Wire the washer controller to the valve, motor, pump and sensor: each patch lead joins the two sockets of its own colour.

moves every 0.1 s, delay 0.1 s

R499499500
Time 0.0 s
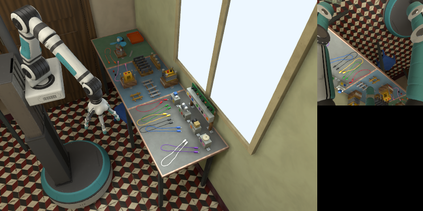C549 R424776464500600500468500595158t500410647i585472647m553573647r447573647l415472647e355653508

B501497501
B505489503
B511479506
B516468508
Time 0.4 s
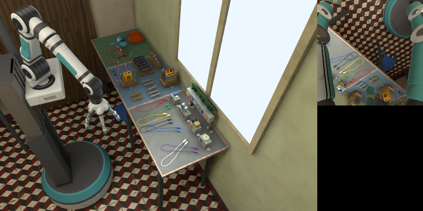C549 R426776463500600500467500594158t500410647i585472647m553573647r447573647l415472647e357653506

B520459510
B523452513
B526447515
B528444515
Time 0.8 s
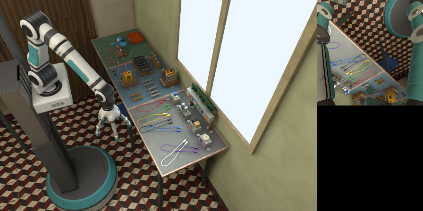C549 R443776451500600500464500593158t500410647i585472647m553573647r447573647l415472647e371653494

B529442515
B529443515
R500500500 B527445515
B525450514
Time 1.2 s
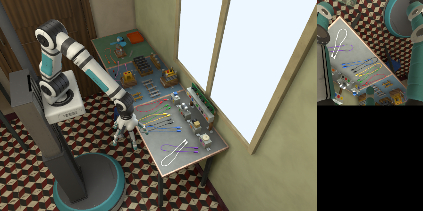C549 R467776437500600500460500592158t500410647i585472647m553573647r447573647l415472647e392653477

B521456512
B518464510
B513473507
B508483505
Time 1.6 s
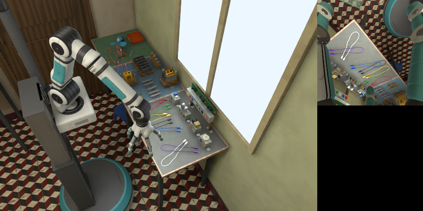C549 R484777428500600500457500590158t500410647i585472647m553573647r447573647l415472647e409653465

B503493502
hold
hold
hold
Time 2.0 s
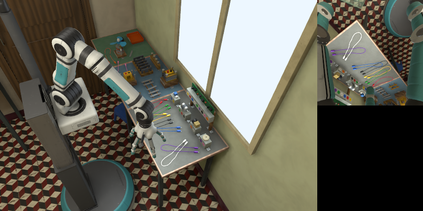C549 R486776427500600500456500590158t500410647i585472647m553573647r447573647l415472647e412652462

hold
hold
hold
hold
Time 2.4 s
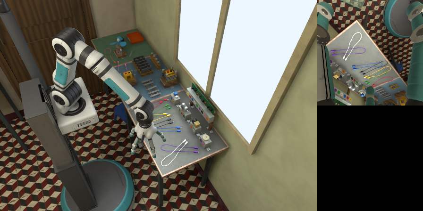C549 R486776427500600500456500590158t500410647i585472647m553573647r447573647l415472647e413653462

hold
R499502500
R499509500e500509500
R499516500e499518500
R499519500e499522501
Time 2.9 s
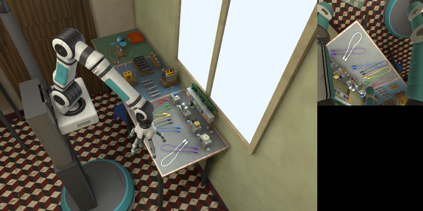C549 R486778427500600500456500590158t500410647i585472647m553573647r447573647l415472647e413654462

R500517500e499519500
R499512500e500513500
R499504500
hold
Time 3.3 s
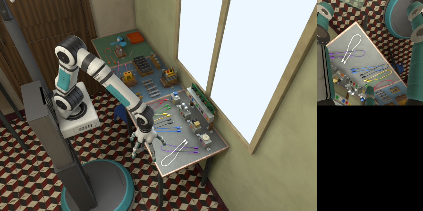C549 R486786427500600500456500590158t500410647i585472647m553573647r447573647l415472647e413662462

hold
hold
R503501510500507498500t500501500i499500500m499499500r501499500l501500500
R506502520500514496500t500504500i496501500m497496500r503496500l504501500
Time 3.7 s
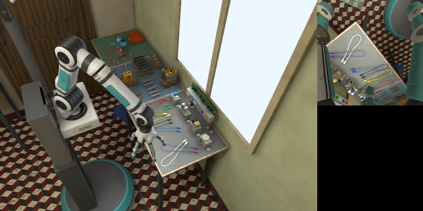C549 R486786427500600500456500590158t500410647i585472647m553573647r447573647l415472647e413662462

R507503524501517495500t500508500i493502500m496494500r504494500l507502500
R507503524501518495500t500510500i491503500m495493500r505493500l509503500
R508503525502518495500t500510500i490503500m494492500r506492500l510503500
R508503525502517494500t500508500i490503500m494492500r506492500l510504500
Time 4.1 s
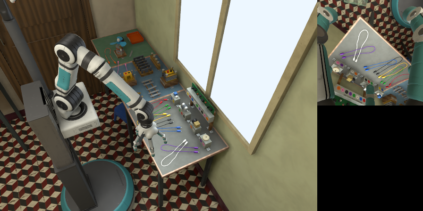C549 R490787436506600500479501598148t500418647i578474647m548566647r452566647l422474647e412661465

R508504524503517495500t500506500i490504500m494491500r506491500l510504500
R508504524504518495500t500505500i490504500m494491500r506491500l510504500
R508505523504518496500t500506500i490504500m494491500r506491500l510503500
R507506522504517496500t500506500i490503500m494491500r507491500l510503500
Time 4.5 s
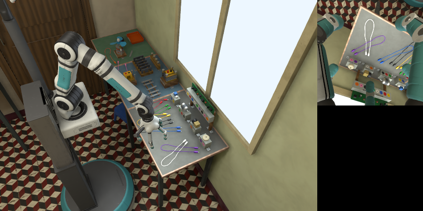C549 R494789447514599501506498600124t500428647i565479647m541556647r459556647l435479647e411661468

R508508521504517496500t500508500i489503500m493491500r507491500l511503500
R508509521504517497500t500508500i489503500m493491500r507491500l511503500
R508510521505517497500t500509500i489503500m493491500r507491500l511503500
R508511520506518497500t500509500i489504500m493491500r507491500l511504500
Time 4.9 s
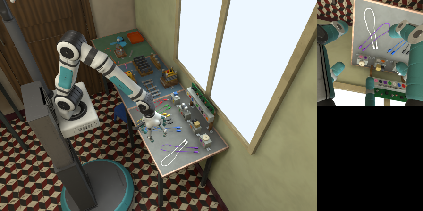C549 R498793457520598502532492594100t500437647i553483647m533545647r467545647l447483647e413661470

R508511519506518497500t500508500i489504500m493491500r507491500l511504500
R508512518505517498500t500509500i489504500m493490500r507490500l511504500
R507513518505517498500t500510500i489504500m493490500r507490500l511504500
R507514517506517498500t500511500i489504500m493490500r507490500l511504500
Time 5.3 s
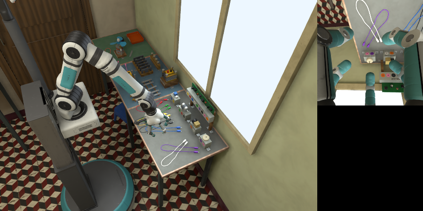C549 R502798466524597504555483581075t500448647i540487647m525534647r476534647l460487647e418663471

R508514516506517499500t500511499i494502499m496495499r504495499l506502499
R508514516506517499500t500511499i494502499m496495499r504495499l506502499
R508514516506518498500t500511500i496501500l504501500
R507515516506518498500i499500500m500499500r500499500l501500500
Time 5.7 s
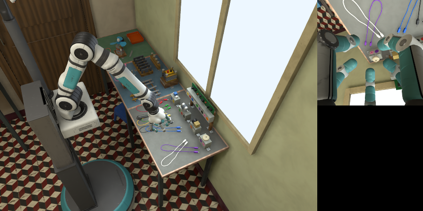C549 R506805474527596505574476562051t500462646i530490647m518526647r482525647l470490647e424666473

R507515516506517499500t500505498i490503497m494492497r506492497l509503497
R508514516506517499500t500501500i498500500m500499500r500499500l502500500
R508514515506517498500t500501500
R508515515506517498500t500508498i492502497m496494497r504494497l508502497
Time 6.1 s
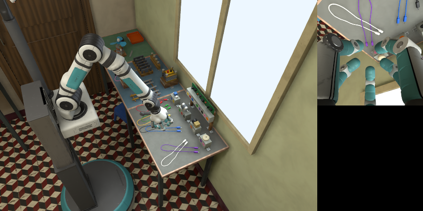C549 R509811481530595506588470538037t500470646i524492645m515520645r485520645l476492645e431669476

R508514515507517498500t500500501i502500501m501501501r499501501l498500501
R508514515507517498500t500500501i500501500m499500500r501500500l500501500
R508514515507517498500i505498502m503504502r497504502l495499502
R508514515506517498500i503499501l497499501
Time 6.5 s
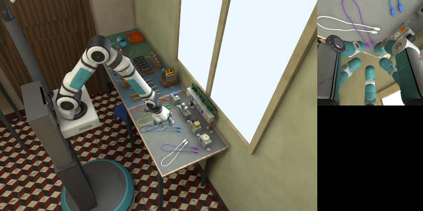C549 R513818488534594507593465510036t500472646i524493646m515520646r485520646l476492646e437674479

R508513514506517498500
R508513515507517498500
R508513514507517498500
R509513514507517498500
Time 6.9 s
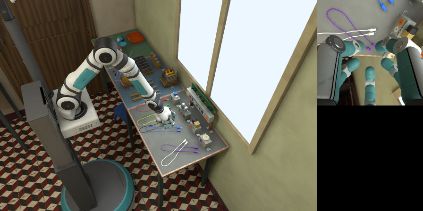C549 R517825494538592506591463482040t500472647i526492647m517522646r484522646l474492647e443679483

R509513514508516498500
R508513514508516497500
R508513514508516497500
R508513513508516497500
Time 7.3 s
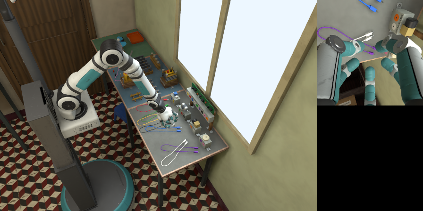C549 R521831500543590506582464456040t500472647i526492647m517522646r484522646l473492647e448684488

R508513513508516497500
R508513512509516497500
R507513512509516497500
R508513512509516497500
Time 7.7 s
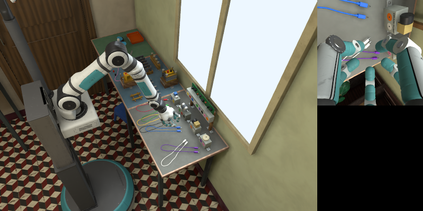C549 R525838506547588506567468433040t500472647i526492647m517522646r484522646l473492647e453691492

R507514512509516497500
R507514512509516497500
R506513511509516496500
R506513511509515496500
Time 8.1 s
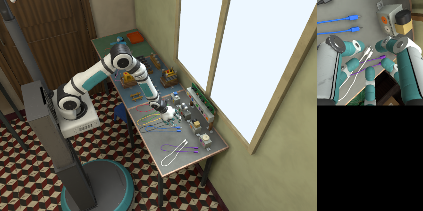C549 R529843511552585505550475417040t500472647i526492647m517522646r484522646l473492647e457697497

R505514511510515497500
R505514511510515497500
R505514511510515496500
R505514510510515496500
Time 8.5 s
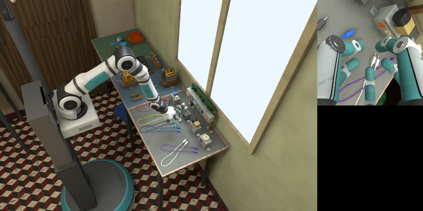C549 R532850517557582504524488404040t500472647i526492647m517522646r484522646l473492647e459705502

R503515510511514496500
R503515510511514496500
R503515510511514496500
R502515510511514496500
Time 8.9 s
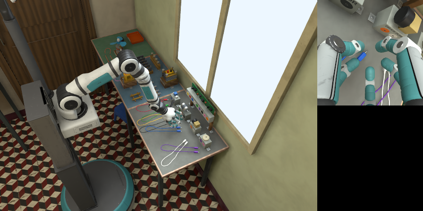C549 R534857522563578503502503400040t500472647i526492647m517522646r484522646l473492647e462713506

R502515510511514496500
R502514509510512496500
R501508505506507498500
hold
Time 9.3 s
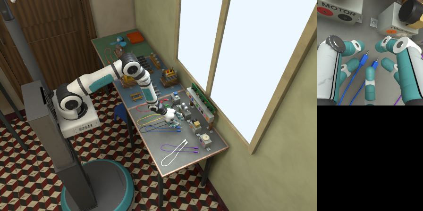C549 R536863526567574502484517403040t500472647i526492647m517522646r484522646l473492647e463721511

hold
hold
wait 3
R499498498
hold
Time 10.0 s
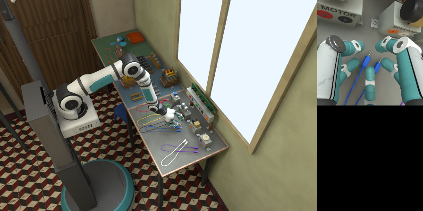C549 R536865527568573502480521404040t500472647i526492647m517522646r484522646l473492647e463722512

hold
hold
R502505495501503500500
R504511492501506500500
R503513491500506500500
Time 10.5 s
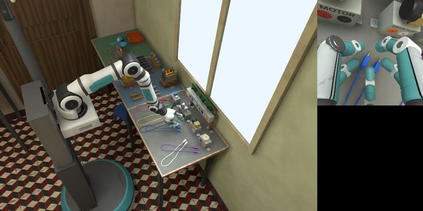C549 R536865526568573501479521405040t500472647i526492647m517522646r484522646l473492647e463723511

R502512494500504499500
R501511496
R501509498500501500500t500502500i498501500m499499500r501499500l502500500
R499505499t500506500i495502500m497496500r503496500l505502500
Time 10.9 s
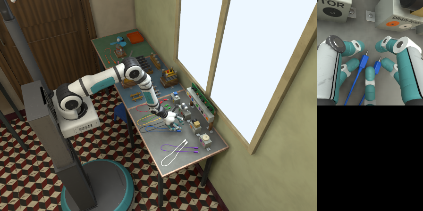C549 R537871524568573497473521406040t500472647i526492647m517522646r484522646l473492647e464729512

R498502500t500509500i491503500m495494500r505494500l509503500
R498501499t500510500i490503500m494492500r506492500l510503500
R498501499t500506500i494502500m497496500r503496500l505502500
Rt500505500i495501500m497496500r499500500l500501500
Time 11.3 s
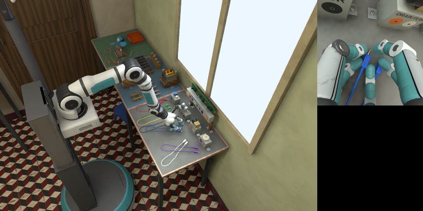C549 R537873524568573496472521406025t500480647i519494647m513517647r488518647l481493647e464730512

R498500499t500502499i497501498m499498499r501497498l504502498
R498500499t500503498i495501497m497496498r502494497l506503497
R497500499
R493498499t500500499i499500499m499499499r501496499l503503498
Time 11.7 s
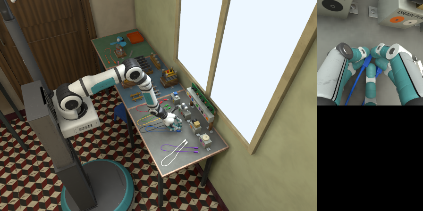C549 R537873524568573496472521406019t500485646i514495646m510514646r490517646l483493647e464731512

R489495499t500497501i503499501m501502501r499498500l500502500
R488493499t500496502i505499502m502503502r498499501l498502501
R488493499l497502501
R487494499i503499501
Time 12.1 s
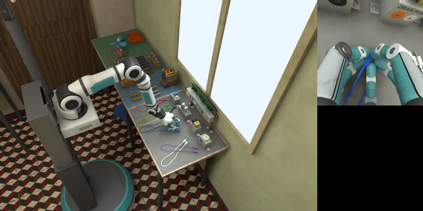C549 R533872524568573496472521406018t500484646i514495645m510513646r491516646l484492647e464728513

R488495499t500499500l499503499
R493496499r499497499
R497498499l500503499
hold
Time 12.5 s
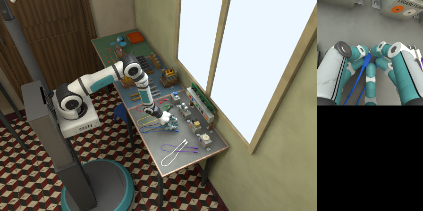C549 R528870524568573496472521406021t500482647i517494646m510514647r489516647l482493647e462726514

Rr499496499l501504499
hold
Rr500496499l502504499
hold
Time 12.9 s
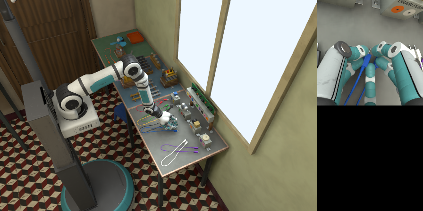C549 R528870524568573496472521406021t500482647i517494646m510514647r489516647l481493647e462725514

Rl502504498
Rr500495498l503504498
R499490497500497499500
R497478495500494498500l503505498
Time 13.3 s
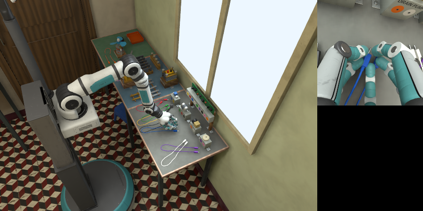C549 R528870524568573496472521406021t500482647i517494646m510514647r489516647l482493647e462725514

R496466493500492497500
R494459492501490496500r500495498
R494454491502489495500
R493452490503489494500r500494498
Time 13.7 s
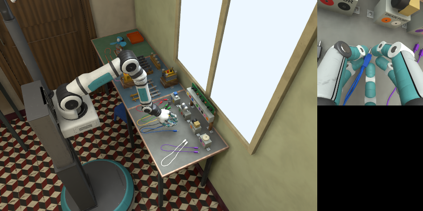C549 R527857522571570505484522404021t500482647i517494647m510514647r489516647l482493647e461714509

R493450490504489494500l503506498
R493449490505489494500
R493449489505489493500
R492449489505490493500l503506498
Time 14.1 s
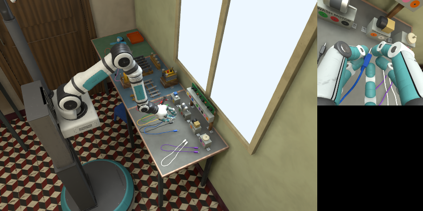C549 R524835518575563521503528404021t500482647i517494647m510514647r490516647l482494647e455696498

R492449489506490493500
R492449489506489492500r500493498
R491449489506489492500
R491449488505490492500l504507498
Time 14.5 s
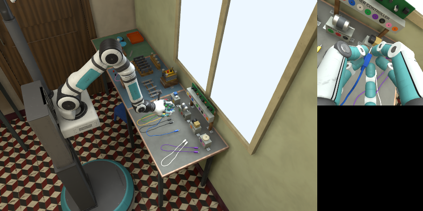C549 R521812514577552537521535409021t500482647i517494647m510514647r490516647l482494647e446681486

R491450488505490491500r499493498
R491450488505489491500
R490450488504489491500
R490450488503489490500r499493497
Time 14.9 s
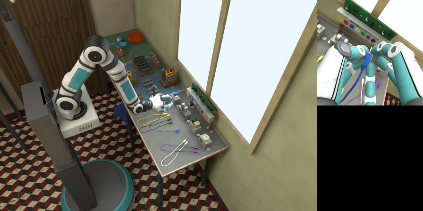C549 R517790509575539553539538416021t500482647i517494647m510514647r490516647l483494647e433670476

R490450488502489490500
R490450488502490490500r499492497
R488450488504491491500l503508497
R487451488505492492500
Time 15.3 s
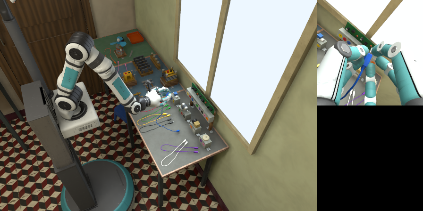C549 R513770505571528564555534424020t500482647i517494647m510514647r490515647l483494647e418663471

R487452488505493493500
R487454488505494494500
R489461490505495495500
R491469493504496495500
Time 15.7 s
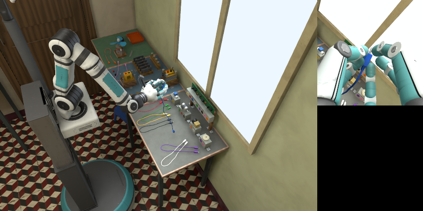C549 R506747500566514574568532434020t500482647i517494647m510514647r490515647l483494647e403659470

R495482496r499491497
R499493498
Rl503508497
Rr498491497
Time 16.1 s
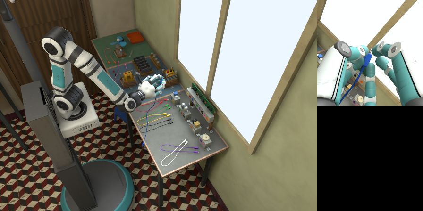C549 R504738498563509577572531437020t500482647i517494647m510514647r490515647l483494647e398658471

hold
hold
Rl503509497
hold
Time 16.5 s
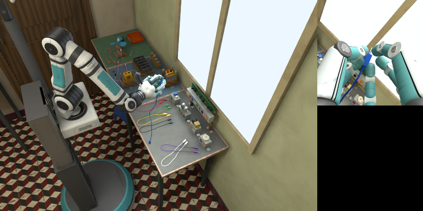C549 R504738498563509577572531437020t500482647i517494647m510514647r489515647l482494647e398658471

Rl504509497
hold
hold
Rr499490497
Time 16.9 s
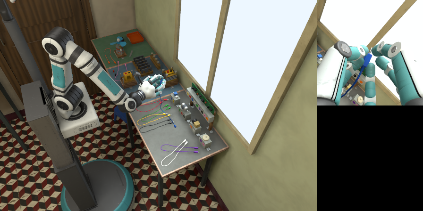C549 R504738498563509577572531437020t500482647i517494647m510514647r489515647l482494647e399658471

hold
Rr499490496
hold
Rl504510497
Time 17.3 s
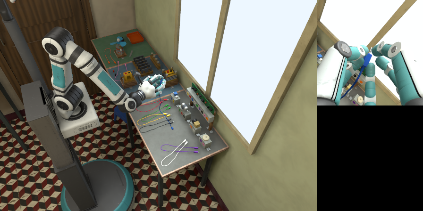C549 R504738498563509577572531437020t500482647i517494647m510514647r489515647l482494647e399658471

hold
Rl505510496
hold
Rr498490496
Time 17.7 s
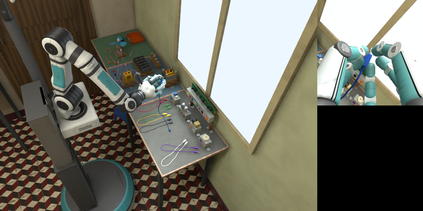C549 R504738498563509577572531437020t500482647i517494647m510514647r489515647l482494647e399658471

hold
hold
hold
hold
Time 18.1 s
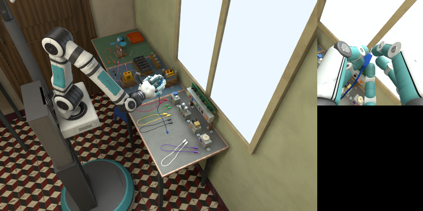C549 R504738498563509577572531437020t500482647i517494647m510514647r489515646l482494647e399658471

hold
Rr498489497
Rl505510496
hold
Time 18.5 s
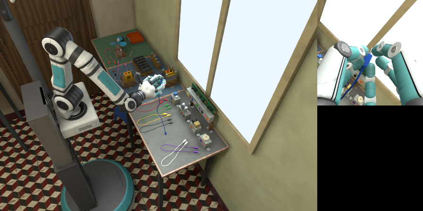C549 R504738498563509577572531437021t500482647i517494647m510514647r489515647l482494647e399658471

hold
hold
hold
Rr499489496
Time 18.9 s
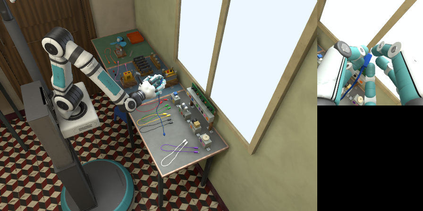C549 R504738498563509577572531437021t500482647i517494647m510514647r489515647l482494647e399658471

hold
hold
Rl505511496
Rr499488495
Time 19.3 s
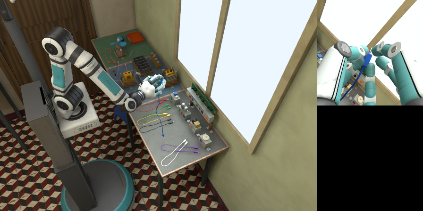C549 R504738498563509577572531437020t500482647i517494647m510514647r489515647l482494647e399658471

hold
hold
Rl506511495
hold
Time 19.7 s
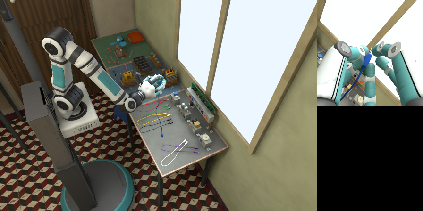C549 R504738498563509577572531437020t500482647i517494647m510514647r490515647l482494647e399658471

hold
Rr498488495
hold
hold
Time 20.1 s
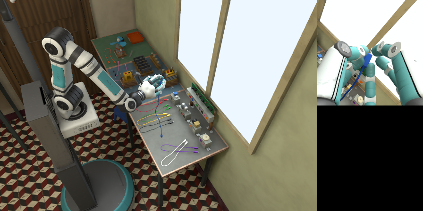C549 R504738498563509577572531437020t500482647i517494647m510514647r490515647l483494647e399658471

hold
Rr498488496
hold
hold
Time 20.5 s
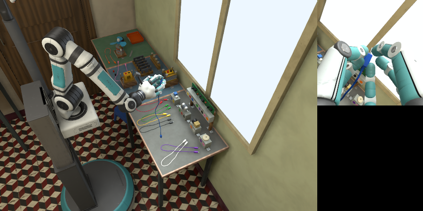C549 R504738498563509577572531437020t500482647i517494647m510514647r490515646l483494647e399658471

hold
hold
hold
hold
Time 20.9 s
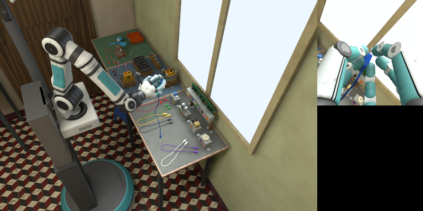C549 R504738498563509577572531437020t500482647i517494647m510514647r489515647l483494647e399658471

hold
hold
Rl505512495
hold
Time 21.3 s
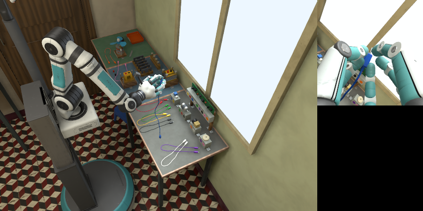C549 R504738498563509577572531437020t500482647i517494647m510514647r489515647l483494647e399658471

Rr498487495
hold
hold
hold
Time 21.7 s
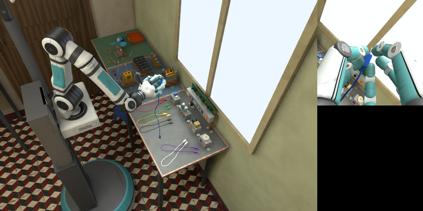C549 R504738498563509577572531437020t500482647i517494647m510514647r489515647l483494646e399658471

hold
hold
hold
Rl506512496
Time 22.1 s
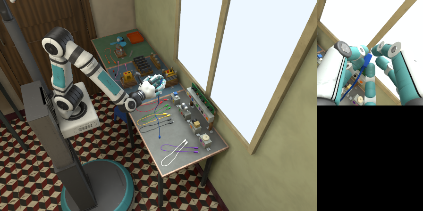C549 R504738498563509577572531437020t500482647i517494647m510514647r489515647l482494646e399658471

R497503499499498501500
R492512499497495502500
R488522500494493504500l506512495
R485531503493492506500r498486495
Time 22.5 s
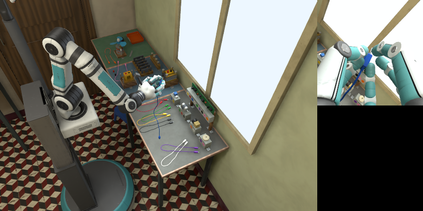C549 R502740498561511579573531439020t500482647i517494647m510514647r489515647l483494647e400658470

R483536510493491506500
R484539519494493506500
R485540527495495506500
R486539532496496505500
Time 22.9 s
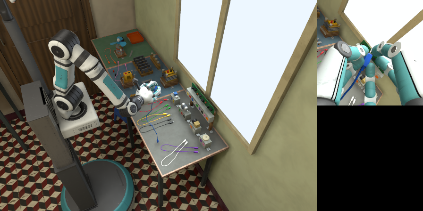C549 R496756502550524583577531445020t500482647i517494647m510514647r489515647l483494647e406659468

R487539533495496505500
R487539533494495504500l506512494
R487539533493494504500
R487539533493494503500
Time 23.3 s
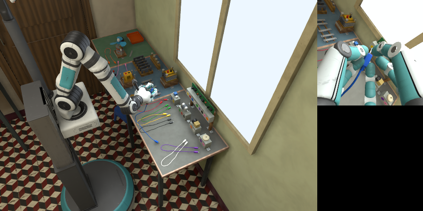C549 R490774517542534584579533448020t500482647i517494647m510514647r489515647l483494647e417663471

R487539533493493502500
R487539533492493502500
R489539533492494502500
R491540533492496502500
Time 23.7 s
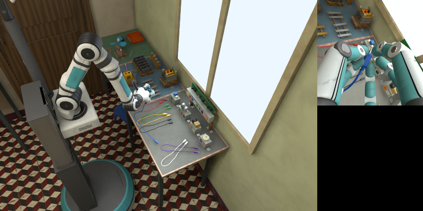C549 R484792532532544584583530452020t500482647i517494647m510514647r489515647l483494646e429668478

R495540533492499502500
R499540533492503502500
R504540533492507501500
R507539531492510501500
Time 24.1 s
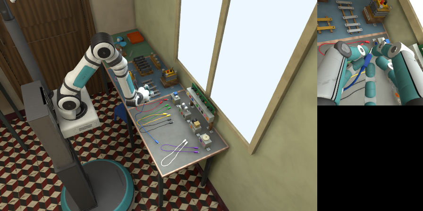C549 R482811547529555578583527451020t500482647i517494647m510514647r489515647l483494646e440677491

R508537529492511501500
R510536529493512501500
R511536528493513500500l506513495
R514535527494514500500
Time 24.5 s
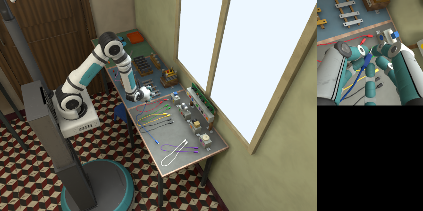C549 R486828561539564566573522436020t500482647i517494647m510514647r489515647l483494646e444688509

R517532526495515500500
R521530525496516500500r497485495
R525527523498517500500
R529524521500518500500
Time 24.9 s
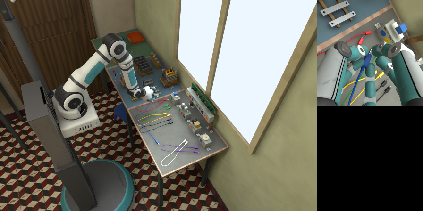C549 R493844573551569551558516420020t500482647i517494647m510514647r489515647l482494647e443701525

R531520519501519501500l506513495
R532518516503519501500
R531517514504518501500r498486494
R527518511504514501500
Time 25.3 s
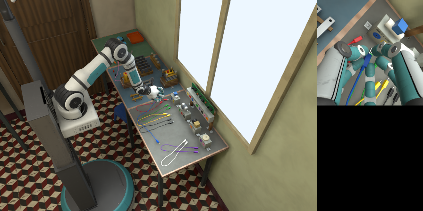C549 R507854581562570536533518407020t500482647i517494647m510514647r489515647l482494647e444714534

R521518509503509501500
R514519505502505501500r498486494
R509516503501502500500
R504509500l507513495
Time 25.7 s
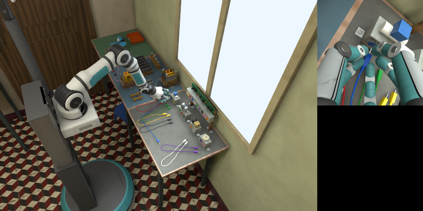C549 R516863586565570529519522404020t500482647i517494647m510514647r489515647l482494647e446726537

Rl507513494
hold
hold
hold
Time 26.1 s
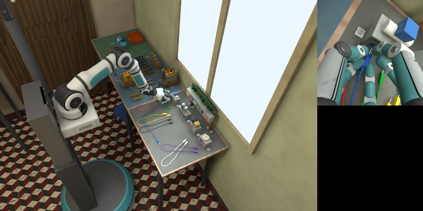C549 R517866586566570529518522404020t500482647i517494647m510514647r489515647l482494647e446729537

R503498499
R506499499l507514494
R505500498
R502501498
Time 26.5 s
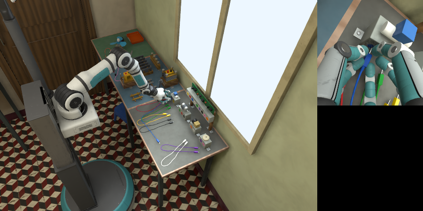C549 R519866586566570529518522404020t500482647i517494647m510514647r489515647l483494647e447730537

R501501498
R501501498
R501501499
R501501499
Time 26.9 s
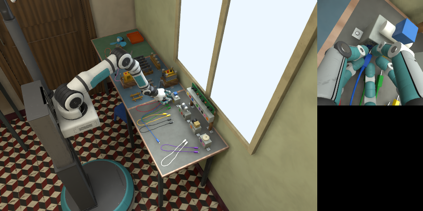C549 R519867586566570529518522404020t500482647i517494647m510514647r489515647l483494647e447731537

R501499499
R501496500
hold
hold
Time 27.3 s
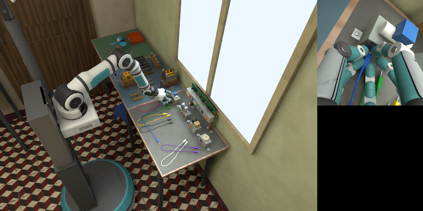C549 R520867586566570529518522404020t500482647i517494646m510514647r489515647l483494647e447731537

hold
hold
R500499499502500493500
R499499499504500487500
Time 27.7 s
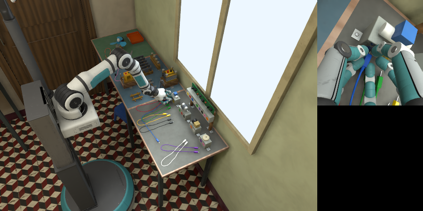C549 R520866586567569529519523404020t500482647i517495646m510514647r489515647l482494647e447731537

R499499499505500485500
R499498500506500484500
R499499499507500484500r499485494
R500499499508500485500
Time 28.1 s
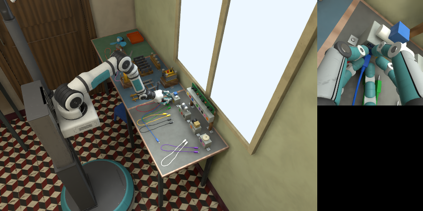C549 R520866587580550534524525406021t500482647i517494646m510514647r489515647l482495647e446738539

R501499499506500489500l508513494
R503499500504500493500
R504498501503499496500
R505498502
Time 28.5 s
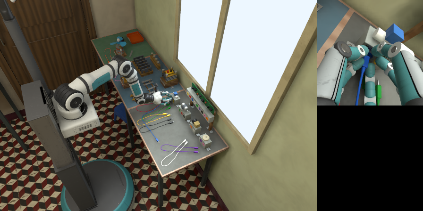C549 R521866587586536537528529408021t500482647i517494646m510514647r489515647l482495647e445746540

R505497501
R505496501l509513493
hold
Rr500485494
hold
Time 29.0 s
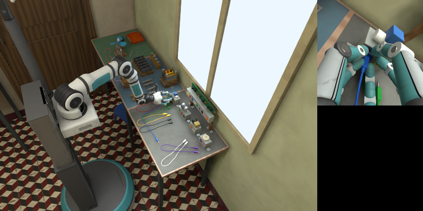C549 R521866587586535538529529409021t500482647i517494646m510514647r489515647l482495647e446747540

hold
R502497500
R499499499l510513493
hold
Rt500498500i502499501m501502500r499486494l508512494
R501497499t500495500i505498500m503504500r496489494l504511494
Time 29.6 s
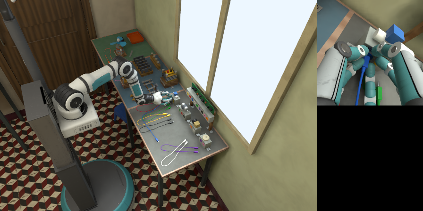C549 R521866587586534538529529409020t500482647i517494646m510515647r489515647l482495647e446747540

R502497500t500492500i508497500m505507500r493493495l499509495
R502497500t500492500i508498500m505507500r492495495l497508495
R501497499r492496496l497507496
R500497499r494496497l498506497
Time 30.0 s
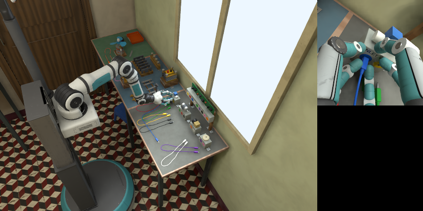C549 R522865587586534538529529409032t500475646i524492646m515520647r485517645l478496645e446747540

R499497499r496497499l499505498
Rm503502501r496497499
Rm504502501r497497500l500504499
R499499498m504502501
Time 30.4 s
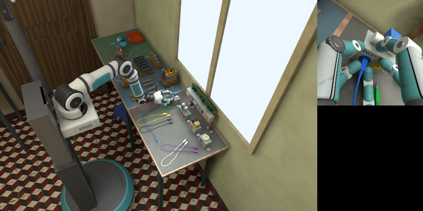C549 R522865588586534538529529409039t500472647i527492647m515522646r481519644l474497644e446746540

Rr498497500l500503500
R499499498499500501500r499498501l500502501
R497500497497500506500l500501501
R495502496495499510500r499499501
R494502496495498512500m499499500l501500500
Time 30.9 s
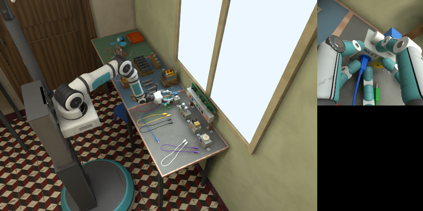C549 R521865587585538537528528408041t500472647i527492647m518524647r481519646l473496646e446744540

R494502495495497512500t500502500i498500500m498498500r502502500l500497501
R495502496497498508500t500505500i495502500m496496500r503503501l500495501
R496504497t500509500i491503500m494494500
R497503499t500510500i490503500m493492500r501502500
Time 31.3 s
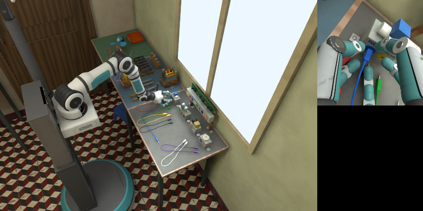C549 R519867586577553537527526407038t500474647i525492647m517522647r482521646l473493646e447737538

R498502499t500511500i489503500m493490500l499499500
R498501499t500505499i494502499m496494499
R498501498t500505500i494502499m496494499
R498501498t500503498i495502497m497495497r503496498l504502499
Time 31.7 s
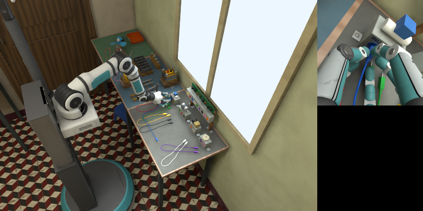C549 R518868585576553537526526407024t500485647i515495647m510514648r483522647l474491646e447739538

R498502498t500510495i486504492m492488492r509488494l513505495
R498502498t500517489i477507483m486480483r516479486l523509487
R499501498i478507484l520508488
Rr509489492l513504492
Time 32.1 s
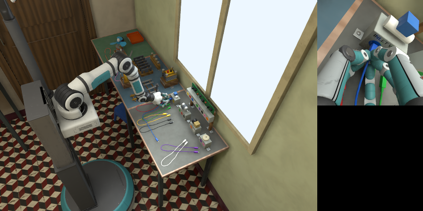C549 R517869585576553537526526407005t500492644i509498644m503508644r491512641l486495641e447739539

R500500499m490482485
R501499500t500494503i504497502m505503503r495507506l488496506
R503499501r497505506
R506498502r500501506
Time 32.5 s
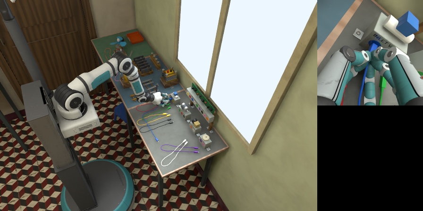C549 R517870585576553537527526407004t500492644i509498644m503508644r491511641l488496641e447739539

R507498501i502499501r504495502l495499503
R509498503t500506497i493502496m497493496r504496496l505502498
R510498504t500507496i491503495m495491494r503496494l508503496
Rt500508496i490503495m494491495r505495494l509504496
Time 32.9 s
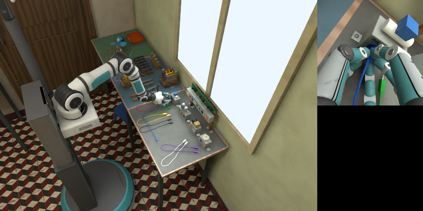C549 R520869586576554537526526407012t500487646i512496646m507510646r490513647l480493645e447740538

Rt500508497m497490496r505493495
R498498498t500508496i491503495m497489495r505491495l509503496
R492499495t500506497i493502496m497491495r504493496l507502497
R492499495t500502499i498501499m498497498r501498499l502501499
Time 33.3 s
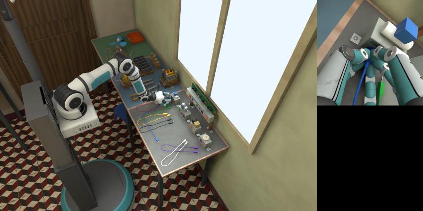C549 R520869587576553537527526407010t500488646i509497644m505510646r491513645l482494645e447740538

R494498496t500500499i501500500m499501499r499501500l499500500
R497496498t500500499m499501499r498503501l497499501
R499496499t500499499i502500500r498503501l497499500
R500495500t500497500i505499501m502502500r498503501l496499501
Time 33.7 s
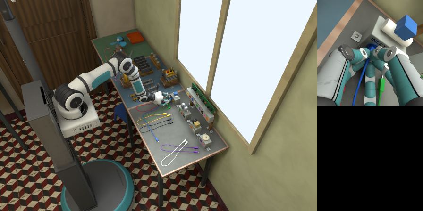C549 R519869586576553537527526407012t500487646i509497644m505511646r491513644l483494644e447739538

R501493500t500492500i510497501m506506500r495506501l492497501
R502492499t500489501i513496502m509509501r493509501l488496502
R502492499t500489500i513496501m509510501r493509501l488496501
R500494499t500492500i509497501r496506501l492498501
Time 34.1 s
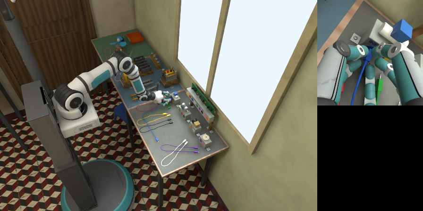C549 R519866586576553537527526407026t500480646i517495645m510516645r486519646l475492645e447737538

Rr498502501l497499501
Rt500498501r500500501l500500501
R500499499m501500500r501499500l502501500
R499498499r501498500l503501500
R495493497l503501500
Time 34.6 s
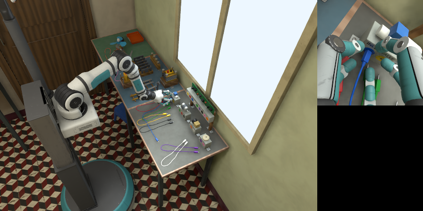C549 R519865586576553537527526407042t500471647i526492646m516523646r482524647l468490647e447736538

R491487494r501499500l503501500
R491486489499500501500l503501500
R493487482499501502500
R498488471498501504500
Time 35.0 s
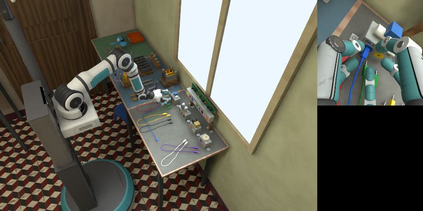C549 R516861584576554537526526407040t500471647i526492646m516523646r483523647l472491647e446731538

R502489461497501506500
R504491453497502507500
R505493450497502507500
R507497449497503507500
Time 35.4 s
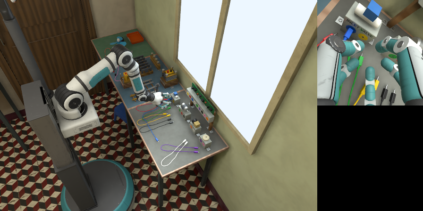C549 R517857568572561533522524406040t500471647i526492646m516523646r483523647l473491647e451721530

R508500450497503506500
R508506454498503506500
R508512460498503506500
R506516469498502505500
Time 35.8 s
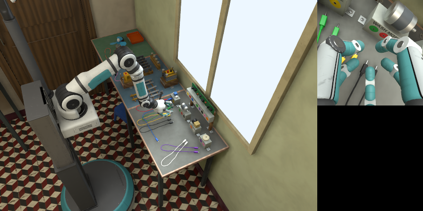C549 R520858547567569528516522404040t500471647i526492646m516523646r484523647l473491647e457716517

R504515480499501503500
R502509490
R500503496
hold
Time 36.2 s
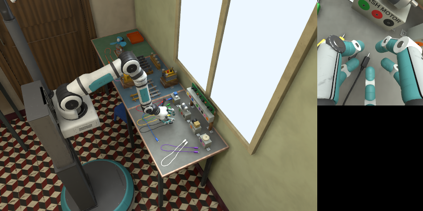C549 R522864537564573525513521403040t500471647i526492646m516523646r483523647l473491647e462719512

hold
R503505497500503501500
R507511494500505501500
R506512494500505500500
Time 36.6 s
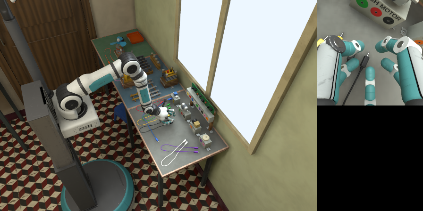C549 R523866537564573523510521403040t500471647i526492646m516523646r484523647l473491647e462720512

R503510495
R501509497
R500509498500501500500t500503500i499500501m499499501r501498500l502501500
R499505499t500506500i496501501m497496501r503495500l505502500
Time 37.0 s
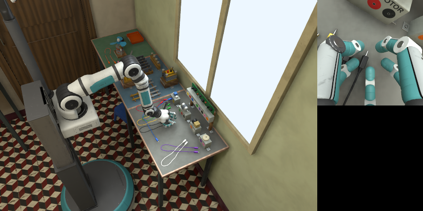C549 R525871535565573521507521403040t500472647i526492646m516523646r484523647l473491647e463725512

R497502499t500509500i492502500m495493500r505493500l508503500
R497501499t500510500i490503500m494491500r506491500l510503500
R498501498t500506499i494502499m496495499r504495499l506502499
R498501498t500505499i494502499m496495499r500500499l500500499
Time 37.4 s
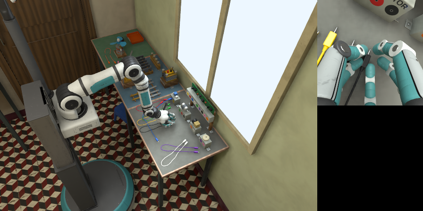C549 R524873535565573520506521403022t500482647i519494647m511516647r489516648l481493648e463727513

Rt500502499i496501498m498497498r502495498l504503498
R498500499t500502499i496501498m498497498r503494498l505503498
R498499499t500502499m498497498r503494498l506503498
R498495499t500500499i500500499m499499499r501496498l503503498
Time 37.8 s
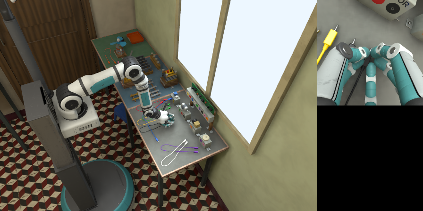C549 R523873535565573520506521403015t500485646i514495645m508512645r492515647l484493646e464728513

R498489498t500498501i502500501m501502501r498498500l500503500
R498486498t500496502i504499502m503504502r497500501l498502501
R497487498
R498492499r497499500l499503500
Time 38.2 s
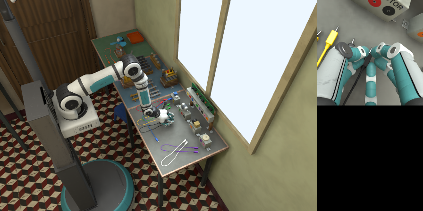C549 R523869534565573520507521403018t500483647i516495646m509513646r491516647l483492647e463724512

Rt500499500r498498499
Rl500503499
hold
Rr499497499
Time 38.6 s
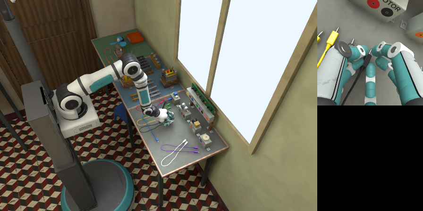C549 R522868534565573520506521403021t500482647i517495646m510515647r489517647l482493647e462722512

Rr499496499l501503499
R500499499
R508496501500497499500
R518493504501494498500r500496498l502504498
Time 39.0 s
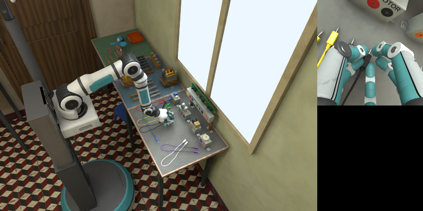C549 R523868535565573521507521403021t500482647i517495646m510515647r489516647l481493647e462722512

R526492507502493497500r500495498
R530492508502493496500
R528495509501494497500l502504499
R522499509
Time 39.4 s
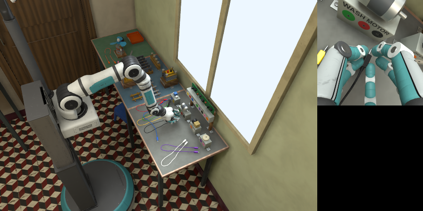C549 R534865538566570529518522404021t500482647i517495647m511515647r489516647l482493647e464724509

R513500506r500495498l503505499
R504500502
Rr500494498
Rl503505498
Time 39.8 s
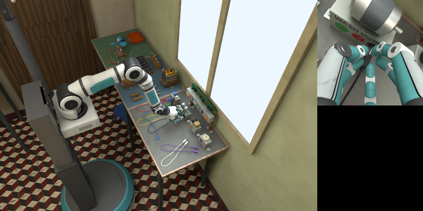C549 R539865541565570530519522405021t500482647i517495647m511515647r489516647l482493647e465726508

hold
Rl503506498
hold
hold
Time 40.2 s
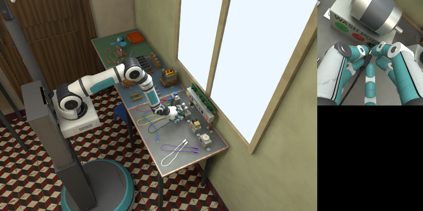C549 R539865541566569530519522405021t500482647i517495647m511515647r489516647l482494647e465726508

Rr500493499
Rr500493498l503506497
Rr500493498
hold
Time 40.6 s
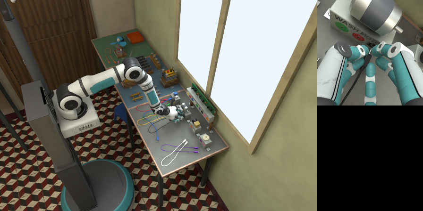C549 R539865541566569530519522405021t500482647i517495647m511515647r490515647l483494647e465726508

Rl503507498
hold
hold
Rr500493497
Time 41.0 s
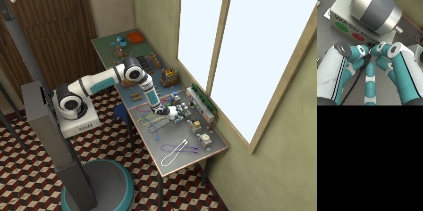C549 R539865541566569530519522405021t500482647i517495647m511515647r490515647l482494647e465726508

R501499499
R503500500r499492497
R504501500
R503501500l504508497
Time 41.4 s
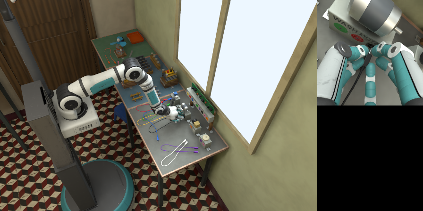C549 R540866541565570530519522405020t500482647i517495647m511515647r490515647l482494647e465727508

R502501499
R501501499
R501501499
R500501499
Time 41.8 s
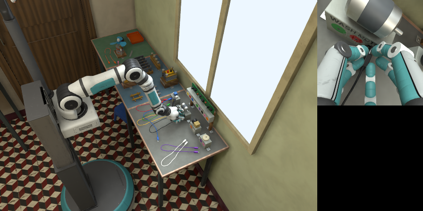C549 R541867541565569530519522405020t500482647i517495647m511515647r490515647l483494647e466728508

R501501499r498492497
R501498500
R501497500
R501497500
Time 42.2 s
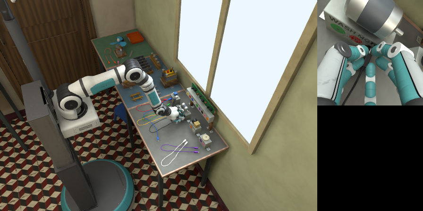C549 R542867541565570530519523405020t500482647i517495647m511515647r490515647l483494647e466729508

Rl504508497
Rr498491497
hold
R500499500501500498500l504509497
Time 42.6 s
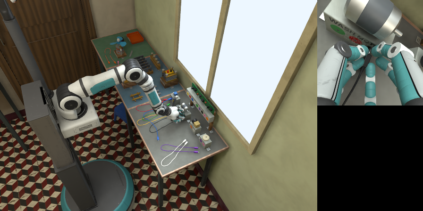C549 R542867541565570530519522405021t500482647i516495646m511515647r490515647l482494647e466728508

R500499499503500492500
R499499499506500487500i502499501
R499499499507500485500
R499499499507500485500i501500500r498490496
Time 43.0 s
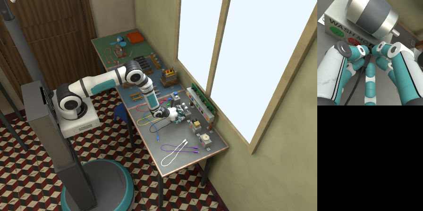C549 R542866541574559534523525406021t500482647i517494647m511515647r489516647l482495647e466732508

R500499499507500484500
R501499499506500485500l505508496
R502500500505500489500l506508496
R503499501503500493500r498490497
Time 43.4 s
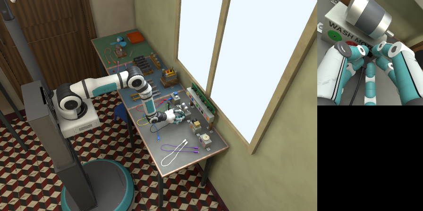C549 R542866542584539538528529408021t500482647i518494647m511515647r489515646l481494647e467741508

R504499501
R505498501
R504497501l506509496
Ri499500500
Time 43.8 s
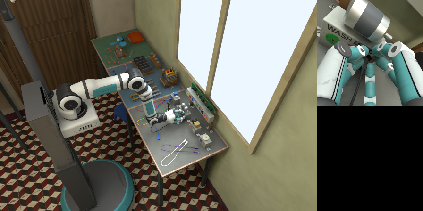C549 R543866542585535539530529409020t500482647i518494647m511515647r489515646l482494647e467745509

hold
Rl507509496
Rr499490497
Rl507510496
hold
R501498500t500498501
R500499499
R500499499l508510495
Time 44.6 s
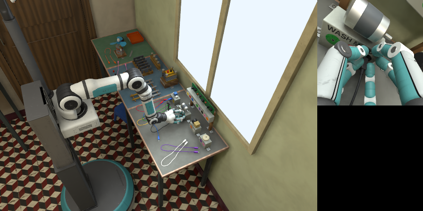C549 R543865542585535539530529409020t500482647i517495647m511515647r489515647l482494647e467745509

Rt500496500i503499500m502502500r498492497l505509495
R500497500t500492500i506498500m504505500r495496497l501508495
R501496500t500489500i508497500m505507500r493499497l497507496
R501496500t500489500i506498500r493499497l497506496
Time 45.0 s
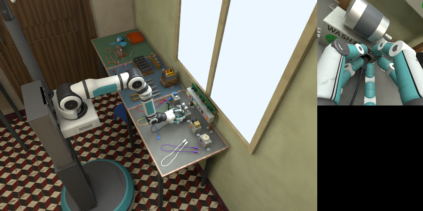C549 R543865542586534539530529409027t500478646i520493646m513517646r487516646l480494646e467745509

R500496499t500490501r494499498l498505497
R500497499r496499498l500504497
R499498499500500501500r498499499l501503498
R498498498499500504500t500497502
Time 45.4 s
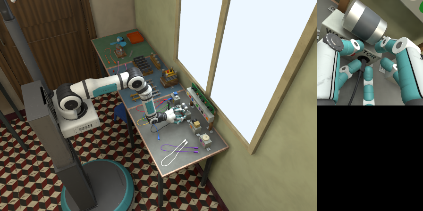C549 R544864542586534539530529409039t500470645i525492646m516522647r482519645l475495644e467744509

R496498498497500506500t500499502r499499501l501502500
R495499497497499506500r500499501l501501500
R495500497497499507500t500504500r501499501l501501501
R496502497497499507500t500505499l501500501
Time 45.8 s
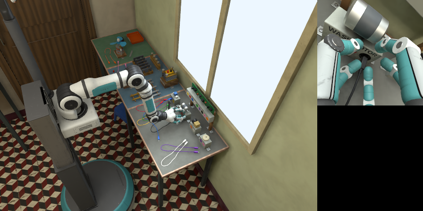C549 R542864542582542538528528408041t500469647i525492646m516522647r481520646l475495645e467739508

R496503498497499506500r502500500l501499501
R497504498497500506500r502501500
R498503498498500505500r502502500l499497501
R499501498499500503500
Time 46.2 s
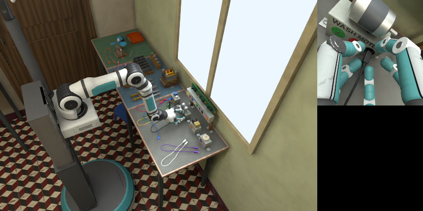C549 R541866541577551537526526407037t500473647i525492646m516522647r483520646l476494646e467736508

R499500499
hold
hold
R498501498t500503500i498501500m498498500r502499500l503500500
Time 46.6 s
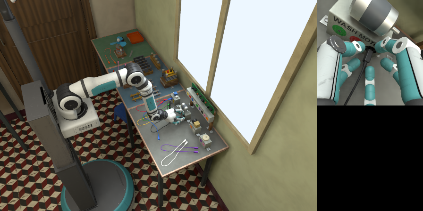C549 R540867541577553536526526407037t500473647i525492646m516522647r484521646l475492647e467735508

R496503497t500506500i494502500m496495500r504496500l506501500
R496503498t500509500i491503500m495492500r505493500l509503500
R498502499t500510500i490503500m494491500r506491500l511504500
R499501499t500508500i492503500m495493500r505493500l506502500
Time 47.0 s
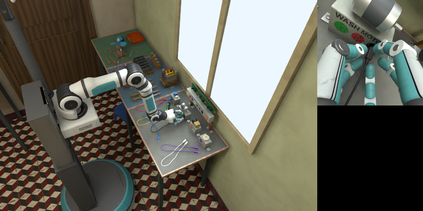C549 R539868541577553536526526407024t500481647i519494647m512516647r488517647l481494647e467736508

R498501498t500506497i491503495m494492495r505493496l509503495
R498501498t500513492i481506487m488484487r511485488l519506487
R498501498t500520487i473509479m483477479r517476479l529510479
R498501498i477508483m486480483r515478482l526510481
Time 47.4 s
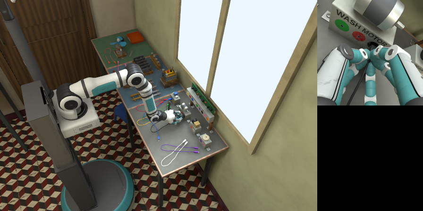C549 R539869540577553536526526407006t500489644i508497643m505508643r494510644l490495644e467737508

R498501498t500514492i481506488m488483487r512482486l521508485
R498502499t500511494i484505490m490485489r510484488l519507487
Rt500513492i481506487m488483486r512482485l521508484
R501500500t500516489i478507483m486481483r514480482l524509481
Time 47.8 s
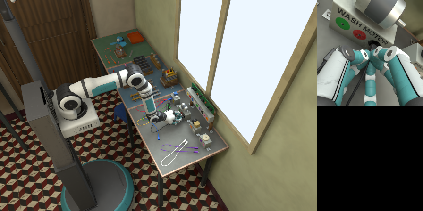C549 R539869540577553537526526407004t500490644i508497643m505508644r494509645l490496645e467738508

R503499501t500517488i476508481m485479481r515478480l526510479
R505499502
R507499503i477507482
R511499505t500516489r515479481
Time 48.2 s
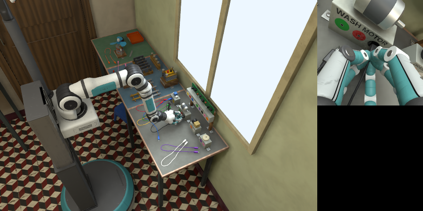C549 R539869540577553536526526407003t500491644i508498643m505508644r494509645l490496645e467738508

R514498507
R515498507r515478480
R513498505t500516489i477507482
R506499502m486478481r516478479l527510478
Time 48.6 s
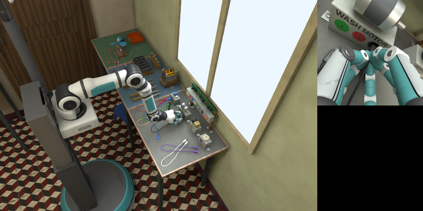C549 R540869541576554536526526407003t500491644i508498643m504508643r494509645l490496645e467738508

R500499499
R499499499t500508493i486504489m491486488r510485487l517507486
R501498499t500493500i504498499m503502498r499501497l499501497
R502497500t500486502i517494503m511513502r491512501l485496501
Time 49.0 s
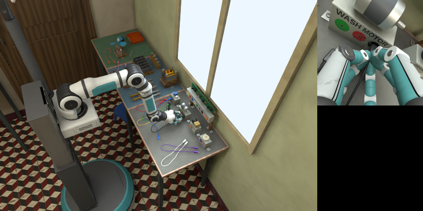C549 R539869541577553536526526407004t500491644i508498643m505508644r494509645l490496645e467737508

R502495500t500483503i518494504m512515503r489514502l482496502
R500494500m509512504r490513504l483496503
R500493500r496506502l493498502
R501492500r499501501
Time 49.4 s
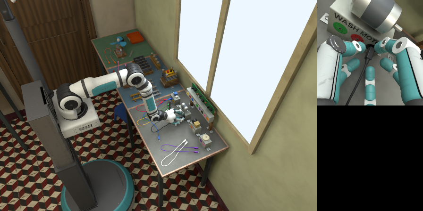C549 R540868541577553536526526407039t500473646i525491646m516522646r483523646l473491646e467736508

R502492500l501500500
R501494500
hold
R499499499
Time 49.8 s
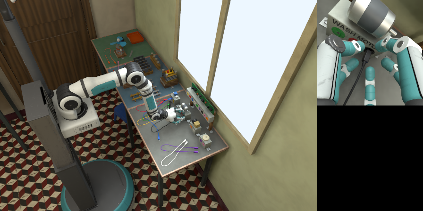C549 R541865541577553536526526407040t500472646i526491646m517523647r483523647l473491647e467734508

hold
R499498498
R495493497
R491488495
R491486490500499501500
R493487484500498503500
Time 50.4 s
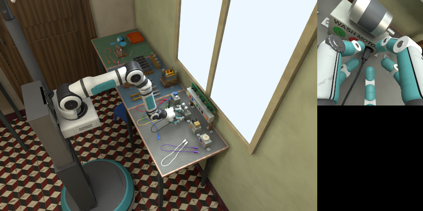C549 R539863540577553536526526407040t500472646i526491646m517523647r483523647l473491647e466731507

R498488473500497505500
R501489463500496506500
R504491455499495507500
R506494452498495507500
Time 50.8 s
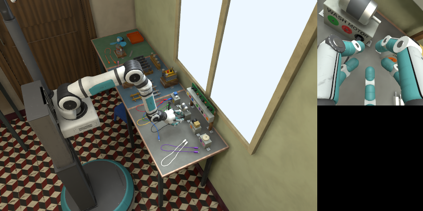C549 R537858530571558539528528408040t500472646i526491646m517523647r483523647l473491647e468723498

R508497452497495507500
R509501453496494506500
R510506457495493505500
R508512463494493504500
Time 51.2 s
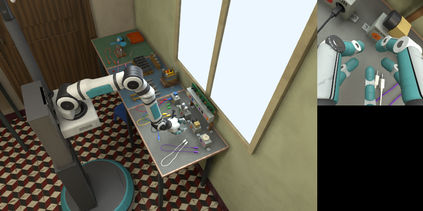C549 R541857509562566542533527409040t500472646i527491646m517523647r483523647l473491647e470719480

R506515473495494503500
R504515483496495503500
R502509492
hold
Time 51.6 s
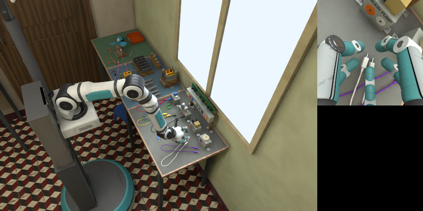C549 R543863497555572543540523411040t500472646i527491646m517523647r483523647l473491647e471724471

R499499501499500500500
R499498501
hold
hold
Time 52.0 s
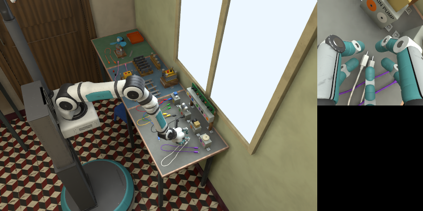C549 R544865496553574542541521411040t500472646i527491646m517523647r483523647l473491647e471724471

hold
R499499501
hold
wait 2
R498505495500499499500
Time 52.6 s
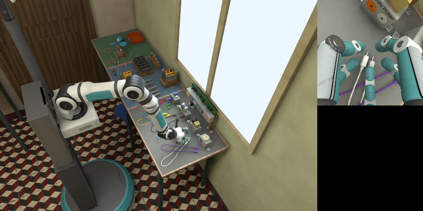C549 R544865496553574542541521411040t500472646i527491646m517523647r483523647l473491647e471724472

R498512490500498499500
R498514491501498500500
R499513496
R501509500
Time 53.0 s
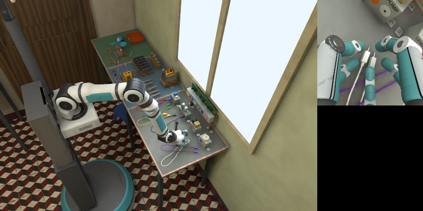C549 R544869494553573543543521412040t500472646i527491646m517523647r483523647l473491647e472729469

R503506504
R505503506r498503501
R505501506
R504499504
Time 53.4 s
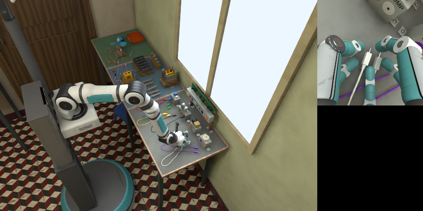C549 R545872495553573544543522412039t500472646i527491646m517523647r484522646l473491647e473732470

hold
Rr498501500
Rr498501501
hold
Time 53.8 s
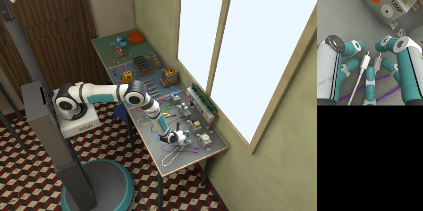C549 R546872496553573543543521412040t500472646i527491646m517523647r484523646l473491647e473732470

Rt500501500i499501500m499498500r499500501l502501500
R499500499500498500500t500504500i495502500m497495500r502496500l505502500
R499501498500496500500t500508500i492503500m495493500r504493500l508503500
R499501498t500510500i490503500m493491500r506491500l510503500
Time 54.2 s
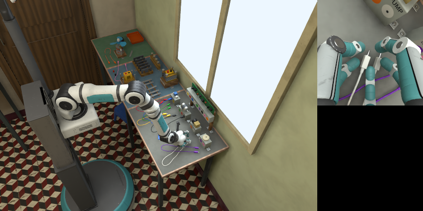C549 R546872495552573544544521413035t500475646i524492647m515520647r485521647l476492647e473732470

R498501498i495502500m496495500r503496500l506502500
Ri495502499m496495499r500499499l501500499
R498500498m498497498r502496498l504502498
Rt500502499i495502498m496495497r504493497l507503497
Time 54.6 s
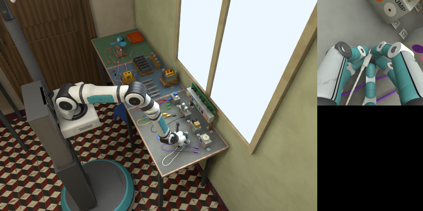C549 R546873495551573545546521414020t500483646i517495646m510513647r489517647l481493647e473733469

Ri496501498m497497498
R498495498t500501499i498500499m499499499r501496498l503503498
R498490498t500498501i502499501m502503501r498498500l499503500
R498486498t500497501i504499502m504505502r497500501l497502501
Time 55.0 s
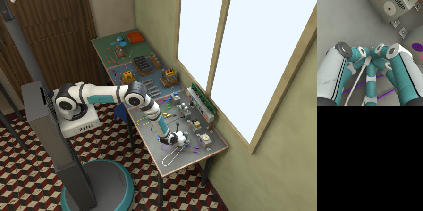C549 R545872494551573545546521414013t500485645i513496645m507510645r492515646l486492646e473733469

R497487499
R498492499r498499500l498503500
Rr498498500
R499499500
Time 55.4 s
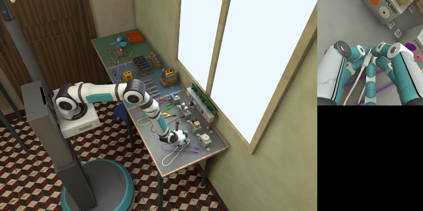C549 R545868494551573545546521414021t500482646i516495647m510514646r490516647l482493647e472728468

Rr499497499l501503499
hold
R499498501500501500500
R501496506501505499500r500496499l502504499
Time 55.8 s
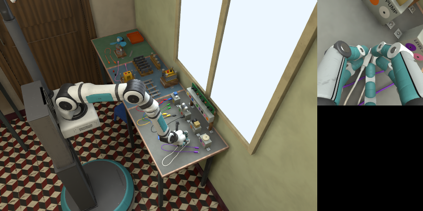C549 R545868494551573545545521414021t500482646i517495647m511515646r489516647l481493647e472728468

R502493512502509498500
R502492516501512498500
R503491517501512499500l503504499
R503491517501512499500r500495498
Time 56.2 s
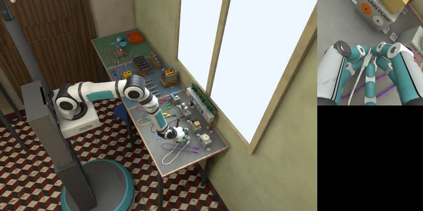C549 R546865499558571539533522408021t500482646i517495647m511515646r489516647l481493647e472726474

R504492516500512498500
R506495517500511498500
R510498517500510498500r500495498l503505498
R513504513500506499500
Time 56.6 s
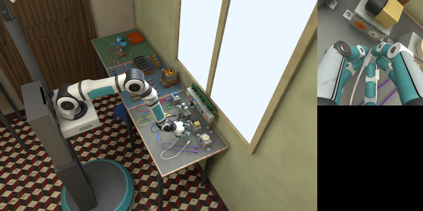C549 R549863506566570529518522404021t500482646i517495647m511515646r489516647l482494647e471724483

R513507509r500494498
R508505504l503505497
hold
hold
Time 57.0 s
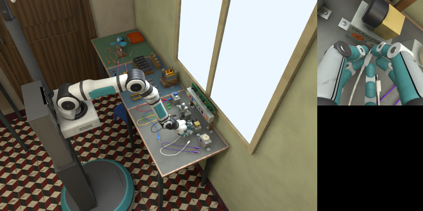C549 R554865510567570526514522404021t500482646i517495647m511515646r490516647l483494647e471728487

hold
Rr499493498
R500499500l503506498
R502500501
R504501501
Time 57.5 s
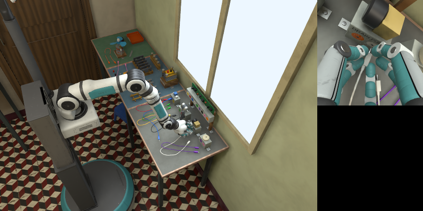C549 R554865510567570526515522404021t500482646i517495647m511515646r490516647l482494646e471728487

R503501500
R501501500
R501501499r499493497
R501502499r499492497
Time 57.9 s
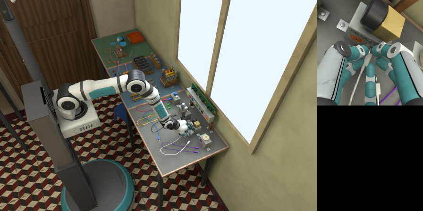C549 R555866510567570526515522404021t500482646i517495647m511515646r490516647l482494646e472730487

R501501499l504507498
R501501500r498492498
R501499500
R501497501
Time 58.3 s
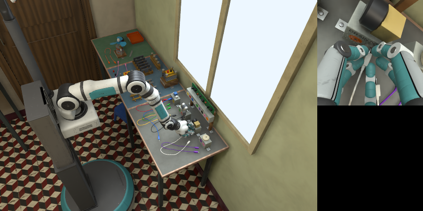C549 R556867510567570526515522404020t500482646i517495647m511515646r490515647l482494647e472731487

hold
R500498501
Rl504508497
Rr499492497
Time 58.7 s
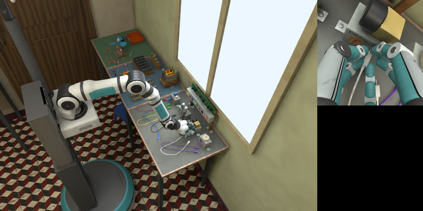C549 R556867510567570526515522404021t500482646i517495647m511515646r489515647l482494647e472731488

R499499499501500499500
R499499499503500494500l505508497
R498500499505500489500r499491497
R498500499506500486500
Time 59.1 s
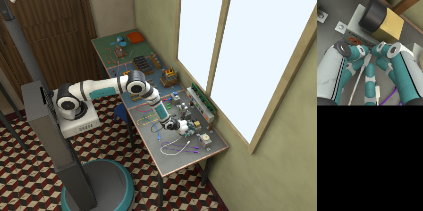C549 R556866510569567527515524404021t500482646i517495647m511515646r489515647l482494647e472731487

R498499499507500484500
R498499499506500484500r499491496l505508496
R499499499505501485500
R501500500504501487500
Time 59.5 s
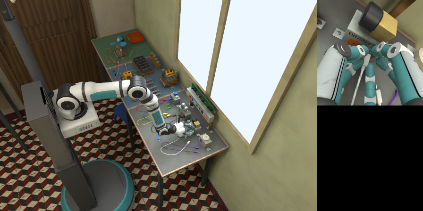C549 R556866510582547533521528406021t500482646i517495647m511515646r489515647l482494647e473739486

R502499501503500491500l506508496
hold
hold
R500500500500500499500l506509496
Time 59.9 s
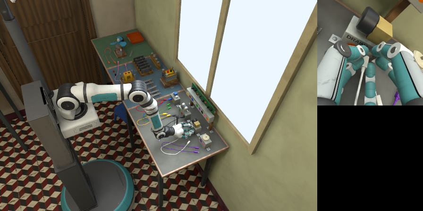C549 R557866511587535534524529408020t500482646i517495647m511515646r490515646l482494647e473746486

Rr498491497
hold
hold
R500499499r498491498
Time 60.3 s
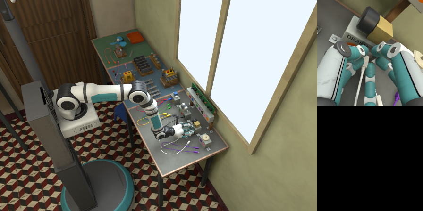C549 R557866511588534534525529408020t500482646i517495647m511515646r490515646l482494647e473746486

Rt500498500i503499500m501502500r497492498l504508496
R500498500t500494500i506498500m503505500r494496498l500507496
R500496500t500492500i508497500m505507500r492499498l496506497
Rm504505500r492500498l495505497
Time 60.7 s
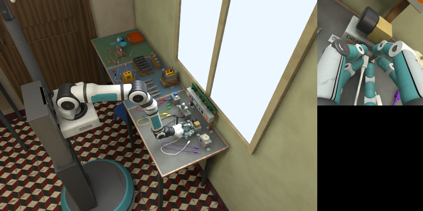C549 R557865511588534534525529408026t500478646i520494647m512517646r488516646l480494646e473746485

R499498500r493500498l497504497
R499498500r495500499l498503498
R498497499500500501500l499502499
R498497498499499503500r498499500l500502500
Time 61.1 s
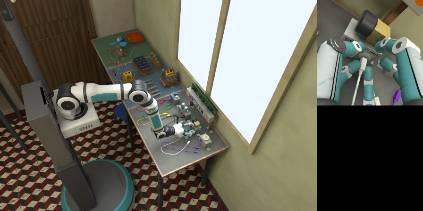C549 R557865511588534534525529408037t500474646i525492647m515521646r482519645l475496644e473746486

R498497498498498505500r499499500l501501501
R498497498498498506500
R497498498497497507500r501499501l501500501
R497501498497497507500l502500500
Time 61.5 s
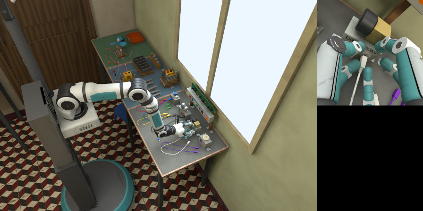C549 R556864510584542535525529407038t500473646i525492647m515521646r480520646l474495646e473741485

R498503498497497506500r503501501l501499500
R497504499497497506500r504502500l501498500
R497504499498498506500r503502500l500497501
hold
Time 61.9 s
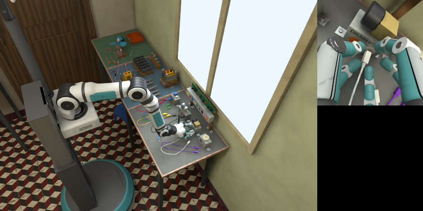C549 R555866510578550537526527407037t500473646i525492647m515521646r483520647l475494646e473738483

R499500499499500501500
hold
hold
R497501499t500501500i498501500m499499500r501499500l502500500
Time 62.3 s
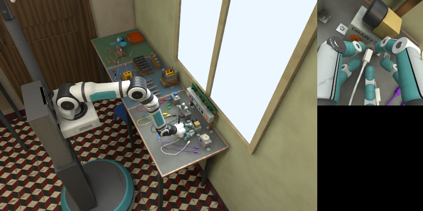C549 R555867509576553536526526407037t500473646i525492647m515521646r484521647l474492647e473737483

R496503498t500505500i495502500m497496500r503496500l506502500
R496504498t500508500i492503500m495493500r505493500l509503500
Rt500510500i490503500m494492500r506491500l511503500
R498501499t500511500i490503500m493491500r507491500l506502499
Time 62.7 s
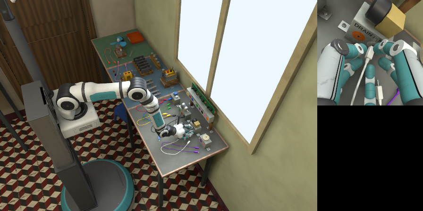C549 R554869509576553536526526407026t500480646i520494647m512517647r488517647l481494647e473738483

R498501499t500505500i494502500m497496500r504496500l506502499
R498501499t500504500i495502499m497496499r503496499l505502499
R498501499t500505497i491503495m495493495r505492495l510503495
R498501499t500509495i486505492m492488492r508487492l515505492
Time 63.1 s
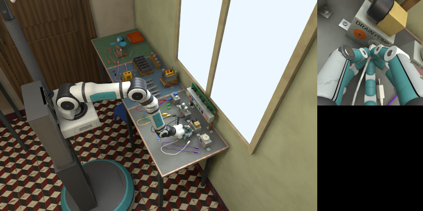C549 R553869509576553536526526407010t500487647i512496647m508511647r493511647l487496647e473739483

R498501499t500509494i487504491m492489492r508487491l514505491
Rt500508496i488504493l513505493
R499500499m493491494r507489493l512505493
R501499500r507489492
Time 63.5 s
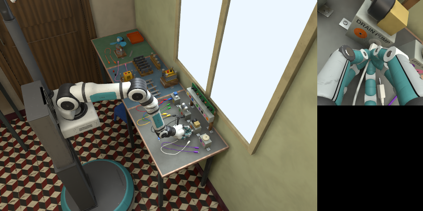C549 R553870509577553536526526407005t500489645i510497646m506508645r494510646l490496646e473740483

R503497501r507489493
R506497503t500504498i493502496m496495497r504493496l507503496
R509497504t500505498i492503496m496494496r505492495l509504495
R512497506t500506497i491503495m495492495r506491494l510504494
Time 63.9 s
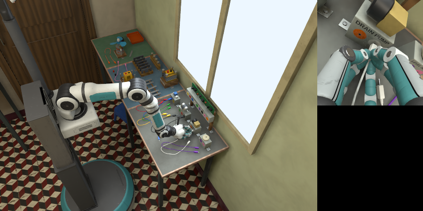C549 R554869509576553536526526407006t500489646i509497646m506509645r494510646l489496646e473740483

R514498507t500507496i490503494m494491494r507489493l511505493
R515497506t500507496i489504494m494490494l513505493
R513498504i490503494m495491494l512504493
R506499501
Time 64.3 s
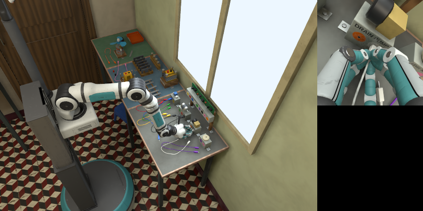C549 R555869510576554536526526407005t500490645i508497645m505509645r493510647l489496646e473740484

R499499498
R499499498t500501498i497501496m499496497r503495495l506502495
R500498499t500490500i509497500m506506500r496505499l493499499
R501496500t500487500i516495501m510513501r490512500l485496500
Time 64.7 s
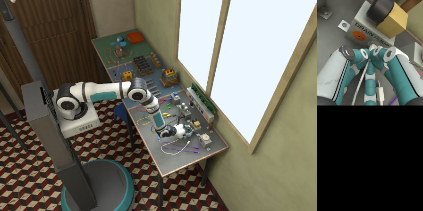C549 R554869509576553536526526407007t500488645i510497645m506509645r493510646l489495646e473739483

R501495500t500485502i516495502m510513502r490513501l484496501
R500495500
R501493500t500495501r497504501l495499501
R501492501
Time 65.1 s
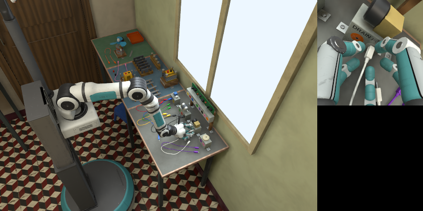C549 R555868509576553536526526407038t500473647i525492646m516522646r484522646l474491646e473738483

R501492501
R500494500
hold
hold
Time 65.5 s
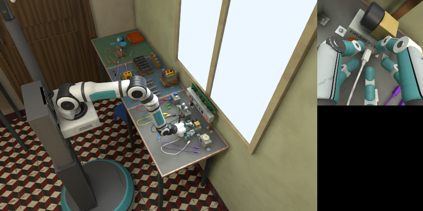C549 R556865510576553536526526407040t500472647i527491647m516523647r483523647l473491647e473736483

hold
R495494498
R491489495500499500500
R489486492501498501500
R489486490501497502500
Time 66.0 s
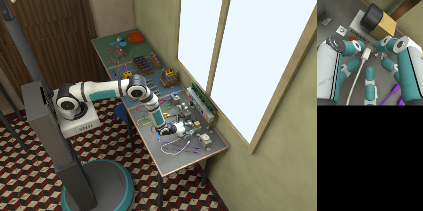C549 R554864509576553537526526407040t500472647i527491647m516523647r483523647l473491647e473733483

R491487487501493504500
R493489484501490505500
R495491482500490506500
R497493481498490505500
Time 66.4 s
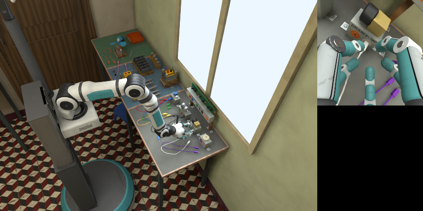C549 R550858503570557544534529410040t500472647i527491647m516523647r483523647l473491647e472726475

R499497481497489505500
R501501482496489505500
R503507486494488504500
R502512490493487504500
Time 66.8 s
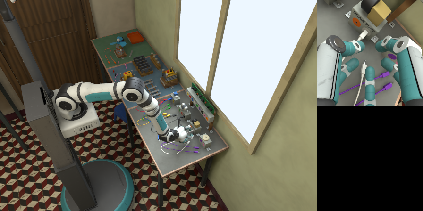C549 R549857496557564552545528415040t500472647i527491647m516523647r483523647l473491647e471724467

R501514494493488504500
R500515496492489503500
R500509498495493502500
hold
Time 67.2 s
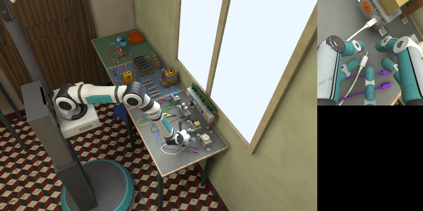C549 R550863493545571554557523421040t500472647i527491647m516523647r483523647l473491647e472730465

hold
hold
R504505501500502499500
R508511501500505499500
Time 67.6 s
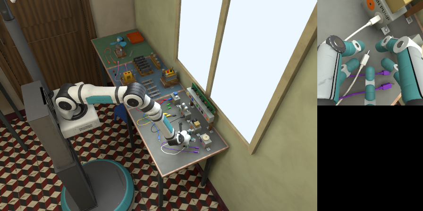C549 R550864492542573554560522423040t500472647i527491647m516523647r483523647l473491647e472731465

R506512501500504500500
R504510501500503500500
R501509500
R499508500t500502500i498501500m499499500r501498500l502500500
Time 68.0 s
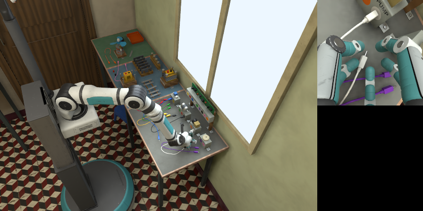C549 R553870493545573551556522420040t500472647i527491647m516523647r483523647l473491647e473736466

R499505499t500506500i495502500m497496500r504496500l505501500
R498503498t500509500i492503500m495493500r505493500l508503500
Rt500511500i490503500m494491500r506491500l510503500
R498500499t500506500i495501500m497496500r503495500l505502500
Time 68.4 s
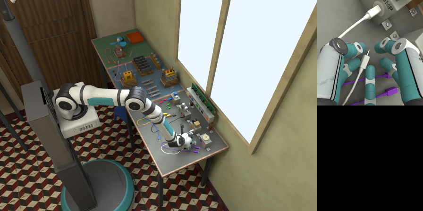C549 R553872492546573551555522420034t500476647i524492647m515521647r486520647l476492647e473739466

R498500499t500505500i494502500m497495500r500499500l501500500
R497501499t500503498i495501498m497496498r503495497l506503497
R497501499t500504498i494502497m496495497r504493497l507504497
R498499499l507504497
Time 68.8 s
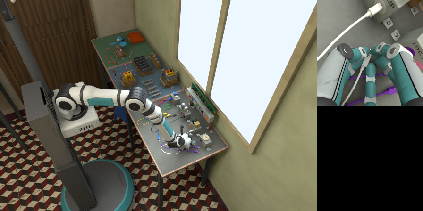C549 R553873492546573551555521420017t500485647i515495647m510513647r490516647l482493647e473739465

R498494499t500501500i499500499m499499499r501495498l504503498
R498489498t500497501i503499501m502503501r498498500l500503500
R498486498t500495501i505498502m503504502r496500500l498502500
R498487498t500495501l498502500
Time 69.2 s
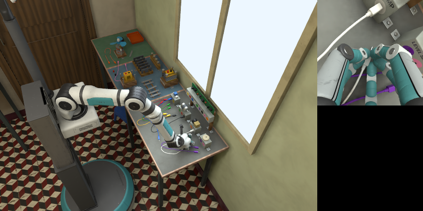C549 R552871491546573551555522419013t500487646i513496645m508511645r493515646l485492646e473737465

R498492499i503499501r496499500l498503500
hold
hold
Rl501503499
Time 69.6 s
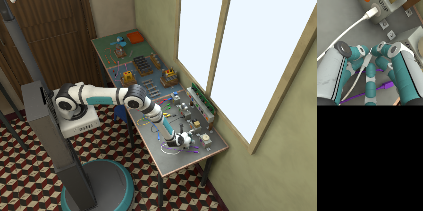C549 R552868491546573551555521420021t500482647i517494647m510514646r489516647l481493647e472734465

Rr499497499
R499497501l502503499
R502490504501501499500
R505482507503502497500r499496499
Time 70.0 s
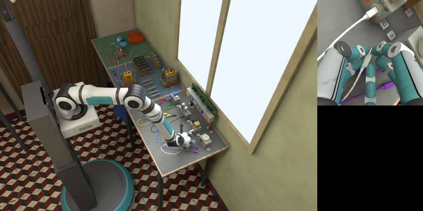C549 R552868491546573551555522420021t500482647i517494647m510514646r489516647l481493647e472734465

R507476510505502496500l503504499
R507473510505503495500
R506470509505504495500l503504498
R505468507505504495500r499495499
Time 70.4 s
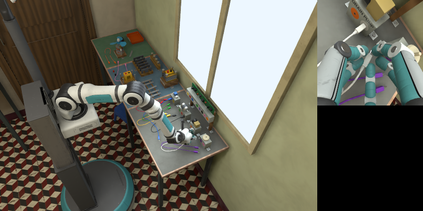C549 R555858495551567553554523419021t500482647i517494647m510514646r489516647l482494647e472728466

R504466506506504495500
R503465506506505494500r499494498
R503464506505505494500r500494498l503504498
R503463506505505494500
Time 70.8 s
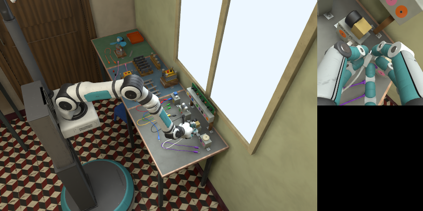C549 R557844497560558555550526417021t500482647i517494647m510514646r489516647l482494647e469719468

R503463506505505494500r500494498l503505498
R503465506505505493500
R502469504504504494500
R502475503503503495500
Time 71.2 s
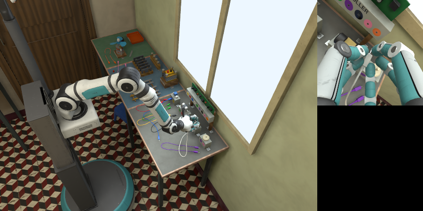C549 R559828500569548553546528416020t500482647i517494647m510514646r489516647l482493647e466709470

R501485502501502497500r500494497l503506498
hold
Rr500493498
hold
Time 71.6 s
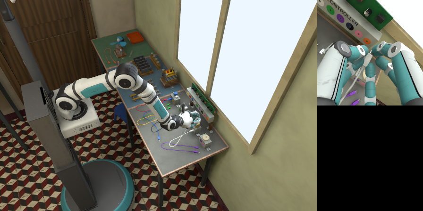C549 R560821501573544552544528415020t500482647i517494647m510514646r490515646l482493647e464705471

Rr499493498
Rl503507497
hold
hold
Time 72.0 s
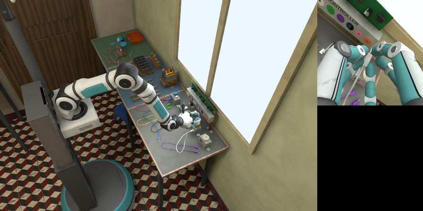C549 R560821501573544552544528415020t500482647i517494647m510514646r490515647l482493647e464705471

Rl503507498
hold
Rl503508498
hold
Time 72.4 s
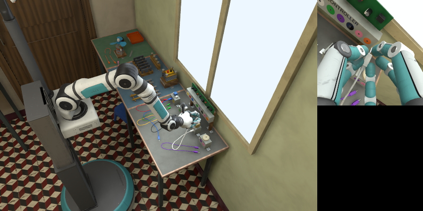C549 R560821501573544552544528415020t500482647i517494647m510514646r490515647l482493647e464705471

R497499506
R495499516500501501500l504508497
R493499528499501502500r499492497
R491499537498501503500
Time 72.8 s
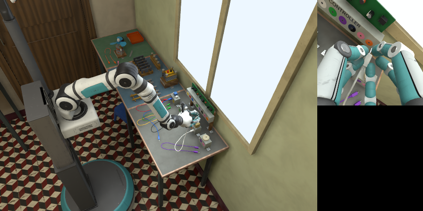C549 R559822504573545552544528415020t500482647i517494647m510514646r490515647l482494647e464704473

R489500544497502503500
R488501547497502503500r498492497
R489502548497502504500
R490503548496503505500
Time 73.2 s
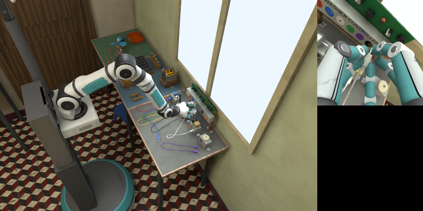C549 R555822523572550548540527412020t500482647i517494647m510514646r490515647l482494647e462701485

R494505543495505507500l505508497
R498508535494507510500
R502513528494508511500r498491497
R505517521496507510500
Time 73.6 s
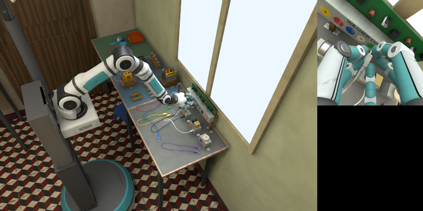C549 R553825541569561539531524408020t500482647i517494647m510514646r489516647l483494647e458701499

R507519513498505507500
R507520506
R505515502
R502506500
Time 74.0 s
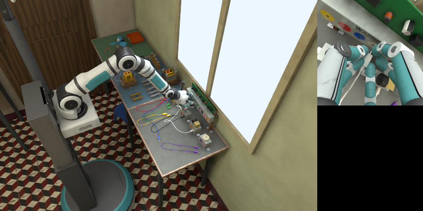C549 R556834548565570531521523405020t500482647i517494647m510514646r489516647l483494647e460708506

Rr498490497l505509496
hold
hold
hold
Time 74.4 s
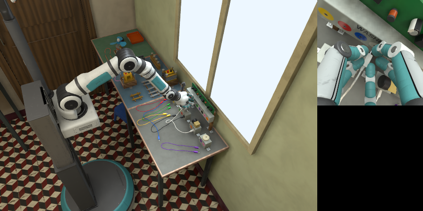C549 R556836548565569531521523405020t500482647i517494647m510514646r489516647l483494647e460710506

hold
R500499498
Rr499489496l504509496
hold
hold
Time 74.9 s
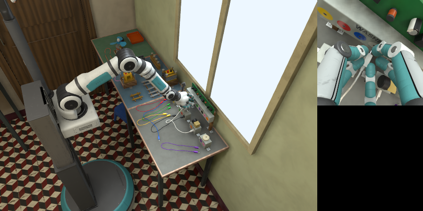C549 R556836548565569531521523405020t500482647i517494647m510514646r489515647l483494647e460710506

Rr498489496
R501499499
R504500499
R505501499
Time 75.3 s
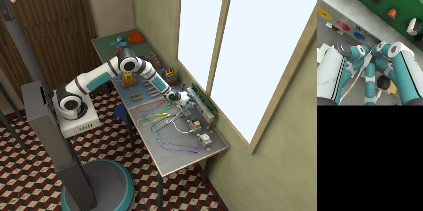C549 R557836548565569531521523405020t500482647i517494647m510514646r490515647l482494646e460710506

R503501499
R501501499
R501501499
R501501499r498489496
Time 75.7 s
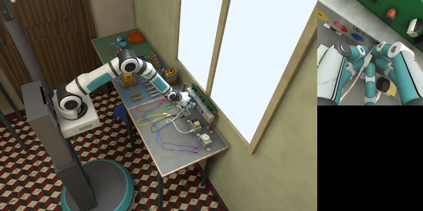C549 R558837548565569531521523405020t500482647i517494647m510514646r489515647l482494646e461712506

R501501499
hold
R501498500l505510496
R501496500l505510497
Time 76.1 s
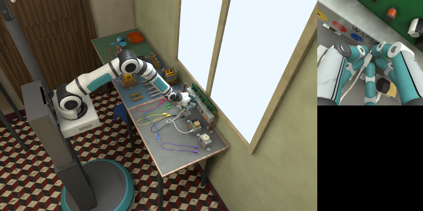C549 R559838548565569531521523405020t500482647i517494647m510514646r490515647l482494646e462712506

R500497500
hold
Rr498489496l506510496
hold
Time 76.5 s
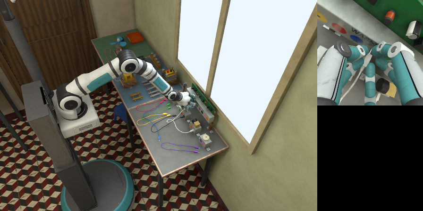C549 R559837548565569531521523405020t500482647i517494646m510514646r489515647l482494647e461712506

R500498499501500497500
R499497499504500492500
R499497499506500488500
R499497498507501485500l507510495
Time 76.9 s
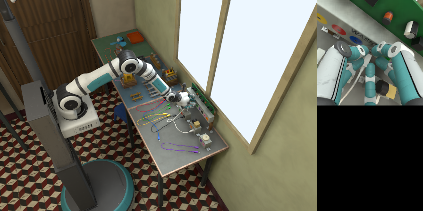C549 R559837548568565533523524406020t500482647i517494646m510514646r489515647l482494647e462712506

R499497498507500484500
R498498499507500484500
R499500499506500487500r498488496
R501500500505500490500l507511495
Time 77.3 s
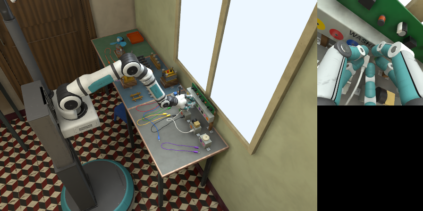C549 R559836548582542539529528408020t500482647i517494646m510514646r489515647l482494647e463718506

R502498500503500493500
hold
hold
hold
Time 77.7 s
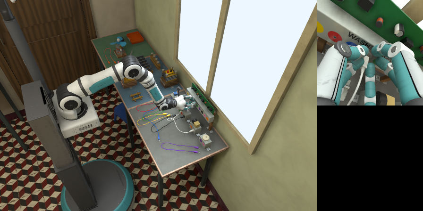C549 R559835549585535540531529409020t500482647i517494646m510514646r489515647l482494647e465722507

hold
hold
hold
R500499499l507511494
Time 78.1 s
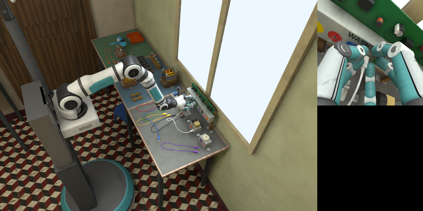C549 R559835549585534540531529409020t500482647i517494646m510514646r489515647l482494647e465722507

Rt500498500i502500500m501502500r497489495l506510494
R500498499t500495500i505499500m503505500r495492496l502509495
R500497499t500492500i508498500m505507500r492496496l497507495
R500496499r492497496l497507496
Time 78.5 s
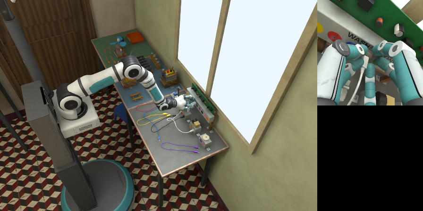C549 R560835549585534540531529409026t500478647i520494646m512517646r488516646l481494646e465722507

Rr493497497l498506497
R498497499r496497498l500505498
Rr497497499l501504498
R497498498499500503500l501504499
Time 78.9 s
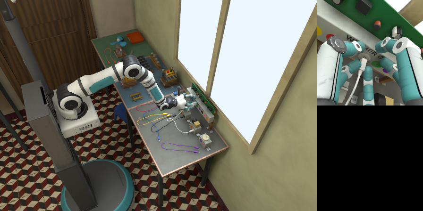C549 R560834549585534540531529410037t500474647i525492646m515521646r481518645l475496645e464721507

R497498498498500506500r499497499l502503499
R496498498497500507500r499497500
R495499498497500507500r500497500l502502500
R495501498497500507500r500498500l502501500
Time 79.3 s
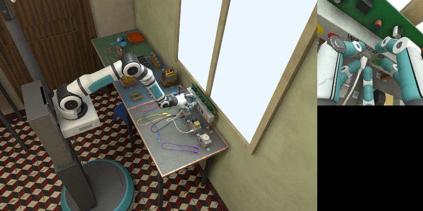C549 R559834549582542539529528409038t500473647i525492646m515521646r480519646l474496645e464718506

R496503498497499506500r501498500
R497504498497499506500r501499500l501500500
R497505497497500506500l500497501
R498503498498500504500r503503500l499496501
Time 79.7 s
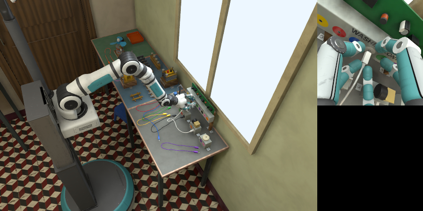C549 R558836548578551537527527408036t500473647i525492646m515521646r481518646l476496645e463715506

Rr503504501l499497501
hold
hold
R497501498t500504500i497501500m498497500r502498500l502500500
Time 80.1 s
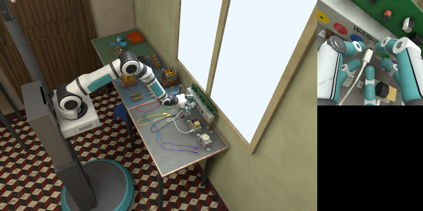C549 R557837548576553537527526407037t500473647i525492646m515521646r484521647l475492646e462715506

R496504498t500507500i494502500m496495500r504495500l506502500
R496504498t500510500i491503500m494492500r506492500l509503500
Rt500510500i489503500m494491500r507491500l511503500
R498501498t500502499i496501499m498497499r502497499l503501499
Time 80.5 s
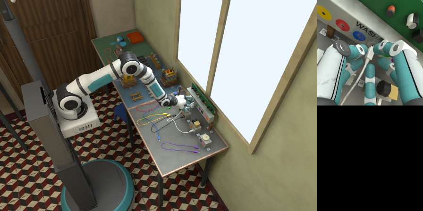C549 R556838547576553537527526407022t500482647i519494647m511516647r488516647l481494647e463715506

R498501498t500510495i486504493m492488493r509488493l513504493
R498501498t500517490i478507485m486481485r514480484l522508485
R498501498t500521487i473509479m483477479r517476478l528510479
Rt500515490i480507485m487482484r513480483l521509484
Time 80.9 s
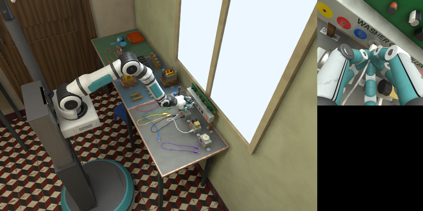C549 R556839547576553537527526407004t500490643i509497643m506508643r495509644l490495643e463716506

R499501499t500513491i482506486m488483485r512482484l520508485
R499501499t500494503i507497504m504505503r496504503l494499503
Rt500498504
R501498500t500500501i498500499m499498499r502496498l503502498
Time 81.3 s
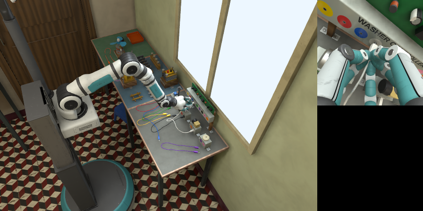C549 R555840547576553537527526407008t500488645i511496644m507509644r493511645l488495645e463716506

R503497501t500503498l506503497
R506496502t500504497i493502497m496494497r505493496l507502497
R509496503i493502497m496494497r505493496l507502497
R512497505t500505498i493503497m495493497r505492496l508503497
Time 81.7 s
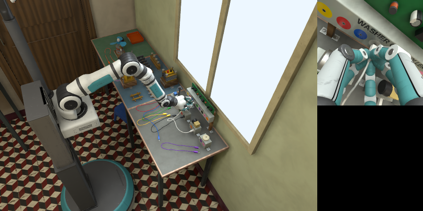C549 R556839547576553537526526407007t500489645i510496644m507509644r493510645l488496645e463716506

R514498506t500506497i493503497m495492496r506491495l509503496
R513497505i493503496m495491495r507490494l510504494
R510498504t500508496i493503496m495490494r508489493l512504493
R503499500t500508495i492504494m495489493r510488491l513505492
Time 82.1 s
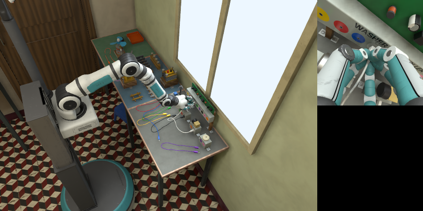C549 R558839548576554537526526407007t500489645i507497643m504510644r492510646l488496645e463718506

R496499497
R496499497t500503497i498501497m499495496r505494494l507503495
R498498498t500492500i509497501m506506500r497505499l494499499
R499496499t500486501i517495503m510513502r491512501l485497501
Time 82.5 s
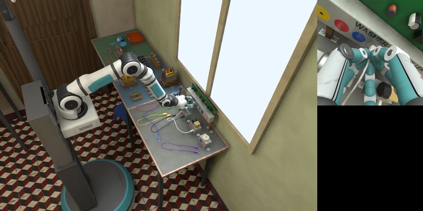C549 R557839548576553537527526407008t500487645i509497643m506509644r493510645l489495645e463717506

R499495499t500486502i517495504m510513503r490514502l484496502
R500494500t500491501r493510502
R501494500r497504501l495498501
R501492500
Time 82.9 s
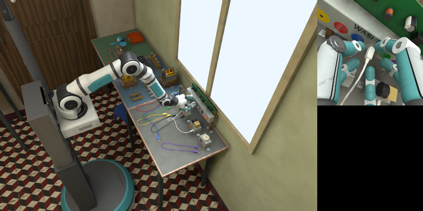C549 R558837548576553537527526407039t500473647i525492646m516522646r484522646l473491646e463716506

R501492499
R500494499
hold
hold
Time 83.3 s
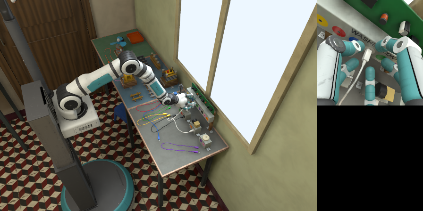C549 R558835548576553537526526407040t500472647i526491647m516523646r483523647l473491647e462714506

hold
R495493497
R490488494
R488485492500501500500
R487486489500502501500
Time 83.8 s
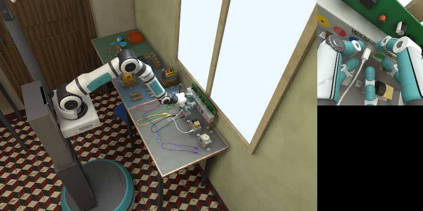C549 R556833547576553537527526407040t500472647i526491647m516523646r483523647l473491647e461711505

R484484482499503503500
R481481475498505504500
R478478468497507504500
R478480463497509505500
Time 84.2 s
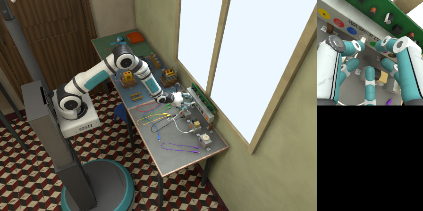C549 R549826540576556532521526406040t500472647i526491647m516523647r483523647l473491647e457700502

R483489458497511505500
R490499454497512505500
R498509452498512506500
R504516453498512506500
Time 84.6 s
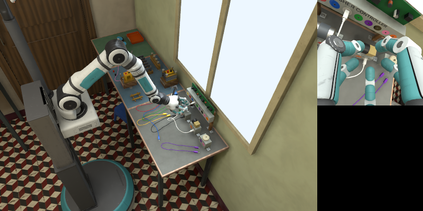C549 R542821524576562520507523403040t500472647i526491647m516523647r483523647l473491647e452691496

R508520455498513505500
R509523456499513504500
R511525458499512504500
R512527462500511504500
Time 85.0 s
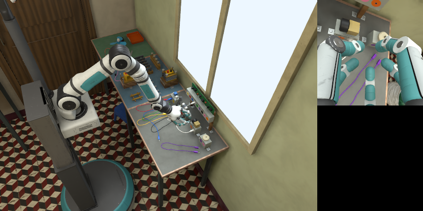C549 R545829504573568504487520403040t500472647i526491647m516523647r483523647l473491647e457695490

R515528469500510503500
R517530477500508502500
R519532484500506501500
R520533490501505501500
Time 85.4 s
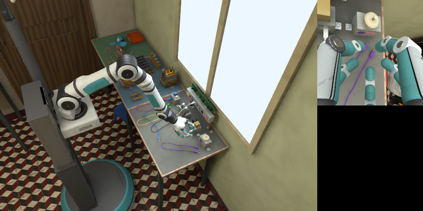C549 R552843487568573492470519407040t500472647i526491647m516523647r483523647l473491647e464706486

R521533494501505501500
R520532497501504500500
R517528498502503499500
R513521498502503499500
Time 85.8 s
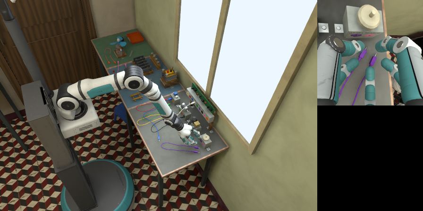C549 R561859484567574489463520409040t500472647i526491647m516523647r483523647l473491647e470723485

R507511499
hold
hold
hold
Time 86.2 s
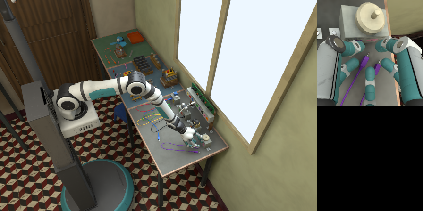C549 R565865484567574488460521411040t500472647i526491647m516523647r483523647l473491647e472731485

R499499499
hold
R500502497500502500500
R501508494500507500500
R501512493500508500500
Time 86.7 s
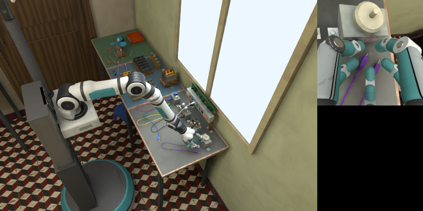C549 R566866483566574486458521412040t500472647i526491647m516523647r483523647l473491647e472731485

R500511495500506500500
R500509497
R499508499
R499507499t500503500i497501500m498497500r502497500l503501500
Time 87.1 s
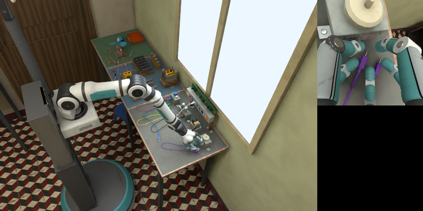C549 R566871481565574482452521415040t500472647i526491647m516523647r483523647l473491647e473737486

R498504500t500507500i493502500m496494500r504494500l506502500
R498501500t500510500i490503500m494492500r506492500l509503500
R497501500t500510500m494491500r506492500l510504500
R497500500t500505500i494502500m497495500r504495500l505502500
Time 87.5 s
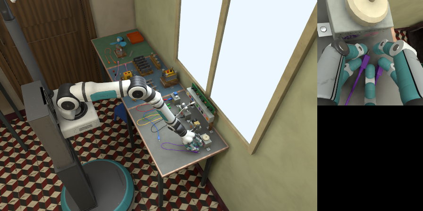C549 R566873481565574481452521415025t500480647i519493647m512517647r488517647l479493647e473739486

R497500500t500501500i498501499m499499499r501498499l502501499
R498500500t500501498i496502497m498497497r502495496l504503496
R498501500r502495497l504503497
R498497501t500501499m499498499r501496498
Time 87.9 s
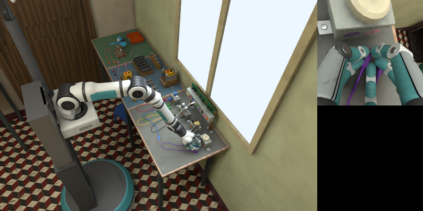C549 R565873481565574482452521415016t500484646i514495645m509512645r492515646l483493646e473739486

R497491501t500499501i501500501m500501501r499498500l501502500
R497487500t500498502i503499502m502503502r497499501l499502501
R497486500t500498501i504498502r497500501
R497490500i503499501
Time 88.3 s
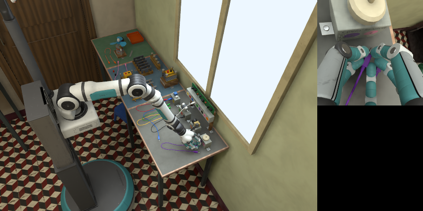C549 R564870482565574482452521415018t500483646i515495646m509513646r491515647l483492647e473736487

Rr498499500l500503500
R498499499r498498499
Rl501503499
Rr499497499l502503499
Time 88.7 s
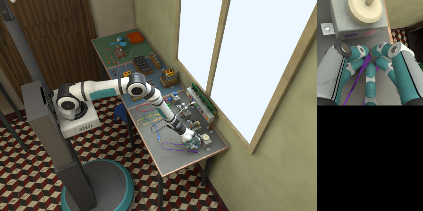C549 R564868482565574482452521415021t500482646i517495646m510514646r489516647l481493647e472734487

hold
R499498500r499496499l502503499
R497494499499499499500
R495489499499496499500r500496499
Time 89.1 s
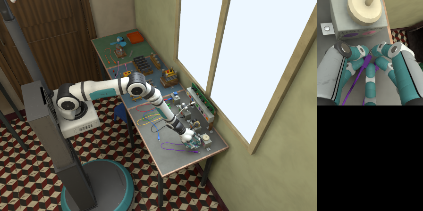C549 R564868482565573482452521415021t500482646i517495646m510514646r489516647l482493647e472733487

R496489499499492498500r500495499l503504498
R497494500499489498500
R499497502499487498500
R500498503499486498500r500495498
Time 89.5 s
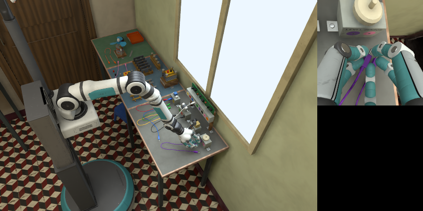C549 R562864482569571489464521409020t500482646i517495646m510514646r489516647l482493647e472729485

R499499502500486498500
R499499502501486499500l503505498
R500499502501486499500r500495498
R500499502501487499500
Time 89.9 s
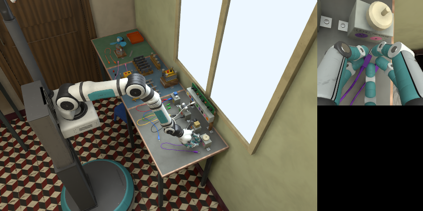C549 R563864484571570504485521403020t500482646i517495646m510514646r490516647l482493647e472729480

R500499503501487499500r499494498
R500499503501486500500l503505498
R500499503501486500500
R501499502501486500500l504506498
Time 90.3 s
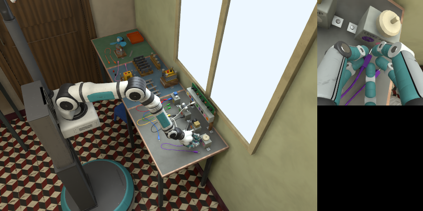C549 R563864485570569517502522403020t500482646i517495646m510514646r490515647l482493647e472730475

R503500504500487500500
R505502505500489500500
R504502503500494500500
R501500501r499493498l503506497
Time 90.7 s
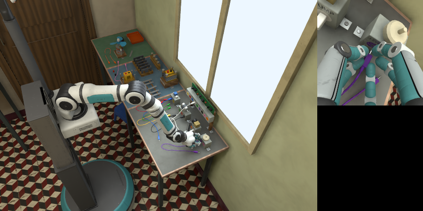C549 R565865487565569531521523405020t500482646i517495646m510514646r490515647l483494647e473733471

hold
Rl503507497
hold
hold
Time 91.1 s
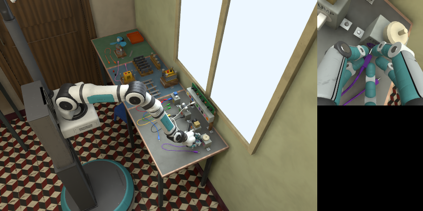C549 R565865488565569531521523405020t500482646i517495646m510514646r490515647l483494646e473734471

Rr498493497
R498499501
hold
hold
Rr498492498l503508498
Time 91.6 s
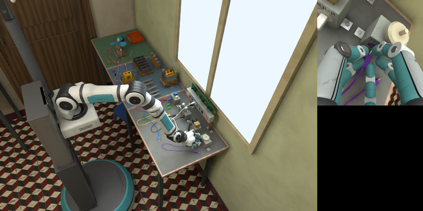C549 R565865488565569531521523405020t500482646i517495646m510514646r490516646l483494646e473733471

hold
R500499500
R503501502
R504502502r499491497
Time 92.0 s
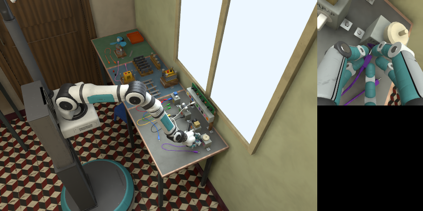C549 R565865488565569531521523405020t500482646i517495646m510514646r489516647l482494647e473734471

R502502501l504508497
R501501500
R501501500r499491497
R501501499
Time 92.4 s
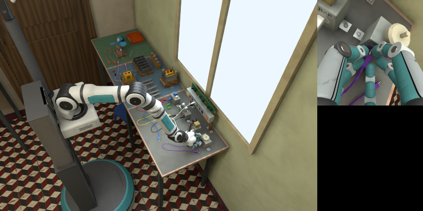C549 R567867489565569531521523405020t500482646i517495646m510514646r489516647l482494647e473736471

R500501499l505508496
R500500500r499490497
R501498501
R501497502
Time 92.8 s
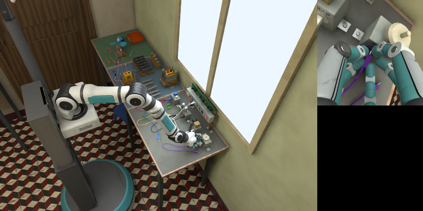C549 R567867488565569531521523405020t500482646i517495646m510514646r489515647l483494647e473737471

hold
hold
R499498500503499495500i502499501
R498498500506499489500r499490496
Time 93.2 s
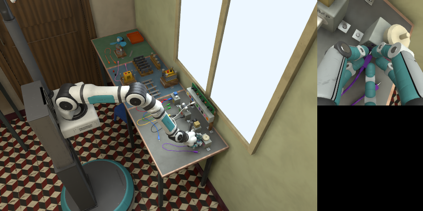C549 R567867489565569531521523405020t500482646i516495646m510514646r489515647l482494647e473736471

R498498499507500486500
R498498499507500484500r499489496
R498499499507500484500i499500500
R498500499507500485500
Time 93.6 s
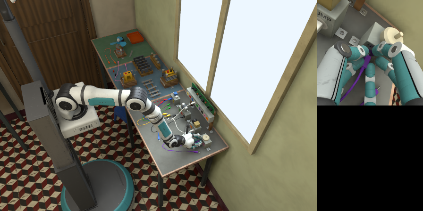C549 R567866489578550538527528408020t500482646i518495647m510514646r489515647l482494647e473742469

R500499500505500488500
R501499501503501492500
R501499502
R501499501501500498500l505509496
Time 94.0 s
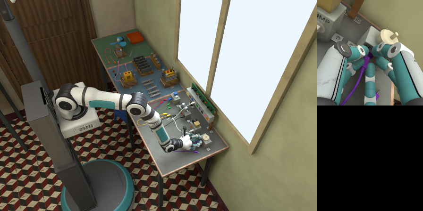C549 R567866489585535540531529409020t500482646i517495646m510514646r489515647l483494646e473750467

hold
Ri501500500l505509497
Rr500489495
hold
R499498500t500498500i502499500m502502500r499490496l503509497
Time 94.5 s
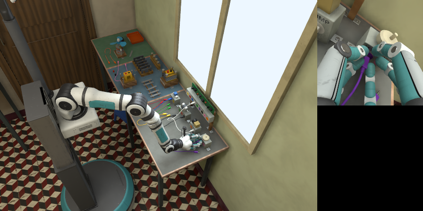C549 R568866489585534540531529410020t500482646i517495646m510514646r489515647l483494647e473751467

R499497500t500494500i505498500m504505500r496494496l498508497
R500497500t500492500i508497500m505507500r493497496l494506497
R500497500i506498500r493498496l494506497
R499497500r495498497l495505498
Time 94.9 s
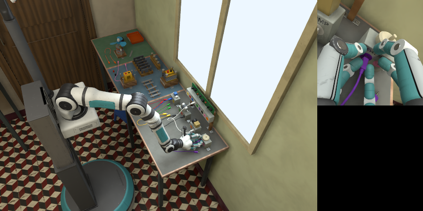C549 R568865489585534541531529410031t500476646i523493646m514519646r485517645l478495646e473751467

R498497500r497498498l497504498
R498497500r499498499l499503499
R497497499498500503500r499498500l499502500
R497497498497500506500r500498500
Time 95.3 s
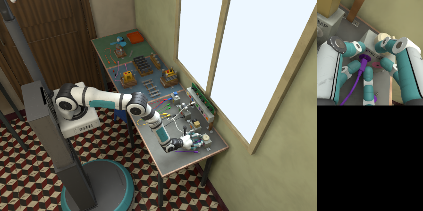C549 R568864489585535540531529410037t500474646i525492646m516521646r482519644l473496645e473750467

R496497498497500506500
R496499498497500506500r501499500l502501500
R496501499497500507500
R496503499497500507500r502500501l502500501
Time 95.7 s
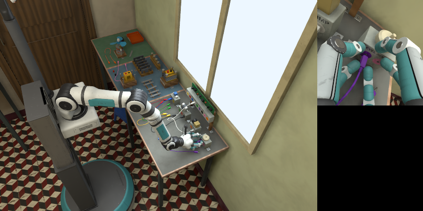C549 R567864488581544539528528408036t500474646i525492646m516521646r482519645l473495646e473744467

R497503498497500506500r502501501l502498501
R497504499497499506500r502503501l501496501
R498502500
R499500500
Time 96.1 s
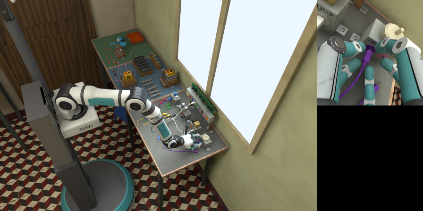C549 R566867488576553537527526407036t500474646i525492646m516521646r484520646l475493647e473742468

hold
hold
R497501499t500501500i499500500m499499500r501499500l502500500
R496503498t500505500i495501500m497496500r503497500l505501500
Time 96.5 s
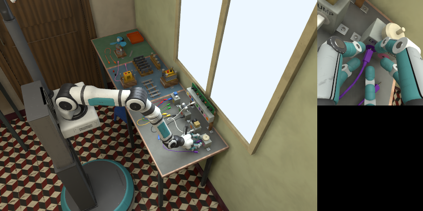C549 R566867488576553537527526407037t500474646i525492646m516521646r484521646l475492647e473742468

R496503498t500508500i492503500m495494500r505494500l508502500
R497502499t500510500i490503500m494492500r506492500l510503500
Rt500511500i489504500m493491500r507491500l510504500
R498501500t500503499i495502498m497496498r503496498l506502498
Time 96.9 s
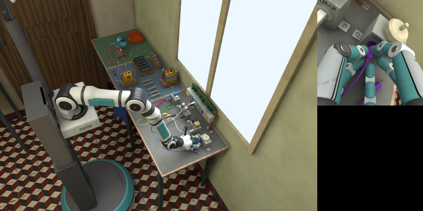C549 R564869487576553537527526407020t500483647i517494647m511515647r489515647l483494647e473743467

R498501499t500510494i485505491m491488491r509488491l515505490
R498501499t500518489i476508483m485479483r515479483l526509482
R498501499t500518490i476508483m485479484r514478483l525510482
R497501499t500513493i482506488m489485489r511483488l520508487
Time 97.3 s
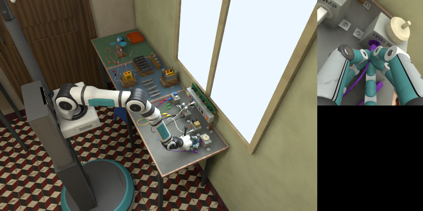C549 R564869487576553537527526407005t500490644i509497644m506508643r495510644l490496645e473743467

Rt500514491i480506486m488482486r512481485l522508484
Rt500516489i478507483m487481483r513480482l524509481
R500499501t500517489i477507482m486480482r514479481l525509480
R502498502t500516489i478507483m486481483r514480482l524509481
R505498504t500515490i478507484m487482484r513480483l523509482
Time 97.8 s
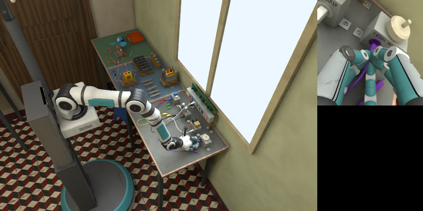C549 R564870487577553537527526407004t500491644i509497644m505508644r495509645l491496645e473744467

R509498505i479507485r513481484
R512498507t500514491m488482485l522508483
R514498507i480506485m488483485r512481484
R514497507i481506486m489483486
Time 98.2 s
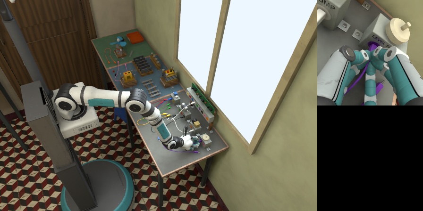C549 R565869487576553537526527407004t500491644i508498644m505508644r494509645l490496645e473744468

R513498506
R506498502500500499500i481506486
R499499499t500513491r513482484l522508483
R499498499t500506495i489503492m494490492r508489490l514505489
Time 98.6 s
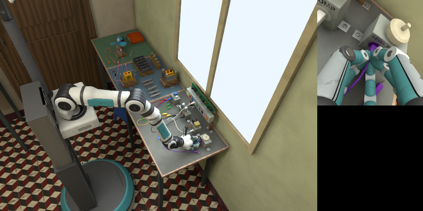C549 R565869487576554537526527407004t500491644i508498643m504508644r494509645l490496645e473744468

R500497500t500492500i505498499m504504499r498502498l497500497
R501496501t500483502i517494502m511513502r490512501l485496501
R501495501t500484502i518494503m511514503r489514502l483496502
R500494501t500489502m508511503r491512503l485496503
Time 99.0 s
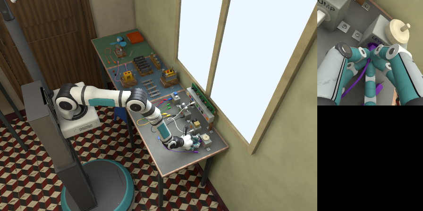C549 R565869488576553537526526407015t500483644i513496643m508512643r491513644l486495644e474743468

R500493501r496505502l493498501
R501492501r499501501l498500501
R501492500l501500500
R500494500l501500500
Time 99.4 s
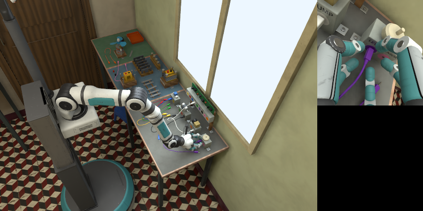C549 R566866488576553537526526407040t500472646i527491646m516522646r483523647l472491647e473741468

hold
hold
R494493498
R490486495
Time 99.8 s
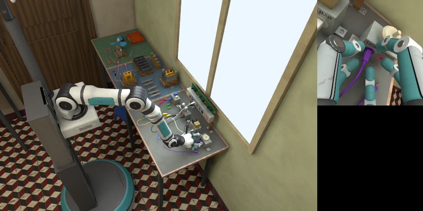C549 R566865488576553537526526407040t500472646i527491646m516523646r483523647l473491647e473740468

R489482494501502500500
R489479495502505500500
R490471496503510499500
R489464496503515498500
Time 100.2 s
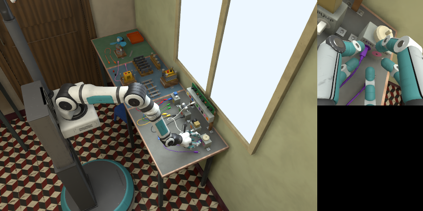C549 R562858486578553535523528407040t500472646i527491646m516523646r483523647l473491647e472732467

R487460496503517498500
R486459497503518497500
R485461501502518497500
R482464506500517497500
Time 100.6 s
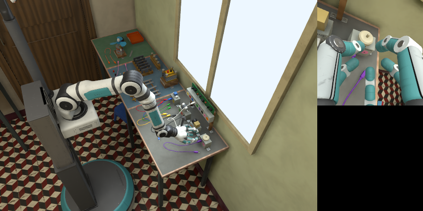C549 R557841483586549517501532405040t500472646i527491646m516523646r483523647l473491647e468715473

R478468512499516497500
R475474518499515498500
R473480524498513499500
R471484530497512499500
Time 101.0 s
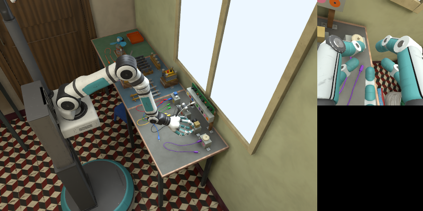C549 R549829486589546498482532407040t500472646i527491646m516523646r483523647l473491647e462702486

R469488534497511499500
R468490536497511499500
R468491536497511499500
R467491536496510499500
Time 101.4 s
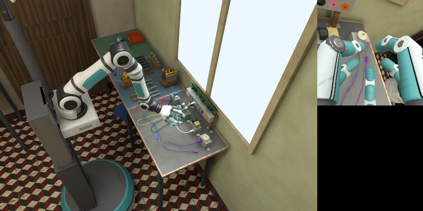C549 R536823499588544481466529411040t500472646i527491646m516523646r483523647l473491647e454697503

R467491535497511498500
R468491534498512498500
R468491534499513499500
R469490534501513500500
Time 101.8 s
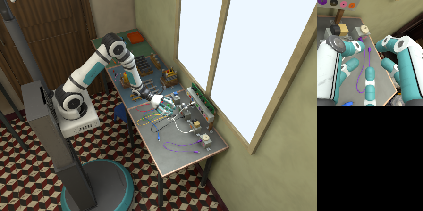C549 R520818517584541463451526417040t500472646i527491646m516523646r483523647l473491647e443696520

R469490534503515500500
R469490533504516500500
R471491531505517502500
R473491529507517503500
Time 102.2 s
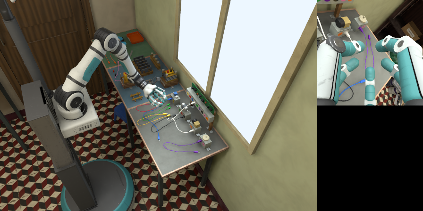C549 R506814532574542448435528430040t500472646i527491646m516523646r483523647l473491647e432695531

R475491526508517504500
R477492524509516505500
R479492523509515506500
R480492521509515506500
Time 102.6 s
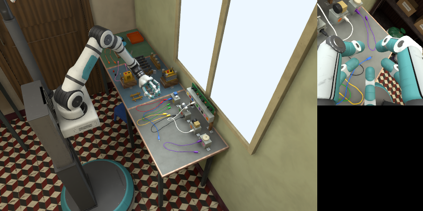C549 R494811544557552437418531452040t500472646i527491646m516523646r483523647l473491647e426694535

R481492519509515507500
R482493518510514508500
R483494517509513508500
R485494515508512507500
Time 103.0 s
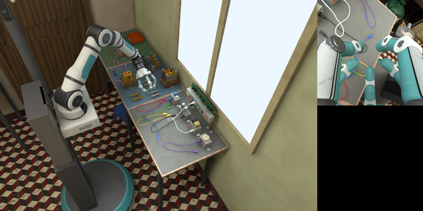C549 R485809553537566435407526475040t500472646i527491646m516523646r483523647l473491647e424693535

R492496508505507505500
R498498501
hold
hold
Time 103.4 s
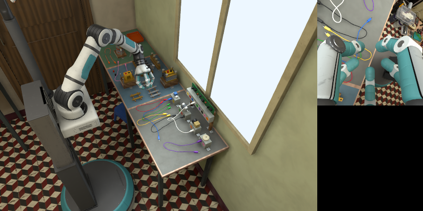C549 R480808558524573436403521487040t500472646i527491646m516523646r483523647l473491647e424692535

hold
hold
R500499497
hold
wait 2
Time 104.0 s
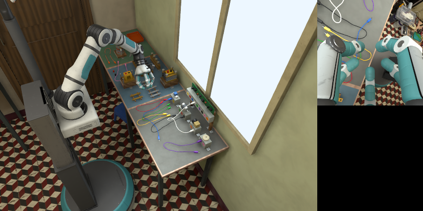C549 R481808558524573436403521487040t500472646i527491646m516523646r483523647l473491647e424692534

B500501500
B500504500
B499509500
B498514500
B498518500
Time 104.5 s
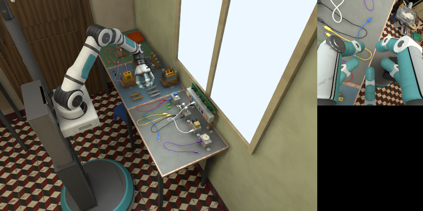C549 R480808559524573436403521487040t500472646i527491646m516523646r483523647l473491647e423692536

B498522500
B497527500
R500499498500501500500 B497531500
B497535500
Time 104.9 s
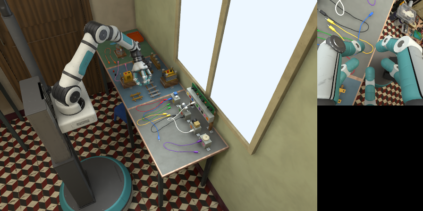C549 R475808567524573436403521487040t500472646i527491646m516523646r483523647l473491647e418692544

B496538500
B495542499
B495545499
B495548500
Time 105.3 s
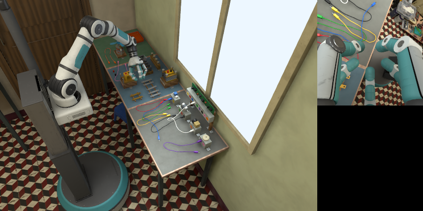C549 R466808581524573436403521488040t500472646i527491646m516523646r483523647l473491647e409692558

B495550500
B495553500
B495555500
B494557500
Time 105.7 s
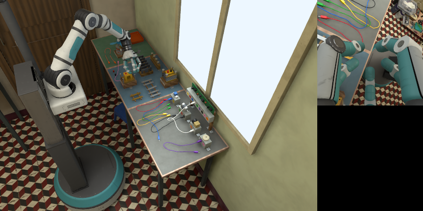C549 R454808600524573436403521488040t500472646i527491646m516523646r483523647l473491647e398692577

B494558499
B494559499
B494560500
B493561500
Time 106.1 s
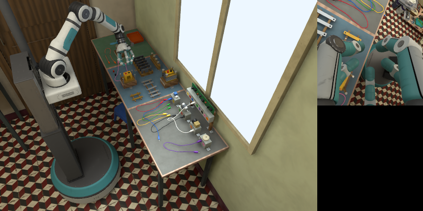C549 R441807622524573436403521488040t500472646i527491646m516523646r483523647l473491647e385692599

B493561500
B494560500
B494559500
B494558499
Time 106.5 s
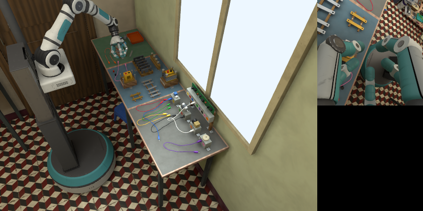C549 R426807644524573436403521488040t500472646i527491646m516523646r483523647l473491647e370692622

B494557499
B495555500
B495553500
B495551500
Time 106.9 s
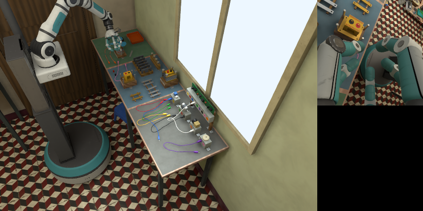C549 R414808666524573436403521488040t500472646i527491646m516523646r483523647l473491647e357692643

B495549499
B495545500
B495542500
B496538500
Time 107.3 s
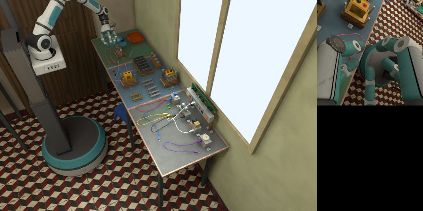C549 R402808684523573436403521488040t500472646i527491646m516523646r483523647l473491647e346692661

B497535499
B497531500
B497527500
B498522500
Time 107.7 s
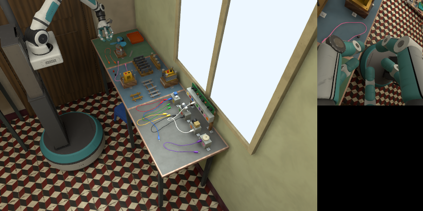C549 R395808696523573436403521488040t500472646i527491646m516523646r483523647l473491647e338692675

B498518500
B498514500
B499510500
hold
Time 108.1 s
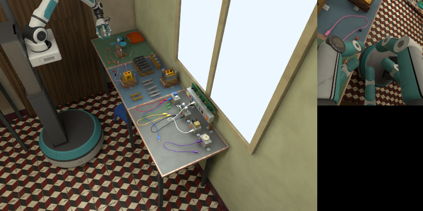C549 R390808704523573436403521488040t500472646i527491646m516523646r483523647l473491647e333692682

hold
hold
hold
hold
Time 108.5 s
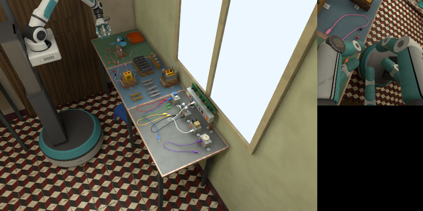C549 R389808705523573436403521488040t500472646i527491646m516523646r483523647l473491647e333692683

hold
hold
hold
R498509499500498500500
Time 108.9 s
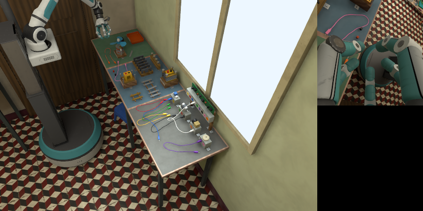C549 R389808706523573436403521488040t500472646i527491646m516523646r483523647l473491647e333692683

R496521499500496500500
R494532500499494500500
R493538501500493501500
R493543500501492501500
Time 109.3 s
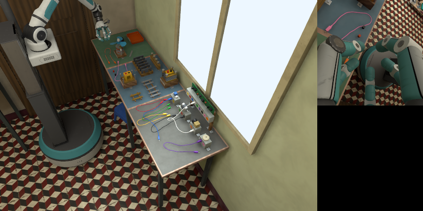C549 R388816706527573437404521483040t500472646i527491646m516523646r483523647l473491647e333696686

R493545500501492501500
R494545500501492501500
R496543501502493501500
R498540501503494501500
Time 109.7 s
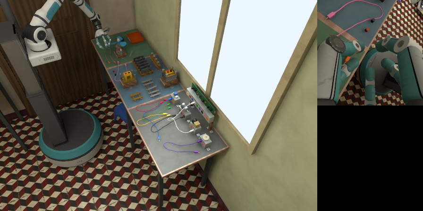C549 R385836707533573440406519472040t500472646i527491646m516523646r483523647l473491647e334707692

R499539501503494501500
R501538501504495501500
R503536501504496501500
R503530501504497501500
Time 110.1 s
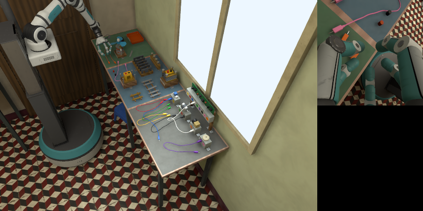C549 R385854708536576446408519464040t500472646i527491646m516523646r483523647l473491647e336718696

R502524500504497501500
R501512499
R500503499
hold
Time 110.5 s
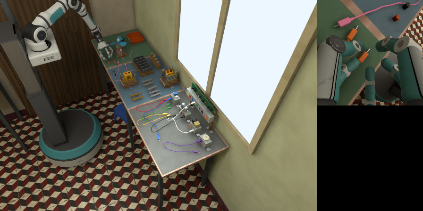C549 R387865709537579451410519462040t500472646i527491646m516523646r483523647l473491647e338725698

hold
R502505495500501500500
R504510491500502500500
R503512492500502500500
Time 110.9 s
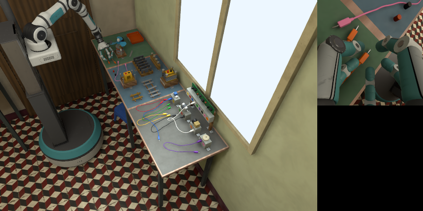C549 R387867708537579451409519463040t500472646i527491646m516523646r483523647l473491647e339726698

R502510496500502500500
R500509497
R500508498t500501500i499500500m499499500r501498500l502501500
R499505500t500505500i496501500m497496500r503496500l505502500
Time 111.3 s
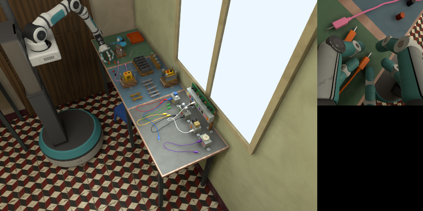C549 R388871706535579450408519465040t500472646i527491646m516523646r483523647l473491647e340731697

R498502500t500508500i493503500m495493500r505493500l508503500
R498500501t500510500i490503500m494492500r507491500l510503500
R499500501t500505500i490503500m497496500r504495500l506502500
R499500501t500505500i495502500m497496500r500500499
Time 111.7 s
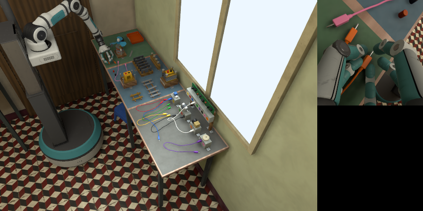C549 R388873707535579450408519465023t500481647i519494647m512516647r489517648l481493648e340733698

R499500500t500501500i499500500m499499500r501497499l503502499
R498500500t500503499i497501498m497496498r504493497l506503497
hold
R499495500t500501499i499501499m499498499r502495498l504503498
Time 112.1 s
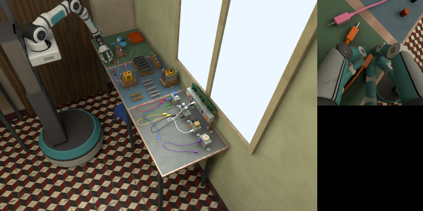C549 R387873707535579450408519465017t500484646i515495646m509513646r492515647l484493647e340733698

R499489501t500498500i502500500m501501500r498498499l500502499
R498486501t500497501i503499501m502503501r496500500l498502500
R498487501t500497501l498502500
R499492500l498503500
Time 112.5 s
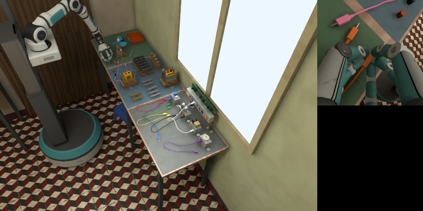C549 R387869708535579450408519465019t500483646i516495646m510514646r491516646l483492647e339730698

Rr498498500
Ri501500501
Rr498497500l501503500
Rl502503499
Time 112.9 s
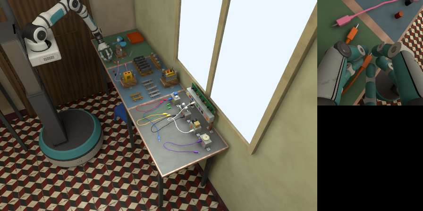C549 R387868708535579450408519465021t500482647i517495646m510515646r489517647l481493647e339729698

Rr499496499
Rr500496499
hold
Rr500495499l503504499
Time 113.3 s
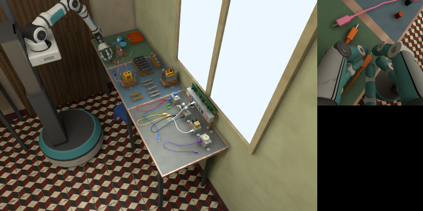C549 R387868708535579450408519465021t500482647i518495647m510515646r489516647l481493647e339729698

R499498499r500495498l503504498
R496490501499496499500
R493479503497492498500l503504498
R489468505494488497500r500495498l503504498
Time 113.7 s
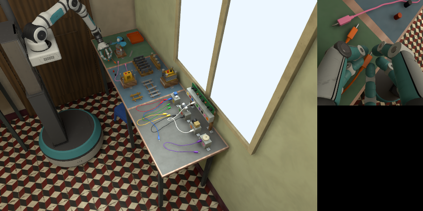C549 R386865709538578450410519461021t500482647i518495647m510515646r489516647l482493647e338727698

R487460506493485496500
R487456507493484495500l503505498
R489455506493484494500r499494498l503505498
R490454505493485494500
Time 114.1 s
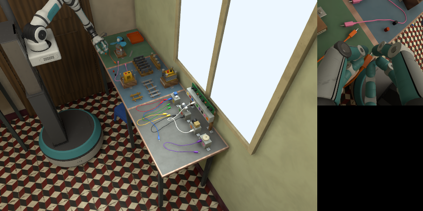C549 R381848712554570453423520440021t500482647i518495647m510515646r490516647l482493647e329715699

R490452505493485493500
R491450506494484493500l504505498
R491449505495484492500
R493448503495485491500l504506498
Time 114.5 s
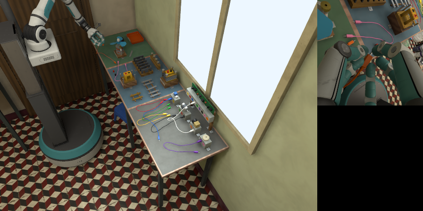C549 R378826716571560463442520421021t500482647i518495647m510515646r490516647l482493647e319700696

R494447503495486491500r499493498
R496447502496486490500
R498447500497487490500
R499446498498488490500r499493497
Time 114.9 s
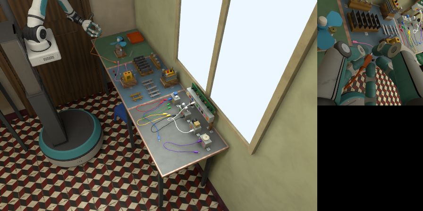C549 R376803718585547477464522409021t500482647i518495647m510515646r490516647l483494647e311686687

R501446497499489489500
R502447497500490488500l504506497
R503447497500491488500l504507497
R503447496501491488500r498493498
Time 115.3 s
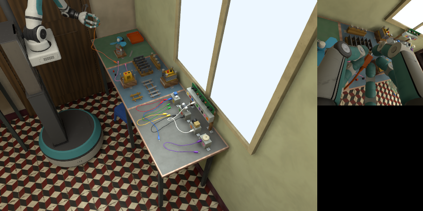C549 R376782717594534490481525405020t500482647i518495647m510515646r490515646l483494647e306673674

R504448495502492488500l503507497
R505448494502494489500r498492498
R508448493502495490500
R512449489502497490500
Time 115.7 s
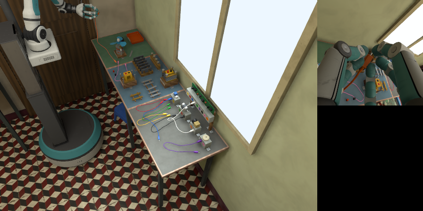C549 R379756716599516503498529404021t500482647i518495647m510515646r490515647l483494646e302664659

R515451486502500492500
R518453484501502494500r498492497
R522455482501504495500
R523456480501505496500l504508497
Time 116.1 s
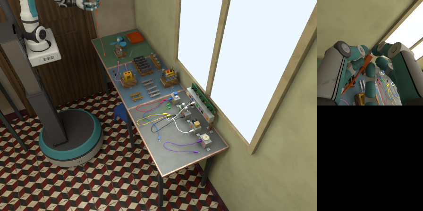C549 R386735710600505503501531405020t500482647i518495647m510515646r490515647l482494646e300659643

R524456480500505496500
R524457478500506496500r498491498
R524460474500506497500
R523466468500507497500
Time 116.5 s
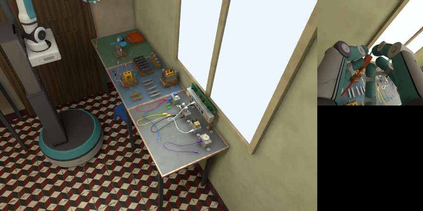C549 R397716701600500495495532405021t500482647i518495647m510515646r489515647l482494646e297657632

R522473461499508497500r498491497
R519483455499509498500
R517491451500509499500
R515496449500510500500
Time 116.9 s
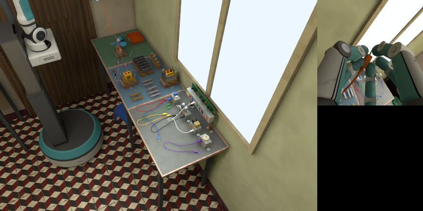C549 R406706684598497483485531406020t500482647i518495647m510515646r490515647l482494646e293657624

R514498449500511500500r497491496
R514500449500511500500l504509498
R514500448500511500500
R514499448501512500500
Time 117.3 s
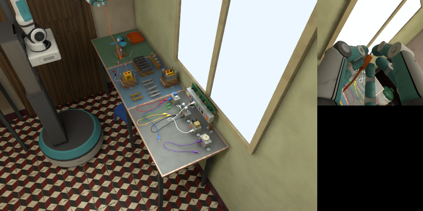C549 R413705661595497468470531410021t500482647i518495647m510515646r489515646l482494647e290657621

R514500449501512500500r498490497
R515500450500512500500l505509496
R515500451500512500500
R512500458500510500500
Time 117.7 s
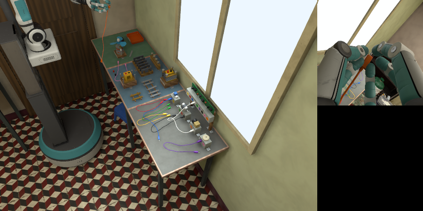C549 R419705639587497452455531416021t500482647i518495647m510515646r489516647l482494647e290657621

R509500467500508500500l505509496
R505499481r498489496
R502499493500502500500
R499499498r499489496
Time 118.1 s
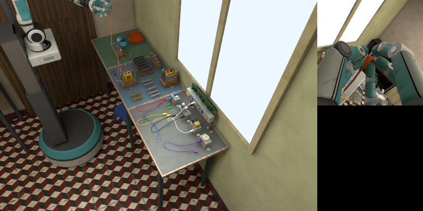C549 R423705627583497444447531421021t500482647i518495647m510515646r489516647l482494647e292657623

Rl506509495
hold
hold
Rr499489496
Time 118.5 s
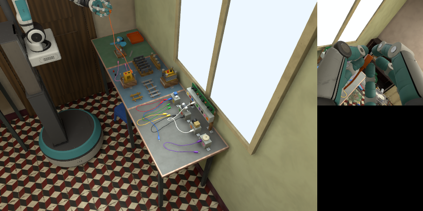C549 R423705627582497443447531421021t500482647i518495647m510515646r489515647l483494647e292657623

hold
Rr499488496
hold
hold
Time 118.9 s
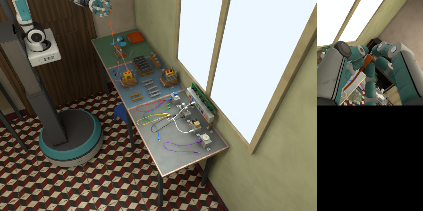C549 R423705627582497443447531421020t500482647i518495647m510515646r490515647l483494646e292657623

hold
Rr498489496
hold
hold
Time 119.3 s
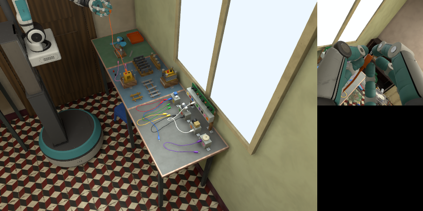C549 R423705627582497443447531421020t500482647i518495647m510515646r490515647l483494646e292657623

hold
Rl505510496 B500498500
B501494500
B502489500
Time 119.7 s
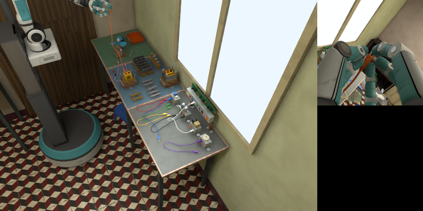C549 R423705627582497443447531421020t500482647i518495647m510515646r490515647l483494646e292657623

B502483500
B503477500
Rl505511496 B504472500
Rr497489496 B504467500
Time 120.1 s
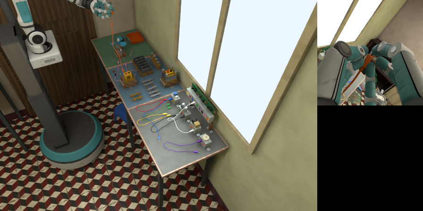C549 R427705620582497443447531421020t500482647i518495647m510515646r490515647l483494646e296657617

B504462500
B505457500
Rl506511496 B506453500
B507449500
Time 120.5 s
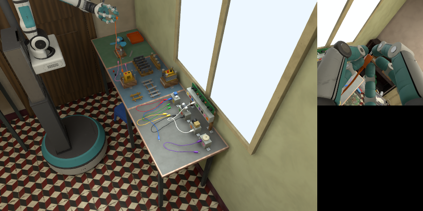C549 R437705605582497443447531421020t500482647i518495647m510515646r489515647l482494647e305657603

B508445501
B508441501
Rl506511495 B508438500
B508435500
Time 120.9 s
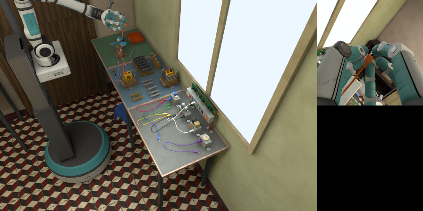C549 R451705585582497443447531421020t500482647i518495647m510515646r489515647l483494647e318657583

B508433500
Rr497488495 B509431500
B509430500
B509428500
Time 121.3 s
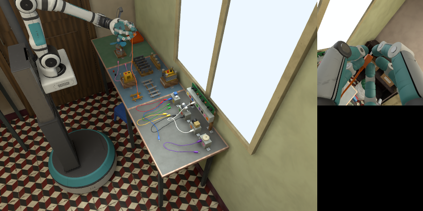C549 R467705559582497443447531421020t500482647i518495647m510515646r489515646l483494647e334657558

B509428500
Rl505512495 B510427501
B510427501
B509428500
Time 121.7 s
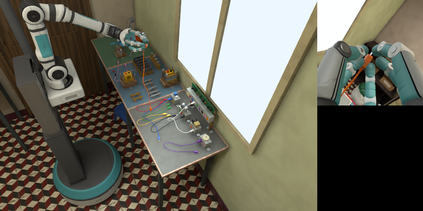C549 R484705533582497443447531421021t500482647i518495647m510515646r489515646l483494647e352657531

B509430500
Rr498487496 B509431500
B509432500
B508435500
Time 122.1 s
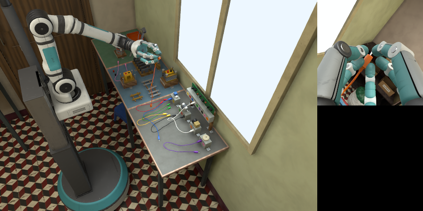C549 R502705506582497443447531421021t500482647i518495647m510515646r489515647l482494647e369657505

B508438500
B507441500
B507444500
B507448501
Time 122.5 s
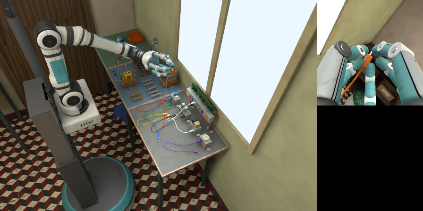C549 R517706483582497443447531421021t500482647i518495647m510515646r489515647l482494647e384657482

B506452501
Rl506512495 B505457500
B505461500
B505466500
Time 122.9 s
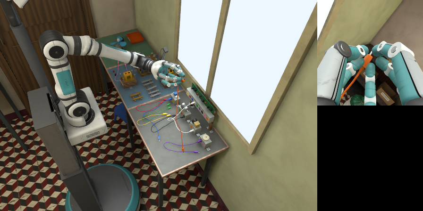C549 R528706466582497444447531421021t500482647i518495647m510515646r489515647l482494647e396657464

Rr498486495 B504471500
B503477500
B502483500
B501488500
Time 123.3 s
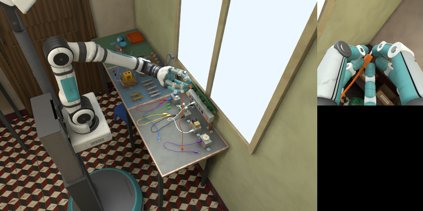C549 R535706456582497444447531421020t500482647i518495647m510515646r489515647l482494647e404657453

B501493500
hold
Rl507512495
hold
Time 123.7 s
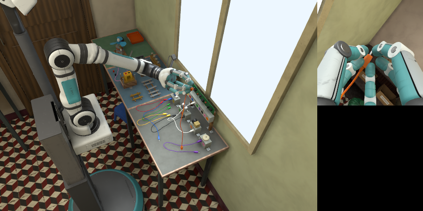C549 R536705454582497444447531421020t500482647i518495647m510515646r489515647l482494647e406657450

Rr497486494
hold
hold
hold
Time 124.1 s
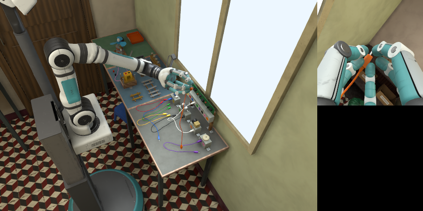C549 R536705454582497444447531421020t500482647i518495647m510515646r489515646l482494647e405657450

hold
hold
hold
hold
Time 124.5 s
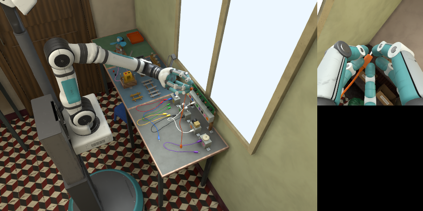C549 R536705454582497444447531421020t500482647i518495647m510515646r489515646l482494647e405657450

R499512499501500501500
R499525499502500502500
R499535499502500502500
R499541499502501503500
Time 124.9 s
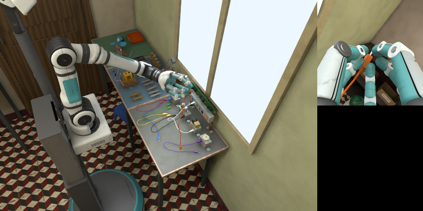C549 R536713454582499443447531422020t500482647i518495647m510515646r489515646l482494647e408657451

R499544499502501504500
R498545499503501504500r497486495
R498544499503501503500
R498543500502500503500l507512494
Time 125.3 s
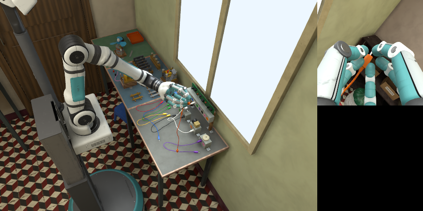C549 R535732454582505442444531423020t500482647i518495647m510515646r489515646l482494647e418658456

R496544501503500504500
R493544502503500505500
R489544505504498506500
R485546508505497507500
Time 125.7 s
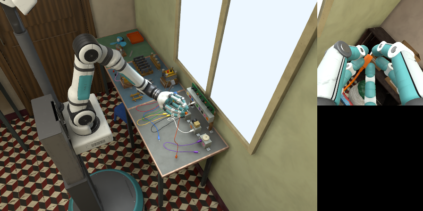C549 R533752456581512443442531424020t500482647i518495647m510515646r489515647l483494646e430661463

R481547510506496508500
R480546511506496509500
R481546511506497509500
R481546511506497509500
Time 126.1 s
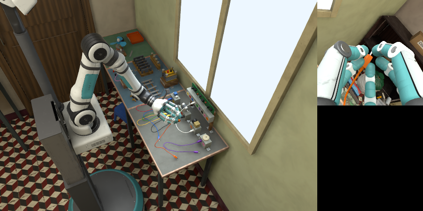C549 R526771460582525448443530424020t500482647i518495647m510515646r489515647l483494646e436664469

R481546512505497509500r497485495
R482546512504497509500
R485547514502493509500
R489547515500489509500
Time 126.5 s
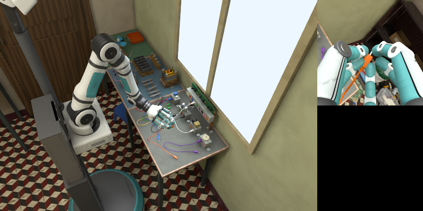C549 R517794467580540455443527422020t500482647i518495647m510515646r489515647l483494646e444670478

R493544516499486508500
R496540516498484508500
R499536515498483507500r497485494l507513495
R501533514499483506500
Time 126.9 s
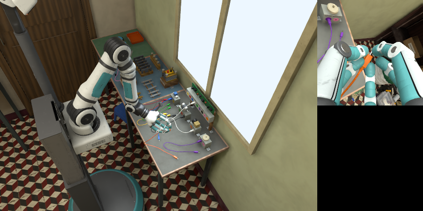C549 R515814475582549471458518411020t500482647i518495647m510515646r489515647l483494646e455681487

R502532514500482506500
R503532515501482506500
R504533515502482505500
R504534515504482505500
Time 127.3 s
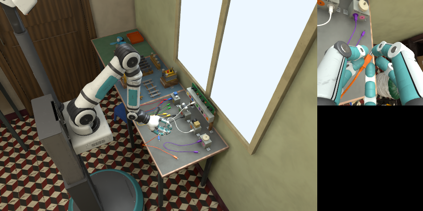C549 R516829483583556493482515403020t500482647i518495647m510515646r489515647l482494647e465691489

R505535515505482505500
R505535515505482505500
R506534513504483505500
R507534512503484504500l508513494
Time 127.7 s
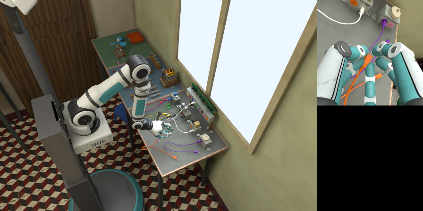C549 R518845491577562518506521402020t500482647i518495647m510515646r489515647l482494647e477704484

R509534510503484504500
R509533509502484503500
R509531507500485502500
R508528506499486501500
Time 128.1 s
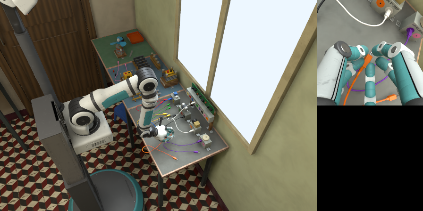C549 R521860496567565537528524407020t500482647i518495647m510515646r489515647l483494647e486717477

R506522503499490501500
R503516501500495500500
R500514500500498500500
R499513500l507513494
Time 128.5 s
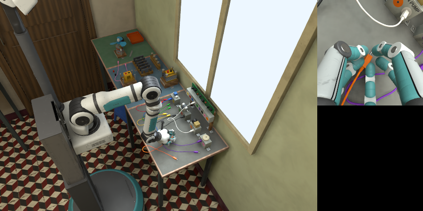C549 R523870498562565544539523411020t500482647i518495647m510515646r489515647l483494647e490727472

R500508500r497485493l507513493
R500501500
R501492500
R503485502
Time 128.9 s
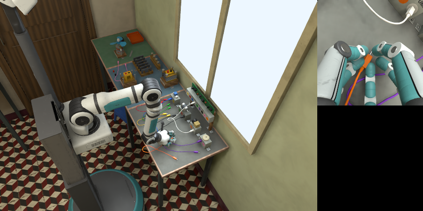C549 R523873498561566544539523411020t500482647i518495647m510515646r490514646l483494646e491730472

R503481502
R503481502r496486495
R501488501
Rl507514495
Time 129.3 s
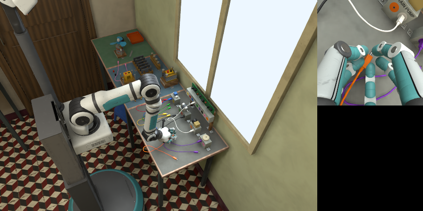C549 R525865500562566544539523411020t500482647i518495647m510515646r490515646l483494646e489723473

hold
hold
Rr496485495
hold
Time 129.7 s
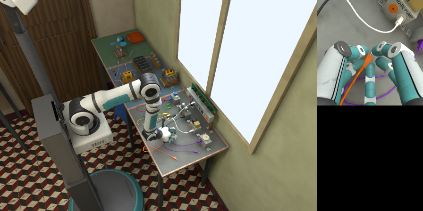C549 R525865500561566544539523411020t500482647i518495647m510515646r489515646l483494647e489722473

R499499500l507514494
hold
hold
hold
R505490504
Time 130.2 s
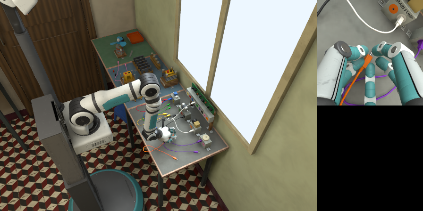C549 R525865500561566544539523411021t500482647i518495647m510515646r489515647l483494647e489722473

R513481510500501500500
R522476517499503500500l507513494
R529478522499504500500
R535489525500504499500
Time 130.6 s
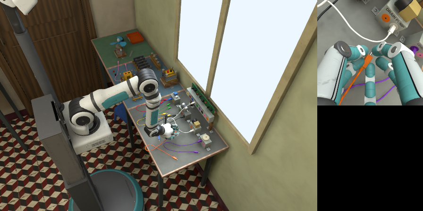C549 R530859504562566542537523410021t500482647i518495647m510515646r489515647l483494647e486716476

R537503524501504500500
R532512519501504500500
R524516513501503500500r497484495
R515518508
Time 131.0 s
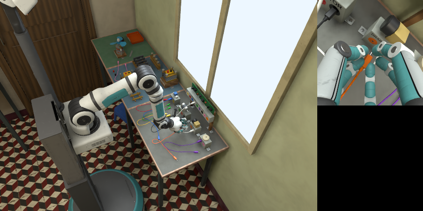C549 R546859515565566539532523408021t500482647i518495647m510515646r489515647l483494647e485718482

R509518504500501500500r497484494
R504511501
R501503500
hold
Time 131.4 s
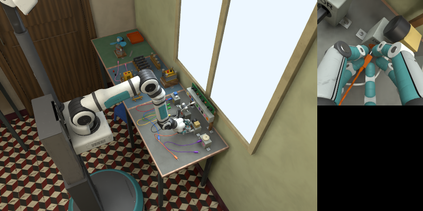C549 R551866517565566538530523407020t500482647i518495647m510515646r489515647l483494647e486726484

R499499499
hold
R502500499r497484493
R504500499
R503501499l507514493
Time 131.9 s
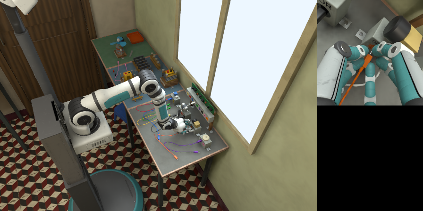C549 R551866517565566538530523407020t500482647i518495647m510515646r489515647l483494647e486726484

R501501499
R501501499
R501502499
R501502499
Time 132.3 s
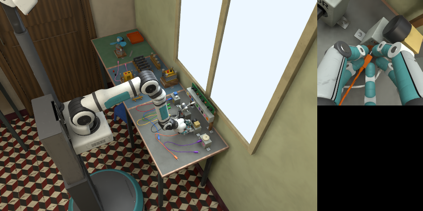C549 R552867517565566538530523407020t500482647i518495647m510515646r490515647l483494646e487728483

R501501499
R501499500l507514494
R501496500r496485494
hold
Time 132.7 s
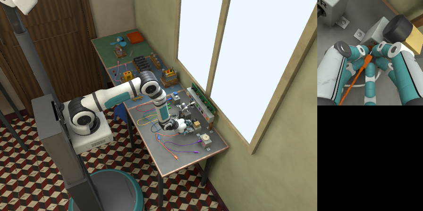C549 R553868518565566538530523407020t500482647i518495647m510515646r489515647l482494646e487728483

R500498500
hold
hold
R500497499503500495500
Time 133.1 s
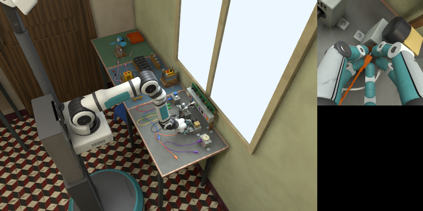C549 R553867518565566537530523407021t500482647i517495647m510515646r489515647l482494646e487728484

R500495499506500490500
R499497498507500488500r498484493l508514494
R499498499508499487500
R500499499508499486500
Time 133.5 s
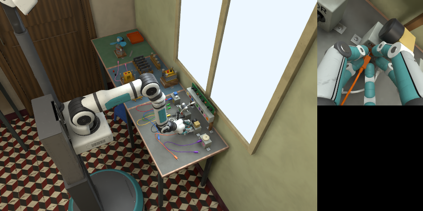C549 R553866518573553542533526409021t500482647i517495647m510515646r488515647l482494647e488732483

R500499499507500487500r499484493
R501499500506500490500
R503499501504500493500r500484493
R503499500
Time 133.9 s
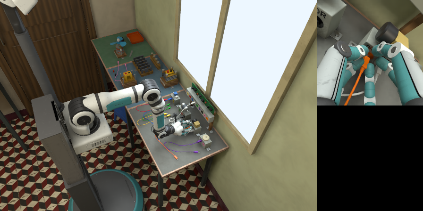C549 R553866518581536547538529412021t500482647i517495647m510515646r488515647l482494647e489741483

hold
Rr501483493
Rl509514493
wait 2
R500499499t500498500i502499500m501502501r500485493l507513494
R500497499t500495500i505498500m503504500r498488493l503512494
Rt500492500i508497500m505507500r496492494l499511494
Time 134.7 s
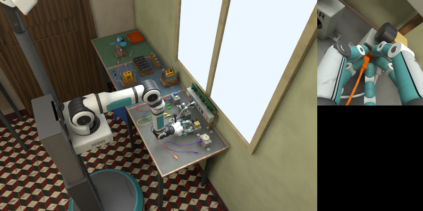C549 R554865518581534547538529412022t500481647i518494647m511515646r488515647l482494647e489743483

R501496500r495493494l498511494
Rr496493495l498510495
R499497499r498494496l500509496
Rl501507497
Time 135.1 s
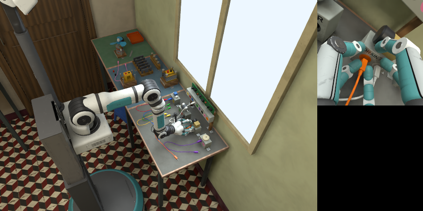C549 R554864518581534547538529412036t500473647i525492647m515521646r483517645l476496645e489742483

R498498498499501502500r500494497
R496498498497502505500l502506498
R495498497497502506500r501495498
R494499497497502507500l502505499
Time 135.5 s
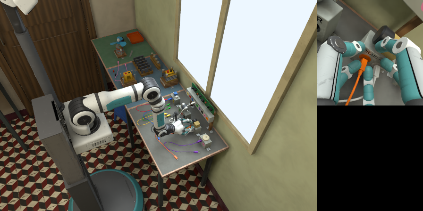C549 R554864518581539544535528411036t500473647i526492647m515522646r482518645l474496645e488739484

R494501497496502507500r501496499
R496503497496502507500r501497499l502504499
R497505498497503506500r501498500l503503499
R497505498497503506500r500500501l502503500
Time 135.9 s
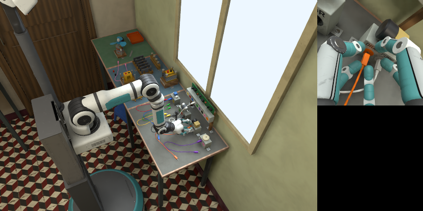C549 R552865517578549539530527408035t500473647i526492647m515522646r485517644l474497645e487735485

Rl501502500
Rr499502501l500500501
Rr499503501l499499501
Rr499503502l499498501
Rr499503502l499495501
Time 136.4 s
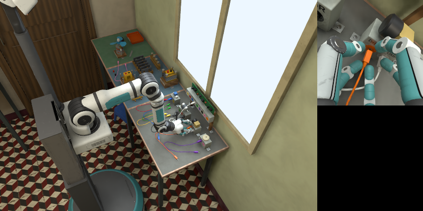C549 R552867517577553537527526407035t500473647i526492647m515522646r485518645l476498646e487733486

Rr499503501l499494501
Rr499503501
R498501499t500504500i496501500m499498500r502498500l504499500
R496503498t500507500i493502500m497495500r505494500l507502500
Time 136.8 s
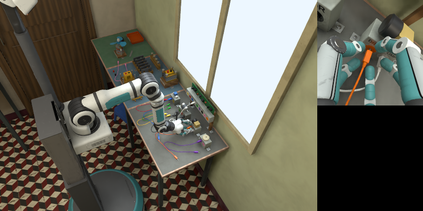C549 R552867517577553537527526407037t500473647i526492647m515522646r485521647l475492647e487733486

R496504497t500510500i490503500m495492500r507491500l510503500
Rt500511500i489504500m493491500r507491500l511504500
R498502498t500505500i494502500m493491500r503495500l505502500
Rt500505500i494502499m497496500r501499499l503501499
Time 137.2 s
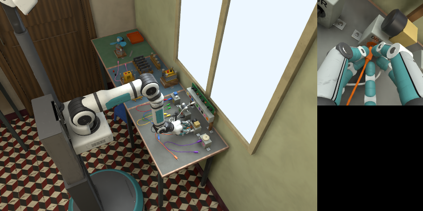C549 R550868516577553537527526407016t500485647i515495647m510514647r491513648l485495647e487734486

R499501499t500501499i497501498m499499499r501497498l503501498
R498501499t500505497i492503496m497495496r505491495l509504496
R498501498t500510494i486505491m492489491r509485491l515506491
R498501498t500515492i480506487m488483487r513480486l521509486
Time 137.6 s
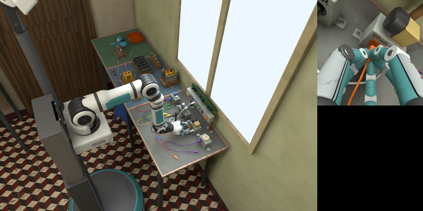C549 R550869516577553537527526407008t500488646i510497646m507510645r494511646l488495646e487735486

R498501498t500517489i478507483m486481484r514478482l524510482
Rt500515490i480506485m487484486l523509483
R499500499t500514491i482505487m488485487r512480484l521509485
R501499500t500513492m489486488r511481485l520508486
R504498501t500512492i483505488l519508486
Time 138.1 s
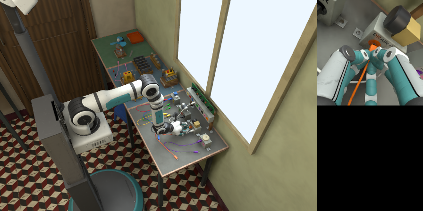C549 R550869516577552537527526407004t500490645i508498644m506507644r496510646l490495646e487736486

R507498503m489487489r510481486
R511498504t500512493i484505489m490487489r510482486l519508487
R514498506
R516498507m490487489r511481486
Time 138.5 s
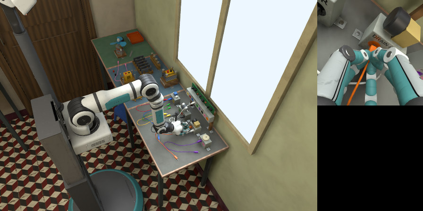C549 R551869516576553537526526407004t500491645i507498643m506507644r495510646l490495646e487736486

R515498506t500511494i486504491m491488491r510483488l517507488
R509499503t500507496i491502494m494492494r507487491l513505492
R501499499t500503498i496500498m497497498r503492495l507503496
R497500497t500501499i498500499m498499499r502494496l505503497
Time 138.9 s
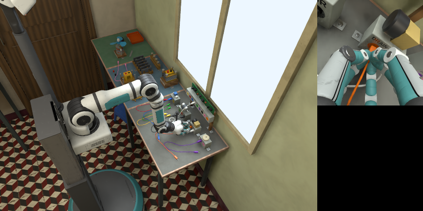C549 R551869517576554537526526407004t500490645i507499643m506507644r495511646l489495646e487735486

R499499498t500494500i506497501m503505501r496501499l497501499
R500498499t500486501i516494502m508513502r491509500l487498500
R501496499t500486501i518493503m509515503r489512501l485497501
R501495500t500488501m507511502r489512501l486497501
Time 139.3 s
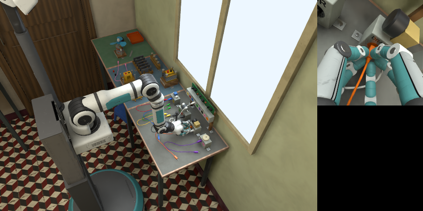C549 R551869517577553537527526407021t500480646i517495645m511514645r490515645l483494646e487735486

R501494500r492510501l493498501
R500493500r494507501
R501492499i501500500
R501493499
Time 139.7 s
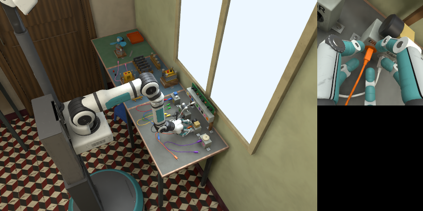C549 R552866517577553537527526407042t500472646i527491647m516522647r481525646l473491647e487733486

Rr499501501
Rr500499501
Rr502498500
hold
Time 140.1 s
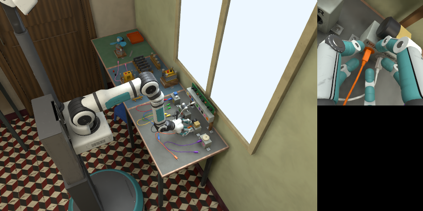C549 R552865517577553537527526407044t500471646i527491647m517523647r480526647l473491647e487732486

Rr503498500
Rr503498500
R497496498
R493490496r502498499
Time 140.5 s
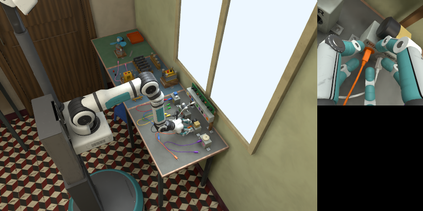C549 R552865517577553537527526407041t500471646i527491647m517523647r482524647l473491647e487732486

R489485493500501501500
R486483491499504502500
R484482488498509502500r500501500
R483480485497514503500r500501500
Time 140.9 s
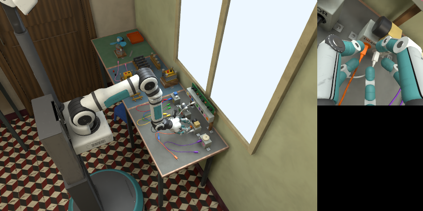C549 R548860515577554534524526406040t500471646i527491647m517523647r484522646l473491647e485725486

R483481481497517504500
R485486477497518503500
R488492475497518503500
R490496474497518503500
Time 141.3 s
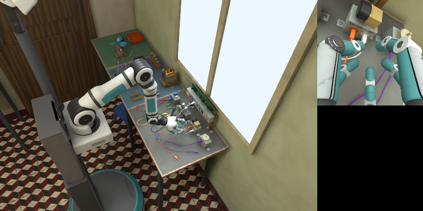C549 R540852505580559511497522402041t500471646i527492647m517523647r484523647l473491647e479715491

R491497473498519503500
R492498472499519503500
R493498473499519503500
R493499474499519503500
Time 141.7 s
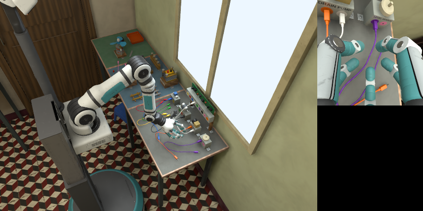C549 R537852493577563488469519407041t500471646i527492647m517523647r484523647l473491647e477711493

R493501475500519502500
R494502475501518502500
R495503476502518502500
R495504477502519502500
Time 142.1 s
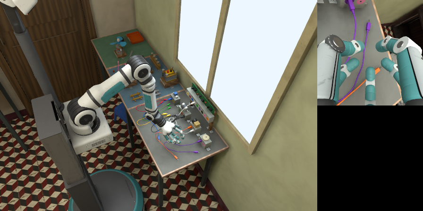C549 R534852481568566468444518419041t500471646i527492647m517523647r484523647l473491647e476711493

R495507479502519502500
R497509480502518501500
R498511481503518501500
R498514483504518501500
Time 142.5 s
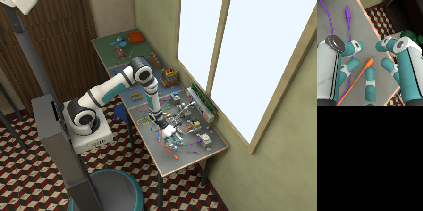C549 R532856472555569453424519438041t500471646i527492647m517523647r484523647l473491647e478713491

R499516485504517501500
R499517486504517501500
R499513489504514500500
R499506494502507500500
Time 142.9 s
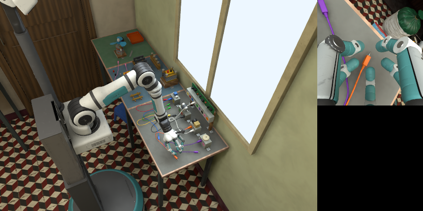C549 R531863466541573445410521462041t500471646i527492647m517523647r484523647l473491647e482719489

hold
hold
R497505494500500500500
R496511489500501500500
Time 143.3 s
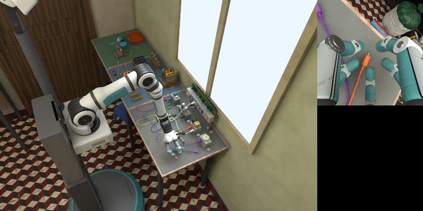C549 R531864465539573444409521465041t500471646i527492647m517523647r484523647l473491647e483720488

R496512490
R497510494
R498510496
R499509498t500501500i497501500m499498500r501498500l502501500
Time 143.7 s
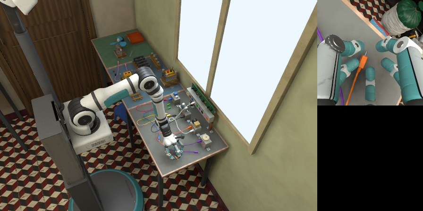C549 R530870461538573443408521466041t500471646i527492647m517523647r484523647l473491647e484724487

R499506500t500505500i494502500m497495500r503496500l505502500
R499503501t500508500i491503500m495493500r505493500l508503500
R499501501t500510500m493491500r506491500l510503500
R498500501i494502500m496495500r503495500l506501500
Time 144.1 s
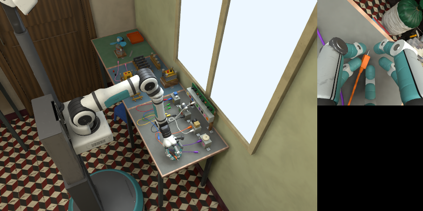C549 R530873462538573443408521466029t500478646i521494647m513518647r487519647l478493647e485727487

R498500501t500505500i494502499m496495499r500500499l501500499
R499501500t500500499i497501498r501497498l504502498
R499501500t500501499i496501497m497496497r503494497l506503497
Rt500501499r503494498
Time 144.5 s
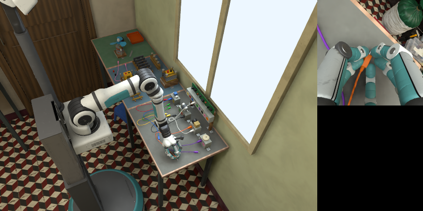C549 R529873462538573443408521466018t500483646i515496646m509512646r489516646l482493647e485728488

R498494501t500501500i499500500m499499499r501496499l503503499
R498489501t500499501i502499501m502503501r499498500l500503500
R498487501t500498501i504499502m503504502r498499501l498502501
R498488500m503504502r497499501l498502500
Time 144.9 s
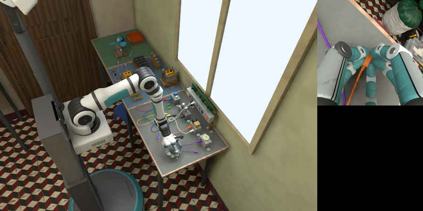C549 R529871463538573443409521466015t500483646i514496645m508511645r492515646l484492646e484726488

R499492500
Rl500503499
hold
Rr499498499
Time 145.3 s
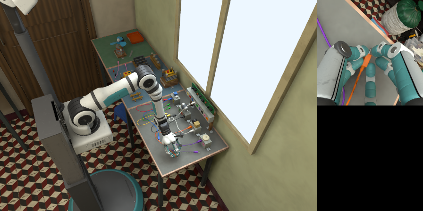C549 R528868463538573443408521466021t500482646i517495646m510514647r489516647l482493647e483723488

Rr499497499l501503499
Rl501504499
R499499499
R498492502498496499500r499496499
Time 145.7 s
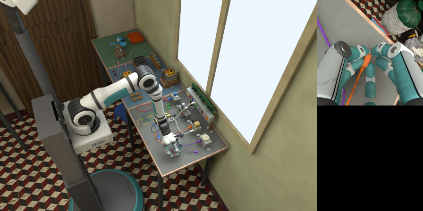C549 R528868463538573443408521466021t500482646i517495646m510514647r489516647l482493647e483723488

R496482505495491498500r499496498l502504499
R495476508493487498500
R494474509492485497500r499496498
R495473509492484496500r499495499
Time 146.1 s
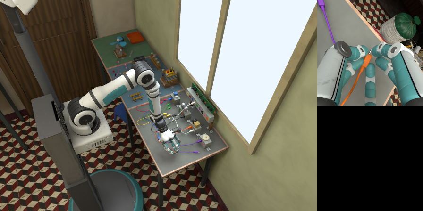C549 R527860466548568444415520451021t500482646i517495646m510514647r489516647l482494647e481719491

R495472509492484496500l503504498
R496471510493484495500l503505498
R497471511495484495500
R498471511496484494500r500494498
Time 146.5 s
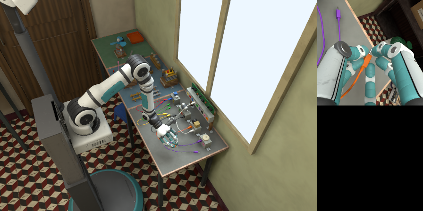C549 R526848471566558451431519430021t500482646i517495647m510514647r489516647l482494647e475711495

R498470511496484493500l503505498
R499469512497484493500
R501468514498484492500r500494498
R503468514500484492500l504505498
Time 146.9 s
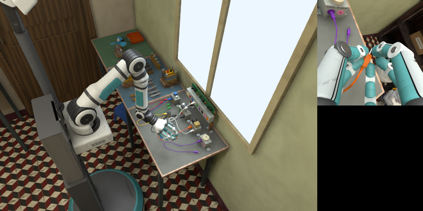C549 R526834478581548467453521414021t500482646i517495647m510514647r489516647l482494647e470703495

R506470515502483493500l504506498
R513473516504483495500r500493498
R521477518506484497500l504506497
R529485519506483499500
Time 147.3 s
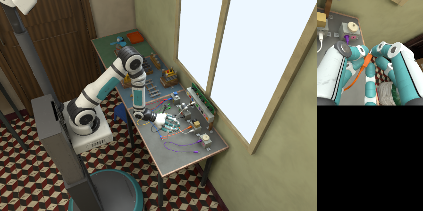C549 R530821486590541490477528407020t500482646i517495647m510514647r489516647l483494647e468695490

R536493520505483502500
R541499520502483505500r499493497
R543503520499483506500
R543506519497483507500l503507498
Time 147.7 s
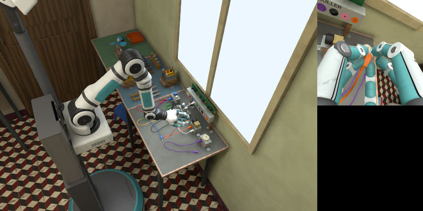C549 R544819495589544512497532405020t500482646i517495647m510514647r490515647l483494647e471691479

R542509519496484509500
R539511518495488511500r499492498
R535513517494491513500
R530514514494494512500l503507497
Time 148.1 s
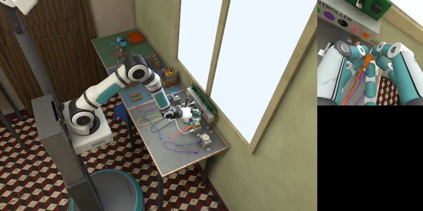C549 R564824506576558528515526405020t500482646i517495647m510514647r490515647l483494647e475695474

R524517510495497510500
R517519508497499507500r498492497
R510520505l503508497
R505514502
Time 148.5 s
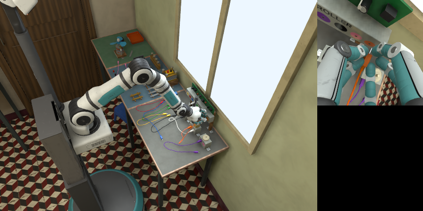C549 R574833510566570527516522404020t500482646i517495647m510514647r490515647l483494646e480702475

R501505500r498492497
hold
hold
Rl503508498
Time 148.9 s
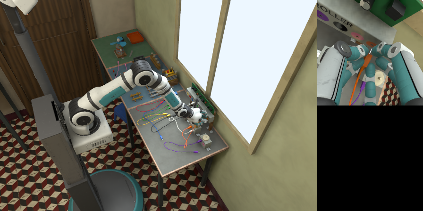C549 R574836511567569527516522404020t500482646i517495647m510514647r490515647l483494646e481705476

Rr498491497
hold
hold
Rl503509497
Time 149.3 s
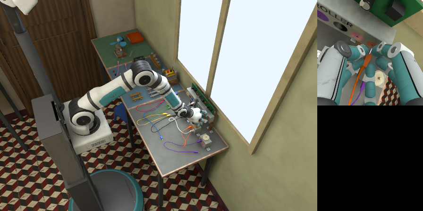C549 R574836511567569527516522404020t500482646i517495647m510514647r489515647l482494647e481705476

R500499500
R502500501l504509497
R504502503
R503502502
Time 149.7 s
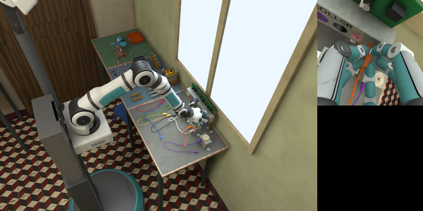C549 R575836511567569527516522404020t500482646i517495647m510514647r489515647l482494647e482706476

R502501500
R501501499r498491497
R501502498l504509496
R501502498
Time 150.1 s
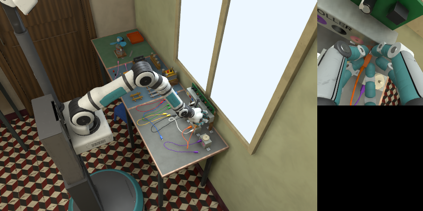C549 R576837512566569527516522404020t500482646i517495647m510514647r489515647l482494647e482707477

Rr498490496
R500499500l504509497
R501497501
Rl505510497
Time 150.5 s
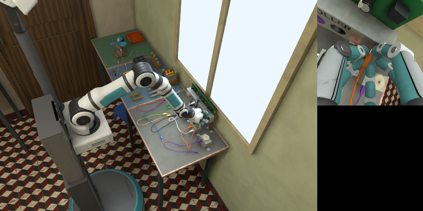C549 R577838512567569527516522404020t500482646i517495646m510514647r489515646l482494646e483708476

R500497500
Rr499490497
Ri502499501
hold
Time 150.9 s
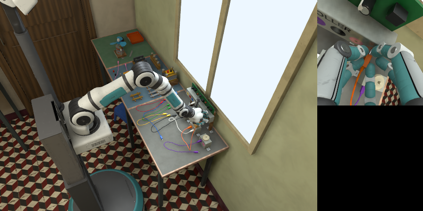C549 R577837512567569527516522404021t500482646i516495646m510514647r489516647l482494647e482708477

R500498499502500495500
R499497499505500489500i502498501r499489496l506509496
R499497499506500485500
R499498499506500484500i501500500l506509495
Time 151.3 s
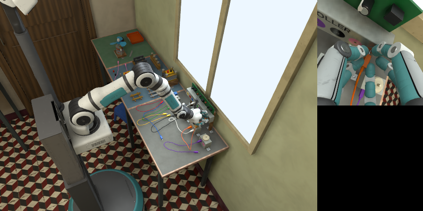C549 R577836512573561530519525405021t500482646i517494647m510514647r489516647l482494647e483709477

R498499499507500484500i500501500
R498500498506500485500r500488496l506509495
R500500499505500488500
R501499501504500491500
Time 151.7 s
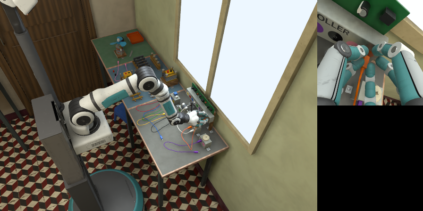C549 R577836512585540535525528407021t500482646i518494647m510514647r489516647l483494646e486716477

R501498501502500495500r500488495
hold
Rl505509497
Rr499488495
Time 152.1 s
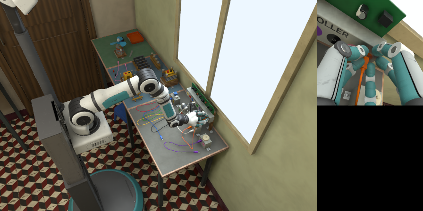C549 R577835513587534536526529408020t500482646i518495647m510514647r490515647l483494646e487719478

R500499499
Rr499488495l506510496
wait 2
Rt500499500m501501500r498488495l505510496
R500498500t500496500i504499500m503504500r496491495l501508497
R500496500t500492500i507497500m505506500r493495495l497507497
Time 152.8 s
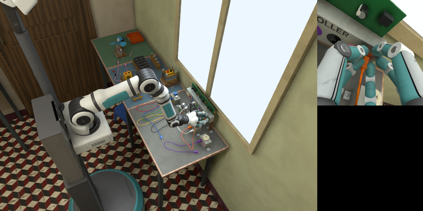C549 R577835512587534536526529408020t500482646i518495647m510514647r490515647l483494647e487719478

R500496499t500493500i507497500m504506500r492496496l495506497
R500497499i505498500m503504500r494497496l496505497
R499498499l497504498
R499497499r497497498l498503499
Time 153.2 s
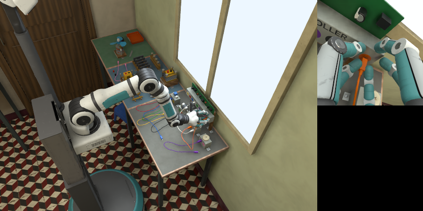C549 R578834513587534536526529408034t500475646i524492647m515521647r483518645l476495645e487719478

R498498499499500502500t500498501r498497499
R497498498498499505500r499497500l500502500
R496498497498498506500t500498501
R497498496497498507500r500498500l501501500
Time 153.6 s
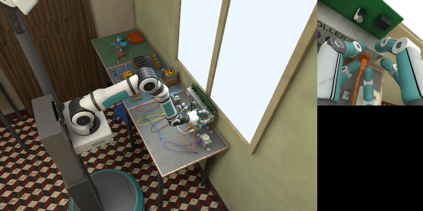C549 R578834513586536536526529408037t500474646i525492647m516521647r481519644l474496645e486717477

R497500497497498507500t500501500r500498500l501500500
R497503497497498506500t500501500r501499501
R497504497497498506500l502499501
R497504498498498506500r502502501l501498501
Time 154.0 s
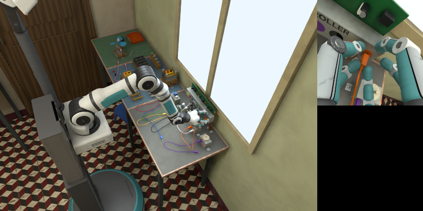C549 R576835512580547537526527407036t500473647i525492647m516521647r482518645l474495646e485713475

R498503498498499505500r502503501l501497501
Rr502503501l500498500
hold
hold
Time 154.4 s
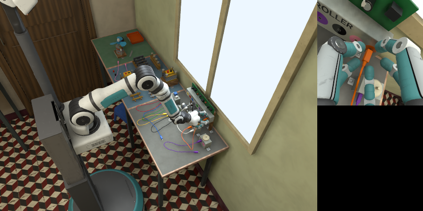C549 R576837511576553536526526407036t500474647i525492647m516521647r484520647l475492647e485712475

R497501499t500503500i497501500m498498500r502498500l502500500
R495503498t500507500i494502500m496495500r504495500l506501500
R496503498t500510500i491503500m495493500r506492500l509503500
R498502498t500511500i490504500m494491500r507491500l511504500
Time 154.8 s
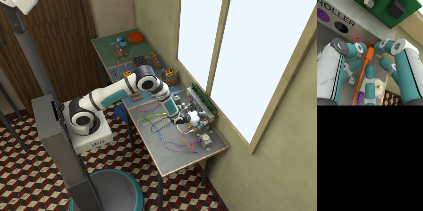C549 R574838511576553536526526407029t500478647i522493647m513519647r487518647l478493647e485712475

R498502498t500506500i494502500r504495500l510503500
R498501498t500505499i494502499m496495499r504495499l505502499
R498501498i496501498m498497498r503496498l503501498
R498501499t500508496i490503494m494492495r507490494l509503494
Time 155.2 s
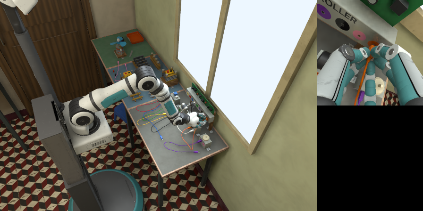C549 R574839511576553536526526407012t500487647i514495647m508511647r492512647l487495647e485713475

R498501499t500510495i488504493m493490493r508488492l512504493
R498501498r507488492
R498501498t500509495
Rt500510494i491504494m492490492r508488491l512505492
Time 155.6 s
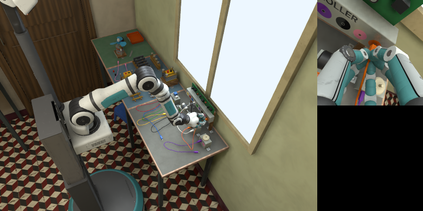C549 R574839510577553537526526407007t500489646i508496644m507509645r494510646l489496646e485713475

R500500500t500511494i490504494m492489492r508487491l513505492
R502499500t500512493i488505492m491488491r509486489l514505490
R505498501i489504493r509486490l514505491
R508498503m492489492
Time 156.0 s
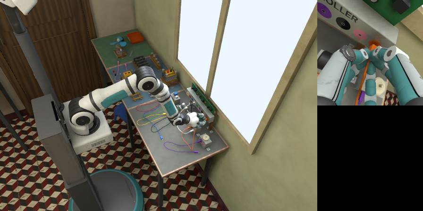C549 R574839511576553537526526407007t500489646i508497644m506509645r494510646l489496645e486713475

R512498505
R514498506
R514498505
R512498504
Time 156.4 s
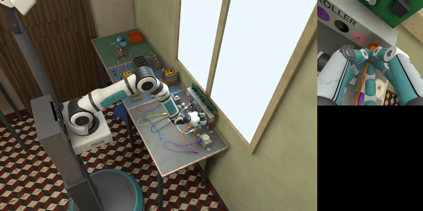C549 R575839511576554536526526407007t500489646i508497643m505510645r493510646l489496645e486714475

R505499501i489504493m492487491r510485489l515505490
R498499498
R498499497t500505496i496502497m496494495r505492493l508503494
R500498498t500493499i509497501m504505500r496504498l494499499
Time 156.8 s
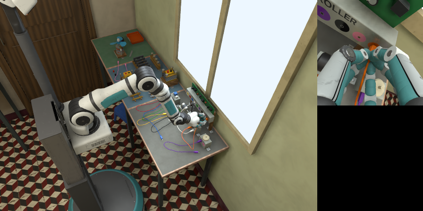C549 R575839511576553536526526407006t500489646i508497643m506509645r494510646l489496645e485714475

R501497499t500488500i518495503m510513502r490512500l485496501
R500495500t500485501i518495504m510513503r490513502l484496502
R500494500m507509502r492510502
R500493500i505498501r497504501l495499501
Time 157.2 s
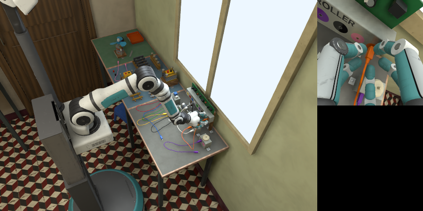C549 R575838511576553536526526407034t500475646i524493646m515520647r485520646l476492646e485713475

R501492500
R501492500
R501494499
R500497499
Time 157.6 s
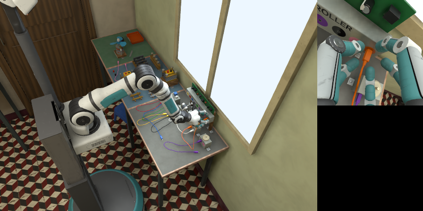C549 R576835511576553536526526407040t500472647i526491647m516522647r484523647l473491647e484711475

hold
hold
R495493497
R490487493
R489484489500501500500
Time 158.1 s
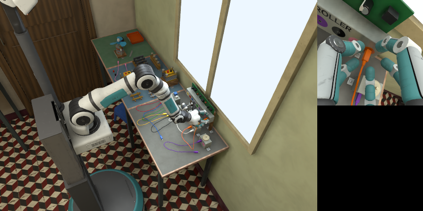C549 R575834511576553536526526407040t500472647i527491647m516522647r484523647l473491647e484709474

R491485484500502501500
R493483474499504503500
R494481464498507504500
R494482456498509505500
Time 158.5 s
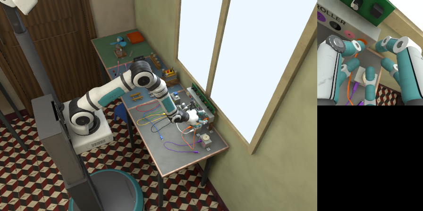C549 R572829506577554535524526406040t500472647i527491647m516522647r484523647l473491647e481701471

R494487451498510506500
R495495449498511506500
R496504449498511507500
R497513450498511507500
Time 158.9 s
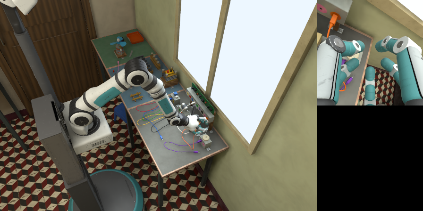C549 R569823483576562521506524403040t500472647i527491647m516522647r484523647l473492647e477693462

R498518452499511507500
R497524454499510507500
R497530459499508506500
R497537469499506504500
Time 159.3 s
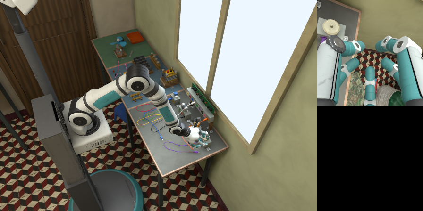C549 R568831461571570508489522403040t500472647i527491647m516522647r484523647l473492647e479695454

R496541479500504502500
R497536488
R497527493
R498514497
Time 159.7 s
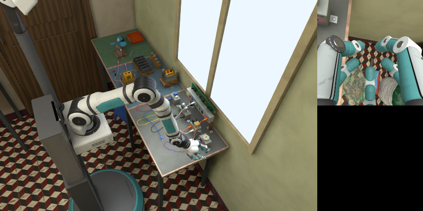C549 R567848451568573504482521404040t500472647i527491647m516522647r484523647l473492647e487707449

R498504499
hold
hold
hold
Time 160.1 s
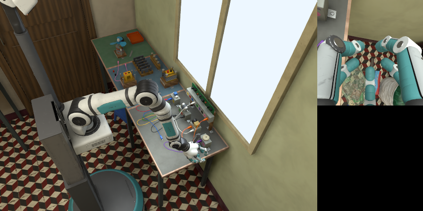C549 R567852450568573503482521404040t500472647i527491647m516522647r484523647l473492647e488711449

hold
R499499501
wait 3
R497505507500503500500
R494512515500506500500
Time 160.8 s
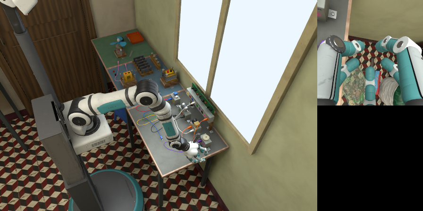C549 R567852451568573503482521404040t500472647i527491647m516522647r484523647l473492647e488711449

R492519521500507500500
R491523522500507500500
R494526515500505500500
R496527508500503500500
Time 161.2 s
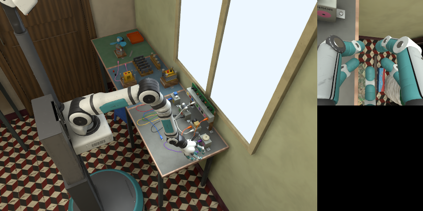C549 R564860459568573497473521406040t500472647i527491647m516522647r484523647l473492647e490717458

R498519510
R500509516
R500502520
R500499522
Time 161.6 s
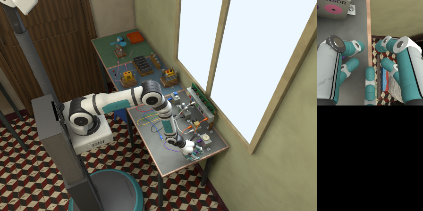C549 R563869464568573495470521407040t500472647i527491647m516522647r484523647l473492647e492725463

R500499521
R500499519
R500499511
R500499503
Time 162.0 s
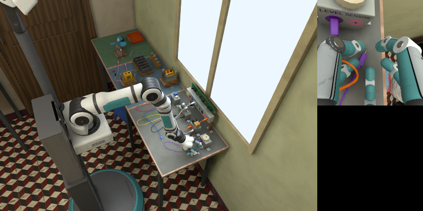C549 R564869473568573495470521407040t500472647i527491647m516522647r484523647l473492647e491726469

hold
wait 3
R499499499
hold
hold
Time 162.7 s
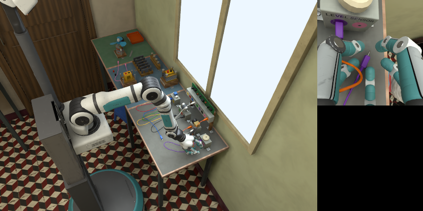C549 R564869474568573495470521407040t500472647i527491647m516522647r484523647l473492647e491726470

R501501496500503500500
R503504494500505500500
R502507495
R500508498
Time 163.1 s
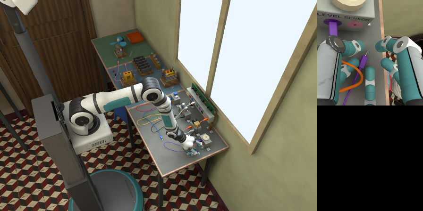C549 R565870473568573492467521408040t500472647i527491647m516522647r484523647l473492647e491727470

R499505499
hold
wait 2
R499500500t500504500i496501500m498497500r502497500l503501500
R498500500t500507500i493502500m496494500r504494500l507502500
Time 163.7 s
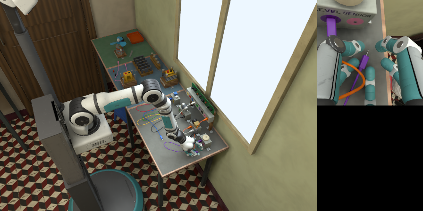C549 R565872472567573492466521408040t500472647i527491647m516522647r484522647l473491647e491729470

R497501500t500510500i490503500m494492500r506492500l509503500
Rt500506500i495502500m497495500l508503500
R498501500t500504498i494502497m496495497r503495497l505502497
R498500500t500504498i494502497m496495497r503494497l506502497
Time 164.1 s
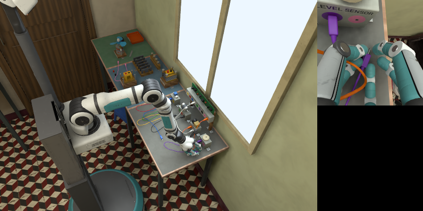C549 R564873472567573492466521408023t500481647i519494647m512516647r489517647l481493647e491730470

R498500500
R498499499
R498494499
R499489497t500497501i504499502m503503502r497500501l498503501
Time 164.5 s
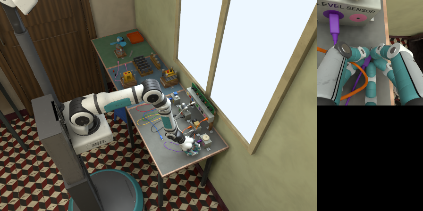C549 R563873473567573492466521408014t500485645i513496644m508511644r492515645l484492645e491730470

R499491490t500497502r496500502
R498496483i504499502l498504501
R498498479m501502501l499504501
R497499478r498498500
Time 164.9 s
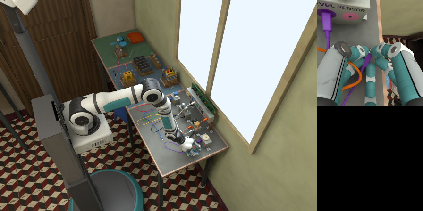C549 R563870469567573492466521408021t500482646i516495646m510514646r489517648l482493647e491727468

R497499478r499497499
R497499481l502503499
R498499488r500496498l502503498
Rl503503498
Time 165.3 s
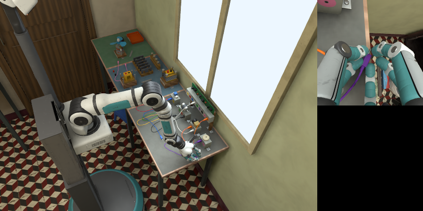C549 R562870460567573492466521408022t500482647i517494646m511515646r488517648l480494648e492726461

Rr500496498l503503498
Rr500496498
Rr500495498l503504498
hold
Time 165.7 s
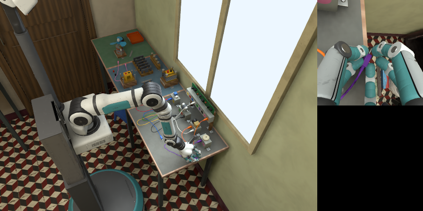C549 R562870459567573492466521408021t500482647i517494646m511515646r489516647l481493647e492726460

hold
R495491499499499498500l503504497
R490479499498496496500r500495498
R485468501498493495500r500494498
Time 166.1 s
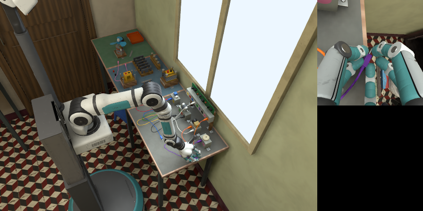C549 R561869459568573492467521408021t500482647i517494646m511515646r489516647l482494647e492725461

R481462503498491493500l503505498
R480458509498489492500
R480456516499487491500
R480456523501486489500l503506499
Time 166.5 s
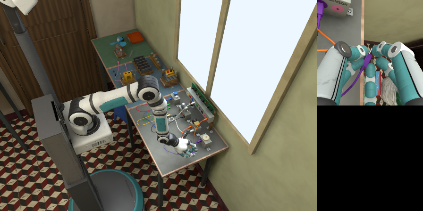C549 R554853461576565499481521404021t500482647i517495646m511515646r489516647l483493646e488712459

R481457527503486489500r500494498
R483459529504485489500
R485460532504485490500r500493498
R490466538504485492500
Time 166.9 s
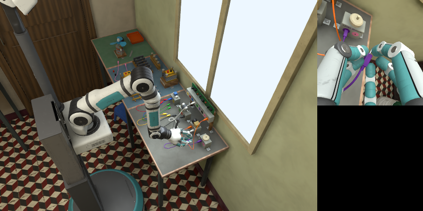C549 R546834473583553518505525403021t500482647i517494646m511515646r489516647l483493647e482700460

R496473544504485495500
R503481548503486498500l503507498
R508488550501487500500
R512494551499488502500
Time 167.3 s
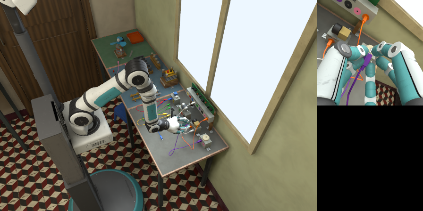C549 R544822492581545538528528408021t500482647i517495646m511515646r490515647l483493647e477693464

R514498551497489504500r499493498l503507497
R516501551495493505500
R518504549493498506500r499492498
R519508540492504508500
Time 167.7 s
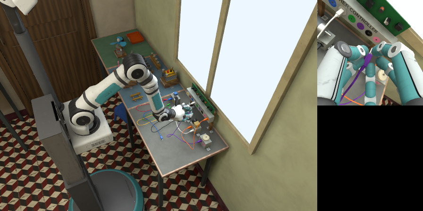C549 R550821515572551548540526412021t500482647i517495646m511515646r489516647l483494647e474693474

R520511529493509510500r499492497
R519514522495510511500l503508497
R517517516498510511500
R513520510499507507500r499492497
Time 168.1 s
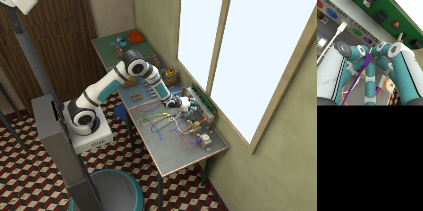C549 R559827530568565535527521406020t500482647i517495646m511515646r490515647l483494647e472697485

R510521505
R505514502
R501504499
hold
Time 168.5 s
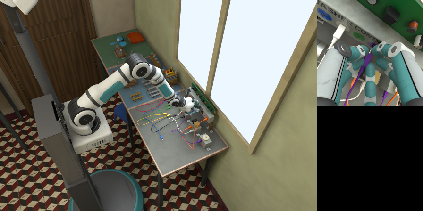C549 R563835533565570530520522404020t500482647i517495646m511515646r490515647l483494646e476705489

Rl503509498
hold
hold
Rr498491496
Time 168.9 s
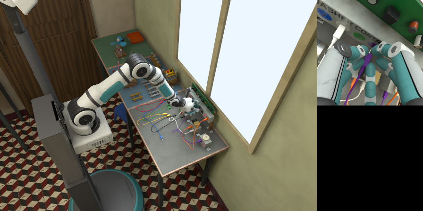C549 R563836533566569530520522405020t500482647i517495646m511515646r490515647l482494647e476705488

hold
Rl505509496
Rr498491497
hold
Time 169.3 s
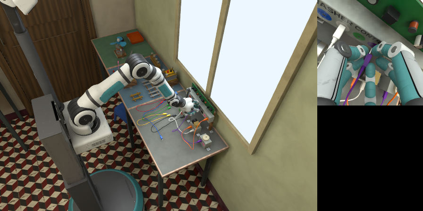C549 R563836533566569530520522405020t500482647i517495646m511515646r490515646l482494647e476705488

hold
R503501500
R505502501
R504502500
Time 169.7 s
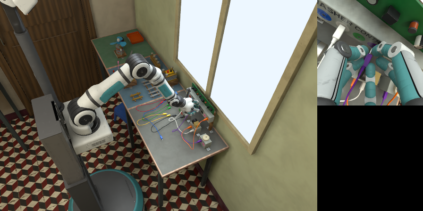C549 R564836533566569530520522405020t500482647i517495646m511515646r490515646l482494647e476705489

R503501499
R501501498l505509495
R501501498r498490497
R501501498r497490498l506509496
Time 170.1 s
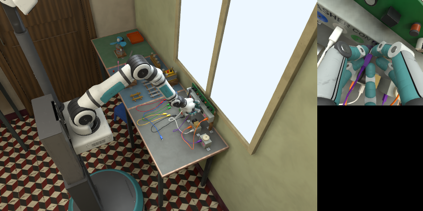C549 R566837534566569530520522405020t500482647i517495646m511515646r490515646l482494647e477707489

R501501498
R501499500
R501497501
Rr498489496
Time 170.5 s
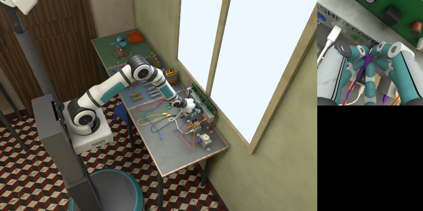C549 R566838534566569530520522405021t500482647i517495646m511515646r489515647l482494647e477708489

hold
hold
hold
R500498499503500494500
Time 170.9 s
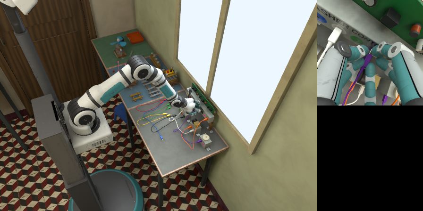C549 R566837534566569530520522405021t500482647i517495646m511515646r489515647l482494647e477708489

R500497499506500488500
R499497498507500486500
R499498498507500485500
R499499499507500484500r498488495
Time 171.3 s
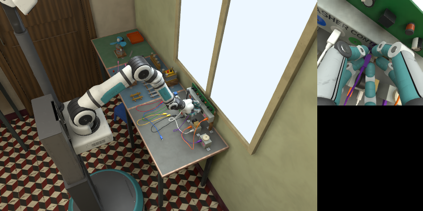C549 R566836534574558534523525406021t500482647i517495646m511515646r489515647l482494647e478710489

R499499499507500485500
R500499499505500488500
R502499500504500492500l507509495
R502499500502500496500
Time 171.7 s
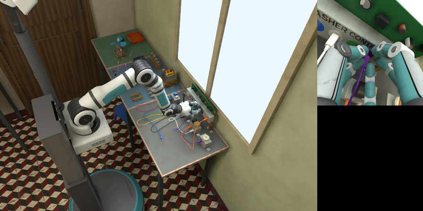C549 R566836534584538538529528409021t500482647i517495646m511515646r489515647l482494647e480717491

Rr498489496
R500499499l506510496
hold
hold
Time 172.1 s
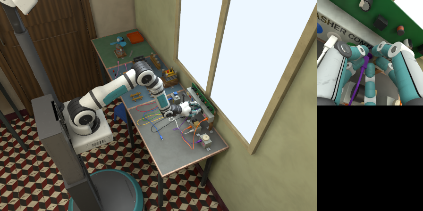C549 R567836534585535539530529409020t500482647i517495646m511515646r489515646l483494646e481719491

hold
Rl505511496
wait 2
R500499499
R500498499t500498500i502499500m501501500r497490496l504511495
R500497499t500495500i505498501m503504501r495493497l500509496
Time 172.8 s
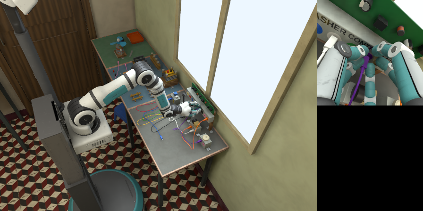C549 R567836534585535539530529409020t500482647i517495646m511515646r489515646l483494647e481719491

R500496499t500492500i508497500m505507500r493497497l495508496
R500497499r493497497l495507497
R500497499i504499500r494498497l496506497
Rl498505498
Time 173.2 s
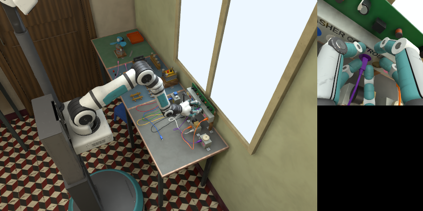C549 R568835535585534539530529409033t500475646i524492646m515521646r484518646l476495645e480719491

R499497498r497498498
R498497498499500503500t500497501r498498499l499504499
R497497497498499505500l500503500
R497498497497499506500r499498500
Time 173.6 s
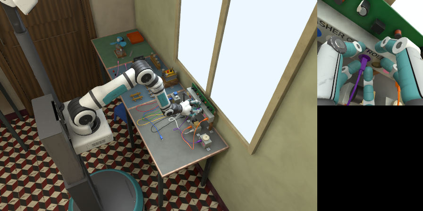C549 R567834535584537539529529409037t500473647i525492647m516522646r481519645l473496645e480717491

R497498497497500507500t500500499r500498500l501502500
R496500497497500507500t500501500r501499501l502502500
R496502497497499506500l502501500
R497504498497499506500r502501501l502498501
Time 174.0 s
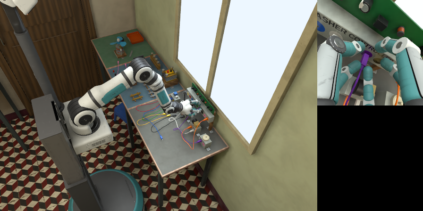C549 R566835534580547538527527408037t500473647i525492647m516522646r481518646l474497645e479713490

R498504498498499506500r503503501l501496501
R498502498499500504500l500496501
R499500498l500497500
hold
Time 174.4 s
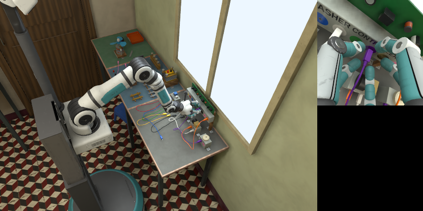C549 R565837533576553537526526407037t500474647i525492647m516522646r484521647l475493646e478711489

hold
R498501498t500503500i498501500m499499500r501499500l501500500
R496503497t500506499i495502500m497496500r503496500l504501500
R496503497t500509500i492503500m495493501r505493500l508502501
R498502498t500510500i490503500m494492500r506491500l510503500
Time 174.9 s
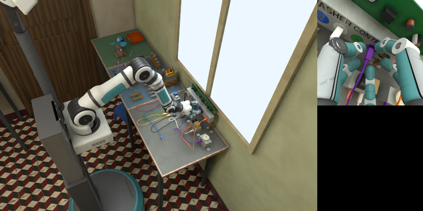C549 R564837533576553537526526407033t500476647i523493647m515521646r485520647l476492646e479711489

R499501498t500508500i489503500m493491500r507491500l511504500
R498501498i494502499m496495499r504495499l506502499
R498501498i497501499m498497499
R499501499t500506498i493502496m496494496r505493496l507503496
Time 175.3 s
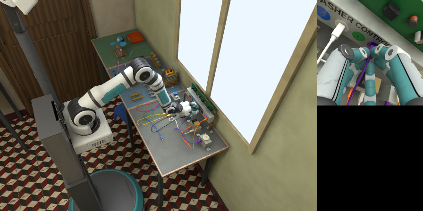C549 R564838533576553537526526407013t500486647i514496647m509513647r491512648l486495647e479712489

R498501498t500510495i487504492m492489492r508487492l513505492
R498502498t500510494i486504491m492489492r508487491l514505491
Rt500509495i488504493r507488492l512505493
Rt500508496i490503494m494491494
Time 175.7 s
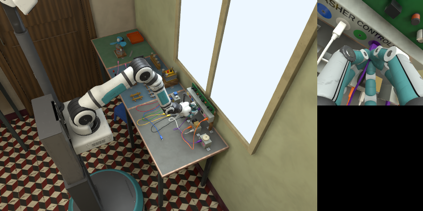C549 R563839533576553537526526407005t500490646i509497645m506509645r494510646l489496645e479713490

R501499499t500504498i495502497m497496497r503494496l506503497
R503498500m497496498
R505497501
R508497503t500505497i493502496m496494496r504492495l507503495
R512497505t500506497i492502496m495493496r505491495l509503495
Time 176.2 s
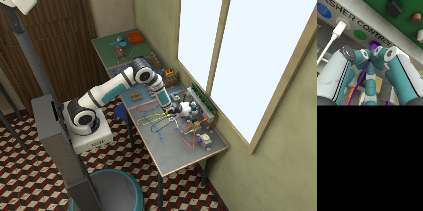C549 R563839533576553537526526407006t500490646i510497645m506509645r494511646l489496646e479713490

R515497506m496493496r506490494
R515497505t500503499i496502498m498495498r504493496l506502497
R513498504t500504498i495502498m498494497r505492495l508502496
R506498501t500505497i494502497m497493496r506491494l509503495
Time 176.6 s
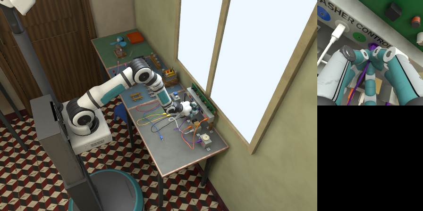C549 R564839533576554537526526407006t500490645i508497644m505510645r493511646l489496646e479714490

R499499498i493502496m497492496r507490494
R499499498t500500498i499500498m500497498r503495496l504501497
R501497499t500490500i510497500m506507500r496505499l493498499
R502496499t500484501i517495502m510513502r491512500l485496501
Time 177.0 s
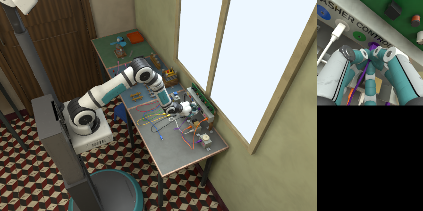C549 R564839533576553537526526407007t500489646i509497645m506509645r493510646l489495646e479713490

R502495499t500486501i516495502m510513502r490513501l484496501
R501494499m507508502
R501493500r497504501l495499501
R501492500
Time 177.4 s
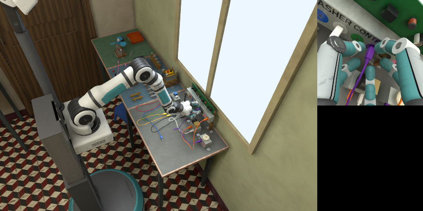C549 R565838533576553537526526407038t500473646i525492646m515522646r484522646l474491646e479712489

R501491500
Rl501500500
hold
hold
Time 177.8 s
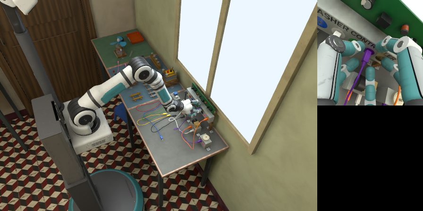C549 R565835534576553537526526407040t500472646i526491646m517522647r483523647l473491647e478710489

hold
R495493497
R490487495
R488483496
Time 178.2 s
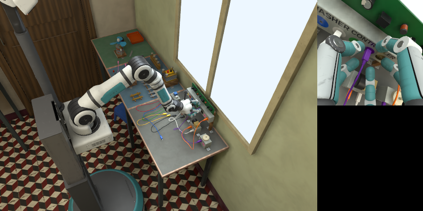C549 R565834533576553537526526407040t500472646i526491646m517522647r483523647l473491647e478709489

R486483499
R480480505499501501500
R473477510499501502500
R467478516499501503500
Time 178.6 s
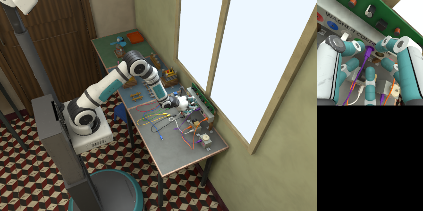C549 R556826534576554536525526407040t500472646i526491646m517522647r483523647l473491647e473701489

R463484521498501504500
R462496526498501504500
R463509528498500505500
R466519528497500505500
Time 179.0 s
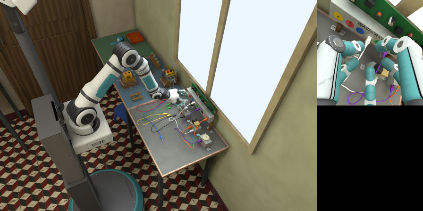C549 R540822544573559533523525406040t500472646i526491646m517522647r483523647l473491647e462692494

R470525527497500505500
R475532524498501506500
R482537521498503506500
R491543515498505505500
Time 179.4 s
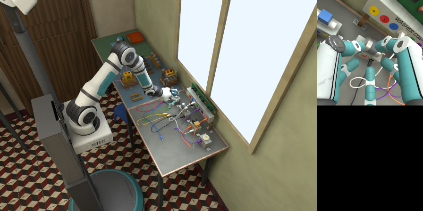C549 R528835556569566530519523404040t500472646i526491646m517522647r483523647l473491647e458698505

R498546509498506505500
R502544505499506505500
R503540502500505504500
R503536500500504502500
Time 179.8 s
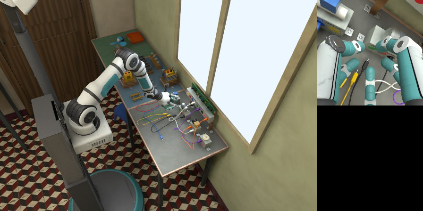C549 R527855560566572522509521403040t500472646i526491646m517522647r483523647l473491647e460714514

R502531499
R502522494500501500500
R503514488
R505507483
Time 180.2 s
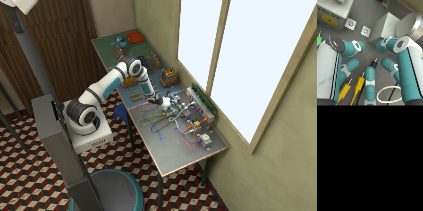C549 R529867559566573519506521402040t500472646i526491646m517522647r483523647l473491647e462726517

R505502482
R503499488
hold
hold
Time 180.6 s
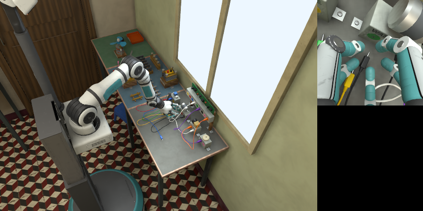C549 R531869553565573519506521402040t500472646i526491646m517522647r483523647l473491647e465727514

hold
R501500497500504500500
R503503495501507500500
R502506496500505500500
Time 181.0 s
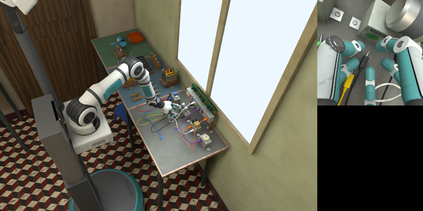C549 R531869553566573517502521402040t500472646i526491646m517522647r483523647l473491647e465728515

R500508497
R499505498
hold
hold
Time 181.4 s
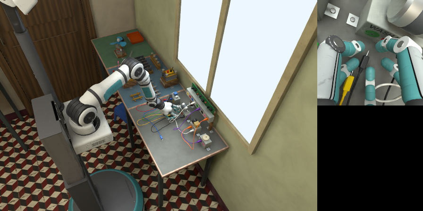C549 R531872552567573515499521402040t500472646i526491646m517522647r483523647l473491647e465731515

R499500499t500502500i497501500m498497500r502497500l503501500
R498501499t500506500i494502500m495494500r504494500l507502500
R498501498t500509501i491503501m494492500r506492500l510503500
R498500498t500511501i490503501m496496500r506491500l510503500
R498500498t500504500i495502500m496495500r503495500l506502500
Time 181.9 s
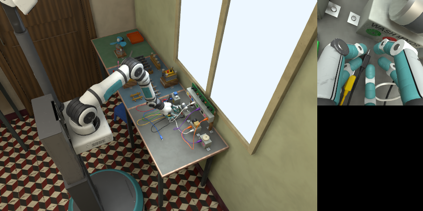C549 R531873552567573515499521402026t500479647i520493647m512516647r488517647l480493647e465731516

R498501498t500504499i495502499r499500499l500501499
R498501498t500504498i494502497m496494497r504493496l506504496
R498499499
R498494499t500501499i498501498m499498498r502494498l505503498
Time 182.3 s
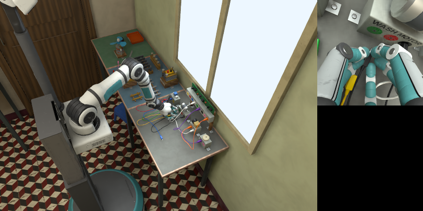C549 R530873552567573515499521402015t500486646i513496646m508511646r491515646l484493646e465732516

R499490500t500497501i503499501m502502501r498498500l500503500
R497491506t500495502i505498502m503504502r497500501l497502501
R495494512t500496501r497500500
R494497515r497499500l498503500
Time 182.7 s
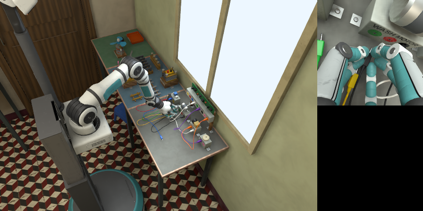C549 R529870554567573515499521402018t500483647i515495646m509513646r491516647l484492647e464729516

R494498514
R496499508i501500500
R498498502501500500500r499497499l500503499
R500498499r499497499
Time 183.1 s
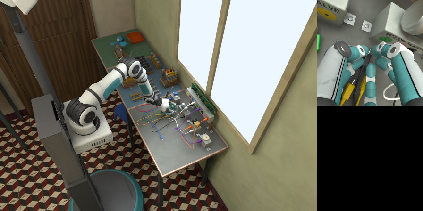C549 R527870559567573515499521402021t500482646i517495647m510514647r489517647l482493647e461730519

Rl501503499
R500499499r499496499
Rl502504499
R499493498500499499500
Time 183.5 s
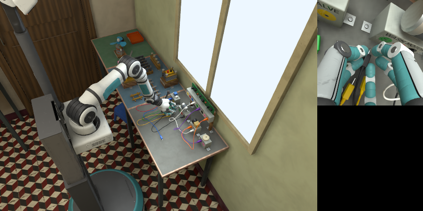C549 R527870559567573515499521402021t500482646i517495647m510514647r489516647l481493647e461730518

R497482498500498496500r500496498l503504499
R496470497500497494500r500495498
R495461496500496492500l503504498
R496456494501496491500
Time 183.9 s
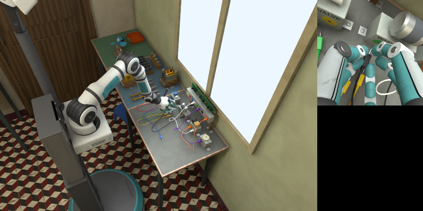C549 R526861558571569518504521402021t500482646i517495647m510514647r489516647l482494647e460724518

R497454492502496490500r500495498
R499451490503496490500r500494498l503505498
R500449488504496490500
R502451483505498490500
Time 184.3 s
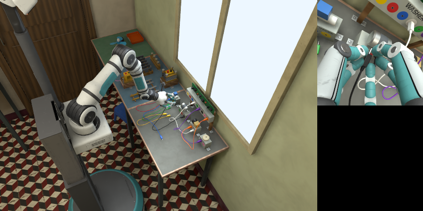C549 R526840555578557525513523404021t500482646i517495647m510514647r489516647l482494647e456710514

R504455477505501490500r500494498
R506463468504505491500
R507474458502510494500r500493498
R513485453501513497500
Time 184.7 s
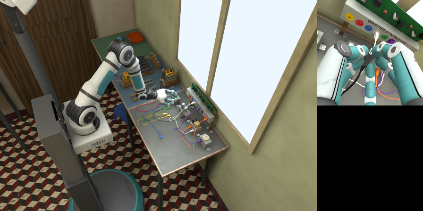C549 R528822544586544525513528405020t500482646i517495647m510514647r489516647l482494647e455697507

R520492454501512499500l504506498
R530498459500508501500
R540500467500502504500
R546504476500497506500
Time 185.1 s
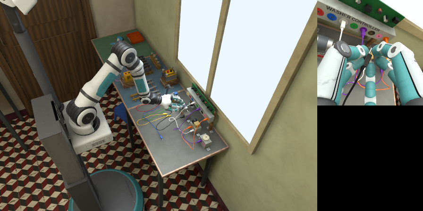C549 R539819525589544513500528404020t500482646i517495647m510514647r490515647l483494647e460694499

R547506484499493509500
R542509493497490511500r499493498
R533511502497489513500l503507497
R524515508496490513500r499492497
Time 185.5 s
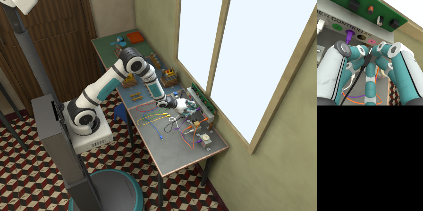C549 R558823521579557521507526404020t500482646i517495647m510514647r489516647l483494647e470695487

R519518510496492511500
R515520509497494508500
R511521505
R506515502500499501500
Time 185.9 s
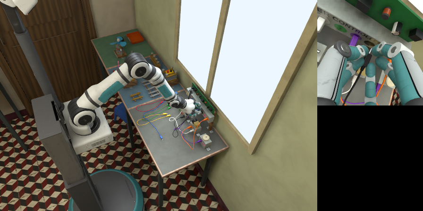C549 R566832525568569525514522403020t500482646i517495647m510514647r490515647l483494647e475701485

R502506500r499492497
hold
Rl503508497
R499499499
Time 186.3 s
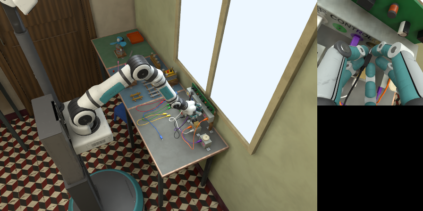C549 R567835526567569526514522404020t500482646i517495647m510514647r490515647l483494647e477705485

hold
Rr498491497l503508498
hold
R500500499
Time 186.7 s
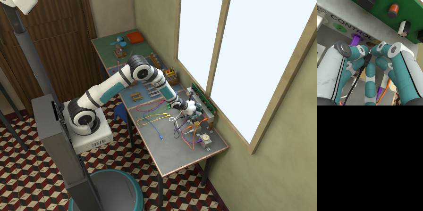C549 R567835526567569526514522404020t500482646i517495647m510514647r490515647l482494647e477705486

R503501501
R504502501l504509497
R503502500
R501501499
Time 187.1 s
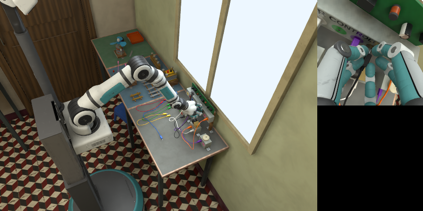C549 R569837526567569526514522404020t500482646i517495647m510514647r489515647l482494647e478706486

R501501498
R501501498
R501502499
hold
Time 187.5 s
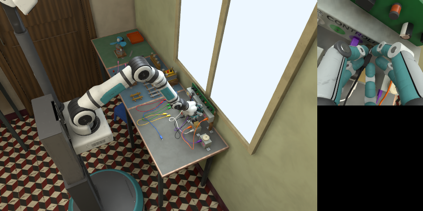C549 R569837526567569526514522404020t500482646i517495647m510514647r489515647l482494647e478707486

R501498500l504510496
R501496500
hold
hold
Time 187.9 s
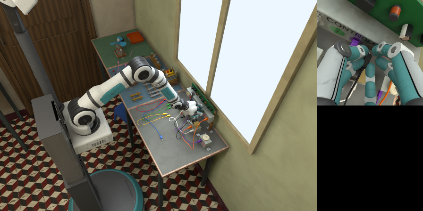C549 R570837527567569526514522404020t500482646i517495647m510514647r489515647l482494647e478707486

Rl505509497
hold
Rr499490497
hold
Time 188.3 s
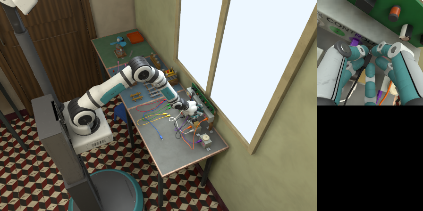C549 R570837527567569526514522404020t500482646i517495647m510514647r489515647l482494647e478707486

R500499499500500499500
R500498499502500494500l506509496
R499498499505500488500r499489496
R498498499506500485500
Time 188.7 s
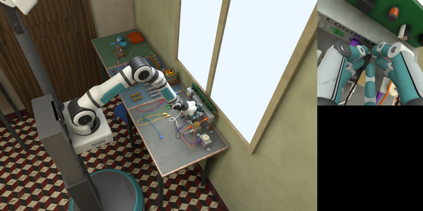C549 R570837527571565527516523404021t500482646i517495647m510514647r489516647l482494647e478708486

R499498499506500484500
R499499499506500484500
R500499499506500484500r499489495l506509495
R501500500505500488500
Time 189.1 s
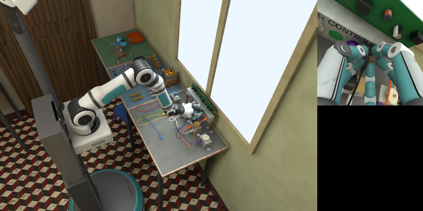C549 R569836527584544532522527406020t500482646i517495647m510514647r489515647l482494647e480713488

R503499501503500492500r499489495l506509495
hold
hold
hold
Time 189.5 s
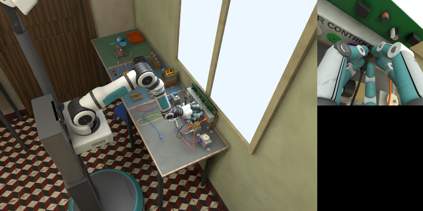C549 R570836527587535534525529407020t500482646i517495647m510514647r490515646l482494646e482719489

R501499499501501500500r499489496
Rl506509496
Rr499488496
hold
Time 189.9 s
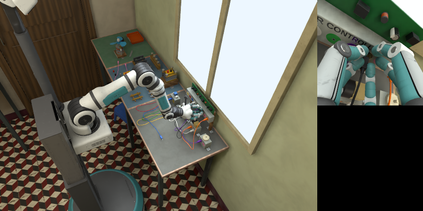C549 R570836527588534534524529407020t500482646i517495647m510514647r490515646l482494646e482719489

Rl507510497
hold
Rr498488496
R500499500
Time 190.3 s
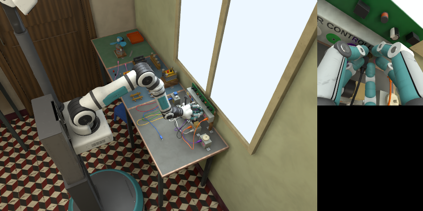C549 R570836527588534534524529407020t500482646i517495647m510514647r490515647l482494647e482719489

R500498500t500497500i503499500m502503500r496491496l503509495
R501496499t500493500i507498500m504506500r494494496l499507495
R501496499t500492500i508497500m505507500r492496496l496506496
R500496499r493497497l496505497
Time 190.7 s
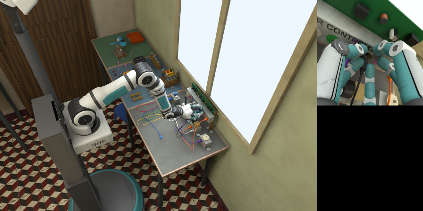C549 R570835527588534534524529407028t500477646i521493646m513518646r486517646l480495646e482719489

Rr495497497l497504497
R499498499r497497498l499503498
R498498499499499501500l500502499
R497498498498498504500r499497499l500502500
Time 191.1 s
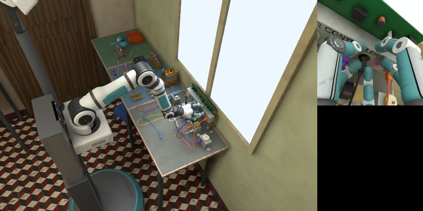C549 R571834527588534534524529407037t500473646i525492647m516521647r481519645l475496644e482718489

R496498496498498506500l500501500
R496498496498498507500r500497500
R496500496497497507500r500498500l500500501
R496502497497497507500r501498500l501499501
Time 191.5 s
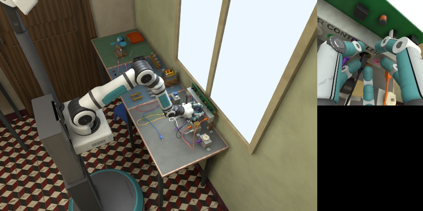C549 R570834527583543535525528407037t500473646i525492647m516522647r481519646l474495645e481714487

R496504497497497507500r501499500l501499501
R497506497497497506500r502501500l501498500
R498504498498498505500r502503501l500498500
Rr502504501
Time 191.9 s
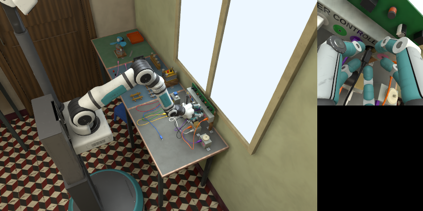C549 R568837526577552537526526407036t500473646i525492647m516522647r483518645l475493646e481711485

hold
hold
R498501498t500503500i497501500m498497500r502498500l502500500
R496504497t500507500i493502500m496494500r504495500l506501500
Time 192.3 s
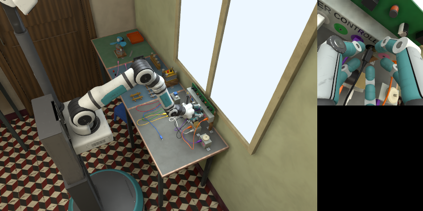C549 R568837526576553537526526407037t500473646i525492647m516522647r485521646l475493646e481711485

R496504497t500510500i490503500m494492500r506492500l509502500
Rt500511500i489504500m493491500r507491500l511503500
R499501498t500505500i495502500m497495500r505494500l510503500
R498502498t500505500i494502500m496495500r503496500l504502500
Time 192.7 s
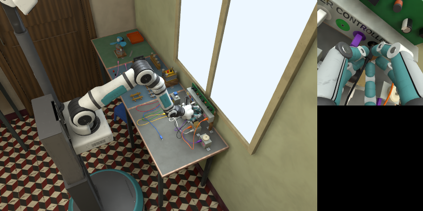C549 R567839525576553537526526407016t500485647i516495647m509513647r491513647l484494647e481712485

R498501498t500502499i496501498m497496498r502497498l503501498
R498501498t500510495i486504492m492488492r507488492l512505492
R498501498t500516491i478507485m487482485r513481485l521508486
R498501498t500514492i481506488m488484487r511483488l519508488
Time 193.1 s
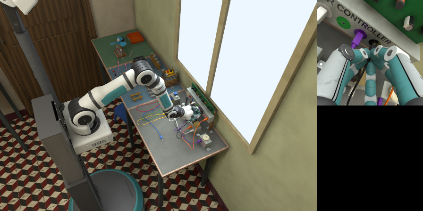C549 R566839525576553537526526407007t500489646i509497645m507509646r494510645l489495645e481713485

Rt500515491i482507487m486482485r512481485l521508485
Rt500512493i487506491m489485489r509484489l516507489
R500500500t500507496i492504495m492490493r506489493l511505493
R503498501t500503498i497502499m496495497r502494497l505503497
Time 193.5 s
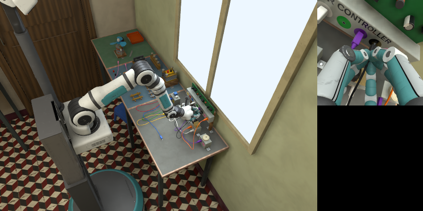C549 R566840525577553537526526407005t500489646i507497644m506508645r495510646l490495645e481713485

R506498502
R510498503t500505498i496502498r503493496l506504496
R513497506t500506497i495502497m495493495r505492495l508504495
R516497507t500507496i493502496m494491494r506491494l510505494
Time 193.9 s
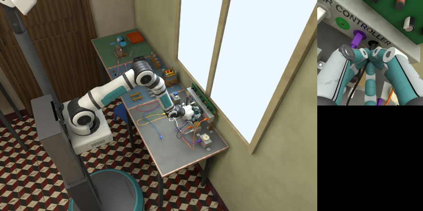C549 R568839525576554537526526407008t500488646i508497645m506509646r493511646l488495646e482713485

R514496506t500508495i492503495m493490493r507489493l511505493
R512497505t500507497i494502497m495492495r506491495l510504495
R504499501t500505498i496501498m496493496r504492496l508504497
R495499497i497501498m496494496r503493496l506503497
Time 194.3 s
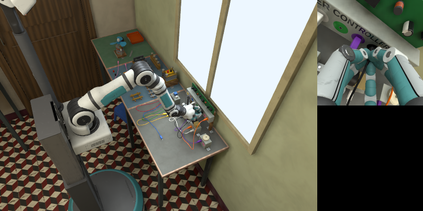C549 R569839526576554536526526407008t500488646i507497644m506510646r494511646l488495646e482714485

R496499497t500500498i502499499m499498498r500498498l502502498
Rt500491500i512497502m505507500r494506500l492499500
R498497498t500484501i518495503m509512501r490511501l486497501
R500495499t500487501i516495502m508512501r490511501l485497501
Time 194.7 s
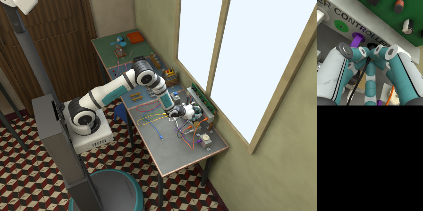C549 R568839526576553537526526407016t500483646i514496645m509512646r491513645l485494646e482713485

R501494500r494508501l491498501
R501493500l496499500
R501492500r499501500
R501492500
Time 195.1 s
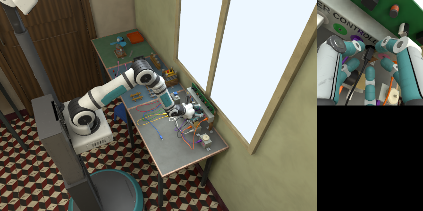C549 R568837526576553537526526407039t500472647i526491646m516522647r483523647l473492647e481711485

R500494499
hold
hold
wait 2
R495493497
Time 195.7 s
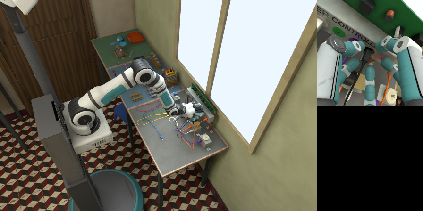C549 R569835526576553537526526407040t500472647i527491646m516523647r483523646l473492646e480710484

R490487495
R487483496
R485482500500501500500
R479477506501502501500
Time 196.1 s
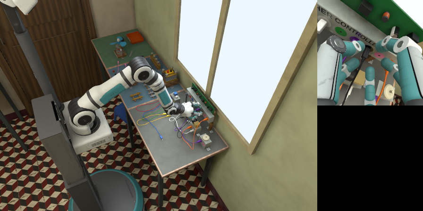C549 R565831525576553537526526407040t500472647i527491646m516523647r483523646l473492646e478705484

R472474512501503502500
R465476518500504502500
R459483522500504503500
R458496525500503504500
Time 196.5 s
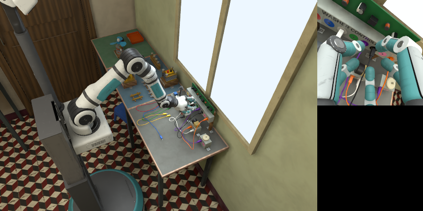C549 R553821530577554534522527406040t500472647i527491646m516523647r483523646l473492646e469694487

R459507527499502505500
R460515528498501505500
R461519527498501505500
R462523526498501505500
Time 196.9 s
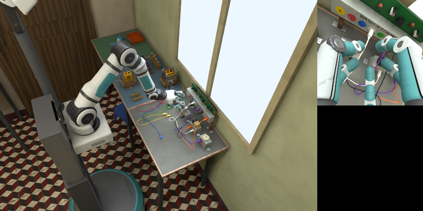C549 R535823542574560530517527405040t500472647i527491646m516523647r483523646l473492646e459691497

R465525525498502504500
R469529521498503504500
R475532517498504505500
R481535513498505504500
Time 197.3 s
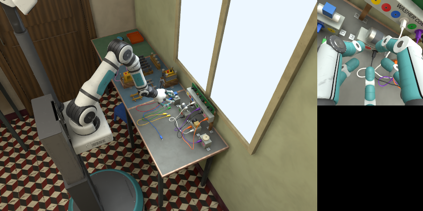C549 R520835553571566526512525404040t500472647i527491646m516523647r483523646l473491646e453698509

R485538509498505504500
R489540505499506504500
R492539503499507503500
R493535503499506503500
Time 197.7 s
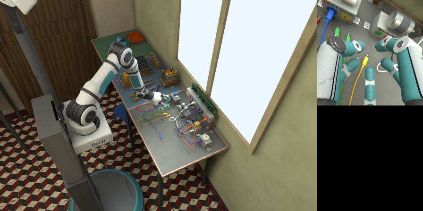C549 R513850557569570519504522403040t500472647i527491646m516523647r483523646l473491646e452711518

R494527502500505502500
R497514500500502501500
hold
hold
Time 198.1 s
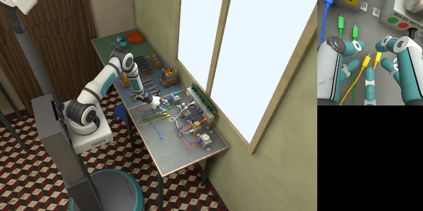C549 R511864559567573512494521402040t500472647i527491646m516523647r483523646l473491646e451722523

hold
hold
R503505495500503500500
R506511491500506500500
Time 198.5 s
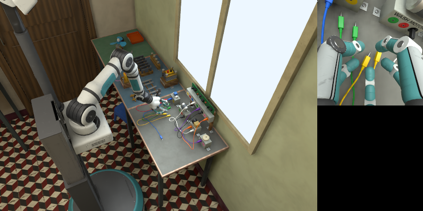C549 R511864558567573512494521402040t500472647i527491646m516523647r483523646l473491646e452722523

R506512491500505500500
R503510493500503500500
R501509497500502500500
R500509498t500503500i499500500m499498500r501499500l501500500
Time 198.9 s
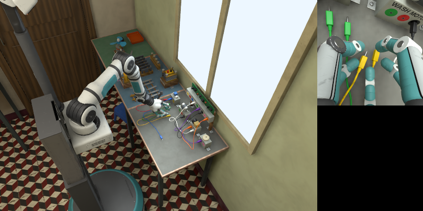C549 R513869556568573507488521403040t500472647i527491646m516523647r483523646l473491646e453727523

R499506499t500506500i495502500m497495500r503496500l505501500
R498503498t500509500i492503500m495493500r505493500l508502500
R497501498t500506499i490503500m494491499r506492500l510504500
Rt500506499i495502500m496495499r503496500l504502500
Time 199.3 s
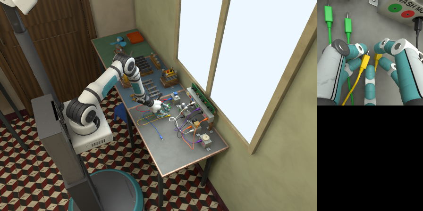C549 R513873555568573507487521403027t500480647i521493647m513518647r487518647l479492647e453730524

R498500499t500505500i495502500m497496500r500500499l500501500
R498500499t500502499i497501498m498498499r502496498l503502498
R498500499t500502498i495502497m497496497r504493497l507503497
R498499499t500502499i496501498m497496498r504493498
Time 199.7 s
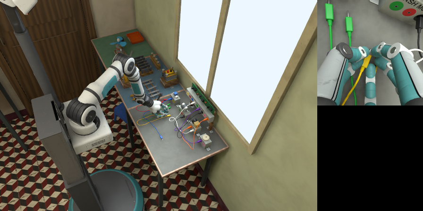C549 R512873555568573507487521403018t500484646i515495646m509513646r489516646l482493646e453730524

R498494499t500501500i498500500m499499499r502495499l504503499
R498489498t500498501i502499501m502502501r499498500l500503500
R497487498t500496501i504499502m503504502r497500500l498502501
R497488498m503504502r497500500l497503501
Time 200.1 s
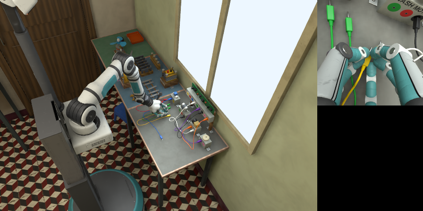C549 R511871555568573507487521403015t500484646i514495645m508511645r492515646l485492646e453728524

R498491499i503499501r497499500
Rr498498500l499503500
hold
Rr499497499l500503499
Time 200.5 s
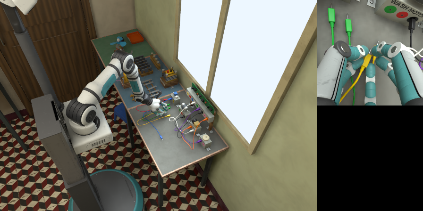C549 R511868555568573507487521403021t500482646i517494646m510514647r489517647l482493647e452725524

hold
Rr500496499l501503499
Rl501504499
Rr500496499l502504499
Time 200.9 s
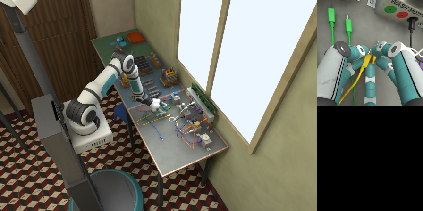C549 R511868555568573507487521403021t500482646i517494647m511514647r489516647l481493647e452725524

R497499502500495499500
R492498506500489498500r500495498l502504498
R490497508500486498500l502504498
R490497509500485499500r501495498l502504498
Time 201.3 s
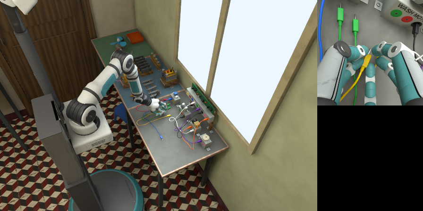C549 R509868557568572514498521402021t500482646i517494647m511514647r489516647l482494647e451725524

R489498508501485499500
R489500508501485499500r500494498
R491504507501487500500r500494498l503505499
R493508505501490500500
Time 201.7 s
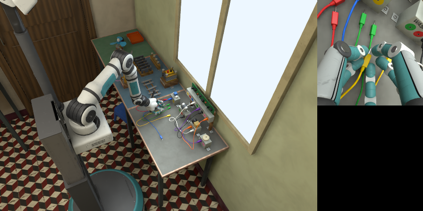C549 R504868562564571529520521404021t500482646i517494647m511514647r489516647l482493646e451724524

R495511502
R498511500501498500500t500499500i501500500m501501500r499495498l501505498
R499508500t500495500i504499500m503504500r497498498l497504498
R500502499t500492500i508498500m505507500r494502498l493502498
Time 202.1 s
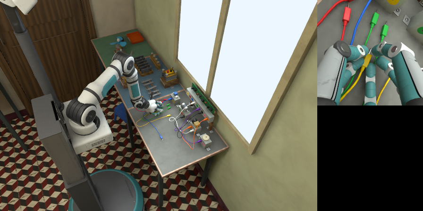C549 R503873563562571534527522406022t500481646i518494646m511515647r489516647l482494647e453728524

Rt500492500i508497500m505507500r492504498l490501498
R500499498r492504499l490501500
Rr493505500l491500501
Rr494505501l491499502
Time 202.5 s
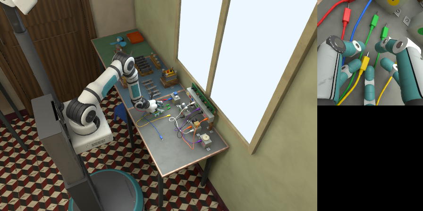C549 R503872564562570534527522406036t500473646i526491646m516522646r484519644l476494644e453729524

R499500498i501500500r495505502l492499503
R499500498r495505503l492498503
R500499498r496505503l492497504
R501499499r497505503l492497504
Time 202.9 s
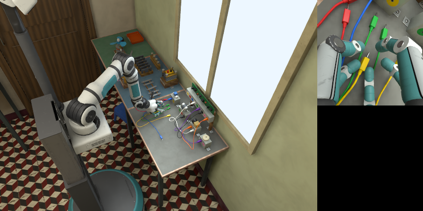C549 R503872564562571534527522406039t500472646i527491646m516522647r482521645l474494644e453728524

R501499499l492496504
R501498500
R501495500r499504502l493496504
R500490499500500501500r500503502l494496503
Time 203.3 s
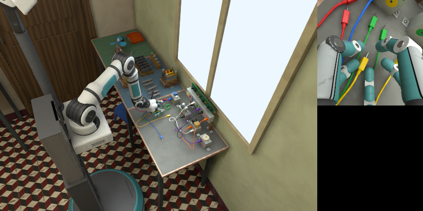C549 R503871564562571534527522406042t500472646i527491646m516522647r480524647l472493646e453727524

R499487500r502499500l496496502
R497486501499500501500r503497499l502499499
R494488502499499501500l505501498
R492489502499499501500r502498499l506502498
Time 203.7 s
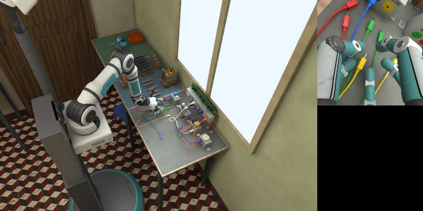C549 R503867564561572534526522406042t500472646i527491646m516522647r482525648l467489649e452723523

R494493502500499501500
R497497500
hold
hold
R509499501500497500500
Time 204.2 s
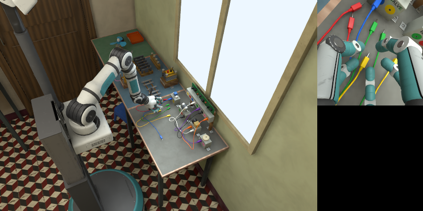C549 R501864565559573534528521406040t500472646i527491646m516522647r483523647l473491647e451720523

R519499504500494501500
R528499507500492501500
R532498508501491500500
R528498507500491499500
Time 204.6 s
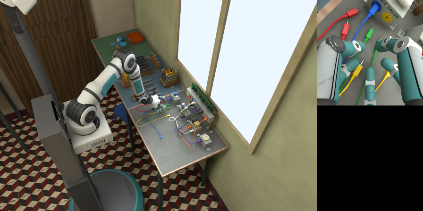C549 R508865568556574538534521409040t500472646i527491646m516522647r483523647l473491647e456721520

R522498505500492499500
R512498503
R503499500
hold
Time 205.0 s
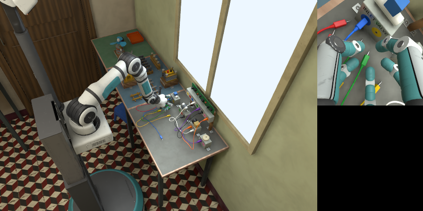C549 R518864571552573544544521413040t500472646i527491646m516522647r483523647l473491647e462723516

hold
R504505498500502500500
R508511497500504500500
R507513496500504500500
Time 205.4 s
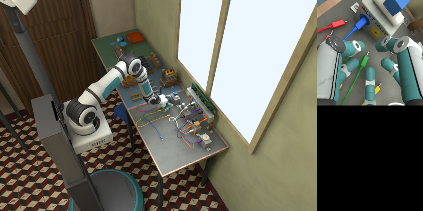C549 R519866570553573543542521412040t500472646i527491646m516522647r483523647l473491647e462724516

R505510497500503500500
R502509498
R500508499t500501500i499500500m499499500r501498500l502501500
R498505498t500505500i495502500m497496500r503495500l505502500
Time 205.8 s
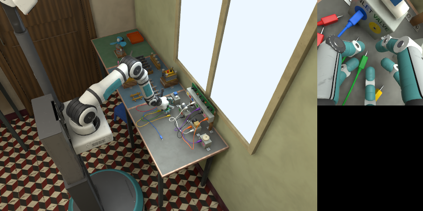C549 R521871570554573541539521410040t500472646i527491646m516522647r483523647l473491647e463729516

R498501498t500508500i492503500m495493500r505493500l508503500
R498501498t500510500i490503500m494491500r506491500l510503500
R498501498t500504500i495501500m497496500r504495500l505502500
Rt500505500i495502499m497495499r500499499l500501499
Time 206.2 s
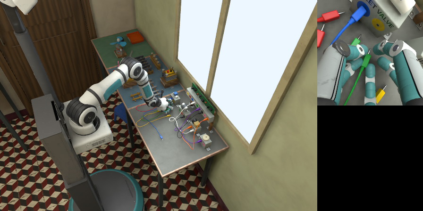C549 R520873569554573541539521410022t500481646i519494647m511515647r489516648l481493647e463731517

R498500498t500501500m498498499r502496498l504503498
R498500498t500502499i496501498m497496498r503494497l506503497
hold
R499495497i499500499m499499499r501496498l503503498
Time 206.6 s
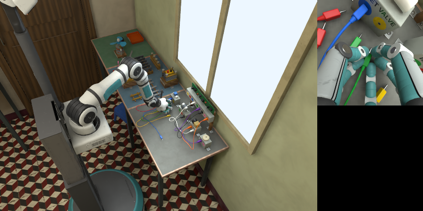C549 R520873569554573541539521410016t500484646i515495645m509512646r491515646l484492646e463731517

R498489497t500499501i502500501m501502501r499498500l500503500
R498486497t500498501i503499502m503503502r497500501l498502501
R498487498t500498501
R498492498r497499500l499503500
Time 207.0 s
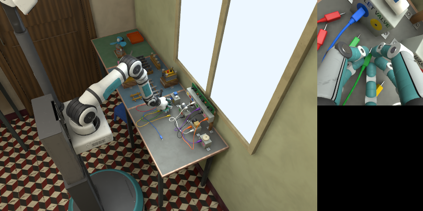C549 R519869568554573541539521410019t500483646i516495646m510513646r491516647l483492647e463728516

Rm500501500
Rm500501500r498498499
Rr499497499
Rl501503499
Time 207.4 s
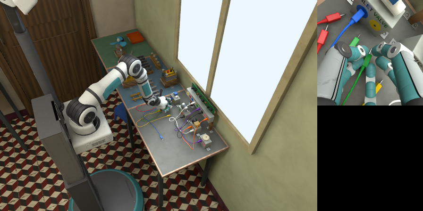C549 R519868568554573541539521410021t500482647i517494647m510514647r489517647l482493647e462726516

R500498498r500496499
R502492494501502499500
R506484488501505499500l501504499
R512479479501509498500r500496499l502504499
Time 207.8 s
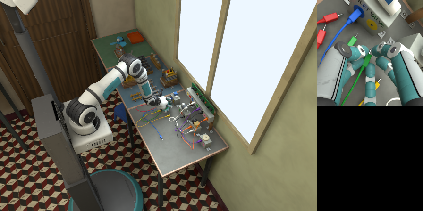C549 R520866567556573540537521410021t500482647i517494647m511515647r489516647l482493647e463725516

R518478473502511498500
R520487474502511498500r500495498
R521500480501510498500l502504498
R517511490500506498500r500494498
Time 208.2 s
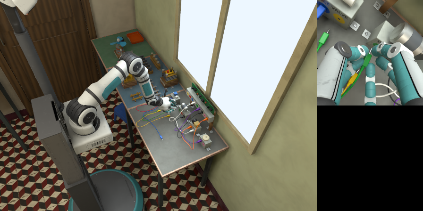C549 R528860557563570533524523405021t500482647i517494647m511515647r489516647l482494647e465719512

R511516498l503504498
R504512500
hold
Rr499494498l503505499
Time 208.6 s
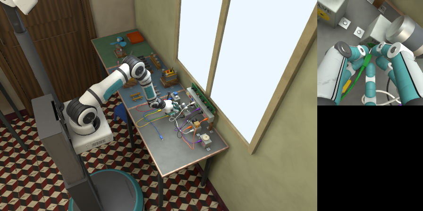C549 R532865556565570530520522405020t500482647i517494647m511515647r489516647l482493647e467725512

hold
R500499499l503506498
hold
hold
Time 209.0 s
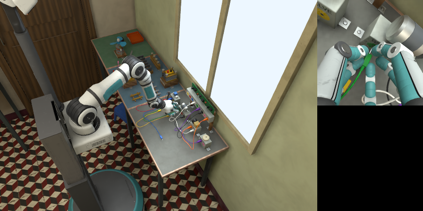C549 R532865556565569530521522405020t500482647i517494647m511515647r489516647l483493647e467725512

hold
R502500500r499493498
R504501501r499493497
R504502501l503507497
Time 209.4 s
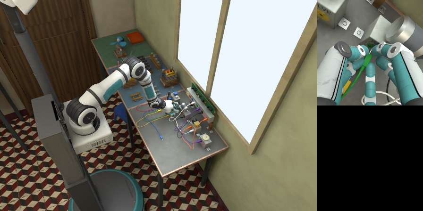C549 R533866556565569530521522405020t500482647i517494647m511515647r489515647l483493647e467726512

hold
R501501498
R501501498
R501502499
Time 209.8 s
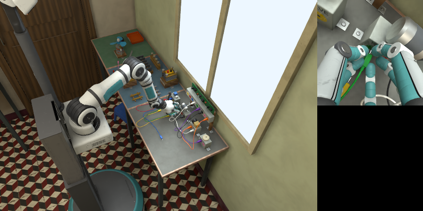C549 R534866556565569530521522405020t500482647i517494647m511515647r489515646l483494646e468727512

R501501499
R501499500r499492498
R501496500l502508498
R501496500
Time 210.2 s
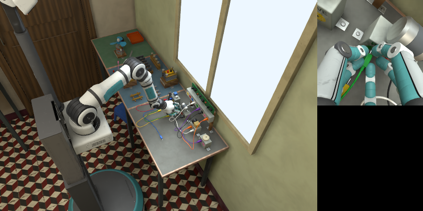C549 R534867556565570530521522405020t500482647i517494647m511515647r489515647l483494646e468728512

hold
hold
hold
R500499499502500494500r500491497l504507498
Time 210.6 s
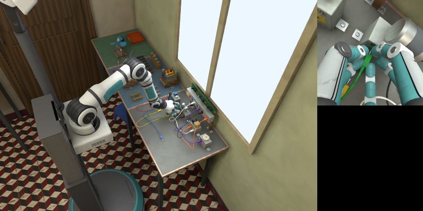C549 R534867556565570530520522405021t500482647i517494647m511515647r489516647l482494647e468728512

R499499499505501487500
R498499499506500485500i501500500r500491496l504507497
R499499499506500485500
R499499498507500484500r500490496
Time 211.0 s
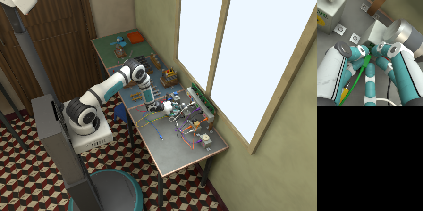C549 R534866556576555534524524406021t500482647i517494647m511515647r489516647l482494647e467732514

R500499499508500485500l505508497
R501500500507499489500
R502499500505499492500
Rl506508496
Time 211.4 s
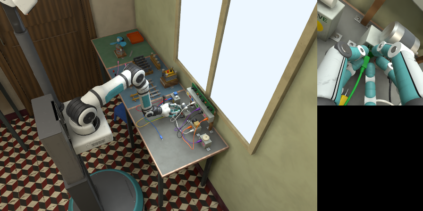C549 R535866557584537539530529409020t500482647i517494647m511515647r490515646l481494647e467742515

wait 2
Rl507508496
hold
Rr498491498
Rt500498500i501499500m501501500r497493498l506508495
R501497500t500495500i505498500m503504500r494496498l502507496
R501496500t500492500i508497500m505507500r491500498l497505496
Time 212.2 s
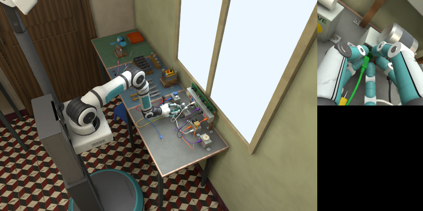C549 R535866557585534540531529409020t500482647i517494647m511515647r490515646l482494647e467744515

Ri507498500r491501498l497505496
R500497499l498504497
R500497499r495500500l499503498
Rr497500500l500501499
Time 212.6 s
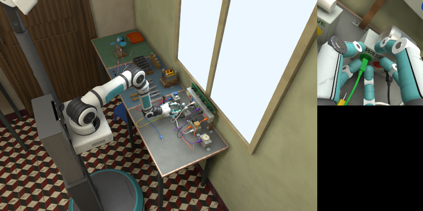C549 R535865557585534540530529409035t500474647i525492646m515521647r483518645l476496645e467744515

R498498498499500503500
R497497497497500505500r499500501
R498497497497500506500l501500500
R498499497497499506500l501499501
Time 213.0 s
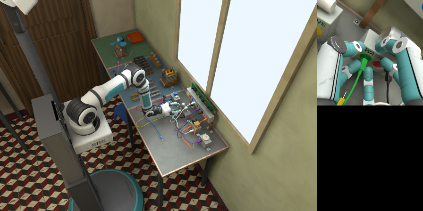C549 R535864557584538539529528409038t500474647i525492646m516522647r481520646l475495644e467741515

R497502497497499507500r501500500l501498501
R497503497497500507500r502500500
R497504497497500506500r503501500l500498501
R497504497498499506500
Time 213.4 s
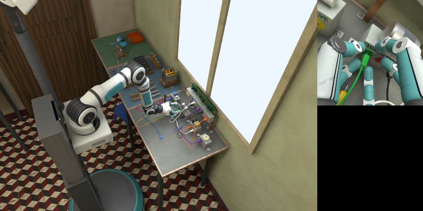C549 R534865556579548538527527408038t500474647i525492646m516522647r481520646l475494645e467736514

R498502498r502501500l499499501
hold
hold
hold
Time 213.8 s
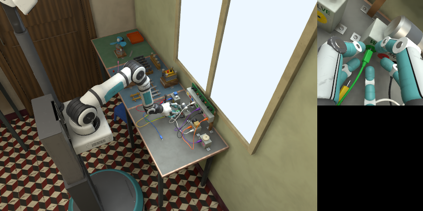C549 R533867556576553537527527407037t500474647i525492646m516522647r484521646l475492647e468735514

R498501498t500504500i497501500m498497500r502498500l503501500
R496504497t500507500i494502500m496494500r504495500l507502500
R496504498t500510500i491503500m494492500r505493500l510503500
R498501498t500511500i489504500m493491500r506491500l511503500
R499501498t500506500i492503500m496495500r506491500l506502500
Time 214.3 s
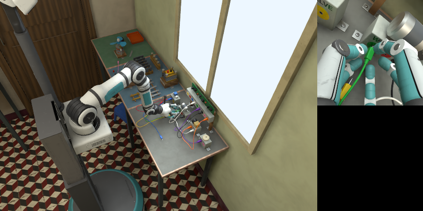C549 R532868555576553537527527407026t500480647i520493647m512517647r487518647l480494647e467736514

R499501498t500505499m496495499r503496500l506502499
R498501498t500502499i498501499m498498499r501499499l502501499
R498501498t500505497i493502496m495493496r504495496l508503496
R498501498t500509496i489503493m493490493r507490493l512505493
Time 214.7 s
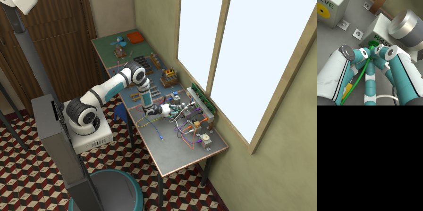C549 R532869555576553537527527407011t500487647i513496647m508511647r492512647l486495647e467737514

R498501498t500510495i487504492m492488492r508488492l514505492
Rt500511494i487504492m491487490r508487491l515506490
R499500498i489504493m490486490r508486491l515506490
R501499499t500512493i489505492m489486489r508486490l516506489
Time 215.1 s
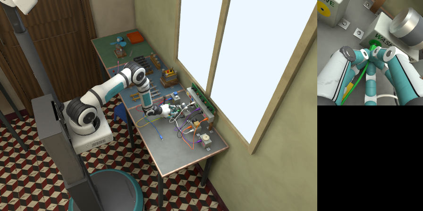C549 R531870555577552537527527407007t500489646i507497643m507509646r494511646l489496646e467737514

R503498500
R505498502t500511493i489504493m490487490l516506490
R509497503i490504494r508487491l515506490
R513497505
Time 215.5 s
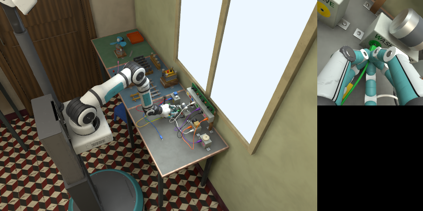C549 R532870555576553537527527407007t500489646i507498643m507509646r494511646l489496646e467737514

R516497507
R513498505t500512493i489503493r508486490l516506489
R511498504i488504493m490485489r509485490l517506489
R504499501t500513492i488504492m489484488r509485489l518507488
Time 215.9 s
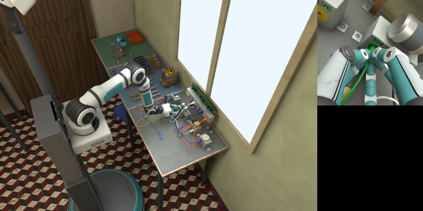C549 R533869556576553537527526407007t500489646i506498643m506510646r494511645l489496646e468737514

R497500498m490485488
R497500498t500506496i495501496m494491493r505491493l510504493
R499499498t500493499i509497501m503504498r496503498l495500498
R500497498t500484501i519494504m509512501r490511501l485497501
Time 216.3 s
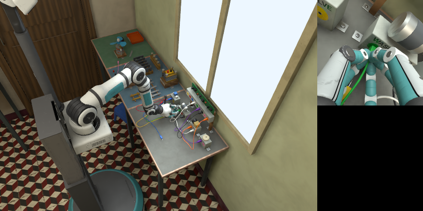C549 R533869556576553537527527407007t500489646i507498643m507509646r495511645l489495646e468737514

R500495499t500486501i519494504m509513502r489513502l484496502
R501494500t500490501m507510502l487496502
R501493500r496505501l494498501
R502492499r499501500l499500500
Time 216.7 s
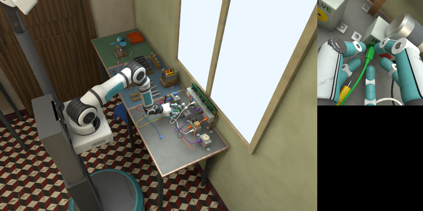C549 R533868556576553537527527407037t500474646i525492646m515521646r485522646l474492647e468736514

R502491499
hold
hold
hold
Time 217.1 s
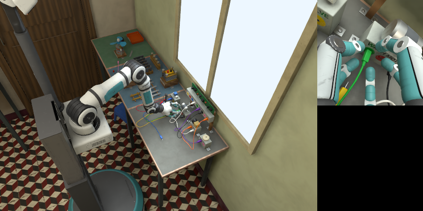C549 R534865556576553537527527407040t500472646i527491646m516523646r484523646l473491647e468734513

R499498500
R499497499
R495493497
R491488495499500500500
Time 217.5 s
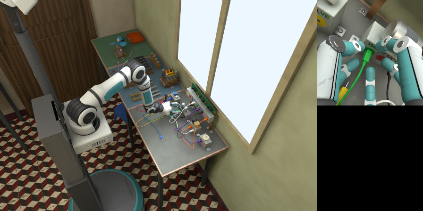C549 R533865556576553537527527407040t500472646i527491646m517523646r484523646l473491647e468733514

R488485496498500501500
R485485500498500503500
R479484508496499505500
R474485517494498507500
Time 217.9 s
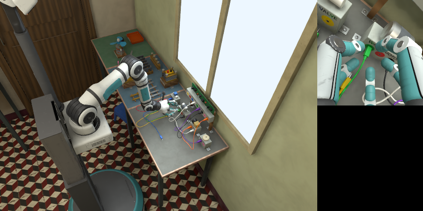C549 R527859555575556536526525407040t500472646i527491646m516523646r484523646l473491647e465726514

R477494526494497508500
R483505533495497508500
R489511535497498508500
R491513534498498508500
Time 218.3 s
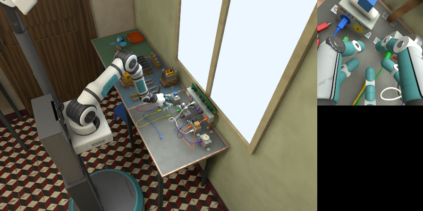C549 R519858566567566534527520406040t500472646i527491646m516523646r484523646l473491647e457720518

R493512528499498506500
R495509521500498505500
R497505511
hold
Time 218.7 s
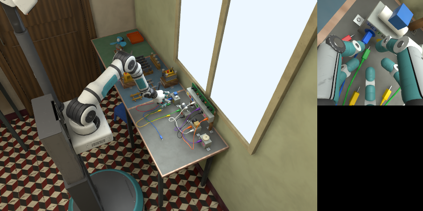C549 R516864580559573534528521406040t500472646i527491646m516523646r484523646l473491647e455725522

hold
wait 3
R500499498
hold
hold
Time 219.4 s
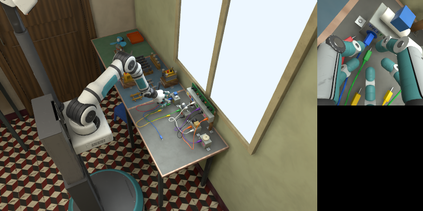C549 R515864580559573534528521406040t500472646i527491646m516523646r484523646l473491647e454726522

hold
R500498498t500503500i497501500m498497500r501498500l503501500
R501498497t500507500i494502500m496495500r503495500l507502500
R501498496t500507500i491503500m494492500r505492500l505501500
R500498496i495502500m497496500r502497500l505502500
R500498496t500504500i495502500m497496500r503496500l505502500
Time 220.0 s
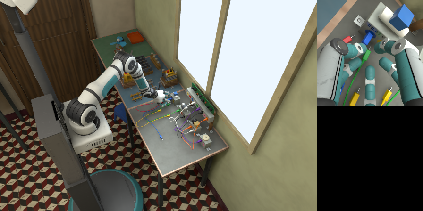C549 R516864579559573534528521406030t500478647i522493647m513518647r486519646l478493647e455726522

R501498496t500502499i496501498m498497498r502498498l504501498
R501499496t500509496i487504493m492489493r508489494l513504493
R500500496t500501500i499500500m500499500r501499500l501500500
R500503497t500502499i497501499m498497499r502498499l503501499
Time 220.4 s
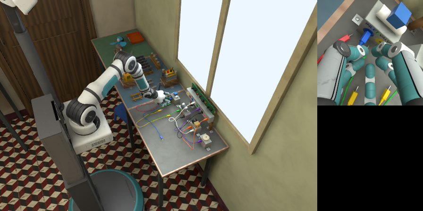C549 R516864578559573534528521406017t500483645i514495644m509512644r490514644l485495644e455725521

R500506497t500507497i490503495m494492495r506492495l510503495
R500510498t500497501i503499502m502503502r498503502l497499502
R500512498t500501500i498501499m499498499r501498499l502501499
R499511499t500496502i507498503m504505503r497504503l494498503
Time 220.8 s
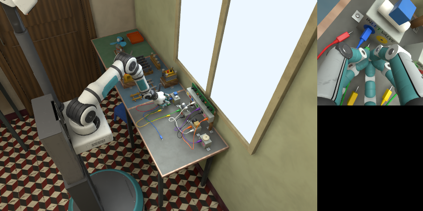C549 R516867577559573534528521406009t500487644i510496643m506509643r493510643l490496643e456728522

R499510499i505499502
R499509499t500497502r498503503l495499503
R499509498
R499505498
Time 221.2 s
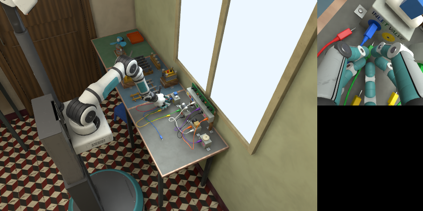C549 R516872577559573534528521406018t500483646i516495646m510513646r490514646l484495646e456732523

hold
hold
R499500498t500502500i499500500m500499500r501498500l501500500
R498501498t500505500i496501500m498497500r503496500l504501500
R498501498t500505500r503496500
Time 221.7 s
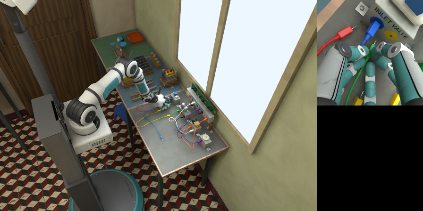C549 R516874577559573534528521406018t500483647i516495646m510514646r491514647l484495646e456734523

R498501498t500505500i496501500m497497500r502496500l504502500
Rt500501500r500499500l501501500
R498500497t500505497i494502497m496495497r504494496l506503497
R493500493t500510495i488504493m492490493r508488492l512505493
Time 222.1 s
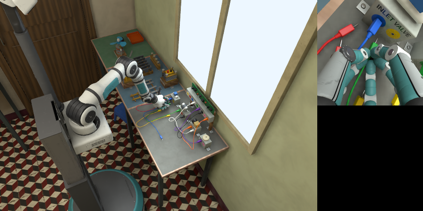C549 R515874577559573534528521406009t500488647i513496647m508511647r494510647l488495647e456734523

R489500488t500513493i484505490m490486490r510484489l516507490
R487499485t500509495i489504493m493491493r507488492l512505493
R487499485t500495501i504499502m502503502r497503501l496499501
R492498490t500492501i507498501m504506501r494508501l491497501
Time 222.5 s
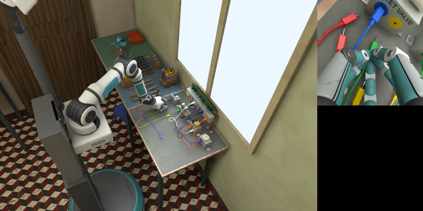C549 R511875572559573534528521406003t500491646i510497645m506508645r495508646l491497645e456733523

R497498496t500490501i509497501m505508501r491511501l487496501
R500498499t500489500i510497500m506509500r489514500l484496500
R501499500t500489500i511496501m507510501r486516501l480495501
R501499500t500492500i509497501r487516501l481495502
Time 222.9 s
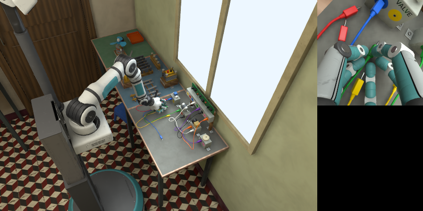C549 R510874570559573534528521406022t500480647i518494646m511515646r490515645l483494644e455731523

R501499499r488514502l482496502
R501495499500501500500r489511503l485497503
R501489499499502500500
R502485503499502500500r494506504l492499504
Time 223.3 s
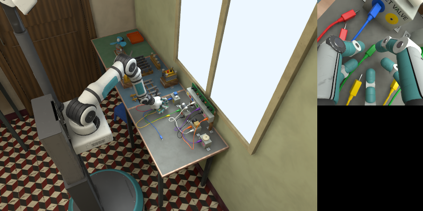C549 R511872571559573534528521406043t500472647i527491647m516522647r481526644l469490644e455729523

R503484506500502500500r501498502l502501502
R504485508501502500500r507493500l509502500
R504487509r507492499l510502499
R503491506r505494499l508502499
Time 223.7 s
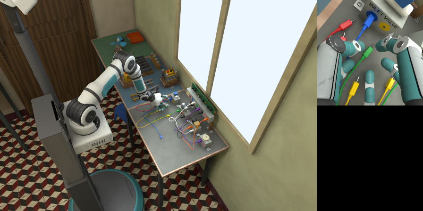C549 R512866573560574532525521405045t500472647i527491647m517523647r478529648l465490648e454725522

hold
hold
Rr501499500
R500500499501501499500
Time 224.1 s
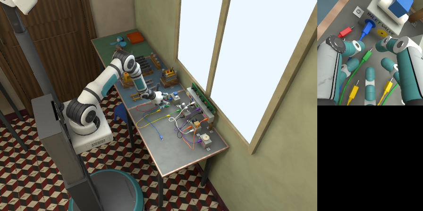C549 R513864575560574532524521405040t500472647i527491647m517523647r483523647l473491647e454724522

R504502499501505499500
R508505499500510499500
R509507499500513500500
R509508499500513500500
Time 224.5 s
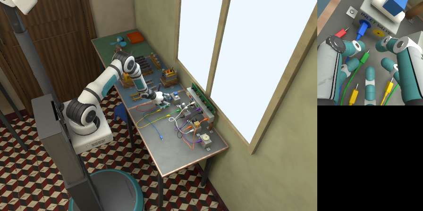C549 R515866575564573526515521403040t500472647i527491647m517523647r483523647l473491647e453726523

R507507500500511500500
R504508499500508500500
R502508499
R500508498t500502500i498501500m498498500r501498500l502501500
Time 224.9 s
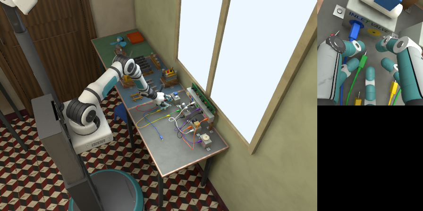C549 R518870575567573516500521402040t500472647i527491647m517523647r483523647l474491647e452733525

R499505498t500505500i494502500m496495500r503496500l505502500
R498503498t500508500i491503500m495493500r505493500l507503500
R498501498t500510500i489503500m495493500r507491500l509504500
R498501498t500505500i494502499r504495500l504502500
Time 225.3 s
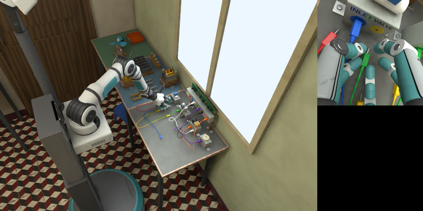C549 R518873575567573516500521402028t500478647i521493647m513518647r487518647l480493647e452735526

R498500499t500505500i495502499m497495499r500500499l499501500
R498500499t500503498i495502497m496495497r503494496l505504497
R498500498t500503498i494502497m497495497r504493496
Ri496501498r504493498l505504498
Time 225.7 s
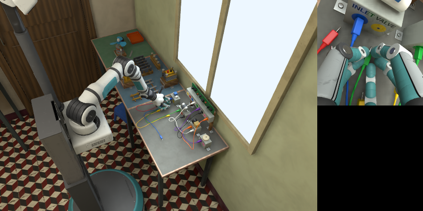C549 R517873575567573516500521402016t500485646i514496645m508512646r490516646l485492646e452736526

R498494498i499500500m499500500r501495499l502504499
R497489498t500498501i503499501m502503501r498498500l498503500
R498486498t500496502i505498502m503504502r497499500l497502501
R498487498i505499502r497499500l497503501
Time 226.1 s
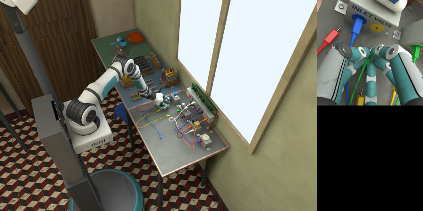C549 R516871574567573516501521402016t500485645i513496645m508512645r492516647l485492646e452734526

R499491499r498499500l498503501
Rl498503500
Rm501501500r499497499l499503500
hold
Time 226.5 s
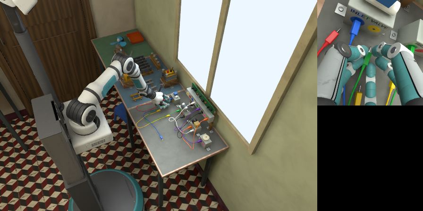C549 R516868574567573516501521402021t500482647i517495647m510514646r489517647l482493647e451731525

Rl500503499
Rr500496499l501504499
Rr500496498
Rl501504499
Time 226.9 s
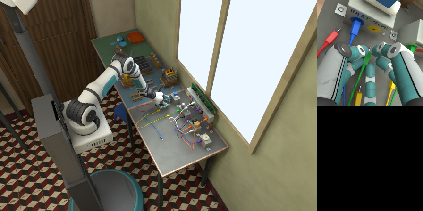C549 R516868574567573516501521402022t500482647i517495647m511515646r489516647l481493647e451731525

R503498493500505500500r500495498
R508497486500510500500l502504498
R510500485500510500500l502505498
R508506488500508500500
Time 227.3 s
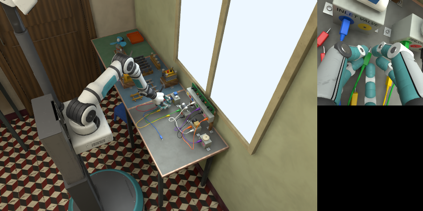C549 R518868572568573511493521402021t500482647i517495647m511515646r489516647l482493647e452731525

R504511493500505500500r500494498
R501513497t500499500i502499500m501501500r500495498
R500508499t500496500i505498500m503504500r497498498l497504499
Rt500492500i508497500m505506500r495502498l493502499
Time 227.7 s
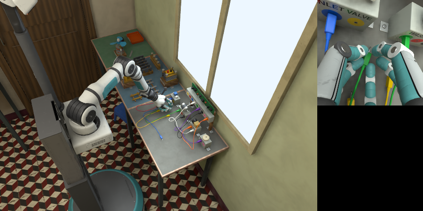C549 R520873568568573505486521403022t500481647i518494647m511515646r489516647l482493647e453735525

Rt500492500i508497500m505507500r493504499l490501499
Rt500494500i506498500r493505499l490500499
Rl491500500
Rr495504501l492499501
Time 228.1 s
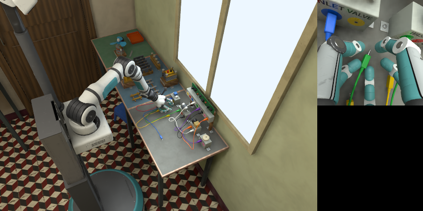C549 R520873569568573506486521403038t500472647i526492647m516522646r484520644l475494644e453736525

R500500499r496504502l493498502
R501500499r497504503l493498503
R502499499r497505503l493497504
R503499499
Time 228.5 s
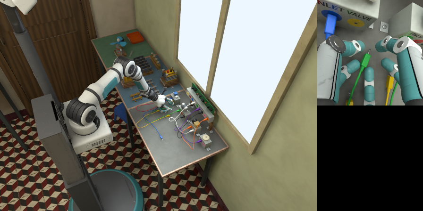C549 R521872569568573506486521403040t500472647i527491647m517523646r482521645l473494644e453736525

R504499499r498505503l495497504
Rl495497503
R503500498r499503502l496497503
hold
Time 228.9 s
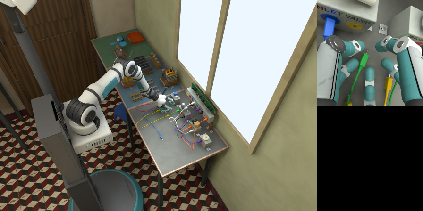C549 R522872569568573506486521403041t500472647i527491647m517523646r482524647l472492647e454736525

Rr499502501l497498502
Rl497499501
Rr500501501
Rl497500501
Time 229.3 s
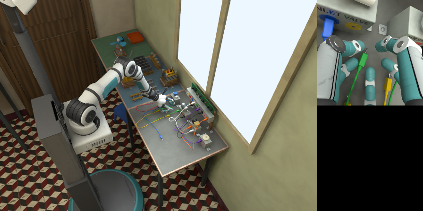C549 R522872569568573506486521403041t500472647i527491647m517523646r482524647l472490647e454736525

R501500500l498500501
R502500501t500502500i499500500r501499500l500501500
R501501501t500505500i496501500m498497500r503495499l505502500
R499501500t500508500i492503500m496494500r505492499l508503499
R498501499t500510500i490503500m494492500r506490499l510504500
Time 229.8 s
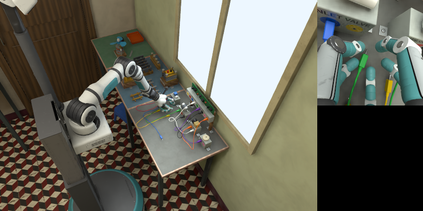C549 R523872569568573506486521403038t500474647i526491647m516522646r484523647l474491647e454736525

R498501498t500506500i495502500m494491500r503495500l506502500
R498500498t500506500i495502500m497496500
R498500498t500502500m498498500l502502499
R498500499t500503498i495502497m498497497r503494497l506503496
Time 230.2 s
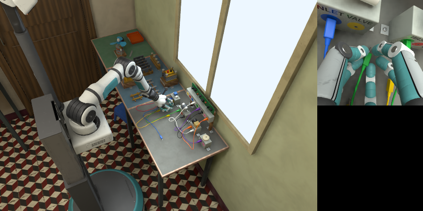C549 R522873569568573506486521403020t500483647i518494647m510514647r489517647l481493648e454737525

R498500499i496501497l506503497
R498495498t500501499i498500499m499499499r502495498
R497490498t500498501i502499501m501502501r499498500l501502500
R497487499t500496501i504499502m502503502r497499501l499502501
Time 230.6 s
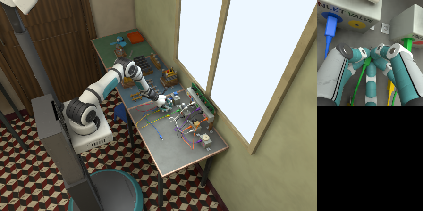C549 R521873569568573506486521403014t500486645i513496645m508511644r492515646l484492646e453737525

R497486499r497499501l498502501
R498490498l499503500
Rr498499499
Rr499498499l500503499
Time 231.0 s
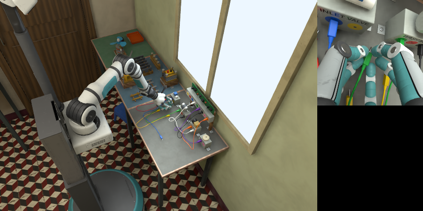C549 R520868569568573506486521403020t500482646i517495646m510514646r490516647l482493648e453732525

hold
Rr499497499l501503498
R500490498500499498500
R500479497500498495500l502504499
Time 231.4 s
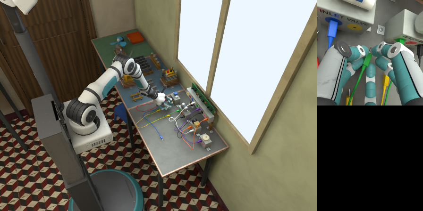C549 R520868569568573506486521403021t500482646i517495647m510514646r489516647l481493647e453732525

R500468497500497492500r499496499l502504499
R500461495500496490500
R500456494500496489500
R501454493500496489500l503504498
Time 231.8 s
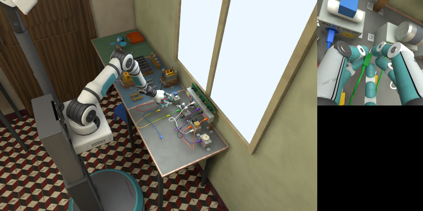C549 R521855568575565509492522403021t500482646i517495647m510514646r489516647l481494647e451723524

R501452491502496488500r500495498
R501451489503496488500
R502453484503497488500
R504457476503499489500r500494498
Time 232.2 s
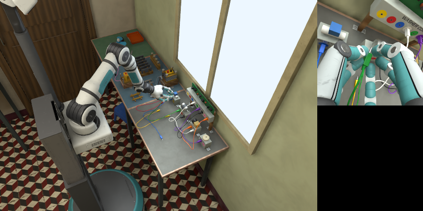C549 R521837566583553515502524403020t500482646i517495647m510514646r489516647l482494647e448709520

R506468465503502492500l503505498
R509479457502505495500
R516489455501506498500l504505498
R525495458500504500500
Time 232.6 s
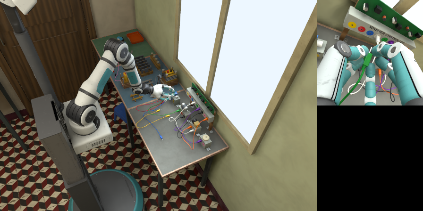C549 R524820551590540516504528404020t500482646i517495647m510514646r490516646l482493647e449699513

R535500465500501503500
R543502474500497506500l504506498
R544505484499493508500r499493498
R540508491498490510500r499493498
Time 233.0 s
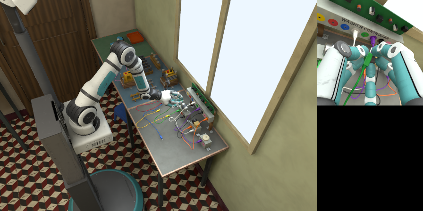C549 R539820537589544515502528404020t500482646i517495647m510514646r490516646l483494647e459696503

R531510499497489512500l503506498
R523511505496489513500
R518514508496490512500
R516518508497491510500
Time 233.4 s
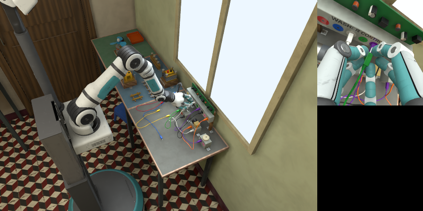C549 R553825537577559525512525404020t500482646i517495647m510514646r490516647l483494647e467697494

R512520507498494506500r498492498
R509519504l503507498
R504512502
R501504500
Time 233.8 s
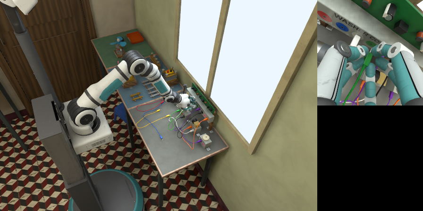C549 R559834540568567529518523404020t500482646i517495647m510514646r489515647l483494647e472704493

R499499499r499492498
hold
hold
Rr499492497l504508497
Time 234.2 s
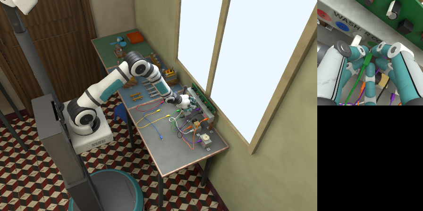C549 R559835540568567529518523404020t500482646i517495647m510514646r489515647l482494647e473705493

hold
hold
Rl504508496
hold
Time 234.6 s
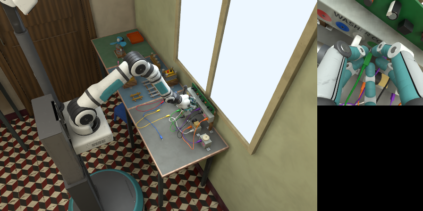C549 R559835540568567529518523404020t500482646i517495647m510514646r490515647l482494647e473705493

hold
R503499499
R505500500r498492496l504509497
R504501500
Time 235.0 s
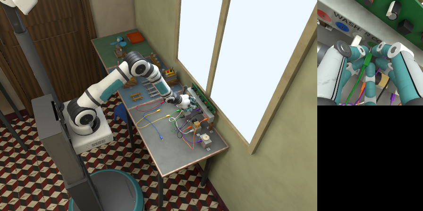C549 R560835541568567529518523404020t500482646i517495647m510514646r490515647l482494646e473706493

R502500499
R502500498r498491497
R501501498
R501502498l505509497
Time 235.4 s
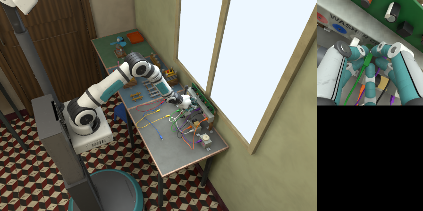C549 R561836541568567529518523404020t500482646i517495647m510514646r489515646l482494647e474707493

R501501499
R501499500
R501497500r499490497
hold
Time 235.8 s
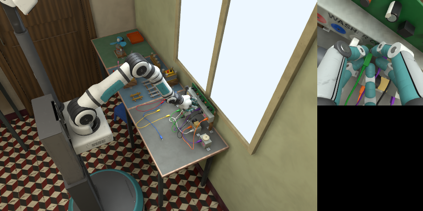C549 R562837541568567529518523404020t500482646i517495647m510514646r489516646l482494647e474708494

R500497499
R500498499r499490497l506509496
hold
hold
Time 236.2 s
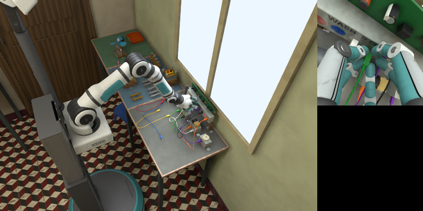C549 R562836541568567529518523404020t500482646i517495647m510514646r489515647l482494647e474707493

R499499499502500494500
R499500499503500488500r499489496
R498501498505500486500l506509495
R498499499506500486500
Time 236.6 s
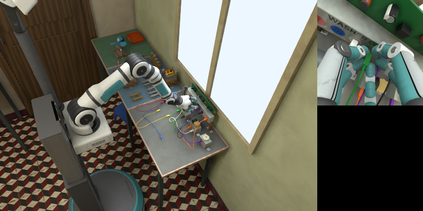C549 R562836541574561530520523405020t500482646i517495647m510514646r489515647l482494647e474709495

R499500498506500486500
R500500499507500486500
R501500499506500489500
R502499500504500493500
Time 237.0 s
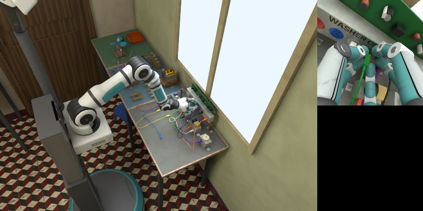C549 R562836541584541535525528407020t500482646i517495647m510514646r489515647l483494646e476716497

R502498500502500496500
Rr499488495
hold
hold
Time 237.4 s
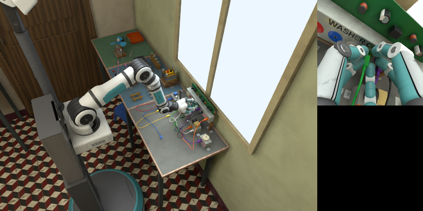C549 R562836541586534537528529408020t500482646i517495647m510514646r489515647l483494646e477720497

Rl505509497
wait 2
R500499499
Rt500497500i503499500m502503500r498490495l502509497
R500498499t500494500i506498500m504506500r495493495l498507497
R500497499t500492500i508497500m505507500r493496496l494506497
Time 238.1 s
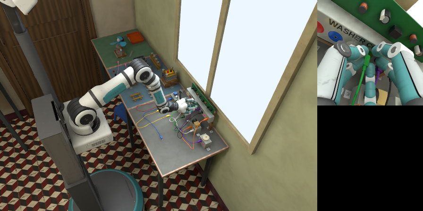C549 R562836541586534537528529408021t500481646i517495647m511515646r489516647l483494646e477720497

R500497499r493496496l494505497
Rr495497497l495505498
R499498498r497497498l497504499
R498498498500500501500r498497499l498503500
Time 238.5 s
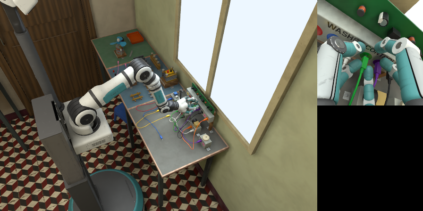C549 R563835542587534537528529408035t500474646i525492646m515521646r483518645l476495645e477719497

R498497498499499504500
R498497497497498506500r499497500l499502501
R498497497497498507500r500497500l499501501
R497498497497499507500r501498500
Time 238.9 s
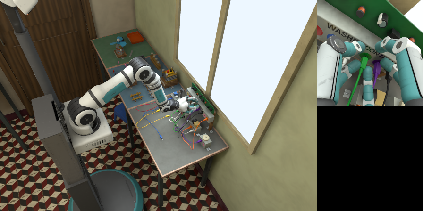C549 R563834542584538537528528408037t500474646i525492647m515522646r481518645l473495646e477716496

R497500497497499506500l501500500
R497502497497499506500r501499500l502500500
R497504497497498507500r501500500l502499500
R497504498498498506500r502504501l501497500
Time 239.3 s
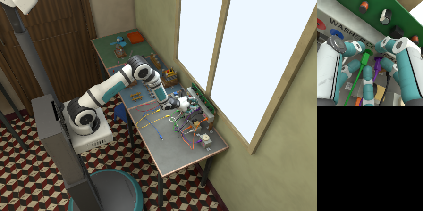C549 R562835541580548537527527407036t500474646i525492647m515522646r482517645l473495646e476712495

R499502498r502504501l501497500
R500500499499500501500
hold
hold
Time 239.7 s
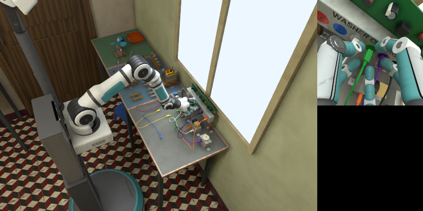C549 R561837541576553537527526407036t500474646i525492647m515522646r484520646l475492646e476711494

hold
R498501497t500502500i498501500m499499500r502499500l502500500
R496503497t500505500i494502500m497496500r504496500l505501500
R496504497t500508500i491503500m495493500r505494500l508503500
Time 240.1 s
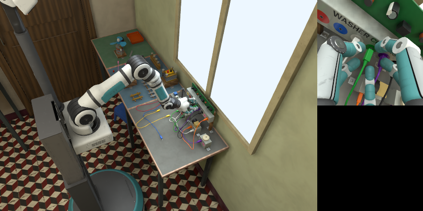C549 R561837540576553537527526407035t500475646i524492647m515521646r485520646l476492646e476711494

R497502498t500510500i490503500m494491500r506492500l510503500
R498501498t500511500i492503500m493491500r506491500l511504500
R498501498t500505498i491503496m495493496r505493496l508503496
R498501498t500500501i498501500m500499500r501499500l501500500
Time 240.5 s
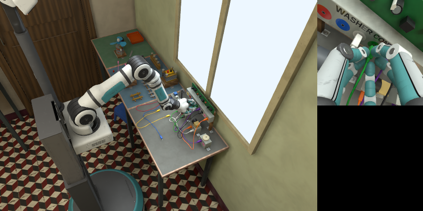C549 R560839540576553537527526407012t500487646i514495647m508512647r491512647l486495647e476712494

R499501498t500499500i498501500m499499500l499500500
R498501498t500505498i493502496m496494497r504493496l508503496
R498501498t500515491i481506487m488484487r512483487l520507487
Rt500515491i480506486m488483486r513483486l521507486
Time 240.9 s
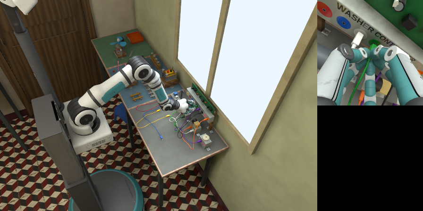C549 R559839540576553537527526407010t500487646i511496646m507510646r492510646l488496646e476713494

Ri481506486r512484486l520507486
R501500499t500512492i478507484m488484486r513483485l521508484
R503499500t500513491i476508482m486482484r514481483l523509482
R506499502t500514491i475508481m486481483r515480482l524509481
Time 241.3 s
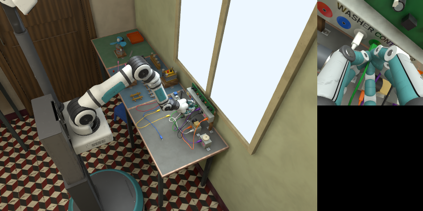C549 R559839540577553537527526407002t500492643i510496645m506507644r494508644l491496645e476713494

R509499503
R513499505
R516498506
R516498506t500513491i476508482r514481483l523509482
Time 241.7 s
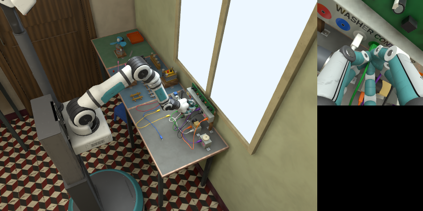C549 R560839540576553537527526407002t500493643i510497645m505508644r494508644l491496645e477714494

R514498505
R507498502m487481484
R500499499t500512492i477507483m487482485l522508483
R500498498t500505495i485505488m492489490r508489489l514505489
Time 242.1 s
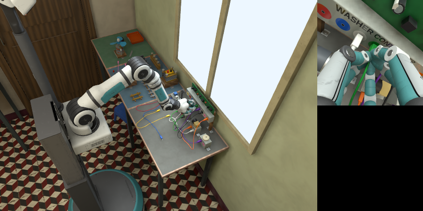C549 R560839540576553537527526407002t500493643i510497645m505508644r494508644l491496645e477714494

R501497499t500491501i502499498m503504499r498503499l497500498
R502496500t500486502i515496501m510514502r490514502l484496501
R502494500t500482504i517495503m512516504r489516503l482495503
R501493499t500483504i515496503m510513504l485496503
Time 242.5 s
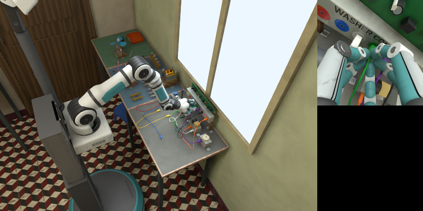C549 R561839541576553537527526407020t500482644i517494645m510515644r489515645l483494644e477713494

R501494499t500492501i507498501m504506501r496506501l493498501
R501493499t500497500i502499500m501501500l498500500
R501492499
R501493499
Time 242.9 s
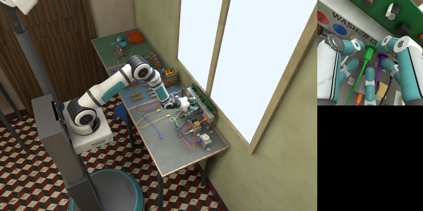C549 R561836541576553537527526407041t500471646i527491646m516523646r483523646l473492646e476711494

R500497499
Rr501499500
hold
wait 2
R495493496
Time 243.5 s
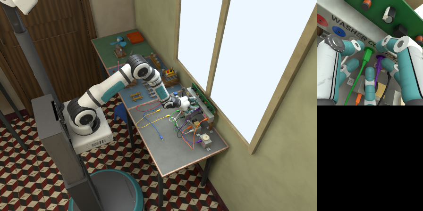C549 R562835541576553537527526407041t500471646i527491646m516523646r483523647l473492646e475710494

R490487495r501500500
R486484496
R484483498
R479479503501501501500
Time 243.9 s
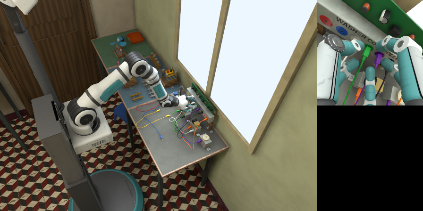C549 R558831540576553537527526407041t500471646i527491646m516523646r484523647l473492646e473706493

R473476508501501502500
R465478511500500503500
R458484513500500504500
R456498514499500505500
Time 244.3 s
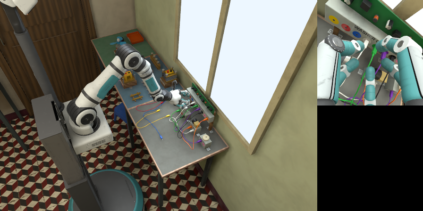C549 R544821544575556536525527407041t500471646i527491646m516523646r484523647l473492646e465695494

R456512514497500506500
R459523513497500506500
R463529512497499506500
R469534509496500506500
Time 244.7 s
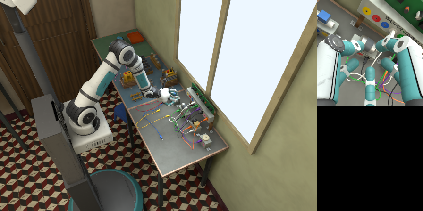C549 R527826549570562534523526406040t500471646i527491646m516523646r484523647l473492646e457693501

R476537507496502506500
R485540505497503505500
R493541503498504504500
R500541501499505503500
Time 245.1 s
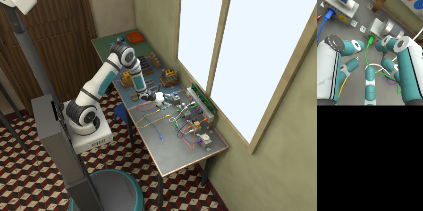C549 R516846553565570528518522404040t500471646i527491646m516523646r484523647l473492646e456702510

R503539500499506502500
R503534499499505502500
R502526498500504502500
R501513498500502501500
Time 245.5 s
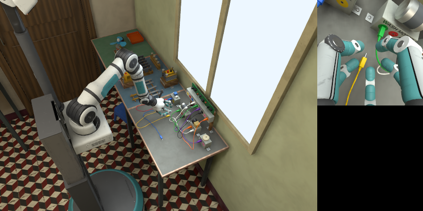C549 R517862553565573522509521403040t500471646i527491646m516523646r484523647l473492646e459717516

R500503498
hold
hold
R496504494
R493509489500499500500
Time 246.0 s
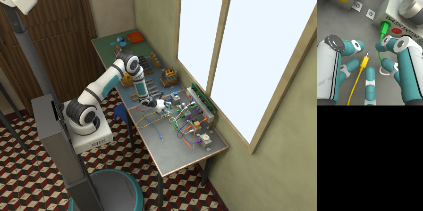C549 R517865553565573521508521403040t500471646i527491646m516523646r484523647l473492646e459721517

R493511488
R495511491
R498511495
R502509499
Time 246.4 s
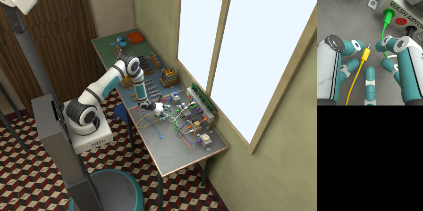C549 R515869549565573522509521403040t500471646i527491646m516523646r484523647l473492646e460724518

R505504501
R507500502
R508499503
R508499503
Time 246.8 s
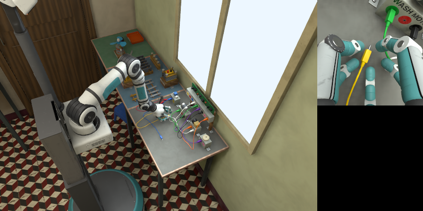C549 R517872550565573522509521403040t500471646i527491646m516523646r484523647l473492646e461727517

hold
hold
R500499499
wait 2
R499500499t500501500i499501500r501499500l501500500
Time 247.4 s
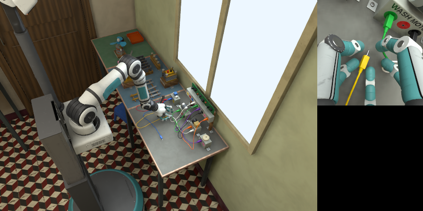C549 R519872551564573522509521403040t500471646i527491646m516523646r484523646l473492646e462728517

R498500498t500504500i495502500m498496500r503496500l504501500
R498501498t500507500i492503500m496494500r504493500l507502500
R498501499t500510500i490503500m494491500r506491500l509503500
R498501499t500510500i495501500m494492500r503496500l509503500
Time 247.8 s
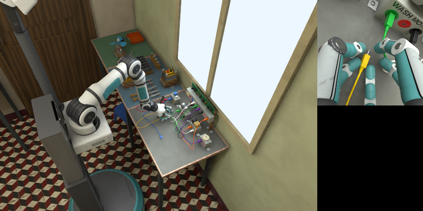C549 R519873551565573522509521403030t500477646i522493647m514519646r487518647l478493646e462728517

R498500498t500504500i495502500m497496500r500499500l499500500
R498500498t500504500i496501500m497497500r498500499
R497500498t500499500i498501499m499499499r502496499l502502499
R494498496m500500499r502496499
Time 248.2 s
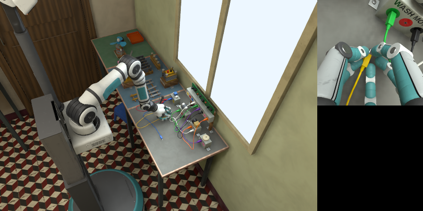C549 R518873551565573522509521403019t500484646i516495647m509513647r489517647l480493646e462728518

R490495495i501500500m501501500r501497500l503502500
R489493495i502499501m502502501r499499500l501501500
R489493495l501502500
R489494494r499498499
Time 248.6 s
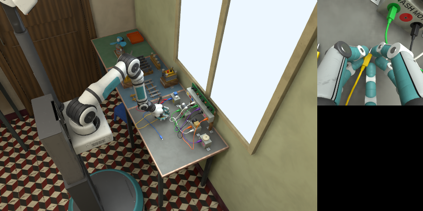C549 R514872549565573522509521403020t500482646i516495647m510514646r490516647l482493647e460726518

R489494494
R493496496l501503499
Rr499497499
R500499499
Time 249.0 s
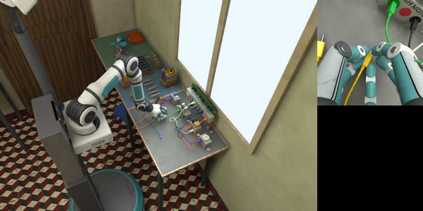C549 R510870547565573522509521403020t500482646i517494647m511514647r490516647l482493647e459724519

Rl502503499
R500497500r499496499
R500492507501498498500l502504499
R502485515502496496500
R504478521502495495500l502504498
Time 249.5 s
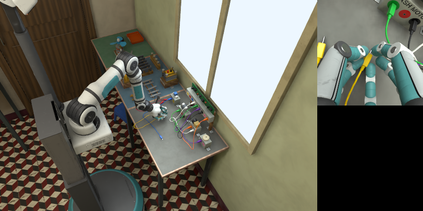C549 R511869549565572523510521403020t500482646i517494647m511514647r489516647l482493647e458723519

R507472524503494494500r499495499
R513465521504495492500
R519461516504497492500
R522458512504498492500r499495498l503505498
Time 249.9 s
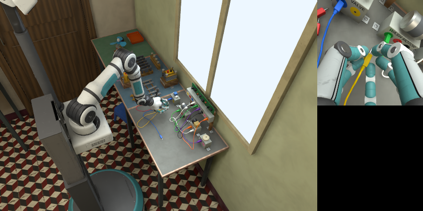C549 R514857559570565531520524405020t500482646i517494647m511514647r489516647l482493647e456717519

R524457509503498492500
R525457507503498493500r499494498
R526458506503499494500
R527461504501500496500
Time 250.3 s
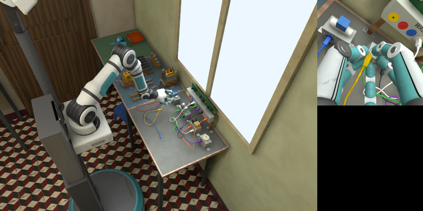C549 R523841564575556535525526407020t500482646i517494647m511514647r489516647l482494647e456708514

R527466503499501500500r499494498
R526481504496501506500
R525497506493501511500l503506499
R521510507494500512500r499493498
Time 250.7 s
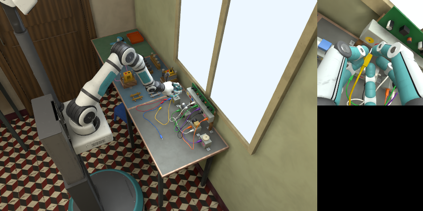C549 R537825566575556535525524406020t500482646i517494647m511514647r489516647l482493647e457701508

R517517507497500511500l503506498
R512520505499500507500
R508518502
R503511500l503506498
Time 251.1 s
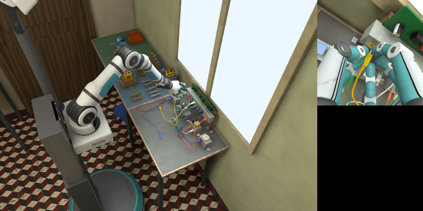C549 R545833570565569530521522405020t500482646i517494647m511514647r489516647l482494647e462706507

hold
Rr499493497l504507497
Rr499492497
hold
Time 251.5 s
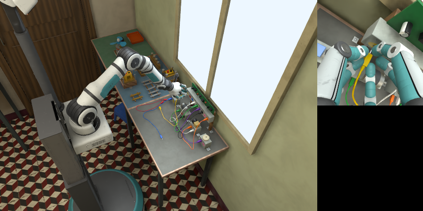C549 R546836570565569530521522405020t500482646i517494647m511514647r490515647l482494647e463709508

hold
R492493494501503500500
R482486489503507499500r498492497
R472480484504511498500
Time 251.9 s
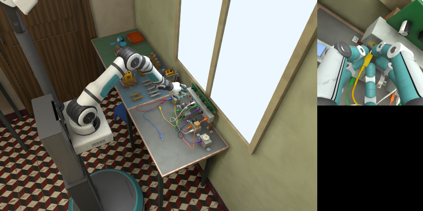C549 R544835569566569530519522405020t500482646i517494647m511514647r490515647l483494647e462708508

R464480479503514497500
R459488477502515496500
R456499476501515496500l504508497
R455506475500514497500
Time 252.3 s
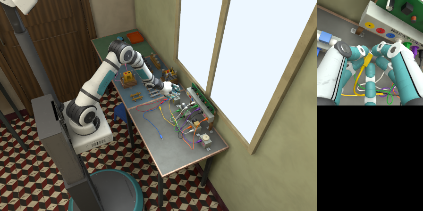C549 R530828561573565520502527404020t500482646i517494647m511514647r490515646l483494647e453698509

R455509473499513497500r498491498
R458512471498514497500
R462516470498515498500
R467519469498516500500r498491497
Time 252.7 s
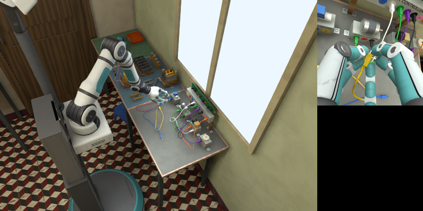C549 R511832550579561504484527405020t500482646i517494647m511514647r489515647l483494647e444698515

R472522469499517502500
R478522470499518503500
R482522471500518504500
R484522473501518504500
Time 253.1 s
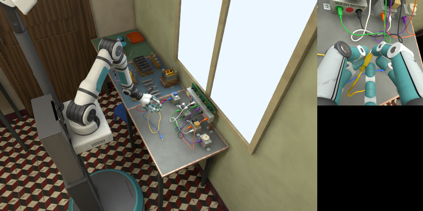C549 R499841536576563483460524411020t500482646i517494647m511514647r490515647l483494647e439703521

R485522475501517504500l504509497
R486522476501517503500
R488522477501517503500r498491496l504509496
R489523479501518503500
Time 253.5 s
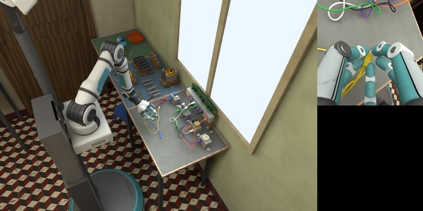C549 R492851524566567465437523425020t500482646i517494647m511514647r489515647l482494647e441710524

R491524481501518502500
R492524483502516501500r498490497
R494523486502515501500
R496520490501511501500
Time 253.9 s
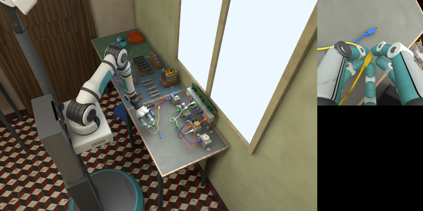C549 R488862516553569451420522445020t500482646i517494647m511514647r489515646l483494646e444719526

R498518494501506501500
R499516497
R499514498t500498501i502500500m501502500r496491497l502509497
R499508498t500494500i505498500m503505500r494495497l498508497
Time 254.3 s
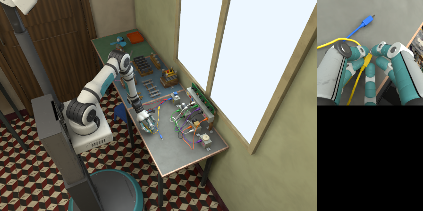C549 R486871513546571446414522454020t500482646i517494647m511514647r489515647l483494646e447727527

Rt500491500i508497500m505507500r491499497l494506497
R500499499t500492500i508497500m505507500r491500497l492505498
Rt500495500r492501498l491504499
Rr493501499l492503500
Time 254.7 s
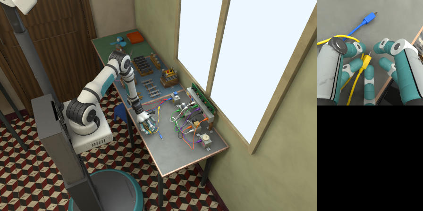C549 R486873513546571446414522454033t500474647i524492647m515520647r485517645l478495644e447729527

Rr494502501l492503502
R500500499r494502502l493502503
R500499498r495503502l492501503
R501499498r495503502l492500503
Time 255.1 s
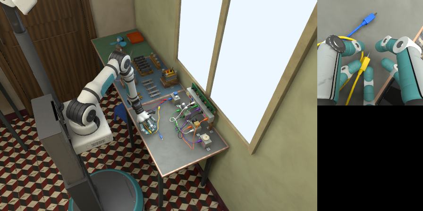C549 R487872513546571447414522454039t500472646i526491647m517523647r482519644l476496643e447728527

R501499498r496503502l492499504
R501499497r497503503
R501497497l492498504
R501492497r499503502
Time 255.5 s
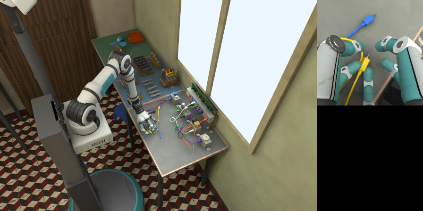C549 R487872513546571447414522454041t500472646i527491647m517523647r480521646l473497645e448728527

R500486498r500502501l494495503
R500482499501500499500r504500500l500495501
R499483499l505497499
R499489499r503499499l506499498
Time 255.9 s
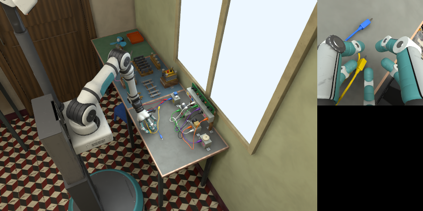C549 R487867512547571447414522454042t500472646i527491647m517523647r480524647l467492648e447723526

hold
hold
Rr501500500
R500499499500499500500
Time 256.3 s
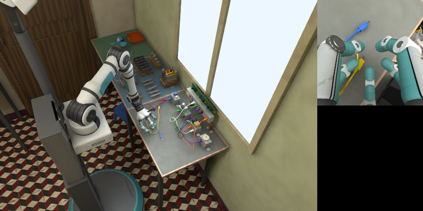C549 R487864512547571447414523454040t500472646i527491647m517523647r483523647l473491647e447720525

R501494503500493500500
R501489507499486499500
R501487509499482499500
R502486509499481500500
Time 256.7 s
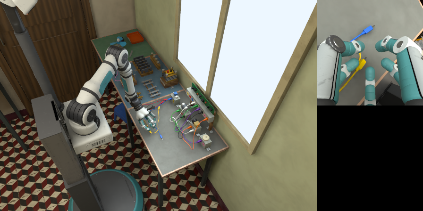C549 R488861515554570454422523442040t500472646i527491647m517523647r484523647l473491647e445718525

R502486510499481500500
R502486510499481500500
R503485511500482500500
R503485511500482501500
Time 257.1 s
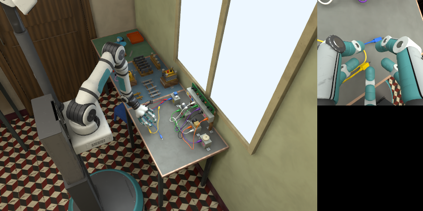C549 R489855520565570470441521422040t500472646i527491647m517523647r484523647l473491647e442712525

R503485512501481501500
R503486512501481501500
R504487513501482501500
R504489515502482501500
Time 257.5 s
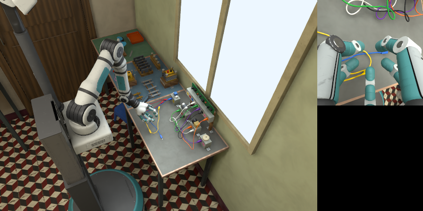C549 R491849527570571490465521409040t500472646i527491647m517523647r484523647l473491647e441705521

R505490517502481501500
R505491518502481501500
R506493519502482501500
R506494520503482501500
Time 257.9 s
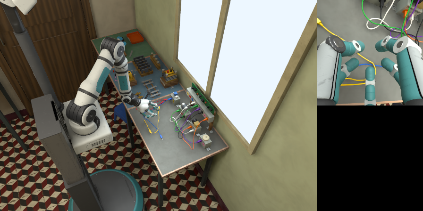C549 R493846536568572511491523403040t500472646i527491647m517523647r484523647l473491647e443700517

R506495521503481501500
R506497521502481501500
R506499522502481501500
R507500522503481500500
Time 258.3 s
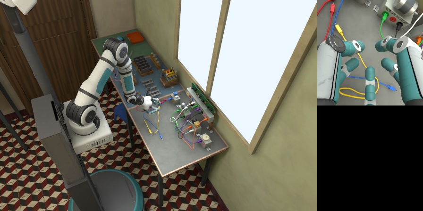C549 R496844546561573531518526405040t500472646i527491647m517523647r484523647l473491647e448698513

R506502521502481500500
R506503521502481500500
R505505519501481500500
R504508517501481500500
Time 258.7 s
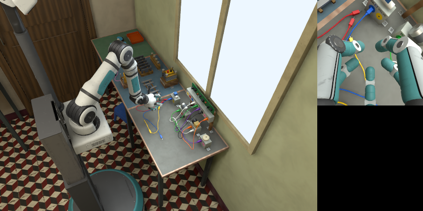C549 R498846557550572549544528415040t500472646i527491647m517523647r484523647l473491647e454700510

R503510516501481500500
R503512514500481499500
R502515512499481499500
R501518510499481499500
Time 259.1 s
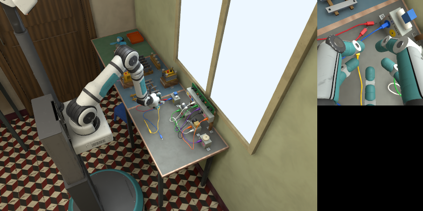C549 R499851564535571561567527430040t500472646i527491647m517523647r484523647l473491647e461706509

R500520508498482499500
R499521508498482498500
R500520507498482497500
R500517506499483497500
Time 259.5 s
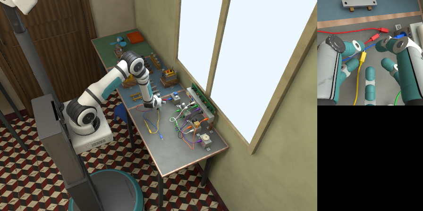C549 R499861569519573566584523451040t500472646i527491647m517523647r484523647l473491647e467716508

R499510503499490499500
hold
R499499499500500500500
hold
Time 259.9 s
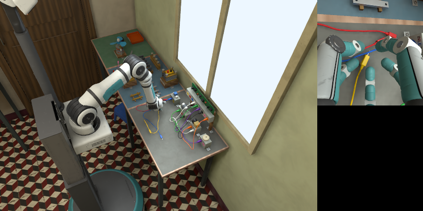C549 R499865570512573567590521461040t500472646i527491647m517523647r484523647l473491647e469721508

R500499499
R504504500500502500500
R507509501500503500500
R506511502500503500500
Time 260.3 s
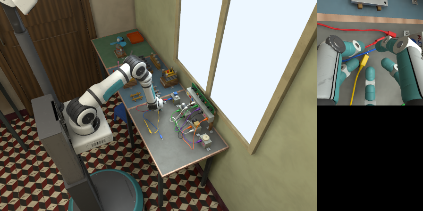C549 R500866570513573567589521460040t500472646i527491647m517523647r484523647l473491647e470722508

R504510501
R502509501501501500500
R500508499t500501500i498501500m499498500r501498500l501501500
R500505498t500505500i495502500m497496500r503496500l505502500
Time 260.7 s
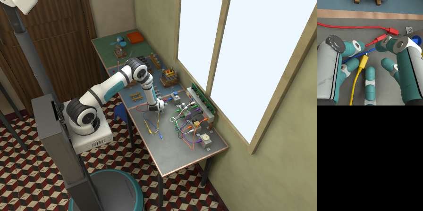C549 R502871571514573567588522458040t500472646i527491647m517523647r484523647l473491647e470727509

R500502498t500508500i491503500m495493500r505493500l508503500
R499501497t500510500i490504500m494491500r506491500l510503500
R499500497t500505500i494502500m497495500r503495500l505502500
R499500497t500505500i495502499m496495499r500499499l500500499
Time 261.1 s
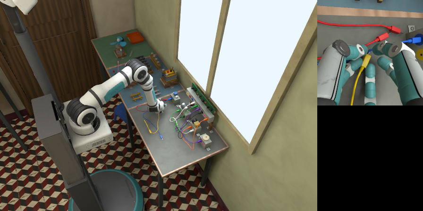C549 R502873571514573567588521457023t500481647i518494647m512516647r489516647l480493647e471729509

R499500497t500501499i496501498m498497498r502496498l504502498
R499500497t500502498i495501497m497497497r503494497l506503497
R499500497i497501498m498498498
R498498493t500500499i500500499m499500500r501496499l503503499
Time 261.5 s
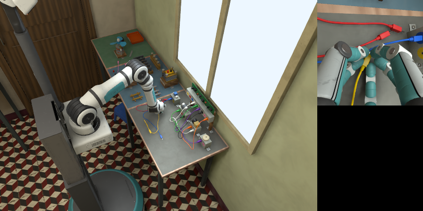C549 R502873570514573567588522457017t500484646i513496645m509512645r491515646l482493646e471729509

R498495489t500498501i503499501m502502501r499499500l500502500
R498493488t500498502i505499502m503503502r497500501l499502501
R498493487t500498502i504499502
R498493487l500503500
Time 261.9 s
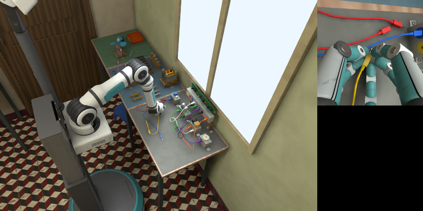C549 R501872566514573567588522457019t500482646i516495646m510513646r491516647l482492647e472727507

R498494488
R498496492r498498499l501503499
hold
Rr499497499
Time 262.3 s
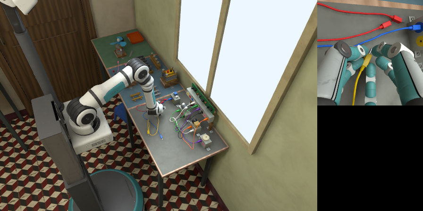C549 R500870562514573567588521458021t500482647i517495647m511514646r489516647l482493647e473725505

Rl502503499
R501498500500501499500r499496499
R504496503500507499500
R507495507500513498500l502504498
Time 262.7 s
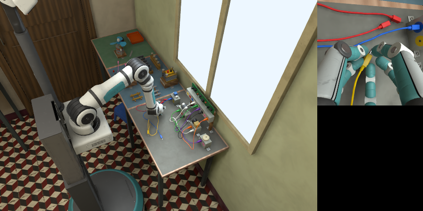C549 R501870563516573566587521456021t500482647i517495647m511514646r489516647l482493647e473725505

R507494509499516497500r500495498
R508493509499516497500l503504498
R508493508500516498500
R509494508500517498500
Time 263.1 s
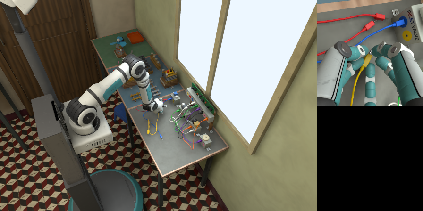C549 R505867567533573560575518437021t500482647i517495647m511514646r489516647l482493647e467723511

R509493509500517498500r500495499
R509493509501517498500r500494499l503505499
R509493508501517498500
R508493508501517499500l503505498
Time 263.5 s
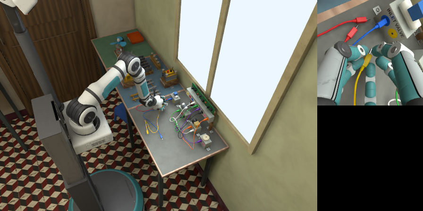C549 R510865571549571550557517420021t500482647i517495647m511514646r489516647l482493647e461722516

R509493509502517499500r499494498
R510495508503517500500r499494497
R513497509503517501500
R514499510503516501500l503506498
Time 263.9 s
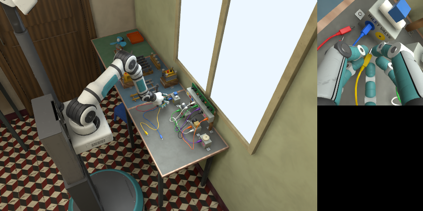C549 R514863574559570540538519409020t500482647i517495647m511514646r490515647l482493647e456723520

R515504509502510500500r499494498
R515507506501504500500l504506498
R510505502
Rr499493498
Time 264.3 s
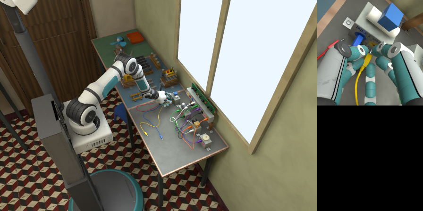C549 R520865578564570532523522405021t500482647i517495647m511514646r490515647l482494647e456729522

hold
R499499499l503506497
hold
Rl503507497
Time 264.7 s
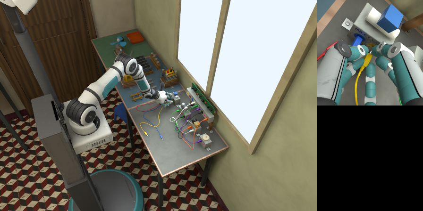C549 R521865579564570532523522405021t500482647i517495647m511514646r490515647l483494647e456729522

hold
Rr499492497
R501499499
R503500500l504507497
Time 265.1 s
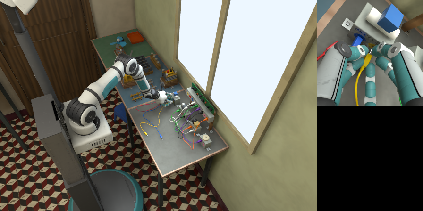C549 R521865579564570532523522405020t500482647i517495647m511514646r490515647l482494647e456730522

R503500499
R502501499
R501501499
R501501499r498492497l504508497
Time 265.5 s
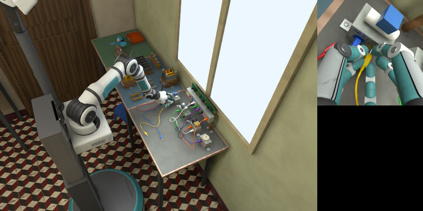C549 R523866579564570532523522405020t500482647i517495647m511514646r490515647l483494646e457731522

R501501498
R501502498
R501500499
R501497500r498491498
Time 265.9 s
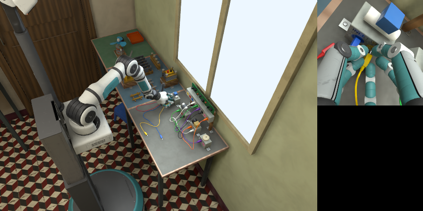C549 R523867579564570532523522405020t500482647i517495647m511514646r490515646l483494646e457732522

hold
hold
R500498499501500499500
R499498499502500494500l504508497
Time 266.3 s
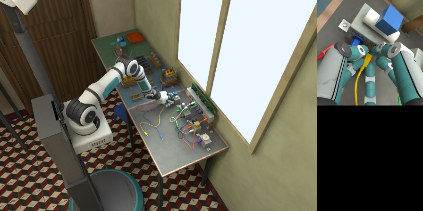C549 R524867579564569532523522405021t500482647i517495647m511514646r489515647l483494647e457732522

R498499499504500488500
R498499499506501485500l504509497
R498498499507500484500r499490496
R499498499508499485500
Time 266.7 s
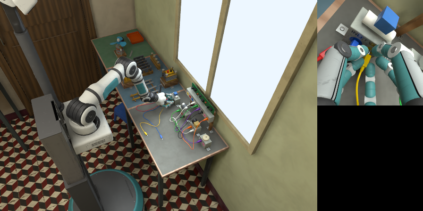C549 R523866579575555536527524407021t500482647i517495647m511514646r489516647l482494647e455736524

R500499498508499486500
R501499499507500489500
R502499500505500493500l505508497
R502499500503500496500
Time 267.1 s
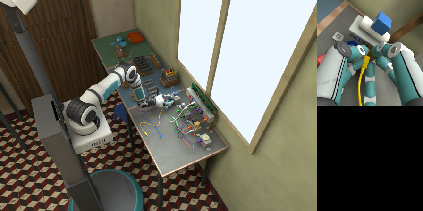C549 R524866579583537541532528410021t500482647i517495647m511514646r489515647l482494647e454745525

R501499499
Rl506509496
Rr498490496
hold
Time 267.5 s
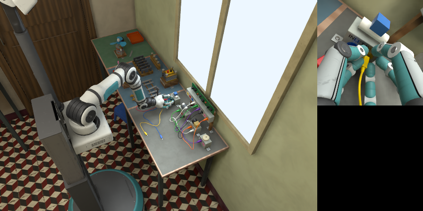C549 R524866579584534542533529410020t500482647i517495647m511514646r489515647l482494647e454747525

hold
Rr499489496
Rl506509496
hold
Rl507509496
hold
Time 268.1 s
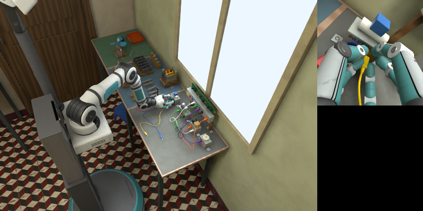C549 R524866579584534542533529410021t500482647i517495647m511514646r489515647l482494647e454747525

R499498499t500499500i501499500m500501500l506508496
R499497499t500496500i504498500m503504500r496492496l502507496
R499496499t500493500i508497500m505507500r494496496l497506496
R499496499t500493500r493497496l496505496
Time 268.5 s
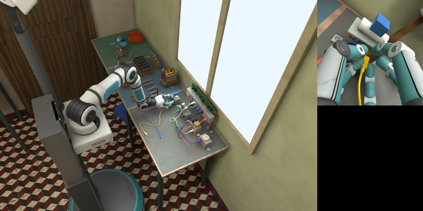C549 R524865579584534542533529410025t500479647i519493646m512516646r487516647l481494647e454747525

R499496499r494498496l497504496
Rr496498497l498503497
R498497498r498498498l499502498
R498498498499500503500r499497500l499502500
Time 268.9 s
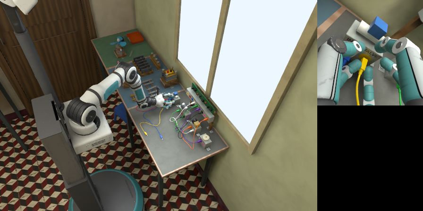C549 R524864580584534542533529410037t500473647i525492647m516521646r482519644l476495644e454746525

R497498498497500505500l500501500
R497498497497500506500r500497501l500500501
R497498498497500506500r501498500l500500501
R497500498497501507500l500499501
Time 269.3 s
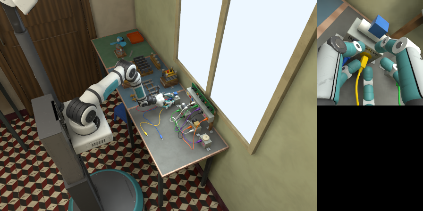C549 R524864579582541540531528409037t500473647i525492647m516521646r481519646l474495645e454742525

R496502498497501507500r502499500l501499501
R497504498497500506500r502501500l500498501
R497505497497500506500r502503501l500497501
hold
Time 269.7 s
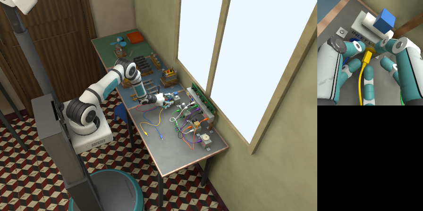C549 R522866579578550538528526408036t500473647i525492647m516521646r483518646l475494646e454739525

R499500499500500502500r501502501
hold
Rr500501500
Rt500502500i499501500m499500500r501499500l500500501
R498500498t500505500i496502500m497497500r503496500l504501500
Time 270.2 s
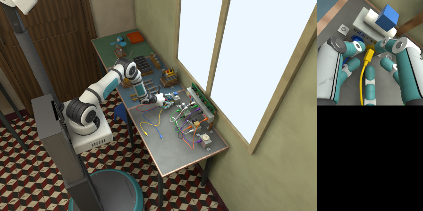C549 R522867579576553537527526407037t500473647i525492647m516521646r485521647l475492646e454738525

R497503497t500508500i492503500m495494500r505494500l507502500
R497503497t500510500i490503500m494492500r506492500l510503500
R498502498t500511500i489503500m494491500r507491500l510504500
R498501498t500506500i494502500m497495500r503495500l505502500
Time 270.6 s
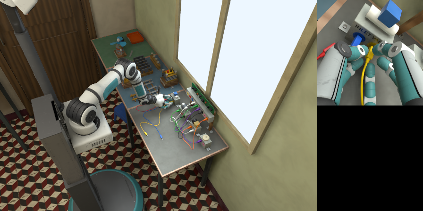C549 R521868578576553537527526407020t500483647i517494647m511515647r489515647l482494647e454739525

R498501498t500504499i495502499m497495499r503496499l506502499
Rt500504498i494502497m497495497r504494497l506502497
R498501498t500508496i490503494m494492495r506490494l510504494
R498501498
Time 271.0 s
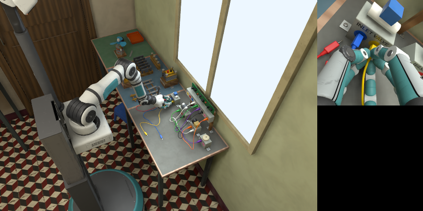C549 R520869578576553537527526407008t500489646i511497646m507510646r493511647l488495647e454739525

R498501498
Ri493503496m495493496r505491495l509503495
Rt500505497i495502497m496495496r504493495l507503496
R500499499t500504498m497495497r503493496
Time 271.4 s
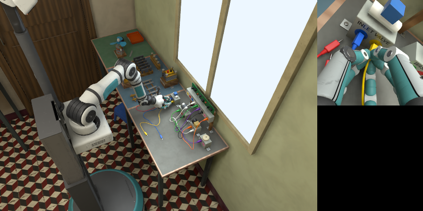C549 R520870578576553537527526407006t500490646i509497645m507509646r494510646l489496646e454740525

R502498500
R505497501
R508497503i494502497m496495497r504493496
R512497505t500504498
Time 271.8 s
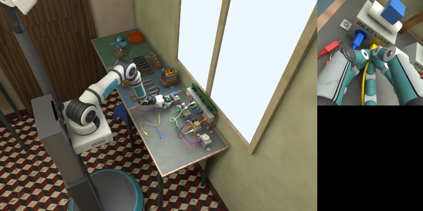C549 R520869578576553537527526407006t500490646i509496645m506509645r494510646l489496646e454740525

R514497505t500505497r504492495
R514497506t500504498m497495497r504493496
R513497506501501499500m497494497r505492495
R506498502t500505498i495502497m497493496r506491494l509502495
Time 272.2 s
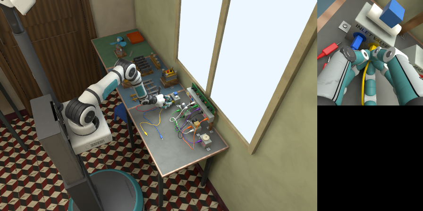C549 R522869578576554537527526407006t500491645i508497644m505510645r493511647l488497646e455740524

R498499499i494502497m497492496r507490494l510503495
R498498498t500501498i498501498m499496497r504494495l506501496
Rt500491500i508498500m505504500r497503498l495498499
R501496499t500487501i517495502m510512502r491511500l486496501
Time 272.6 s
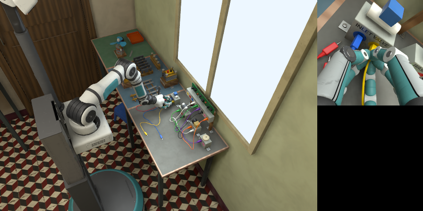C549 R521869578576553537526526407007t500489645i509497645m506510645r493511646l489496646e454740525

R501495499t500484501i517495502m510513502r490512501l485496501
R501495499t500489501
R501494500
R501492500r499502500
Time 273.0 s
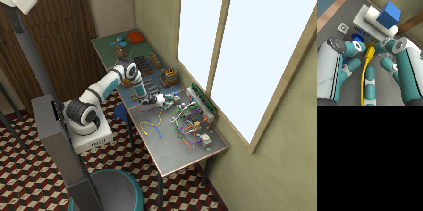C549 R522868578576553537526526407038t500473647i525492646m516522647r484522647l475492646e454739525

R501491500
R501493500
hold
Rl501499500
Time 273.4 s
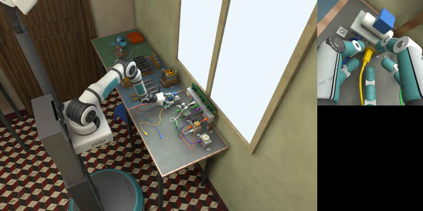C549 R522865579576553537526526407040t500472647i526491646m517523647r484523647l473492646e454737524

hold
R499498498
R496494497
R492489496
R490485496500499500500
R490483496499498501500
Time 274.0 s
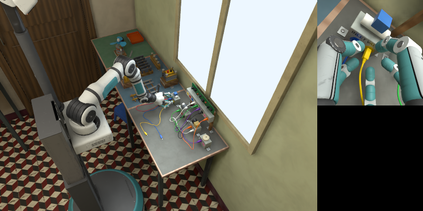C549 R520862578576553537527526407040t500472647i526491646m517523647r484523646l473491646e454734525

R489478498499497502500
R487471500499494503500
R483466504499491504500
R479465508498489504500
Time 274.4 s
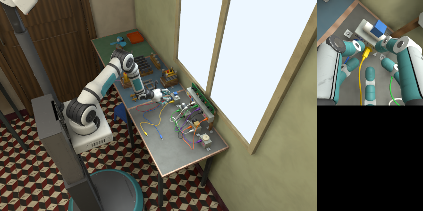C549 R515852578572556542533526409040t500472647i526491646m517523647r484523647l473491646e452723523

R479485513497487504500
R482511516497487505500
R489529512496489505500l500501500
R495534507496492504500
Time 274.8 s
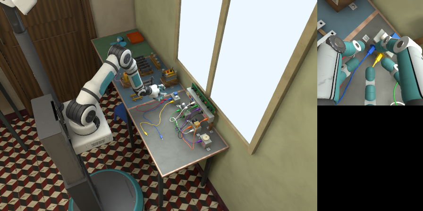C549 R506850584559563551547524415040t500472647i526491646m517523647r484523646l473491646e450714521

R497532503497494504500
R498526501497495503500
R499515500
hold
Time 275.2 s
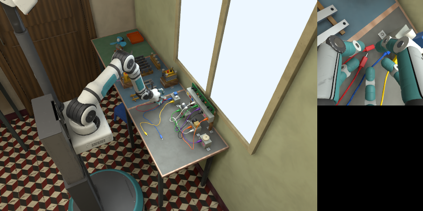C549 R505864586552568552553522418040t500472647i526491646m517523647r484523646l473492646e453725523

hold
hold
R502503498499501502500
R504508498497503503500
R506509499497505503500
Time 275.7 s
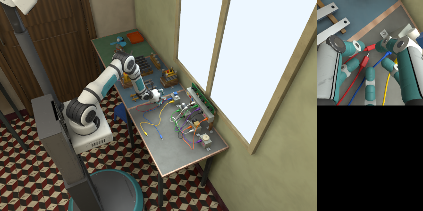C549 R505865586551569551552522418040t500472647i526491646m517523647r484523646l473492646e453726523

R505508499498505503500
R502504499
hold
hold
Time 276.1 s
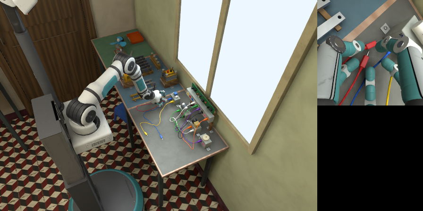C549 R507869586551573546547521414040t500472647i526491646m517523647r484523646l473492646e454729524

R502501498499502500500
R504504498499504500500
R503506498500503500500
R501506498
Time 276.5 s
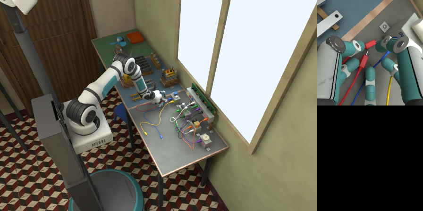C549 R508870586552573543544521413040t500472647i526491646m517523647r484523646l473492646e454730524

R500504499
hold
hold
Rm499500500
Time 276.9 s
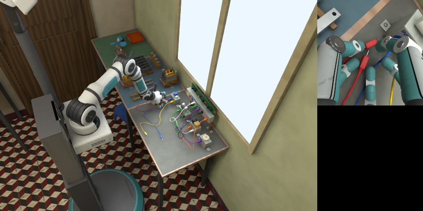C549 R508872586553573543543521412040t500472647i526491646m517523647r484523646l473492646e454732524

Rt500502500i499500500m498499500r499499501l501500500
R499500498t500506500i496502500m496496500r502496500l505501500
R498501497500501500500t500509500i492503500m494493500r504493500l508502500
R498501497t500510500i490503500m493491500r505492500l510503500
R498501498t500505500i495501500m495495499r502496500l505502500
Rt500505500i495501500m495494499r499500500l500501500
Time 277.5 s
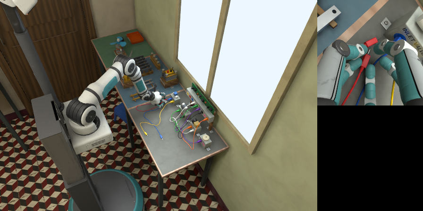C549 R508873585553573542542520412026t500481647i520494647m514518648r488517647l480493647e453733524

R498500498t500503499i497501499m495496497r502497499l504502498
R498501498t500504498i495502498m493494496r503495498l506503497
R498500498m493494496r503494498l507503497
R498494499t500500499i498501499m495496498r501496499l504503499
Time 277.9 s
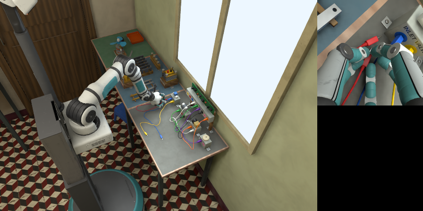C549 R508873585553573542542520412020t500485646i516495646m513515648r490516646l482493647e453733525

R496488501t500497501i502499501m497499499r499498500l500503500
R491490507t500495502i504499502m499501500r498500501l498502501
R486495511
R490498507r498499500l499503500
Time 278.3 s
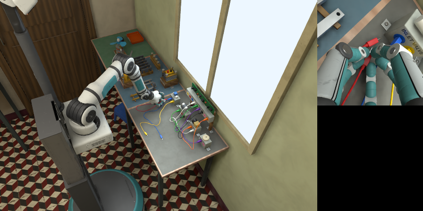C549 R506870586553573543542520412018t500484646i515495646m510513646r491516647l483492647e452730525

Rt500499500m500501500l500503499
R500499499r498498499
Rr499497499l501503499
Rr499497499l501503499
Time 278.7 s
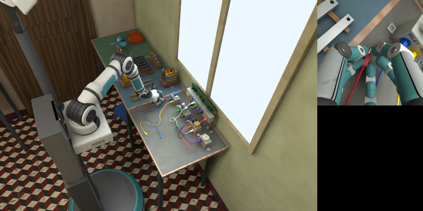C549 R503870588553573542542520412021t500482647i517495647m511514647r489517647l482493647e450730526

Rr499496499
R498491495l502503499
R497480491
R498471484501501499500
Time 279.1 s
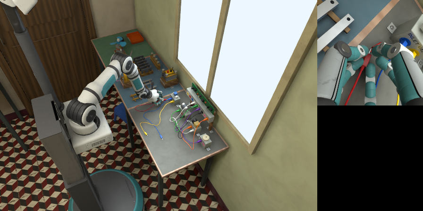C549 R503869588553573542542520412021t500482647i517495647m511514647r489516647l481493647e450729526

R500468476501502499500r499495499l503504498
R506472466500504499500
R513480457499506500500r500495498
R518487452499507500500
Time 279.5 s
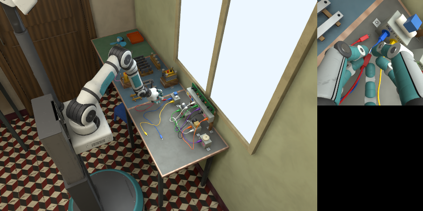C549 R503857578555572541540521411021t500482647i517495647m511514647r489516647l482493647e450716521

R520490451499508499500r500495498
R523494452500509499500l503505498
R526499454501509499500r499495498
R530508463502509498500
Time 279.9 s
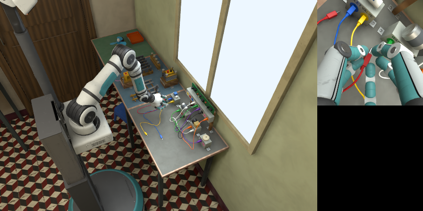C549 R513853557560572534529520406021t500482647i517495647m511514647r489515647l482493647e457709513

R534517475502508497500
R532520488502506498500r499494499l504506498
R527518497501503499500
R522515503500501499500
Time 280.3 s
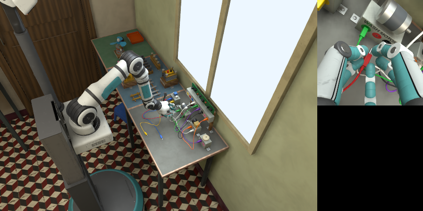C549 R527859546565570529519522404021t500482647i517495647m511514647r489516647l482493647e467717509

R518513506
R512508505r500494498
Rr500493497l503506497
Rl503507497
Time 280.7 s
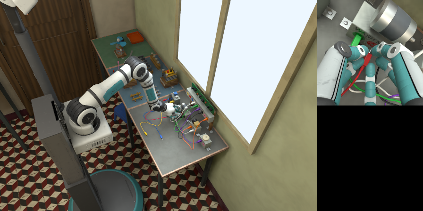C549 R535865548566569528518522404021t500482647i517495647m511514647r489516647l483493647e470724508

Rr499493497
hold
R500499499
R501499499
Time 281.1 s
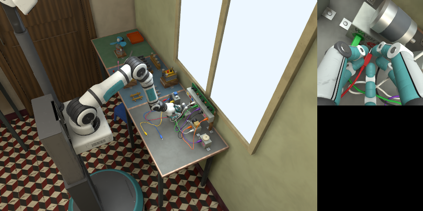C549 R535865548566569529518522404020t500482647i517495647m511514647r490515647l483494647e470725508

R503500500
R504501501
R503502500l503508498
R502502499r498492498
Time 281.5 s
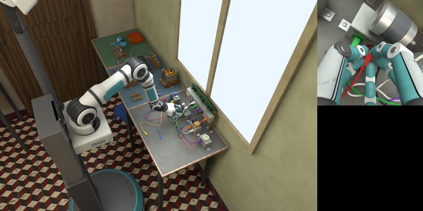C549 R537865549566569529518522404020t500482647i517495647m511514647r490515647l483494646e471725508

R501502498
R501501498
R501501499l504508497
hold
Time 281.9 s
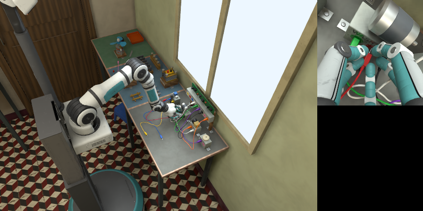C549 R537867548566569528518522404021t500482647i517495647m511514647r489516647l482494647e471727508

R501499500
R501497501
R501497500r499491497
hold
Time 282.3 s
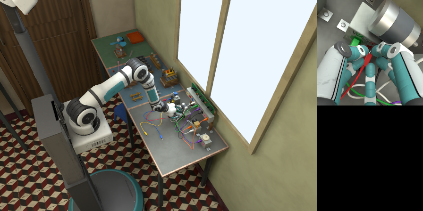C549 R538867549566569529518522404021t500482647i517495647m511514647r489516647l482494647e471727508

Rl504508496
hold
R500499499501500498500
R499499499503501492500
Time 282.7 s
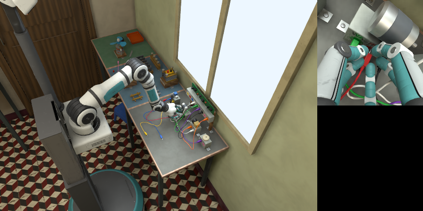C549 R538866549566569529518522404021t500482647i517495647m511514647r489515647l482494647e471727508

R498499499505501487500r499491496l504509497
R498499499506500485500r499490496
R499499498506500485500
R499500498507500485500
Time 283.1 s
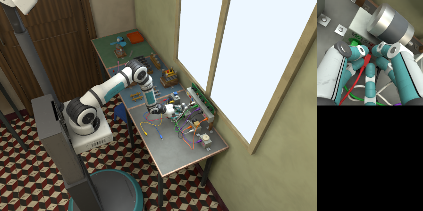C549 R538866549575559531521524405021t500482647i517495647m511514647r489516647l482494646e470732510

R500500499507499486500l505509497
R501499500505499489500
R502499500504500493500l506508497
hold
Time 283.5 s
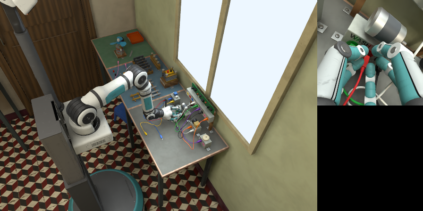C549 R538866549585538537527528408021t500482647i517495647m511514647r489515647l482494647e470742512

R502499500r499489496l506508496
R502498500500500499500
hold
hold
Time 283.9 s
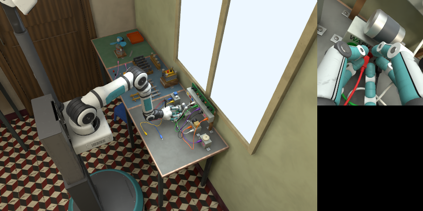C549 R538865549586534538528529409021t500482647i517495647m511514647r489515647l482494647e470744512

R501499499
R500498499t500499500i502499500m501501500r498490497l505508496
R500497500t500495500i505498500m503504500r496493497l501507496
R501496500t500492500i508497500m505507500r493497497l496505496
R501496499r493498497l496505496
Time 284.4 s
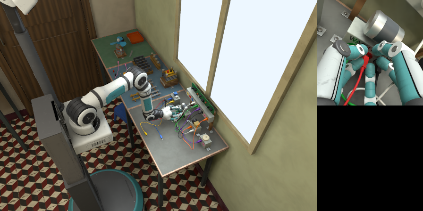C549 R538865549586534538528529409025t500479647i520494647m512516646r488516647l480495646e470744512

R500497499r494498497l497504497
R499498499r496498498l498503498
R499498499500500501500r497498499l499502499
R498498498499500503500r498498499l499501500
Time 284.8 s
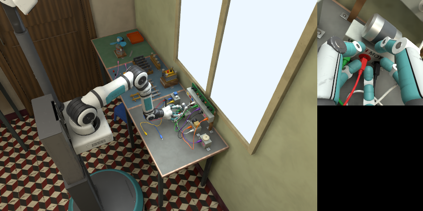C549 R539864550586534538528529409036t500474647i525492647m515521647r482519645l475496644e470743512

R498498497498499505500r499499500
R498499497497499506500l500500501
R497500497497499507500r500499500l500499501
R497501497497499507500r501499500
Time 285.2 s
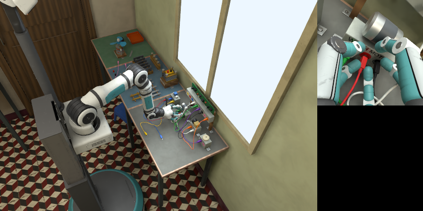C549 R538864549583542537527528408037t500474647i525492647m516521647r481519645l475495645e471739511

R498502497497498506500r501500501l500499501
R497504497497498506500r502501501l500498501
R497504498498499506500r502503501
R498502498l500498501
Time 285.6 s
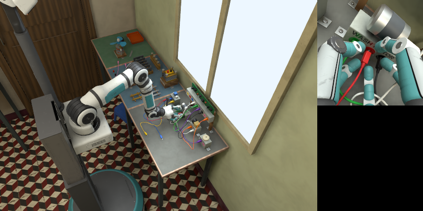C549 R537866548578551537527526407036t500474647i525492647m516521647r483519646l475493646e471735510

R499501498
Rl499499501
hold
hold
R498501498t500502500i498501500m499499500r501499501l502501500
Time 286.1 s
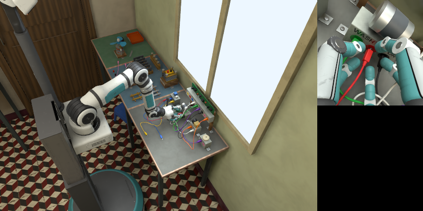C549 R536867548577553537526526407037t500474647i525492647m516521647r484521646l475492647e472734510

R496503498t500505500i494502500m497496500r503497501l506502500
R497503498t500509500i491503500m495493500r505494500l508503500
R498502498t500510500i489503500m494491500r506492500l510504500
R499501498t500508500i494502500m493491500r507491500l506502500
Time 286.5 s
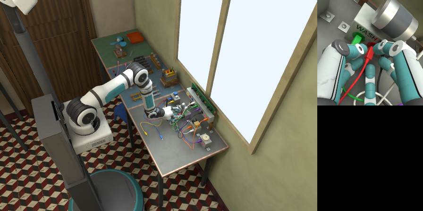C549 R535868548577553537526526407028t500479647i521493647m513518647r487518647l480493647e471735510

R498501498t500505499i494502499m496495499r504495499l506502499
Rt500501500i497501499m499498499r502498499l503501499
R499501498t500506497i490503495m495494495r505493495l510503495
R498501498t500510495i485505491m491488492r508487491l516506491
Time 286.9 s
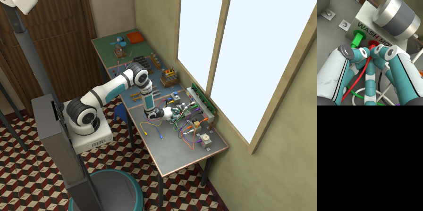C549 R535869548577553537526526407011t500486646i512496647m508511646r493512647l487495647e471736510

R498501498t500508496i489504494m494491494r506490494l512504493
Rt500508495i489504493m493491493r506490493l512505492
Rt500509495i487504492m492489492r507488492l514506491
R501499499t500510494i485505490m491488491r508487490l515506490
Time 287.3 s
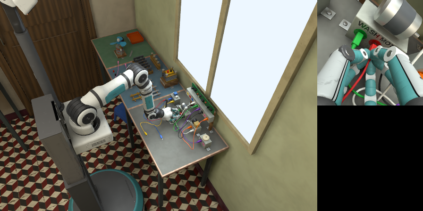C549 R535870547577552537526526407006t500489645i510497645m506509645r494510646l490496646e471737510

R503498500t500511493i483506489m490487490r509485489l517507488
R505498502t500513492i482506487m489485488r510484487l519507486
R509498503i481506487r511483487l520507486
R513498505t500513492
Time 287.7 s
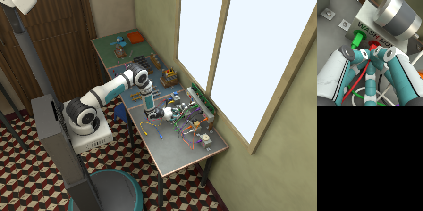C549 R535869548577553537527526407005t500489645i509497645m506508645r494509645l490496646e472737510

R515498506m489484488
R514497506500500500500m489484487r512483486
R512497505i481506487l521508485
R505498502
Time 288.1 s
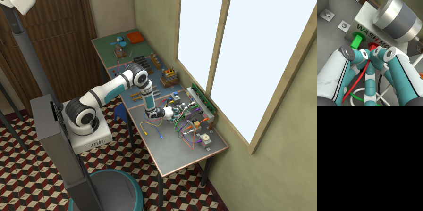C549 R536869548576554537527526407005t500490645i509497645m505509644r494509645l490496646e472737509

R499498499t500513492
R499498498t500506495i489504491m494491492r507490491l512505490
Rt500493500i505498499m504504499r497503498l496500498
R501496499t500484502i516495502m510514502r490512501l485496501
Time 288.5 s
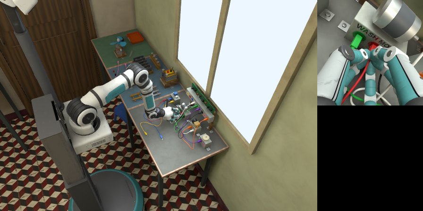C549 R536869548576553537527526407006t500489645i509497644m506508644r494509645l490496645e472736510

R501495500t500484502i517495503m511514503r489514502l483496502
R501494500l483496502
R501493500r496505501l488497501
R501492499l492498501
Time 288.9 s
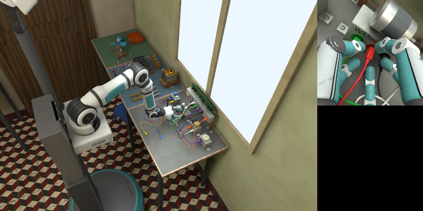C549 R537868548576553537526526407039t500472646i525492647m516522646r484522646l473492646e472735510

R501492499
hold
R500497500l501500500
Rl504500499
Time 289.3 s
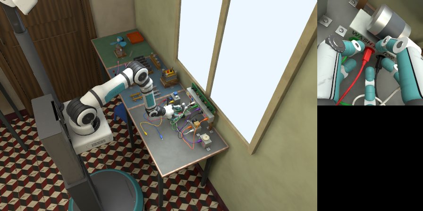C549 R537865548576553537526526407040t500472646i527491647m517523646r483523646l468490647e472733509

Rl505501499
Rl505501499
Rl504501500
hold
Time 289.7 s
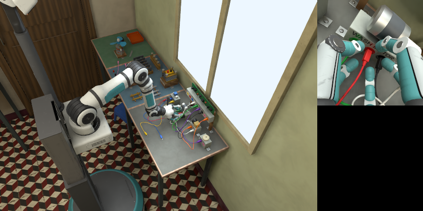C549 R537865549576553537527526407041t500472646i527491647m517523646r483523646l472491646e471733509

hold
Rl500499500
hold
R496494497
R492489495l499500500
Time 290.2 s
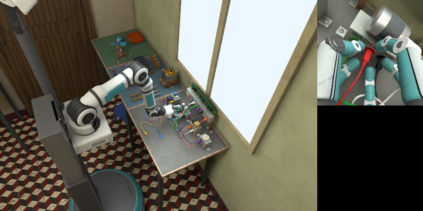C549 R537865548576553537527526407040t500472646i527491647m517523646r483523646l474491646e471733509

R489485495
R487483496499500501500
R483478500497499502500
R479472505496499503500
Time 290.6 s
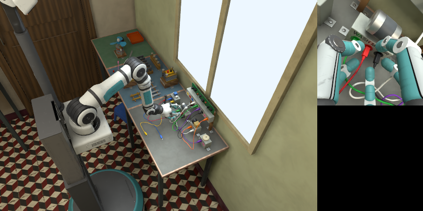C549 R532859547576554536527525407041t500472646i527491647m517523646r483523646l473491646e470726510

R475475516496498504500
R473483528496496504500
R473491537496495503500
R475496541497495503500
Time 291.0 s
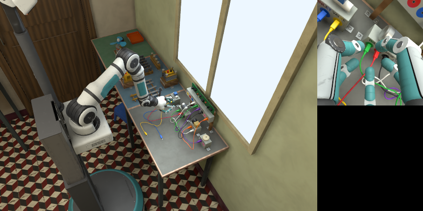C549 R521850556571560536530520407041t500472646i527491647m517523646r483523646l473491646e461714513

R477500541498495503500
R479503541499495503500
R483507540500496503500
R488511537500497504500
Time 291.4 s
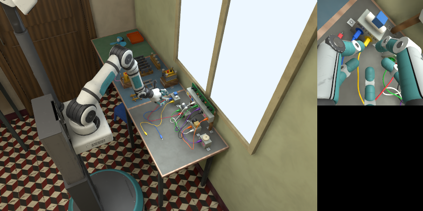C549 R511851575566565539535519408041t500472646i527491647m517523646r483523646l473491646e452714520

R495518532500498504500
R502522528501499503500
R504522522501500502500
R505518517501501502500
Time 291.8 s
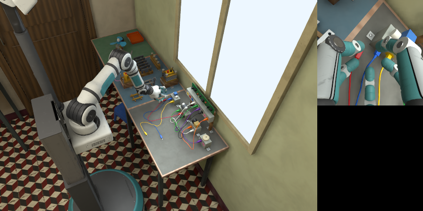C549 R509860589562568540536521409041t500472646i527491647m517523646r483523646l473491646e449724525

R503511509
hold
hold
hold
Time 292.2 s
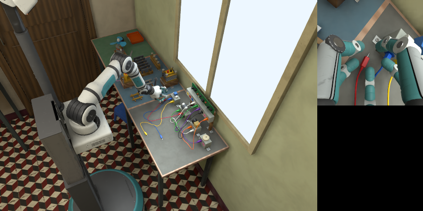C549 R510864593561568540535522409041t500472646i527491647m517523646r483523646l473491646e449731527

R500502496501500500500i498501499m499500500r501500500
R501506494501501499500t500504500i495502499m497497500r503497500l504501500
R501508493i495502500m497496500
R501508494501501499500t500504500i496501500r503497500l504501500
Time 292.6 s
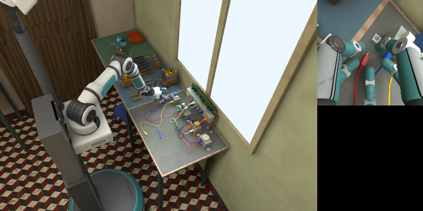C549 R511866592562568540534522409037t500474646i524493646m515522647r484521646l475492646e450732527

R501508494t500504500i497501500m498496500r503496500l504501500
R500508495500501500500t500505498i493502497m496494497r504494497l507502497
R499508497500501500500t500501500i499500500m500499500r500499500l501500500
R498508498t500501499i498500499m499498499r501498499l502501499
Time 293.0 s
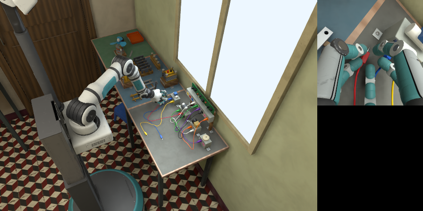C549 R511870590563567539533523408025t500479645i518494645m512516645r488516645l481494645e450735527

R498505498t500507497i490503495m493491495r506491495l510504495
Rt500499501i502500501m499501501r499501501l499500501
Rt500501500i498501499m497499499r501499499l502500499
Rt500505498i492503496m494494496r505494497l507502497
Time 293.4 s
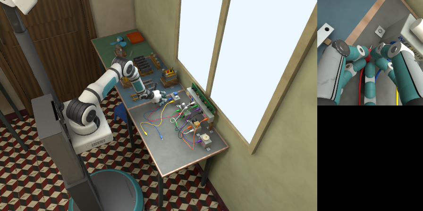C549 R511872590563567539533523408016t500482644i514495643m510512644r491512643l485495643e450738527

Rt500498501i504498502m502505503r498503502l497499502
Ri506498503
R500499499t500499503i504499504m502503504r497504504l496499504
R500499499t500503501i498501501m499498501r501499501l502501501
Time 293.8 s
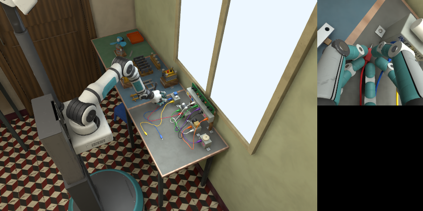C549 R511873590563567539533523408020t500481646i516495645m510514645r490514645l483494645e450738527

R499500498t500505500r502497500
Rt500501500i499500500m501500500r501499500l501500500
R498501498t500504498i494502497m497496497r504495497l506502497
Rt500502500i499500500m499500500r501499500l501500500
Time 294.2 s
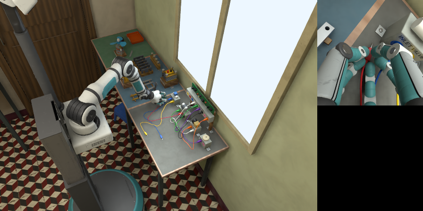C549 R510873589563567539533523408016t500484647i515495646m510512646r490514646l484495646e450738527

R497500498500498500500t500502499i498501499m498500499r501498499l502501499
R495498498500494499500t500505497i493502496m495495496r504494496l507502496
R493498498500490499500t500500501i501500501m500501501r500500501l500500501
R491498497500488500500t500501500i498501500m499499500r501498500l502501500
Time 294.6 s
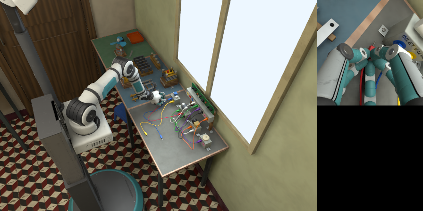C549 R509873589561567543539522411008t500488645i511496644m507509644r493510644l489496644e450738527

R490499497500487501500t500505497i492503496m496494496r505494496l507502496
R490500497501487501500t500497500i503499501m502502501r498502501l497499501
R493499498501491500500t500493502i508498502m505506502r495506502l493498502
R498498500t500490502i511497502m506509502r493509502l489497502
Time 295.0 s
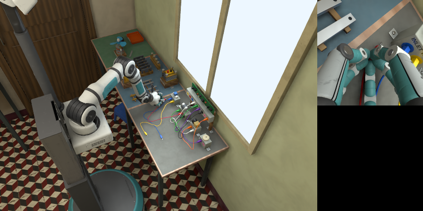C549 R505873589551567554554523419010t500486645i512496645m508510645r493510645l488496645e453736525

Rt500489501i511496501m507510501r492511501l489496501
R501498500t500490500i510497500m506509501r491513501l490497500
R501494500499500501500t500494500r490513502l492497501
R501489500497501502500i504499500r491512502l493498501
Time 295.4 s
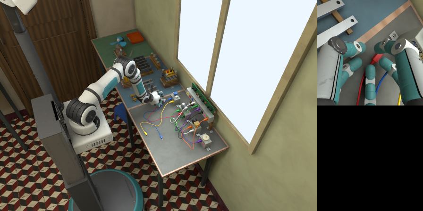C549 R505872590551567554556523420035t500473647i524492646m515521646r487519644l477492646e454735525

R500486501497502503500r493509502
R499484504497502503500r497503501l499500500
R499485506497502503500r502496500
R498486507498501503500r504494500
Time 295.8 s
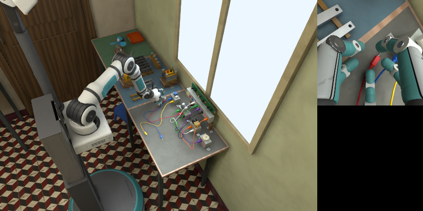C549 R505867591549571550553521418045t500472647i527492647m517523647r479529647l472491647e453729524

R498491505l501500500
hold
hold
R501499496500506500500
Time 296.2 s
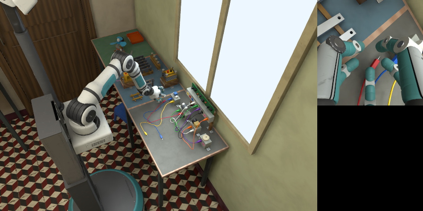C549 R504864593548573549552521417041t500472647i527492647m517523647r483523647l473491647e451726524

R502499494500512499500
R502499494500514499500
R502499493500514499500
R503499493500514500500
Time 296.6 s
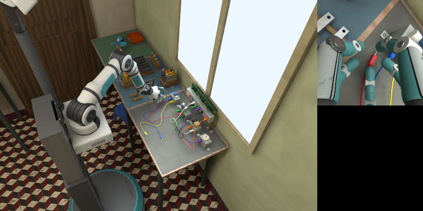C549 R505864591555573541540521411041t500472647i527492647m517523647r483523647l473491647e449727526

R503499493500514500500
R502498494500514500500
R502499494500513500500
R501499495500509500500
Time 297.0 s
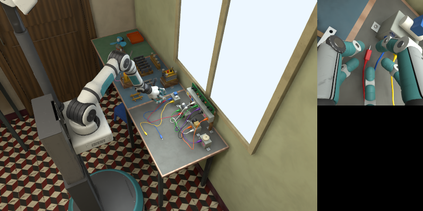C549 R507864588563573527518521404041t500472647i527492647m517523647r483523647l473491647e446728528

hold
hold
hold
R503503498500502500500t500504500i497501500m498496500r502497500l503501500
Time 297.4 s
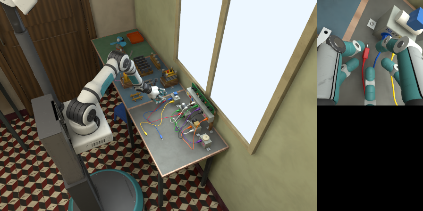C549 R507865587564573524513521403041t500472647i527492647m517523647r483523647l473491647e445729528

R506507497500504500500t500505500i495501500m497495500r503496500l505502500
R507509497500505500500t500505500m497495500r503496500l505502500
R506508497501504500500t500502500m498498500l503501500
R504508497501503500500t500506497i492503496m494493496r505493496l508503496
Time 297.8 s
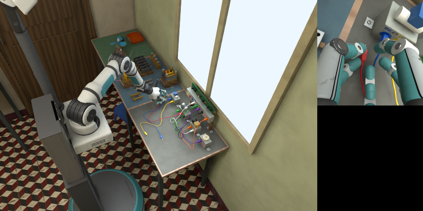C549 R510868587565573520507521402031t500477647i523492647m514519647r486519647l477493647e446733529

R503508497500503500500t500502500i499501500m499499500r501499500l502501500
R500509497t500502499i498501499m498497498r502498499l503501499
R499508499t500505497i492502496m495493495r505493496l508502496
R499506498t500499501i501500501m501502501r500501501l497500502
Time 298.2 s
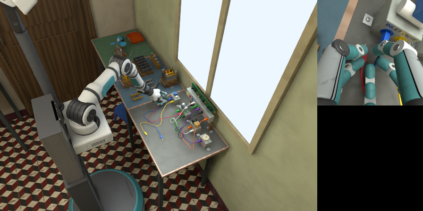C549 R511872586566573518504521402023t500480645i519494645m511515645r488516645l485494644e447737529

Rm502504503l492500504
Rm503506504r497504503l489499506
Rm502505502l487499506
Rl486499506
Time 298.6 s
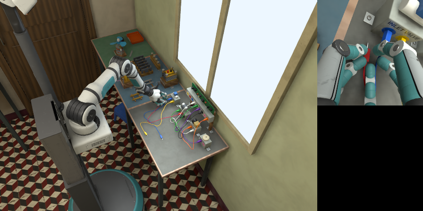C549 R511873586566573518504521402025t500479647i520494646m512516647r488517646l487494643e446738529

Rt500501500i500500501m500501501r500499500l489500506
R499501498t500505500i496501500m497496500r502496500l500502502
Ri495501500r503496500l505502500
R498501499t500505500i495501500m496495500r503496500l506502500
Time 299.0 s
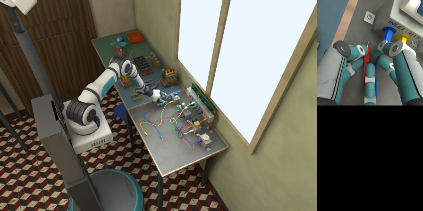C549 R510873586566573518504521402022t500482647i519494647m512516647r489515647l481494647e446738529

R498501499t500502499i497501499m497497499r502498499l504501498
Rt500506497i492503496m494493495r505493496l509503495
R498500498t500510495i487504493m490488492r508488493l514505492
R495499498500497500500t500511494i486505491m489487490r509487491l515506491
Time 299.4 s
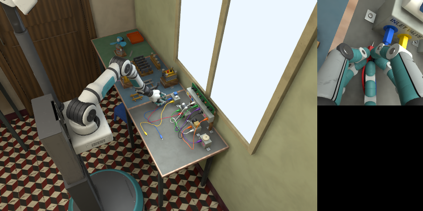C549 R510874586566573518504521402011t500488645i512496645m509510645r493511645l488495645e446739529

R492498499500494499500t500508496i488504493
R487498498500490499500t500496502i503500502m501504502r497502502l496500502
R483500498499487499500t500495503m500505503r495502503l494500503
R481500498499485500500m499504502r494502503
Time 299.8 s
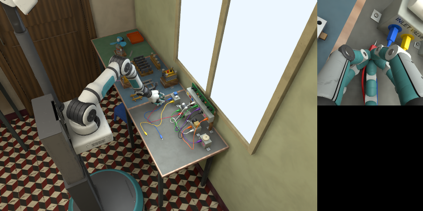C549 R506874586564572525515520403008t500489645i512496645m509510646r495510645l489495645e446737529

R483499498500485500500i501500501m499501501l498500501
R484499497501486501500r500501500l500501500
R485499497501487502500t500499500i501499500m500500499r500501500l499500500
R490499498501491502500t500495500i504498500m503503499r498504500l496499500
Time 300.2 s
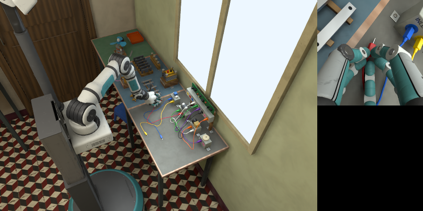C549 R499874586558573537533520408013t500486647i514496647m508512647r491512647l486495647e446733529

R497498500t500492500i507497500m505506500r496506500l493497500
R501498500t500490500i510497500m506508500r494508500l491497500
R502498500t500490500i510497500m506508500r492510500l487496500
R501493499500496500500r492510500l488496500
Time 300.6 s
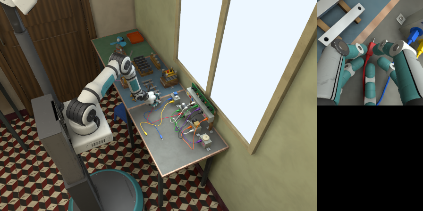C549 R497873586554573542540521411028t500477647i521493646m513518646r488517646l481494646e447732528

R501488499500490500500r493510501l488496501
R500485501500487500500r497505501l495498501
R498484504500486500500r501499501l501500501
R497485505500486500500l504501500
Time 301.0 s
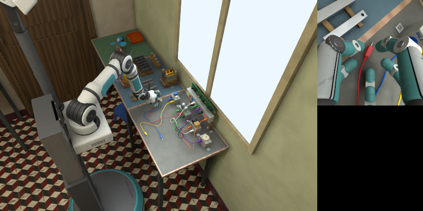C549 R497869587547573549553521418043t500472647i527491646m516522646r481526646l469490646e450728526

R496486505500486500500r502497500
R497491503500491500500l502501500
R499496501501496500500
hold
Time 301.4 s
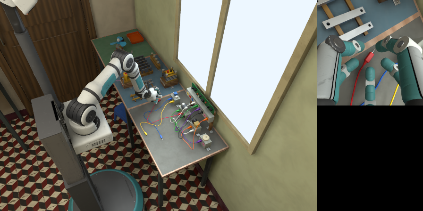C549 R496864589539573556565521427040t500472647i527491646m516522646r483523647l473491646e452723523

R499499499500500500500
hold
hold
R503499501500506500500
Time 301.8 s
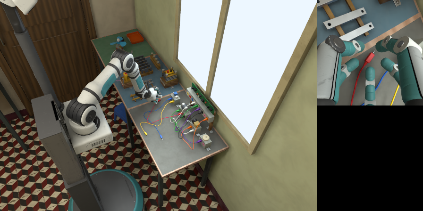C549 R496864590538573556566521428040t500472647i527491646m516522646r483523647l473491647e452723523

R506499503500512500500
R506499504500514500500
R506499503500513500500
R503498502501508500500
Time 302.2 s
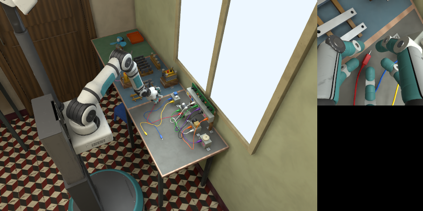C549 R498865591547574549553521418040t500472647i527491646m516522646r483523647l473491647e450724525

hold
hold
R505505497500502500500
R509511496500503500500
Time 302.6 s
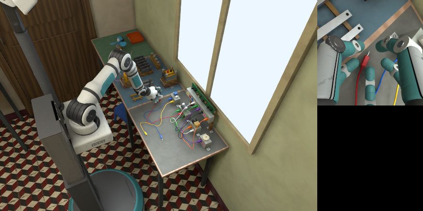C549 R499865591549573547549521415040t500472647i527491646m516522646r483523647l473491647e448725526

R508512496500502500500
R505510497500502499500
R502509498
R499508499500500500500
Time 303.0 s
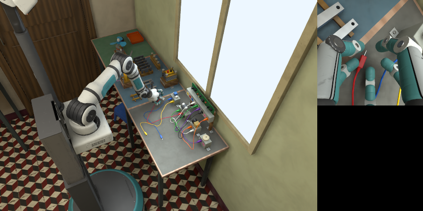C549 R502870590551573545546521414040t500472647i527491646m516522646r483523647l473491647e450730526

R499504499
hold
hold
R499499498t500502500i499500500m499499500r501498500l501501500
R499500498t500505500i495502500m497496500r503496500l505502500
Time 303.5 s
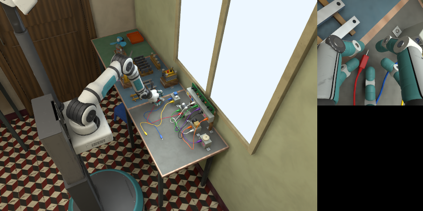C549 R502872590551573545546521414040t500472647i527491646m516522646r484523647l473491646e450733526

R498501498t500508500i492503500m495494500r505493500l508503500
R498501498t500510500i490503500m494492500r506491500l510503500
R498500498t500502499i498501499m499499499r501498499l502501499
R498500498t500501499i497501498m498497498r502497498l503501498
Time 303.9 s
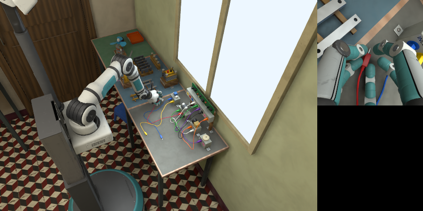C549 R502873590551573545546521414023t500481647i519494647m511516647r489517647l481493647e450733527

R499500497t500500499r501497497
R499499497t500503499i496501499m498496499r503495498l505503498
R499494497
R498489498m499498500
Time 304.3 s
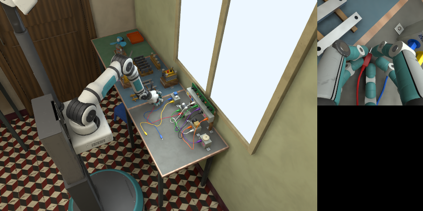C549 R501873589551573545546521414021t500481645i517495645m510514645r490516645l482493646e450733527

R498486498t500501500
R498487497
R499491498
hold
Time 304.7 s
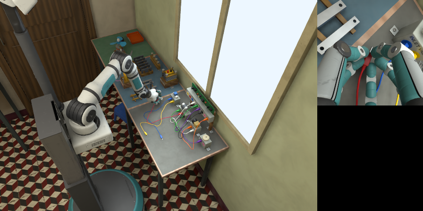C549 R501868589551573545546521414017t500483645i515495645m509512645r492515645l484493645e449728526

hold
R500504500
R501509500
R501512500
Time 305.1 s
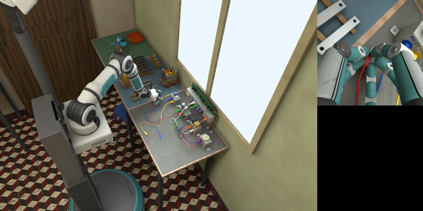C549 R501869589551573545546521414017t500483645i515495645m509512645r492515645l484493645e449729526

R501510500
R501505500t500498501i502499501m501502501r498499500l499502500
R501499500t500494501i506498501m504506501r495503501l495500501
R501497500t500492501i509497502m505508502r494505501l492500501
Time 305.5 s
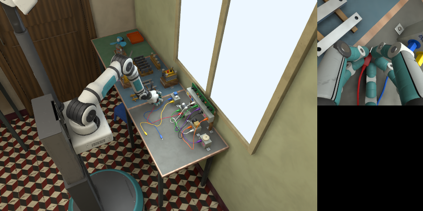C549 R501873590551573545546521414018t500483645i515495645m509513645r492515646l484493645e450733527

R501497500t500501501i500500501m500500501r498500501l498501501
Rr499500501l499501501
R499499499t500505500l499500500
R499500498t500505500i495502500m497496500r499500500l499500500
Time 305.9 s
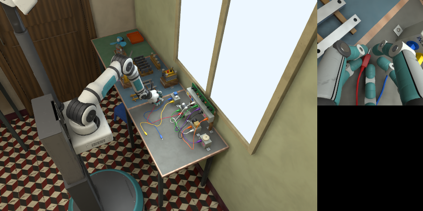C549 R502873590551573545546521414024t500481647i518494647m511515647r487518647l479493647e450733527

R498500497t500502499i498501499m498498499r502496498l504501498
R498500497t500503498i496501498m497496498r504494497l507502498
Rt500503498i497501498r504494498
R499494498t500501500i499500499m499499499r502496499
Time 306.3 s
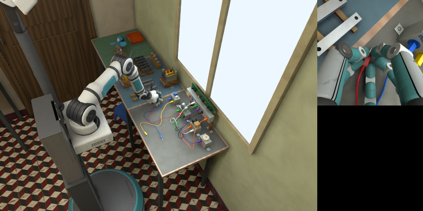C549 R501873589551573545546521414016t500485645i514495645m508512645r490516646l482493646e450733527

R498489497t500498501i502499501m501502501r499498500l501502500
R498486497t500496502i504499502m503504502r498499501l499502501
R498487497
R499491499l500503501
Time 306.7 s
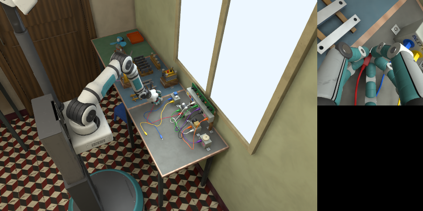C549 R501870589551573545546521414017t500484646i515495646m509513646r490516646l483492646e450730526

Rt500499500r499498500l501503500
hold
Rr499497499l502503499
hold
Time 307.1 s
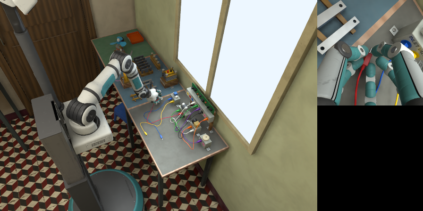C549 R501868589551573545546521414021t500482647i517495647m511515647r489516648l482493648e449728526

hold
Rl502504498
R500497498r500496498
R501488494501500499500l502504498
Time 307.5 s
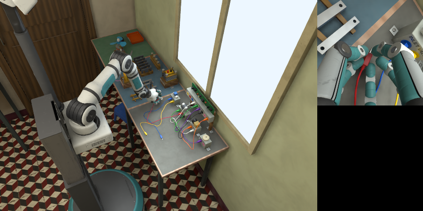C549 R501868589551573545546521414021t500482647i517495647m511515647r489516647l482494647e449728526

R502476491502500497500
R504466487503500495500r499495499
R506461484503501495500l502504499
R510459480504502494500
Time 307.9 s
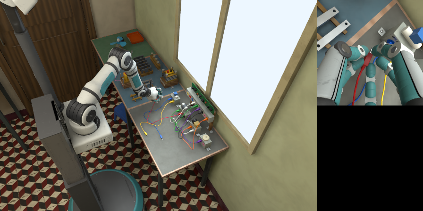C549 R502857585555569547547521414021t500482647i517495647m511515647r489516647l482494647e449720524

R515460476505503494500r499495498
R520462472505504494500l503505498
R524463470505504493500r499494498
R525464469505505493500
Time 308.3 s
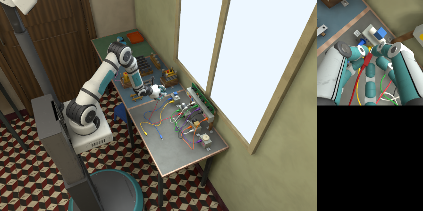C549 R508842576562562549545523414021t500482647i517495647m511515647r489516647l482493647e451707517

R526466469506505493500
R530468471505506494500
R535472473504506495500l503506498
R541481481501507499500
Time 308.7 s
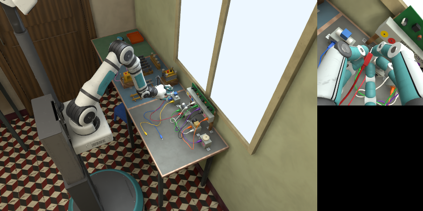C549 R523825562572551548540526412021t500482647i517495647m511515647r489516647l482494647e455698507

R544492489497508503500r499493498
R539502499493509507500
R530511505492508511500
R523516509494506513500
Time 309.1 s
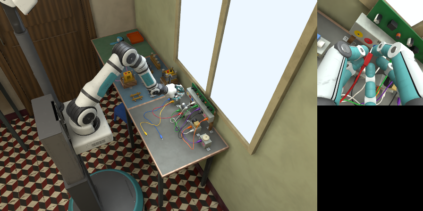C549 R541824559573558536528523407021t500482647i517495647m511515647r489516647l482494647e460697502

R519520509497504512500l504506498
R514521507499502508500
R509519503r499492497l504507497
R504511500
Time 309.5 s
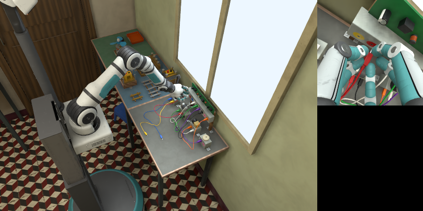C549 R548833562565570529520522404021t500482647i517495647m511515647r489516647l483494647e464704504

hold
hold
hold
hold
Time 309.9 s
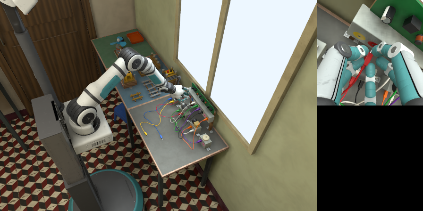C549 R549835562565570529520522404021t500482647i517495647m511515647r490515647l483494647e465707505

hold
Rr499492497
Rl503508497
Rr499491497
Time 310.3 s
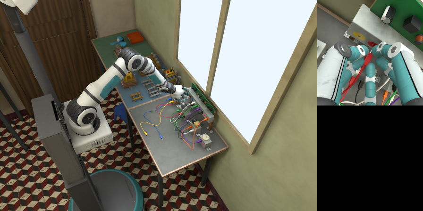C549 R549835563565570529520522404021t500482647i517495647m511515647r490515647l483494647e465707505

hold
R502501500
R504503501
R504503500
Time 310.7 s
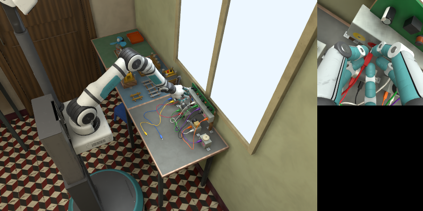C549 R550836563565570530520522404021t500482647i517495647m511515647r490515647l483494647e466708505

R502502499
R501501498
R501501498
R501501498r498491497l503509497
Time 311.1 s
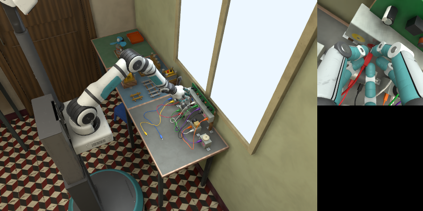C549 R551837563565570529520522404021t500482647i517495647m511515647r490515647l483494647e467710505

R501501498
R501499499
R501497500r498490497
R500497500
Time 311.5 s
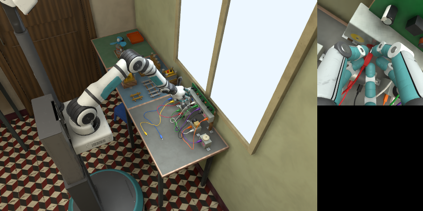C549 R551838563565570529520522404021t500482647i517495647m511515647r489515647l482494647e467710505

R500498500l504509497
hold
hold
R499498498502501494500
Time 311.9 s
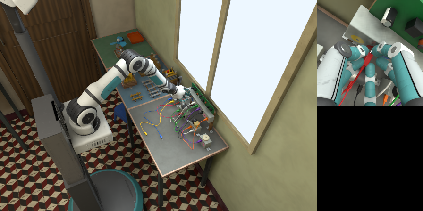C549 R552837563565570529520522404021t500482647i517495647m511515647r489515647l482494647e467710505

R499497498504501488500
R498498498506500485500r499490496l505509497
R499498498507500484500
R499499499508500484500
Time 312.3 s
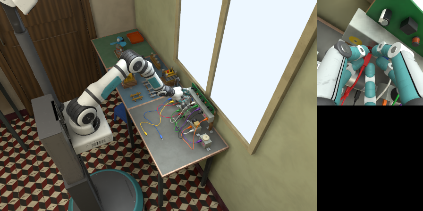C549 R551837563576555533523524406021t500482647i517495647m511515647r489515647l481494647e466712507

R499499499508499485500
R501499500506499489500r500489496l506509496
R502499500504500492500
R502498500l507509495
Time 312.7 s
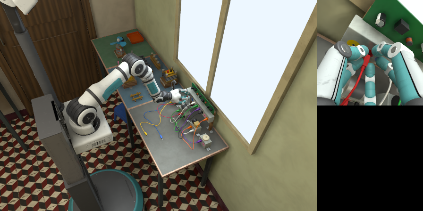C549 R552836563585537538529529409020t500482647i517495647m511515647r489515647l481494647e468720509

hold
Rl507510495
Rr498490497l507510495
hold
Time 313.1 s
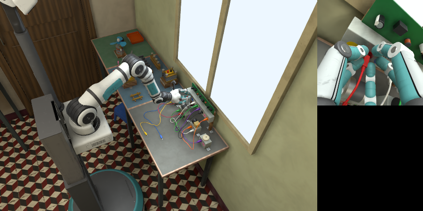C549 R552836564586535538529529409020t500482647i517495647m511515647r490515646l482494647e468721510

hold
Rr498490496l507509495
hold
hold
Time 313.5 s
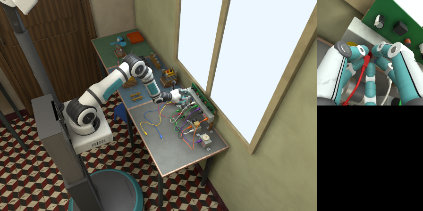C549 R552836564586535538529529409020t500482647i517495647m511515647r490515647l482494647e468721510

Rl507510496
Rr497489497l507510496
hold
R499498498t500497500i503499500m502502500r495492497l503509496
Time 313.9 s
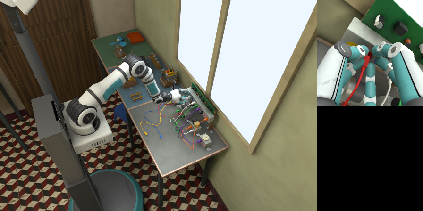C549 R552836564586535538529529409021t500482647i517495647m511515647r489516647l483494647e468721510

R499497498t500493500i506498500m504505500r493495496l499507496
R499497499t500492500i508497500m505506500r492497496l495506496
R499497499i506498500r493497496l495506496
Rm502503500r495498497l496505497
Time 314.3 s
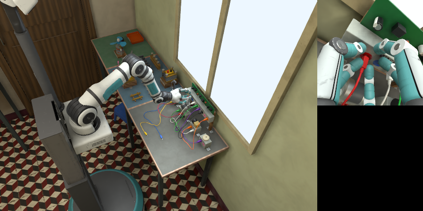C549 R553835564586534538529529409031t500476647i522493646m514519647r485517646l480495646e468721510

R498498498l497504499
R498498498499500501500r498497499l498503500
R498497497498499504500l498502501
R497497497498499506500r499497500l499501501
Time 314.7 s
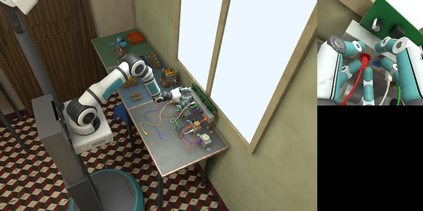C549 R553834564585535538529528409038t500473647i525492646m516521647r481519645l475496644e468720509

R497497497497499507500r500497500
R497499497497499507500l500500501
R498500498497499506500
R498503498497499506500r503502501l501497501
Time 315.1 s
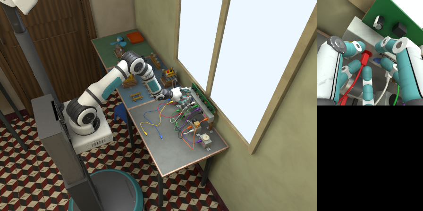C549 R551834563581545538528527408037t500473647i525492646m516521647r480517645l474496646e467715508

R497504497497499506500r504504502l501496501
R497503497498500505500r503504501
hold
R500499499500500501500
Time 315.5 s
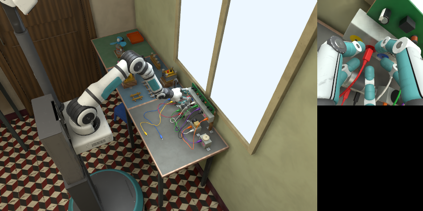C549 R550837563577553537526526407037t500473647i525492646m516521647r484521646l474492647e467713507

R500499499
hold
R499500498t500503500i497501500m498497500r502498500l504501500
R497502497t500507500i494502500m496495500r504495500l507502500
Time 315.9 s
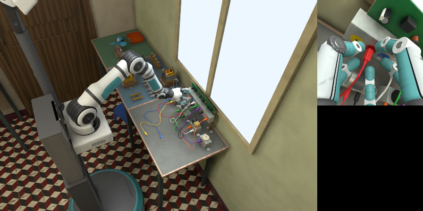C549 R550837563576553537526526407037t500473647i525492646m516521647r484521646l475492647e467713507

R496503497t500510500i491503500m494492500r506493500l510503500
R497502498t500511500i490503500m493491500r507491500l511504499
R498501498t500506500m497495500r506492500l506502499
R498501498t500506500i494502500m496495500r503496500l506502500
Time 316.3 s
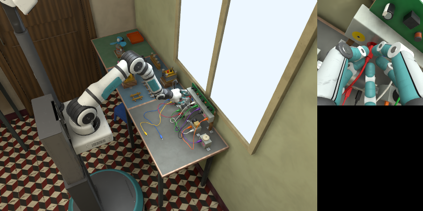C549 R549838562576553537526526407016t500485647i516495647m510513647r490513647l485495647e467714507

R498501498t500503499i497501498m498497498r502498498l504501498
R498501498t500509495i489504493m492490493r506491493l512505493
R499501498t500510494i487504492m491488491r508488492l515506491
R498501498t500506497i492503496m494492496r505492496l510504495
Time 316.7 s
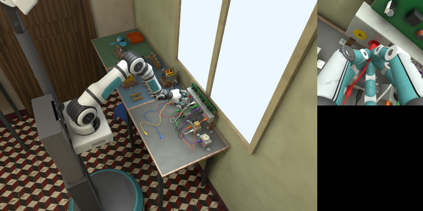C549 R549839562576553537526526407006t500490645i510497645m506509645r494510645l489496646e467714507

R498501498
Rt500498501i503500502m501501501r499500500l500501500
R500499499t500502499i497502499m498497498r502495497l506503497
R502498500t500501500i501501500m500499500r501499499l502501499
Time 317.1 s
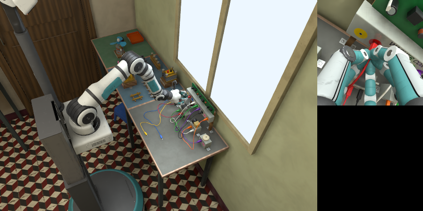C549 R549840562576553537526526407006t500489646i510496646m506508646r493510646l489496647e467715507

R504498501t500504498i496502497m497495497r504494497l507503496
R507497502i495503497m496494497l508503496
R511497504t500505498i494503497m496493496r505493496l509503495
R514497506t500505497i494503496m495492495r506492494l510504494
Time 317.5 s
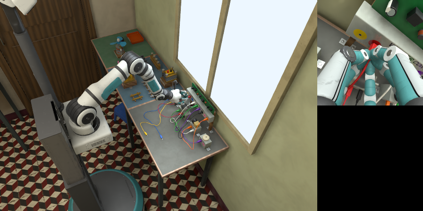C549 R549839562576554536526526407005t500490646i509496645m505508645r493510646l489496646e467715507

R516497506t500506497i493504496r507491494l511504494
Rt500503498i497503498m498494497r505494496l508503496
R511498504t500504498i496503498m497493497r506493496l510503495
R503499501t500503498i497502498m498494497r506494496l509503495
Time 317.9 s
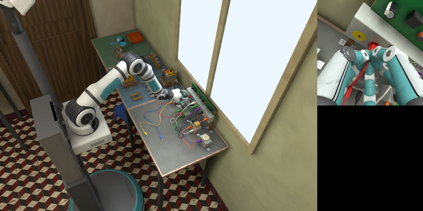C549 R550839562576554536526526407005t500491645i508496644m504508645r492509646l488496647e468716507

R499499499t500502499i498502499m499495498r505495497l507502496
Rt500494500i506500500m504502499r500502498l499500498
R502497500t500487501i514497502m509511501r493510500l488497500
R503495500t500482502i518496502m511515502r491513501l484496501
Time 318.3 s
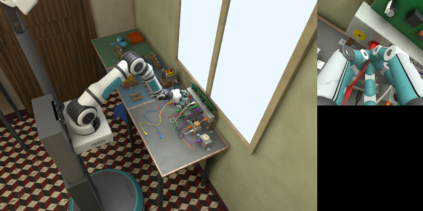C549 R549839562576554536526526407005t500490645i509495645m505508645r493509646l489495646e468715507

R502494499t500486501m510513502l486496501
R501493499m505507501l492498501
R501492499l497499500
R501491500
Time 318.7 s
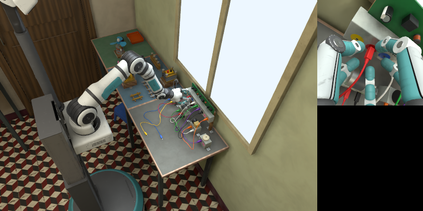C549 R551837563576553537526526407039t500472646i526491646m516523647r484522647l473491647e467714507

R501493500
R500496499
hold
hold
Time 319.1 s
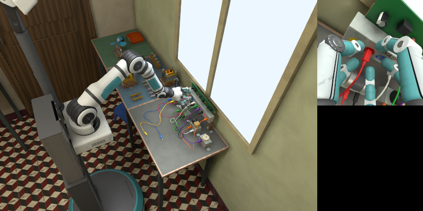C549 R551835563576553537526526407040t500472646i527491647m517523647r484522647l473491646e467712506

R495493496
R490487494
R487483493501501500500
R486481493502504501500
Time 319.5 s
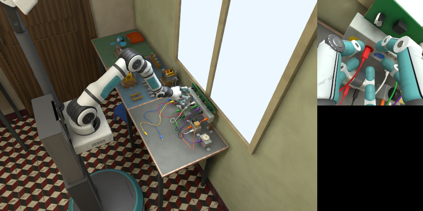C549 R548832561576553537526526407040t500472646i527491647m517523647r484522647l473491646e466709506

R483475491504508502500
R479472488505512503500
R475477483505515504500
R471486480505516505500
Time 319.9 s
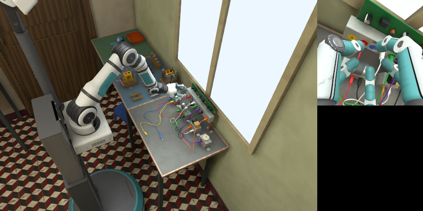C549 R540821557579554529512533406040t500472646i527491647m517523647r484522647l473491646e459699504

R469496477503517506500
R468505474502517506500
R467512473501517507500
R467516472500518507500
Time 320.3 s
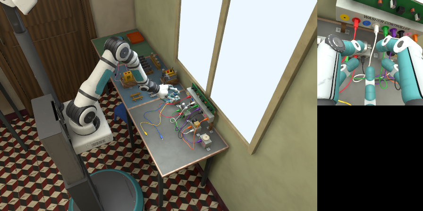C549 R527821546579560512486537408040t500472646i527491647m517523647r484522647l473491646e451691505

R467518472500518506500
R467519473499517506500
R468520475499517506500
R469522476499518505500
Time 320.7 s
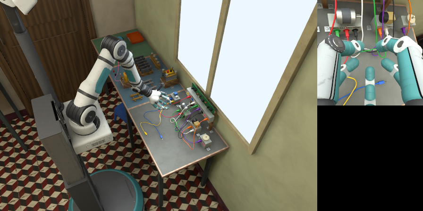C549 R512830534574567492459534415040t500472646i527491647m517523647r484522647l473491646e447692509

R471524478498518504500
R472526480498517504500
R473527482498517504500
R474528483498518504500
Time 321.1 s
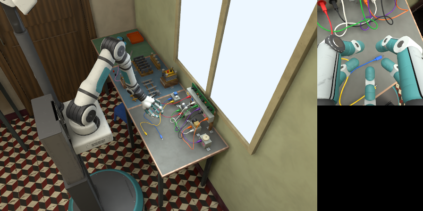C549 R499841525564571472436529429040t500472646i527491647m517523647r484522647l473491646e444698515

R475529484498518503500
R476529484499518503500
R476528485499518503500
R477526486499518503500
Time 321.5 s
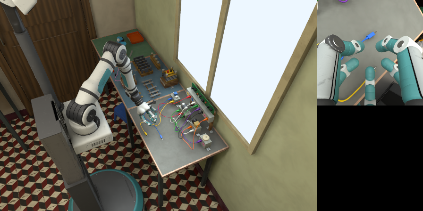C549 R490853518553573456420525445040t500472646i527491647m517523647r484522647l473491646e444709522

R480523487499516502500
R484519489499513502500
R490511493499508501500
hold
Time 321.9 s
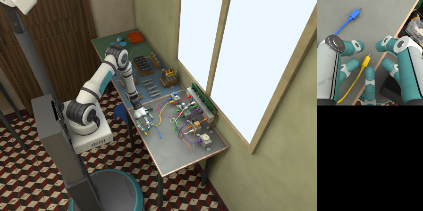C549 R480864513537573443408521467040t500472646i527491647m517523647r484522647l473491646e445719526

hold
hold
R498506494501502500500
R497512490501503500500
R497513490500503500500
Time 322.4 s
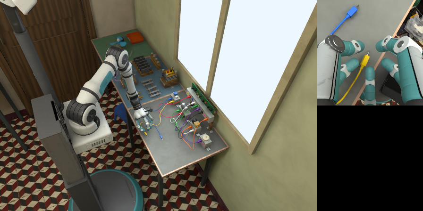C549 R479865512536573442407521469040t500472646i527491647m517523647r484522647l473491646e445720526

R498510494
R499509497
R499509498t500501500i498500500m499498500r501498500l501501500
R499506500t500504500i495502500m497496500r503496500l504502500
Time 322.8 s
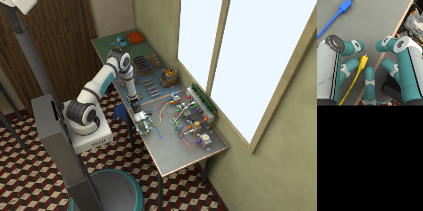C549 R479870509535573441407521471040t500472646i527491647m517523647r484522647l473491646e447725527

R499503501t500508500i492503500m495493500r505493500l508503500
R499501501t500510500i490503500m494491500r507491500l510503500
R499501500t500510500i495502500m497495500r504495500l510503500
R499500500t500504500i494502499m496495499r500500499l500500499
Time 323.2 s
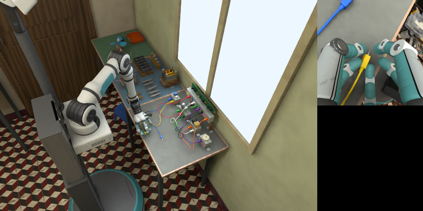C549 R478873510535573441407521471026t500479646i520494647m512517647r488517647l479493647e447727527

R498500500t500500499i498501499m498498499r501496498l502502499
R498500500t500501499i495501498m497496498r503493497l505503497
R499500500t500501499m498497498
R499495500i498500499m499499499r502495498l504503498
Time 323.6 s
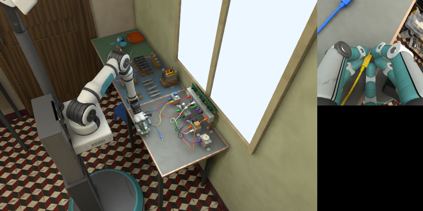C549 R478873510535573441407521471017t500483646i515495646m509513646r491515647l482493647e446728528

R498489500t500499501i502499501m501502501r498499500l500503500
R498486501t500498501i504499501m503504501r497500500l499502500
R499488501t500498501m502503501r497500500l499502500
R499492500r497499500l499503500
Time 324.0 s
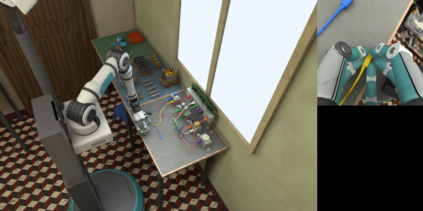C549 R477870511535573441407521471017t500483646i515495646m509513646r492515647l483492647e445724527

Ri501500501m501501501
Rr498498500
Rl501503499
hold
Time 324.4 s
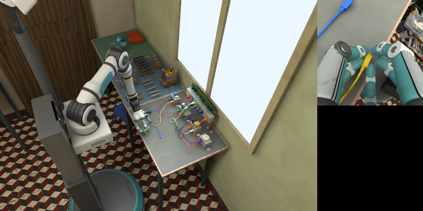C549 R477868511535573441407521471021t500482646i517494647m511515647r489516647l482493647e445723527

R500499499r499497499
R504492502500496500500l502503499
R509483507499491499500r499496499
R514475511498486498500l502504499
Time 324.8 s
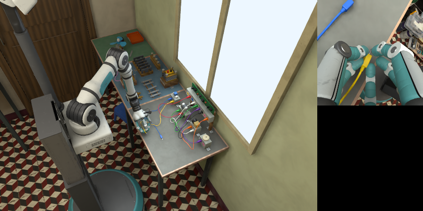C549 R478867512536573442407521469021t500482646i517494647m511515647r489516647l481493647e445722527

R517470513498483497500r499496499
R519469515498482497500l503504499
R519470517498482497500r499495499l503504498
R521471519498482496500
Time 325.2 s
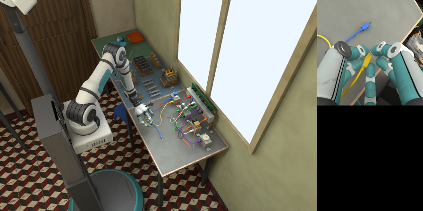C549 R486855518551570450418523447021t500482646i517494647m511515647r489516647l481494647e442713525

R522473522498482495500r499495498l503504498
R523475524498482494500r499494498l503504498
R524476526498482494500
R525476527498482493500l504505498
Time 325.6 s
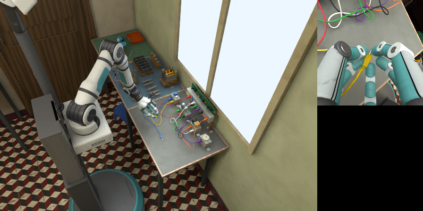C549 R496843529568565464437525427021t500482646i517494647m511515647r489516647l482494647e440706522

R525476527498483493500r499494498
R525475528498483493500
R526475528498483492500
R527476528498483492500l504505497
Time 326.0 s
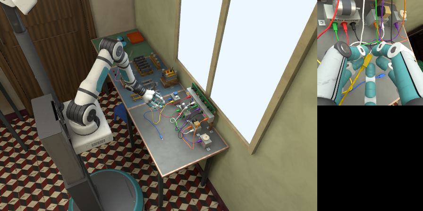C549 R507833542581556482461528412021t500482646i517494647m511515647r489516647l482494647e441702520

R530477529498482493500
R534481527499482496500r499493498l504506497
R537486525500482499500
R537493521500483503500
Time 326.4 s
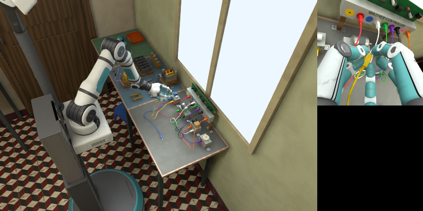C549 R521823556588548503488527405021t500482646i517494647m511515647r490516647l483494647e445700516

R535500518498483507500
R530506514497485511500
R525511510496487513500
R522515509497488512500
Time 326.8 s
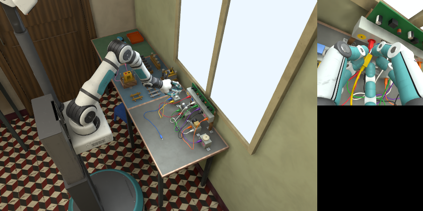C549 R536823565580556522509524403021t500482646i517494647m511515647r490515647l483494647e454700510

R520519508497489511500r498492497
R516521506498492508500l503507497
R511521504
R506514502
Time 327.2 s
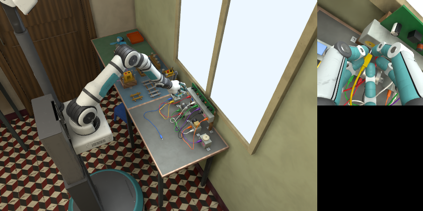C549 R545832570566569530520522404020t500482646i517494647m511515647r490515647l483494647e462706507

R501505500
hold
hold
Rl504508498
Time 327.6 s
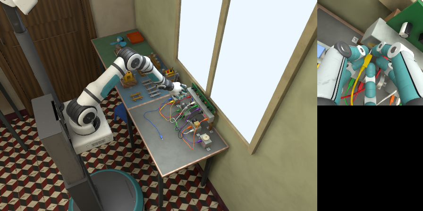C549 R546836570565570530521522405020t500482646i517494647m511515647r490515646l482494646e463709508

hold
R502500499
R504501500
R504502499r497492498
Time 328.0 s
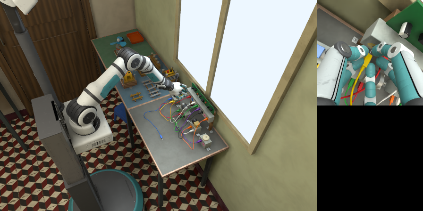C549 R547836570565569530521522405020t500482646i517494647m511515647r490515646l482494647e463710508

R502502498
R501501498
R501501498r498491497l505508497
R502501498
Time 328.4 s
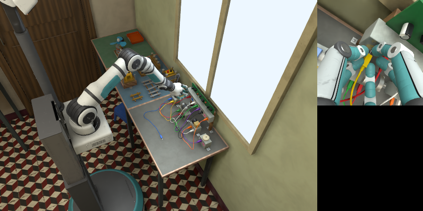C549 R548837570565570530521522405021t500482646i517494647m511515647r489515647l482494647e464711508

R502501499l505508496
R502499500
R502496501
Rl506509496
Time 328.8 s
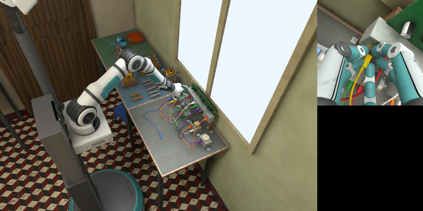C549 R548838570565570530521522405021t500482646i517494647m511515647r489515647l482494647e465712508

R502497500
Rr499490497
hold
Rr500490496
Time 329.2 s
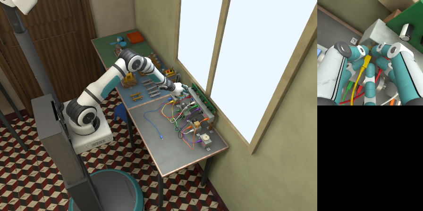C549 R548838571565570530521522405021t500482646i517495647m511515647r488516647l482494647e465712508

hold
Rr500489496l507508495
Ri501499500r500489496
Rl508508495
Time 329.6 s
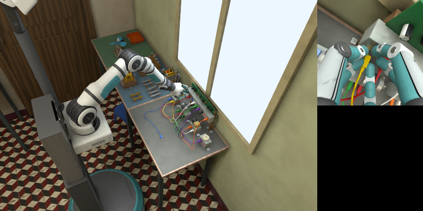C549 R548838571565570530521522405021t500482646i517495647m511515647r488516647l482494647e465712508

Rr501489496
R499498499
R497498498i502500500
R495497497i501500500
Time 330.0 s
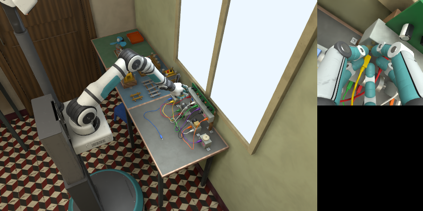C549 R548838571565570530521522405021t500482646i517494646m511515647r489515647l482494647e464712508

R494495497r500489496
Ri499500500
R498498499r498490496l506510496
hold
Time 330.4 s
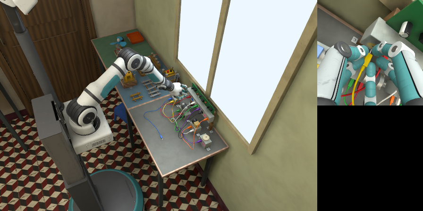C549 R547836570565569530521522405020t500482646i518494646m511515647r491514646l483493646e464710508

hold
hold
hold
R501499499r497490496l505511496
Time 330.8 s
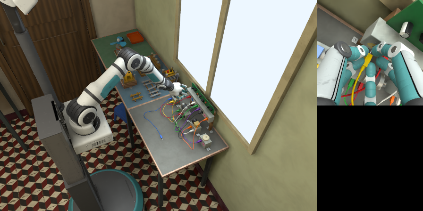C549 R547837570565569530521522405020t500482646i517494646m511515647r490515646l484493646e464710508

R502499499
R502500499
R501501498
R501501498r497489497l505511496
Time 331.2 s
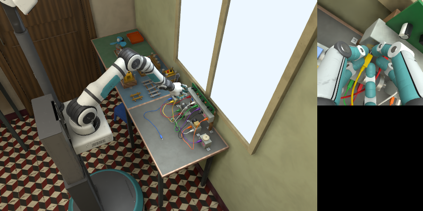C549 R547837570565570530521522405020t500482646i517494646m511515647r490515646l483494647e464711508

R501501498
R501501498
R501501498
R501498500
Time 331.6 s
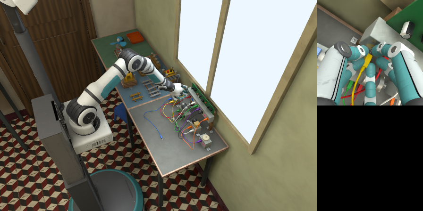C549 R548838570565570530521522405021t500482646i517494646m511515647r490516647l483494647e464712508

R502496501r497488496l505510496
hold
hold
hold
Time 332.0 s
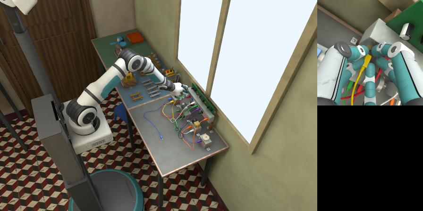C549 R548838571565570530521522405021t500482646i517494646m511515647r489515647l482494647e464712508

Rl506510495
hold
hold
hold
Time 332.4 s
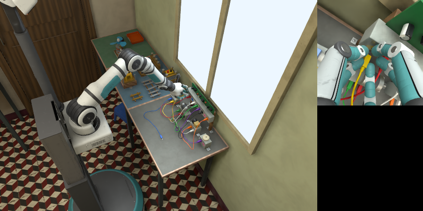C549 R548838571565570530521522405021t500482646i517494646m511515647r489515647l482494647e464712508

hold
R498498498r499488495l507511495
R496498497
R495496497
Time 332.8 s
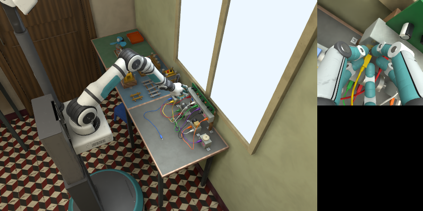C549 R548837570565570530520522405021t500482646i517494646m511515647r489515647l482494647e464712508

R494495498l507511495
R495496498
hold
Rl507511495
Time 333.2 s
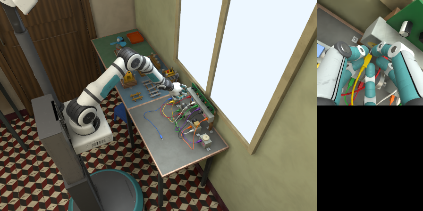C549 R546836570565569530521522405020t500482646i517494646m511515647r489515647l482494647e463710508

hold
R500499499l508511495
R503499500r499487495
R505500501
R504500500r498487495
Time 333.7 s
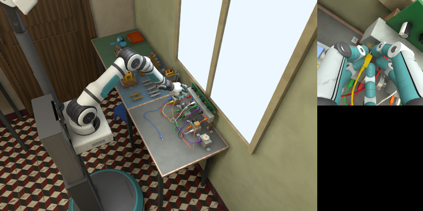C549 R547836570565569530521522405020t500482646i517494646m511515647r489515647l483494647e464710508

R502501498
R501501498l507511494
R501501498
R502501498
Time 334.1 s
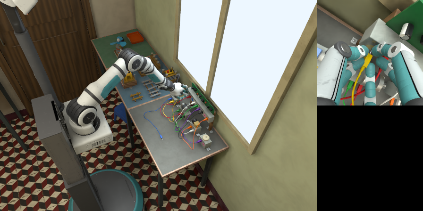C549 R548837571565570530521522405020t500482646i517494646m511515647r490515646l483494647e464711508

R502501498
R502502498
hold
R501498499r497487496
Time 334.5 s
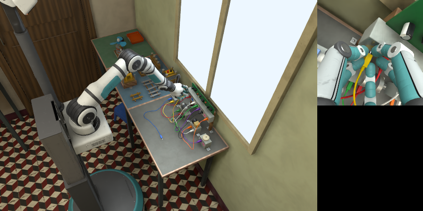C549 R549838570565569530521522405020t500482646i516494646m511515647r490515646l483494646e465712508

R501495500i501500501l506512495
R500495500i502500501
hold
Rl506512496
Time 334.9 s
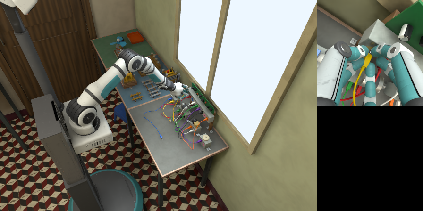C549 R549837571565570530521522405020t500482646i516495646m511515647r490515647l483494646e465712508

Ri503499501
Rr497487496
hold
R501498499502500495500i504499501
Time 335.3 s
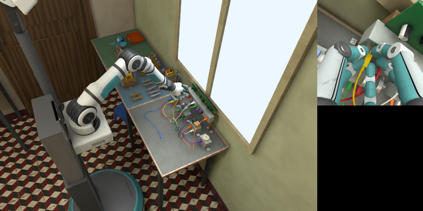C549 R549837571565570530521522405020t500482646i516495646m511515647r490515647l482494647e465712508

R500497498504501489500r496487495l507512495
R499497499506501486500i504499502
R499498499507500485500i502499501
R499498498507499484500i499500500
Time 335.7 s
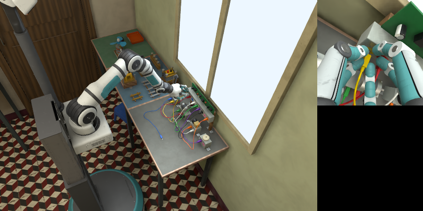C549 R549836571575557533523524406021t500482646i519494647m511515647r489515647l482494647e464714510

R499499498508499484500
R501499499507500487500l508511494
R502499500505500491500r498487494
R502498501
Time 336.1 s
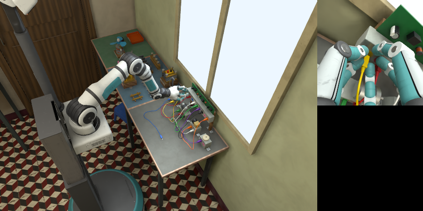C549 R549836571584537539529528409021t500482646i518494647m511515647r489515647l482494647e465720512

R501498500501500498500l508512494
Ri499500500r498487495
hold
Rr498486495
hold
Rt500499500i501500500m501501500r498487495l506512494
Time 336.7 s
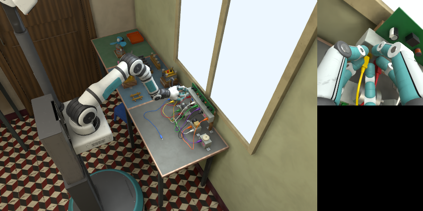C549 R549836571585535539530529409021t500482646i517494647m511515647r489515646l483494647e465722513

R501498499t500495500i504499500m503504500r496490496l503511494
R501496499t500492500i508498500m505506500r493494496l498509495
Rt500493500i507498500m504506500r492496496l497509495
R500497499r493496497l498508496
R499497499r495496498l499507497
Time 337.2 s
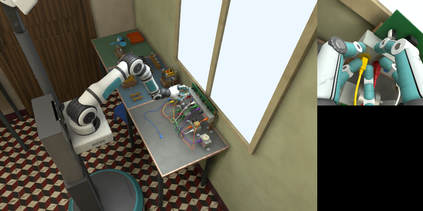C549 R550835571585534539530529409034t500474646i524492647m515520647r484517645l477495645e465722513

Rr496496498l500506498
R498497498499499502500r497496499l501505498
R497497498498499505500r498496499
R496497497497500506500r499497499l502504499
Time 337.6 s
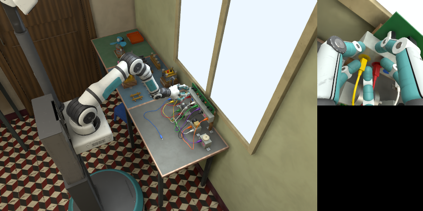C549 R550834571584536539530529409037t500474646i525492647m516522647r481518645l474496645e465721512

R496498496497500507500r499497499
R496500497497499507500r500497499l503503500
R496502497497499507500r500497500
R497503497497500506500r501498500l503502500
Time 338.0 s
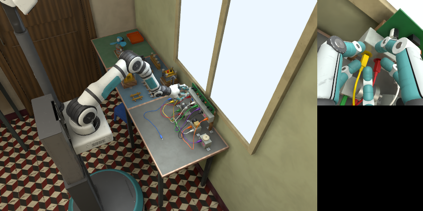C549 R548835571580546538528527408037t500474646i525492647m516522647r481518645l475496645e464716511

R497504498498500506500r501499500l501501500
R498504498499499504500r502501500l501500500
R499500498499499502500r502502501l499496501
Rr502504501l499495501
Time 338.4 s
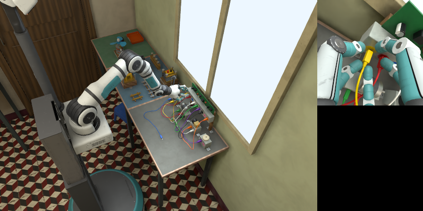C549 R547837570576553537527526407036t500474646i525492647m516522647r483518646l476497645e464715510

Rl498496501
hold
hold
R498501498t500503500i497501500m498497500r502499500l502500500
R497504497t500506500i493502500m496495500r504496500l506501500
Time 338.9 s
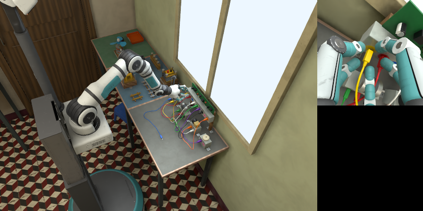C549 R547837570576553537527526407037t500474646i525492647m516522647r484521646l475492646e464714510

R497504497t500509500i490503500m494492500r506493500l509503500
R497502498t500510500i489503499m494491499r506491500l511503500
R498501498t500506500i494502499m497495499r506492500l510503500
R498501498t500505500i494502500m497495500r503496500l505502500
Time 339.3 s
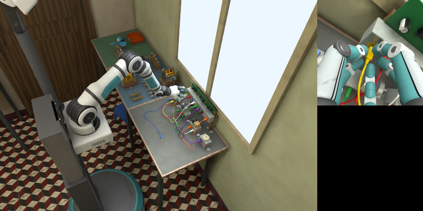C549 R546838570576553537527526407020t500483647i517495647m510515647r489515647l483494647e464715511

Rt500502499i497501499m498498499r502498498l503501498
R499500498t500509495i487504492m492489493r507489492l513505492
R499501498t500516490i478507484m486482485r513480484l522508484
R498501498t500512493i484505489m490486489r510485489l517507489
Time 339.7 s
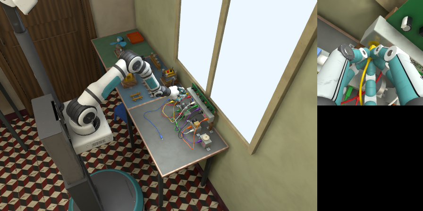C549 R546839569576553537527526407009t500488646i510497645m507510646r493511646l489495646e464716511

Rt500515491i481506486m488483486r512482486l520508485
Rt500516490i478507484m486481484r513480484l522509483
R500500499t500518489i476508482m485479482r514478481l525509481
R502499500t500517489m485480482l524509481
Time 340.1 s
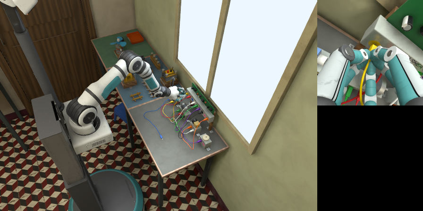C549 R546839569576553537527526407005t500490645i509497644m506509645r495509645l490496645e464716511

R505498501i477507483m486480483r514479482l523509482
R508499502t500516490i478507484m487481484r513480483l523509483
R512499504
R514498505t500515491i479506485m487482485r513480484l522508484
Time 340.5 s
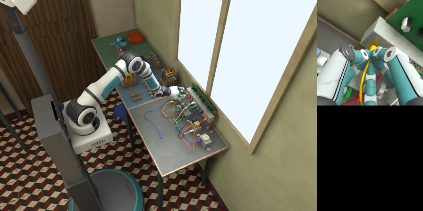C549 R546839570576553537527526407005t500490645i508498644m506509645r495509645l490496645e465717511

R514498505t500514491i480506486m488482485r513480484l522508484
R512498504
R505499501i481506487m489482486r513481485l521508485
R498499498t500513491i482505487
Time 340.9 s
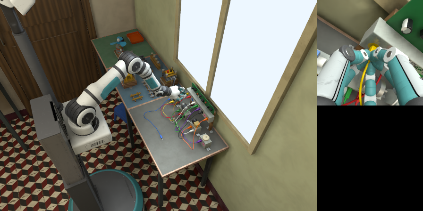C549 R547839570576554537527526407006t500490645i508498644m505509644r494510646l490496645e465717511

R498498498t500506495i490503492m494489492r508488491l512505491
R500498498t500493500i506498499m503503499r497502498l496500498
R501496499t500486501i517494502m510513502r490512501l485496501
R501495499t500483502i517494503m510514502r489514502l483496502
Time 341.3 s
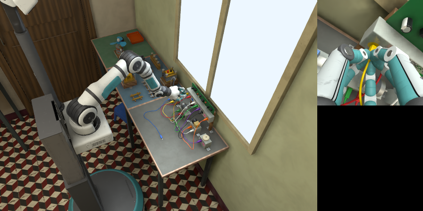C549 R547839570576553537527526407008t500488644i509497644m506509644r494510645l489495645e465716511

R501494499t500488502i513496503r491512502l485496502
R501494499t500495501m504505501r496506501l494498501
R501492499r498503500
R501492499
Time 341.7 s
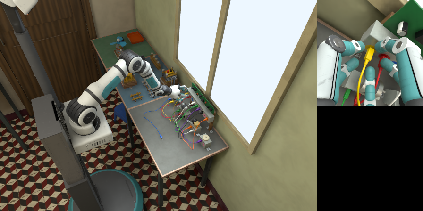C549 R547837570576553537527526407040t500472647i526492647m516522646r483523646l473491647e464715510

R500494499r499501500
hold
R500498499r501500501
Rr501499501
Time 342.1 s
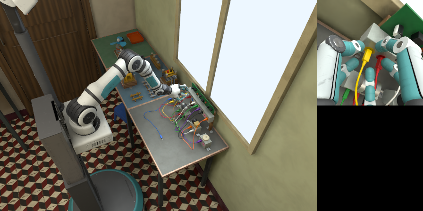C549 R547835570576553537527526407042t500472647i526491647m516523646r482524646l473491647e464713510

Rr502499500
hold
Rr502499499
hold
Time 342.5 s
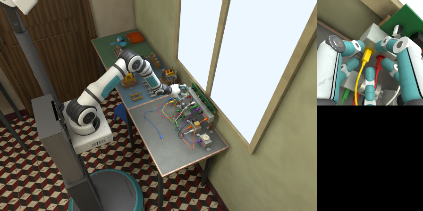C549 R548835570576553537527526407041t500472647i526491647m516523646r482524647l473491647e464713510

Rr502499500
hold
hold
R495492497
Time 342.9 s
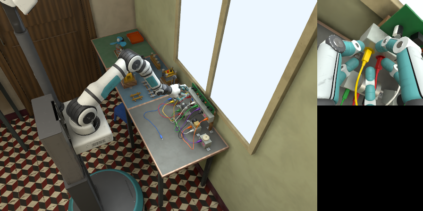C549 R548835570576553537527526407040t500472647i526491647m516523646r483523647l473491647e464713510

R490486494500501500500r501499499
R487482492501503500500
R486481491502505501500r499500500
R482475489503509501500
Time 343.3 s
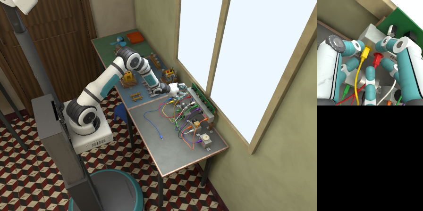C549 R544830568577553536525527407039t500472647i526491647m516523646r485522646l473491647e462708509

R479471485505513502500
R478477479505516503500
R479487473504518504500
R481498469502518504500
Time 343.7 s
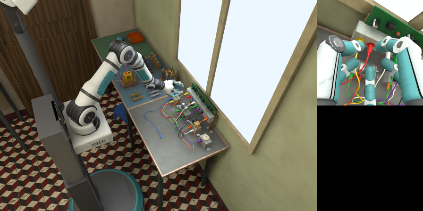C549 R536820562580554525507533406040t500472647i526491647m516523646r484522647l473491647e454697508

R482505468501518504500
R483510466500519505500
R483512466500519505500
R484514466500519504500
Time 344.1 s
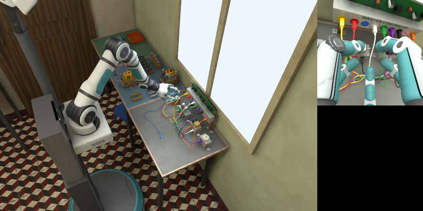C549 R528822548581559504480535408040t500472647i526491647m516523646r484522647l473491647e450694508

R485515467499519504500
R486515468499518504500
R487517470499518504500
R488519473499519504500
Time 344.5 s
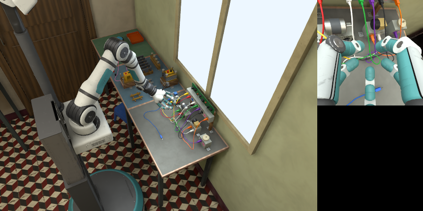C549 R522829533575564482453532418040t500472647i526491647m516523646r484522647l473491647e450696510

R489520475500519503500
R489522477500518503500
R490522479500518503500
R491524480500519503500
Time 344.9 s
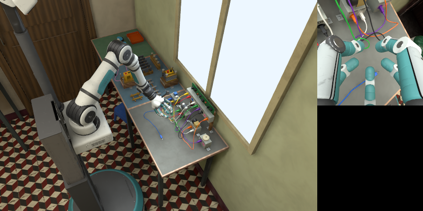C549 R516838522564567462431529434040t500472647i526491647m516523646r484522647l473491647e452702513

R491525482500519503500
R492526483500518503500
R493526484501518503500
R493525485501518503500
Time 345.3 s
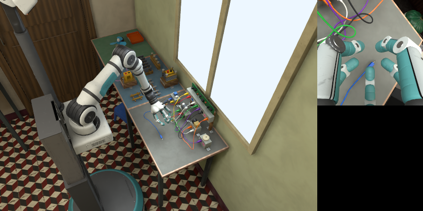C549 R512850514548570446414525456040t500472647i526491647m516523646r484522647l473491647e457712515

R493524485501518503500
R493523486502517503500
R494520488502516502500
R497512493501510501500
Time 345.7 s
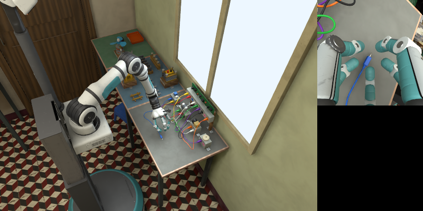C549 R509861507528572437404522482040t500472647i526491647m516523646r484522647l473491647e463723515

hold
R499499498
hold
R499500498
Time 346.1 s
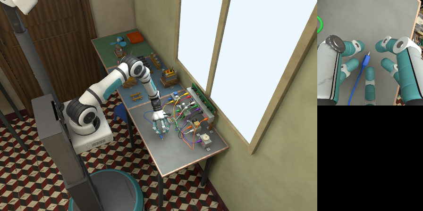C549 R508864506522573435403521491040t500472647i526491647m516523646r484522647l473491647e465726514

R497505495
R494511491
R494512491500501500500
R495510494
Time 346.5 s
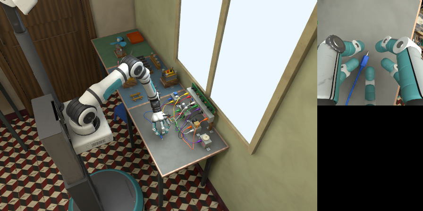C549 R507866504522573435403521490040t500472647i526491647m516523646r484522647l473491647e465727514

R497510496
R499510498t500502500i498501500m499499500r501499500l502501500
R500506500t500505500i495502500m497496500r503496500l505502500
R499502501t500508500i492503500m495493500r505493500l508503500
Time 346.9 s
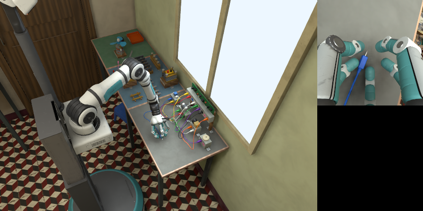C549 R505872502521573435403521491040t500472647i526492647m516523646r484522647l473491647e466731515

R498501501t500510500i490503500m494491500r507491500l510503500
Rt500505500i494502500m497496500r504496500l505502500
R499500500t500505500i494502500m497495500r500500499l500501500
R500500501t500502499i496501498m498497499r502496498l504503498
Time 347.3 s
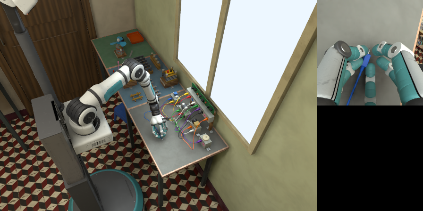C549 R505873503522573435403521491021t500482647i517495647m511515647r490516648l481493647e466733515

R500501501t500502498i496501497m497497497r503494497l506503497
R499500500
R499494500i500500499m500500499r501496498l503502498
R499489501t500498501i503499501m502502502r498498500l500502500
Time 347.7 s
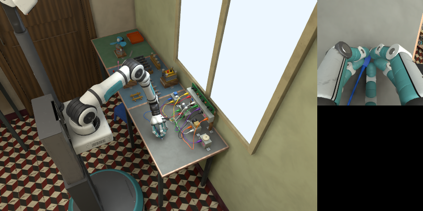C549 R505873504521573435403521491015t500484645i512496645m508512644r492515646l484492646e465733516

R499487501i505498503m503503503r497500501l499502501
R498488500i504499502m502502502r497500501l499502501
R499491500t500499501r497499500l499503500
hold
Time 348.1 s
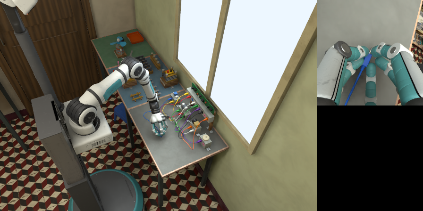C549 R504869505522573435403521491019t500483646i516495647m510514647r490516647l482492647e464729515

Rl500503499
Rl501503499
R499498499500499500500r499497500
R497488503498495500500l502503499
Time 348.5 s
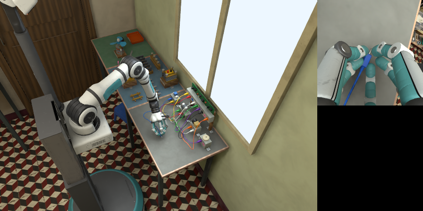C549 R504868505522573435403521491021t500482647i517495647m510514647r489517647l481493647e464728515

R494477508496490499500r500496499
R492469512495486498500l502504498
R491465513494484498500r500496498l503504498
R491464515493484498500r500495498
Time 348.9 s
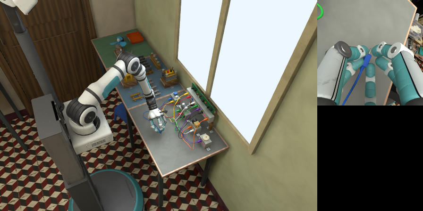C549 R503859508531569435405521477021t500482647i517495647m510514647r489516647l482493647e459722518

R492465518493483497500
R494466522494483496500
R495468525495483496500
R495469527496483495500r500495498l503505498
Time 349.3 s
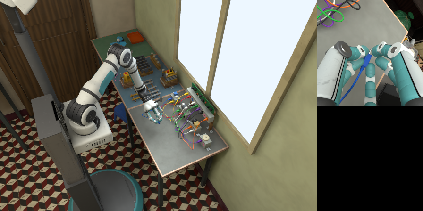C549 R500844517551561439415522451021t500482647i517495647m510514647r489516647l482494647e448711521

R495469529496483494500
R496468530496484494500r500494498
R497467530496484493500
R500468530497483493500l503505498
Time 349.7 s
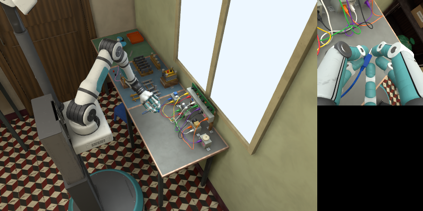C549 R498830530569553451433524430020t500482647i517495647m510514647r489516647l482494647e438704522

R504470530498483493500r499494498
R514475527499483495500
R526480523500482496500l504506498
R539487518500482498500r499493498
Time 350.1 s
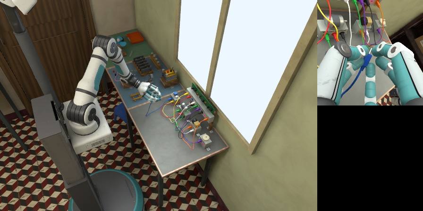C549 R501817544584544470455527415020t500482647i517495647m510514647r490516647l482494647e433698521

R546495512500483500500
R550500506501483502500
R550504502501482503500
R546508497500482504500
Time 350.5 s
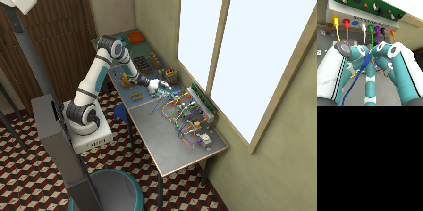C549 R521814552590544492479527406020t500482647i517495647m510514647r490516647l483494647e442696515

R540511493500483505500
R535513493500484508500r499492497
R531514495499485510500l503507497
R526515499498486512500
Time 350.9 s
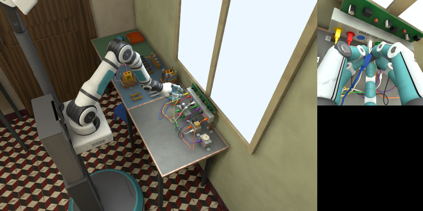C549 R539819552585551514501526403020t500482647i517495647m510514647r490516647l483494647e455697507

R522516502497487512500
R519518504497488511500
R517520505497490510500
R514521504498494506500
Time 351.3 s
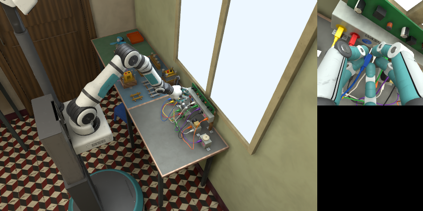C549 R549828553571565527516523404020t500482647i517495647m510514647r490515647l483494647e464700501

R510520503500497502500r498492497
R504512501l504507498
hold
R499498498500500500500r498491498
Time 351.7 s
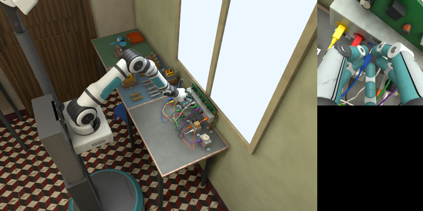C549 R553836555565570530520522405020t500482647i517495647m510514647r490515646l482494647e469707501

Rl504508497
R500499499
hold
Rr498491497
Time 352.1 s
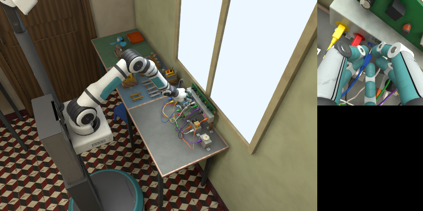C549 R553836555565570530520522405020t500482647i517495647m510514647r489515647l482494647e469707501

Rr498491496
R500499499
R502499499l504509496
R504500499
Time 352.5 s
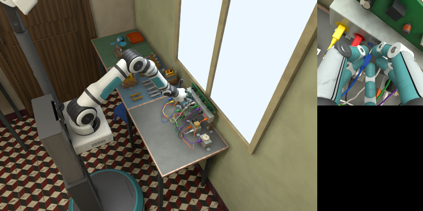C549 R553836556565570530520522405020t500482647i517495647m510514647r489515647l482494647e469707501

R503501499
R501501499
R501501498
R501501498r498490497
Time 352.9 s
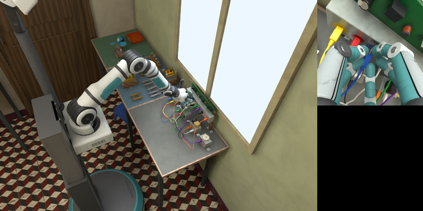C549 R555837556565570530520522405020t500482647i517495647m510514647r489515646l483494647e469708501

R501501498
R501500499
R501497500
R501496501r499490497
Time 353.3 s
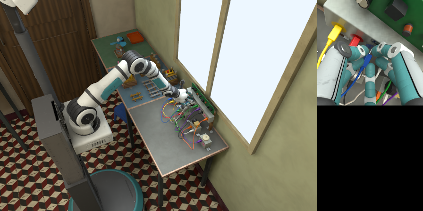C549 R555838555565570530520522405020t500482647i517495647m510514647r489515647l482494647e470709501

hold
Rl505510496
hold
Rl506510496
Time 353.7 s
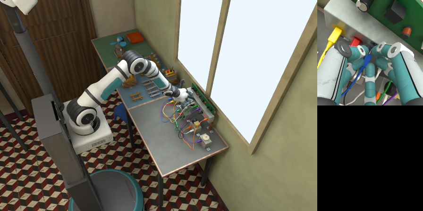C549 R556837556565570530520522405020t500482647i517495647m510514647r489515647l482494647e470709501

R500498498501500497500r500490496
R500497498503500492500
R499497498505500488500
R498498499506500485500
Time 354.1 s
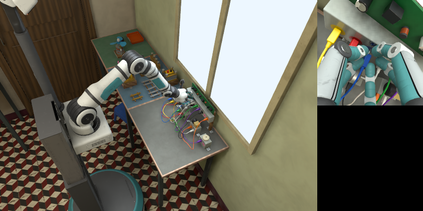C549 R556837556567567531521522405020t500482647i517495647m510514647r489515647l482494647e470709501

R498499499507500484500
R499499499508500484500l507510496
R499500498507500486500
R501499499505500490500r500489495
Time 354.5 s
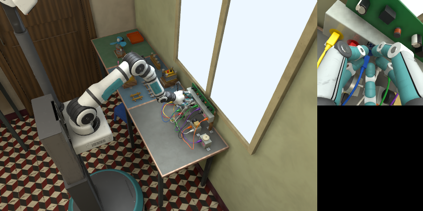C549 R555836556580548536526526407020t500482647i517495647m510514647r489515647l482494647e470715504

R503498500503500494500l507510495
R502499500502500497500
Rr499489496
hold
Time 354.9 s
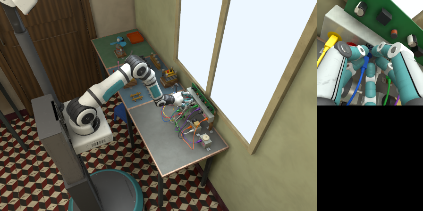C549 R556835556585535539530529409020t500482647i517495647m510514647r490515646l483494647e471720505

hold
R500498499
Rt500498500i502499500m501502500r497490496l505509495
R500497499t500495500i505498500m503505500r495493496l501508495
R500496499t500492500i508497500m505507500r492496496l496506496
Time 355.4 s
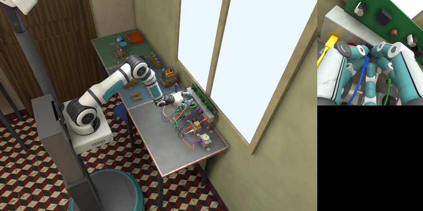C549 R556835556585535539530529409022t500481647i518494646m511515647r489515646l482494646e471720505

R500496499r492497497l496506496
Rr494498497l497505497
R499498498r496498498l499504498
R499498498r497498499l500503499
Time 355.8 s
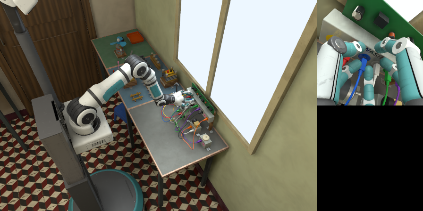C549 R556834556586534539530529409035t500474647i525492646m515521647r483518645l475496645e471719505

R497498498498499503500r498498500
R496498497497499505500l501502500
R496498497497500506500r499499500
R496499497497500507500r500499500l501501500
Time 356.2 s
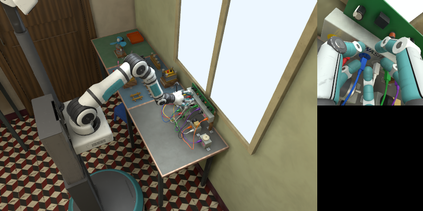C549 R556834556583539539529528409037t500474647i525492647m515521647r481519645l474495645e471717504

R496501497497499507500l501500500
R497503497497499507500r501499501
R498504497498499506500r502501501l501499501
R498505498498500506500r503503501l500497501
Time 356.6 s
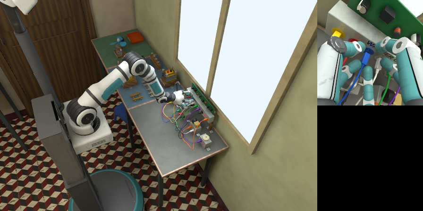C549 R554835556579549537527527408036t500474647i525492647m515521647r482518646l475495645e470713503

R498503498498500504500l500497501
hold
R499499498
hold
Rt500502500i498501500m499498500r501500500l501500500
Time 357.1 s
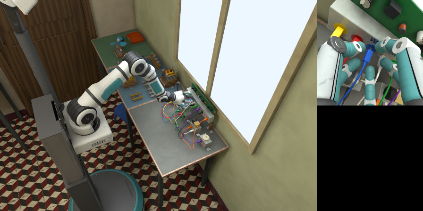C549 R554837555576553537526526407036t500474647i525492647m515521647r485520646l475492646e470712503

R498501498t500506500i495502500m497495500r503497500l504501500
R496503497t500509500i492503500m495493500r505494500l508502500
R496503497t500510500i490503500m494491500r506492500l510503500
R498502498t500505500i489503500m495493500r506491500l511503500
R499502498t500506500i494502500r503496500l505501500
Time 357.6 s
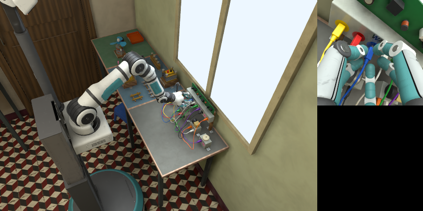C549 R553838555576553537526526407021t500482647i518494647m511515647r489516647l482494647e470713503

R498501498i495501500m497496500r502498500l501500500
R499500498t500507497i492503495m494492495r504493496l508504495
R499501498t500512493i483506489m489485489r510485490l518507489
R498501498t500501500i499500500m499499500r501497500l503502500
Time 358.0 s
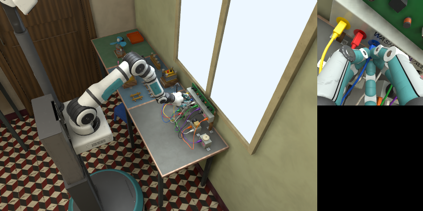C549 R552839554576553537526526407009t500488647i511496647m507510647r493512647l487495647e470713503

R498501498t500502499i498501499m498497499r500497499l502502499
Rt500506497i492503496m494493495r504492495l507504495
Rt500509495i487504492m492489492r506489492l512505492
R501499499t500508496i490503494m493491494r505491494l509505494
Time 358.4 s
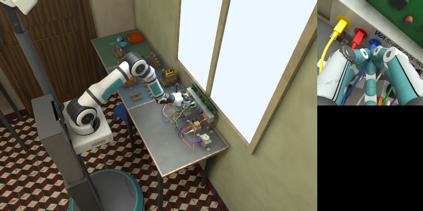C549 R552840554576553537526526407007t500489646i509497646m507509647r494511646l489495646e470714503

R503497500t500507496i491503495
R506497502i492503495r504492495l508504495
R509497504t500506497m494492495
R513497505t500506497
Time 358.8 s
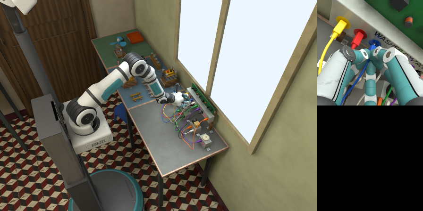C549 R552839554576554536526526407007t500489646i509497646m506509646r494511646l488495646e471714503

R517497507
R514497506t500507497i491502495m495490494r505490495l509505495
R510498503t500507496m494489493r505490494
R502500500t500508496i490503494l510505494
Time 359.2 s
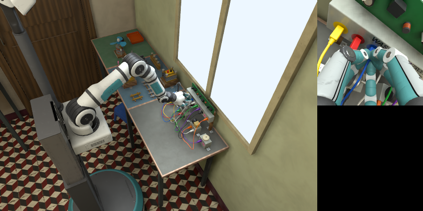C549 R554839556576554536526526407007t500489646i508498645m505510646r494511646l488495646e471715503

R496500497t500507496
R495500497t500502498i497500497m498495496r502495497l504503497
R497499497t500491500i509497500m505506499r495505500l493500500
R498497498t500487500i517494501m510513500r490511501l486498501
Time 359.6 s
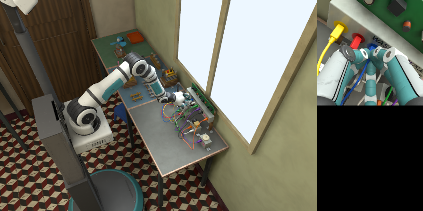C549 R554839555576553537526526407007t500489646i509497646m506509646r494511646l489494646e471714503

R500496498t500487500i516495501r490512501l485497501
R501494499t500490500m507509501r493508501
R502493500l495499501
R502492500r499502500l499500500
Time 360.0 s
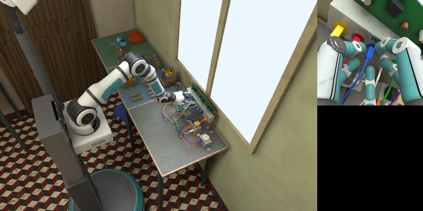C549 R554837555576553537526526407038t500473646i525492646m516522646r484522646l474491647e470713503

R501491500
R500494499
hold
hold
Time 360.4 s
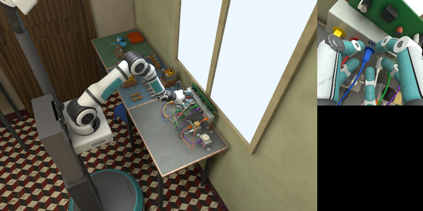C549 R554835556576553537526526407041t500472646i526491646m516523646r483523646l473492647e470711502

hold
R495492496
R490486494
R487482493500498500500
R485480493501496501500
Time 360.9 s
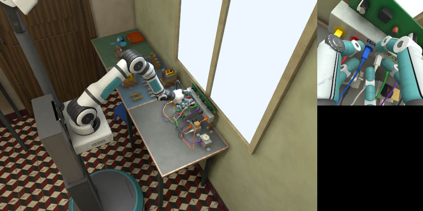C549 R552832555576553537526526407041t500472646i526491646m516523646r483523646l473492647e469708502

R481473493501493502500
R476467494501489503500
R469468500501485504500
R464475507501483504500
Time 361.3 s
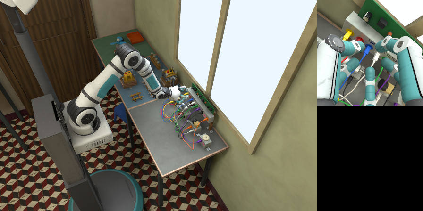C549 R542819552569555547538528412041t500472646i526491646m517523646r483523646l473492647e464695496

R461483514500482504500
R461491520499481504500
R461496523498481504500
R461498524498481504500
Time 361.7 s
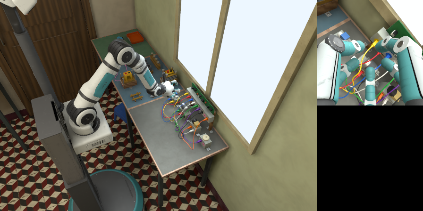C549 R525814560551559563558530425041t500472646i526491646m517523646r483523646l473492647e458686491

R461498525497481504500
R460498525497481503500
R461498525497481502500
R462499524496481501500
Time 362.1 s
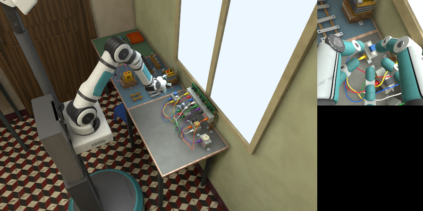C549 R510813570532563570574530440041t500472646i526491646m517523646r483523646l473492647e454684493

R462498524496482500500
R462498524496482500500
R462498524495482499500
R464498522495482498500
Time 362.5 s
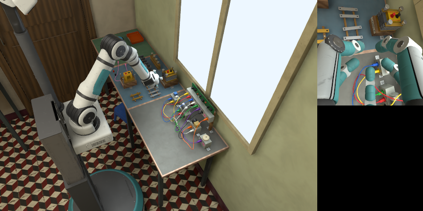C549 R490813582510569572589526463041t500472646i526491646m517523646r483523646l473492647e449683497

R468498520496484498500
R474499515497487498500
R485499508498492498500
R494498501
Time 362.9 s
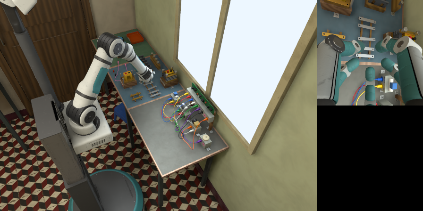C549 R478813590498573568596522480041t500472646i526491646m517523646r483523646l473492647e445683501

hold
hold
hold
B500503500
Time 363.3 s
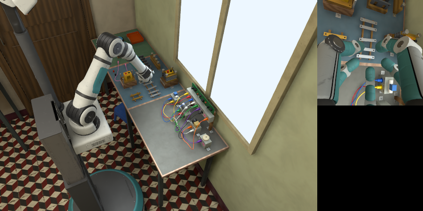C549 R477813591497573568596521482041t500472646i526491646m517523646r483523646l473492647e444683501

R500499499 B499509500
B498515500
B498521500
B498526500
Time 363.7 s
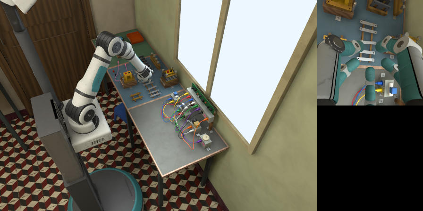C549 R475813595497573568596521482041t500472646i526491646m517523646r483523646l473492647e442683504

B497531499
B496536499
B496541499
B496545500
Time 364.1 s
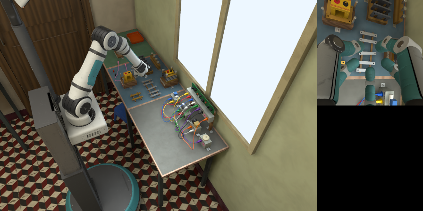C549 R467813607497573568596521482041t500472646i526491646m517523646r483523646l473492647e435683515

B495549500
B495552500
B495554499
B495556499
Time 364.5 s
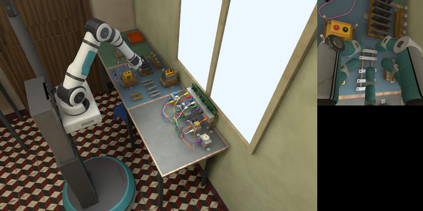C549 R456813626497573568596521482041t500472646i526491646m517523646r483523646l473492647e424683533

B494558499
B494559499
B494559499
B495558500
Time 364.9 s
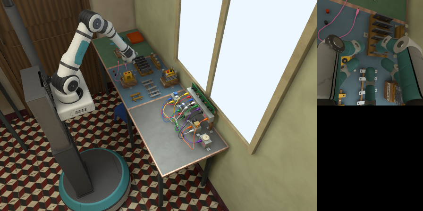C549 R443813647497573568596521482041t500472646i526491646m517523646r483523646l473492647e411683555

B495557500
B495555499
B495553499
B495550500
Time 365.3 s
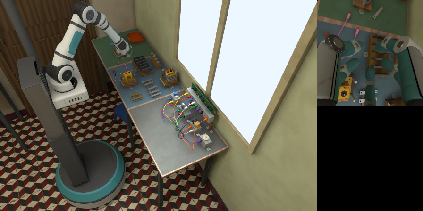C549 R431813669497573568596521481041t500472646i526491646m517523646r483523646l473492647e399683576

B495547500
B496543499
B496538499
B497533500
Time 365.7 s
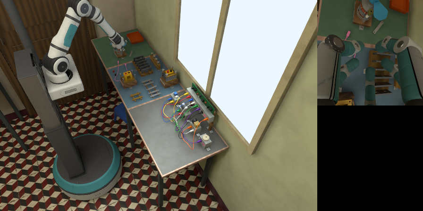C549 R420813686497573568596521481041t500472646i526491646m517523646r483523646l473492647e388683594

B497529500
B498523500
B498517500
B499511500
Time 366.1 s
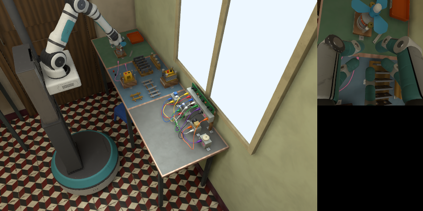C549 R414813696497574568596521481041t500472646i526491646m517523646r483523646l473492647e381683605

B499506499
hold
hold
hold
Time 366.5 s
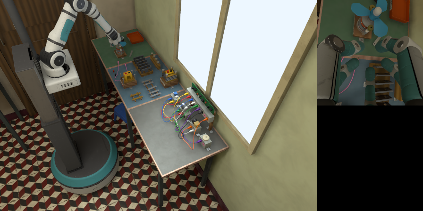C549 R413813697497573568596521481041t500472646i526491646m517523646r483523646l473492647e379683608

hold
R498511501
R497523502499500501500
R496535503499499502500
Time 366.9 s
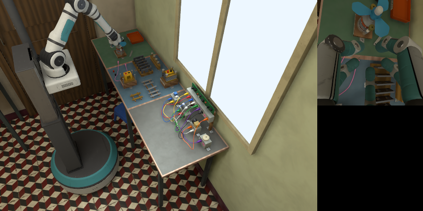C549 R413816698497574568596521481041t500472646i526491646m517523646r483523646l473492647e380684609

R495543505
R493548506500499501500
R492549506
R492546507500499500500
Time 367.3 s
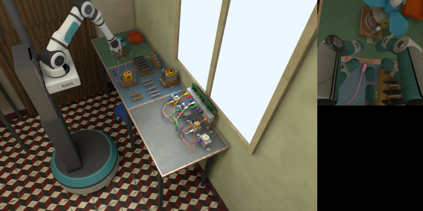C549 R410836701494574567596523482041t500472646i526491646m517523646r483523646l473492647e385697618

R492542509500499499500
R492540510501498499500
R491538510501498499500
R493532509502499498500
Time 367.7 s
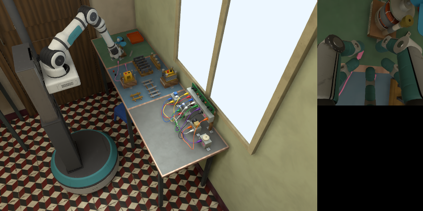C549 R407855705493574567596523485041t500472646i526491646m517523646r483523646l473492647e388714627

R494524507
R496513503501499499500
hold
R500499499
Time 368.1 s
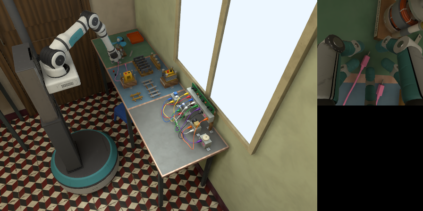C549 R405865708493573568597521487041t500472646i526491646m517523646r483523646l473492647e387725631

hold
R500500500500501500500
R503504502500502500500
R507509504500503500500
R507511503
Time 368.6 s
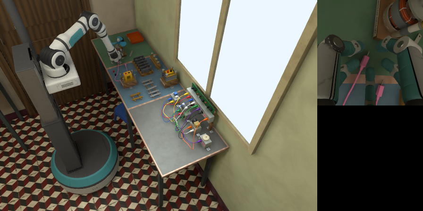C549 R406866709494573568597521485041t500472646i526491646m517523646r483523646l473492647e387726631

R504510502500502500500
R501509500
R500507499t500501500i499500500m499499500r501499500l502500500
R499505497t500504500i496501500m497496500r503496500l505501500
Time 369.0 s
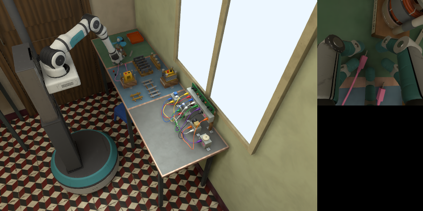C549 R408871711496573568596521482041t500472646i526491646m517523646r483523646l473492647e388732632

R500502497t500508500i493502500m495494500r505493500l508502500
R500501497t500510500i490503500m494492500r506491500l510503500
Rt500510500i491503500m496494500r504494500l505502500
R499500498t500504501i495502500m497496500r500499500l501501500
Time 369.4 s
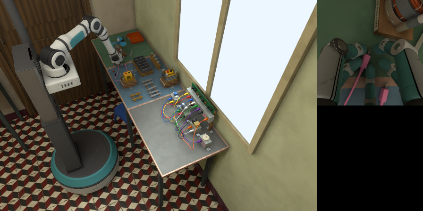C549 R408873710496573568596521482027t500479646i520493647m512517647r488518647l480493647e388733632

R499500497t500499500i499500499m499499499r501497499l503502499
R500500497t500500499i497501498m498497498r503494497l506503497
R500499497t500501498
R500494497t500501499i499501499m499499499r501496498l503503498
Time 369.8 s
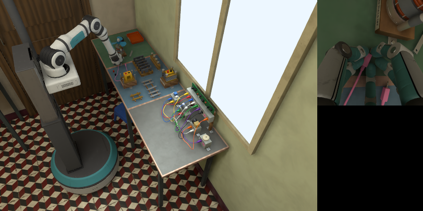C549 R408873709496573568596521482019t500483646i515495646m510513646r490516647l483493647e388734632

R500489497t500499501i502500501m501501501r499498500l500503500
R500486497i503499502m502502502r498499501l498502501
R499487497t500498501i503499502
R499491497m501502501r498499500l498503500
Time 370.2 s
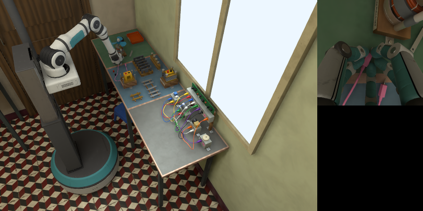C549 R408870708496573568596521482019t500483646i515495646m510513646r491516647l484492647e388730631

Rr498498499
R500499499l500503499
Rr499497499
Rl501503499
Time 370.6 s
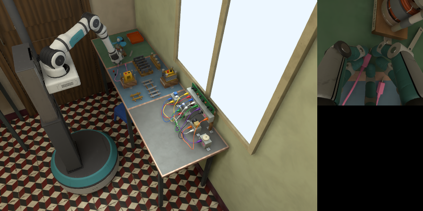C549 R408868708496573568596521482022t500482647i517495647m510515647r489517647l481493647e388728631

Rr500496499
R505494495502501500500l502503499
R513489491504503500500l502504499
R519485488506504500500r500496498
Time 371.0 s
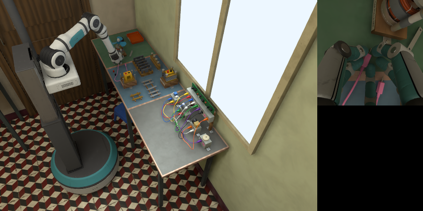C549 R408868708496573568596521482022t500482647i517495647m511515647r489516647l481493647e389728630

R520483486507505500500r500495498l502504498
R520482484507505500500
R519481483507505500500l502504498
R518479480507505500500r500495498
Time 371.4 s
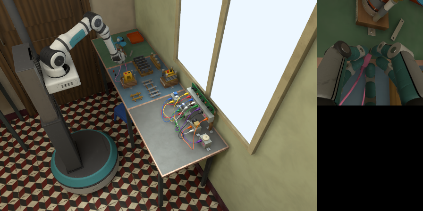C549 R418860702502566575595523477021t500482647i517495647m511515647r489516647l482493647e394724626

R516479478507505499500l503505499
R514477477507505499500r500494498
R512477477507504499500
R511474477507502499500l503505498
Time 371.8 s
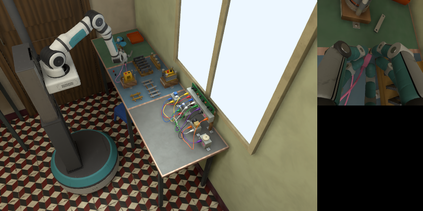C549 R425851694508558581593525473021t500482647i517495647m511515647r489516647l482494647e399718619

R510471476508501499500
R508468476508499499500
R505466478508498499500
R504463481508497499500r499493498l503506498
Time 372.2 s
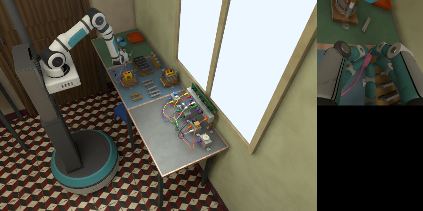C549 R430839684510548587593527474021t500482647i517495647m511515647r489516647l483494647e403710611

R503462485508497500500
R502458489509497500500
R500454493509496500500l503506497
R498452497508496500500
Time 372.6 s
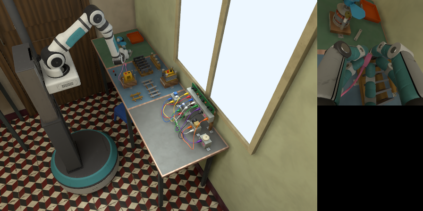C549 R431822677507537593594529481021t500482647i517495647m511515647r489516647l483494647e404701602

R498451501508496500500
R497451504508496500500r499492498
R497451505507496499500l503507498
R497451506507497499500
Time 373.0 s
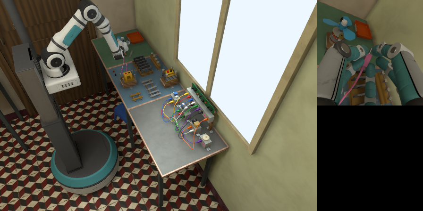C549 R431803678502527596595531489021t500482647i517495647m511515647r489516647l483494646e398689596

R497451508507497500500
R497452509507497500500r499492497
R497452510507497500500
R496452511506498500500
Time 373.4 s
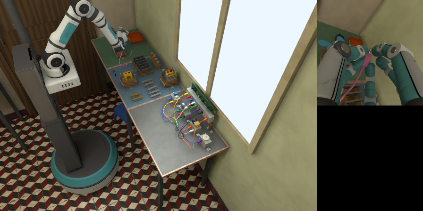C549 R429779682497516599595531498021t500482647i517495647m511515647r489515647l482494647e390680592

R496452512506498500500r499492497
R496452511506498500500
R497452510506498500500l503508498
R498452507506499501500
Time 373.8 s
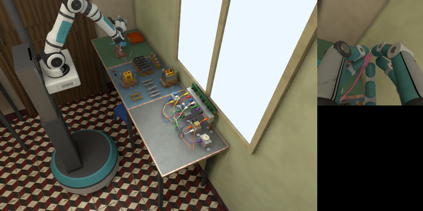C549 R428761687494509599595531503021t500482647i517495647m511515647r490515647l482494647e382672588

R498451505505499501500r499491496l503508497
R498450502504499500500
R498450499503500500500
R499450496502501500500
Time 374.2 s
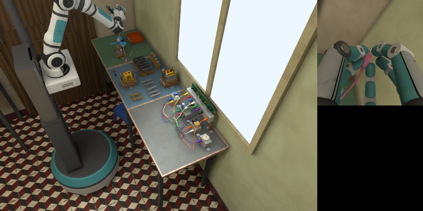C549 R427737691492501600595531507021t500482647i517495647m511515647r490515646l482494647e373666582

R499450493502502500500
R500452486502503500500l504509497
R501455478502503500500
R503464467501504500500
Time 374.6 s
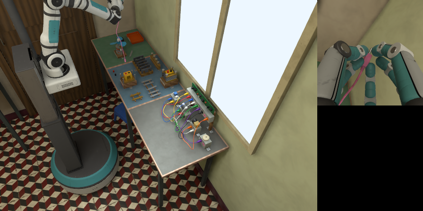C549 R427716688495498600595531505021t500482647i517495647m511515647r490515646l482494647e362661573

R504474456501505500500
R505485449501506500500
R506493446500506500500
R506497445500506500500
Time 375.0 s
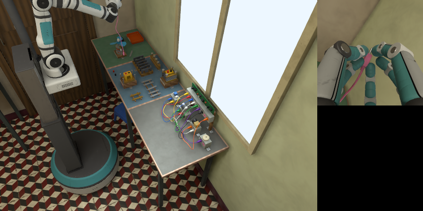C549 R429704671503497600595531499021t500482647i517495647m511515647r490515646l483494647e350657563

R506498445501507500500r498490497
R506499446500508500500
R506499448500508499500l504510497
R505498455500507499500
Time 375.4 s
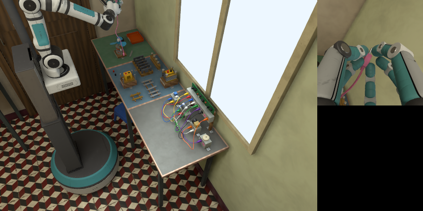C549 R432703647513497599594532488021t500482647i517495647m511515647r489515647l482494647e339657557

R504499464500506500500
R503500478500504500500
R502500491
hold
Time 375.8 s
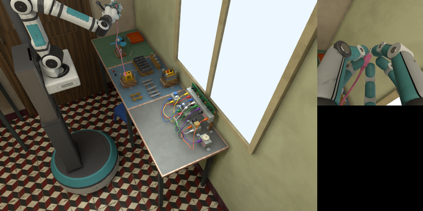C549 R434703632522497598593531480021t500482647i517495647m511515647r489515647l482494647e332657556

hold
hold
Rr499489496
Rl505510496
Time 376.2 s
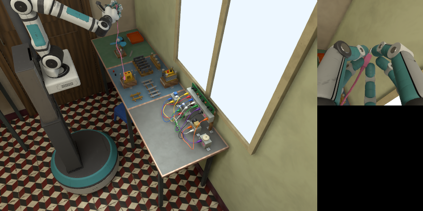C549 R434703632522497598593531480021t500482647i517495647m511515647r489515647l482494647e332657556

hold
hold
hold
hold
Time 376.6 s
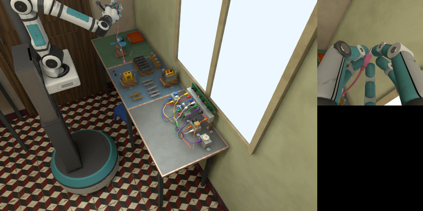C549 R434703632522497598593531480021t500482647i517495647m511515647r489515647l482494647e332657556

hold
Rr499488496
Rl506510496
hold
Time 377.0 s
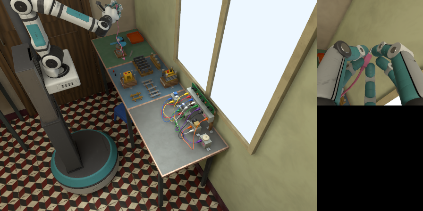C549 R434703632522497598593531480021t500482647i517495647m511515647r489515647l482494647e332657556

hold
hold
Rr499488495
hold
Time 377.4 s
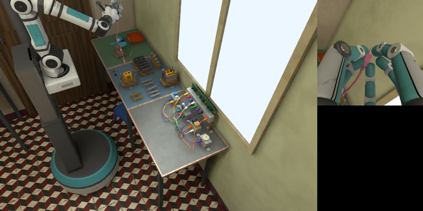C549 R434703632522497598593531480021t500482647i517495647m511515647r489515647l483494647e332657556

Rl506510495
Rr499488495
hold
Rl505511495
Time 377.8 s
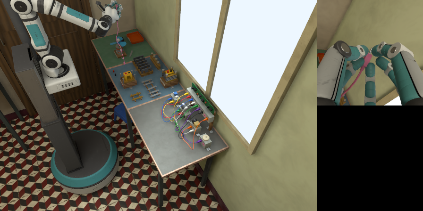C549 R434703632522497598593531480021t500482647i517495647m511515647r490515647l483494647e332657556

B500499500
B500494500
Rl505511496 B501486500
B502478500
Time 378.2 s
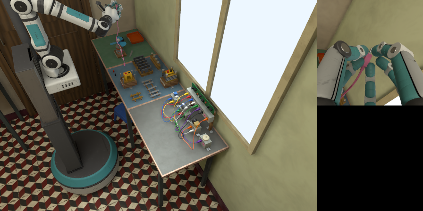C549 R434703631522497598593531480020t500482647i517495647m511515647r490515646l483494646e332657555

B503470500
Rl505512496 B503462500
B503454500
B504448500
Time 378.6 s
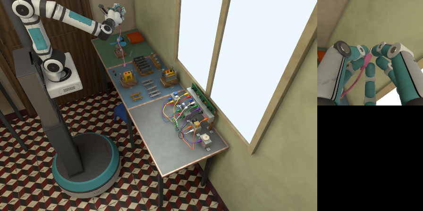C549 R440703622522497597593531480020t500482647i517495647m511515647r490515646l483494646e339657545

Rr498489496 B504443500
B505439500
B505436500
B505433500
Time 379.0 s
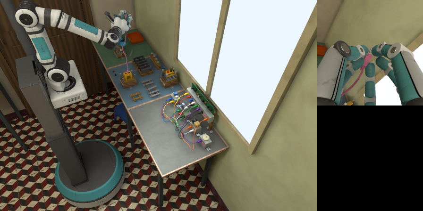C549 R453703598522497597593531480021t500482647i517495647m511515647r490515647l483494647e351657523

B505431500
B505431500
B505431500
B505433500
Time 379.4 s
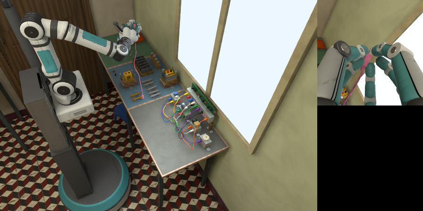C549 R468703572522497597593531480021t500482647i517495647m511515647r489515647l483494647e366657497

B505436500
Rl505513495 B505440500
B504444500
Rr498488495 B504450500
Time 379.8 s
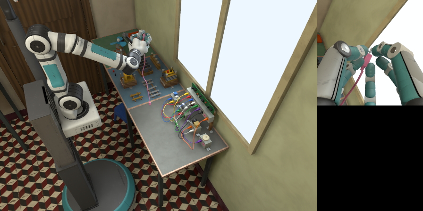C549 R482703547522497598593531480021t500482647i517495647m511515647r489515647l482494647e380657472

Rl506512495 B503456500
B503463500
B502471500
B502479500
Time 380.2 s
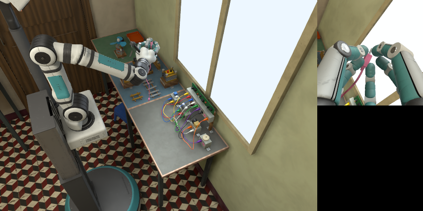C549 R492703530522497598593531480021t500482647i517495647m511515647r489515647l482494647e390657455

B501487500
hold
Rr498487496
hold
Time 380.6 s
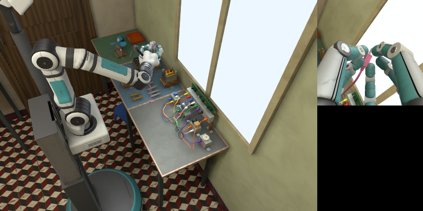C549 R496703524522497598593531480021t500482647i517495647m511515647r489515646l482494647e393657449

hold
hold
Rr499486495
hold
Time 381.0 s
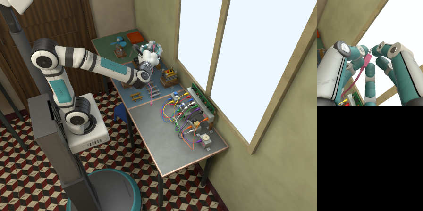C549 R495703525522497598593531480021t500482647i517495647m511515647r489515647l482494647e393657450

hold
hold
Rr498486494
hold
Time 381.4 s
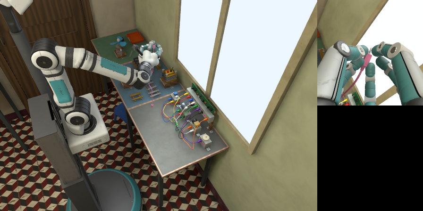C549 R495703525522497598593531480021t500482647i517495647m511515647r489515647l482494647e393657449

hold
hold
hold
hold
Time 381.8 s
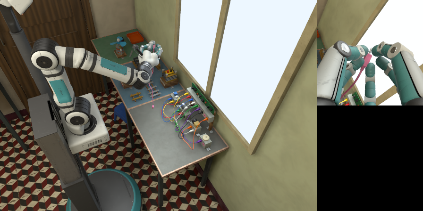C549 R495703525522497598593531480021t500482647i517495647m511515647r489515647l482494647e393657449

Rl507512495
hold
hold
hold
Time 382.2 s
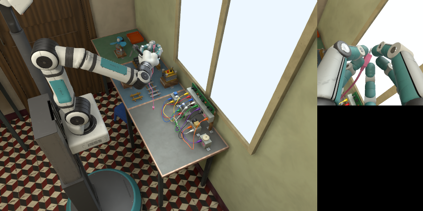C549 R495703525522497598593531480021t500482647i517495647m511515647r489515647l483494647e393657449

hold
hold
Rr498486494
hold
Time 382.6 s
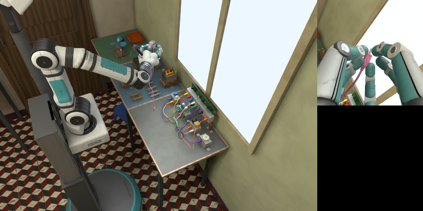C549 R495703525522497598593531480021t500482647i517495647m511515647r489515647l483494647e393657449

hold
hold
hold
hold
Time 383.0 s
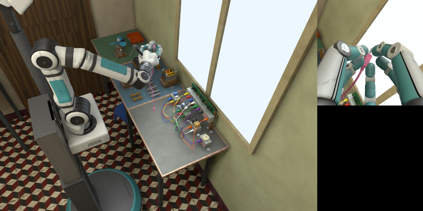C549 R495703525522497598593531480021t500482647i517495647m511515647r489515646l483494647e393657449

Rl507512494
hold
hold
hold
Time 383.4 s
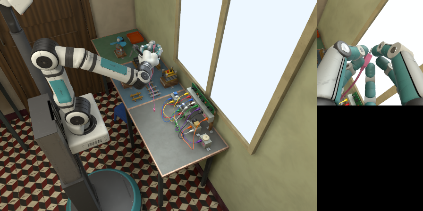C549 R495703525522497598593531480021t500482647i517495647m511515647r489515646l483494646e393657449

Rl506513495
hold
hold
hold
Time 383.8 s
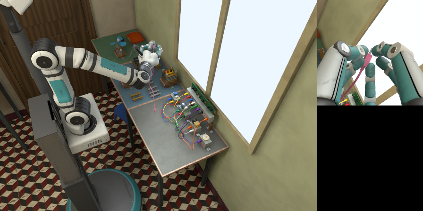C549 R495703525522497598593531480021t500482647i517495647m511515647r489515646l483494647e393657449

hold
hold
hold
hold
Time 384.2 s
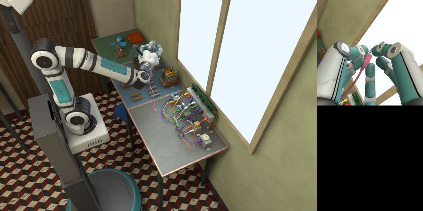C549 R495703525522497598593531480021t500482647i517495647m511515647r489515646l483494647e393657449

Rr498485495l506513494
hold
hold
hold
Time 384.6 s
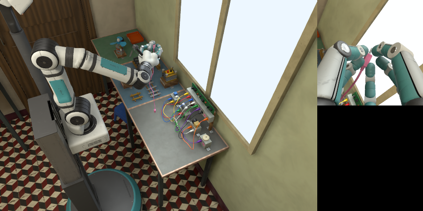C549 R495703525522497598593531480021t500482647i517495647m511515647r489515647l483494646e393657449

hold
Rl506513495
Rr497485494
hold
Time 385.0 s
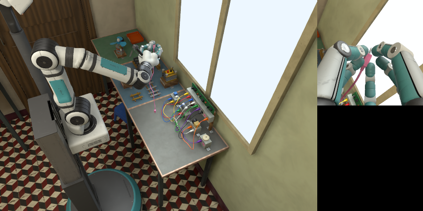C549 R495703525522497598593531480021t500482647i517495647m511515647r489515647l483494646e393657449

hold
hold
R500501499
R501512500499500500500
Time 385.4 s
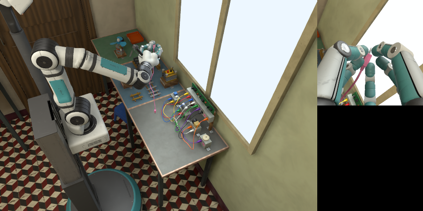C549 R495703525522497598593531480021t500482647i517495647m511515647r489515647l482494647e393657449

R502524500498500501500
R503534501497500501500r498486494
R504540502496501501500l506514494
R504543502496501502500
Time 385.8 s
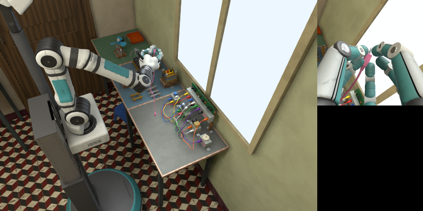C549 R496712525522500598593531479021t500482647i517495647m511515647r489515647l482494647e398657450

R504543502495500501500
R504544500495500501500
R504543498495501501500
R504542492494502502500
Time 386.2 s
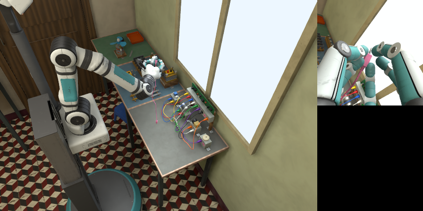C549 R498732527522507597592531477021t500482647i517495647m511515647r489515647l483494646e411657453

R505540486493503502500r497486494
R505537480492504502500l506514495
R505535476492504502500
R506534474492505502500
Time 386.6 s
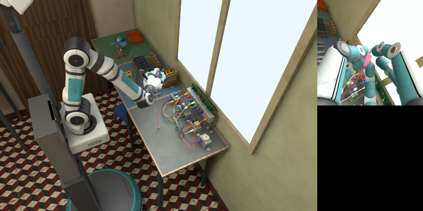C549 R500750522526517595590531470021t500482647i517495647m511515647r489515646l483494646e422659454

R506534475492505502500
R506533475493505503500r498485494l507514494
R506534474493505503500
R507537473493505503500
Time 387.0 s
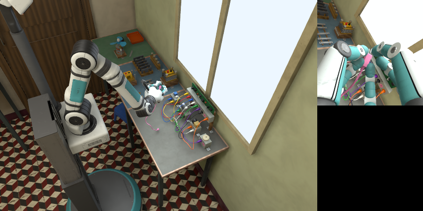C549 R503766511532528590587530460021t500482647i517495647m511515647r489515646l482494647e430661452

R508539472493506504500
R508541471493506504500
R508542471492507503500
R509542471493507503500
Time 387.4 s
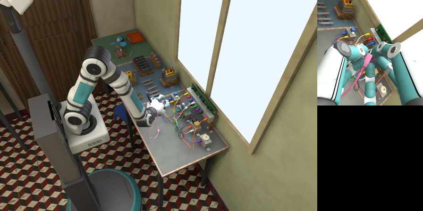C549 R507783499537539584582530450021t500482647i517495647m511515647r489515646l482494647e442666448

R510541471493507504500
R513541472493508504500r498485495
R517541475493510504500
R522541477494511505500
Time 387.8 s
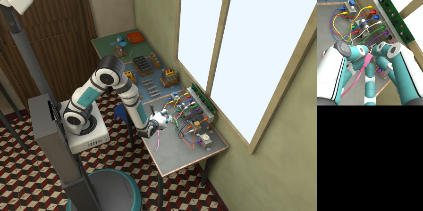C549 R512803486544549575574528439021t500482647i517495647m511515647r489515646l482494647e455675443

R526540480494512505500
R530538482494513504500
R532536484495514504500
R534536485495514504500r499484494
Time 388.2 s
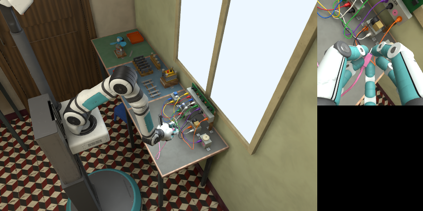C549 R524821477552558562560527425021t500482647i517495647m511515647r489515647l482494647e467686441

R535536486495515504500
R535536488496515504500
R536535491496514503500
R538534498497513503500r498485493
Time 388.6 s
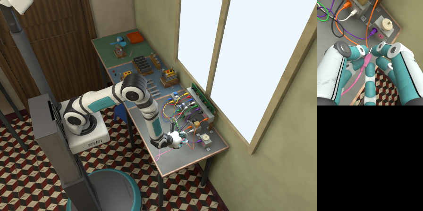C549 R540838470559566547541525412021t500482647i517495647m511515647r489515647l482494647e477698443

R539532506497512502500
R538528516498510501500l508514494
R534523523499508500500
R528520522499506500500
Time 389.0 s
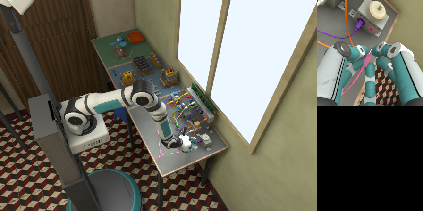C549 R555851471563569535526523406021t500482647i517495647m511515647r489515647l482494647e485713451

R521519517499504499500
R514519511500502499500
R509519506
R504511502r498484494l507514493
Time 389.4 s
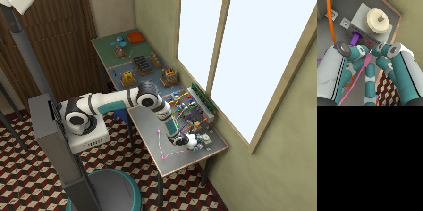C549 R567863479566570529519522404021t500482647i517495647m511515647r489515646l483494647e488724458

hold
R500498500
hold
hold
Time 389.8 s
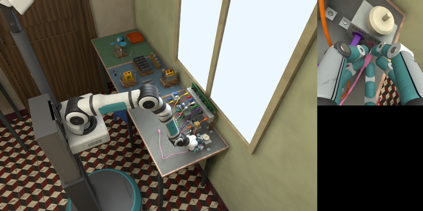C549 R568866480566570529518522404021t500482647i517495647m511515647r489515647l483494646e489728458

hold
hold
Rl507514494
hold
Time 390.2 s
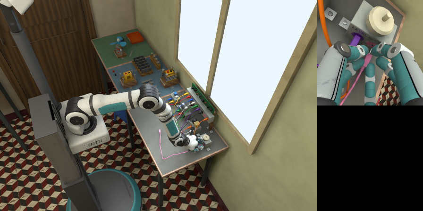C549 R568866480566570529518522404021t500482647i517495647m511515647r489515647l483494646e489728458

R501499501r498484493
R503500503
R503501503
R502502501
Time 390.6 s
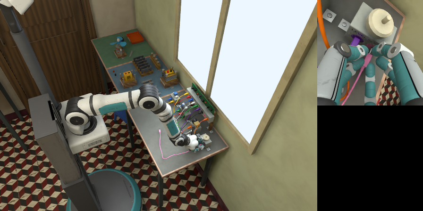C549 R569866481566569529518522404021t500482647i517495647m511515647r489515646l483494646e489728459

R500502499
R500501499
R501501499
R501501499
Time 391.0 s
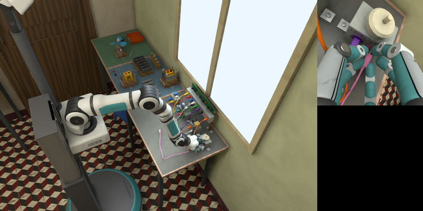C549 R570867481566570529518522404021t500482647i517495647m511515647r489515646l483494646e489729459

R501500500r498484494
R501497501
hold
R500498501
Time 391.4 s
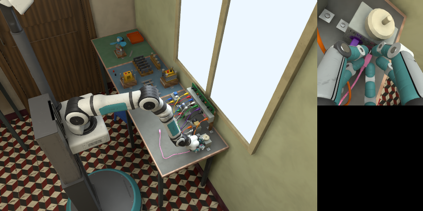C549 R571867481566570529518522404021t500482647i517495647m511515647r489515647l483494646e489730459

hold
hold
R500498500501500499500i501499500
R499498500503500494500
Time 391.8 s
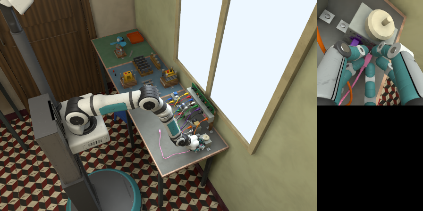C549 R571867481566569529518522404021t500482647i517495647m511515647r489515647l483494646e489730459

R499498499505500489500
R498499499506500486500
R498499499507500484500l507514494
R498499499507500484500
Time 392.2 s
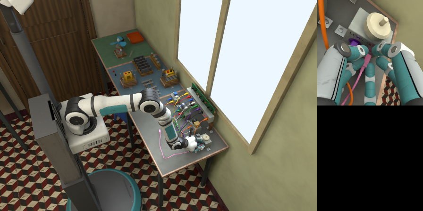C549 R570866481576555534522526406021t500482647i518494647m511515647r489515647l482494647e490734458

R499499499506500485500l507514494
R500499500505500488500r499484493
R502499501503501491500
hold
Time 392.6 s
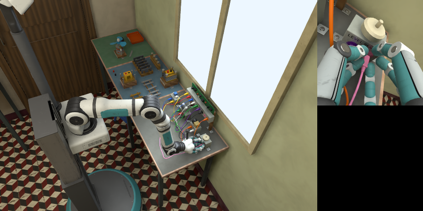C549 R571866481585537537528529408021t500482647i518494647m511515647r489515647l482494647e491743456

Rr499484493
Rl508514494
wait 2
R500499500
Rt500498500i501500500m501501500r498485493l506513494
R500497500t500495500i505499500m503504500r495489494l502512494
R500496500t500492500i508498500m505506500r493492494l498511495
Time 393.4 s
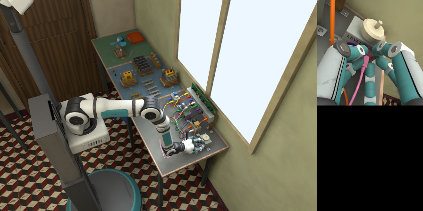C549 R571866481586535537528529408022t500480647i518494647m511515647r489515646l482494647e491745456

R500497500t500494500r493493494l498510495
R499498500r494493495l499509495
R499497499r496494496l501508496
Rr497494497l501507497
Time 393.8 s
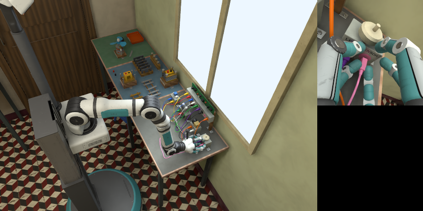C549 R572864482586534537528529408035t500474647i525492647m515521647r482517645l475496645e491745456

R497498499499499503500
R496498498498499506500r498494498l503506498
R496498497497499507500r499494499
R496499498497499506500r499495499l503505499
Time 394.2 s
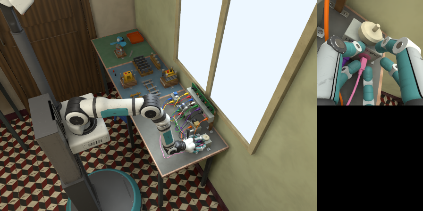C549 R571864481584539537527529408036t500474647i526492647m515521647r481518644l474496645e491742456

R496500498497499506500r500495499l503504499
R496503498497498507500r500495499l503504499
R496504498497498507500r501496500l503503500
R497504498498499506500l502502500
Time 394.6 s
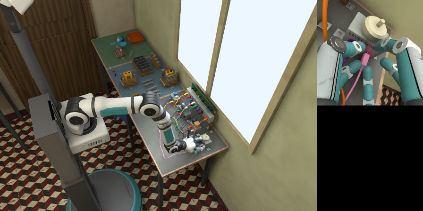C549 R570865481579549537527527408036t500474647i526492647m515521647r482517645l475497645e490738456

Rr501498500l501501500
R499500499499500501500r500500501
Rr500501501l499499501
Rr500502501l499498501
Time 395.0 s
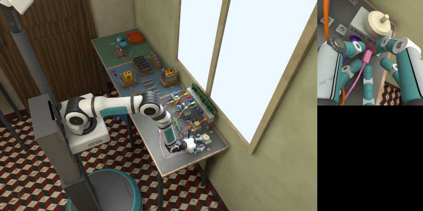C549 R569867480577553537526526407035t500474647i526492647m515521647r483516646l477497645e490736455

R499499500r501504501l498497501
Rr501505501l499496501
R499499501r501504500
R499499502l499498500
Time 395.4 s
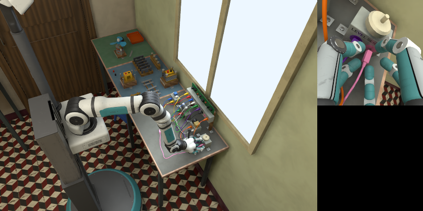C549 R569867480577553536526526407036t500474647i526492647m515521647r484520647l475493647e490736456

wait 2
R499499500
hold
R498500500t500503500i497501500m498497500r502498500l503501500
R496503499t500507500i493502500m496494500r504495500l506502500
R496504498t500509500i490503500m494492500r505492500l509503500
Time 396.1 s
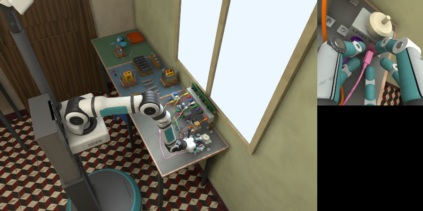C549 R569867481577553536526526407036t500474647i525492647m515521647r485521646l475492646e490736456

R497502498t500510500i489503500m493491500r506491500l511503500
R498501499t500505500i494502499m496495499r506491500l508502500
R498501499t500505500i494502499m496495499r504495499
R498501499t500502499i496501498m497496498r502496498l504502498
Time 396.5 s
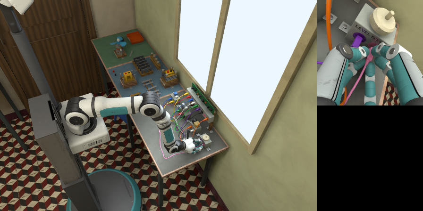C549 R568868480576553536526526407015t500485647i515495647m509512647r491513648l485495647e490737456

R498501499t500509495i487504493m492488492r507489492l513505492
R498501499t500515491i479507486m487482485r513481485l521508485
R498501499t500517489i477508483m485479482r514479482l524510482
R497501499i478507484m484479482r514479483
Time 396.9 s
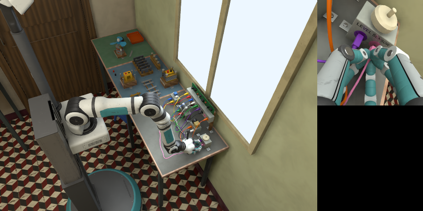C549 R568869480577553537526526407006t500489645i509497644m507508645r494510646l489494646e490738456

Ri480507485r513480483
R498500500
R500499500m485480483
R502498501t500515491i481506486r512480484l522510484
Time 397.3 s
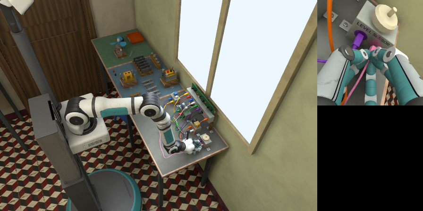C549 R568869480577553537526526407005t500489645i507498644m506508646r495510645l490495645e490739456

R505498503
R509498505
R514497506t500514491i482506487m486481484r512481484l521509484
R516497507
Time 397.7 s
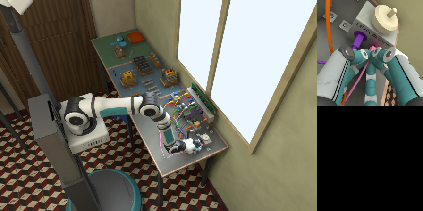C549 R568869480576553536526526407005t500490645i507498644m506509645r494510646l490495646e490739456

R513498507i483505487r512481485l520509485
R507499504t500513492m487481485
R499499501m487481484l521509485
R495500499t500511493i485505489m488483486r510483487l519508487
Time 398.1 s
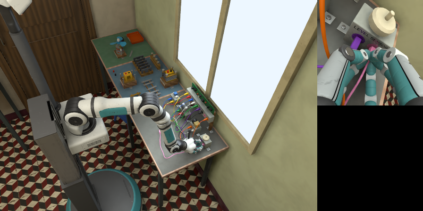C549 R569869481576554536526526407006t500490645i507498643m506509645r494510646l490495645e490739456

R496500499t500501497i497501496m496494494r503493494l506504494
R498498500t500488501i513496502m506508500r493506500l490499500
R499497501t500483502i519494503m510514501r489512501l484497501
R499495501r488513501l483497502
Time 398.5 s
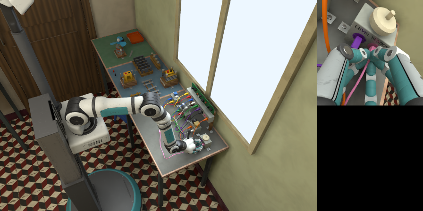C549 R569869481577553536526526407011t500486644i510497643m508510645r494512645l488494645e491738456

R501493500r493509501l489497502
R501493500t500496501r497503501l496499501
R501492500t500499500r500500501
R501493501
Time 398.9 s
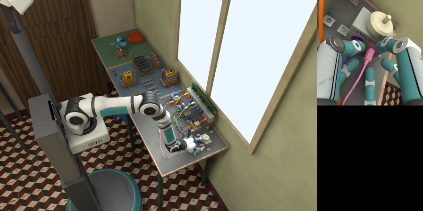C549 R569867481577553536526526407041t500472647i526492647m517522647r483523646l473491647e490736456

hold
R499498500
hold
hold
hold
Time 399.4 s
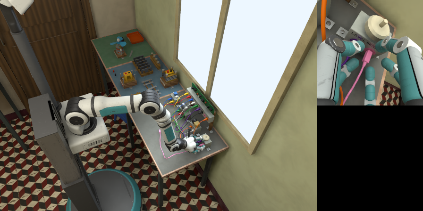C549 R569865481576553536526526407040t500472646i526492647m517523647r483523647l473492647e490735456

R495493498
R490486496
R489481494500499500500
R489478493499497500500
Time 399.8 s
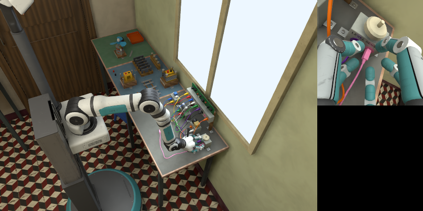C549 R567861480576553537526526407040t500472646i526492647m517523647r483523647l473492647e490732456

R486472494498494500500
R480468496497490501500
R470473506496486503500
R462483515496483504500
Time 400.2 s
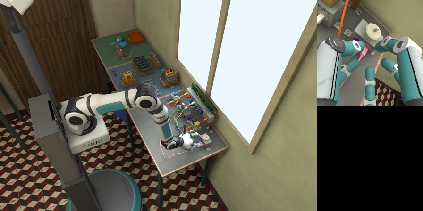C549 R559850478571555543537523410040t500472646i526492647m517523647r483523647l473492647e487719452

R457491522496482504500
R456494524497483505500
R457495525497483505500
R458496524497482504500
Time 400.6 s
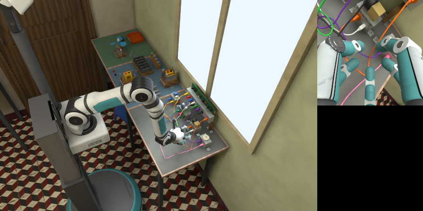C549 R540846488555563556557521420040t500472646i526492647m517523647r483523647l473492647e483708452

R458498523497481503500
R460501523497481503500
R464506522498482503500
R467510521498482503500
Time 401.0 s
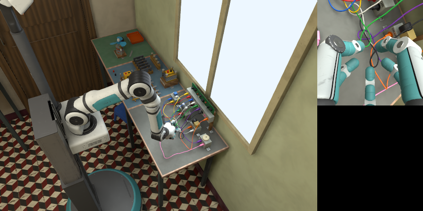C549 R522846499535568565576520438040t500472646i526492647m517523647r483523647l473492647e480704456

R469515520497482503500
R472520520497482502500
R475525520498482501500
R476527519498482501500
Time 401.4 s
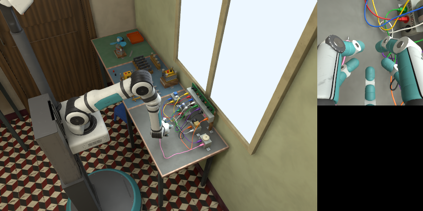C549 R509854508514571569589521460040t500472646i526492647m517523647r483523647l473492647e482708461

R480524516498484501500
R484519512499487501500
R491510507
R497502502500498500500
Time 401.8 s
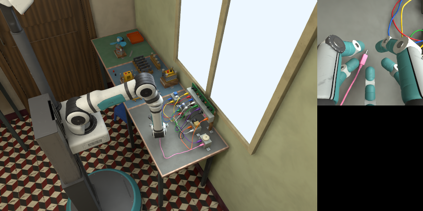C549 R501864515498573568595521479040t500472646i526492647m517523647r483523647l473492647e485717468

R499499499
hold
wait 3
R499499498
hold
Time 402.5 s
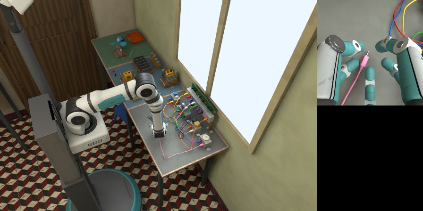C549 R501864515498573568596521480040t500472646i526492647m517523647r483523647l473492647e485718468

hold
hold
R503506502500501500500
R507512505500502500500
R506513504
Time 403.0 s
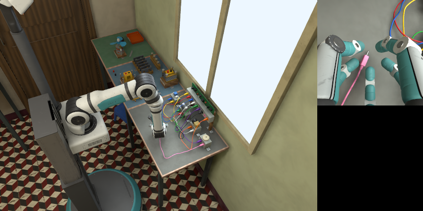C549 R501864515498573568596521480040t500472646i526492647m517523647r483523647l473492647e485719468

R503511502
R502509501
R500508500t500501500i498500500m499499500r501498500l502500500
R500505498t500505500i495501500m497496500r503495500l505501500
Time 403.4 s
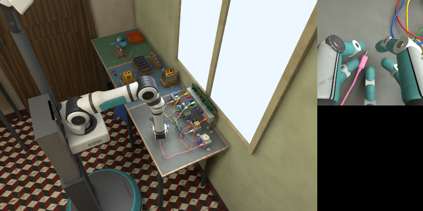C549 R503871516499573568595522478040t500472646i526492647m517523647r483523647l473492647e486725470

R499503497t500508500i492503500m495493500r505493500l508502500
R499501497t500510500i490503500m494491500r507491500l510503500
R499501498t500505500i495502500m497496500r504495500l505502500
R499501498t500505500i494502499m496495499r500499499l501501499
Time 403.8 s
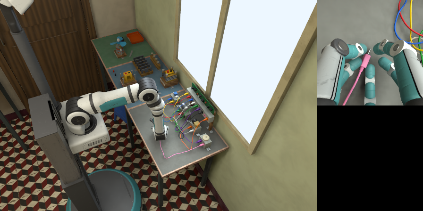C549 R503873516499573568595522478026t500480647i519494647m513517647r488517647l480493647e487726469

R500501498t500501499i497501498m498497498r502496497l504503497
R500500498t500502499i496501498m497497498r503494497l506503497
R500499498t500501499l505503498
R499494497i500500499m500500499r501496499l503503499
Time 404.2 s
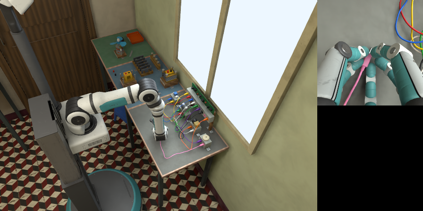C549 R503873515499573568595521478017t500483646i514495645m509513645r491515646l483493646e487727469

R499489497t500499500i502499501m501501501r498499500l500503500
R499487497t500498501i504499502m502503502r497500501l499502501
R500488497
R500492498r497499500l499502500
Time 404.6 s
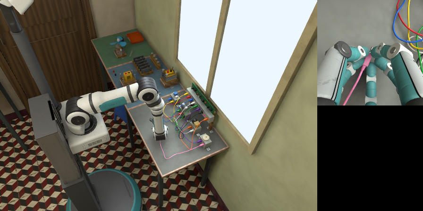C549 R503870514499573568595521478018t500483646i515495646m509513646r491516647l483493647e486724468

Rl500503499
Rr498498499
Rl501503499
R500497499500501500500r499497499
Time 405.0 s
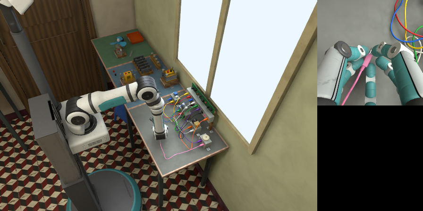C549 R503868514499573568595521478021t500482647i517495647m510515647r489517647l482493647e486722467

R503488497501504500500l502503499
R506478495503508500500r499496499
R509469492504511501500l502504499
R512463491504514501500
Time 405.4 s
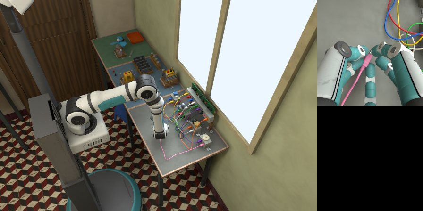C549 R505863513504572570594522473021t500482647i517495647m510515647r489516647l482493647e485718466

R517461491505515499500r500495499
R522462492506515498500l503504499
R528464491507515497500l503504498
R533466491507515497500r500495498
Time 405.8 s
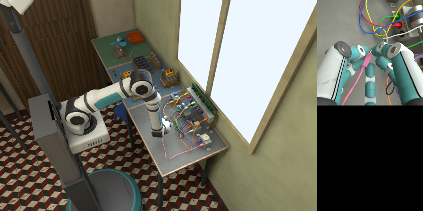C549 R513847510519567572586524454021t500482647i517495647m510515647r489516647l481494647e481705461

R535467492507515496500
R536466492508515495500r500494498l503504498
R536467493508514495500l503505498
R537468495507514494500
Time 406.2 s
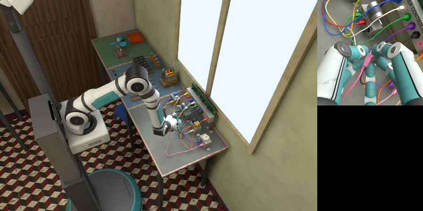C549 R529832506539557572575526439021t500482647i517495647m510515647r489516647l482493647e477698458

R539472499506515495500
R541477504504516496500r499494498
R538489513500517499500
R535499519497517502500r499494497l503506498
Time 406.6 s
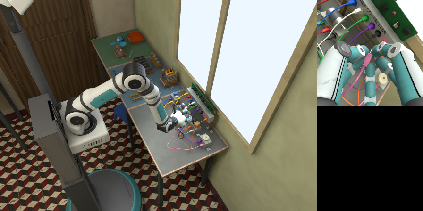C549 R547820506559548566561527426020t500482647i517495647m510515647r490516647l482493647e474695460

R529507520495516505500
R523510517493515507500
R519512513493514509500r499493498l504506498
R516514511494513510500
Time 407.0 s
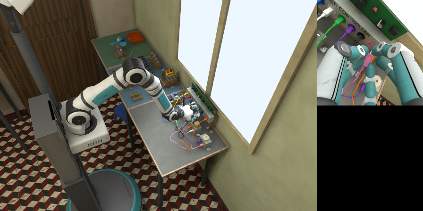C549 R561822513569555547540525412020t500482647i517495647m510515647r490515646l482494647e473696471

R515518509495511510500
R514521508497509509500l503507497
R511521506498505505500
R508519503499502502500
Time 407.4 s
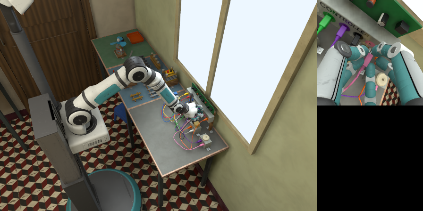C549 R568831518566568531521523405020t500482647i517495647m510515647r490515647l483494647e475702478

R504510500
R501502499r499492498
R499499499
hold
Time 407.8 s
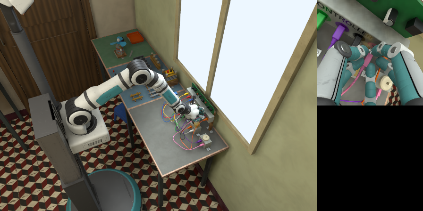C549 R571836519565570529519522404020t500482647i517495647m510515647r490515647l483494647e477707480

hold
R501500500l503508497
R503500500r498492497
R503501500
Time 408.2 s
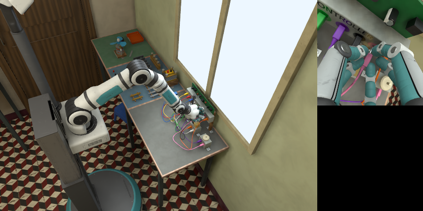C549 R571836519566570529519522404020t500482647i517495647m510515647r490515647l483494647e477708480

R502501499l504508498
R501501499
R501501499
R501501498r498491497
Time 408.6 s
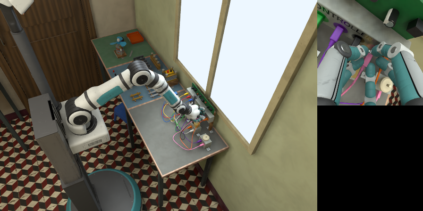C549 R572837519565570529519522404020t500482647i517495647m510515647r489515647l482494647e478709480

R501501498
R501499500
R501496501l504509497
Rl504509496
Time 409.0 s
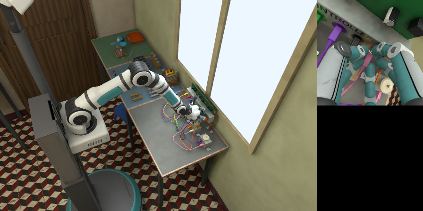C549 R573838519565570529519522404020t500482647i517495647m510515647r489515647l482494647e478710480

hold
hold
R500499499
R500499499502500497500
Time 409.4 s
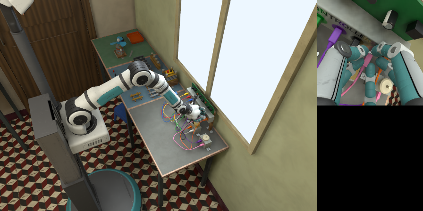C549 R573837519565570529519522404020t500482647i517495647m510515647r489515647l482494647e478709480

R499498499504500491500
R498498499506500487500r498490496
R498499498507500485500
R499499498507500484500r499490496
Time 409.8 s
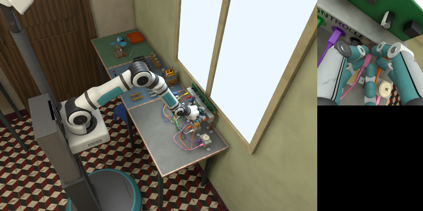C549 R573837519573560533522525406021t500482647i517495647m510515647r489516647l482494647e479711480

R499499499507500484500l506509496
R499500499506500486500r500490496
R501500500504500490500r500489496
R502499500502500494500
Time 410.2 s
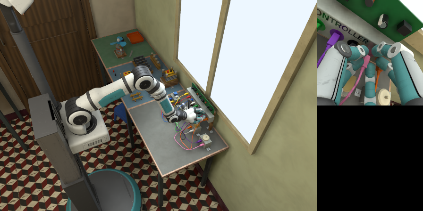C549 R573836519584539538528529408021t500482647i517495647m510515647r489515647l482494647e481718481

Rl506509496
hold
hold
Rl507509496
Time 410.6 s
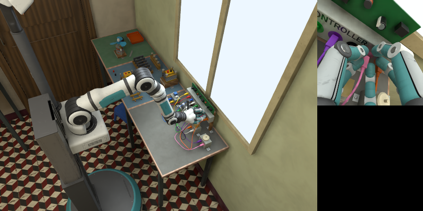C549 R573836519586534538529529409020t500482647i517495647m510515647r489515647l482494647e482721481

hold
hold
hold
hold
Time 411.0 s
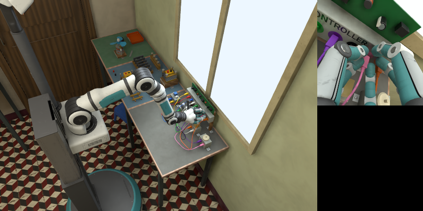C549 R573836519586535538529529409020t500482647i517495647m510515647r489515647l482494647e482721481

Rr500489496
Rt500498500i502499500m501501500r499490496l505509495
R500498499t500495500i505498500m503504500r496493497l501508496
R500497499t500492500i508497500m505507500r493497497l496506496
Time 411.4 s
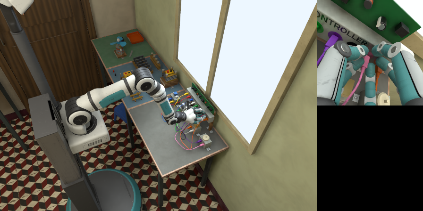C549 R574836520586535538529529409022t500481647i518494647m511515647r489515647l483494646e482721481

R500497499r493498497l495506497
R499497499r494498497l496505497
Rr496498498l497504498
R498498498r497498499l498503499
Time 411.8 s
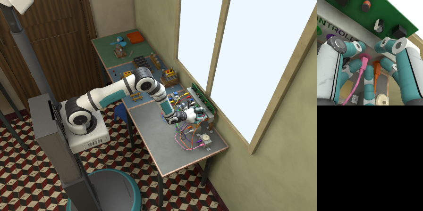C549 R574835520586534538529529409035t500474647i524492647m515521647r484518645l477495645e482720481

R497498498499500503500r498499499l498502500
R496497498498499506500r499499500
R496497497498499507500r499499500l499501501
R496498497497499506500r500499500
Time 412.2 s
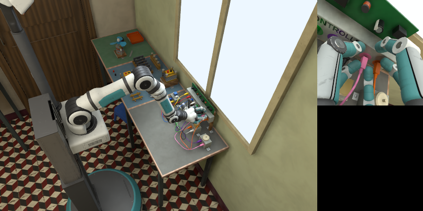C549 R574834519583539539529529409037t500474647i525492647m515522647r482519645l474496645e481717480

R496500497497499506500r501500500l500500501
R497502498497499507500r502501501l501499501
R497504498497499507500r502502501l501497501
R498504498497500506500r502502501l501497501
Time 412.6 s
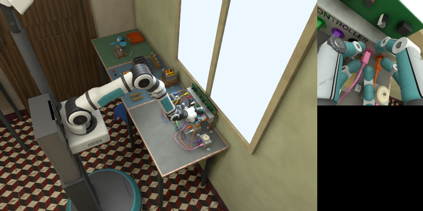C549 R572835519579549538527527408037t500474647i525492647m515522647r483519646l474495646e480714479

R498503498
Rl500499500
hold
hold
R498501498t500503500i497501500m498497500r502498500l503501500
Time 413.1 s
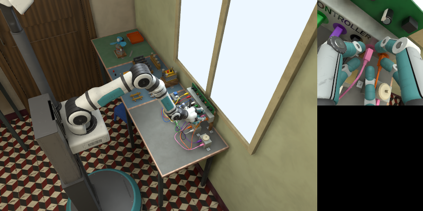C549 R572837518577553536526526407037t500474647i525492647m515522647r484521646l475492646e480713479

R496504498t500507500i493502500m496494500r504495500l507502500
R496504498t500510500i490503500m494492500r506492500l509503500
Rt500511500i489504500m493491500r507491500l511503500
R498500498t500502499i496502498m498496498r502497499l503501499
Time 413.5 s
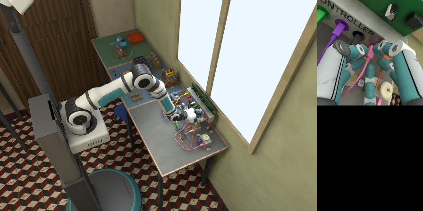C549 R570838518577553536526526407025t500480647i520493647m512517647r487517647l480494647e480714479

R498501498t500510495i486505492m491488492r508489493l514504493
R498501498t500503500i497501500m498497500r502498500l503501500
R499501499r501499501l502501501
R498501499t500499501i502499501m501501501r499501501
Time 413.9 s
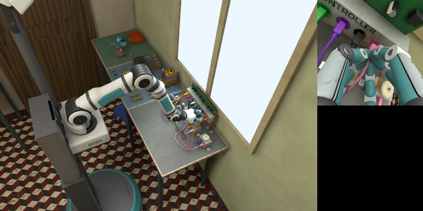C549 R570839518577553536526526407009t500488646i511496645m507510646r493511646l488496646e480714479

R499501499t500508495i489504493m493490493r507490493l512504493
Rt500502500i499500500m499499500r500499500l501501500
Rt500502499i498501499m499498499r501498499l503501498
R501498499t500504498i494502497m497495497r503495497l507502496
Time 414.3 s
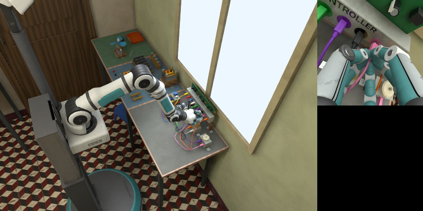C549 R570840518577553536526526407008t500488646i511496646m506509646r493510646l489496646e480715479

R503497501t500505497m496494496r504494496
R506497502
R510497504r504495497
R513497505i494502497l508502496
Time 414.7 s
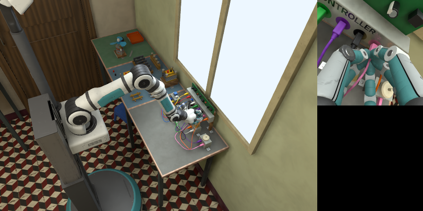C549 R571839518576553536526526407005t500489646i510497645m504508645r493509645l489497646e480715479

R515497506t500505497i493502496m498494497r505494496l509503495
R515497506t500506497i492502495m498493496r506493495l511503494
R514497505t500507497i491502495m497492496r507492495l512503494
R506498502t500508496i490503494m497491495r508491493l513504493
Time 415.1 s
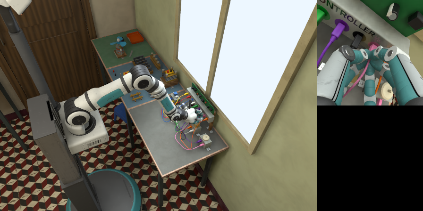C549 R571839518576554536526526407005t500490645i509498644m503509644r492509645l489497646e480715480

R500498499r508490493
R500498498t500501498i496501497m500496497r504496496l507502495
R501497499t500490500i508497500m508506500r496506499l494497499
R502496500t500487501i516494502m513513502r491513501l485495501
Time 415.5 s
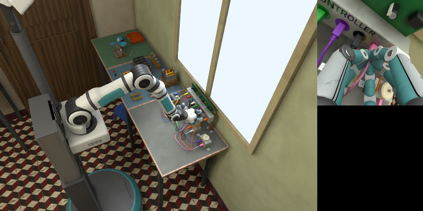C549 R571839518576553536526526407005t500489645i510497644m503509644r493509645l489497645e480715480

R502494500t500484502i518494503m514515504r490514502l484495502
R501494499i512496502r493510502
R500493499i505498501m503505501r497504501
R500492500m500501500l498499500
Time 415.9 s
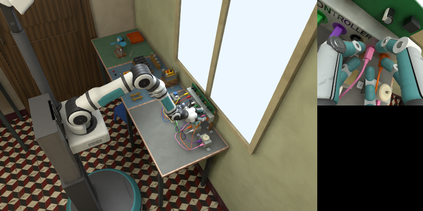C549 R572837518577553536526526407040t500473647i527492647m517523647r483523646l474492647e480714479

R501492500
hold
Rr501500500l501500500
hold
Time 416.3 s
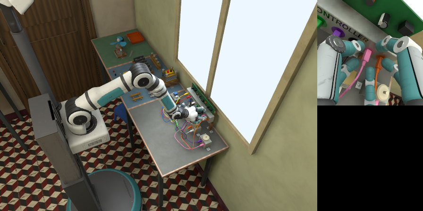C549 R572835519577553536526526407041t500472647i527491647m516523647r483523647l473492647e479712479

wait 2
R495492497
R490485494
R488481493500499501500
R487478493500499502500
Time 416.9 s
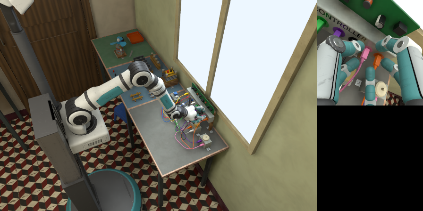C549 R570831517577553536526526407041t500472647i527491647m516523647r484523647l473492647e478708478

R483470491499500504500
R478463489498500505500t500499500i501500500m501501500r499501500l498499500
R472460486498499506500t500495500i505499500m503504500r497504500l495498500
R468462484498499507500t500492500i508498500m505507500r495507500l492497500
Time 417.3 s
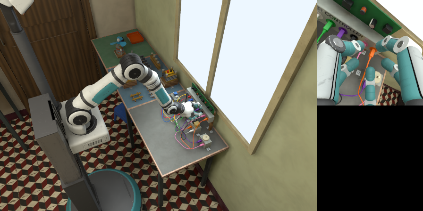C549 R561818513573558536525526407042t500471647i527491647m517523647r483524647l473491647e471694475

R465464482497500507500t500490500i510497500m506508500r494508500l490497500
R464466482497500507500t500491500i509497500m506508500r494508500l491497500
R464467482497500506500t500494500
R466469483497501505500
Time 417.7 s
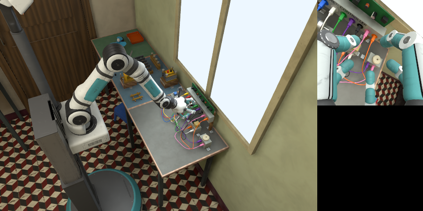C549 R546803506567566534523525406064t500460647i538488647m523532647r477532647l462488647e455676469

R471474486497501503500
R478481489498500502500l499500500
R488490494499500502500
R496496497
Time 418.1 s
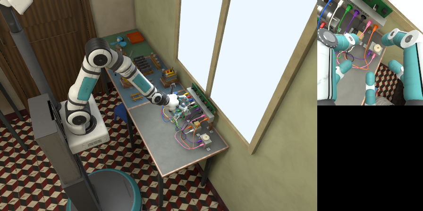C549 R535793500564570531522522405068t500458647i540487647m525534647r475534647l460487647e440666463

hold
hold
hold
hold
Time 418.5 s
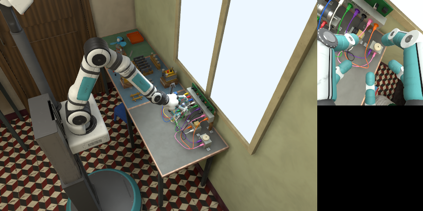C549 R535793500564571531521522405068t500458647i540487647m525534647r475534647l460487647e439665463

hold
hold
hold
hold
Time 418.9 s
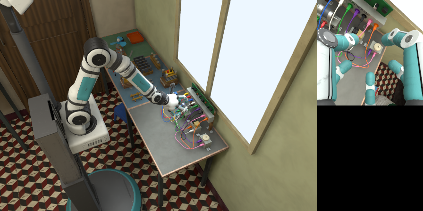C549 R535793500564571531521522405068t500458647i540487647m525534647r475534647l460487647e439665463

hold
hold
hold
hold
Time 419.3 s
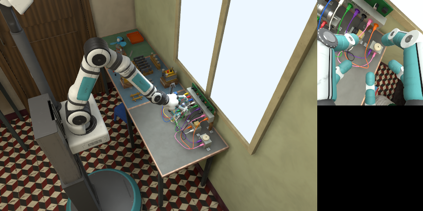C549 R535793500564571531521522405068t500458647i540487647m525534647r475534647l460487647e439665463

done
